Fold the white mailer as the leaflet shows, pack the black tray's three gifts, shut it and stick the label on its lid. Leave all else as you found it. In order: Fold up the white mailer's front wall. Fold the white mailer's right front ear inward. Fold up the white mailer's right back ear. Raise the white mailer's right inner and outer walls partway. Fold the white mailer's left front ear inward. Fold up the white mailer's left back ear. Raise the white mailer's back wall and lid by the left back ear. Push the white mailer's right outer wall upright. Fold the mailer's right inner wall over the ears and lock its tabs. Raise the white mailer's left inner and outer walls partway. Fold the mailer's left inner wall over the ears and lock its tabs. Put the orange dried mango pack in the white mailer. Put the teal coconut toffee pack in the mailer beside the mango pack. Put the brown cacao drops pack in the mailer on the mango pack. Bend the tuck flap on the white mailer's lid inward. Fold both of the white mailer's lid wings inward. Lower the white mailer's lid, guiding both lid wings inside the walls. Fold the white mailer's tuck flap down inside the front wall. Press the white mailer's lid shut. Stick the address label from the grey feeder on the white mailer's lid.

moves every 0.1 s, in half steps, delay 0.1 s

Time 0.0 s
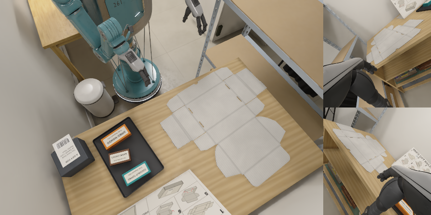C568 R471666357500600500569500427096t515488623i521606624m504606625e422676400 L535662426500600500431500573096t515512623i521394624m504394625e547647502

hold
Rm500498500
Ri498500500m500481499
Ri496500500m500456485
Ri495500500m501445462
Rm502458456
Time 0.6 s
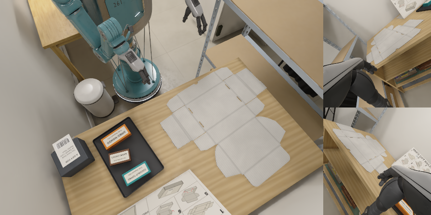C568 R471666357500600500569500427081t515488623i518606624m504562610e422676400 L535662426500600500431500573096t515512623i521394624m504394625e547647501

Ri498500500m502481468
Rm501495486
Rm501499493
Rm500500495
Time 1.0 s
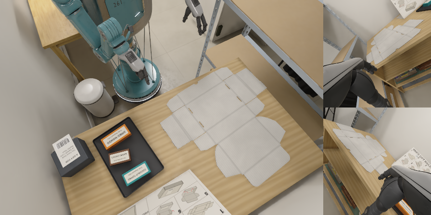C568 R471666357500600500569500427072t515488623i516605624m506543577e422676400 L535662426500600500431500573096t515512623i521394624m504394625e547647501

Rm500500497
L502502493502506501500
L506504484507514504500e496508485
L510506475510522508500e489516474
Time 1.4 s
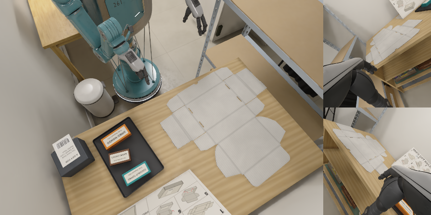C568 R471666357500600500569500427072t515488623i516605624m506543574e422676400 L535662424499600503435497576096t515512623i521394624m504394625e547648500

L511506466511532511500e487520466
L511506458511540516500e483520461
L510506454507548519500e480522456
L507506450500552521500e477522454
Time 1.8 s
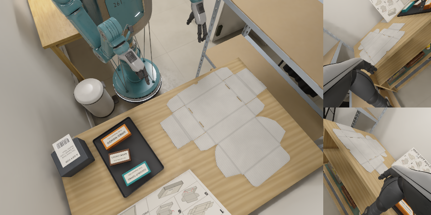C568 R471666357500600500569500427072t515488623i516605624m506543574e422675400 L537663416490599512459485590096t515512623i521394624m504394625e543652492

L505506451492554523500e475522455
L503506451485552523500e474520457
L502504454481548522500e474518459
L499504459478542518500e475514463
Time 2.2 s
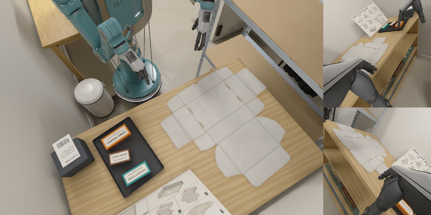C568 R471666357500600500569500427072t515488623i516605624m506543574e422676400 L537664406477597510498490599096t515512623i521394624m504394625e538656483

L499502467478534517500e477512471
L497502476480524512500e484510480
L498502486487514506500e491506490
hold
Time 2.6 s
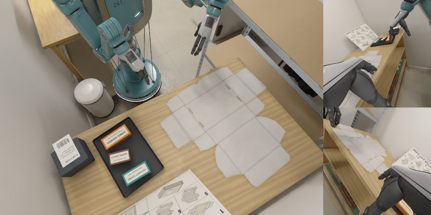C568 R471666357500600500569500427072t515488623i516605624m506543574e422676400 L536665400469595502517504598096t515512623i521394624m504394625e535658478

hold
hold
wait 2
R507496502499498498500
R523484508495492495500e500496485
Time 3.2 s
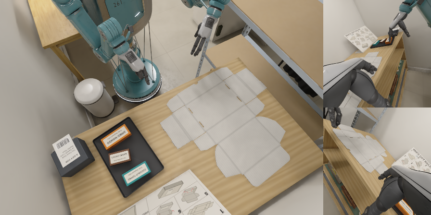C568 R471666357500600500569500427072t515488623i516605624m506543574e422676400 L536665400469595501517504598096t515512623i521394624m504394625e534658478

R545468519491486490500e497492468
R563456532488478485500e497486453
R574454552487470483500e497482443
R576460572488464485500e495476435
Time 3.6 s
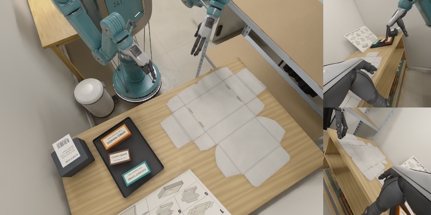C568 R482659362509599493577489437072t515488623i516605624m506543574e422673391 L536665400469595501517504598096t515512623i521394624m504394625e534658478

R568476589493460489500e493470429
R551496596497460497500e489464428
R530518593503464503500e486462433
R510534582507470509500e484464440
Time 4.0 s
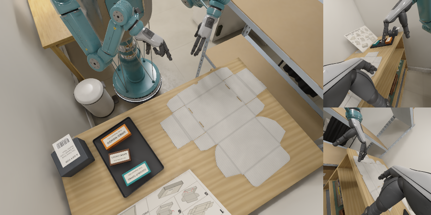C568 R495655380515598491590482461072t515488623i516605624m506543574e420665376 L536665400469595501517504598096t515512623i521394624m504394625e534658478

R496542568508478512500e486468448
R489540549508484514500e487472460
R488530530507490511500e489480474
R494516514e492490488
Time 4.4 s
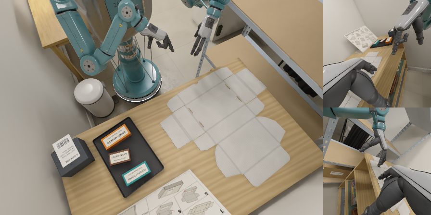C568 R494663393507600497596492474072t515488623i516605624m506543574e417660368 L536665400469595501517504598096t515512623i521394624m504394625e534658478

R497506505502498501500e498496494
Re501498498
hold
hold
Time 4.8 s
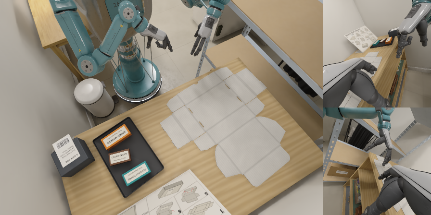C568 R493665394506600499597494475072t515488623i516605624m506543574e417659367 L536665400469595501517504598096t515512623i521394624m504394625e535658478

B502499500
B509496499
B521491497
B532486496
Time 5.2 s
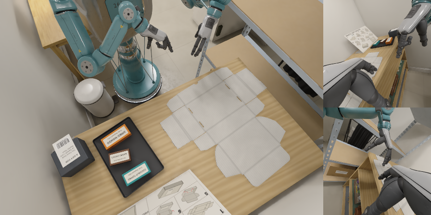C568 R494664390506600498596493474072t515488623i516605624m506543574e418659363 L537664396469595501518504598096t515512623i521394624m504394625e536658473

B542482495
B549478494
B555476493
B558474492
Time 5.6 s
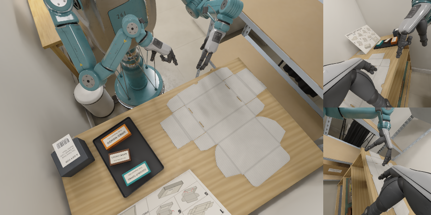C568 R500665368506600498596493473072t515488623i516605624m506543574e424659342 L544665373469595502519504598096t515512623i521394624m504394625e544658450

B559474492
B556475492
B552477493
B546480494
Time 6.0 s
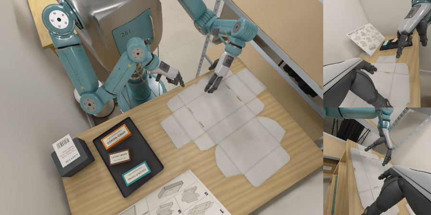C568 R507665340506600498595494470072t515488623i516605624m506543574e430659316 L550665344469595503522504598096t515512623i521394624m504394625e552658422

B538483495
B528487496
B517492498
B507498500
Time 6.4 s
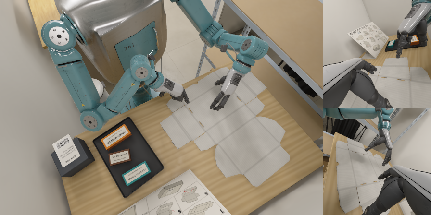C568 R510665325506600499595494469072t515488623i516605624m506543574e433659303 L553665329469595503523504597096t515512623i521394624m504394625e556658407

hold
hold
hold
hold
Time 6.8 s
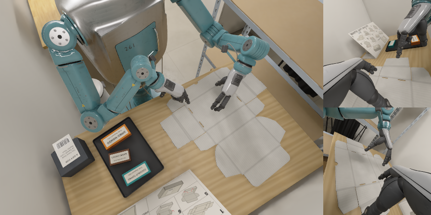C568 R510665326506600498595494469072t515488623i516605624m506543574e433659303 L554665329469595503523504597096t515512623i521394624m504394625e556658407

hold
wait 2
R500498500 L500498500
R500486500e501494510 L500486500e508480508
R500468500e500482521 L500468500e515456517
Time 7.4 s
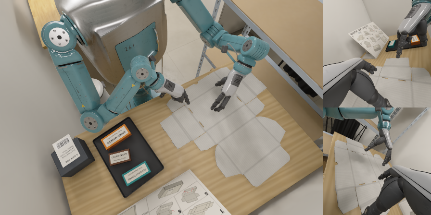C568 R511664326506600498595494469072t515488623i516605624m506543574e433659303 L554664329469595503523504597096t515512623i521394624m504394625e557657408

R499456502e499470525 L499454502e515438519
R499454502e498466523 L499454502e511438516
R500460500e496468522 L500460500e508442512
R501474498e496478522 L501474498e506456513
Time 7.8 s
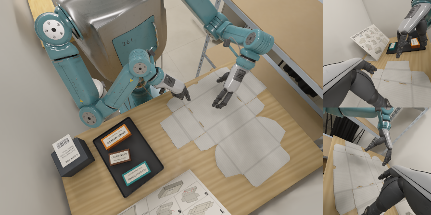C568 R510655326506600498595493469072t515488623i516605624m506543574e433652308 L554655329469595503523504597096t515512623i521394624m504394625e560644411

Re497494518 L501492498e505476509
R500502500
hold
hold
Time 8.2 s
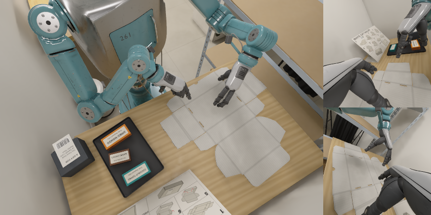C568 R511653326506600498595494469072t515488623i516605624m506543574e432652311 L554653329469595503523504597096t515512623i521394624m504394625e560641412

hold
R506512513t500504501i500497501 L513516503
R513526523t500509501i499491501 L530536502
R517538533500502500500t500511501i500489501 L540550503
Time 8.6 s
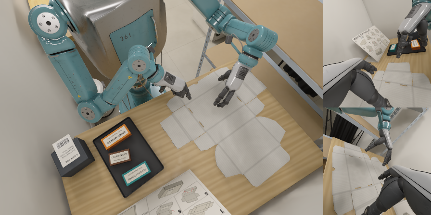C568 R511655327506600498595494469069t515490624i516604624m506543574e433653312 L555656329469595503523504597096t515512623i521394624m504394625e560641413

R520542536t500512500i500488500 L546554502
R521546540500502500500t500511496i500487491e507506509 L547556504
R521544540500502500500t500512489i500487485e509500504 L547556504
R521546538t500512483i500490484e508506514 L547558504
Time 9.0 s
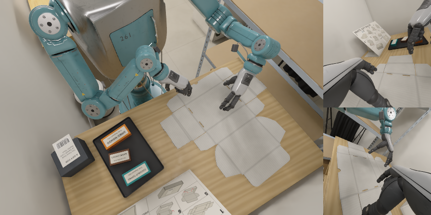C568 R516664335506600498595494468044t515506623i515585621m506543574e434655315 L565667330469595503523504597096t515512623i521394624m504394625e560642414

R521546540500502500500t500508486i500498492e507514527 L548558501
R521546540t500504492i500498496 L546556502
R521546540500502500500t499503500i500497500m500500499 L546556502
R521546538t500500499i500499499m500500499 L544554502
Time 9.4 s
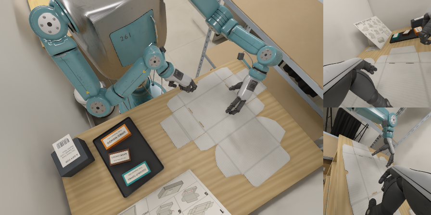C568 R520674343506600498594494467030t516516607i516579608m506543574e436658321 L575679330469595503523504597096t515512623i521394624m504394625e560641410

R521544540m499500500 L540550501
R519544540501502498500i500501499m500500501 L527542501
R519544538 L515534500
R517538533500502500500 L506528500
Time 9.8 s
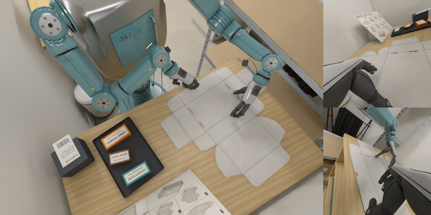C568 R525683351506600498594494465030t516516607i516578608m506543574e438660328 L582689331469595503523504597096t515512623i521394624m504394625e560638405

R515530525 L502524501
R508518514 L500516500
hold
R502500499
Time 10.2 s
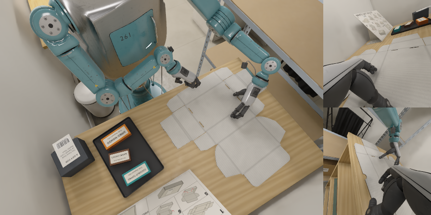C568 R527689356506600498593494465030t516516607i516578608m506544575e439661331 L582692331469595502523506597096t516513623i521394624m506394625e560637404

Lm497499501
Lm497498501
L488514495504502501500t499499500
L480516489504504501500m496498500
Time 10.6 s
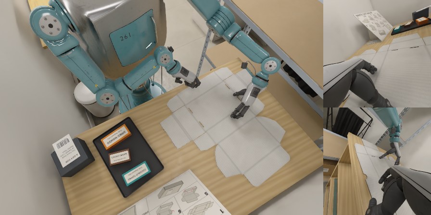C568 R527688356506600498593494465030t516516607i516578608m506544575e439661331 L582691330470595501523506597096t516513623i521394624m505396625e560638404

L472516483504506501500t499499500
L468518482504506501500t499497501m498496500
L468518482506506500500
L469518486506506500500t499495502
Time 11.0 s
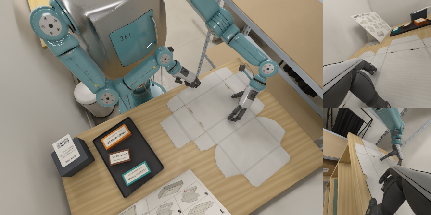C568 R527688356506600498593494465030t516516607i516578608m506544575e439661331 L578692326470595502526506596096t515515622i521394624m502394625e558638402

L477518492t500494502m500497501
Lm501497501
Lt501494502
Lt501494502m501498501
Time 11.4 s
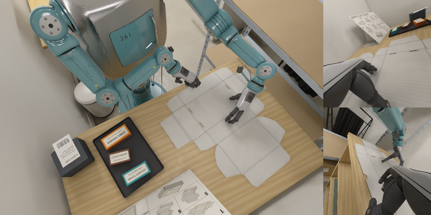C568 R527688356506600498593494465030t516516607i516578608m506544575e439661331 L576692325470595502527506596096t514515622i521394624m503392625e557638401

L492514502t501493502m501500501
L503488503504502499500
L516464506500500494500t501493503m501502502
L543460505495498481500t501498501m501503501
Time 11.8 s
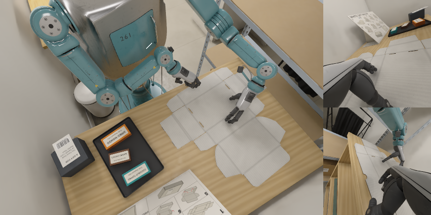C568 R527689356506600498593494465030t516516607i516578608m506544575e439661331 L578688325472596503528505596096t515509624i521394624m504391626e558638403

L560480506490498470500t500503500m500502500
L569492504486498464500t500504499
L571498503486496464500
L571498503488496464500m500500499
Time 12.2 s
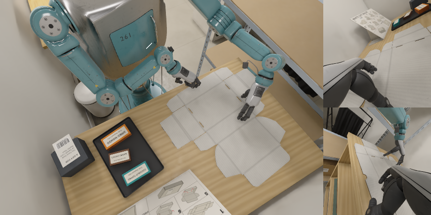C568 R527688356506600498593494465030t516516607i516578608m506544575e439661331 L592686326496600494527507596096t515511623i521394624m504393626e561638407

L571498503488496464500
L571498503486498464500
L567502502486498464500
L557518503490496470500
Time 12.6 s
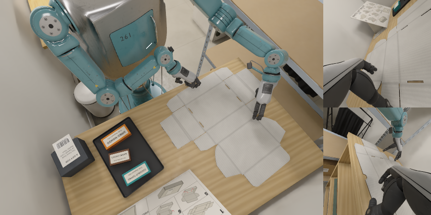C568 R527688356506600498593494465030t516516607i516578608m506544575e439661331 L608685326521596485527509596096t515512623i521394624m504394625e562638410

L542532503492498479500
L521532500
L503520497499500496500
L487508489
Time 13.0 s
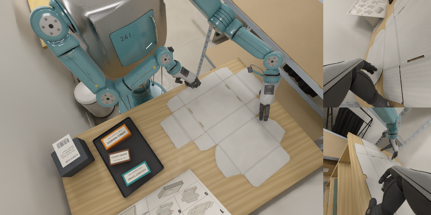C568 R527688356506600498593494465030t516516607i516578608m506544575e439661331 L614691326530593482527510596096t515512623i521394624m504394625e561638409

L476504482
L473500476
L473500476
L473502476
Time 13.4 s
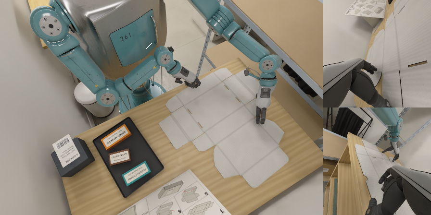C568 R527688356506600498593494465030t516516607i516578608m506544575e439661331 L609691322531593482527510596096t514513623i521394624m504394625e560640408

L473498478
L476482490502500506500
L480468503504500513500
L472474510506500521500
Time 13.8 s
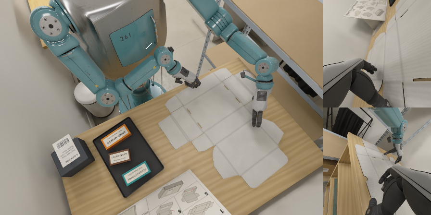C568 R527688356506600498593494465030t516516607i516578608m506544575e439661331 L604688320527595483527509596096t515512623i521394624m504394625e559640408

L457490510510502528500
L449504512513502532500
L449504510511502534500
L449504512511502534500
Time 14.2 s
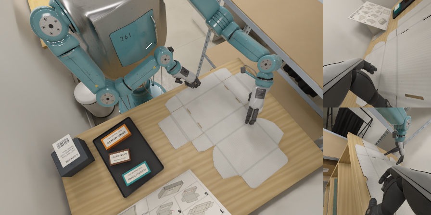C568 R527688356506600498593494465030t516516607i516578608m506544575e439661331 L593687322505599491526508596096t515512623i521394624m504393625e559640407

L451504509511502534500
L449506510511502534500
L449506510511502532500
L453512511512502530500
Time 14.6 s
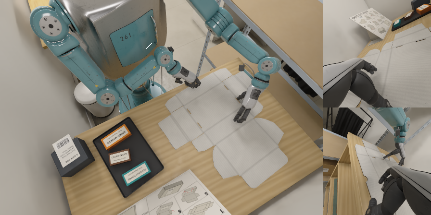C568 R527688356506600498593494465030t516516607i516578608m506544575e439661331 L581688325481598499526506596096t515512623i521394624m504393625e558640405

L461518509511502526500
L476524504506500515500
L492528502502500506500
L498520501
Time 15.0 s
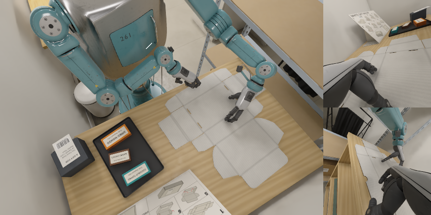C568 R527688356506600498593494465030t516516607i516578608m506544575e439661331 L576692326469595503526505597096t515512623i521394624m505394625e557640403

L499518502
hold
Lm499499501
R504504499 Lm498499501
R521518500500496500500
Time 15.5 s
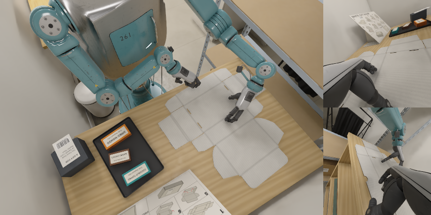C568 R527689356506600498593494465030t516516607i516578608m506544575e439661331 L576692326469595502526506596096t516513623i521394624m505395625e557639402

R535534501500492500500 Lm498498501
R531536498 Lt499498501m498498501
R515530494
R508520492 L497518505m497498501
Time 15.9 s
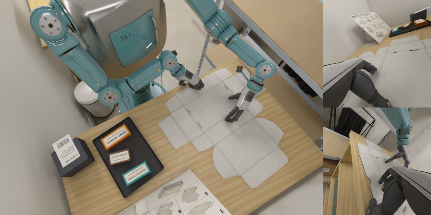C568 R532695356506600498595494468030t516516607i516578608m506544575e441661333 L576692326469595502526506596096t516513623i521394624m505394625e557640403

R507512488 L495518505m497498501
R509506487e503496489 L496518507
R507506488 L496518507t499498501m498498501
R504504491500500500500
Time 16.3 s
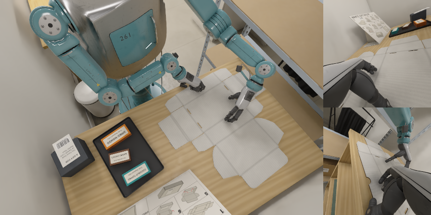C568 R534696354506600498595494468030t516516607i516578608m506544575e442660331 L575691326469595502526506596096t514512623i521394624m503393626e557641404

R502502493 Lt500499500
Rt499500500 Lt501500500m499499500
R501500496
R501498496
R501496496 Lt501501500m500500501
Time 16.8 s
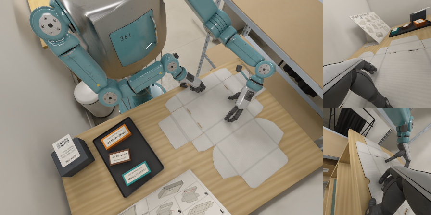C568 R534696354506600498595494468030t517515607i516578608m506544575e442660331 L575691327469595502526506596096t514511623i521394624m503393625e557641404

R497498503 Lt501501500
R492500510 Lm500500501
R493500512499498496500 Lt501501500
R495500505498498492500 Lm499500500
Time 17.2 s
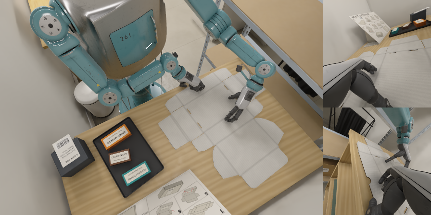C568 R533695356507600498595492469030t516516607i516578608m506544575e441661332 L576691327469595502526506596096t515512623i521394624m504393626e557641404

R498504501 Lt502501500m499500500
R501508498 Lm500501500
R508506492 L495518505
R512506484
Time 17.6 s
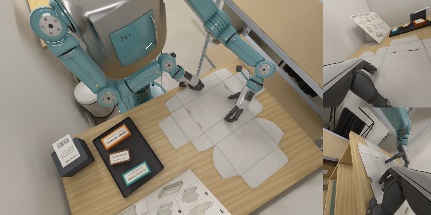C568 R533696355509600497595490469030t515516607i516578608m506544575e440661331 L575692327470595502526506597096t515513623i521394624m504393625e557641404

R510504485t501500500
R504502491
R501494496499502498500 Lt501500500
R501482498
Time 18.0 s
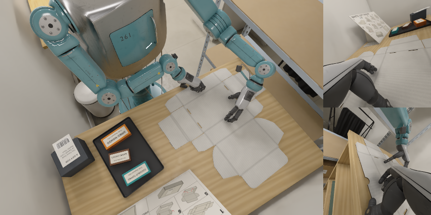C568 R534695354509600497594490469030t517515607i516578608m506544575e441661331 L575692327470595502525506597096t516513623i521394624m504393625e557641404

R503468497498500492500t499501500
R504458493497500488500t498501500 Lt500499500
R508452485496500485500t498501499 Lm501502501
R513450480494500485500e500490479
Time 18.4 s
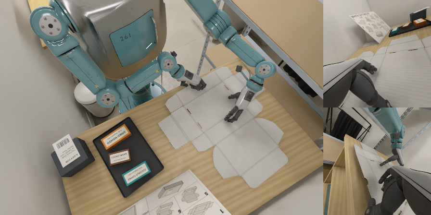C568 R535688352517598495593482469031t517515608i516578608m506544575e440660330 L575691326470595503526505597096t515514622i521394624m504393625e557640403

R512464484495500489500t498502498
Rt497503498 Lt501498501
hold
Rt498504498 Lt500498501m500503501
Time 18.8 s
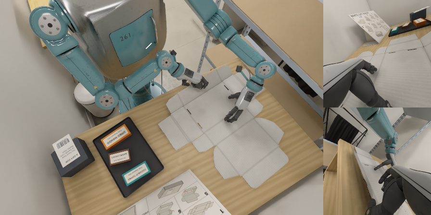C568 R536684351522597493592477469031t516515608i516578608m506544575e440659328 L575691326470595504526504597096t516513623i521394624m504393625e557640403

R505498495t498504497 Lt500498501
R512486482498498494500
R521472465497498488500 L498520507
R532472452497498488500 Lm500504501
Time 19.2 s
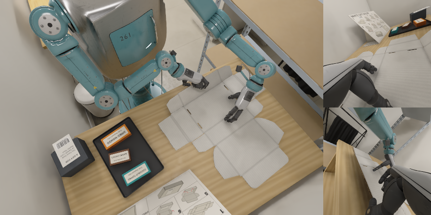C568 R538680348526596492591473470029t516517606i516578608m506544575e440659326 L575691327470595503526505597096t515512623i521394624m504392625e557640403

R537484444
R535500439500500500500 Lm500505501
R528516436501500504500t498500499
R517526435502500508500t498499499
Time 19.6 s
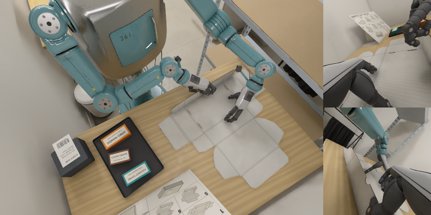C568 R544679337527596492591472470027t516519606i516578608m506544575e442655321 L575692327470595503526506597096t515513623i521394624m505392625e557640404

R509534435503500512500t498498500
R509540442504500513500t498497500e505482474 Lt500498501m499506502
R509544450504500513500e509482481
R509534466t499497500
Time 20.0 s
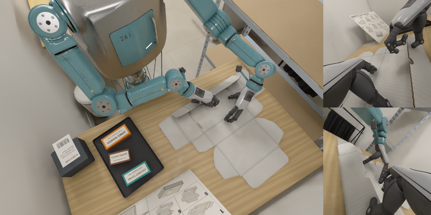C568 R546685326520598495593480470028t517517606i516578608m506544575e444652317 L575692327470595502526506596096t515512623i521394624m504392625e557641404

R504526478
Rt497498500 Lm500507501
R501524487499500502500 Lm501508501
hold
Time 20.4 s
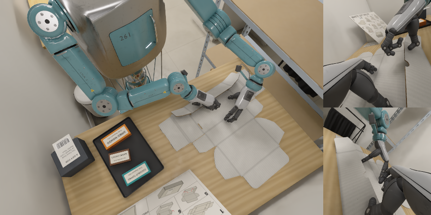C568 R547685325518598495593481470030t517516607i516578608m506544575e445651317 L575691327470595502526506597096t515512623i521394624m504393625e557640403

Rt496498500
L501518502
L502518499
Rt495499500 L504518499m500507502
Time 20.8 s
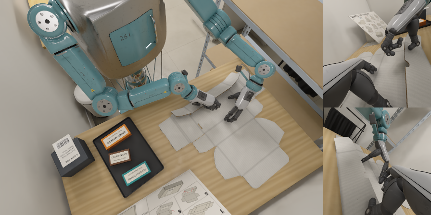C568 R547685325518598495594481470030t517516607i516578608m506544575e445651317 L575692326469595502526506596096t516513623i521394624m505394625e557640403

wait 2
Lm498505502
Lt498497501m498505501
R498524484
R497524482501498502500t495499499 Lm497504501
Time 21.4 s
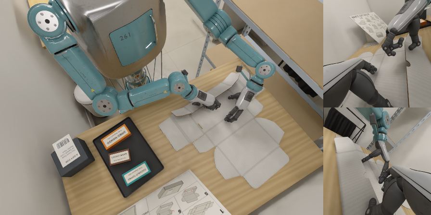C568 R547685325518598495593481470030t516516607i516578608m506544575e445651317 L575692326469595502526506596096t516513623i521394624m506395626e557640402

hold
R498522484498498501500 Lt497497501m497504501
R492506502496500495500
R486486525495500491500 Lm498504501
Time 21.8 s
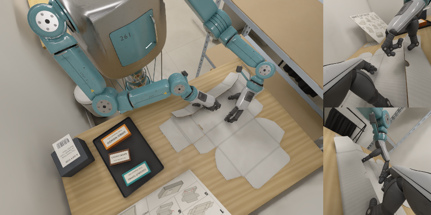C568 R547686325518598495594481471029t515516607i516578608m506544575e444651316 L575691326469595502526506596096t517512623i521394624m504394625e557640402

R485476550496500487500t497498500
R489476567496498485500t500499500 Lt496497500m498503501
R480492562497500490500t501499500
R462508542500502500500t502500500
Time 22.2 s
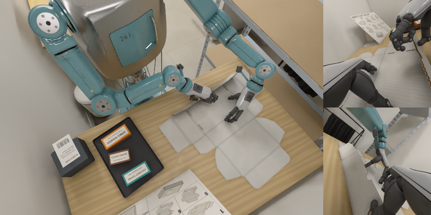C568 R544681335527596492592472472031t512515607i516578608m506544575e440656321 L575691326469595502526506596096t516513623i521394624m504395625e557640402

R443522503502506508500t503500500e459514493 Lt496496501m498503501
R428530466506510513500t503501500
R420534443507512519500 Lt495495501m498502501
R418536437507512519500
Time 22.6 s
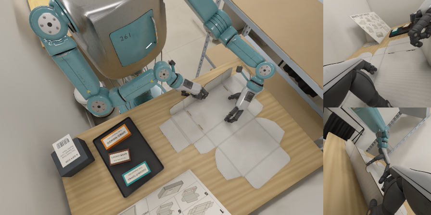C568 R530685334521597493591478466030t515515607i516578608m506544575e430658318 L575691326469595502526506596096t516513623i521394624m504394625e557640402

R426534442507512517500 Lt495495501
R434530450506510515500e447490473 Lt495494501
R460518467503506512500
R486508485
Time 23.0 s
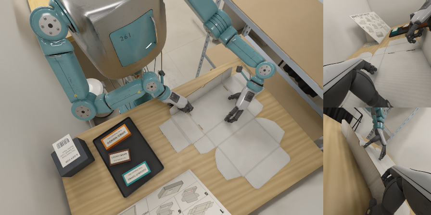C568 R515691323509599496590490458030t516516607i516578608m506544575e419657313 L575691326469595503526506597096t516512623i521394624m504394625e557640402

Lt496494501
R502502499 Lt496493501
Lm497502501
hold
Lt496493501
R504504499 Lt496495500
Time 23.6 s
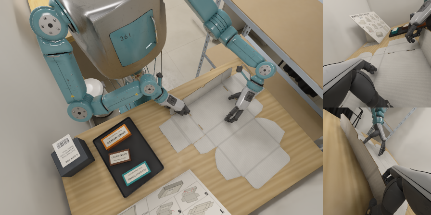C568 R514692323508600496590491458030t516516607i516578608m506544575e419657313 L575691326469595503526505596096t515511623i521394624m504393625e557640402

Lt495496500
hold
Lt494496500
hold
Lt495496500
R503500495
R513496480500490500500 Lt496496500
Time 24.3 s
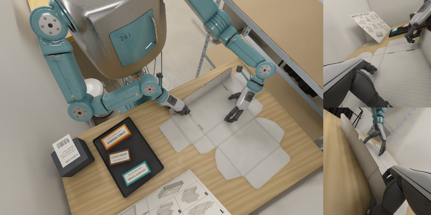C568 R514692323508600496590491458030t516516607i516578608m506544575e419657313 L575691326469595503526505596096t515510623i521394624m504393625e557640402

R527492462500478500500 Lm498503501
R534490459502470499500
R539492469502466499500 Lt496497500
R542494478500466500500
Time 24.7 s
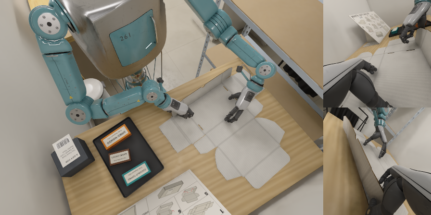C568 R519690316509600498596491473030t516516607i516578608m506544575e422651306 L575691326469595503526505596096t515510622i521394624m504393625e557640402

R546494485500464500500
R548496495500464500500
R550496501500464500500 Lt496497500m498504501
R549496511502464499500
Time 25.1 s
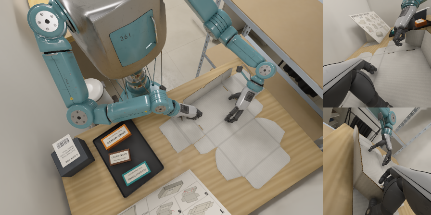C568 R528689314509600500600491499030t516516607i516578608m506544575e430644302 L575691326469595503526505596096t515510622i521394624m504393625e557640402

R547496518502466499500
R548498530500470500500 Lt497496501
R549498541500474500500
R540500553500478500500t500501499
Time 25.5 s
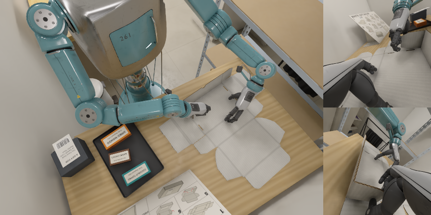C568 R538688319509600502597491522030t516516607i516578608m506544575e442640303 L575691326469595503526505596096t515511622i521394624m504394625e557640402

R530502562500480500500
R514504565500484500500
R502504562500488500500 Lm498503501
R499504540500492500500
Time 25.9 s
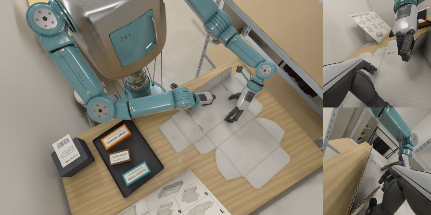C568 R543688332508600503593491535029t516517607i516578608m506544575e447641307 L575691326469595503526505596096t515511622i521394624m504394625e557639402

Lt497496500
R502500479500504500500t501499500
R503496449500510500500
R494496433502516499500e481488476
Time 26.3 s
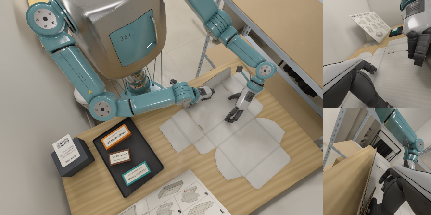C568 R543688333509600503593491535029t516517607i516578608m506544575e447641307 L576691326469595503526505596096t515510622i521394624m504393625e557639402

R483500430502520501500t500499500
R468502438500522500500
R458502447498522501500
R461504455498526501500
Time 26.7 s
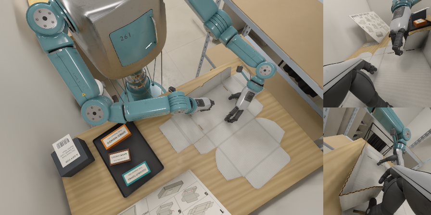C568 R538688320509600502597491522030t516516607i516578608m506544575e438641302 L576691326469595503526505596096t515510622i521394624m504393625e557639402

R471504456498528501500 Lm498504501
R494504439494522500500
R516502417487516499500
R527502403485512500500
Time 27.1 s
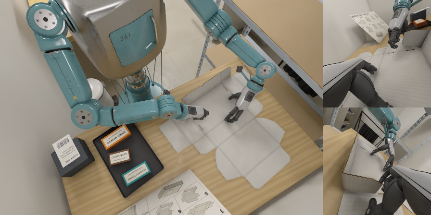C568 R533688308509600497599491505030t516516607i516578608m506544575e434641300 L576691326469595503526505596096t515510622i521394624m504393625e557639402

R527504401486510502500
R524506398487512504500
R520508401488512503500
R516520421490508503500 Lm498505501
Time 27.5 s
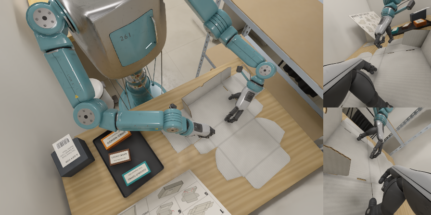C568 R538689287507599487600493497030t516516607i516578608m506544575e441636299 L576691326469595503526505596096t515510622i521394624m504393625e557639402

R511530443492506502500
R508526469
hold
hold
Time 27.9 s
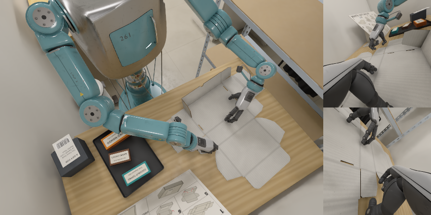C568 R540693277505598483600494494030t516516607i516578608m506544575e445635301 L576691326469595503526505596096t515510622i521394624m504393625e557639402

hold
hold
hold
R504514499 Lt498497501
R506524500
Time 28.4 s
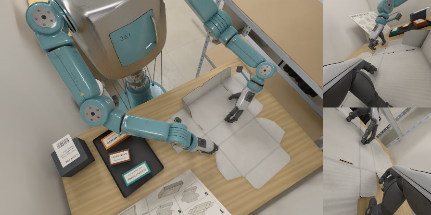C568 R540693276505598482600494494030t516516607i516578608m506544575e445635301 L576691326469595503526505596096t515510622i521394624m504393625e557639402

R509522504 L499520502
R512512505 L497520503
R512508505 L495520504
R510508508 L494520502
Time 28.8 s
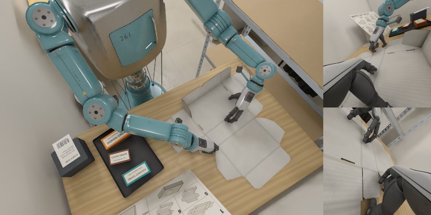C568 R541696277505598482600494494030t516516607i516577607m506544575e448635303 L575691326469595503526505596096t515511622i521394624m503395625e557640402

R510506506 L496520501m499503502
R507504504t501501500 Lm500503502
R507502504 Lm500502502
R507500504t502502500 Lt500496500m500501501
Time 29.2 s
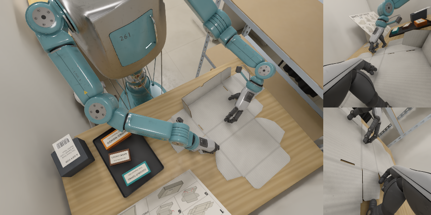C568 R542696278505598482600494494031t514515607i516578607m506544575e448635303 L575691325470595502525506597096t514511622i521394624m503396626e557640402

R507498502t503502499
R507494502501500496500 Lm500500501
R509484504t504503498
R512472507500498494500 Lm500499501
R515464510500498492500
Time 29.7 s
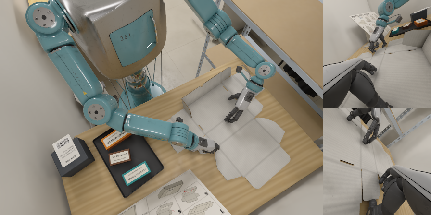C568 R542694277506598482600493495031t515515608i516578607m506544575e446635302 L575691325470595502525506597096t515510622i521394624m504396626e557640402

R518460514499498490500 Lm500498500
R524460518502500491500t504503498e500490492 Lt500498501
R526466518502500493500 Lm501498500
R512494507500500500500 Lm501498500
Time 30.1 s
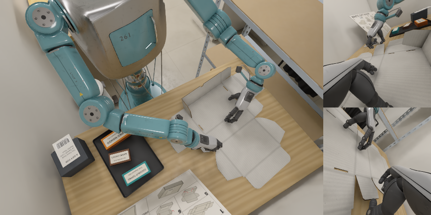C568 R545686279512598482599487496029t516517607i516578607m506544575e445633300 L575691325470595502525506597096t515510622i521394624m504395626e557640402

R495520495 Lm501497500
R487536489502502506500
R484542488502502508500t503500499
R487542491t502499500
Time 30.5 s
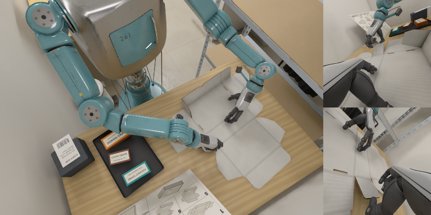C568 R543689278509598482599490496027t517518606i516578607m506544575e445634300 L575691325470595503525505597096t515510622i521394624m505394625e557640402

R490542492t501498500 Lt500498500m499498500
R495532495t500498500
R501518498t499498500
R509508504t498499500
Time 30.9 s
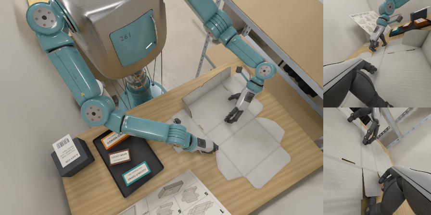C568 R541696277509598483599491495028t518517606i516578607m506544575e445636302 L575691325470595503526505597096t515509622i521394624m505393625e557640402

R515506508t498499500
R512506507t498499500
R507502504499500498500 Lm499500501
R507492502
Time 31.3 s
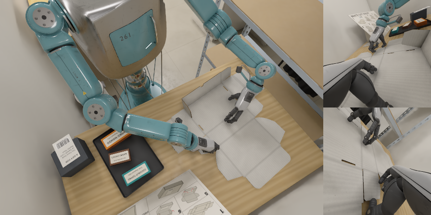C568 R542696278508598482599491495030t515516607i516578607m506544575e446636303 L575691325470595503526505597096t515509622i521394624m504393625e557640402

R507478502498500494500t501500500
R510460506497498490500 Lt501498500
R516450512496498485500t502501500
R526444520491496482500
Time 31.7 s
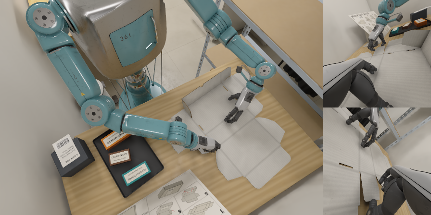C568 R543690278513597481599486496031t514515607i516578607m506544575e443636301 L575691325470595503526505596096t515510622i521394624m504393625e557640402

R535444530488496478500t503502499
R547454537486496481500
R556470545486496487500t504502499
R563496549484498496500 L497520505
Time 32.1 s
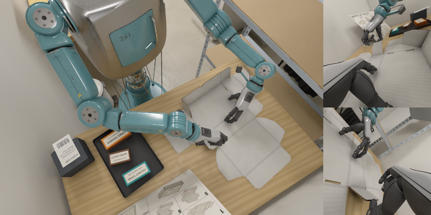C568 R551679284526593473596473501029t515516607i516578607m506544575e445637303 L575691325470595503526505596096t515509622i521394624m504393625e557640402

R564514545484502502500 L500520506
R562530543484504511500 L500520506
R557540540485506514500e578478557 L500520508
R549550534491506513500e575466554 Lm498501501
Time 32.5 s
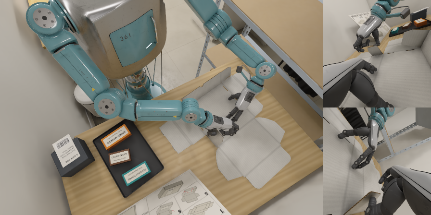C568 R563683293522590463597478503029t517517607i516578607m506544575e460636314 L575691326470595503526505596096t516509622i521394624m505392625e557640402

R537550523494504510500e567464554 L500520506m498502500
R522534513t499499500e542476538
R506510500501502502500e513490509 Lm498503500
R486480487501500496500e473502462 Lm498504501
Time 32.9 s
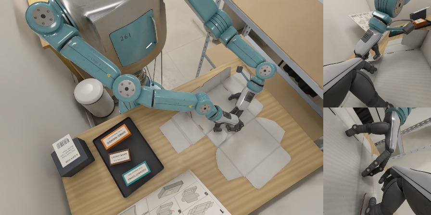C568 R570691298516590459599484501029t517517607i516578607m506544575e469630321 L575691326469595504526505596096t516508622i521394624m505392625e557639402

R468456476504496491500e441508429
R451454464509494487500t499499500e421510416
R443464458515494486500 Lt499499500m498505501
R442476454518496489500
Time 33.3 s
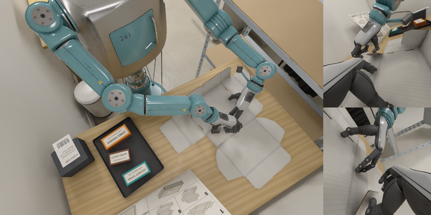C568 R562682292523590463597476503030t516516607i516578607m506544575e454632306 L575691326470595504526505596096t516508622i521394624m504392625e557639402

R442482456517498493500 Lm498505501
R438478471515500500500
R428472487512500507500 Lm498506502
R414486497512500513500
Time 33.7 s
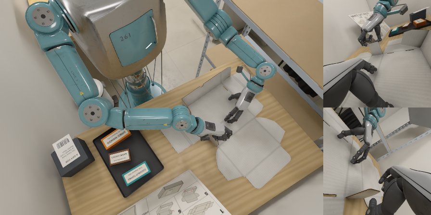C568 R549677286527593473596473501030t516516607i516578607m506544575e440631295 L575691326469595504526505596096t516508622i521394624m504392625e557639402

R402510500513500517500 Lt498499501
R394526500515500519500e419488470 Lm498507501
R394528500515500519500
R395530502515502519500
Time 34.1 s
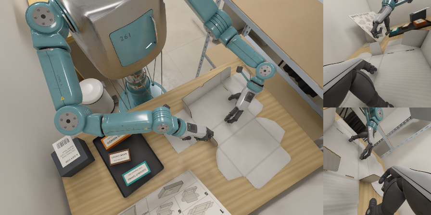C568 R528679286516597482599483499030t516516607i516578607m506544575e422629289 L575691325469595503526505596096t516509622i521394624m504393625e557639402

R404532504515500517500
R440522500509500512500 Lm498506501
R479510500
R500504500 L502520508m498507501
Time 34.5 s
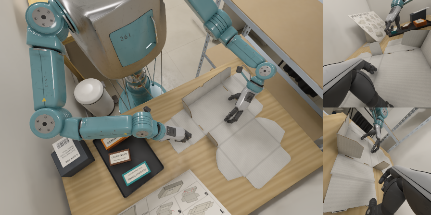C568 R511683287507599490600492498030t516516607i516578607m506544575e412627288 L575691325469595503526505596096t516509622i521394624m504393625e557639402

hold
R501504498
R496530499
R489556499502500501500
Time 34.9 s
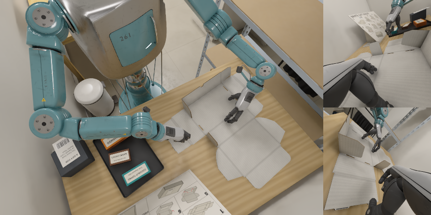C568 R511686287507599490600493497030t516516607i516578607m506544575e412628288 L575691325469595503526505596096t516509623i521394624m504393625e557639402

R492548500 Lm499507501
R498520499
hold
hold
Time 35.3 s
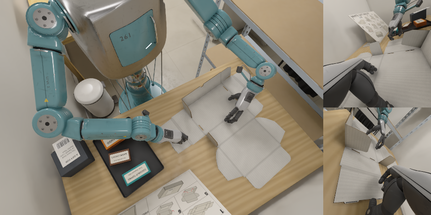C568 R509692287506599491600493497030t516516607i516578607m506544575e412631290 L575691325469595503526505596096t516509623i521394624m504394625e557639402

Lm499506502
Lt498498500
R502500499
hold
Lt497499500
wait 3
R501518496
R502532493
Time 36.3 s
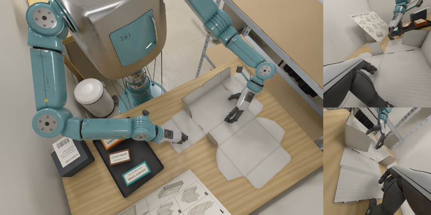C568 R509692287507599491600493497030t516516607i516578607m506544575e412631290 L575691325469595503526505596096t516509622i521394624m504394626e557639402

R506528498 L500520506
R510514506500498500500 L497520505m498506501
R512506507 L495520504
R510506506t501500500 Lt497498500
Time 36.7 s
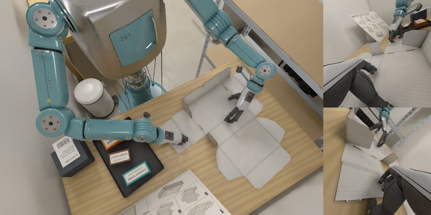C568 R510696287507599491600493498030t515516607i516578607m506544575e414632291 L575691325469595503526505596096t515509622i521394624m504394626e557639402

R507504504
Rt502501500 Lm500505501
R507502504
R505500505t503502499
R505496503
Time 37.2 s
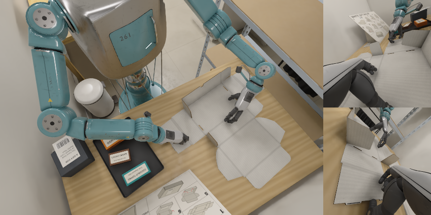C568 R511696287506599491600494498031t514515607i516578607m506544575e414632291 L575691325470595503526505597096t515510622i521394624m503395625e557640402

R505492503501500498500 L497520505t499497500m500504501
R508482506501500496500t503502499 Lm500504501
R510474508500500494500
R515462510500500492500 Lm500503501
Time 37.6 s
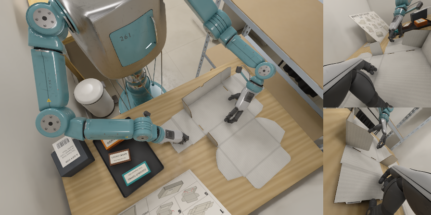C568 R511693287508599491600492499030t515515608i516578607m506544575e413632290 L575691325470595503525505597096t515510622i521394624m504395625e557640402

R523454515502500491500 Lm501503501
R528452519502500491500t504503498e509488493 Lm501502501
R528460519500500494500
R515490508499500498500t504504498 Lt500498501
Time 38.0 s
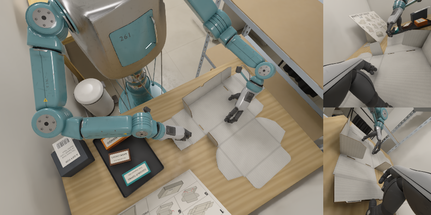C568 R514684290513599491599487499030t516516607i516578607m506544575e413629289 L575691325470595503525505597096t514510622i521394624m504395625e557640402

R496522495501500502500 Lm501501501
R484542486502502506500
R483548484502502506500t502502499 Lm501500501
R486546487 Lt501497500
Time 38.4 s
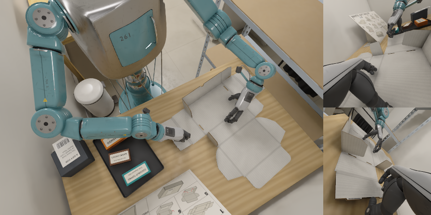C568 R511690287509599491600490499028t518518606i516578607m506544575e412630289 L575691325470595503525505597096t515510622i521394624m504396625e557640402

R491542490t500500499 Lm501499501
R495530495 Lm500499501
R500518500t498498501
R509508504
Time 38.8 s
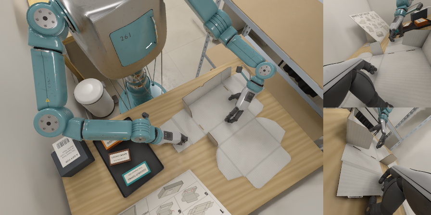C568 R510696287509599491600490498027t518518606i516578607m506544575e411632291 L575691325470595503525505597096t515509622i521394624m505395626e557640402

R515504508t498498501 Lm500499500
R512504507t499498500 Lm500499500
R507500504
R504492501
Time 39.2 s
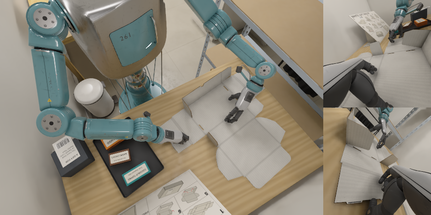C568 R511696288509599491600491498030t515516607i516578607m506544575e413633291 L575691325470595503525505597096t515509622i521394624m504395625e557640402

R502482501499500498500
R505468503500500494500
R507456504499498490500t501500500 Lm499498501
R513444509501498487500 Lt501499501
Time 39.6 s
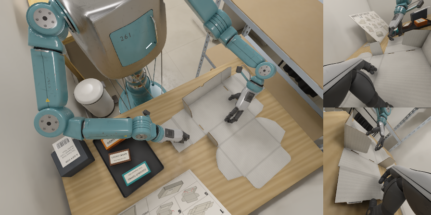C568 R512690288513599491599487499030t515515607i516578607m506544575e411631290 L575691325470595503525505597096t515509622i521394624m505395625e557640402

R518436514500500485500t502501500
R526434520500500484500 Lm499497500
R532438524500498484500
R539442529500498485500e518494497 L497520505
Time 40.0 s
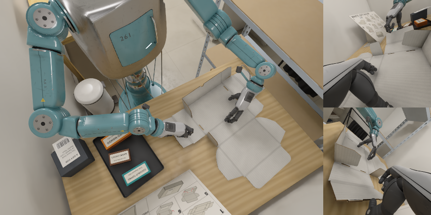C568 R517676292524597491597476500030t516516607i516578607m506544575e410630289 L575691325470595503526505597096t515510622i521394624m504395626e557640402

R546448533501500489500 L498520507
R554458537500500494500 L500520508m499497500
R557470542t501501499
R557482540501500502500
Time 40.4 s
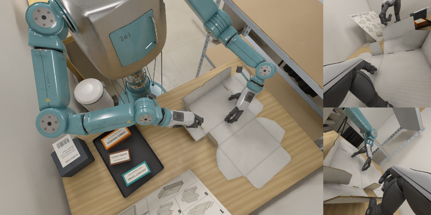C568 R527667299529595491596471500029t516516607i516578607m506544575e419630290 L575691326470595503526505596096t516508623i521394624m504393625e557639402

R554492537 L500520506t501500500
R549498534t501500500
R549502536499500498500 Lm499498500
R557516540t501499500
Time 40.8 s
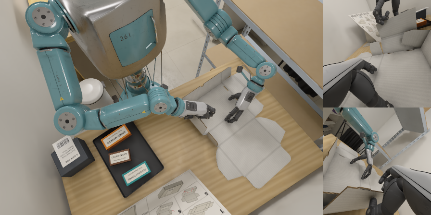C568 R537664307529595491596471501029t515517607i516578607m506544575e431632293 L576691326470595504526505596096t516507623i521394624m505392625e557639402

R564532545 Lm499499500
R559548542
R544550533t501499500m500500499e540520533
R508514506 Lm498500500
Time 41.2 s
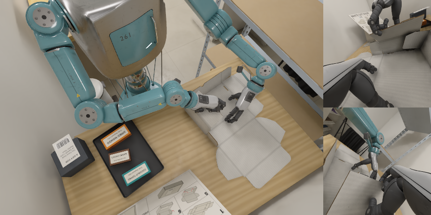C568 R549671316529595491596471501029t515517606i516579608m506544575e442636300 L576691326470595504526505596096t516507623i521394624m505392625e557639402

R473482476
R448466454t502498500
R436468447t500499500m500500501
R429488445t499500500 Lm497501500
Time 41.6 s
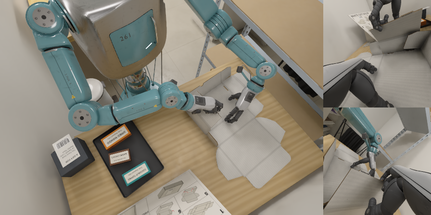C568 R540666309529595491596471500030t517516607i516578608m506543574e433633294 L576691326470595504526505596096t516508623i521394624m505393625e557639402

R429508445 L500514506
R431530446 L500486506
R436538449501500504500i500498500 L500454508500496500500
R447502457500502515500i500498499e461464478 L498432517498488492500t500503501m501501501e516516560
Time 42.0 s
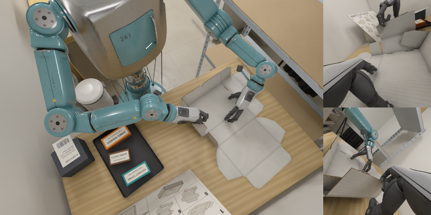C568 R526669298530595491595470500030t516516607i516580608m506543574e417631290 L575687327469595504525504597096t516508623i521394624m502393625e558640404

R459460466501502525500i500497499 L494434531498482486500t499504500
R478456481500502523500 L493460527499488490500t499503500m502500500
Ri499500500 L497484511
R498500499i500501500
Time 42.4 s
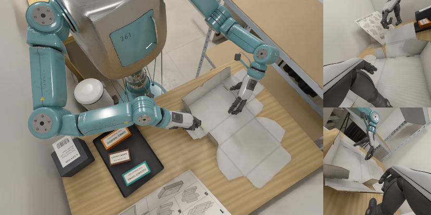C568 R519663294517598491599483499029t516516607i516577607m506544575e416623286 L575678331476597501518503598096t515512623i521394624m504394625e560643415

R499502498
R502496499 L501498502500498500500
R510468506500500508500 L497488519498490492500
R517440510500502516500 L492476538497480482500
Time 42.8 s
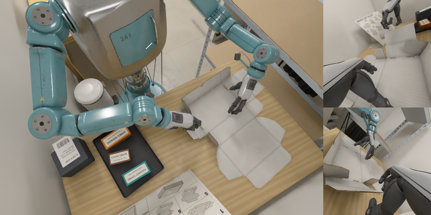C568 R520661294515598491599485499030t516516607i516578607m506544575e418621286 L575677332478598500515503599096t515512623i521394624m504393625e560644418

R513448509500502515500 L489468549498474478500
R505478505 L487464551498472478500
L487466549499472480500
L487468545499474480500
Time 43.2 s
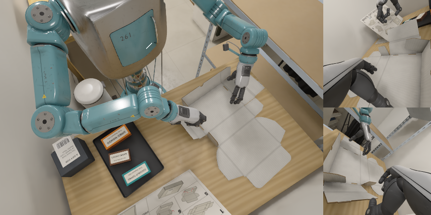C568 R521654295508599491600491498030t516516607i516578607m506544575e423617285 L573670343495600496495504600096t515512623i521394624m504393625e559647434

R500500500 L491480529498484486500
L497492511
hold
hold
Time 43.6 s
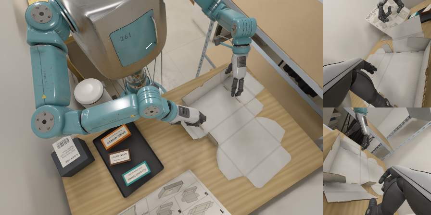C568 R521654295508599491600491498030t516516607i516578607m506544575e423617285 L572667346501600495488506599096t515512623i521394624m504393625e559647438

hold
hold
hold
R498500501
hold
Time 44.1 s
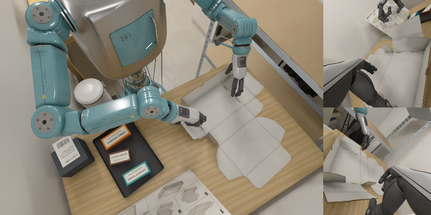C568 R521654295508599491600491498030t516516607i516578607m506544575e423617285 L572667346501600495489505599096t515512623i521394624m504393625e559647438

hold
hold
Le492510492
Le476524482
L500500500e465534472
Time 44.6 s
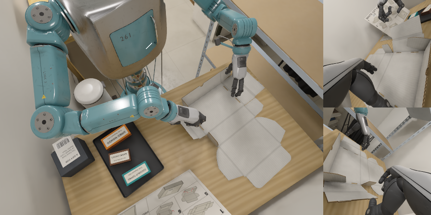C568 R521654295508599491600491498030t516516607i516578607m506544575e423617285 L572667346501600495489505599096t515512623i521394624m504393625e557650437

Le460534469
Le465530470
hold
hold
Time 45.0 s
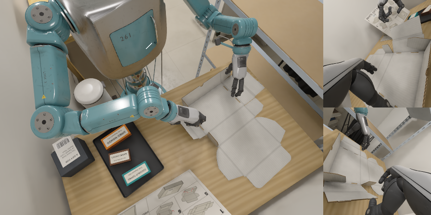C568 R521654295508599491600491498030t516516607i516578607m506544575e423617285 L572667346501600494489506599096t515512623i521394624m504393625e550656431

hold
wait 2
Li499500500m500509500
Li497500500m500530494
Li495500500m501553474
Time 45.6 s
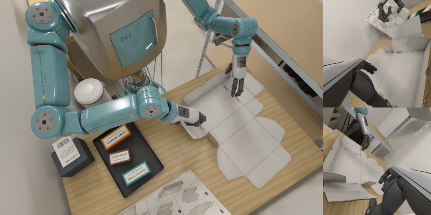C568 R521654295508599491600491498030t516516607i516578607m506544575e423617285 L572667346501600495489505599096t515512623i521394624m504399625e550655431

Li495500500m502551454
Lm502531457
Lm501510474
hold
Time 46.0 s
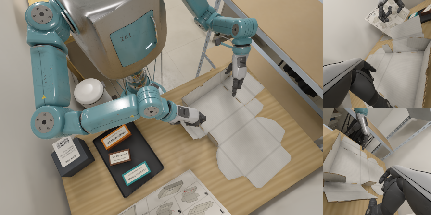C568 R521654295508599491600491498030t516516607i516578607m506544575e423617285 L572667346501600495489505599072t515512623i515395624m506456579e550655431

hold
Ri500500501
Rt500499503i500502505m500500503
Rt502493511i500511513m499503519
Rt500483516i502521516m498523541
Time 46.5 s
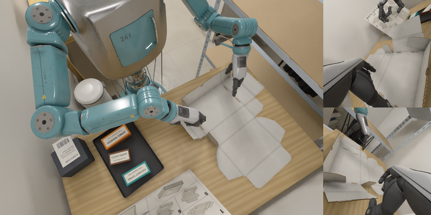C568 R521654295508599491600491498031t516515609i516580611m506543577e423617285 L572667346501600495489505599072t515512623i515395624m506456575e550655431

Rt499476512i504522511m498547544
Rt499481506i505512505m499558530
Rt501489501m500537510
Rt499497500i502502500m500519501
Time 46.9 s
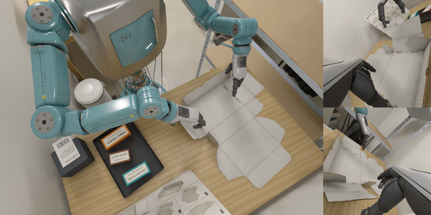C568 R521654295508599491600491498093t516491624i520604625m504594626e423617285 L572667346501600495489505599072t515512623i515395624m506456575e550655431

Rt499498499m500508499
Rm500506500
R506500507504502499500 L501500504500498500500t500491502i500510502
R519500517510506499500 L504502513t500486501i500515501
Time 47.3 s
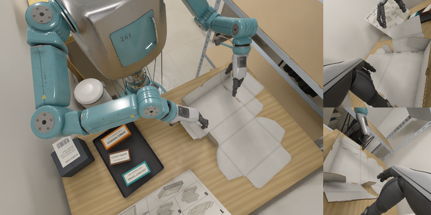C568 R521654295509599491600491498096t516488623i521605624m504606625e423618285 L572667346501600495489505599071t515512623i515395624m506456575e550655432

R531500529516510500500 L504504524498496501500t500485499i500516497
R539500535520514499500 L506506529496496499500t500489495i500512491
R539500537520516499500 L507506533498496499500t500490489i501512483
R539500535520514499500 L508506537498494499500t500489484i500507488
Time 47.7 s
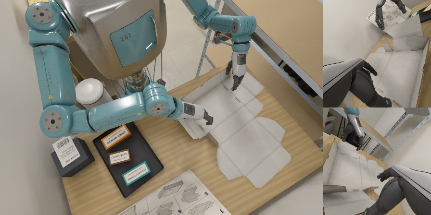C568 R528654302509600503599491489096t515488623i521605624m504607625e431620287 L573668351501600493486507599043t516494622i515416619m506456575e549656438

R539500535520514499500 L507508540498494501500t500495491i500503493
R539500535520514499500 L507508540496494501500t500496492i500501497e481506536
R539502537520514499500 L508506537496494499500t499498499i500503499m500500499
R539506537520514499500 L508508537498494499500t499500499i500500499
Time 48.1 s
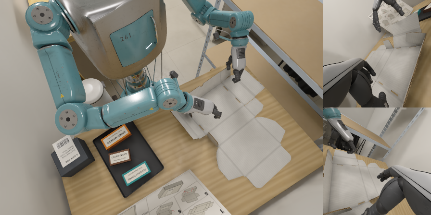C568 R536654310511598517597493477096t515488623i521605624m504607625e438622291 L575669359502600491482510598031t516485609i516422608m506456575e545658446

R539516537518514499500e534512520 L507508540498496499500t500498500i500501500
R538534533514510498500 L507508540498496499500t501499498i500499499
R533550528508506498500 L508506537498494499500m500500501
R527562524504504499500 L507506533498494501500
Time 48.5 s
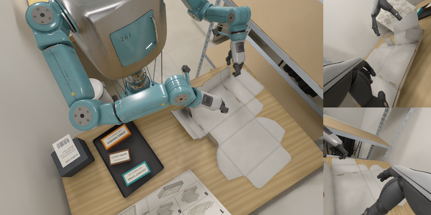C568 R545659317513595527595496469096t515488623i521605624m504607625e445626296 L577671367503599489478512597030t516484607i516423607m506456574e542658454

R521562517 L506506529498496501500
R516556514 L505506526498496501500
R513540511 L503504520
R507520504
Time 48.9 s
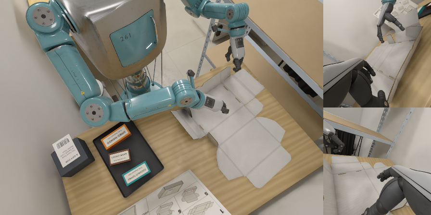C568 R549671321514595528594496467096t515488623i521605624m504607625e448632300 L578672373503599487475514596030t516484607i516422607m506456575e539658459

L501500504
hold
hold
hold
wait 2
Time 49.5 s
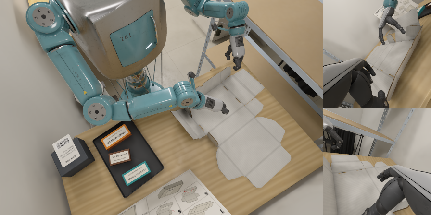C568 R549673321514595528594496467096t515488623i521605624m504607625e448632301 L578672374503599487475513596030t516484607i516422607m506456575e539658459

R500534500 L502532499
R501570502 L503566497
R501588502 L506584492500504500500
R502580499 L508580485502510499500e486510487
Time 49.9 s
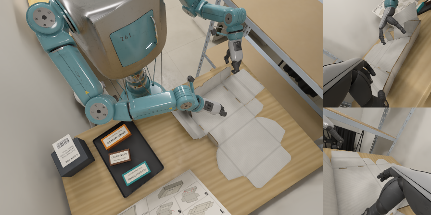C568 R550684321514595528594496467096t515488623i521605624m504607625e448637304 L579683373503599487476513596030t516484607i516422607m506456575e536659460

R500564500 L515554473504522501500e519500472
R500544500 L520522461506532500500
R500524500 L523502454506536500500
L522496452504536501500
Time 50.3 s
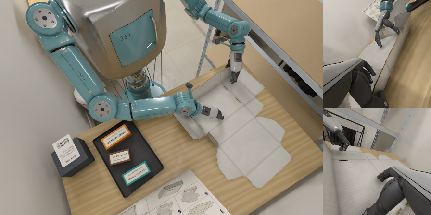C568 R550691321515595528594494467096t516487622i521605624m505605625e448639307 L582690366501600491496509599030t516484607i516422607m506456575e543657452

L515494450502536499500
Rt499502501 L507494450500538500500t499500500
Rm499503501 L497494451500538500500
Rm498503501 L489494451500536500500
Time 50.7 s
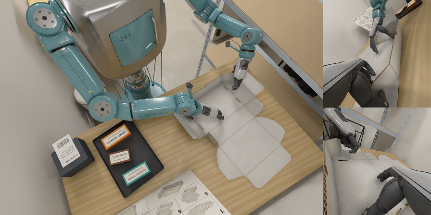C568 R550691321516595527594494467096t516487623i521605624m505605625e448640307 L583689356498600492523508597030t516484607i516422607m506456575e552653440

Rt498502500 L479494454500536500500t499500500
Rt498502500 L470496458500536500500
Rm498504500 L458498462500534500500
Rt498503501 L446498463501528502500
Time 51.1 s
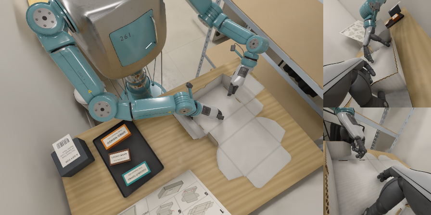C568 R550691321516595527594494467096t516486622i521605624m504605625e448640307 L577688348497600492547508588030t515484607i516422607m506456575e555651430

Rm498505500 L437498474501524502500
L432500488500522500500
Rt498503500 L433504506500518500500
Rt498504500m498505500 L440506516501512502500t501500500
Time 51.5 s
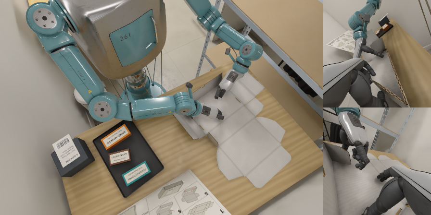C568 R550691321516595527594494467096t515487623i521605624m504606625e448640307 L563687345495600493561508579030t515484607i516422607m506456575e552653428

L462504514501506502500
L493502504
Rt499506501 L530498490500494500500
Rt499506501 L559496482500488500500
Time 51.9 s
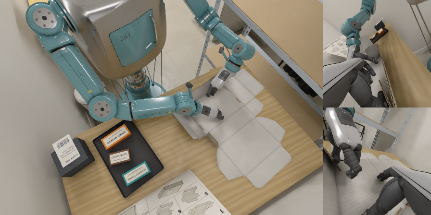C568 R550691321515595528594495467096t515488622i521605624m504608625e448639307 L560688346495600493562508578030t516484607i516422607m506456575e552654430

L574496490500482500500
Rm499501501 L578500504500478500500
L574502521500474500500
L562498531500472500500
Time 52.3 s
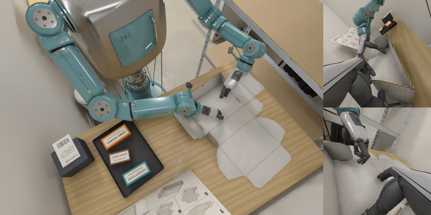C568 R550691321515595528594495468096t516488622i521605624m504608625e448639306 L575687347496600492549509587030t516484607i516422607m506456575e555651429

Rm498500500 L538464525500480500500
L515424510500490500500e513488511
L491406505498490501500
Rt498506501 L469414507494486502500
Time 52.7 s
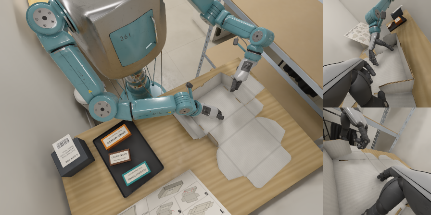C568 R550691321515595528594495468096t516488622i521605624m504608625e448639306 L579674350497600491538509592030t516484607i516422607m506456575e557649433

Rm498500501 L439450513488478503500
Rm498499501 L416488519485470504500
L404506520481466505500e417554568
L404512520481466505500e403554562
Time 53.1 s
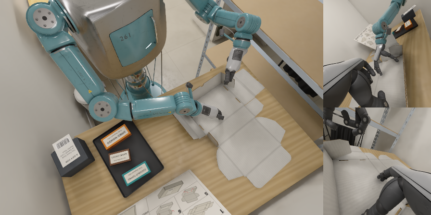C568 R550691321515595528594495468096t516488622i521605624m504608625e448639306 L563668354498598480519520596030t516484607i516422607m506456575e547657445

L417532516483470505500e395546556
Rm499498501 L435556512487476504500e395534550
L467570501e426520531
L499570488498496501500e464510506
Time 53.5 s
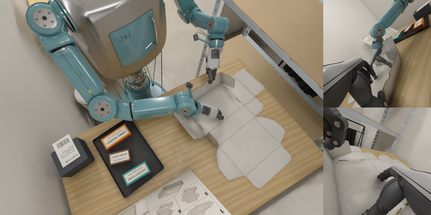C568 R550691321515595528594495468096t515488622i521605624m504608625e448639307 L549677356500596471502529596030t516484607i516422607m506456575e527664455

Rm499497501 L522540473e501506481
L529506463e523504463
L534488457e532500452
Rm499497502 L534488457
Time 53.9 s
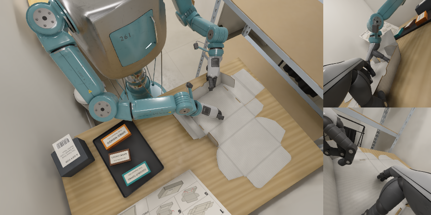C568 R550691321515595528594495468096t516488622i521605624m504608625e448639306 L554681350500596471502529596030t516484607i516422607m506456575e530665448

Rm498496502 L523492471
L509496489
Rt497506501 L493492512
L487482527
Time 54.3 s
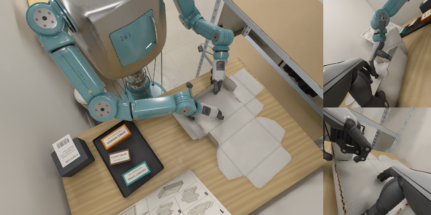C568 R550691321515595527594494467096t515488622i521605624m504607626e448639306 L555679347500596471502529596030t516485607i516422607m506456575e532665446

L507464519503504497500
L538450502506510492500
Rm499496501 L575462486511514487500
L599488477512518484500e578462452
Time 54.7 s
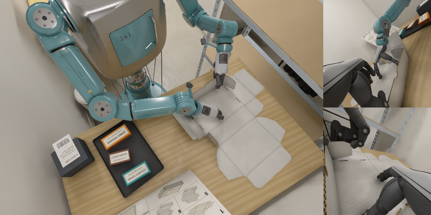C568 R550691321515595528594494467096t515489622i521605624m504607626e448639307 L562671349504597474509525596030t516484607i516422607m506456575e542660444

L612502471514518484500e570460445
L612506469512516482500
Rm499496500 L609514468512512482500
L607524466508506483500
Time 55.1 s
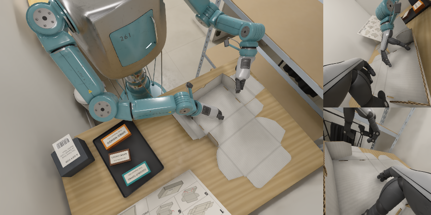C568 R550691321515595528594494467096t515488622i521605624m504607625e448639307 L585672343513597482523515596030t516484607i516422607m506456575e555651432

L604532463506502484500
Rt498506501m499495501 L601540462504500484500
L599546460505498486500
L590550465505498486500
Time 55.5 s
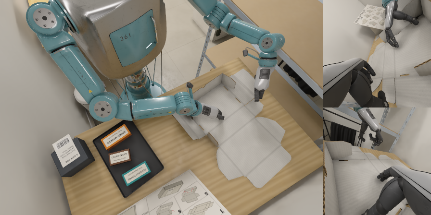C568 R550691321515595528594495467096t515488622i521605624m504607625e448639307 L607679335523596486525508596030t516484607i516422607m506456575e561643419

L556534476
Rm499495502 L520516490501498496500
hold
hold
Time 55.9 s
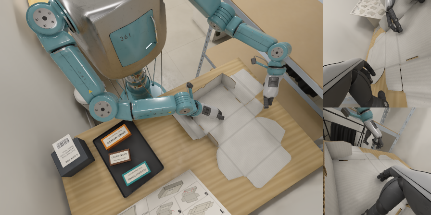C568 R550691321515595528594495468096t515488622i521605624m504607625e448639307 L614683333527595487525506597030t516484607i516422607m506456575e562640413

Rm499494502
hold
L502504499
L504506499
hold
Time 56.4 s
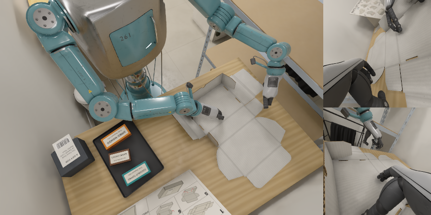C568 R550691321515595528594494467096t515488622i521605624m504607625e448639307 L614684333527595487525506597030t516484607i516422607m506456575e562640413

hold
L501502498
hold
L503514497
L507546496
Rm499494501 L511562495
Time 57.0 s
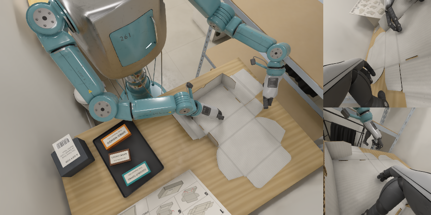C568 R550691321515595528594494467096t515488622i521605624m504607625e448639307 L614686332527595487525506597030t516484607i516422607m506456575e561640411

L508542498501500498500
Rm499493501
hold
hold
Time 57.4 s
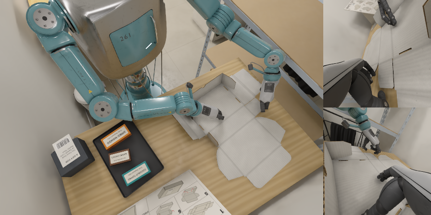C568 R550691321515595528594495467096t515488622i521605624m504607625e448639307 L615693332528595487525506597030t516484607i516422607m506456575e561640409

Rm499493502
hold
Rt497506501 L501508498501500502500
L501520496499500504500
L498524492500500508500
R497522503 L493518491504500513500
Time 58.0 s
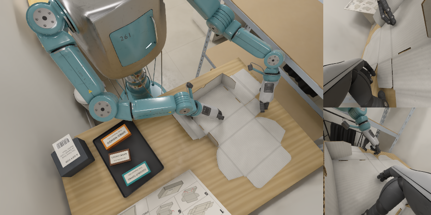C568 R550691321515595528594494467096t515488622i521605624m504607625e448639307 L615695332526596487524506597030t516484607i516422607m506456575e561638407

R499522504 L493508489504500513500
R502522506 L492504492503500512500
L494504493502500508500
L496502495
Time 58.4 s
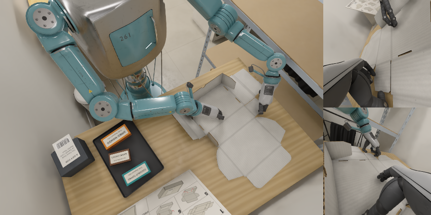C568 R551691321515595527594494467096t514488622i521605624m503605625e449639307 L613696331518598490524506597031t514485607i516422607m506456575e561633402

R497524505 Lt502499500
L499500496t503498499
Rm501496501 L499496496
Rt499505501m501497501 L499494496498500501500t504498499
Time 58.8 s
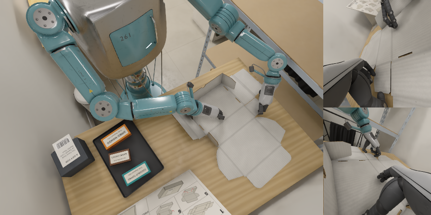C568 R551691321515595527594494467096t514488622i521605624m503604625e449639307 L613696331517598490524506597031t514485608i516422607m506456575e562633402

L496488495496500499500
L494480493495500497500t504498499
Rm501498501 L492472492493500498500
Rt499505501 L489468489491502496500t504498498
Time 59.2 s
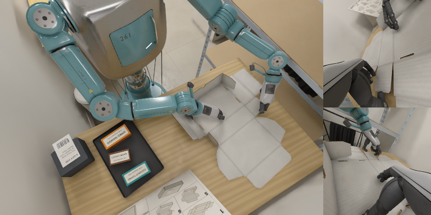C568 R551691321515595527594494467096t514488622i521605624m503604625e449639307 L613692330519597487525508597031t514485608i516422607m506456575e561637406

Rm502499501 L484466486491502496500t504498498
Rt500505501 L479464483493500496500t504498498
Rm502499501 L484482488495500497500
Rm501499501 L499510498499500498500
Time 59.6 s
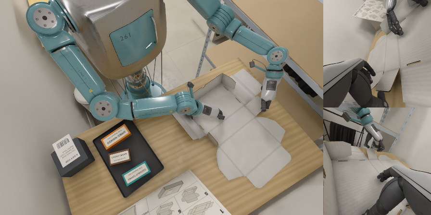C568 R551691321515595527594495467096t514489622i521605624m505605625e449639307 L610684328522596482526512596029t517483607i516422607m506456575e560640410

Rm500499501 L515530508503498497500
L520540511505498495500
Rm500500501 L520542511504498493500
Rt500504501 L517544508500498494500t501501500
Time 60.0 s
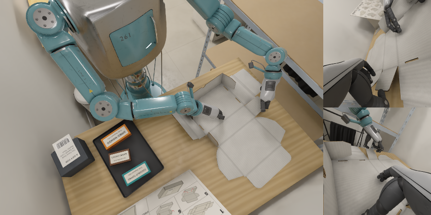C568 R551691321515595527594495467096t515489622i521605624m505605625e449639307 L613690330525596484526510596028t518482606i516422607m506456575e560640410

L510538506498498494500t500502500
L505524503499500498500t499502500
Rm499500501 L499512496502500506500t498501500
Rt501504501m499501501 L493506489504500515500t498501500
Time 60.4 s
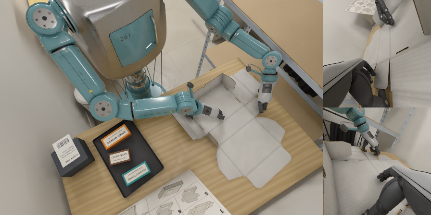C568 R551691321515595527594495467096t515489622i521605624m505605626e449639307 L615696331527595484525509596029t518483607i516422607m506456575e560640408

L491504488505500517500i500500501
L493502491t499501500
L496494495499500502500
Rm499502500 L496484495
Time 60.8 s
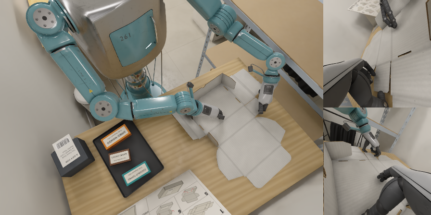C568 R551691321515595527594494467096t515489622i521605624m504605626e449639307 L613696330519597486525509596031t515485607i516422608m506456575e561636405

L496470493493502498500
Rt502504501 L489458491486504494500t502499500
L482450486480504489500
Rm500502500 L470444481476506488500
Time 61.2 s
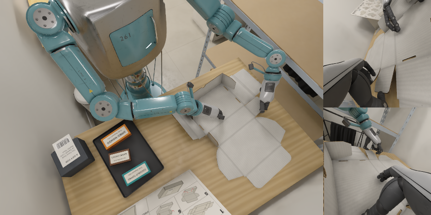C568 R551691322515595527594495467096t515489622i521605624m504605625e449639307 L612688329522595479527515595031t515485607i516422608m506456575e560642411

Rm500503500 L459450472476506490500
L448462462481506493500t502499499
Rt502504501 L442482456t503499499
R495524504 L441506452498500501500
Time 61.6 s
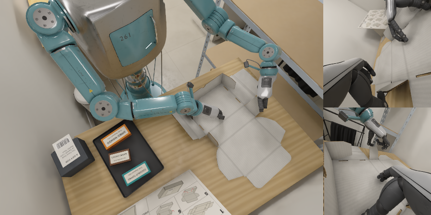C568 R551691322514595527594495468096t515490622i521605624m504606625e449639307 L603678323527589465532526591030t515484607i516422608m506456575e555648415

R494524502 L444522453503496497500
R492524500t502503501 L446536455508496490500
Rt502503501 L451546459511496489500
Rm498501501 L462554467511494493500t500501500
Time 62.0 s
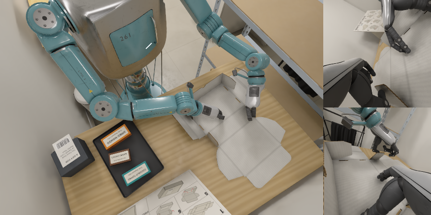C568 R550691321514595528595495468096t516491623i521605624m505608625e449639307 L591683314532589469531521593029t517483607i516422608m506456575e549651410

Rm498500501 L473546478507496496500
Rm497500501 L487526489t499501500
L504496501
Rm497499500 L521468515494502502500
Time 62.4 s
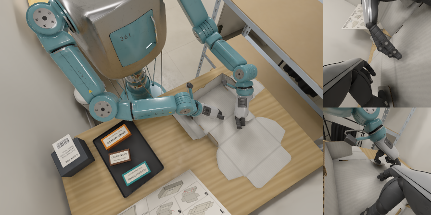C568 R550691321514595528595495468096t516491623i521605624m505608626e449639307 L586690310535590474530516594030t517484607i516422608m506456575e547652408

Rt500502500m497499500 L537454527491504507500t499501500
L547458535489506513500
L554470537489506511500
Rm497498501 L554486539491504505500
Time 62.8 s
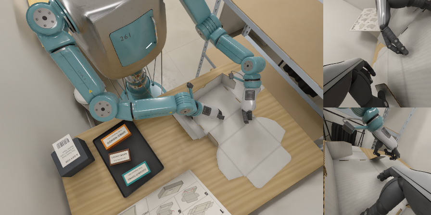C568 R550691321514595528595495468096t516491623i521605624m505608625e449639307 L594682316529590467531524592030t516484607i516422608m506456575e553649413

L542496532
Rm497497501 L523500515498500501500
L507502502
hold
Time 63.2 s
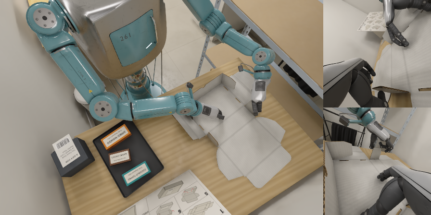C568 R550691321514595528595495468096t516491622i521605624m504608625e449639307 L601680321528589463532527591030t516484607i516422608m506456575e555648415

Rm497496501
hold
R494520500 Lt500498500i500502500
R494508500t500503501 L503504497504506499500t501495500i501504500
R496496501m497495501e498494494 L504504499505510496500
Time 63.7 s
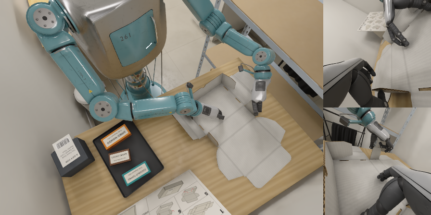C568 R550691322514595528595495468096t516492623i521605624m504608625e448639306 L601681321528589464533526590028t516483607i516424608m506456575e555648415

R507488509502508499500 L504504499507510496500t501496500i501505500
R519484516506514498500t500498501 L502506499507510496500t500497500i500505500
R527488524506516498500t499496500m501501499 L504504499507512496500i500505500
R530496525506518498500t499496499m502503499 L504506501509512495500t500498500i500505500
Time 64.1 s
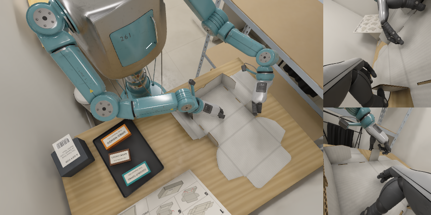C568 R553689324517594529592496461096t516491624i521605624m502603626e451639308 L601682321527590466541521589020t516478607i517430608m506456575e557645413

R530502527505518496500t500497499m502503499 L504506499509512495500i501505500
R532502526505518496500 L502506499507512496500t501497500i501505500
R532502526505518496500m501501500 L504504499507512496500t501496500i501505500
R530502527505518496500e528498526 L504506499507510496500i501505500
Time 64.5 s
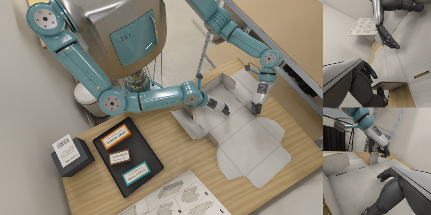C568 R560689330523592531586496449096t515488623i521605624m504606625e456641315 L602683321528591469550514586015t517475607i518435608m506456575e559641409

R530502525505518496500e528490519 L504506499507510496500t500496500i500505500
R529502523503516497500e531486521 L504506499508512498500t500496500i500505500
R525506522503514497500e527490522 L504504499508512498500t500496499i500505499
R521510517503512497500e520494521 L504504499507510496500t501496499i501505499
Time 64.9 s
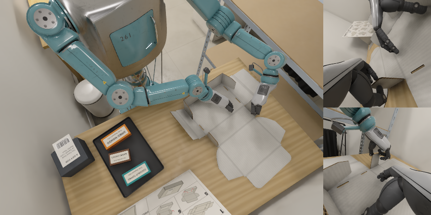C568 R566689335528591530579496439096t515488623i521605624m504607625e462639320 L603684320527592471557509582007t517471607i518441608m506456575e560637405

R511516509e514496513 L504506499509510495500t501496499i501505500
R503518503e508496506 L504506499509512495500t500496500i500505500
R500520500e505498503 L504506499507512496500t500502500i500505500
R500524500e505498503 L504506499507510496500t500499499i500501499m500500499
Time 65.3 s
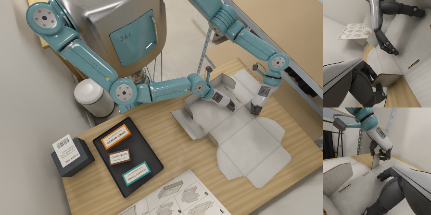C568 R568691336531590530577494437096t516487623i521605624m505606624e464638321 L603684320528592474564502577001t518467607i519447608m506456575e561633401

Rm499500501 Lt501494497i501504496m500500497
L504504499502502499500t501486494i502510493
Rt499502501 Lt502484492i503513492m500500497
Lm500500497
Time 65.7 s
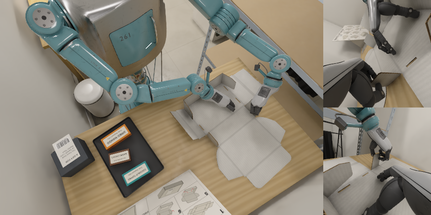C568 R568691336532590529577494436096t516486622i521605624m505605624e464637321 L604685320529593475566500575000t518465606i520449606m506456572e561631399

R499522502m498502502 Lt502484492i502512493m500500497
R498522501t498502501 L498496507500504500500m500500497
R501522498 L489484520500512500500t502484491m500500497
R503524495t498503501m497502501e509492504 L483480530495518495500i503513491m500500497
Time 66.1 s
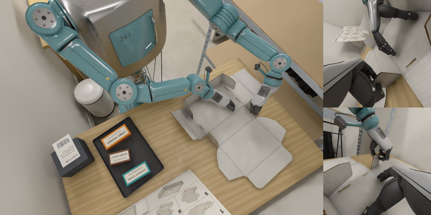C568 R569691336532590529577493436096t516487623i521605624m505604625e464638321 L602683322528592474569500572000t517465607i520450606m506455569e562633402

Rm497504501 L481482530486518487500
L481488528481512483500m500500497
R497524497504500507500m496505500 L480492526476506480500
R497524497t499505501m496506500 L479494529473502478500
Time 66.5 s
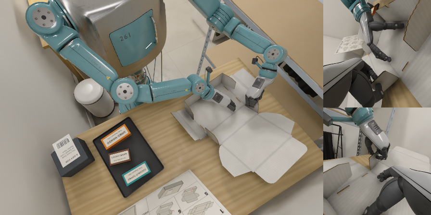C568 R569691336532590529577493437096t515486622i521605624m506604626e465636321 L599680327536584460575500566000t517465607i520451607m506454566e560643416

Rm495506500 L479496529473502476500
Rm495506500 L479500529473500478500t503484489i503511491m500501498
Rt499505502m495507500 L481504528473500478500
Rt500506502 L477508531483500484500
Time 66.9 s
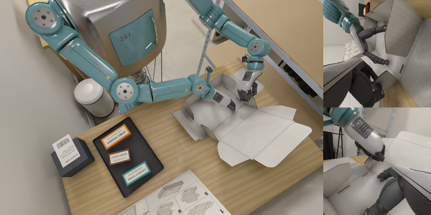C568 R569691336532590530577493437096t515486622i521605624m505605626e465636320 L595679332548568444576500565000t518464607i519450607m506454564e554652431

L477514535500500494500
L477522535515500502500
Rm495506499 L476528534521498502500
Rt500506501m494505499 L483526528519498501500
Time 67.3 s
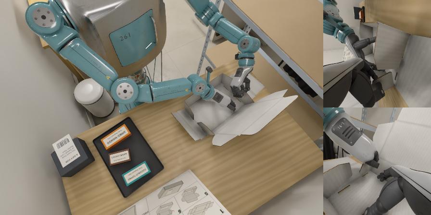C568 R569691336532590530578494437096t515487623i521605624m505607626e465636320 L590683339550570448576494565000t519464606i519450607m506455564e552654438

L492516517511498501500
L500508506
hold
Rm495502500 Lt500486491i503513490m500500499
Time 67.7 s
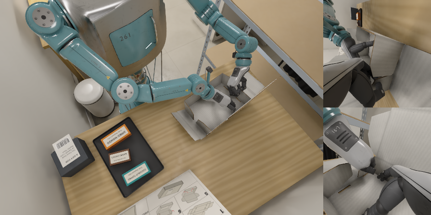C568 R569691336531590530578494438096t515488623i521605624m504609625e465636320 L589684341550572452575492565000t519463606i519449607m506455563e552654439

Rt500506501
R496522495t500509503i500495501m496499501
R484496500501504502500t500514502i500489501m499491500e488498478
R463464508501506498500t500518502i500485501m500486501e471494454
R450428514502508491500t499512500i500488500e455494442 Le495504497
R441408512501508489500t500508499i500489500m501488500e451492443 L501502502502500499500
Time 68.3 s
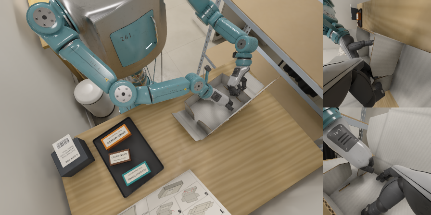C568 R564686337533590530576493435077t515503625i521592626m504598625e460635313 L589684341550572452575492565000t519463606i519449607m506455563e552654439

R438408492504506493500t500509500i500489500m500488500e449486442
R437412468507506496500t500506500i500494500m500488500e444480439
R435418452507506496500t500505500i500495500m500488500e437486443
R432422448507506494500t500503500i500497500m500495500
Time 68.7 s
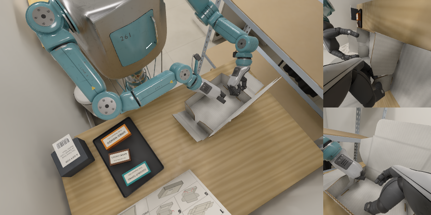C568 R552667334540587530572491431056t515512625i521581626m504584626e448632301 L589684341550572452576491565000t519463606i519449607m506455563e551654439

R422438449509510487500t500503500i500497500m500496500
R410458450508514477500t500501500i500498500
R405484456507516471500t501513498i500491499m500494499 L500510500
R408500461506516467500t500500499i500499500m500499500e368536497 L500514500
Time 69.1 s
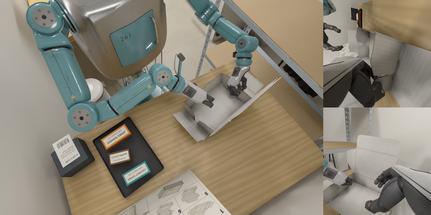C568 R535656324553579531564486425049t515515625i521578626m504579625e426636294 L589684341550572452576491565000t519463606i519449607m506455563e551654439

R413508464507518465500t500499500i500502500e366534512
R414510466507518465500e368532526
R414512466505518465500i500502500e370528540 L504512499
R416516467504518464500e376522549
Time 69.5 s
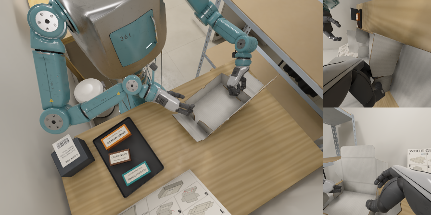C568 R517656317574562526549476416047t515516624i521578625m504578625e399642299 L588685341550572452575491565000t519464606i520449606m506455563e551654439

R421532470505518465500
R428556472504516470500
R453584482502510479500
R482606495e482546571
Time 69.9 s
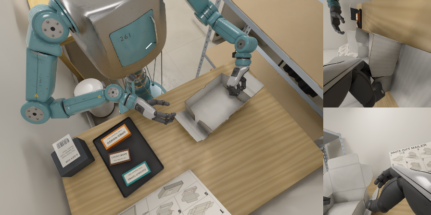C568 R502664310589542518532469411047t515515624i521578625m504578625e380648313 L588685341550572452575491565000t519464606i520450606m506455563e551655439

R506608507e512548559
R521594515e528546548
R534558526e537540537
R547520535e544530523
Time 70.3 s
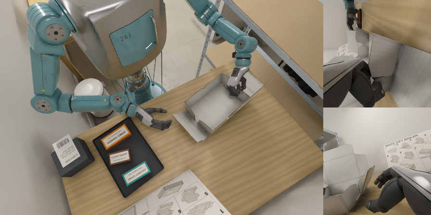C568 R503684312590540517531468410047t515515624i521578625m504578625e384658324 L588685341550572452575491565000t519464606i520450606m506455563e551655439

R552486538497504505500e546520508
R551468536497506511500e546514496
R547464535493508521500e553510488
R547466535490510530500e565510486
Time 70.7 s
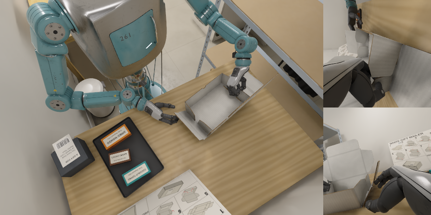C568 R514681320589544514530468410048t515515624i521578625m504578625e395661324 L588685341550572452575491565000t519464606i520450606m506455563e551654439

R548474539490510532500e578514497
R550480540491508527500
R541488522495504518500
R530494496
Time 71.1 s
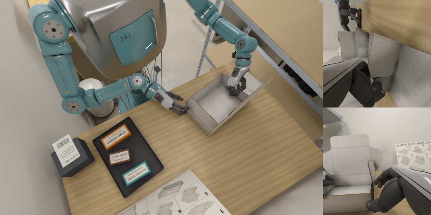C568 R523676327579562504530468410047t515515624i521578625m504578625e410664325 L589685341550572452575491565000t519464606i519450607m506455563e551655439

R521498480 L498506499t499486492i503514489
R519500478
R514500484
hold
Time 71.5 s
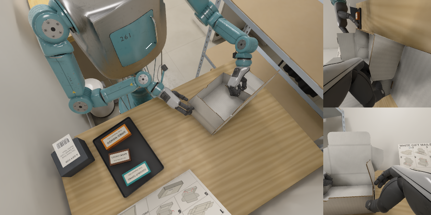C568 R527676324577564504530469410047t515515624i520577625m504578625e413663324 L589685341550572452575491566000t519464606i519449607m506455563e551654439

Ri502502501
hold
Ri502503501
L496510499
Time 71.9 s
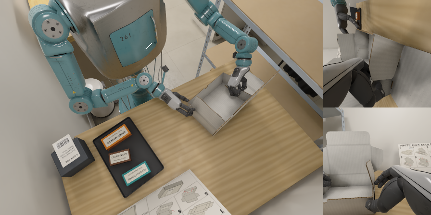C568 R527676323577563504530469410047t515515624i521577626m504578625e413663324 L589685341550572452575491566000t519464606i519449607m506455563e551654439

L496516499
R509500495500496500500i501502500 L496518499
R513500488500494500500
R517502485499492498500
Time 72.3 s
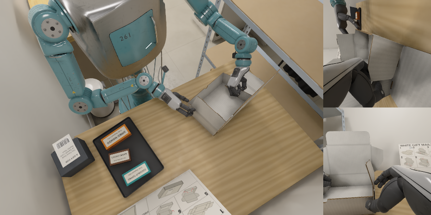C568 R527676323577564505532469410047t515515624i521578626m504578625e413663323 L589686341551572452575491566000t518465606i519449607m506455563e551655439

R519502485499490498500i502502500
R519500485500490500500
R517498485500490500500
R514500492499492498500
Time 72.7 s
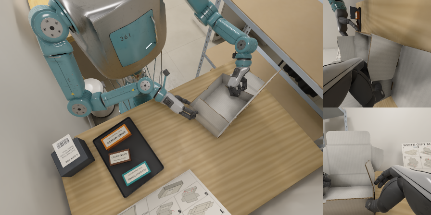C568 R530676320577564509536469412048t515515624i521578625m504578625e414661319 L590686341551572452575491566000t518465606i519449607m506455563e551655439

hold
hold
R499502513500502500500t500501500i503502500e502502506 L492510500
R492502525500508500500e501510518 L492504500
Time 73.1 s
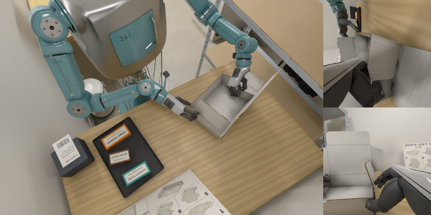C568 R530676320577564508536468412048t515515624i521579625m504578625e414661319 L590686341551572452575491566000t518465606i519449608m506455563e551655439

R488500530500512500500
R485498529499512498500 L494504500
R485500527499512498500
R486502525500510500500i500501501
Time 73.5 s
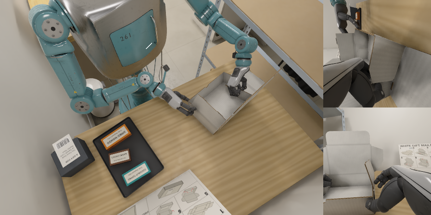C568 R527676326577564501528468409047t515516624i523579625m504578625e414664326 L589686341550572452575491566000t517465606i520450607m506455563e551655439

R492500517500506500500
Ri499500501
hold
R499500498
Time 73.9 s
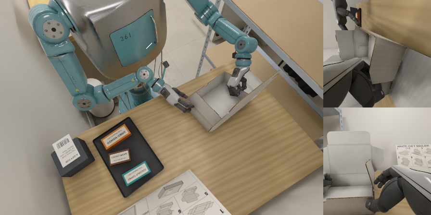C568 R526676328577564499525468409047t515516624i521579626m504578625e414666329 L589686341550572452575491566000t517465606i520450607m506455563e551655439

Rt500497500i500502499m500503500
R498502494503490497500t500492500i500509499m500508500 L498508499
R495504489505480496500t500486500i500517499m500513500 L498514499
R483508482507480494500t500483500i500521499m500516500 L498514499t501486493i503514488
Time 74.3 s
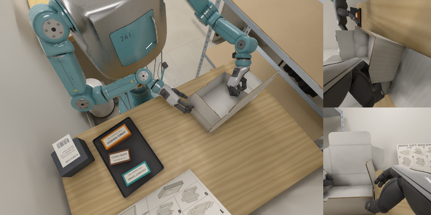C568 R525676327578562506531469410062t515509625i521587625m504585626e411664325 L589686341550572452575491566000t517465606i520450607m506455563e551655439

R471514479508488490500t500484500i500517500m500518500e450482470
R466522474509492487500t500487499
R469526471508492485500
R480526466509492487500
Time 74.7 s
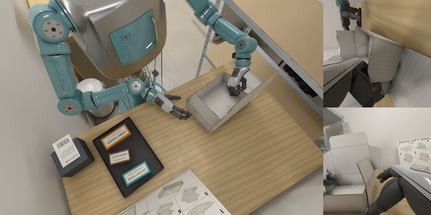C568 R519680322582555515535472411096t515491624i521604625m504603626e400661321 L589686341550572452575491566000t517465606i520450607m506455563e551655439

R494524462508494492500
R509514464505496496500
R519504472
R527494484503498503500
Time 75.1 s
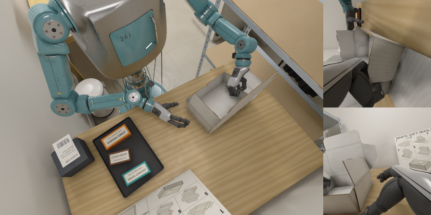C568 R520683316584551520537474411096t515490624i521604625m504603626e399659319 L589686341550572452575491566000t517465606i520450606m506455563e551655439

R528486496502498506500
R529480509501500510500
R528478519497500513500e541490476
R528480527496500516500e544492480
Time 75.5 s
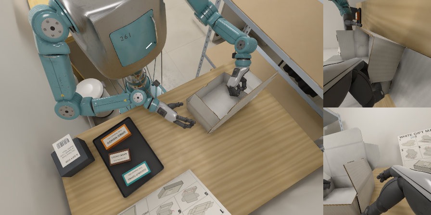C568 R525679317580556521539476411096t515490624i521604625m504603626e406658314 L589686341550572452575491566000t517465606i520450606m506455563e551655439

R526484528497502518500e547494489
R524488527496500516500e543498497
R521492523497498511500e535498499
R515496517500498506500
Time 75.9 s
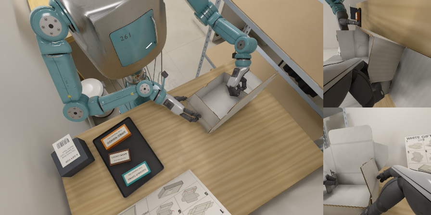C568 R530677323574565519542478412096t515490624i521604625m504603626e415657313 L589686341550572452575491566000t517465606i520450606m506455563e551655439

R509496512503498503500
R507498511i502498501
hold
Ri503496502
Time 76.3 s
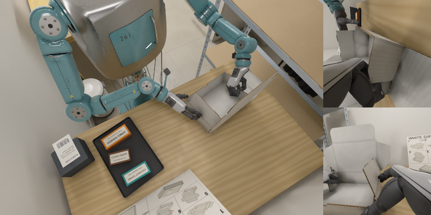C568 R530676324573566519542480411096t515490624i519606624m504603626e416657313 L589686341550572452575491566000t517465606i520450606m506455563e551655439

Ri504495502
R507502504t500505501i503496502m500498500
Rt500511501i502493501m500492500
R509502502500498500500t500512501i502488501m500489500
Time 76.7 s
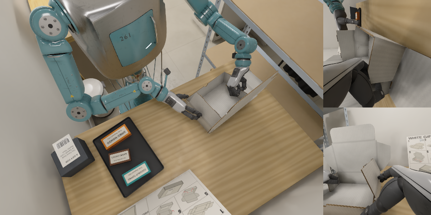C568 R531676324573566519541480411092t515495625i519603625m504600626e416657313 L589686341550572452575491566000t517465606i520450606m506455563e551655439

R508502500t500499500m500490500
R508502500499498498500i502490500m500495500
R508502500t500505501i502497502m500500499
R508502500500498500500t500521501i502491503m500497500 Lt502486493
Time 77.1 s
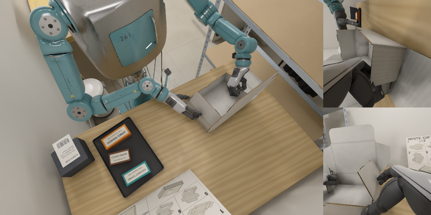C568 R531676323574565518540479411084t515495625i519598625m504591625e417657314 L589686341550572452575491566000t517465606i520450607m506455563e551655439

R510502497500500500500t501533499i501484503m500493500
R509502495500500500500t501532497i501480502m500492499
R510502497t502526496i501480501m500492499
R510502497500498500500t502521496i501479499m500492499
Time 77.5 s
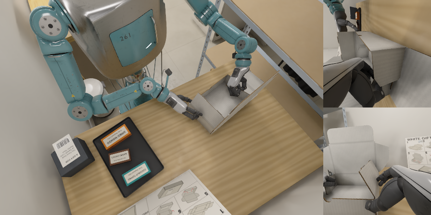C568 R532676322574565516539478411055t514518625i519594627m504584624e417657314 L589686341551572452575491566000t518465606i520450607m506455563e551655439

R508502500500500500500t502514497m500492500
Rt501506498i502487498m500495500
R507504502500498500500t501500499i502492499m500500501
Rt501498500i502494500m500503501
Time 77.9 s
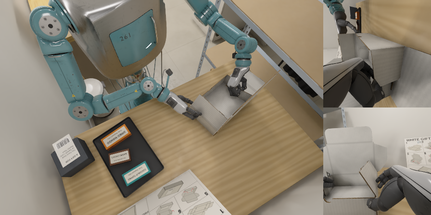C568 R532676321575565514537477410049t514519624i519589625m504577625e418658314 L589686341551572452575491566000t518465606i520450607m506455563e551655439

Rt501499500i501495500
Rt501502500i501493500m500498500
Rt501501500i501494500m500498500
Rt501500500e497514519
Re492528546
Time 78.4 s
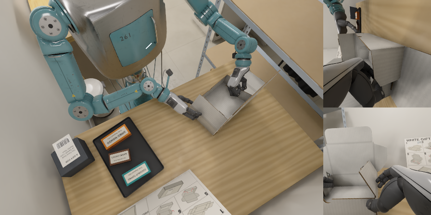C568 R532676321575565514538477410051t515517624i519588625m504577625e417659316 L589686341551572452575491566000t518465606i520450607m506455563e551655439

Rt500499500i502495501e492536562
Re494534568
Ri502496500m500501500e498530569
Rt500488500i501502500m500513500e500522560
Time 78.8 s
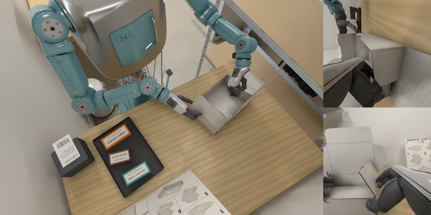C568 R532676321574565515538477410052t515516624i520588625m504577625e416666329 L589686341551572452575491566000t518465606i520450607m506455563e551655439

Rt500493500i501497500m500509500
Rt500497500i502495500m500503500
Rt500496500i502499501m500503500
Rt500494500i503502501m500505500
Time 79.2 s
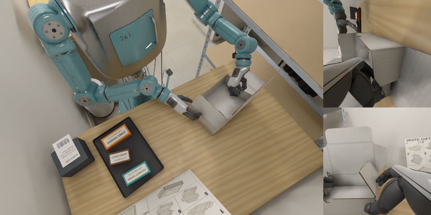C568 R532676321575565515538477410062t515509624i520588625m504585625e416667333 L589686341551572452575491566000t518465606i520450607m506455563e551655439

hold
R505504505499498502500t500498500i502500500m500502500
R506502507491500513500t500497500i502503500m500503500
R508502508484500525500
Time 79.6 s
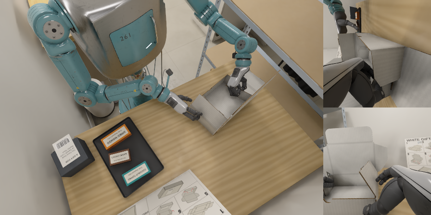C568 R532676321574566514538476410072t515504624i521592625m504590625e417667334 L589686341551572452575491566000t518465606i520450607m506455563e551655439

R511500509479500531500
R511502511477500531500
R511502511476502534500
R512504513478502533500i503497501
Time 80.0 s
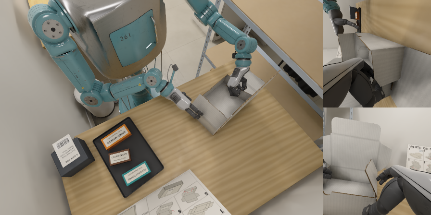C568 R532676322558581501541471413078t515501624i520596625m504593625e426666334 L589686341551572452575491566000t518465606i520450607m506455563e551655439

R514504513480500534500i503496501
R513506511480500534500i504494501
R515508510481502536500e558482501
R515510510481500536500i505492501e559474490
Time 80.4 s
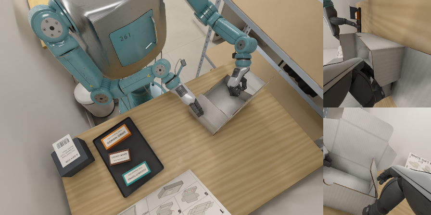C568 R533676323538591485544468416079t515501624i519598625m504593625e438663335 L589686341551572452575491566000t518465606i520450607m506455563e551655439

R513510509484496533500i505491501e550472480
R510512506487490527500i505490502e532482489
R505512503490476517500e500496485 L496514499
R499514498494464510500i506490502e471502469
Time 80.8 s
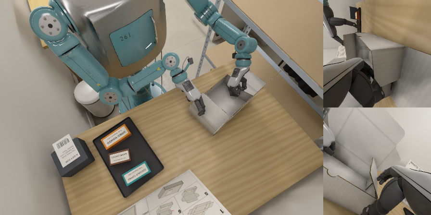C568 R533676323520594473551467421078t515501624i519596625m504593625e444660332 L589686341551572452575491566000t518465606i520450607m506455563e551655439

R496514495497458505500i506489501
R495514495497456505500i506489501
R495512495497456505500i504489501
R493512491495458505500i502490501 Lt502485494i503514487
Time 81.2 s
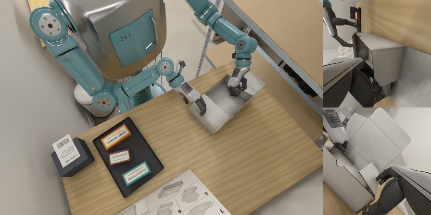C568 R532676322525594475572465440077t515501624i524593625m504593625e435659323 L589686341551572452575491566000t518465606i520450607m506455563e551655439

R499514488493460504500
R503514489490460503500
R507514488494460500500e472474450
R509512487500460500500i500495500
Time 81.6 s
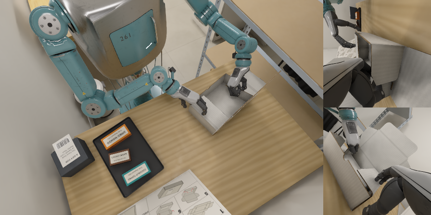C568 R533677320531592476585462465075t515501624i524589626m504593625e428656314 L589686341551572452575491566000t518465607i520450606m506455563e551655439

R509512487502460501500i500497500
R509510487503460503500i500499500
R509508487505460505500i500501500
R511508487505460505500i499502500
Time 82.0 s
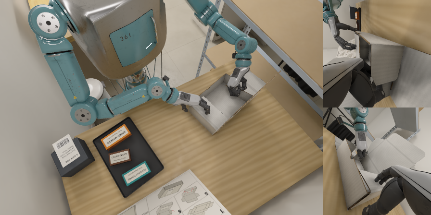C568 R535678318537592486592462490074t515501624i524587626m504593625e425647303 L589686341551572452575491566000t518466607i520451606m506455563e551655439

R513508486505462505500i499502500
R512506484507462504500i498503500 Lt501484492i503513489
R510506485507464504500i498503500
R510506485507466504500
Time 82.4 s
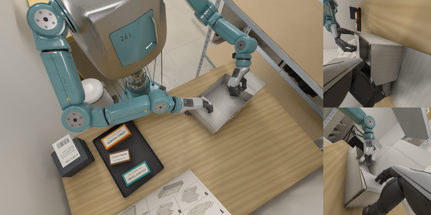C568 R537678317536593500592464515076t515501624i522591626m504593625e428634293 L589686341551572452575491566000t518466607i520451606m506455563e551655439

R510506485505470505500i499502500
R512504482505474505500e534450487
R512504484503476503500i499501500e522498506
R513504486505472503500e520532521
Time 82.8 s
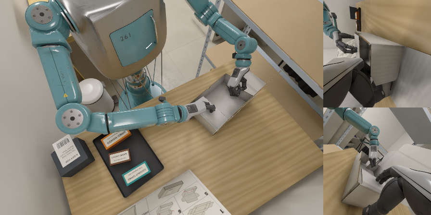C568 R539678314533594511588465533077t515501624i521593626m504594625e435624290 L589686341551572452575491566000t518466607i520451606m506455563e551655439

R515506486504466501500i500500499m500499500e531538531
R519508486504462499500i501500500
R521508486504462499500m500498501
R514506490504472499500
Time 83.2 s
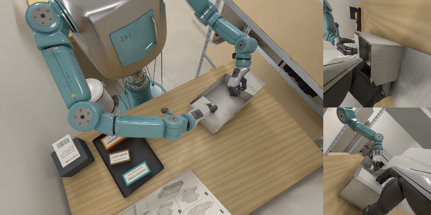C568 R542679312530593521577464553077t515501624i521593625m504593625e444630297 L589686341551572452575491566000t518466607i520451606m506455563e551655439

R507504496
hold
hold
R502504499t501504500i500497500m500500499 L496506499t502484491i503512490
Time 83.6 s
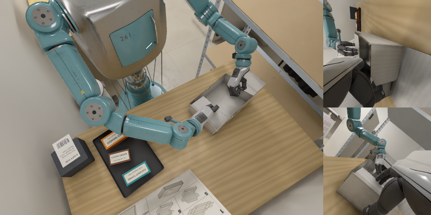C568 R543679312528593525571462559077t515501624i521593626m504592626e447630299 L589686341551572452575491566000t518466607i520451606m506455563e551655439

R503504503t501506500i500496500 L496502499
R503502503i500496500 L497498497
R505500503500498500500t500505500i500501500 L499494496
R507498502498496501500t500505500 Lt502482491i503514490
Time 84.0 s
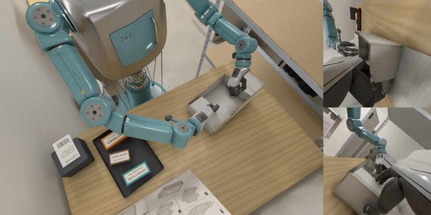C568 R544679312528593525571462559069t515507624i521590626m504592625e448630299 L589686341550572452575491565000t518465607i520451605m506455563e551654439

R507498502496496501500t500505500
R505498503496498501500t500505500 L499500498
R505498505t500506500i500496500m500497500
R507498504495500505500t501518498i499488500m500493500
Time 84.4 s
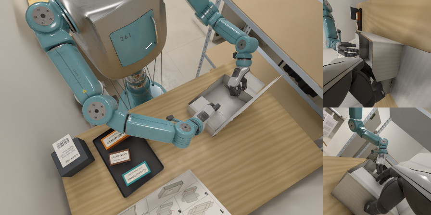C568 R545678313527593524570464561068t516509624i521591626m504592625e450629300 L589685341550572452575491565000t519465608i520451606m506455563e551654439

R509502502492500508500t501529496i499481500m500489500 Lt501481489
R509508502487500514500t501531495i499482500
R507516504481500522500t501527494i500483498m500490499 L498502501
R505518505478500525500t500522495i500485497m500490499
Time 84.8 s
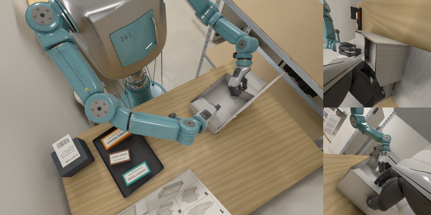C568 R545680313517597515573477564038t517525623i521576626m504581625e454625301 L590685341550572452575491566000t519466609i520451607m506455563e552654439

R505516505479500522500t500520495i500485497m500490499
R502516501484500519500t500521494i500487497m500492499
R502518501487500514500t500522493i500487497m500493499
R501516502491500511500t500522493i500488497m500494499
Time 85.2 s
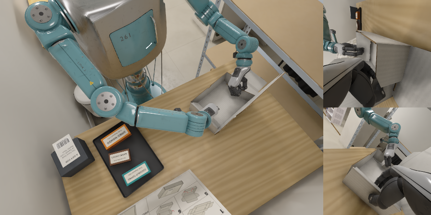C568 R545683312503600503575495566020t517533622i521566624m504570623e459621303 L590685341550572453575491566000t519466609i520451607m506455563e552654439

R501512502493500506500t500521493i500489497m500495499
R500510500t501521493i499490497m500495499
R498510501i499488497
R498510499m500496499
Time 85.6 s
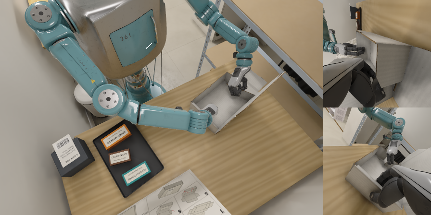C568 R544684311501600500575499566013t517537622i521565624m504566623e460620303 L590685341551572453575491566000t519466609i520451607m506455563e552654439

R495510497502500499500i500487496
R492508494505500496500e490504492
R492504494510500491500t501521492i500484495m500493499e482508488
R495502495511500489500
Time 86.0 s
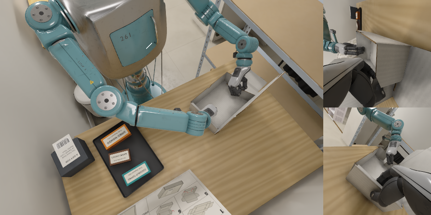C568 R543683311504600504575494566012t517539622i521565624m504566623e457621301 L590685341550572452575491566000t519466609i520451607m506455563e552654439

R495498495509500489500
Rt500519492m500493497
Rt500519492i498484495m500492497
R505500503495500505500 Lt500480487
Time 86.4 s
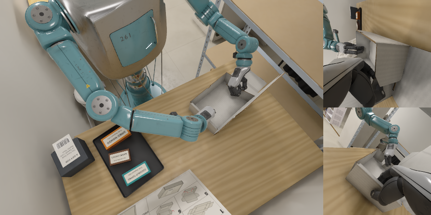C568 R542683310509599507575489565004t517542621i521561624m504562623e454622300 L589685341550572452575491566000t519466609i520451607m506455563e551654439

R505502505491500511500t500518492
R505502503492500508500t501519492m501494498
Ri500487495
R502504501
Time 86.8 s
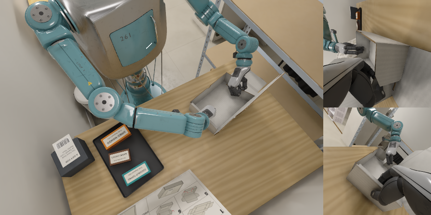C568 R543683310503600503575496566004t516541622i520560624m504560623e457620301 L590685341550572452575491566000t519466609i520451607m506455563e552654439

hold
Rt500517493i500490496m500495498 Lt500485491i502511492
Rt500513495i500493497m500497498 Lt500494497i501504497
Rt499510497i500495498m500498499 Lt500501500i500499500
Rt499508498i500496499
Rt499506498i500496499m500499499 Lt500502500i499498501
Rt499505498i500497499 Lt500503500i499498501
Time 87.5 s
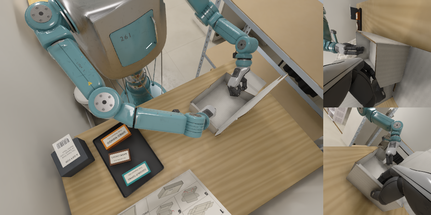C568 R543683310503600503575496566005t516541623i521560624m504561623e457620301 L589685341550572452575491565001t519468609i519449608m506455563e551654439

Rt499504498 Lt500505499i499493500m500500502
Rt499505499m500498500 Lt500507500i499488500m500499504
Ri500497500 Lt499504499m500501505
Ri500498500 Lt498501498i499494500m500502507
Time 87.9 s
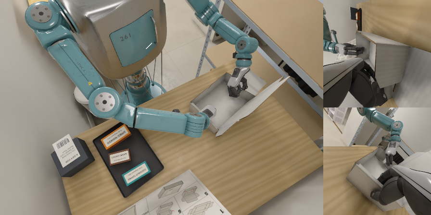C568 R543683310503600503575496566006t515540623i521560624m504561623e457620301 L589685341550572452575491565012t519474608i518439608m506454566e551654439

Lt499499498m500502507
Rt500506498i500497499m500498499
L500494500
L499464502t500499500m500500502
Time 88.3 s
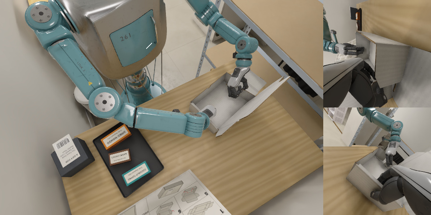C568 R543683310503600503575496566006t515540623i521560624m504561623e457620301 L589685341550572452575491565012t518473606i518437608m506457573e552654439

Rm500498500 L492434502
L470424498498498501500
L444434493497498503500
L419460483495496504500t500498500
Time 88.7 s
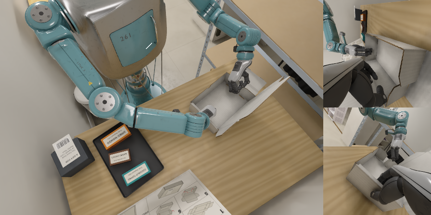C568 R543683310503600503575496566006t515540623i521560624m504561623e457620301 L583671340550572452575492566011t518473607i518437608m506457574e553652440

L402488477495496504500t500497500e461532492
L394500475493496504500t500497500e449540489
L396500477493496504500e447538488
L405500478493496504500e448532485
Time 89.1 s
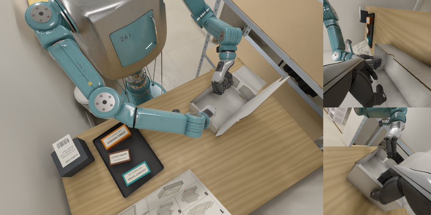C568 R543683310503600503575496566006t515540623i521560624m504561623e457621301 L561669336550571450573497569008t518470607i518437608m506457574e544660438

L420500481e453526486
L451502489e471514491
Rt501505498 L484502496498500501500e491506498
Le501502502
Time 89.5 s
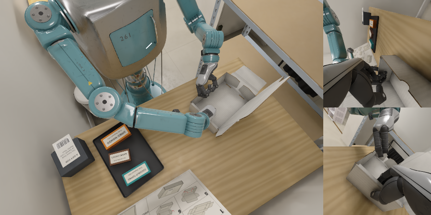C568 R543683310504600503575496566006t515540623i521560624m504561623e457620301 L550669333550570449572500570008t518469607i518437608m506457574e538663436

hold
Ri499498500 L500498500
hold
L487504489t500496500i501505500
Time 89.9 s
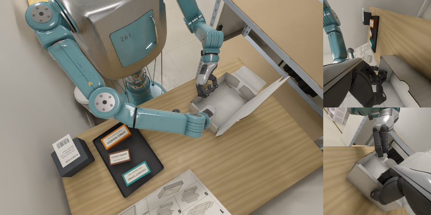C568 R543683310503600503575496566006t516540623i521560625m504560623e457621301 L550669333549570449572500570008t518469607i518437608m506457574e538663436

L464510466
L445514451i501505500
L438518447t500498500i501505500
L451522459t500498500i500505500
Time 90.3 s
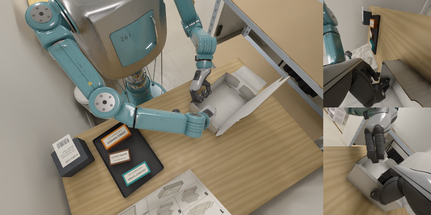C568 R543683310503600503575496566006t516540623i520560625m504560623e457621301 L540672324550570449572500570001t518465607i519443608m506457574e532666428

L476530480t500498500i500505500
L494530493t500497500i500505500
L500524500t500497500
L501520502t500497500
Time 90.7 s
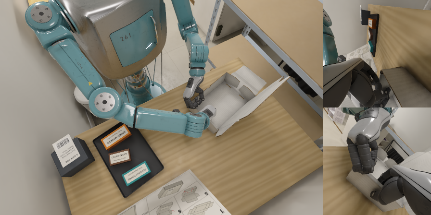C568 R543684310503600503575496566006t516540623i520561625m504561624e457621301 L537676321550570448572501570000t518463607i519449608m506457574e529666427

L503526503t500496499e489504505
L503530503t500495499e488504508
L501536504t500499499i500500501e492502508
L502538506t500498498i500501500m500500497
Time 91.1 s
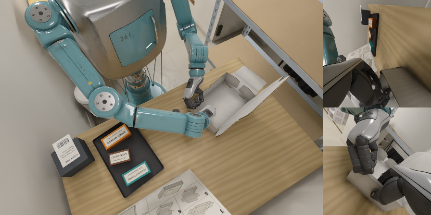C568 R543684310503600503575496566006t515540623i520561625m504561624e457621301 L537676321550569447572502570000t518461607i519449606m506457574e528667428

L502538506
R502500499 Lt500498499m500500497
Lm500500497
Lm500500497
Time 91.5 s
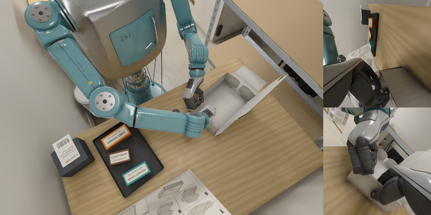C568 R543684310503600503575496566006t515540623i520561625m504561624e457621301 L537677321549569447572502570000t518461606i520449605m507457570e528667428

R502502499497500505500t503512496i500493497m500495497
R504508501491500511500t504521491i500486495m500492496
R505508503489500511500t504523490i500486494m501491496
R502508501
R500506500502500499500i499487495
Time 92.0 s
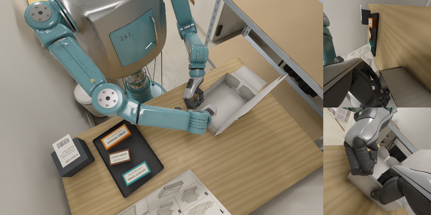C568 R543684310498600497575504566004t516540623i521559624m504560623e460619303 L537677321549569447572502570000t518461606i520449605m507457569e528667428

R499500498510500491500
R497498497511500489500
R499500498
Lt500499499
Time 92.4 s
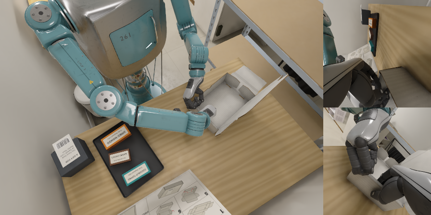C568 R543684310503600502575496566004t516541623i520560624m505560623e457621301 L537677321549569447572502570000t518461606i520449605m507457569e528667428

hold
hold
Rt504519492i500488496 L496502524509498502500t500500501i500499502
Rt503517493i500490496m500492496 L490472538509496504500t499508503i498488504m500500502
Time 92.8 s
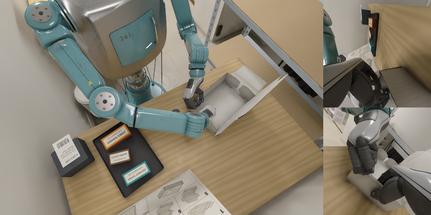C568 R543684310503600503575496566004t516541623i520560624m505560623e457621301 L537677321549569448572502570000t518461606i520449606m507457569e528667428

Rt503516494i500491497 L479454529509490512500t497518502i497480502
R495500497t502515494m500493496 L468452511512482522500t498520500i497477500m500500502e504494464
R470500488t502514494i500492497 L462464496514478527500t498515499i498483499m500500504e518488452
R442500477t502513495 L462474490514478527500t500508499e524482452
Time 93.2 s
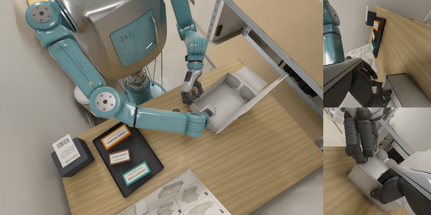C568 R542684310503600503575496566004t516541623i521560625m505560623e455621299 L532669327545579458565503576022t515479608i517428608m507457571e529666423

R424500471 L466480491514478529500e525480456
R419500470 L476484494514478529500e529478463
R419502470t501512495 L495496505514478529500e536480482
R421502470502502499500m500494497 L519510516514478527500e532486504
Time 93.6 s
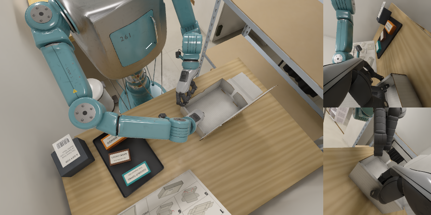C568 R526684304503600502575496566004t517541623i521561625m505560623e438621290 L525665326533591474550507586030t516484607i516422608m507457574e535662416

R422502472 L550526532511480524500
R422500472e426488479 L576540543507484519500
R422500472501500502500 L589548550507486517500
R422500472 L592548549506486515500
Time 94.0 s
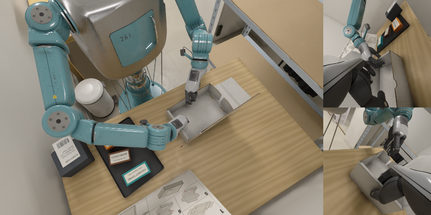C568 R510684298504600503576495565004t517541623i521561625m505560623e421619285 L537672333520597484537507593030t516484607i516422608m507457574e541661426

R421502470 L590548550506486515500
R421500470500502500500 L588548548506486513500
R424500473 L583544546506488513500
R431500475t500511496 L571538539505490511500e510494528
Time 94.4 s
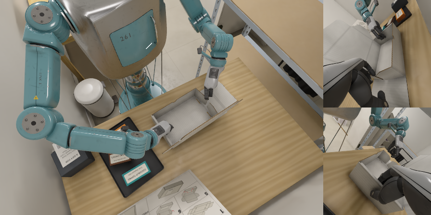C568 R493684292504600503577496564004t517541623i521561625m505560623e406618285 L555682344511599490527507596030t516484607i516422608m507457574e545659437

R456502483 L541524522
L514508506501496502500
L502500501500498500500
L500500500
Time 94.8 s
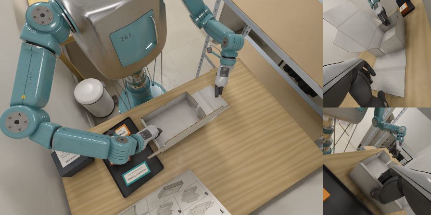C568 R485684289504600503577495564004t517541623i521561625m505560623e401617285 L562686348507599492522506597030t516484607i516422608m507457574e545659439

hold
hold
L498498499
hold
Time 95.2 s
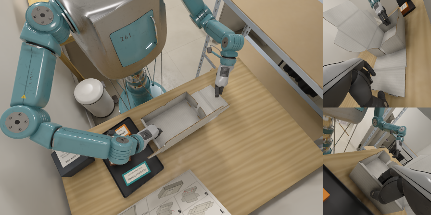C568 R486684289503600503577496564004t517541623i521561625m505560623e401617285 L562686348507599492522506597030t516484607i516422608m507457574e545659439

hold
hold
Rt500506498i500496499m500497499 L510512485500506500500
Rt500501500i500499500m500499500 L522524467500512500500
Rt500499500i500501500m500501500 L529530461500514500500
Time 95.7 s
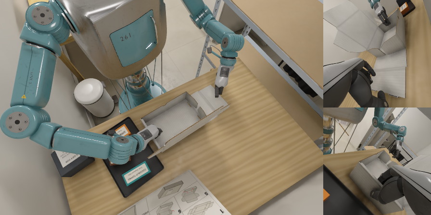C568 R486684290503600503577496564005t517540623i521561625m505560623e401617285 L564687346507599492525506597030t516484607i516422608m507457574e547658436

R500494500t500498500i500502500m500502500 L525528464500514500500
R500462500t500498500i500502500m500503500e495478495 L515516477
R502430501498502499500t500498500i500503500m500503500e490464492 L504506493
R517426516489510497500t500498500m500502500e488462493
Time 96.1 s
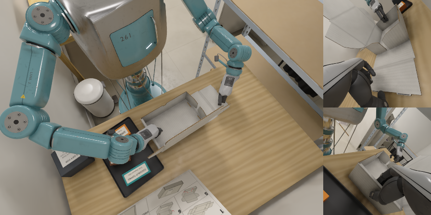C568 R486679289504600503577496564010t517538624i521564625m505562623e400613284 L568692339506599491532506594030t516484607i516422608m507457574e548656430

R535446530481518491500i500500499m500499500e494470493
R546474537476522488500t499494500i500499500m500499501
R548496539473524487500t499493500m500500501
R549508543472524487500t499494501i500501501m500502502
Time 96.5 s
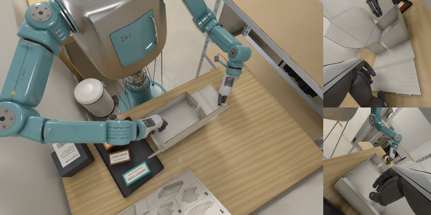C568 R493669295509599487584500554015t517534624i521564625m505563624e401609283 L568692339506599491532506594030t516484607i516422608m507457574e548657430

R549518543473522487500t499496500
R540548533478518487500t499498500m499502501 L502500499500502500500
R529578521485514490500
R515590510492508494500 L500500500
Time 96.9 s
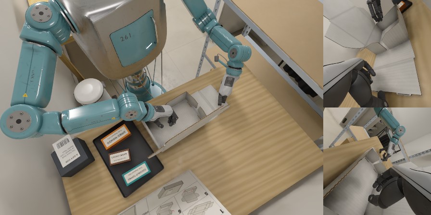C568 R503676302514594469591500541021t516529624i521565625m504565625e408618284 L568692339506599491533506594030t516484607i516422608m507457574e549657430

R505582503
R499564498
R498546499
R498524499
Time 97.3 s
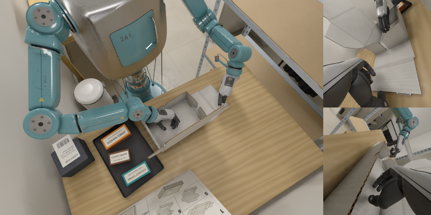C568 R504691303516593466592499539021t515529624i521563625m504565625e409626287 L568691340506599491533506594030t516484607i516422608m507457574e549657430

Ri501503501
Ri501505502
Rt500499501
R493522496i501506502
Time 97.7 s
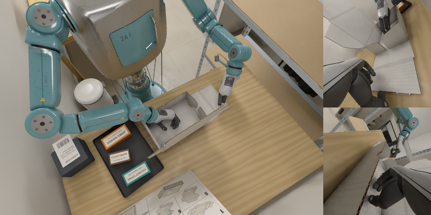C568 R505691303517593466592497540020t515529624i520562624m504565625e409626287 L568692340506599491533506594030t516484607i516422608m507457574e549657430

Ri502507502
Ri502508502
Ri502508502 L503500497
Ri502509502
Rt500498500
Ri502510503
Rt499497500i502510503
Ri502511503 L502512499
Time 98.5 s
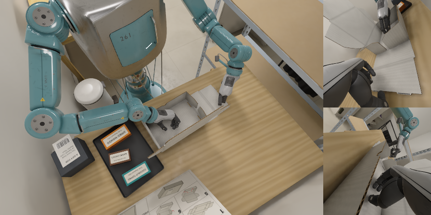C568 R505691303517593466592497539020t515529624i521562624m504565625e409626287 L568691340506599491533506594030t516484607i516422608m507457574e549657430

Rt500499500i502512503 L504530499500498500500
R495522497t500501500i503512503 L501534498
R498522499i503513503 L496522495
Ri503514503 L492510492
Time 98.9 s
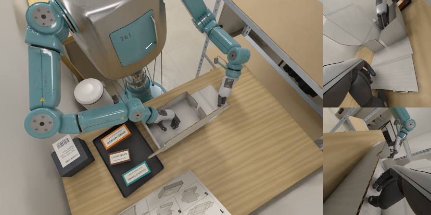C568 R505691303517593466592497540022t515527624i521563624m504565625e409626287 L568696340506599491532506594030t516484607i516422607m507457574e547658430

R500522500 L490506492
Ri502515503 L492506494t501500500
R498522501i502517503 L495504495
Ri502518504 L497502497t502499500
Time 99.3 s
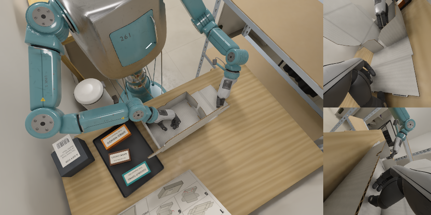C568 R505691303517593466592498539020t515528624i521561624m504565625e410626287 L567696339507599491532506594030t514485607i516422607m507457574e547658429

Ri502519504 L497500497
Ri503520504 L497498497
Ri503521503 L497496497t503499499
Ri503522503 L496488495499500502500
Ri503523503 L495478495497500503500t504498499
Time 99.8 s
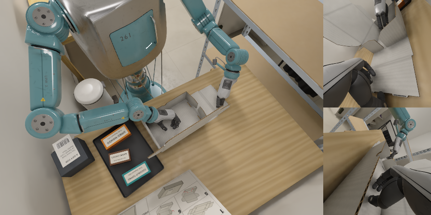C568 R505691303517593466592498539020t515528624i521561625m504565625e409626287 L567696339507599491533506594030t514485607i516422607m507457574e547658429

Ri503524503 L490468492494500502500
Ri503525503 L485460490492500502500
L477456484493500504500
Ri503526503 L471458479493500504500t505498498
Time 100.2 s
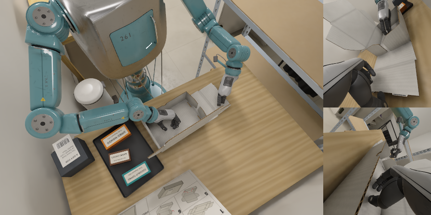C568 R505691303517593466592498539021t515528624i521562625m504565625e409626287 L566688338506599487533510594030t514485608i516422607m507457574e548657430

Ri503527503 L479476485
L497508497501500502500
Ri503528502 L515536508504500501500t505498499
Ri503528502 L522548513506498500500
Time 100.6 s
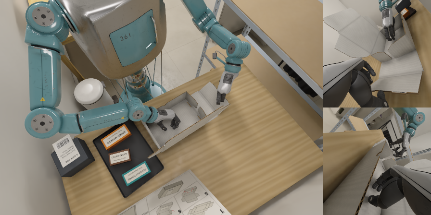C568 R505691303517593466592498539021t515528624i521562625m504565625e409626287 L564685337505599486533512594029t516483607i516422607m507457574e549657430

Ri503529502 L520550511506498500500t504499499
L515548508t503500499
Ri503529502 L509538504500500500500
L504524501t501501500
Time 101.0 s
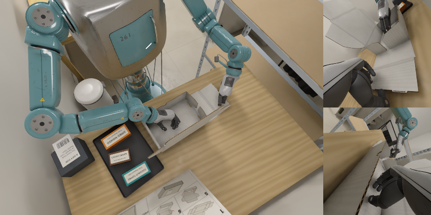C568 R504691303517593466592498539022t515528624i521564625m504565625e409626287 L568694339505599489533509594028t519482606i516422607m507457574e548657431

Ri504528502 L497512497t499502500
L489506491t498502500
L487504489t497502500
Ri504524501
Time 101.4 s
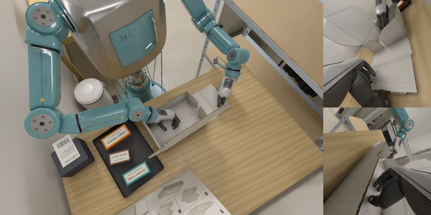C568 R505691303517592466592497539024t515528624i521568626m504565625e409626287 L567696339506599489533509594030t517484607i516422607m507457574e547658431

L496498493
Ri504523501 L498490494
Ri504522501 L496478495496500501500
L494466493494500502500e496500501
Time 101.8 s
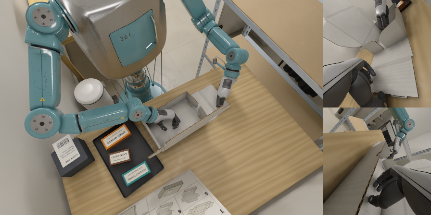C568 R505691303517593466592497539024t515528624i521568626m504565625e409626287 L567695339506599488533509594031t515485607i516422607m507457574e547658431

Ri504521501 L492456492491500505500t501499499
L487448489489500505500t501498499
Ri504520502 L482442486487502506500
L476440482485502506500
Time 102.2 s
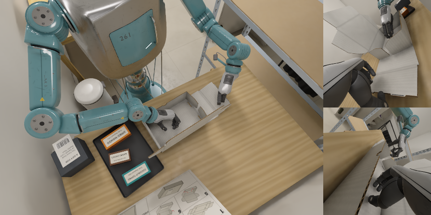C568 R505691303517593466592497539024t515528624i521568625m504565625e409626288 L564685337503598482533516593030t515484607i516422607m507457574e547657431

Ri503519502 L471440477485500506500t502499499
R498524499 L465444472485500506500
R495524497i503518502 L460450469489502505500
R493524498 L454456467t501500500
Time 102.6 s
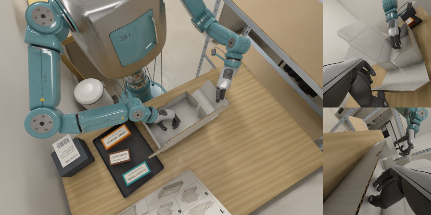C568 R505691303517593466592497539024t515528624i521568626m504565625e409626288 L558673333499596472533527591029t516483607i516422607m507457574e547658429

Ri503517502 L448466462498500501500
R495526497i503516501 L443478460e479508460
Ri503514501 L453488465
L468496474
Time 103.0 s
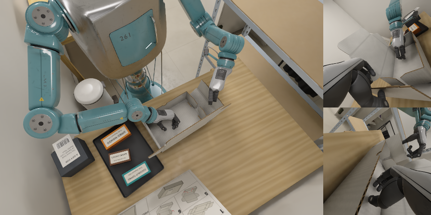C568 R504690303518593466592497540025t515528624i521570626m504565625e408626288 L546666325499595470533528590029t516483607i516422607m507457574e543659422

Ri503512501 L470500475t500501500
Ri503511501 L458502468
L472504481
Ri503510502 L517506510
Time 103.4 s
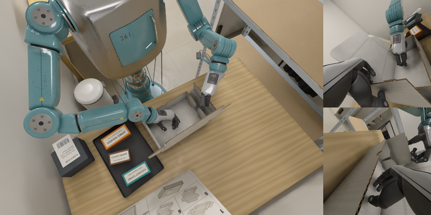C568 R504691303518592466592497540024t515528624i521569626m504565625e409626288 L538665320499595470533529590030t516484607i516422607m507457574e541659417

Ri503509502 L555516535m499500501
Ri502508502 L570528543
Ri502508502 L567542542
Ri502508502 L562550537e504504545
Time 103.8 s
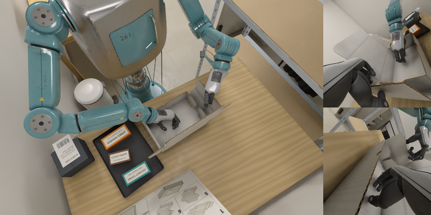C568 R505691303518593467592497540024t515528624i521568626m504565625e409626288 L549669327499595470533529590030t516484607i516422607m506457575e545659426

Ri502507502 L563548539502498501500
Ri502507501 L566538544506496500500
Ri502507501 L562524543510492506500
Ri502506501 L541512536509484516500
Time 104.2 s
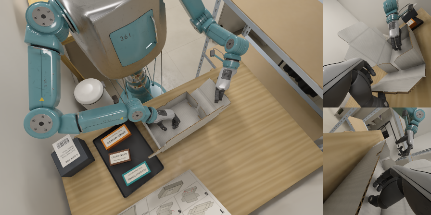C568 R505691303518593467592496540024t515528624i521568626m504565625e409626288 L562677336499596472531527591030t516484607i516422607m506457575e547658433

L523504531507478525500
Ri502505501 L513502525505476528500
L507500519504482522500
L504500507503490510500
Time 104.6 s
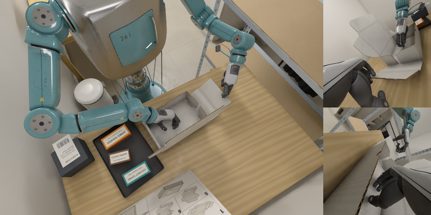C568 R505691303518593467592496540024t515528624i521568626m504565625e409626288 L566678343486596476512526596030t516484607i516422607m506457575e546658437

Ri502504501
hold
Ri502503501
R493524496 L503502503502496506500
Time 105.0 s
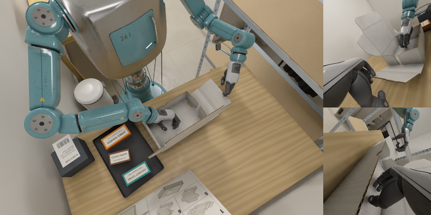C568 R505691303518593467592496540023t515528624i521568626m504565625e409626288 L566678343484596476509525596030t516484607i516422607m506457575e546658437

Ri502503501 L504502513503486518500
Ri502502501 L506502523503478526500
L509502525504476528500
L508502523504476528500
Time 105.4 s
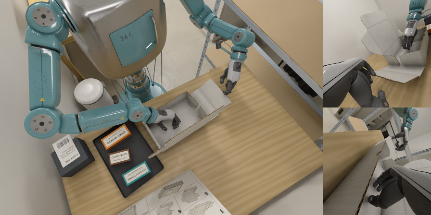C568 R505691303518593467592496540023t515528624i521567626m504565625e409626288 L567678347475594475495524597030t516484607i516422607m506457575e544659440

Ri502501501 L506502523504476528500
L507502525505476526500
L507502525505476526500
L506502523504476528500
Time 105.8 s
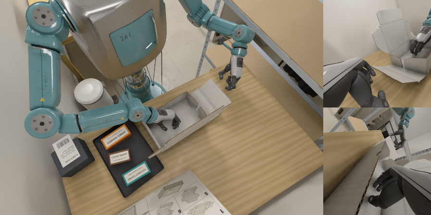C568 R505691303518593467592496540023t515528624i521567626m504565625e409626288 L567678352461588472474518595030t516484607i516422607m506457575e542660445

Ri501501501 L506502523504476528500e480508512
L505502517504482522500
Ri501500501 L502502508
L502502501501498502500
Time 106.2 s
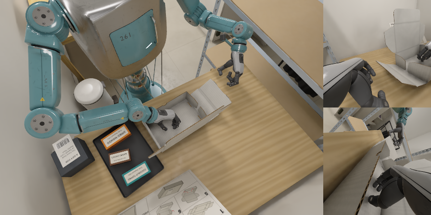C568 R505691303518593467592496540023t515528624i521567626m504565625e409626288 L568678356451581468458510590030t516484607i516422607m506457575e539661447

hold
hold
Ri502500500 Lt500500501i500499502
Lt501504508i500493510m500499511
Lt503513514i502483516m499486534
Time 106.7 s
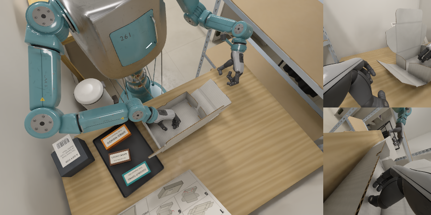C568 R505691303518593467592496540023t515528624i521566626m504565625e409626288 L568678356451581468457510590032t517485609i516420611m506457577e539661447

Ri501500500 Lt499522515i504478514m498463547
Lt497522509m499443537
Ri501499500 Lt499515503i504494502m500457518
Lt499506499i502497499m500475502
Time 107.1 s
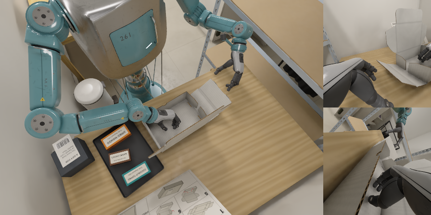C568 R505691303518593467592496540023t515528624i521566625m504565625e409626288 L568678356451581468458510590092t516509624i520397625m504407626e539661447

Lt499503499i501497499m500487499
hold
L497500497t499493501i501500500m500503500
L478502481496504501500t500487502i500507501m500512500
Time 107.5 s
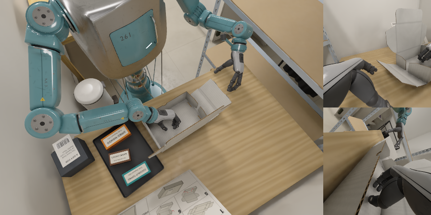C568 R505691303518593467592496540023t515528624i521566625m504565625e409626288 L568678356451581468458510590096t515510623i521396625m504396625e539661447

Ri501498501 L456504467490510503500t500484501i500511500
L448490460487518497500t500487500i500508499m500512500
L453472463485524490500t500489500i500504498m500512500
L457462466485528483500t500494500i500506499m500506500
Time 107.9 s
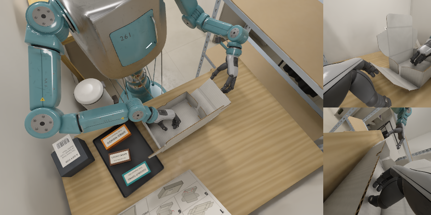C568 R505691303518593467592496540023t515528624i521566626m504565625e409626288 L558675350449580467469519593068t515493624i521409625m504412625e537663443

L459462466485530483500t500496500i500505500m500505500
Ri501499500 L459466466486530485500i500505500m500503500
L459472466486530485500i500505500
Ri501499499 L459482466486530485500t500495500
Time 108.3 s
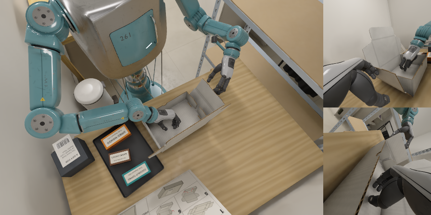C568 R505691303518593467592496540023t515528624i521566626m504565625e409626288 L550668343452582469492532595058t515489624i521415625m504417625e539662438

L461492465486530485500t501487499i500508500m500504499
L463498463486530485500t500501500i501501500m500500499
Ri501498500 L461502463486532485500t500504500m500499500
L461508463488532485500e497500457
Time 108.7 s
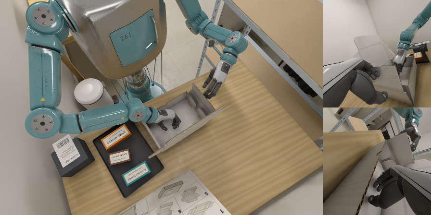C568 R505691303518593467592497540023t515528624i521566625m504565625e409626288 L542667336454584470517541590052t515486624i521419625m504418625e541661430

L463512464488530485500i500498500
L465518464488530485500i500498500
Ri501497501 L470524467489530482500
L475526470491530482500
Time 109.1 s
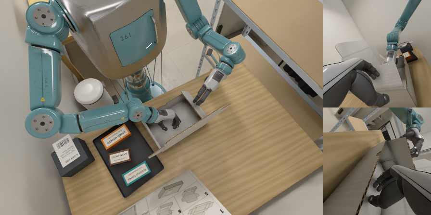C568 R505691303518593467592497540023t515528624i521566625m504565625e409626288 L535670329458586472541546579055t515488624i521419625m504417625e541660422

L480528474493530481500
L488530478495530481500
L493530481497530480500i500501500
L498524484497532480500i500501500
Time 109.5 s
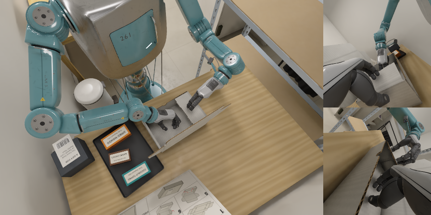C568 R505691303518593467592496540022t515528624i521565626m504565625e409626288 L532676325464590476563542565056t515488624i521417625m504418625e543657414

L503518487497530482500
L504510491497520488500m500499501
hold
Ri501498499
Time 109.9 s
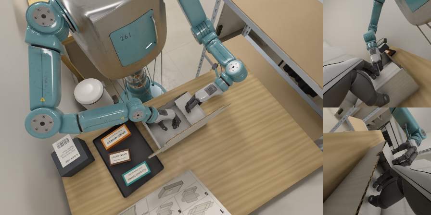C568 R505691303518593467592496540022t515528624i521565626m504565625e409626288 L532678323469593479576538553056t515488624i521418625m504417625e545654409

hold
R490522494 L501502498502500499500t500498500i500502500
R490510494 L500502494503502497500t500495500i500505500
R490494494 L499502490504506491500i500505500
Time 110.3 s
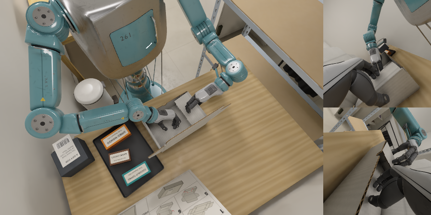C568 R505691303517593467592497539023t515528624i521567625m504565625e409626287 L532678323469593480576537553054t515487624i521419625m504417626e545654408

R495474495 L500508492508506483500t500495500i500505500
R501452498 L499516496515502477500t500496500i500499500
R504446505496500501500i500501500 L499522498517500472500t500494499i500504500m500503499
R503446510494498500500i499502500 L499522498519500472500
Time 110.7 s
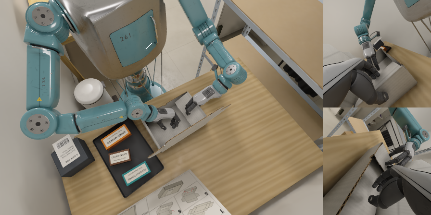C568 R504683303515593465592499539022t515528624i522564625m504565625e409622286 L533681322484598489582520554047t515482624i521421625m504417626e546651405

R503452518491498496500 L500520500516500477500t500496499i500506499m500504499
R505460526488496493500 L501516502514500482500t500496500m500503500
R505470534485496492500 L503516503508500485500
R505478534483496492500e513506503 L505512503506500490500t500497500i500503500m500502500
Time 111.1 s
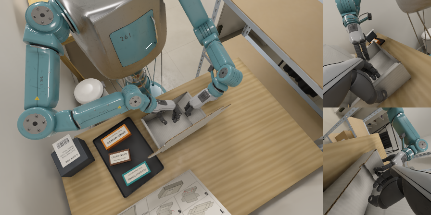C568 R505674308520589458591499541022t515528624i521566625m504565625e410622286 L533684323498600498584503555038t516477624i521426624m504422625e547649402

R503482534483496492500 L505508505t500497500i500503501m500502500
R505484532483494492500 L507506504501500498500i500504501m500503500
R503486534483494492500 L507506504t500497500
R505486534483496492500 L507504504t500497500i500505500m500503500
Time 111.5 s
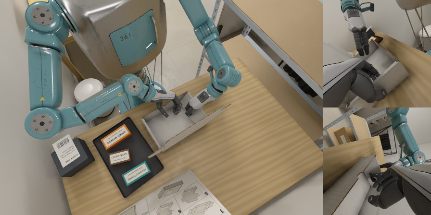C568 R506670314527581448589499545023t515528624i521566625m504565625e413624287 L535685323500600500584500555034t516475624i521428625m504424625e547649402

R508486537483496492500 L508500506497500505500t500497500
R513488538483494492500 L508498506494500510500t500497499i499505499m500503500
R521490540486496494500 L507494504491500513500t500495499i499506499m500503500
R530494542490498494500 L505492505492500515500t500493499
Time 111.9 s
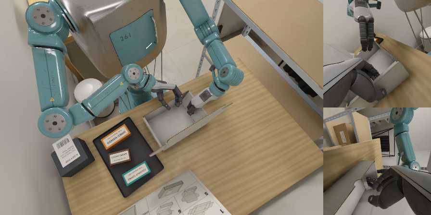C568 R509667322533573440588500548023t515528624i521566625m504565625e420628289 L536684324495600496584506555031t515474624i521429625m504428625e547650404

R538498539493498496500 L503494503493500512500t501492499i500506499m500502500
R543502534e557512518 L502496501t501491498i500507498m500502499
R543506530e555508518 L499500498503500495500t501490497i500509498m500503499
R543506528 L497504497509500487500t501489497i500509498m500503499
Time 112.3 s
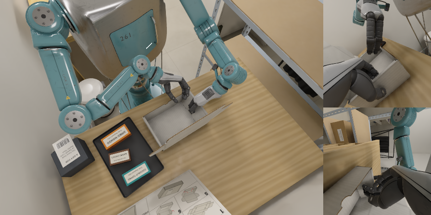C568 R518667329535571438587500548023t515528624i521566625m504565625e432632293 L536684325491599494583511555025t516471623i521432625m504430624e548650405

R535504523 L495506497510500485500m500503500
R528504519 L498506499508500485500t500490498i500508498
R518502512 Lt500490498i500509498m500502500
Lt501489497i499510498m500503499
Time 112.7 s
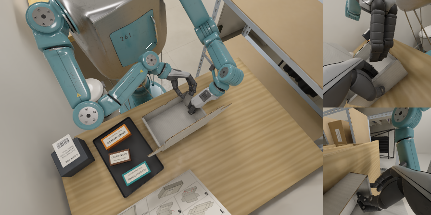C568 R524668333534571438588500548023t515528624i521566625m504565625e439633297 L536685324500600500584500555019t516467623i521434625m504432624e548649403

Lt501488496i499511497m500504499
R500500500 Lt501486496i499512497m500504499
Lt501484495i500512496m500504499
L500500500t502483494i500513496m500504499
L498500501t502482494i500514496m500505499
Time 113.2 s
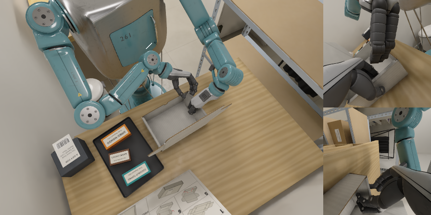C568 R525668333535571438587500548023t515528624i521566625m504565625e439633297 L536685324500600500584500555018t515467623i521435625m504434624e548649403

Lt502481493
Lt502480492i499515495
Lt502478492i499516495m500506498
hold
Lt502476491i499517494
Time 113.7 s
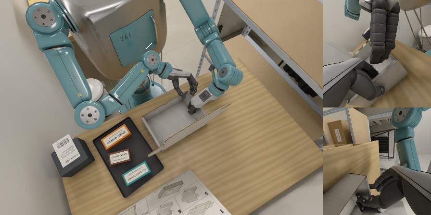C568 R525668333535571438587500549023t515528624i521566625m504565625e439633297 L536685324500600500584500555016t516467623i522436625m504435624e548649403

L498502501t501484495i499511497m500504499
L493506498t500496499i500503499m500501500
L493510496t500501500i500499500m500499500
L493516496t500501500m500498500
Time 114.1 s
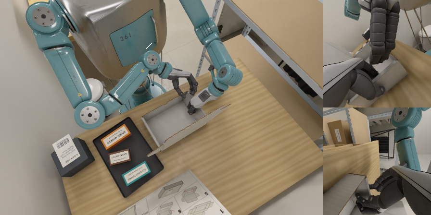C568 R525668333535571438587500549023t515528624i521566625m504565625e439633297 L535685324500600499584500555019t515469624i522436625m504435624e547649403

L495522497
L498518499
L500514500t501497499
Lt501496499
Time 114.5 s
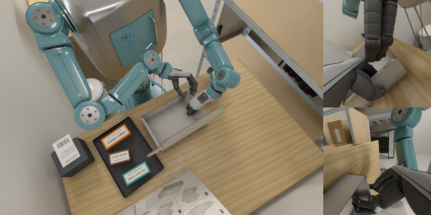C568 R524668333535571438587500549023t515528624i521566625m504565625e439633297 L535688324500600500584500555023t515472624i522434625m504433624e546650403

Lt501495499m500501500
Lt501495499
Lt501494498
Lt501493498i499505499
Lt501483495i499512497m500505499
Lt503473491i499518494m500508498
Lt503471489i499519493m500508497
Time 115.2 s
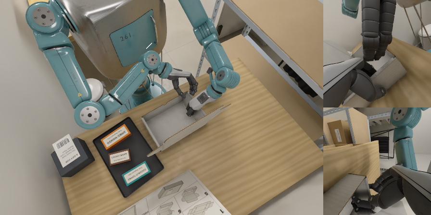C568 R524668333535571438587500549023t515528624i521566625m504565625e439633297 L535688324500600500584500555021t515471624i521435625m504434625e546650403

L502504501m500508497
L505502503499500502500
L505500505496500507500
L507498504494500510500t503475490
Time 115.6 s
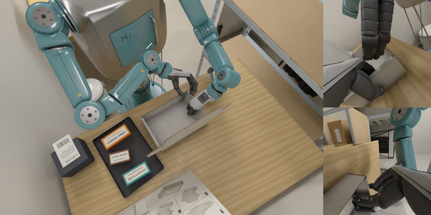C568 R525668333535571438587500549023t515528624i521566625m504565625e439633297 L535689324497600498584503555013t515465623i521437624m504436624e547650404

L507496504494500510500t503477491i499517494m500507498
L504496501495500505500i499517494m500507498
L500500500498500501500i499517494m500507498
L498502499503500495500i500516494m501507498
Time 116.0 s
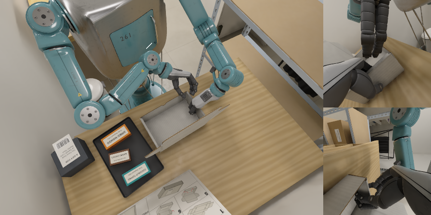C568 R525668333535571438587500549023t515528624i521566625m504565625e439633297 L536688324493600495583508555004t515459621i520441624m504440623e547651405

L498502499508500490500
L499502498508500490500t503481492i500516493m501507497
L499502498506500492500
hold
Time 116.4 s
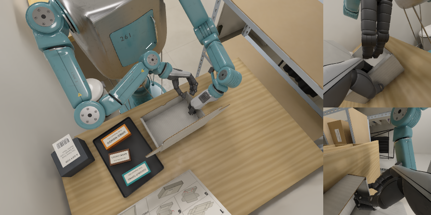C568 R525668333535571438587500549023t515528624i521566625m504565625e439633297 L536689324500600500584500555004t516460622i522442624m505441623e547650404

L498500501t502479492i498516494
hold
hold
Lt502481492i500514494m500506498
Lt502485494i500512496m500505499
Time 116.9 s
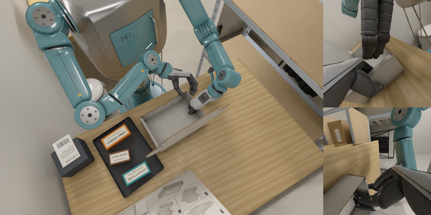C568 R525668333535571438587500549023t515528624i521566625m504565625e439633297 L536689324500600500584500555004t515460623i521442624m505441623e547650404

Lt501488496i500510497m500504499
Lt501491497i499508497m500503499
Lt501492497i499507497
Lt501493497m500502499
R500504500 Lt500494498i500506498
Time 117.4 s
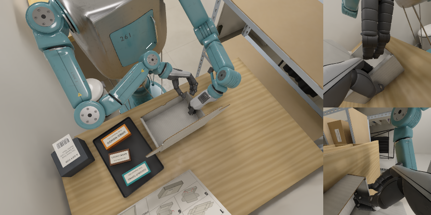C568 R525668333535571438587500549023t515528624i521566625m504565625e439633297 L536689324500600500584500555005t515461623i521442625m505441624e547650404

R496518499
R493532496500502500500 Lt500494498m499501499
R495532495 Li499505498
R499522498 Li499506498m500502499
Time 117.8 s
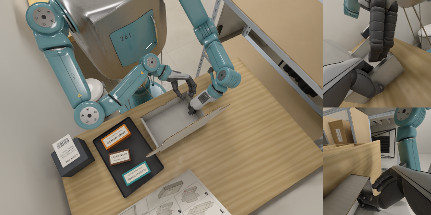C568 R524672333534571438588499548022t515528624i521565625m504565625e437636298 L536689324500600500584500555006t515462623i521442625m504440624e547650404

R500518500i500501501 Lm500502500
R500522500 Lt501495499
R498528499i501504502
R498532499
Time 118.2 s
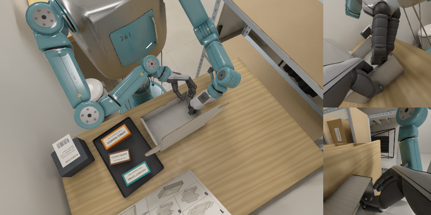C568 R524673333536570438588498548020t515528624i519561624m504565625e436637298 L536689325500600500584500555006t515462623i521442625m504440624e547650404

Ri503507503
R497528497i503509503
Ri504511503 Lt501493498m500502499
Ri504512503
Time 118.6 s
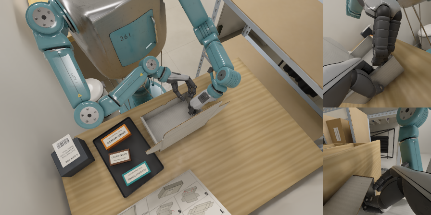C568 R524675333535570438588498548021t515528624i520562625m504565625e436638299 L536689325500600500584500555006t515463624i521443624m504441624e547650404

Ri504510502 L499502498499500498500t501489496i500506498m500503499
L499506498504500493500t503479492i500511496m501505498
L497508497508500485500t504473488i499515494m501507497
Rt502499500i502504500 L499508496509500487500t504473488
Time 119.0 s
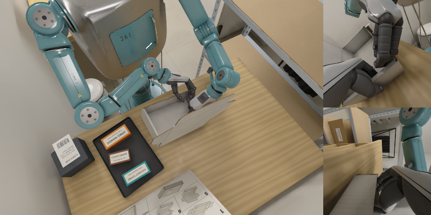C568 R524676333535571438588498548023t514528624i522567626m504565625e436638299 L536689324505600503584494555005t515463624i521444624m504442624e547649403

Ri501504500 L500508500503500497500t503472488
L502504501496500507500
L504500501491500513500
Ri501505500 L504500499494500510500
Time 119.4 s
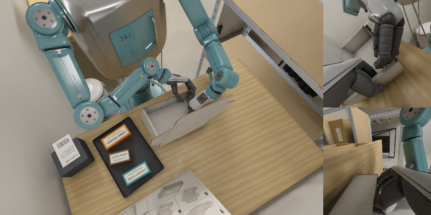C568 R524676333535571438588499548022t515528624i522566626m504565625e436638298 L536689325502600501584498555005t514463624i520444624m505442624e547650403

Ri500505500 L502500499
hold
Rt501500501
R500506500
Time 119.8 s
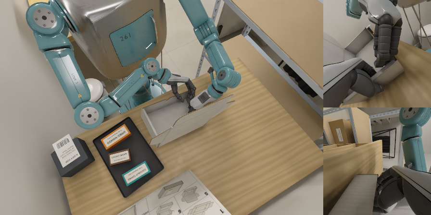C568 R524676333535571438588499548022t515528625i521565625m504565625e436638298 L536689325500600500584500555005t514462624i520444624m505442624e547650404

R498502499
R493498496
R490494494
R492486494i500503501e497486488
R497476497t499500499 Lt505475488i500516493m500509496
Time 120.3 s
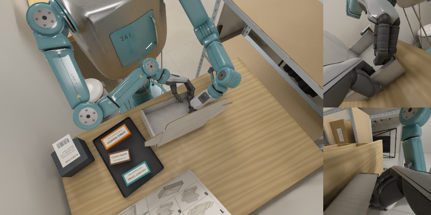C568 R522676332534571438588499548024t516528625i522569625m504565625e435637297 L536689325500600500584499555004t513461623i520443625m505440625e547650404

R502468499i499498500
R508466506i500496499
R513470509i500496499
R510482508
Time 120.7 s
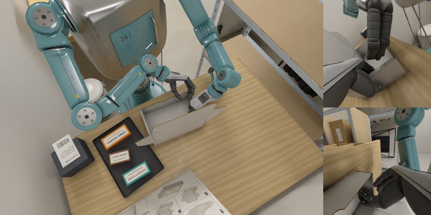C568 R523669332534571438588499548023t515528624i521567625m504565625e438634296 L536689324501600500584499555004t513460623i521443625m504440625e547650404

hold
Ri500499500 Lt506476489m500511495
hold
R502502499500502500500
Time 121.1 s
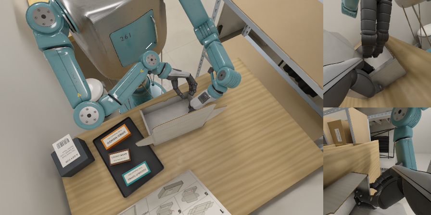C568 R524668333534571438588500548022t515528624i521566625m504565625e438633297 L536689324500600500584499555004t514460623i521443625m504440625e547650404

R506510500505514503500 Lt506478490i499515493
R508516498512524505500
R492508488519526507500
R474496472525522508500 Lt505479491i498514494m500510495
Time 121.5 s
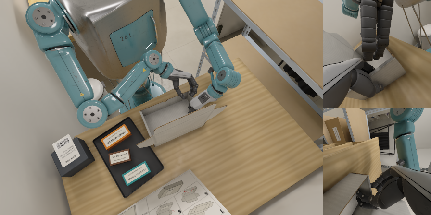C568 R524670333525575439593499538022t515528624i521566625m504565625e440636299 L536689325500600500584499555004t514461623i522443625m504440625e547650404

R458488460529518509500
R452486453532514510500e442478464 L498500501500496500500
R452484453532512510500 L490500509500484500500
R455484458529512509500 L483500519500472500500
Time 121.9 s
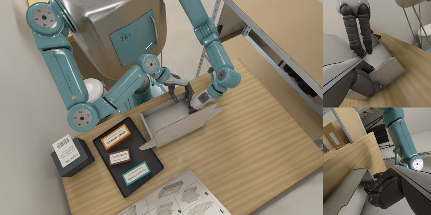C568 R515668325513588454597499526022t515528624i521566625m504565625e429633293 L535689325500600500583499556004t515461623i522443625m503441624e547651405

R472490474518508505500 L478500525500466500500
L480500524498466501500
L488500516498478501500
hold
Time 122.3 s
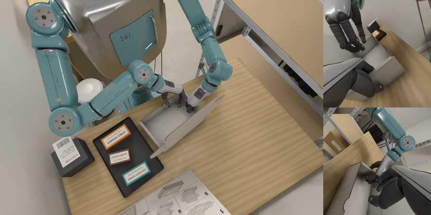C568 R510666321508593464598499521022t515528624i521565625m504565625e424631291 L531689330500600500568500574004t515461623i522443625m503441624e544656414

hold
hold
R500500500
Lt504484494i499511496m501507497
Lt501495498i500504499m500502499
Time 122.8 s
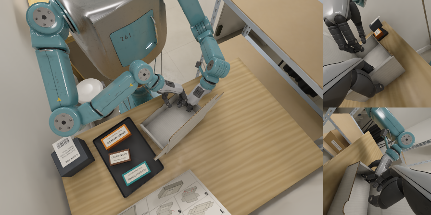C568 R510666321508593463598500521022t515528624i521565625m504565625e424631291 L531689330500600500567500575005t515461623i522442625m504441624e544657414

Lt500501500i500499500m500499500
Lt500501500i500499500m500499500
Lt500501500i500498500m500498500
Lt500502500i500498500m500498500
Lt500507500i500494500m500494500
Lt500513500i500490500m500490500
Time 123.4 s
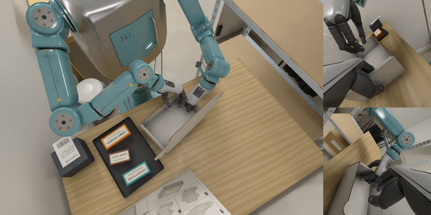C568 R510666321508593463598500521022t515528624i521565625m504565625e424631291 L531689330500600500567500575012t515465624i522439625m503437625e544657414

Lt500512501i499491500m500492501
Lm501496501
hold
hold
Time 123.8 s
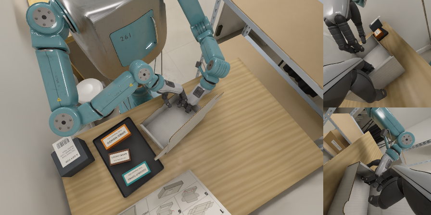C568 R510666321508593463598500521022t515528624i521565625m504565625e424631291 L531689330500600500567500575033t514477625i521430625m504429626e544657414

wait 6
R500494500 L500496500
R500482500e495502514 L500482500e507476502
R500464500e490496524 L500464500e511452503
R498452501e490484525 L500450500e513438503
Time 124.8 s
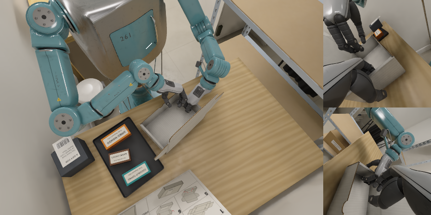C568 R510664321508593463598500521022t515528624i521565625m504565625e423630293 L531686329500600500567500575033t514477625i521430625m504429626e546652415

R499446502e496478522 L500446500e511440503
R500450500e497476519 L500448500e509444502
R502456499e497476518 L500456500e505448503
R500462500e495476520 L500462500e505450503
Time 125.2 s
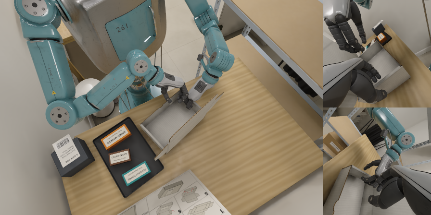C568 R510653321508593463598500521022t515528624i521565625m504565625e422625297 L531675330500600500567500575033t514477625i521430625m504429626e547640415

R500470500e493480521 L500470500e501452504
R499484498e491490521 Le501464504
Re495502514
R500502500
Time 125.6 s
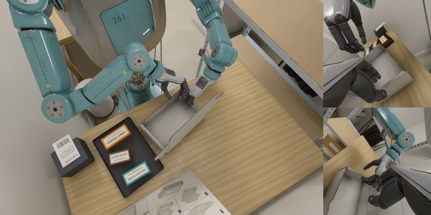C568 R510647321508593463598500521022t515528624i521565625m504565625e421623301 L531670330501600500567500575033t514477625i521430625m504429626e548632416

hold
hold
hold
Re501520518 L500498500
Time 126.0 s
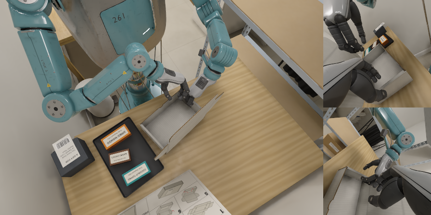C568 R510648321508593463598500521022t515528624i521565625m504565625e421623301 L531670330500600500567500575033t514477625i521430625m504429626e548633416

Re501544541
Re504558559
R500498500e508558566
Re511554572
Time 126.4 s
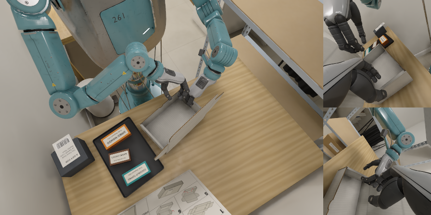C568 R510648321508593464598499521022t515528624i521565625m504565625e422634312 L531670330500600500567500575033t514477625i521430625m504429626e548633416

Re515550577
Re516542574
R500502500
hold
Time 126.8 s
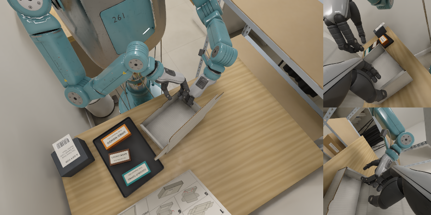C568 R510648321508593464598499521022t515528624i521565625m504565625e424642325 L531670330500600500567500575033t514477625i521430625m504429626e548633416

hold
hold
hold
R479508475506504500500t500495500i500505500m500505500 L504494507498492501500
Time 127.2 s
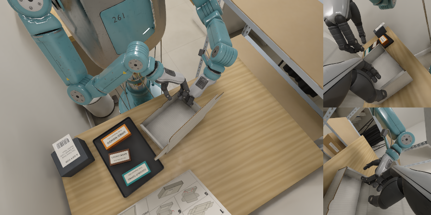C568 R510648321508593463598500521022t515528624i521565625m504565625e424642325 L531670330500600500567500575033t514477625i521430625m504429626e548633416

R454518446513508503500t500489500i500511500m500511500e452504490 L506488515496484501500
R437524428517510502500t500484500i500515500m500515500 L507486519494482502500
R434526425519510501500t500482500i500517500m500516500 L507486519495482504500
R433526421519510503500t500482500i500518500m500518500 L509486518495482504500
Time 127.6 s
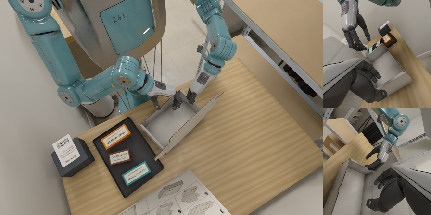C568 R498652308505596474599498515052t515513624i521581625m504580625e412642322 L533667333499600496557504582033t514477625i521430625m504429626e548634422

R433528421518510503500t500482500i500518500m500518500 L507488519494482502500
R432528419518512503500t500486500i500513500m500514500 L507488519494482502500
R433528421517512502500e449488489 L507486517494482502500
R433528421517512502500e456486491 L509486518494482502500
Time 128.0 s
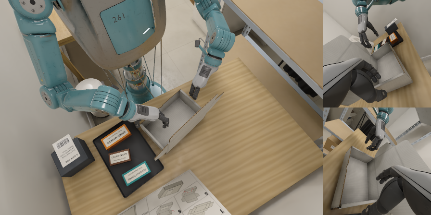C568 R484658292502599486600499507090t515494624i522599625m504599626e399639319 L534664336499600492546508589033t514477625i521430625m504429626e548636430

R432528425518514503500e461486492 L507486519494482502500
R432528440515520502500 L507486519494482502500
R434528462513528501500 L507486517495482504500
R442524485508534500500 L507486519495482504500
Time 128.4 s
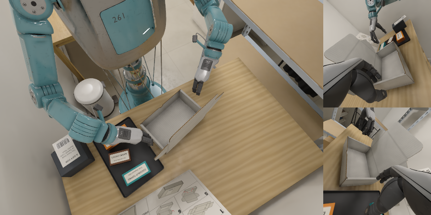C568 R469664280501600498600499492091t515494624i522600625m504599626e390637320 L536661340498599487533512594033t514477625i521430625m504429626e547637436

R452520501504538501500 L507486519494482502500
R460518513502538501500 L509486518494482502500
R464516518501536502500 L509488516494482502500
R465516522500536500500 L507488519494482502500
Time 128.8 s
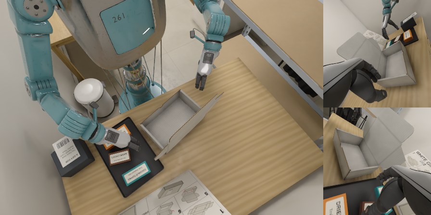C568 R460668281500600501594500466091t515494624i522600625m504599626e383640329 L538659344499599483520517596033t514477625i521430625m504429626e545638443

R467514524500536500500 L507486519494482502500
R468514526500536500500 L507486519494482502500
R468514526501536502500e494518568 L507486517494482502500
R467514524501538502500e498516569 L507486517494482502500
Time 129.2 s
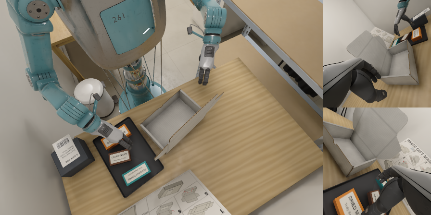C568 R453671287501600501581500442091t515494624i522600625m504599626e379643343 L539656347500598479507521597033t514477625i521430625m504429626e543639448

R467514524500538500500e498512569 L507486517494482502500
R467516524498536501500 L507488519494482502500
R469514523499534502500 L507488517494484502500
R481508515501522502500 L505492511496490501500
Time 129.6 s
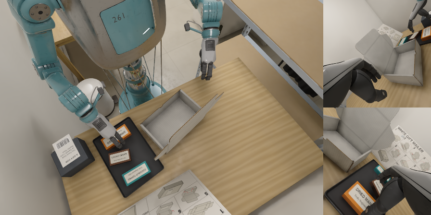C568 R446674292500600500563500422091t515494624i521600625m504599626e379645357 L541653351502597474494526596033t514477625i521430625m504429626e539640453

R493502506
R499502498500500500500 L499500498
hold
R500500500
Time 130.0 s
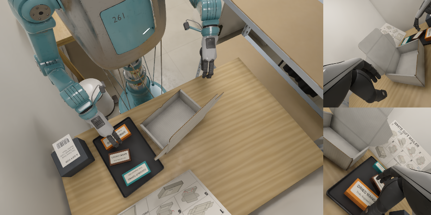C568 R445675292500600500560500420091t515494624i522600625m504599626e379645359 L541652351502597474493526596033t514477625i521430625m504429626e539640454

R501504502t500503500i500497500m501498500
R500526500t500505500i500492500m501492500
R497552497t500505500i500495500m500496500
R497564497t500505500i500496500m500495500
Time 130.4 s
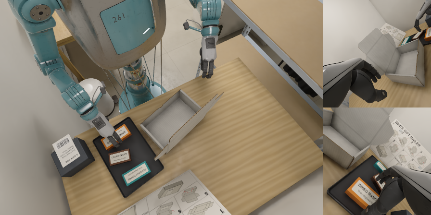C568 R445680292500600500561500420080t515498624i521593626m504594626e379645360 L541652351502597474493526596033t514477625i521430625m504429626e539640454

R498562501t500505500i500497500m500496500
R501540502t500501500i499500500m500500499
Rt500505500i500497500m500499500
Rt500502500i500498500m500498500
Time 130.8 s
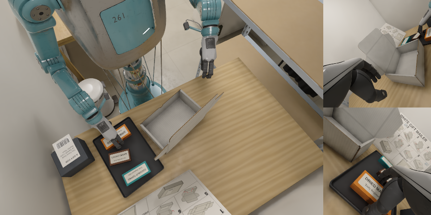C568 R445689292500600500561500420075t515502624i521592626m504592625e380645362 L541652351502597474493526596033t514477625i521430625m504429626e539640454

Rt500503500i500499500m500498500
Rt500507500i500496500m500496500
R500500500t500499500i500500499m500499500
Rt500504500i500496500m500495500
Rt500504500i500495500m500495500
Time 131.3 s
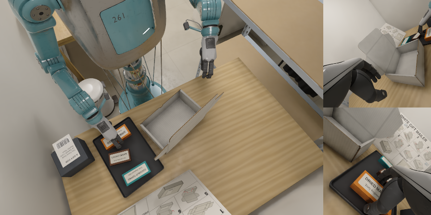C568 R445688292500600500561500420067t515506625i521588625m504589625e380645362 L541652351502597474493526596033t514477625i521430625m504429626e539640454

Rt500504500i500494500m500495500
Rt500504500i500495500m500495500
Rt500504500i500495500m500495500
Ri500495500m500495500
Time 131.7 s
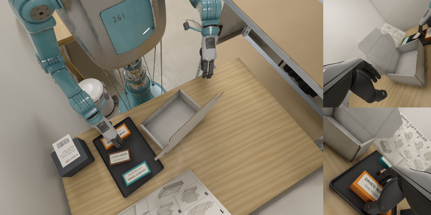C568 R445688292500600500561500420057t515511625i521582625m504582625e380645362 L541652351502597474493526596033t514477625i521430625m504429626e539640454

Rt500504500i500495500m500495500
Rt500499500i500499500m499500500
Rt500505500i500498500m500499500
Rt501510499i500495499m500498499
Rt501513498i500493499m500497499
Rt501511499m500496499
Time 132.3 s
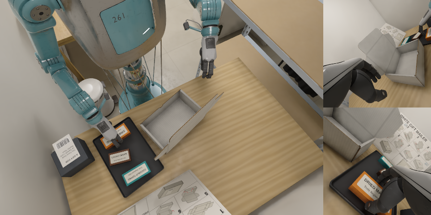C568 R445689292500600500561500420050t515514624i521579625m504580625e380645362 L541652351502597474493526596033t514477625i521430625m504429626e539640454

Rt500512498i500491499m500494499
Rt500512499
hold
Rm500495499
hold
R500480500
R500444500
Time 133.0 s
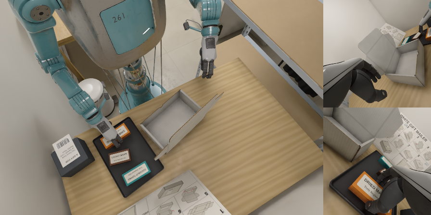C568 R445687292500600500561500420050t515513624i521578625m504579625e379645362 L541652351502597474493526596033t514477625i521430625m504429626e539640454

R507422494500492500500
R521424486500478500500
R529444477500468500500
R535466476500462500500
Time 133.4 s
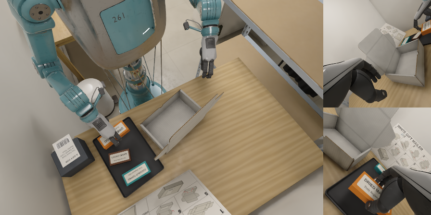C568 R449673289500600500571500429050t515513624i521578625m504579625e378644351 L541652351502597474493526596033t514477625i521430625m504429626e539640454

R535482476500460500500
R535486476500460500500
R535486476502462499500
R537486475502462499500e522486438
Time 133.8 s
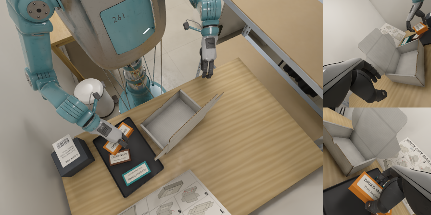C568 R456669284500600500588500452050t515513624i521578625m504579625e379641335 L541652351502597474493526596033t514477625i521430625m504429626e539640454

R537484477500462500500e527486441
R538484481500460500500e528486443
R539486485500460500500
R543488490499462498500
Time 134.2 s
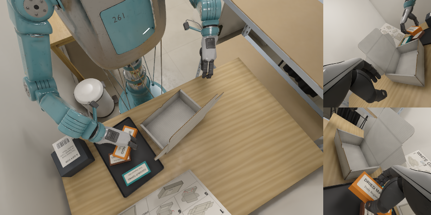C568 R464666280499600501598501480050t515513624i521578625m504579625e385638323 L541652351502597474493526596033t514477625i521430625m504429626e539640454

R549488499499462498500
R555490512500462500500
R562492529500462500500
R573496548500460500500
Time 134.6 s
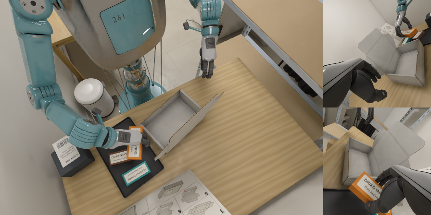C568 R475664282500600500600500508050t515513624i521578625m504579625e395636315 L541652351502597474493526596033t514477625i521430625m504429626e539640454

R580498563500460500500
R584498570500462500500
R586498572499462498500
R586498572499462498500e585500506
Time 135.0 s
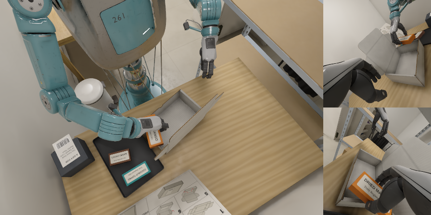C568 R493664296500600500593500536050t515513624i521578625m504579625e410636313 L541652351502597474493526596033t514477625i521430625m504429626e539640453

R586498572502462499500e589496509
R586498572502462499500t502513498
R581500567500462500500
R573498563500466500500e575476500
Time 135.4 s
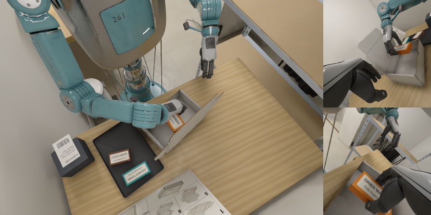C568 R511664311499600500580500560050t516514624i521578625m504579625e429634314 L541652351502597474493526596033t514477625i521430625m504429626e539640454

R554498545500476500500e552476494
R525498522499488498500e523486494
hold
hold
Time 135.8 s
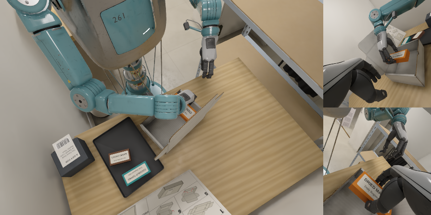C568 R518664317500600500572500569050t516514624i521578625m504578625e436631314 L541652351502597474493526596033t514477625i521430625m504429626e539640453

R499500498
R499514498
R498538499
R498560501
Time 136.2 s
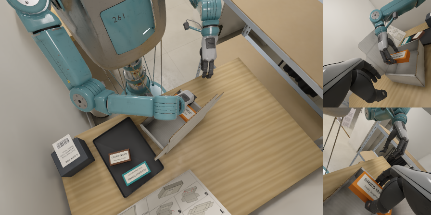C568 R518668317500600500572500569050t516514624i521578625m504578625e435632314 L541652351502597474493526596033t514477625i521430625m504429626e539640454

R498570501t500512499
R500570500
R500568500
R500556500
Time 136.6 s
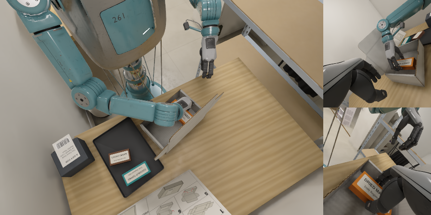C568 R518682317500600500572500569050t516513624i521578625m504578625e435634318 L541652351502597474493526596033t514477625i521430625m504429626e539640454

R500542500
R500526500
hold
hold
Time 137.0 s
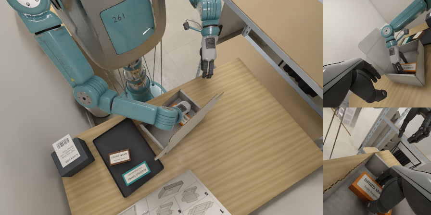C568 R518689317500600500572500569050t516513624i521578625m504578625e436635319 L541652351502597474493526596033t514477625i521430625m504429626e539640454

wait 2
R500500500t500510499i499494499m500497499
Rt500503500i500498500m500499500
Rt500499500i500501500m500501500
Rt500499500i500501500m500501500
Rt500498500i500502500m500502500
Rt500498500i500502500m500503500
Rt500495500i500506500m500506500
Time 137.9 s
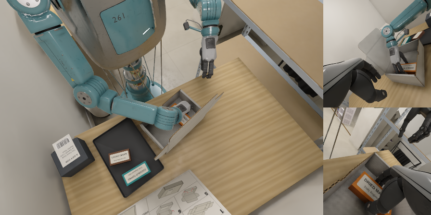C568 R518689317500600500572500569055t516511624i521580625m504580625e435635319 L541652351502597474493526596033t514477625i521430625m504429626e539640454

Rt500495500i500507500m500507500
hold
hold
hold
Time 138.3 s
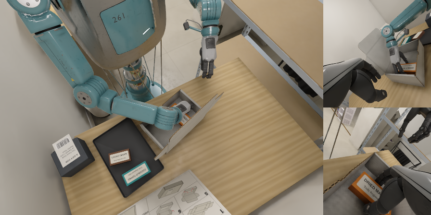C568 R518689317500600500572500569067t515506624i521587625m504588625e435635319 L541652351502597474493526596033t514477625i521430625m504429626e539640454

hold
R500464500t500495500i500505500m500505500
R500426500i500506500m500506500
R499400498500502500500
R492400494501504502500
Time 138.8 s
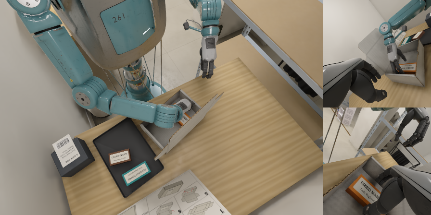C568 R518679317500600500573500569075t515502624i521592625m504592625e434633316 L541652351502597474493526596033t514477625i521430625m504429626e539640454

R468420474501514502500
R441450452502526499500
R422480436502534499500t500499500
R417496432500536500500
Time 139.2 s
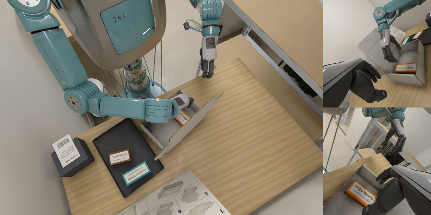C568 R509664310500600500581500559077t515501624i521593625m504593625e423633311 L541652351502596474493526596033t514477625i521430625m504429626e539640454

R419502431501538502500
R419502431501538502500
R416502430500538500500
R417502432500538500500
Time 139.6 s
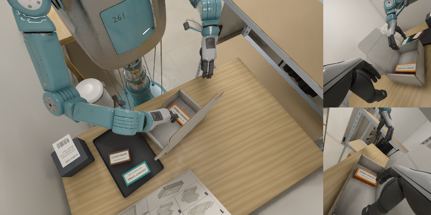C568 R492664295500600500594500534078t515500624i521593625m504593625e405634310 L541652351502596474493526596033t514477625i521430625m504429626e539640454

R421502432500538500500e430496511
R426502435500536500500e441496512
R440506442500536500500
R459508449501538502500
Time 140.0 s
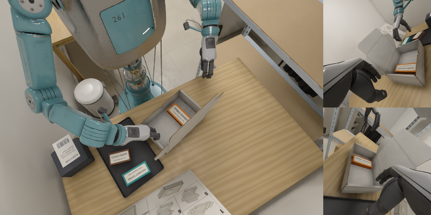C568 R475664282501600501600499507078t515500624i521593625m504593625e391633313 L541652351502596474493526596033t514477625i521430625m504429626e539640454

R475510455499538502500
R483510459498538501500
R490512463500538500500
R495512466500538500500
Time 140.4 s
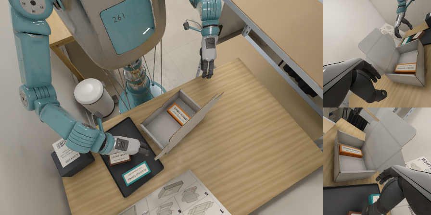C568 R470666272500600500598500480078t515500624i521593625m504593625e389634315 L541652351502597474493526596033t514477625i521430625m504429626e539640454

R499512467500538500500
R502512468498538501500
R502514470498538501500
R504512470500536500500
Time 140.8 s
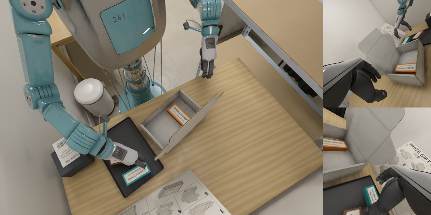C568 R470669265500600500588500453078t515500624i521593625m504593625e392636317 L541652351502597474493526596033t514477625i521430625m504429626e539640454

R506512469500536500500
R506512469498538501500
R505514472498538501500
R505514472500538500500
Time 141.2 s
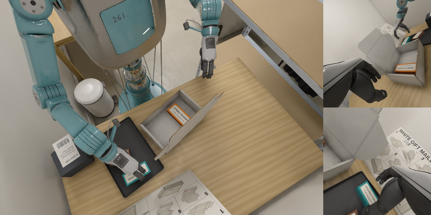C568 R471672259500600500572500431078t515500624i521593625m504593625e398639319 L541652351502597474493526596033t514477625i521430625m504429626e539640454

R506512469500538500500
R505512472500534500500
R503508482498522501500
hold
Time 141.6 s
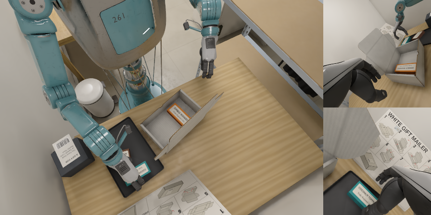C568 R472674253501600501553500415078t515500624i521593625m504593625e405640320 L541652351502597474493526596033t514477625i521430625m504429626e539640454

hold
hold
R500528500t500503500i500497500m500497500
R499556498t500505500i500494500m500495500
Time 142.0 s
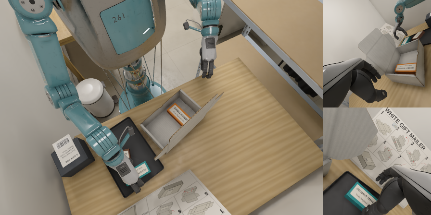C568 R472675252500600500551499414078t515500624i521593625m504593625e405641320 L541652351502597474493526596033t514477625i521430625m504429626e539640454

R499568498m500495500
R500562500t500502500i500498500m500499500
R500540500t500506500i500496500m500498500
R500514500500500500500t500501500i500499500m500499500
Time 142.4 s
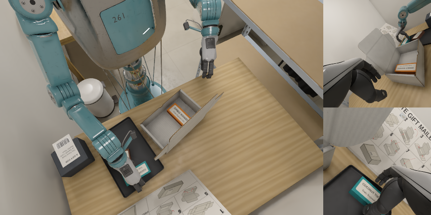C568 R472688252500600500551500414069t516504624i521588625m504589625e406642323 L541652351502597474493526596033t514477625i521430625m504429626e539640454

R500500500t500505500i500496500m500497500
Rt500499500i500501500m500499500
Rt500502500i500497500m500498500
Rt500504500i500495500m500495500
hold
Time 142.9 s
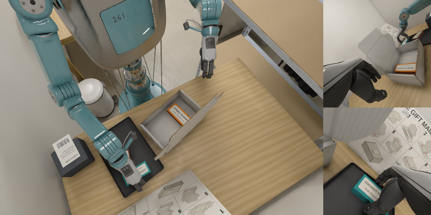C568 R472688252500600500551500414062t516508624i521584625m504586625e406642323 L541652351502597474493526596033t514477625i521430625m504429626e539640454

Rt500504500i500495500m500495500
Rt499504500i500495500m500495500
Rt499504500i500495500m500495500
Rt500504500i500495500m500495500
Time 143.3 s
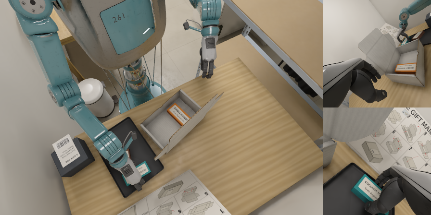C568 R472688252500600500551500414051t515513624i521578625m504580625e406642323 L541652351502597474493526596033t514477625i521430625m504429626e539640454

Rt500499500i500499500m500495500
Ri500501500m500495500
Rt500502500i500499500m500500499
Rt500508499i500496499m500500499
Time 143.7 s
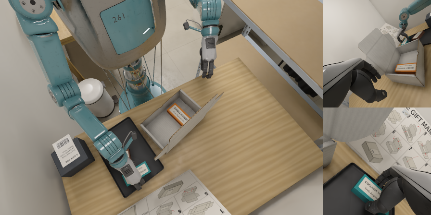C568 R472688252500600500551500414049t515512625i521576625m504575625e406642323 L541652351502597474493526596033t514477625i521430625m504429626e539640454

Rt501513498i500492499m500499499
Rt501513499i500492499m500497500
Rt501512499i500491499m500495500
hold
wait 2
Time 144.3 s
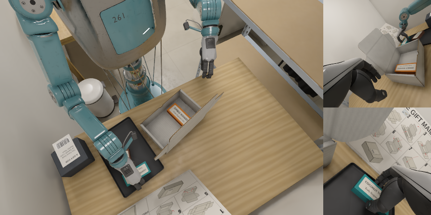C568 R472688252500600500551500414045t515515624i522574625m504575625e406642323 L541652351502597474493526596033t514477625i521430625m504429626e539640454

R500464500
R501430502500498500500
R499420511500486500500
R496436522500474500500
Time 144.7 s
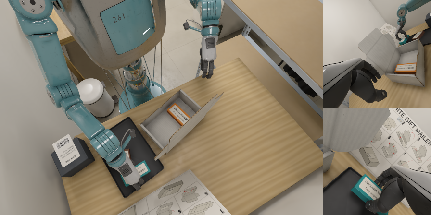C568 R472677253500600500555500416045t515515624i522574625m504575626e404641320 L541652351502597474493526596033t514477625i521430625m504429626e539640454

R495456526500466500500
R495474528500462500500
R496484530502460499500
R496486530502462499500
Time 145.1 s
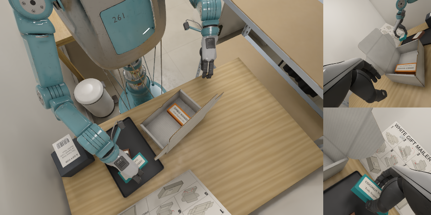C568 R471671259500600500575500434045t515515624i522574625m504575626e396638318 L541652351502597474493526596033t514477625i521430625m504429626e539640454

R496486530500462500500
R496488530500462500500
R496488530500462500500
R498490530502462499500
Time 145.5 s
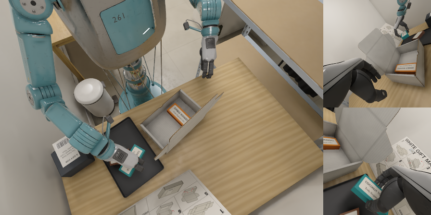C568 R470668266500600500590500457045t515515624i522574625m504575626e391635316 L541652351502597474493526596033t514477625i521430625m504429626e539640454

R500490531502462499500
R505488532500462500500
R507488533500462500500
R511490534501462502500
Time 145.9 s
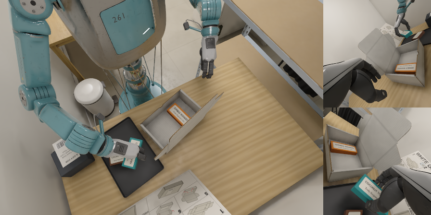C568 R471666273500600500599500484045t515515624i522574625m504575626e389632313 L541652351502597474493526596033t514477625i521430625m504429626e539640454

R516492535501462502500
R522492535500462500500
R531494537502462499500
R538496539502462499500
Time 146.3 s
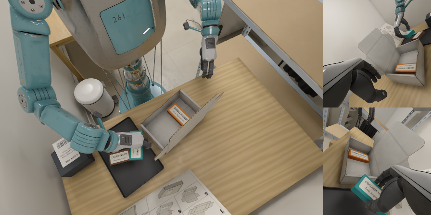C568 R475664280500600500599500512045t515515624i522574625m504575626e392631310 L541652351502597474493526596033t514477625i521430625m504429626e539640454

R547498541500464500500e550506493
R554498545500464500500
R558498544500462500500
R558498544500462500500
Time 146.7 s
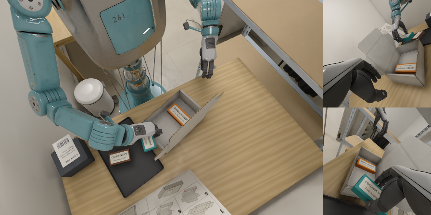C568 R486664289500600500592500538045t515515624i522574625m504575626e404632308 L541652351502597474493526596033t514477625i521430625m504429626e539640454

R556498545500462500500
R556498545500462500500
R555500543502462499500
R552500540502466499500
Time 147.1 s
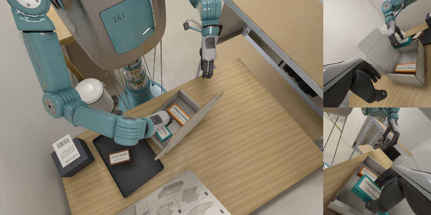C568 R498664298500600500578500562045t515515624i522574625m504575626e418630307 L541652351502597474493526596033t514477625i521430625m504429626e539640454

R532498526500480500500
hold
hold
hold
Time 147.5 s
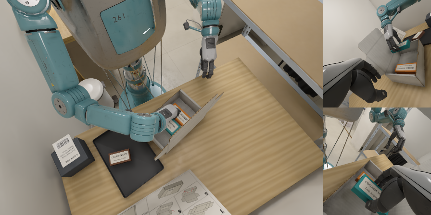C568 R502664302499600500572500569045t515515624i522574625m504575626e423629307 L541652351502597474493526596033t514477625i521430625m504429626e539640454

hold
hold
R500526500
R498554501
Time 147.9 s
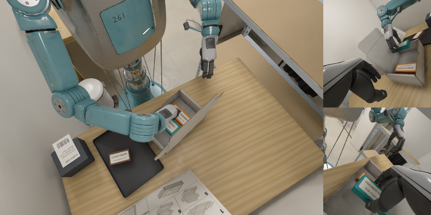C568 R502666302500600500573500569045t515515624i522574625m504575626e423630308 L541652351502597474493526596033t514477625i521430625m504429626e539640454

R498570501
R500570500
R500568500
R500562500
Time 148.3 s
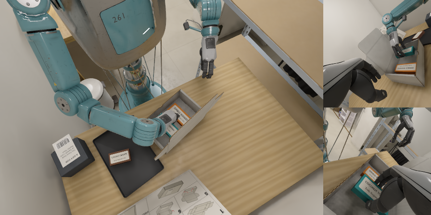C568 R502681302499600501572500569045t515515624i522574625m504575626e423633311 L541652351502597474493526596033t514477625i521430625m504429626e539640454

R500550500
R500536500
R500518500
hold
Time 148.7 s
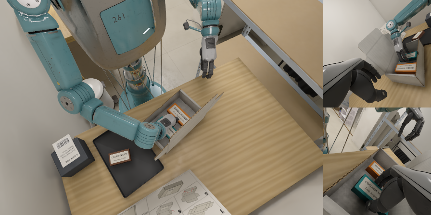C568 R502689302499600501572500569045t515515624i522574625m504575626e424634313 L541652351502597474493526596033t514477625i521430625m504429626e539640454

hold
Rt500509499i499494499m500497499
Rt500503500i500498500m500499500
Rt500499500i500501500m500501500
Rt500499500i500501500m500502500
Rt500498500i500502500m500502500
Rt500498500i500502500m500503500
Rt500495500i500507500m500507500
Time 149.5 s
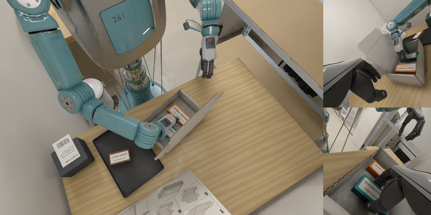C568 R502688302500600500572500569050t515512625i521577626m504577626e424634313 L541652351502597474493526596033t514477625i521430625m504429626e539640454

Rt500495500i500508500m500508500
Rt500497500
hold
hold
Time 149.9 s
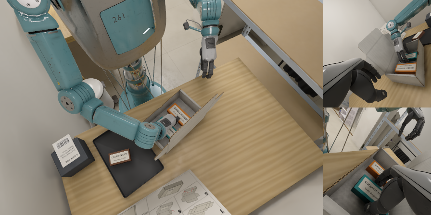C568 R502688302500600500572500569062t515508625i521585626m504586626e424634313 L541652351502597474493526596033t514477625i521430625m504429626e539640454

hold
R500464500t500495500i500506500m500505500
R500426500t500489500i500512500m500511500
R498400499t500486500i500512500m500514500
R492400494500504500500i500510500
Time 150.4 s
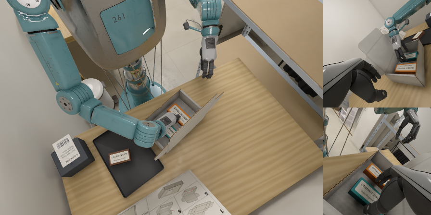C568 R502678302500600500572500569077t515501625i521593626m504593626e422632310 L541652351502597474493526596033t514477625i521430625m504429626e539640454

R476420480500518500500
R456452467502530499500
R443480458502536499500
R442494456500538500500
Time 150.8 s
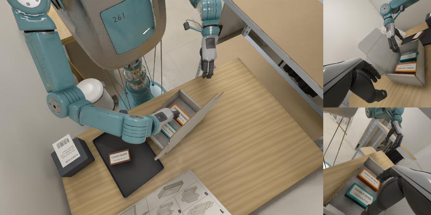C568 R495664297500600500582500557092t515493625i522601626m504600626e412631307 L541652351502596474493526596033t514477625i521430625m504429626e539640454

R444500455500538500500
R445502457500538500500
R444502455501538502500
R445502457501538502500e448502514
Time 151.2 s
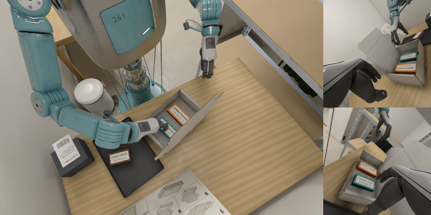C568 R483664288500600500595500532092t515493625i522601626m504600626e399631309 L541652351502597474493526596033t514477625i521430625m504429626e539640454

R448504460500536500500
R454506467500536500500
R461506471500538500500
R466506476500538500500
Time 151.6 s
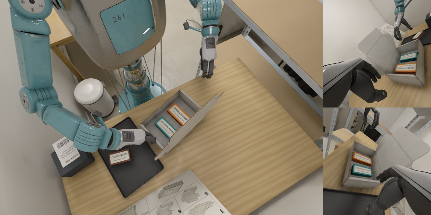C568 R473665280500600501600500506092t515493625i522601626m504600626e389632312 L541652351502597474493526596033t514477625i521430625m504429626e539640454

R470506481500538500500
R473508485498538501500
R475510486498538501500
R478508487500538500500
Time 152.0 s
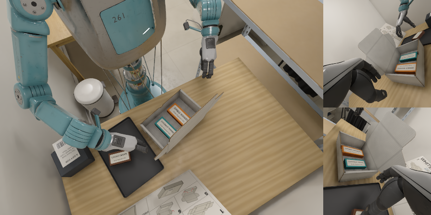C568 R467666276500600500597500478092t515493625i522601626m504600626e383633317 L541652351502597474493526596033t514477625i521430625m504429626e539640454

R480510489500538500500
R481510491500538500500
R481510491500538500500
R483510492501538502500
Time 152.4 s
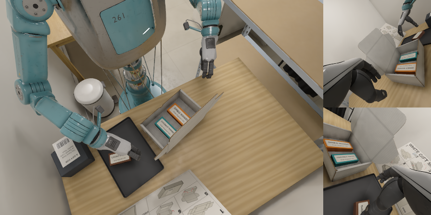C568 R462668274501600500587500451092t515493625i522601626m504600626e381636323 L541652351502597474493526596033t514477625i521430625m504429626e539640454

R484510494501536502500
R484510494500536500500
R484510494500538500500
R486510494498538501500
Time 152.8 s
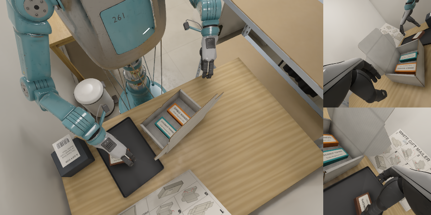C568 R459670272501600501571500430092t515493625i522601626m504600626e383639328 L541652351502597474493526596033t514477625i521430625m504429626e539640454

R484510494498538501500
R484510494500538500500
R484510494500538500500
R486512494501538502500
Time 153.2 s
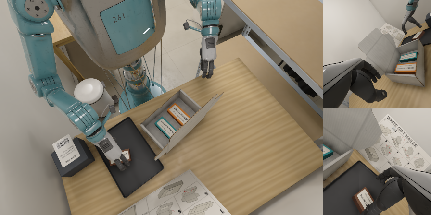C568 R455672271501600500549500413092t515493625i522601626m504600626e387643334 L541652351502597474493526596033t514477625i521430625m504429626e539640454

R486510494501538502500
R486510494500534500500
R491506496500522500500
hold
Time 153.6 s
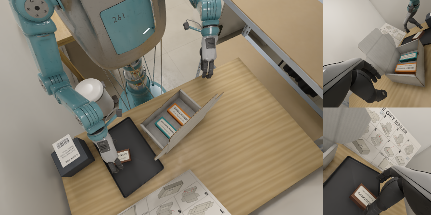C568 R452674270501600500525500403092t515493625i522601626m504600626e391646337 L541652351502597474493526596033t514477625i521430625m504429626e539640454

hold
R500500500
R500504500t500501500i500498500m500498500
R500530500500498500500t500504500i500496500m500496500
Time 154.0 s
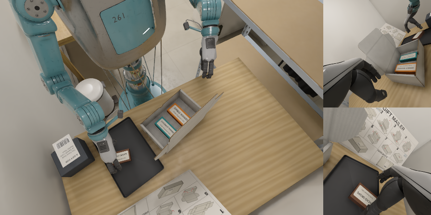C568 R452675270500600500523500403091t515494625i521600626m504600626e391646337 L541652351502597474493526596033t514477625i521430625m504429626e539640454

R500558500500496500500
R500570500t500503500i500497500m500496500
R500566500t500503500i500497500m500496500
R500542500t500503500i500497500m500496500
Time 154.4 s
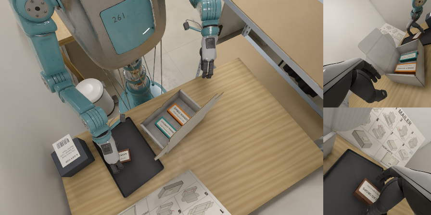C568 R452687269500600501525501403082t515498625i521595626m504595626e391647341 L541652351502597474493526596033t514477625i521430625m504429626e539640454

Rt500503500i500497500m500495500
Rt500503500i500497500m500495500
Rt500503500i500497500m500495500
Ri500497500m500495500
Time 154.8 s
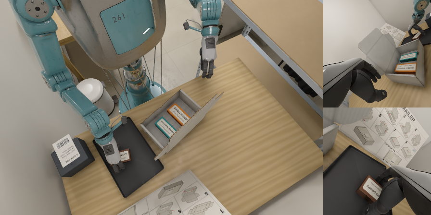C568 R452689269500600500525500403073t515502625i521591626m504589626e391647341 L541652351502597474493526596033t514477625i521430625m504429626e539640454

Rt500503500i500497500m500495500
Ri500497500m500495500
Rt500502500i500497500m500495500
Rt500503500i500497500m500495500
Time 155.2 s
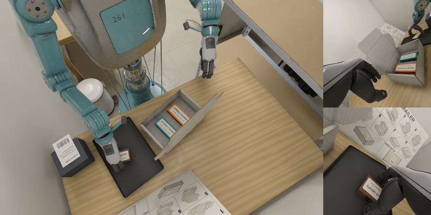C568 R452689269500600500525500403066t515505625i521588626m504583626e391647341 L541652351502597474493526596033t514477625i521430625m504429626e539640454

Ri500497500m500495500
Ri500497500m500494500
Rt500503500i500496500m500494500
Rm500494500
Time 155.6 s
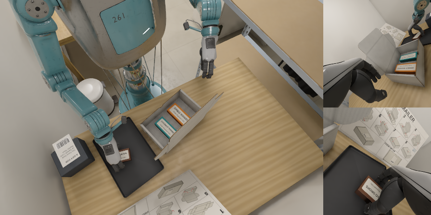C568 R452689269500600500525500403058t515507625i521584626m504577626e391647341 L541652351502597474493526596033t514477625i521430625m504429626e539640454

Rt500503500i500496500m500494500
Rt500503500i500496500m500494500
Rt500498500i500495500m500499500
Ri500495499m500500499
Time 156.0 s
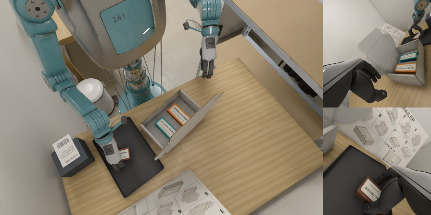C568 R452689269500600500525500403052t515508625i521579626m504573626e391647341 L541652351502597474493526596033t514477625i521430625m504429626e539640454

Ri500495500
Ri500495500
Ri500495500
Ri500494500
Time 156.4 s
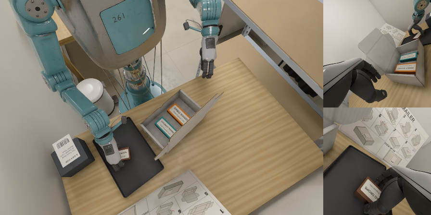C568 R452689269500600500525500403051t515507625i521573626m504573625e391647341 L541652351502597474493526596033t514477625i521430625m504429626e539640454

Ri500497500
Rt500505500m500499500
R500494500t501510500i500496499m500497500
R500464500t501514499i500494498m500496499
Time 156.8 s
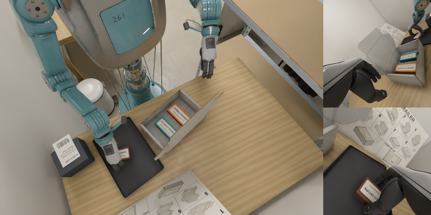C568 R452689270500600501525500403049t515508625i521572626m504572625e391647341 L541652351502597474493526596033t514477625i521430625m504429626e539640454

R502432499500498500500t501512499i500493498
R507426502500484500500t500513499i499490498m500494499
R514440505500470500500
R516458506500464500500
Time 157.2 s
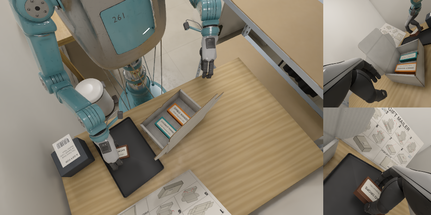C568 R454676270500600500535500406047t515509625i521571625m504571625e389645336 L541652351502597474493526596033t514477625i521430625m504429626e539640454

R516474506500462500500
R517484508500462500500
R517486508500462500500
R516488506500462500500
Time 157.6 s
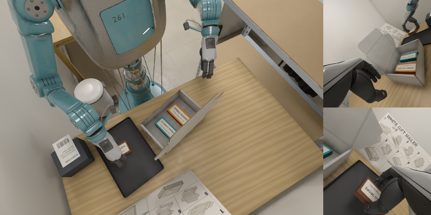C568 R457671272500600500560500420047t515509625i521571625m504571626e385641331 L541652351502597474493526596033t514477625i521430625m504429626e539640454

R516488506500462500500
R516490506500462500500
R516490506502462499500
R519490507502462499500
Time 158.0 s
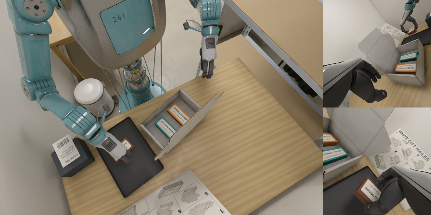C568 R461669273500600500580500439047t515509625i521571625m504571626e382637324 L541652351502597474493526596033t514477625i521430625m504429626e539640454

R519490507500462500500
R519488509499462498500
R520488511501462498500
R522490513500462500500
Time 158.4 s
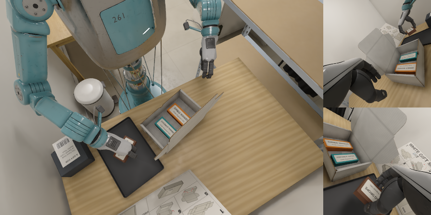C568 R465667275500600500593500464047t515509625i521571625m504571626e382633319 L541652351502597474493526596033t514477625i521430625m504429626e539640454

R525492514500460500500
R527490515500460500500
R530490519500462500500
R536492525500462500500
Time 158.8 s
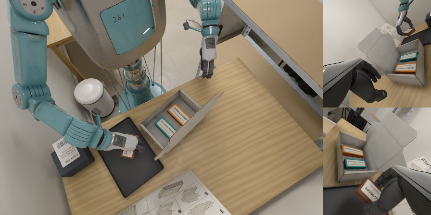C568 R470665278500600500600500492047t515509625i521571625m504571626e386631313 L541652351502597474493526596033t514477625i521430625m504429626e539640454

R544494533502462499500
R558496546502462499500
R573500561500462500500e569514494
R581500569500462500500
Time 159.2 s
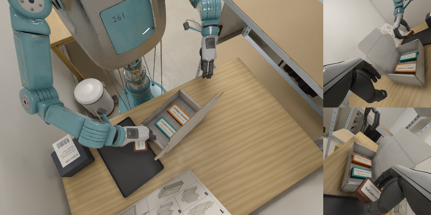C568 R482665287500600500598500520047t515509625i521571625m504571626e397632310 L541652351502597474493526596033t514477625i521430625m504429626e539640454

R584500570500462500500
R584500570500462500500
R584500570500462500500
R584500570500462500500
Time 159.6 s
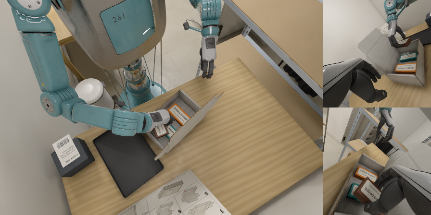C568 R500665302499600500589500546047t515509625i521570625m504571626e415633309 L541652351502597474493526596033t514477625i521430625m504429626e539640453

R583500568499464498500
R576500564499466498500
R565500557500470500500
R538500533500482500500
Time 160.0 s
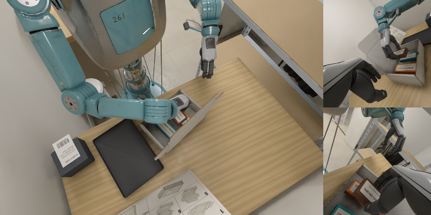C568 R516665315499600500574500567047t515509625i521570625m504571626e433630312 L541652351502597474493526596033t514477625i521430625m504429626e539640453

R513500511
R500500500
hold
R500504500
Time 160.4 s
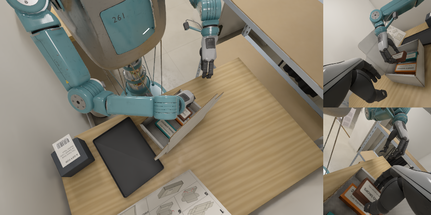C568 R518665317500600500572500569047t515509625i521570625m504571626e435630312 L541652351502597474493526596033t514477625i521430625m504429626e539640454

R500526500
R498552499
R498568499
R500568500
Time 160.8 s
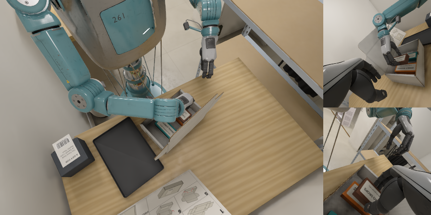C568 R518674317500600500573500569047t515509625i521570625m504571626e434632314 L541652351502597474493526596033t514477625i521430625m504429626e539640454

R500554500
R500538500
R500518500
R498508501
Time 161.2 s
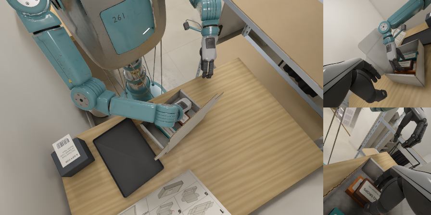C568 R518682317500600500573500569047t515508624i521570625m504570625e435633316 L541652351502596474493526596033t514477625i521430625m504429626e539640454

R498508501
hold
Rt500510500i500494499m500497499
Rt500504500i500498500m500499500
Rt500499500i500501500m500501500
Rt500499500i500501500m500502500
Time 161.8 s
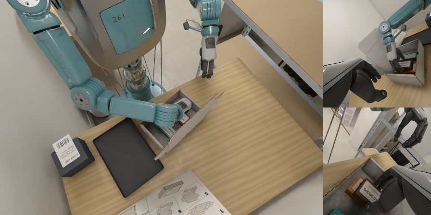C568 R518682317500600500573500569049t515507624i521571626m504571625e434634316 L541652351502597474493526596033t514477625i521430625m504429626e539640454

Rt500498500i500502500m500502500 L500500500
Rt500498500i500502500m500502500
Rt500495500i500507500m500507500
Rt500495500i500514500m500514500
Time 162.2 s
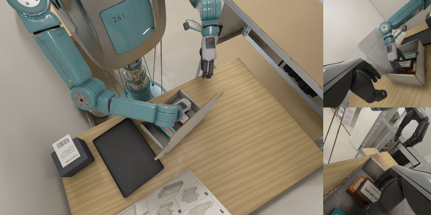C568 R518683317500600500573500569055t515504624i521574626m504574625e434634316 L541652351502597474493526596033t514477625i521430625m504429626e539640454

Rt500498500
Rt500501500
Rt500504500
Rt500505500
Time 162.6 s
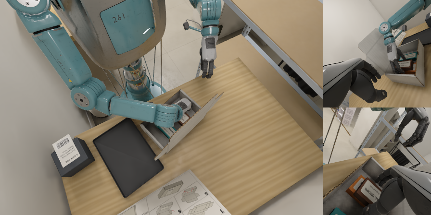C568 R518683317500600500573500569066t515506624i521586626m504586625e434634316 L541652351502597474493526596033t514477625i521430625m504429626e539640454

hold
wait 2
Rt500501500 Le486510494
Le463522485
Le446530477
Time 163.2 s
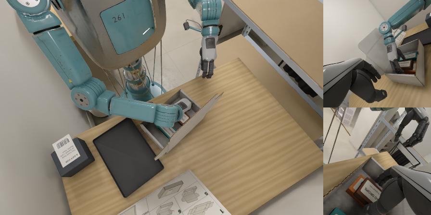C568 R518683317500600500573500569065t515506624i521586626m504586625e434634316 L541652351502596474493526596033t514477625i521430625m504429626e535642452

Le441530473
Le440528469
Le448522471
hold
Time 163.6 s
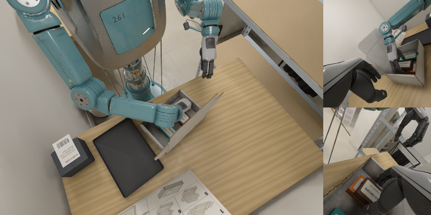C568 R518683317500600500573500569065t515507624i521586626m504586625e434634316 L541652351502596474493526596033t514477625i521430625m504429626e523648447

hold
hold
R500464500t500504500i500496500m501495500 L507486494497494505500t501502500i500498500m500498500
R498428499t500510500i500491500m501490500 L511474489492488510500
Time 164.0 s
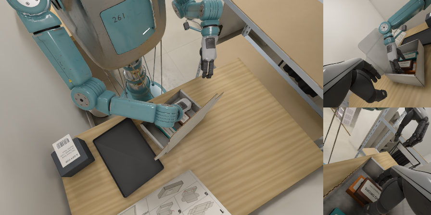C568 R518680317500600500573500569063t515507624i521586626m504586625e434633316 L541652351501596473491527596033t515477625i521429625m504429626e523649445

R489418491504512499500t500512500i500489500m500488500 L512466484491484511500i500498500
R477434484506524500500t500511500i500488500m500488500 L510466485491484511500
R469460477508532500500t500509500i500495500m500495500 L510466485491486513500
R466482474508536500500t500503500i500495500m500496500 L511468487491486513500
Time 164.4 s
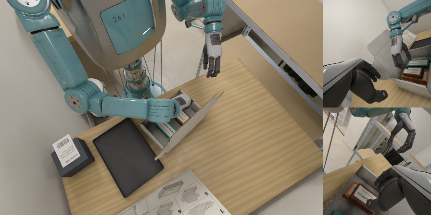C568 R514666314500600503582498558037t515520625i521573626m504572625e428633312 L543644348496594467478532592037t515479625i521427625m504427626e522649440

R464496475508538500500t500503500 L513468486491486511500e505498480
R464500475506536500500i500496499 L513466486491484511500e515496488
R465500477506536498500t501507499i500494499m500496499 L512466484491484511500e512496484
R466500474508538498500t500501500i501500500m500499500 L510468485491486511500e504498478
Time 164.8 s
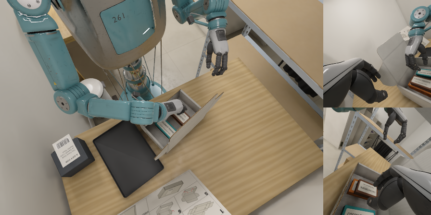C568 R506666309503600508594495533030t515524624i521568625m504570625e417636314 L546637344492591460465535587037t515479625i521427625m504427626e524649436

R464500475508538500500e455516519 L510468485491486513500e509496481
R464500475508536500500m500502500 L511468487491486513500e519494486
R465500477506536500500i500501500m500501500 L513468486491484511500e516494483
R464502475506536500500 L510466485491484511500e514494482
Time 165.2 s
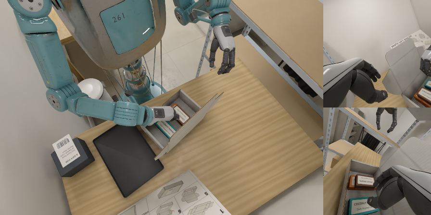C568 R499666304506599513600493506031t515524625i522570625m504570625e407639317 L548630341489588453453537580037t515479625i521427625m504427626e526648432

R464502475508536498500 L507464479491486511500e517492481
R464500475508538498500 L506466476491486511500e513492473
R465500477506538500500 L502466468491486511500e513492465
R465500477506536500500 L497464459491486511500e519488464
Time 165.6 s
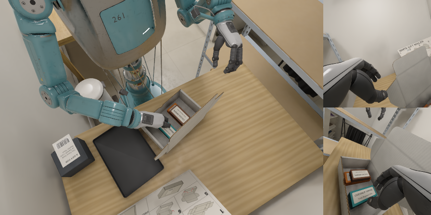C568 R491666299511598516597493479031t515524625i521570625m504570625e399641322 L549623335487583446442538572037t515479625i521427625m504427626e530646427

R464502475508536500500 L489470453492490508500e530482467
R464502475508536500500 L484476450495492505500e537476469
R465506479506538500500 L480482450497496503500e532476466
R470512483506536500500 L475484447e525476462
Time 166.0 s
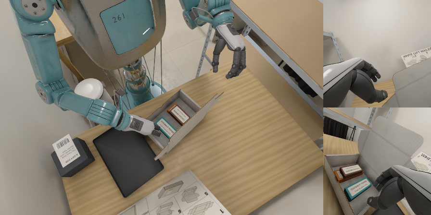C568 R484666294516597517588494453031t515524625i521570625m504570625e393642327 L546617325487580442436537567037t515479625i521427625m504427626e536641419

R488528495504522499500 L473488447e522476461
R504542505502508499500 L474488451e521474463
R508542508 L480492458e519476470
R504530505 L484492465e509482473
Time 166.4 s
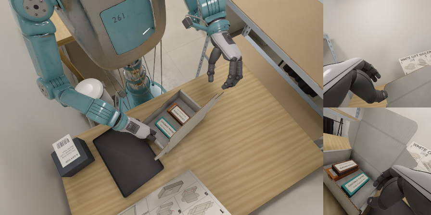C568 R483673294518597518583495444032t515523625i521570625m504570625e392644332 L541615315487580442436538567037t515479625i521427625m504427626e541636412

R499520502 L490496480e502490483
L495500491501500502500
R501520502
hold
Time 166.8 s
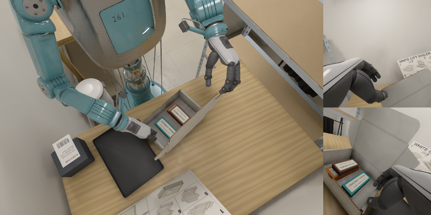C568 R483673294518597518583495444032t516523624i521570625m504570625e393644332 L539614312486580442436537567037t515479625i521427625m504427626e541635409

hold
Rt499501500m500501501
L503502497
Rt498501500
L503502497
hold
Rt498502500m499502501
L501500498
Le518490505
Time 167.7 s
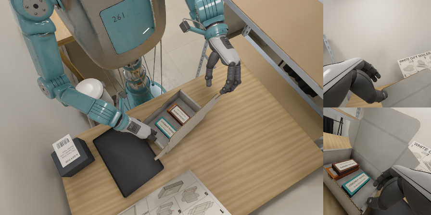C568 R483673294518597518583495444032t515523624i521570625m504570625e393644332 L540614312486580442436537567037t515479625i521427625m504427626e541635410

Rt498502500 L501500496e547472514
Le565456519
Le570448520
Le565444519
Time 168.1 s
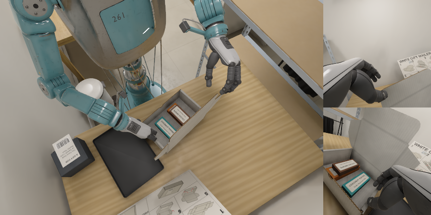C568 R483673294518597518583495444032t515523624i521570625m504570625e393644332 L540614312486580442436537567037t515479625i521427625m504427626e552627413

Le561440517
Rt498502500m500502502 Le547448512
hold
Rt498503500
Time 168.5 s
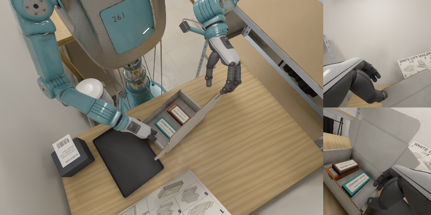C568 R483673294518597517583495444032t515523624i521570625m504569625e393644332 L540614312486580442435538567037t515479625i521427625m504427626e562618415

Rm500503502 L499502498
hold
hold
R499522502501500502500 L496520487499500498500t500494500i500505500m500506500
L489540476497500497500
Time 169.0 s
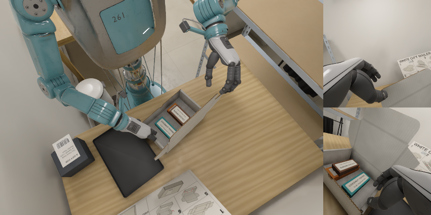C568 R483673294518597517583494444031t515523624i521570625m504570625e393644332 L539616311487580442436538567035t515478625i521428625m504429626e561618415

Rm500503501 L485550469497500497500t500494500i500505500m500506500e481522493
Rt497503500 L488546470497500497500t500495500i500505500m500506500
Rm500503501 L493530481t500495500i500505500m500506500
Lt500495500i500505500m500506500
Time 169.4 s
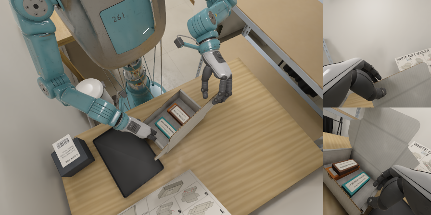C568 R483673294518597517583495444031t515524625i521570625m504570625e393645332 L537624306488579440437541566020t516471625i521435625m504437626e557622413

Lt500496500i500505500m500506500
Lt499495500i500505500m500506500
Lt499495500i500505500m500506500
Lt500495500i500505500m500506500
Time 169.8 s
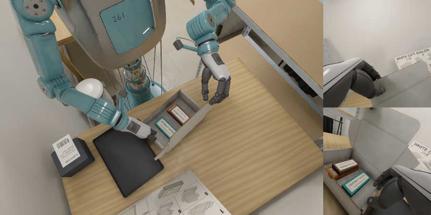C568 R483673294518597517583495444031t515524625i521570625m504570625e393644332 L537624306488579440437541566008t515465625i521441626m504444626e557623413

Lt500495500i500506500m500506500
L499502498498500499500t500495500i500506500
L490504509489500491500t500499499i500504499m500502499
L477508523480500481500t501493497i500504498m500502498
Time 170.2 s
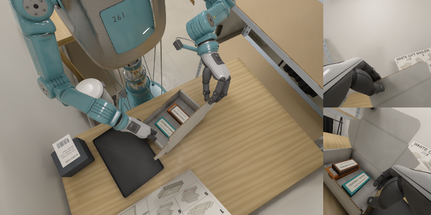C568 R483673294518597517583495444031t515524625i521570625m504570625e393644332 L536624307491577437438545564001t515463625i521445626m504449626e556624415

Rt497502499 L473512528474500474500t501487495i499508496m500504497
L474514526472500473500t501483494i499510496m500505497
L482516517472500473500
Rm500502502 L490520509472500474500t501486495i499511496e471532539
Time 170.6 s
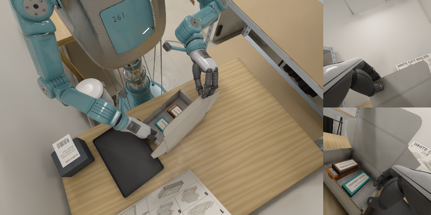C568 R483673294518597517583495444031t515524624i521570625m504570625e393645332 L531625312504564423449567553000t516460624i521444626m504449625e551633424

Rt496502500 L497528503472500474500i499512495e470530535
L498536501472500473500t500487495e464532535
L500546500474498472500
L501554498476498473500t498491497i499514495m501507497
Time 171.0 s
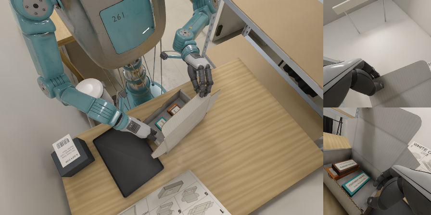C568 R483673294518597517582494444031t515524624i521570625m504570625e393644332 L530628313515544411463586536000t518456622i521441626m504447626e544639431

Rt496501500 L505562495476498473500t499490496m501507497
L506562492476500473500t499493497m501510495
L508560490476500473500
L507552488477502475500t499491496i499511496m501513494
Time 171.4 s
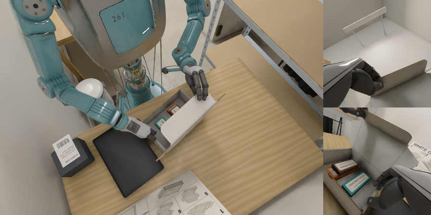C568 R483673294518597517582494444031t515524624i521570625m504570625e393644332 L531637313522523405481596519000t517457623i521444626m504443627e539642431

L506536490486502485500
Lt501487495i499507497m501512494
hold
L501510496502500501500
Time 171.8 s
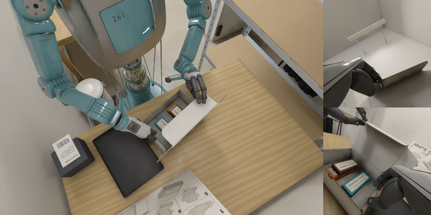C568 R483673294518597517582494444031t515524624i521570625m504570625e393644332 L531640312523514404488599511000t516459623i521445625m504443627e540641427

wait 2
Rt496498500i500503500m500505501 L493486506511500509500t501490496i500505498m501510496
Rm500506501 L484462517520500519500t500497499i500502500m500503499
Rt496497500 L485448523525500524500t500501500i500499500m500499500
Rm500507501 L495444526526500526500t500502500i500499500m500498500
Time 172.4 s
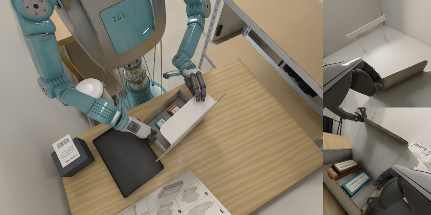C568 R483673294518597517582495444033t515524624i521572625m504571625e393644332 L529635315521524405480596520000t517458623i521444626m504444627e538643434

R500520500t496496500 L501448543523502525500t499503500i500499499m500497500e513494546
Rm500507502 L504458559520504526500t500503500i500498500m500496500e534480549
Rt495495500 L512478551518506528500t500506501i500495500m500493500e539472545
Rt495495501 L520496534517508531500t499512501i500489500m500489499e539470535
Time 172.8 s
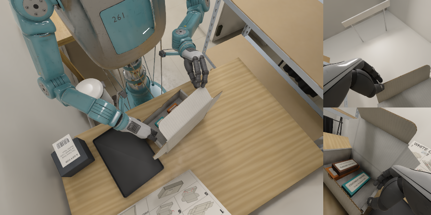C568 R483673294518597517582495444034t515523624i521573625m504572625e393644332 L529626325513543411464586536006t516462623i521442625m504440627e543640444

L525506524517508533500t499516501i500486500m500488499
R498514501t495495501 L527510522518508535500m500491499
R492490492t495494501 L526510520517508533500m500496499
R485462481503500497500 L526510518515508533500
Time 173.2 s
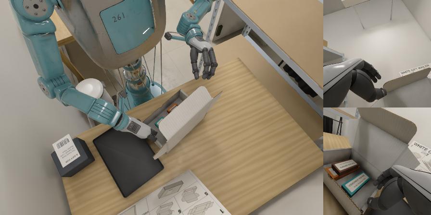C568 R483673294518597517582495444036t514522624i521573625m504573625e392644331 L533627331497555416447570548034t515477624i521428625m504427626e551632450

R482442465511502489500t501499500m500501501 L526510520515508533500
R482444457520506484500t504502500m500496499 L527508522517506533500
R485456452526508482500t504503500 L527510522517506533500
R489466453528508482500 L526512520517508533500
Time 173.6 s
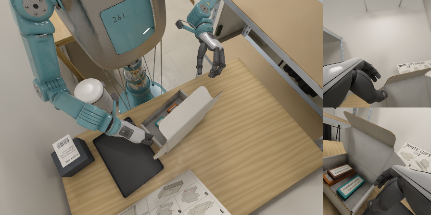C568 R479662287526593526580494441040t513519625i521573625m504575626e391641326 L538629336479561424436550558036t515479624i521427625m504427625e559623455

R491472453528508480500m500498499 L527512522515508533500
R490474455526510480500 L527512522515508533500
R490472455526510480500 L532514520517508533500
R507504517495498504500 L498502507499502502500
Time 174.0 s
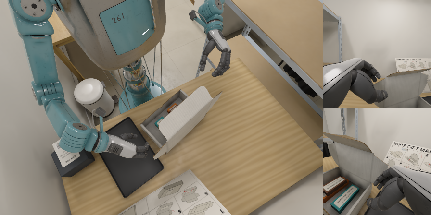C568 R477656277541581542576496435037t515520625i521573625m504573625e392639321 L541631338464562430431533565037t515479624i521427625m504427625e563616458

L499502504
R506510523489496507500
hold
hold
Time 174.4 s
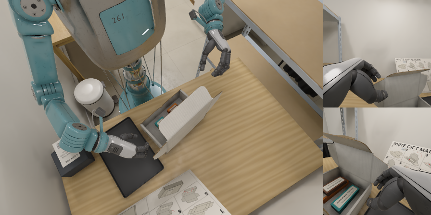C568 R478657279537584539577495436037t515520625i521573625m504573625e391640323 L540631338463562430431532565037t515479624i521427625m504427625e563616458

L501500502
L497500497
L495500489
L494500485
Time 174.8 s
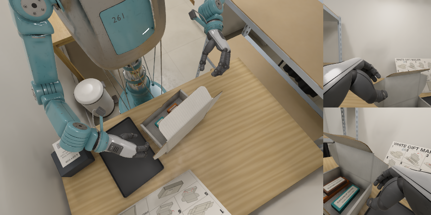C568 R478657280537584539577495437037t515520625i521573625m504573625e391640323 L540631338463562430431533565037t515479624i521427625m504427625e563617456

hold
hold
hold
hold
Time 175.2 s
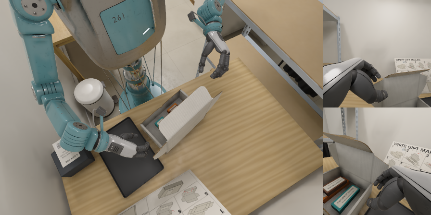C568 R478657280537584539577495436037t515520625i521573625m504573625e391640323 L539631336463562430431533565037t515479624i521427625m504427625e563618455

hold
R500500500 Le482524503
L500500500e462548504
L500500500e451558501
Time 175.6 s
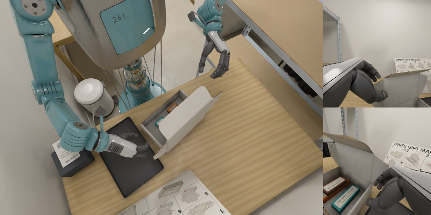C568 R478657280537584539577495436037t515520625i521573625m504573625e391640323 L539631336463562430431532565037t515479624i521427625m504427625e559623455

Le446558498
Le441558496
Le435558491
Le429556484
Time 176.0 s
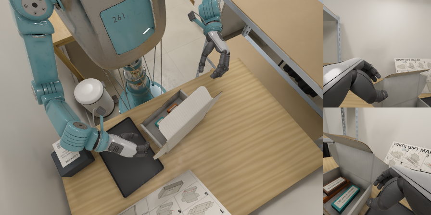C568 R478657280537584539577495436037t515520625i521573625m504573625e391640323 L539631336463562430431532565037t515479624i521427625m504427625e547635454

L500500500e423554478
Le420552472
Le437536476
L500500500
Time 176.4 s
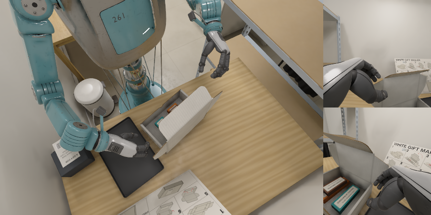C568 R478657280537584539577495436037t515520625i521573625m504573625e391640323 L539631336463561430431532565037t515479624i521427625m504427625e532645449

hold
hold
R495488481512504492500 L522512506507502511500
R489476461524508483500 L545524513513506523500
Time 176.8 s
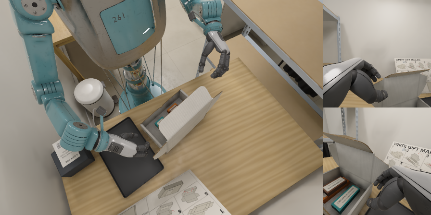C568 R478657280538584539577495436037t515520625i521573625m504573625e391639322 L539631336462562431431532565037t515479624i521427625m504427625e533644450

R489470451530510479500 L558530513517506531500
R493470450530510479500 L559532511517506531500
R504468445529510477500 L561534494514506527500
R519468441526510480500 L563538474512506522500
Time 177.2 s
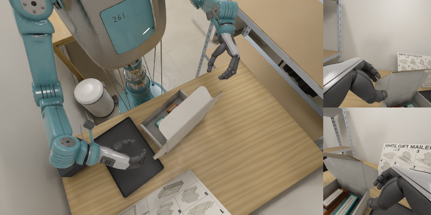C568 R477650270552567552572498430037t515520625i521573625m504573625e395637317 L551637339447560440430509571037t515479624i521427625m504427625e544637451

R543474445518506489500 L552536455508504514500
R556480455 L538528448
R541488476 L517516464
hold
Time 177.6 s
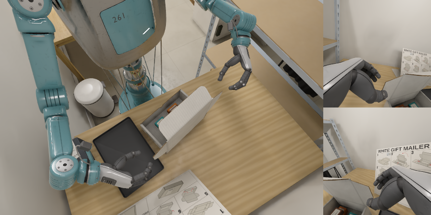C568 R486644260559557557569501428037t515520625i521573625m504573625e406633310 L560644330440557444432499573037t515479624i521427625m504427625e548636441

R500500500 L500500500
hold
R502502501t500504499i500498500m500498500 L499502498t500497500i500503500m500503500
R508510508t500506499i500495500m500496500 L492508492t500494500i500505500m500505500
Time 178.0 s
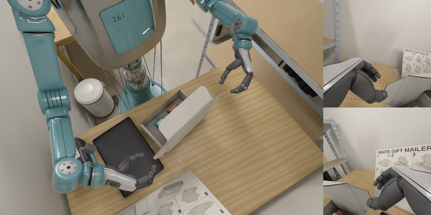C568 R487644260559558557569501428037t515521625i521573625m504572625e406633310 L560644329440557444431500573036t515479624i521427625m504427625e548636440

R515516517m500496500 L482516486i500505500m500505500
R518520522499500498500t500504500i500495500m500496500 L474520482t500495500i500505500m500505500
R518522522t500503500i500495500m500496500 L474522482500498500500t500496500i500505500m500505500
R518522522t500503500i500495500m500496500 L476520482t500496500i500505500m500505500
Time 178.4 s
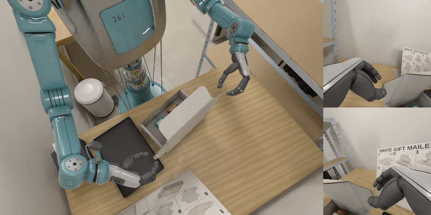C568 R490647263559557557569500428026t515527624i521567625m504568625e407635313 L556647326440557444431500573024t516472624i521433626m504433625e545638438

R518518520t500503500i500495500m500496500 L477518484t499496500i500506500m500505500
R512512513t500503500i500495500m500496500 L485512490t499496500i500506500m500505500
Rt500503500i500495500m500496500 Lt500496500i500506500m500505500
Rt500503500i500495500m500496500 Lt500495500i500506500m500505500
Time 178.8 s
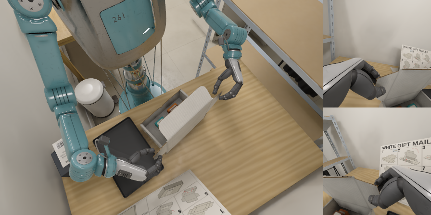C568 R493651266559557557569500428017t515530624i521561625m504563625e408637315 L552651324441557443431500572013t515468624i521440626m504440625e543640437

Rt500504500i500495500m500496500 Lt500495500i500506500m500505500
Rt500504500i500495500m500496500 Lt500495500m500505500
R498500501501502502500t500504500i500495500m500495500 L500500500500498500500t500495500i500500499m500505500
R497500505504512507500t500504500i500495500m500495500 L494500502507488502500t500495500m500505500
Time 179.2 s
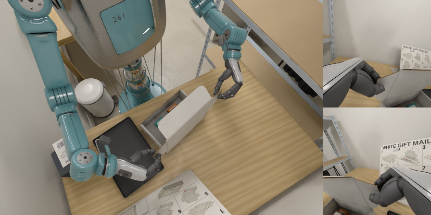C568 R493651266559557557569500428007t515534624i521555626m504558625e407637315 L553651324441557443431500572002t515462625i521446626m504445626e543640437

R494502510506524513500t500504500m500495500 L489502505514476505500t500495498i500506498m500502499
R494502514506530515500t500504500i500499499m500495500 L485502506516470506500t502484493i499513496m501505496
R494500516507530517500t499500500i500498499m500499500 L483502505516468506500t503474488i498519493m501509494
R498500517507530519500t501511496i499492497m500497498 L482502503518468505500t504471486i498518492m501511494
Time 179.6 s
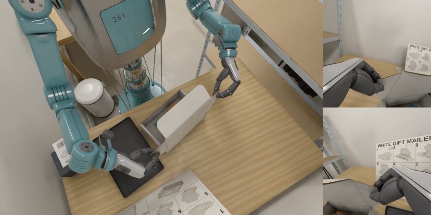C568 R492651268563561548555509417001t515537625i521552625m504554626e403640319 L551651325449561439420492559000t515461624i521449625m504445626e536644435

R498502517507530519500t503522491i498485494m500493495 L482502501519468507500m500512494
R498502517505530519500t505528487i498481491m501489494 L482500501521470507500i496515492
R499502519505530519500m501488494 L480502501520470505500t506472486
R500502521503532518500i499482491 L477502500519468503500m501513493e483504467
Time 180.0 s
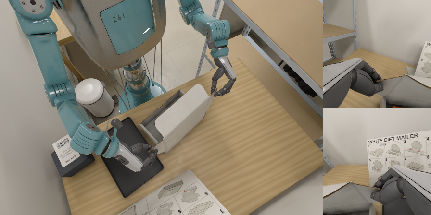C568 R491651270564568537534518408000t513539623i520549625m505555626e403642323 L549651326461568438409482538000t513460624i522451624m503445626e528646429

R499502527502534516500t507526488 L473502501517466502500e499498473
R500504531499536513500m500487493 L469504502514464498500e501496475
R503504532496534509500 L467504501509464495500e493498473
R506504538496534507500 L465504499509464495500t508473487m502514492e487500466
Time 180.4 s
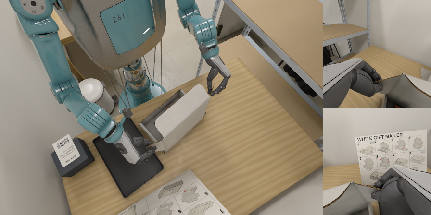C568 R489651274564574519506520402000t513539623i521549625m505555626e406645330 L545651327478574437403480511000t512460623i522450624m503444626e528646424

R509504539496532507500 L464504496507466496500e474500459
R513504540496528507500e526512532 L462504492507470496500e466502458
R514504536496522507500t507527487m500491495e517506516 L464504489507476496500t507473487i497518491m500512494
R513504523499512504500e509502504 L475504490
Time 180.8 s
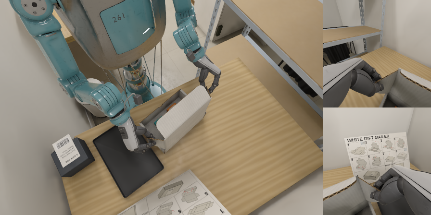C568 R490651280563577501482515403000t515538624i521551625m504551624e410648336 L539651327496577437402484487000t515460624i523449625m506447624e522646416

R510504514m500494497 L488506493502498499500i497519491m499509496
R508506508502498501500
L495506497
hold
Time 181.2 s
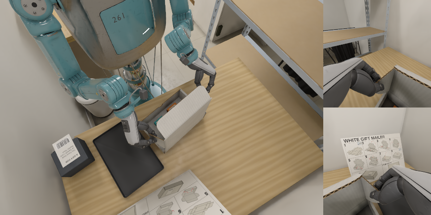C568 R490651281563578497477514404000t516538624i521551626m504550624e410648336 L538651326500578437403486483000t516460624i521448625m505448625e521646415

R506504507502494501500t503521491i498484493m501497498 L495504497501504502500t504478491i498515493m500506497
R496500509506482498500t501507498i499494498m500499500 L492500502499516504500t501492498i499505498m500502499
R489496513507470496500t499500500i499500500m500501500 L488496508498530507500t500501500i501500500m500499500
R494494514509462493500t498499500i497501500 L485494504496538507500t500501500i502500500m500499500e537498537
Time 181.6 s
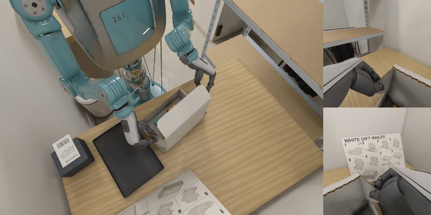C568 R489651282563577502484516403000t517537624i523552626m504551624e406648335 L537651327495578437402484489000t516461624i520446626m504448625e523647418

R504496513509460493500t499499500i499502500m500502500 L484496496494540508500t500502500i501500500m500498500e543492534
R509498510509460493500t499498499i499502499m500502499 L487498491492540508500i500501499m500498500e540492531
R511498509508460492500t499495499i499504499m500507500 L489498491492540508500t499504499i500495499m500494500
R511498509508460492500t499490499i499511498m500513500 L490498492494540508500t498509498i500492497m500488500
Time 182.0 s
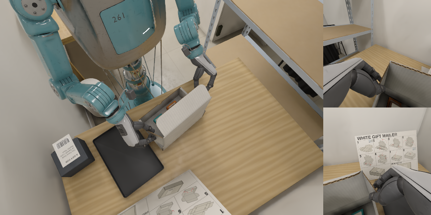C568 R489650284563574522510521403008t516533624i521560627m504554624e401645330 L534650327474574438403480516010t517467625i521438627m504445625e531645425

R510498508508460492500t499483499i500515496m500517501 L492498492494540508500t498515498i500485497m500484500
R507500502509462493500t499483500i500516496m500515502 L496498495492538508500t498516499i500487497m500486501
R498500494507464494500t500492500i500512497m500510501 L507498502492534508500t499508500i500490497m500490500
R478498473503478495500t500500501i500507499 L529500521495522505500i500495499
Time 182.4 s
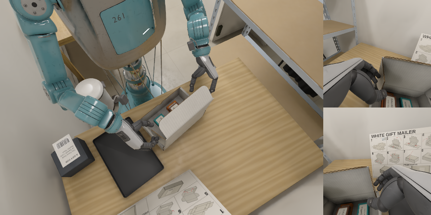C568 R490649286558569543537525410043t515517624i520577623m504572625e398642323 L532649326454569444413476542041t515482623i521423624m504429625e538643430

R460498451501490496500 L552500538498510501500t501498501m500498500
R456500439500490494500i501497502m501500500 L564500543494510500500i500500501
R464502437499484488500i501494503 L563502534487518499500i500504502
R481502447497478482500i500494502 L552502515483524498500i500505502
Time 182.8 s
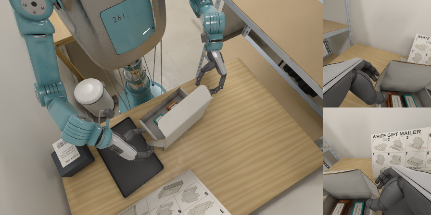C568 R482649276556566550547524415044t515518625i521580624m504575625e393638318 L543649333447566447418477552044t515481624i521420624m504425625e545638442

R498500461496474478500i500495501 L539502500479526498500i500505501
R509500471494472479500 L528500490479528498500
R513500473494472479500i500499500 L523500487479528498500
R518502474496472478500 L524500481477528498500
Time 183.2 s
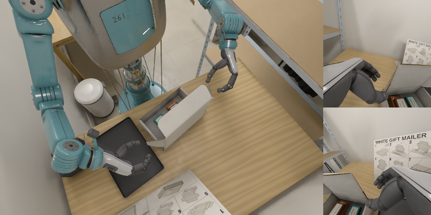C568 R482649269555559559566513426041t515519625i521575625m504575625e398635313 L550649333438559449430487570041t515481624i521425625m504425625e551633445

R527502476496476478500 L524502473477524498500e519486478
R545500483496488485500 L519500455482512497500
R557500488497500490500 L509500443491500496500
R540500495 L501498458496496499500
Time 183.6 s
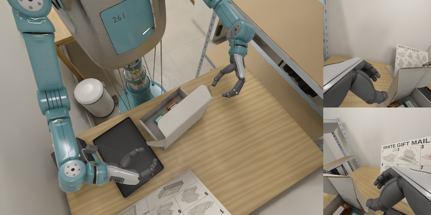C568 R489648264555553565576501435041t515519625i521575625m504575625e409633309 L554648326432553449439499580041t515481624i521425625m504425625e553632438

hold
hold
hold
hold
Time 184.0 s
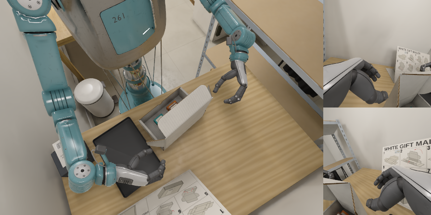C568 R493648264556553564575500434041t515519625i521575625m504575625e410633309 L554648322433553448438500579041t515481624i521425625m504425625e552633436

hold
R499502498
hold
R501500498
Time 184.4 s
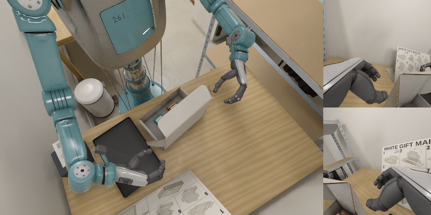C568 R493649264556553564575500434041t515519625i521575625m504575625e410633309 L554648322433553448438500579041t515481624i521425625m504425625e552633436

hold
hold
hold
R499500527500496500500 L476500504500512500500
R502500551500492500500 L454500504500526500500
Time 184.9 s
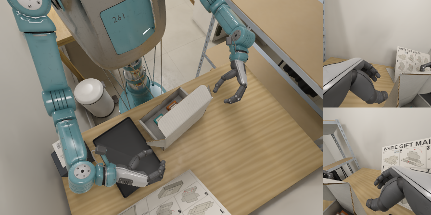C568 R493648264556553564575500434041t515519625i521575625m504575625e409633310 L554648322433553448439500579041t515481624i521425625m504425625e552633436

R507500562500484500500 L445500495500532500500
R515500560500474500500 L446500484500532500500
R528502557500472500500 L449504481498526499500
R533502551499474498500 L453508488494518493500
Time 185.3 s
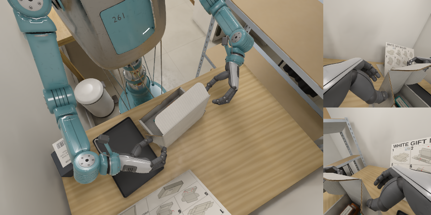C568 R495649277546553571583500445041t514519625i521575625m504575625e410635312 L542648321423553464458500591040t515481624i521425625m504425625e552633430

R509512547492484492500 L459518509488508487500
R480524547481494484500t502501500 L462526529481502483500
R464536543478500479500 L464534537478500481500
R465542539477502475500 L466540536478500479500
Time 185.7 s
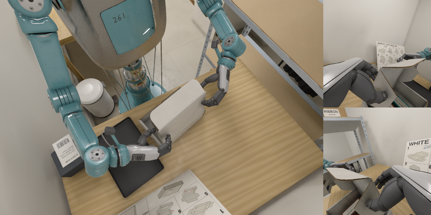C568 R495652286543557570588490454041t514518625i521575625m504575625e406640319 L534653324427557463464514592041t515481624i521425625m504425625e547637436

R470548535475502476500t502501499 L471548531476500480500t501500500
R471550531473500476500 L474552528476500480500i500501501
R476550525475500478500t502502500 L480550524478500479500
R480546518478500479500t501502500 L485544521480498481500m499501500
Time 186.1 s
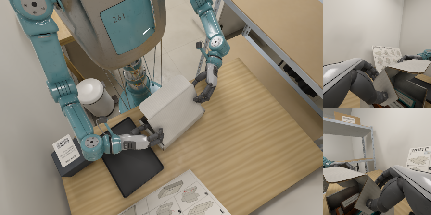C568 R489662293554560559584466458042t515518624i521575625m505575625e400646331 L529662330436560452467535588044t515482625i521424626m505423626e539642445

R488530509t500503500i500498500 L493530512489498489500t501494499i500503499m499503499
R497514503495500497500t500507499i500496499m499496499 Lt501492499i500503499
Lt501493499m500504499
Ri500498500 Lt501496500
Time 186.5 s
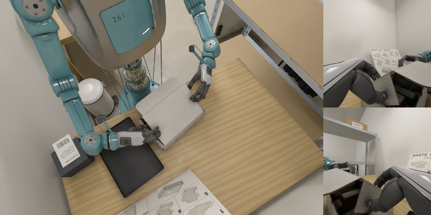C568 R487667294559561554581456461040t514519624i521572625m505577625e400647335 L528666332440560447469544585039t515479624i521427625m504423625e535643447

Lt501498500i500499500m500503500
hold
L502496501t501499500m500502500
Rt502502500 L513472511t501503500i500497500m500500499
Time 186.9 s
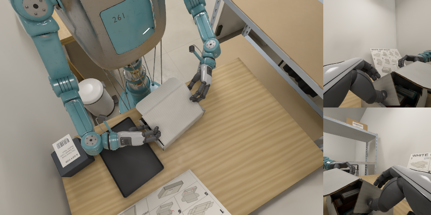C568 R487667294559561554581456461038t514521624i521572625m504577625e400647334 L528666332440561447469543585039t515479624i521427625m504423626e536643447

R500502500t501501500i500501500m500497500 L523444523t501508500i500492500m500495499
Rt501499501 L521420525504500499500t501511500i500490500m500492500
Ri500502500 L509418518511500495500
Rt501498500 L487438506520496490500
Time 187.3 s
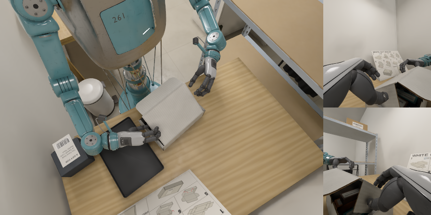C568 R487666294559561554581456461039t514521624i521573625m504577626e400647334 L532654336441562449470542586054t515487624i521418625m504418625e544637452

L467464494527494486500
L459478486531490483500t500501500m500499500
Rm500498499 L460484482531490483500
Rt501502500i500499500m500497499 L460486484531490483500
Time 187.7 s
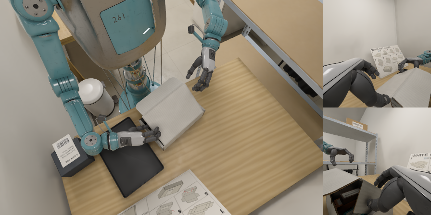C568 R487667294559561554581456461041t514519624i521574625m505577626e400647334 L525647335451577460469528591059t515490624i521416625m504416625e545638445

Rt501504500i500497500m500496499 L460488484533490483500
Rt501505500 L458488484533490483500
L455488481533490483500
L450490478533492483500
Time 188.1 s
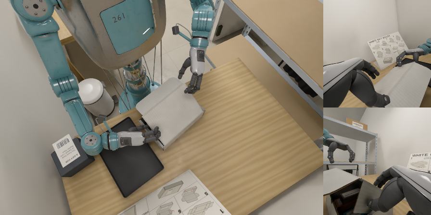C568 R487667294558561554581456461039t514520624i521572625m505577625e400647334 L517645333463590476465510593059t515490624i521416625m504416625e542639426

Rt501502500 L443496472531492483500e480482389
Rt501500500i500501500m499497500 L431502459527494486500e488466389
L423510446520494488500e489454393
Rt501499500 L424520436511496493500e472466412
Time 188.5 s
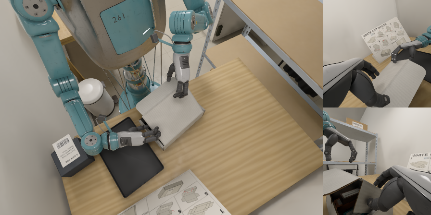C568 R487667294559561554581456461039t514521624i521573625m504577626e400647334 L504645326474596494460495592059t515490624i521416625m504416625e539633403

Rt501499500i500501500 L431530438
Rt501499500 L453538459
Rt501499500i500501500 L476542480
Rt501499500 L492530494
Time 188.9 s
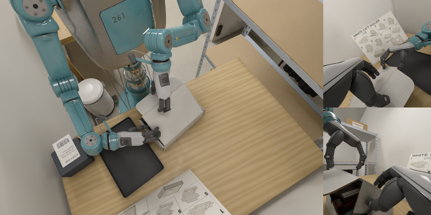C568 R487667294559561554581456461041t514520624i521574625m504577626e400647334 L492651316477597497459493591059t515490624i521416625m504416625e531632395

hold
Rt501501500i500499500
Rt502503500i500498500
R499500496m500497499
R490494478502500501500t501496501i500506501m500503500
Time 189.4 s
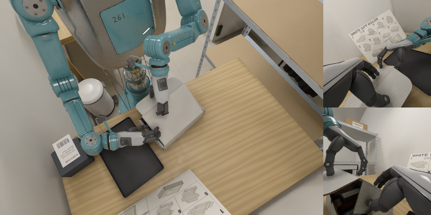C568 R487667294559561554581456461040t514519624i521573625m504577626e400647334 L491654315477597496459494591059t515490624i521416625m504416625e531633396

R484490457503500503500t501483501i500518501m500513500
R490500447506498513500t500477500i500523500m500521500
R498514449508498521500t500481499i500518499
R506524455509498526500t500489499
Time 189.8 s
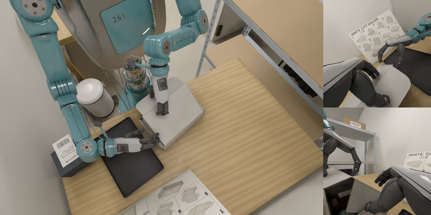C568 R484666286554562556584462461075t515502625i521592626m504593626e401643325 L491654315477597496459494591059t515490624i521416625m504416625e531633396

R512530459510498528500
R512530461507496527500
R513532465507496527500
R514534467509498526500 Lt499500500
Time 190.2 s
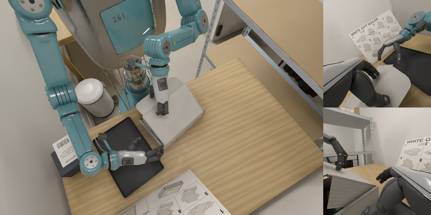C568 R486673278540567562590482461088t515495624i521598625m504598626e409637314 L491654315477597496459494591060t515491624i521416625m504416625e531633396

R516534477509498526500
R522532498505498519500
R526532520501498512500
R524528533
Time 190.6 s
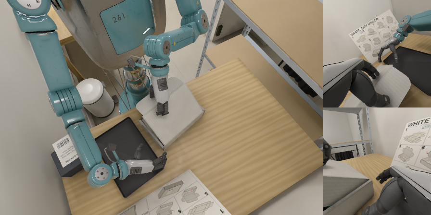C568 R489680275528569567593499462088t515495624i521598625m504598626e417633309 L491654315477597496459494591060t515491624i521416625m504416625e531633396

R518520535
R505510528
R495504520 Lt500500501
R492500510
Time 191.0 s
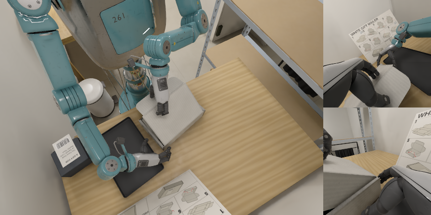C568 R492683281527570566593500462088t515495624i521598625m504598626e415636314 L491654315476597496459494591060t515491624i521416625m504416625e531633396

hold
hold
hold
L500510500489500491500t500500499
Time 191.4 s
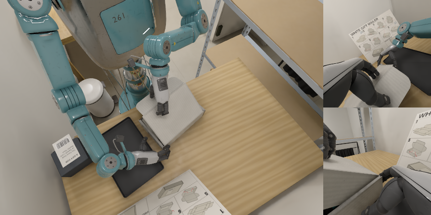C568 R491683282527570566593500462088t515495624i521598625m504598626e415637314 L491654315476597496459494591060t515491625i521416625m504416625e531633396

L499518498478500479500
L505526495475500476500
L511532489475500478500
L514542484478500481500t500498500
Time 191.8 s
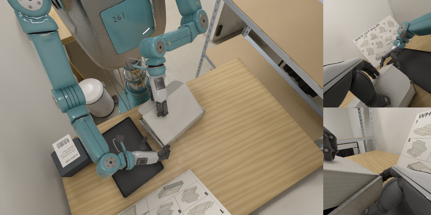C568 R491683282527570566593500462088t515495624i521598625m504598626e415636314 L493658313491598480460514590062t515493624i521416625m504416625e532636401

L515548486481500483500
L507550494478500479500t499495500e497516526
L497546505477500477500e493518529
Ri500497501 L491530513489500491500t498493500
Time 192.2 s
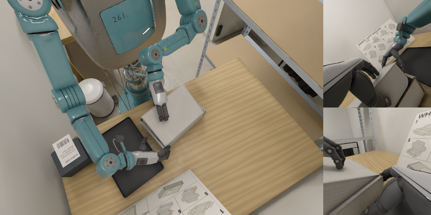C568 R491683282527570566592500462089t515495624i521601625m504598626e415637314 L494668312504594466463533587063t516494624i521416625m504416625e531639406

L490512515504500505500
Ri501496501 L490502515517500516500t498493500
Ri501496501 L488500516525500522500m500503500
Ri500499500 L489504513530500525500t500496500i500503500m500502500
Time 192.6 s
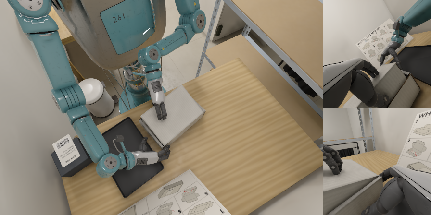C568 R491683282527570566593500462087t515495624i521597626m504598626e415637314 L492668315496596474461523589060t514488624i521415625m504412625e530639406

Ri500501500 L492510510530500525500t501495500i500505500m500503500
L494520508524500520500t501503500i500500501m500505500
L492526508516500514500i500499500m500507500
L492528508511500509500m500507500
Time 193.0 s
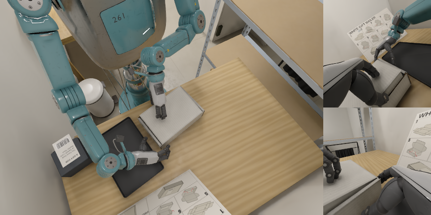C568 R491683282527570566593500462088t515495624i521598626m504598626e415637314 L490671317483598489459503591058t515488624i521416626m504413625e529639405

L495526505m500506500e502500501
Le504498501
L501512502
hold
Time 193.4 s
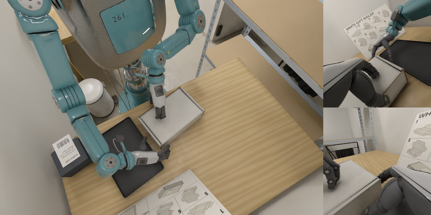C568 R491683282527570566593500462088t515495624i521598626m504598626e415636314 L489674318482598490459501591059t515490624i521416625m504417624e530639405

hold
R484480473t500504501i500499500m500498500 L499488502t500497500i500503500m500504501
R468456451t500509501i500493500m500492500 L501466504502502501500t500491500i500509500m500508501
R447436459t500512500i500489500m500489500 L516450500499510498500t500487500i500512500m500512500
R434428485t500510500i500490500m500488500 L533454499500516492500t500497500i500505500m499500500
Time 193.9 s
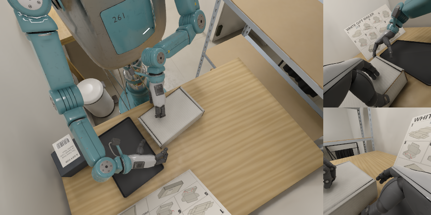C568 R487677276527570566593500462078t515501625i521593626m504593626e411634310 L489669318481598491460501592048t515485624i521421625m504423625e532637404

R423426507500502500500t500509500i500490500m500488500 L542468501499520490500t500493499i500504499m500502499
R421428514495504497500t500510500i500490500m500488500 L544482502499522490500t500501500i500502500m500502500
R425444508486510494500t500509500i500490500m500488500 L546490502499524488500t500497500i500504500m500505500
R435458497476516488500t500508500i500489500m500487500 L546492502499524488500t500498501m500504501
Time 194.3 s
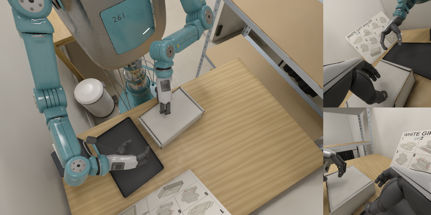C568 R471662277530572563592497460051t515513625i521580626m504578626e393635315 L498663318488599493475504597037t515479624i521427625m504427625e541633405

R447474490473518485500t500509500i500487500m500488500 L547492504497524488500t501491499i500505499m500502499
R458486484471518485500t500510500i500493500m500494500 L547492504497524488500t500499500i500501500m500501500
R464494481472520487500t500510499i500493499m500496499 L546492502499524488500t500495499i500502500m500503499
R466496480472520487500t501507498i500493498m500496499 L546492502499524490500t501488497i500507499m500505499
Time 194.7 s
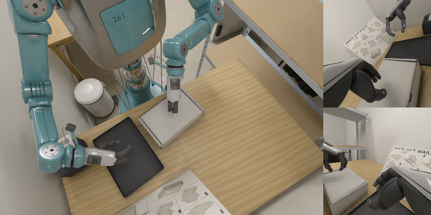C568 R461658274544579542584479450028t515524625i521568626m504566626e381637325 L509662319495600492493507599029t516475624i521431625m504430625e549628408

R468498480469520486500t500502500i500497500m500499500 L546494502499524490500t500499500i500500501m500501500
R468498482469520486500t500503500i500498500m500499500 L547494504497522488500t499505501i500497501m500498501e537468515
R468498482472520487500t501512497i500494498m500497498 L547494504497522488500
R468498480472520487500t500501500i500499500m500501500 L547494504499524488500
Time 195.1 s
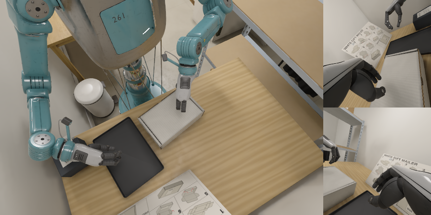C568 R454657269557581517573460445019t515529624i521563625m504564625e378640336 L519660320502600491510509599027t515473624i521431625m504431625e557622411

R469500479470520488500i500502501 L546492502499524488500
R470500481469520486500 L546492502499524488500
R470500481469520486500 L547494504499524490500
R470500481470520488500i500501500 L547494504499524490500
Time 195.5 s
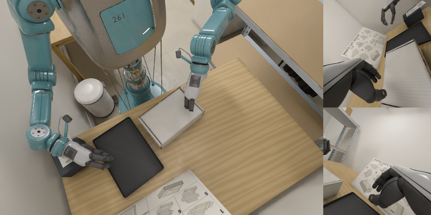C568 R448656264565575491561441446019t515530624i521564626m504564625e380644347 L529659320509599489528508596031t515476624i521430626m504430625e563615414

R470500481472520487500 L546492502497524488500
R470502481471520485500 L546492502497524488500
R472502481469518486500 L547494504499522488500
R472500481470520488500e527510522 L547494504499522488500
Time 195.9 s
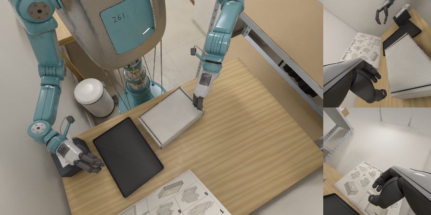C568 R442656259569564466546425453020t515529624i521564626m504565625e388648355 L539657320515598485545507589031t515476624i521430626m504430625e567610416

R471500479470520488500e514506515 L547494504499524488500
R469502479470520488500e527508509 L546492502499524488500
R471502479470520488500e549512503 L545494504499524488500
R476500480472520487500 L542494503497522490500
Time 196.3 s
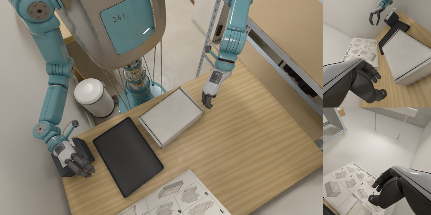C568 R435655253568547444533412466020t515529624i521564626m504565625e394650357 L549655321521596481560503580031t515476624i521430626m504430625e569606418

R484502488481512493500 L527496501498514494500
R495502495493504498500 L510498499
hold
hold
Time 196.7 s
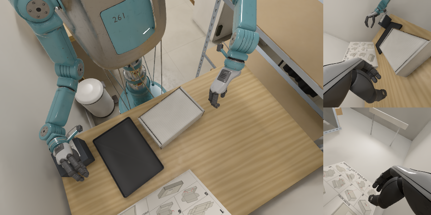C568 R432655251565537434526407474020t515529624i521564626m504565625e399651356 L553655321522595478567501575031t515476624i521430626m504430625e570605418

B499500499
B492502493
B479506481
B465511467
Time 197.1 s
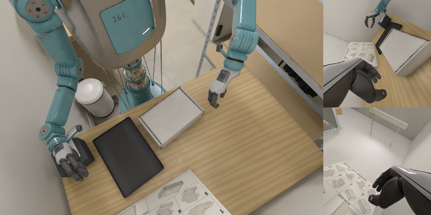C568 R430656253564538433526407473020t515529624i521564626m504565625e396651361 L551655321522595479568501574031t515476624i521430626m504430625e568605419

B454515457
B447517451
B445517450
B449516452
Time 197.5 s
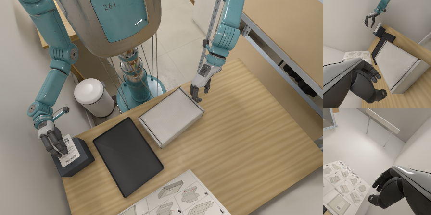C568 R402655277555538425522407470020t515529624i521564626m504565625e382651390 L531655329519595476577501564031t515476624i521430626m504430625e561605423

B456514459
B467511469
B482506482
hold
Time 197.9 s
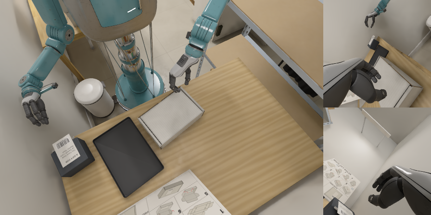C568 R381655301546537420519407468020t515529624i521564626m504565625e375651412 L515655338516595473583501555031t515476624i521430626m504430625e556605427

hold
hold
hold
hold
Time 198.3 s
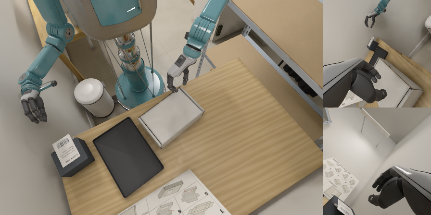C568 R381655301546538420519407467020t515529624i521564626m504565625e375651411 L515655337516595474584501555031t515476624i521430626m504430625e556605427

hold
R499500498
hold
hold
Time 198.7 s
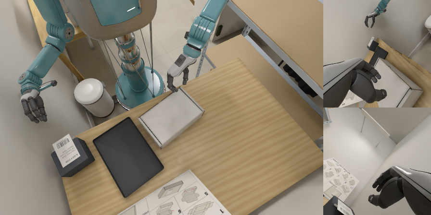C568 R380655301546538420519407467020t515529624i521564626m504565625e375651411 L515655337516595474584501555031t515476624i521430626m504430625e556605427

hold
R506522492 L523500487500496500500
R514546484 L546500473500490500500
R518560476 L562500462500486500500
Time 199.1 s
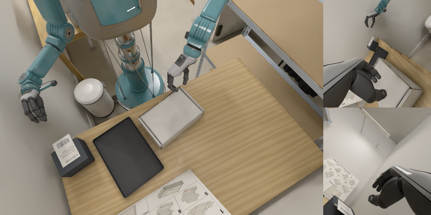C568 R381658300546538419518407467020t515529624i521564626m504565625e377651409 L519655336517595474582501557031t515476624i521430626m504430625e556604426

R518566474 L568500461500486500500
R516562477500498500500 L563500464500486500500
R516550481 L552498471500488500500
R509528489 L531500483
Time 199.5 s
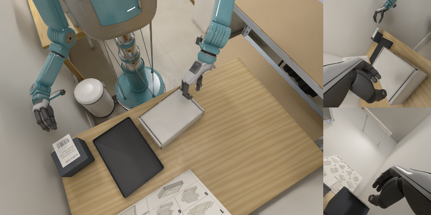C568 R385671295547537420518407468020t515529624i521564626m504565625e379650399 L532655328519595476576501564031t515476624i521430626m504430625e554603422

R503510497
L502500499
hold
R503502497
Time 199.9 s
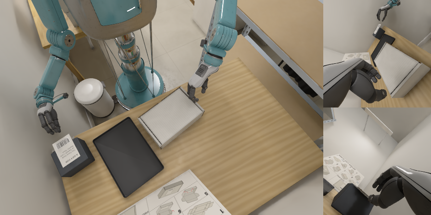C568 R386673294547537420519407468020t515529624i521564626m504565625e379650398 L534655326519595476575501566031t515476624i521430626m504430625e554603422

R517510481
R532518464
R534516457
R527508462
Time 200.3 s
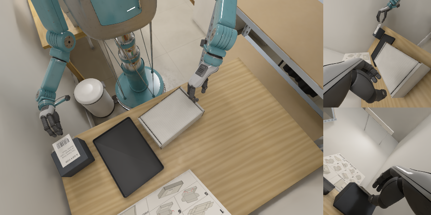C568 R390676289547537420519407468020t515529624i521564626m504565625e381649391 L534655326519595476575501566031t515476624i521430626m504430625e554603422

R513502478
R504500493
hold
hold
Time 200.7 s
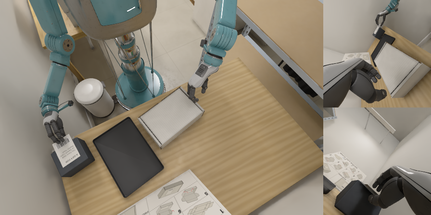C568 R392676285547537420519407468020t515529624i521564626m504565625e382648388 L534655326519595476575501566031t515476624i521430626m504430625e554603422

Rt500503500i500497500m500497500
Rt500505500i500494500m500495500
hold
Rt500504500i500494500m500495500
Rt500504500i500494500m500495500
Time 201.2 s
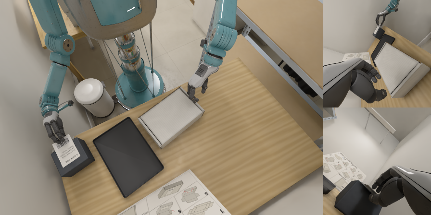C568 R392676285547537420519407468011t515534624i521559626m504560625e382648388 L534655326519595476575501566031t515476624i521430626m504430625e554603422

Rt500504500i500494500m500495500
Rt500504500i500494500m500495500
Rt500504500i500498499m500495500
Rt500504500i500499499m500496500
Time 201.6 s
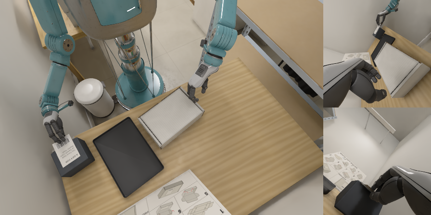C568 R392676285547537420519407468001t515538624i521554627m504554626e382648388 L534655326519595476575501566031t515476624i521430626m504430625e554603422

Rt500502499i499494498m500499499
Rt500507497i499492497m500498498
Rt501512495i499490496m500496497
Rt501514495i499490496
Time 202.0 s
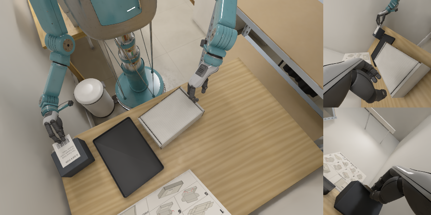C568 R393676285547537420519407468000t515538624i521551626m504553625e382648388 L534655326519595476575501566031t515476624i521430626m504430625e554603422

R499504502
hold
hold
R497500503
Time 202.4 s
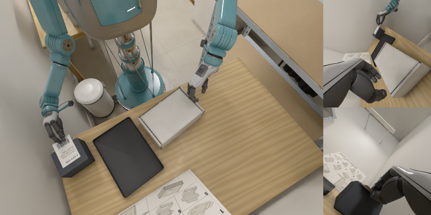C568 R393676285547537420518407468000t515539624i521551626m504552624e382648388 L535655326519595476575501566031t515476624i521430626m504430625e554603422

R497486503
R497468503
R497450505
R499438504i500495498e493508535
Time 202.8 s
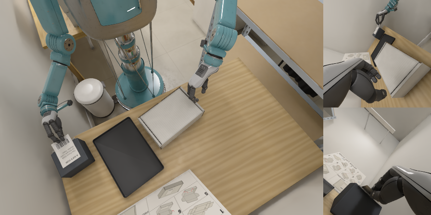C568 R392671285547537420519407468000t515539624i520548625m504552624e382649392 L534655326519595476575501566031t515476624i521430626m504430625e554603422

R502430499
R499424498
R500422500
R501430502
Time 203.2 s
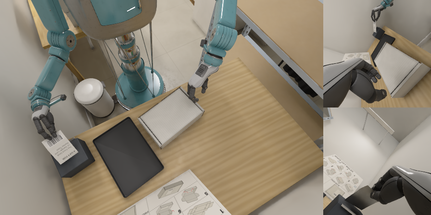C568 R392656285547538420519407467000t515539624i521548625m504552624e380650398 L534655326519595476575501566031t515476624i521430626m504430625e554603422

R500456500
hold
hold
hold
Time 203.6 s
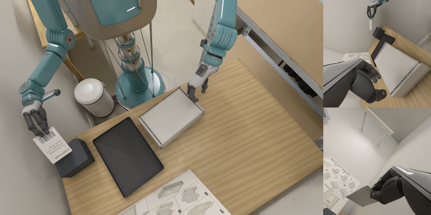C568 R393649285547538420519407467000t515539624i521548625m504552624e379650399 L534655326519595476575501566031t515476624i521430626m504430625e554603422

B501500500
B509500504
B524500510
R503502495 B539501515
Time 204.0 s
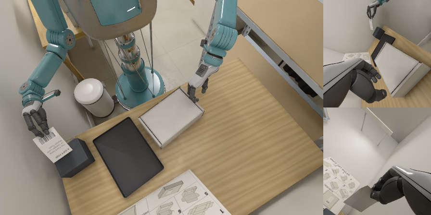C568 R394648283547537420519407468000t515539624i521548625m504552624e381650394 L536654326520595476575501566031t515476624i521430626m504430625e556603420

B549501518
B550501519
B542501516
B528501511
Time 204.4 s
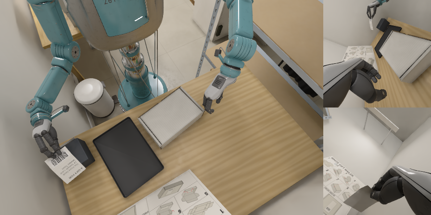C568 R413649262552538423521407469000t515539624i521548625m504552624e393650373 L552655312521595478571501570031t515476624i521430626m504430625e567603408

B512500505
hold
hold
Rt502514495i500496498m501498499
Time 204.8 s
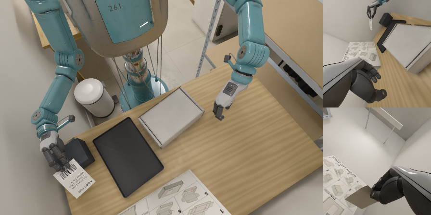C568 R417649258553537424521407469000t515539624i521548625m504552624e395650370 L556655309521595478570501571031t515476624i521430626m504430625e568603406

hold
hold
hold
hold
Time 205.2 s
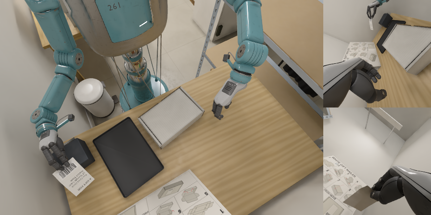C568 R417649258553537424521407469000t515539624i522548625m505553625e395650370 L556655309521595478570501571031t515476624i521430626m504430625e568603406

R502500499
R510498497
R523494492
R540490487e504498493
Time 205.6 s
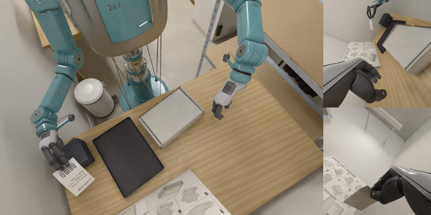C568 R419649257553537424521407469000t515539624i522548625m505553625e396650369 L556655309521595478570501571031t515476624i521430626m504430625e568603406

R558486486e504498491
R573480486e508498490
R590474488e515500488
R606470494e520500488
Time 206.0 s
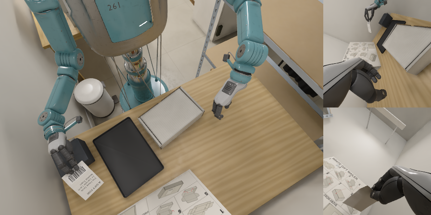C568 R432645254553537424521407469000t515539624i522548625m505553625e398650367 L556655309521595478570501571031t515476624i521430626m504430625e568603406

R621468504t503514495i499497499m500497499e523500492
R633464517500502500500e528498495
R647460538e536500503
R651460560e539502512
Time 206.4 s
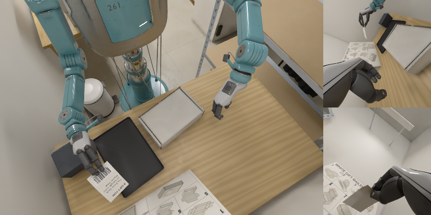C568 R458638256552537423521407469000t515540624i521550625m504553625e404650366 L556655309521595478570501571031t515476624i521430626m504430625e568603406

R627466569500502500500
R587474561e482498486
R563484555e460492469
R559486563e466490466
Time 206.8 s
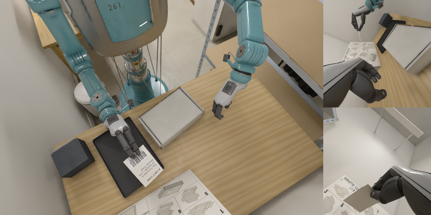C568 R482632269551538422521407469000t515540624i521550626m504553625e403649364 L556655309521595478570501571031t515476624i521430626m504430625e568603406

R563488578500500500500e480492474
R562492591e490494480
R551496596e494496485
R539500597500500500500e496496487
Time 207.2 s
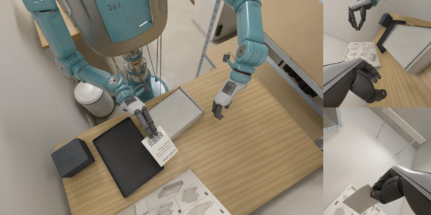C568 R495629286550537422520407469000t515540624i521550626m504553625e400648360 L556655309521595478570501571031t515476624i521430626m504430625e568603406

R527504592500502500500e497496488
R519506584e497496490
R510508574e495496491
R503508563e496496493
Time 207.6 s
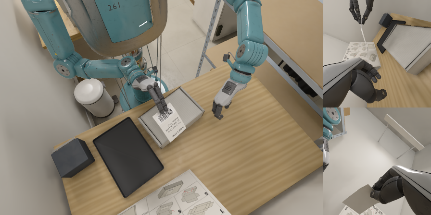C568 R500630305550537422520407468000t515540624i521550626m504553625e399647358 L556655309521595478570501571031t515476624i521430626m504430625e568603406

R500506552500502500500e498498494
R499506540e498498494
R499504525e499498496
R499502513e498500499
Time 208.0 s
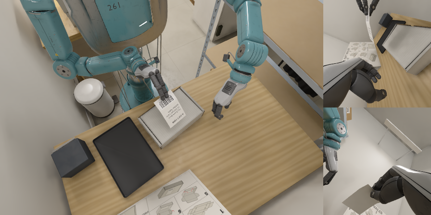C568 R500632315549537421520407468000t515540624i521550626m504553625e399647357 L556655309521595478570501571031t515476624i521430626m504430625e568603406

hold
hold
R500500500
hold
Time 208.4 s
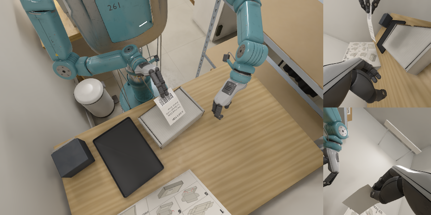C568 R500632316549537421520407468000t515540624i521550626m504553625e399647357 L556655309521595478570501571031t515476624i521430626m504430625e568603406

hold
hold
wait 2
R501536502 L474506505500502500500
R501574502 L449512512500504500500
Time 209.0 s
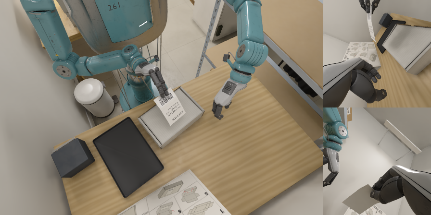C568 R500634316549537421520407468000t515540624i521550626m504553625e399647357 L554655310521595478571501571031t515476624i521430626m504430625e568604406

R499594502 L430518517500506500500
R499594502 L424520519500506500500
R501582502e507502504 L420522518500506500500
R501566502e510500499 L422518517500508500500
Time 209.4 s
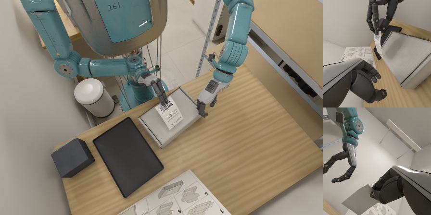C568 R500653316549537421520407468000t515540624i521550626m504553625e399648360 L539659313520595477573501568031t515476624i521430626m504430625e567607408

R499550502 L430518515
R495540505 L441514512500506500500
R492534510 L452512499
R489532513 L458510484
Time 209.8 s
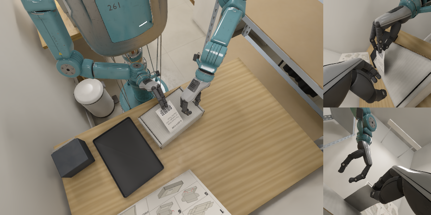C568 R499662318549537421519407468000t515540624i521550626m504553625e400648361 L526662315520595476576501565031t515476624i521430626m504430625e565610406

R489532511 L457510472
R491534511 L454510467
R492536510 L451510466
R494534508 L454510467
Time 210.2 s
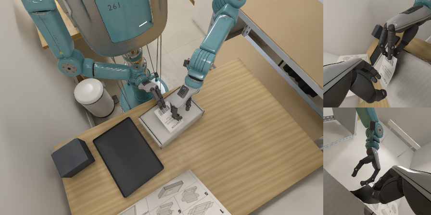C568 R497670320549537421519407468000t515540624i521550626m504553625e400649363 L516664309519595476576501565031t515476624i521430626m504430625e558612399

R497520503 L459508472
L466506476
R500500500 L480504487
hold
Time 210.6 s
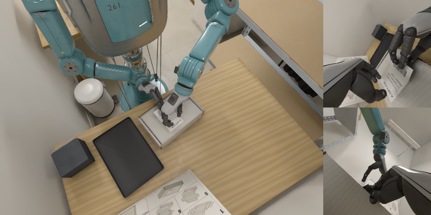C568 R497672320549537421519407468000t516540624i521550626m504553625e401649363 L509666304519595476576501565031t515476624i521430626m504430625e552613393

hold
hold
L497518503500498500500
L496534507
L496538507
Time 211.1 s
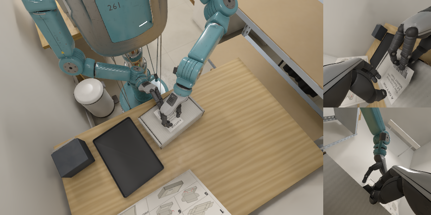C568 R497672320549537421520407468000t516540624i521550626m504553625e401649363 L509669305520595476576501565031t515476624i521430626m504430625e551615394

L497532505
L499526502
L501522502500498500500
L503520503
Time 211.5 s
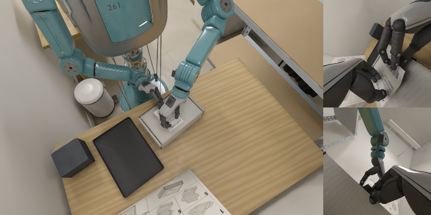C568 R497672320549537421520407468000t516540624i521550626m504553625e401649363 L508673305519595475576502565030t515476624i521432625m504430625e550617395

L505520503i501497501
Lt502500501i501497501e499498498
Li501496501
hold
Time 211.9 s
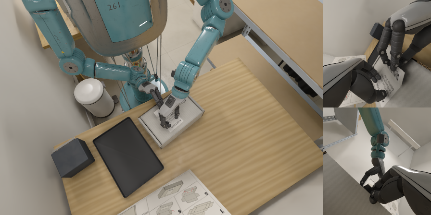C568 R497672320549537421520407468000t516540624i521550626m504553625e401649363 L508673305519595475575502566030t514476624i521432625m504430625e550616394

Rt502510496i499496498 Li501495501
R501496502t501504499i500499500m500499500
R501494502t500499500i500501500m500501500 Lt502501500i501495501
Rt500499500i500502501m500502500 Li501494501
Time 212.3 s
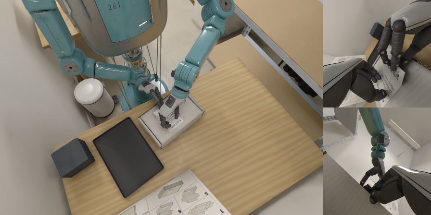C568 R497672320549537421520407468000t516539624i521550625m504552625e401649363 L508673305519595475575502566030t514476625i521432625m504430625e550616394

Rt500499500i500504501m500503500
R500498500t500499499i500506501m500503500 Lt502501500
Rt500496499i500511501m500505500 Li500493502
R498500501t500496499i500510500
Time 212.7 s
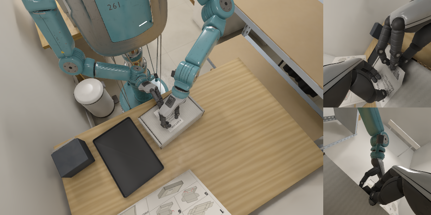C568 R497671320549537421520407468003t515535624i521551626m504556625e401649363 L508673305519595475575502566030t515476624i521432625m504430625e550616394

R497500503t500496499i500509500m500503500 Lt503501501
R493502506t500496500i500503499 Li501492502
R492504510
R491504513t499497500m500501500 Li501491501
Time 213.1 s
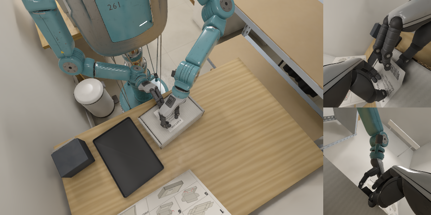C568 R496671320549537421519407468013t516532624i521560626m504559625e400649364 L508673305519595475575503566030t515476625i521432625m504430625e550616394

R490506515t499497500 Lt503501500
R486506516 Li500490501
R484506519
R483506521t498497500
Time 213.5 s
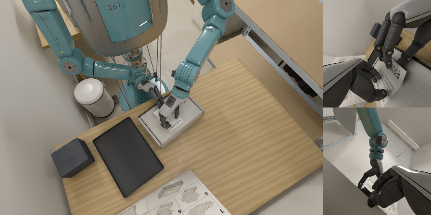C568 R495671322549537421519407468013t517531624i521560625m504560625e399649364 L508673305519595475575502566031t516476624i521430625m504430625e550616394

R484506523
R482506526t497497500e483500505
R485502514e487500499 Li500492502
hold
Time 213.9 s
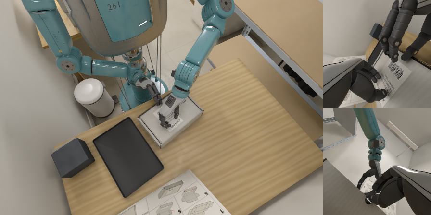C568 R492671326549537421519407468013t516532624i521560625m504560625e396649365 L507673306519595475575502566031t515476624i521430625m504430625e550616394

Rt498497501 Lt502502501i501492502
hold
hold
R473488487 L504518501
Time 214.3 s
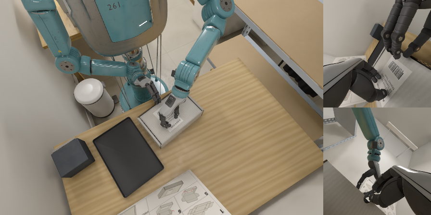C568 R492671327549537421520407468013t515532624i521560625m504560625e396649365 L507673306519595475575503566031t516476625i521430626m504430625e550616395

R447474473501498502500t499496501 L502516501t501503500
R433466458500496500500t500499500 L502514501i501492501
R433466446t501503500 L501514504
R435464437t501505500e432464456 L492514515
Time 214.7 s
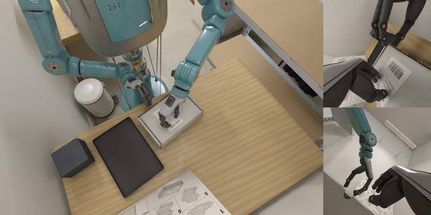C568 R479665319550538422521407468015t514530625i521560625m504560625e381645360 L507673306519595475575502566033t516477624i521428626m504430625e550616395

R438466432t501504500 L479516529t500501500
R437466430 L469516540i501496500
R440468432 L468516542t499499500i502498500
R446470438 L468516542i502501500
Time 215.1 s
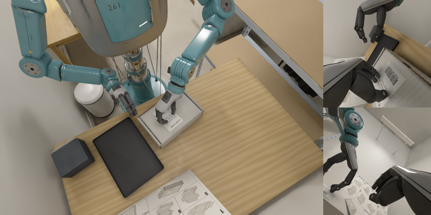C568 R466658305550538422520407468011t515533625i521560625m504560625e369636352 L502673312519595474575503566036t515478624i520423626m504430625e551619398

R455476448 L470516541t500496499i501504499m500501499
R473484470 L470514541t501491498i500509498m500503499
L475514538t501486497i500512498m500504499
L497512511t501488497m500504499
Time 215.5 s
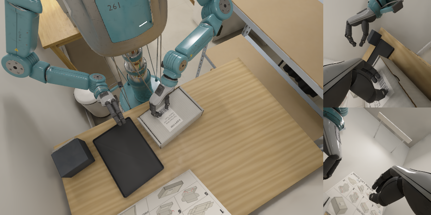C568 R460654298550538422520407468011t515533625i521560625m504560625e363631349 L496674319519595475575503566023t515470623i520431624m504433624e551622401

L520510482m500502499
R499502498 L538510465t499511503i501496502m500496501
L541508460i501492502
L543508459i501490503
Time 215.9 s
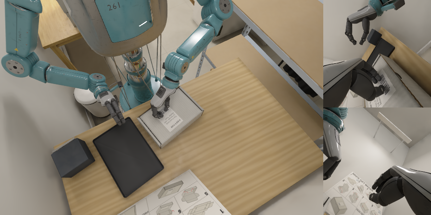C568 R460654298550537422520407469011t515533625i521560625m504560625e363631349 L501674314519595475575502566023t515471624i521435624m504431625e551620399

L540510458t500506501i501491503
L540510458t500504500i501492502
L543512459501498498500
L543514459t501500500i500494501
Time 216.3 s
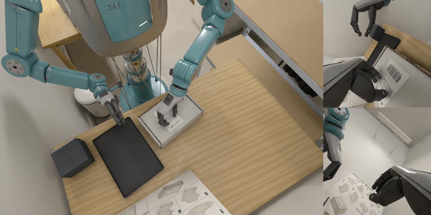C568 R459654298550537422520407469011t515533625i521560625m504560625e363631349 L507673305518595475575503566033t515477624i522429626m504430625e550616394

L539514462t500499500
L529514476t500499500i499497500
L516514489i499499500
Li499500500
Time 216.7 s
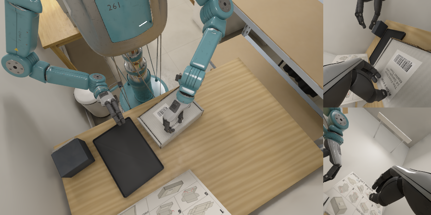C568 R460654298550537422520407469011t515533625i521560625m504560625e363631349 L511673300518595475575503566033t515476624i521426626m504430625e548615392

hold
Li500502500
hold
R501502498 Li500503500
R503502497
Li500504500
Li500504500
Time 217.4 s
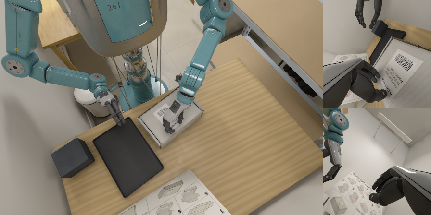C568 R460654298550537422520407469011t515533625i521560625m504560625e364632349 L511673300518595475575503566033t515476624i521427626m504430625e548615391

Li500505500
Li500505500
Rt500495500i500506500m500506500 L512494505t500506500i500499500m500494500
Rt500489500i500511500m500511500 L515462510t500510500i500494500m500490500e526474503
Rt500485500i500515500m500514500 L525436524i500491499
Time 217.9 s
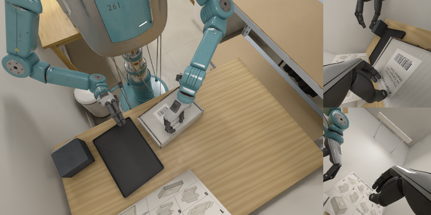C568 R460654298550537422520407468021t515529625i521565625m504565625e364632349 L513670301519595476575502566040t515481624i521427626m504425625e550613392

Rm500511500 L542436553
L556450576
L565458584i500499500
L565464586
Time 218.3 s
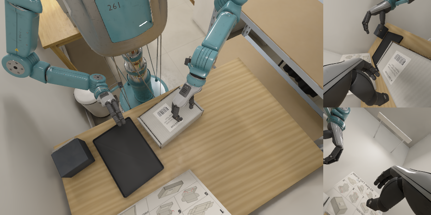C568 R460654298550537422520407469042t515518625i521576625m504576625e364631349 L524658314520595476575501566051t515486624i521420625m504420625e565608405

L565466586
L562466582
L556470576
L542478553
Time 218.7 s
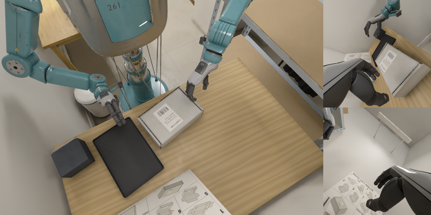C568 R460654298550537422520407469043t515518625i521576625m504576625e364631349 L537651331520595476575502566051t515486624i521420625m504420625e575603423

L520490526
hold
hold
hold
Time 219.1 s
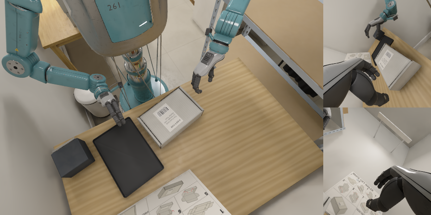C568 R460654298550537422520407469043t515518625i521576625m504576625e364631349 L539650334520595476575501566051t515486624i521420625m504420625e577602426

hold
hold
R499500502
hold
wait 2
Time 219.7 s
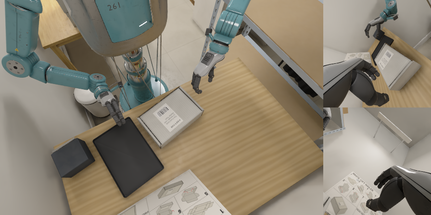C568 R460654298550537422520407469043t515518625i521576625m504576625e364631349 L539650334520595476575501566051t515486624i521420625m504420625e577602426

hold
hold
hold
hold
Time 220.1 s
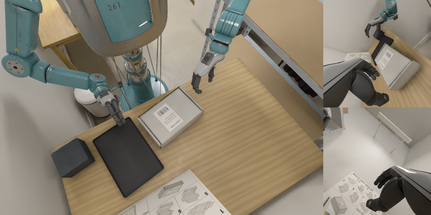C568 R460654298550537422520407469043t515518625i521576625m504576625e364631349 L539650334520595476575501566051t515486624i521420625m504420625e577602426

hold
hold
hold
hold
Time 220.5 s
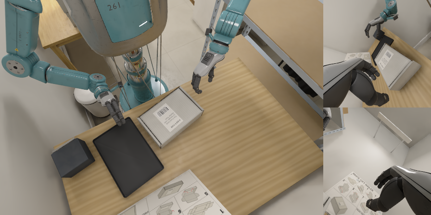C568 R460654298550537422520407469043t515518625i521576625m504576625e364631349 L539650334520595476575501566051t515486624i521420625m504420625e577602426

done
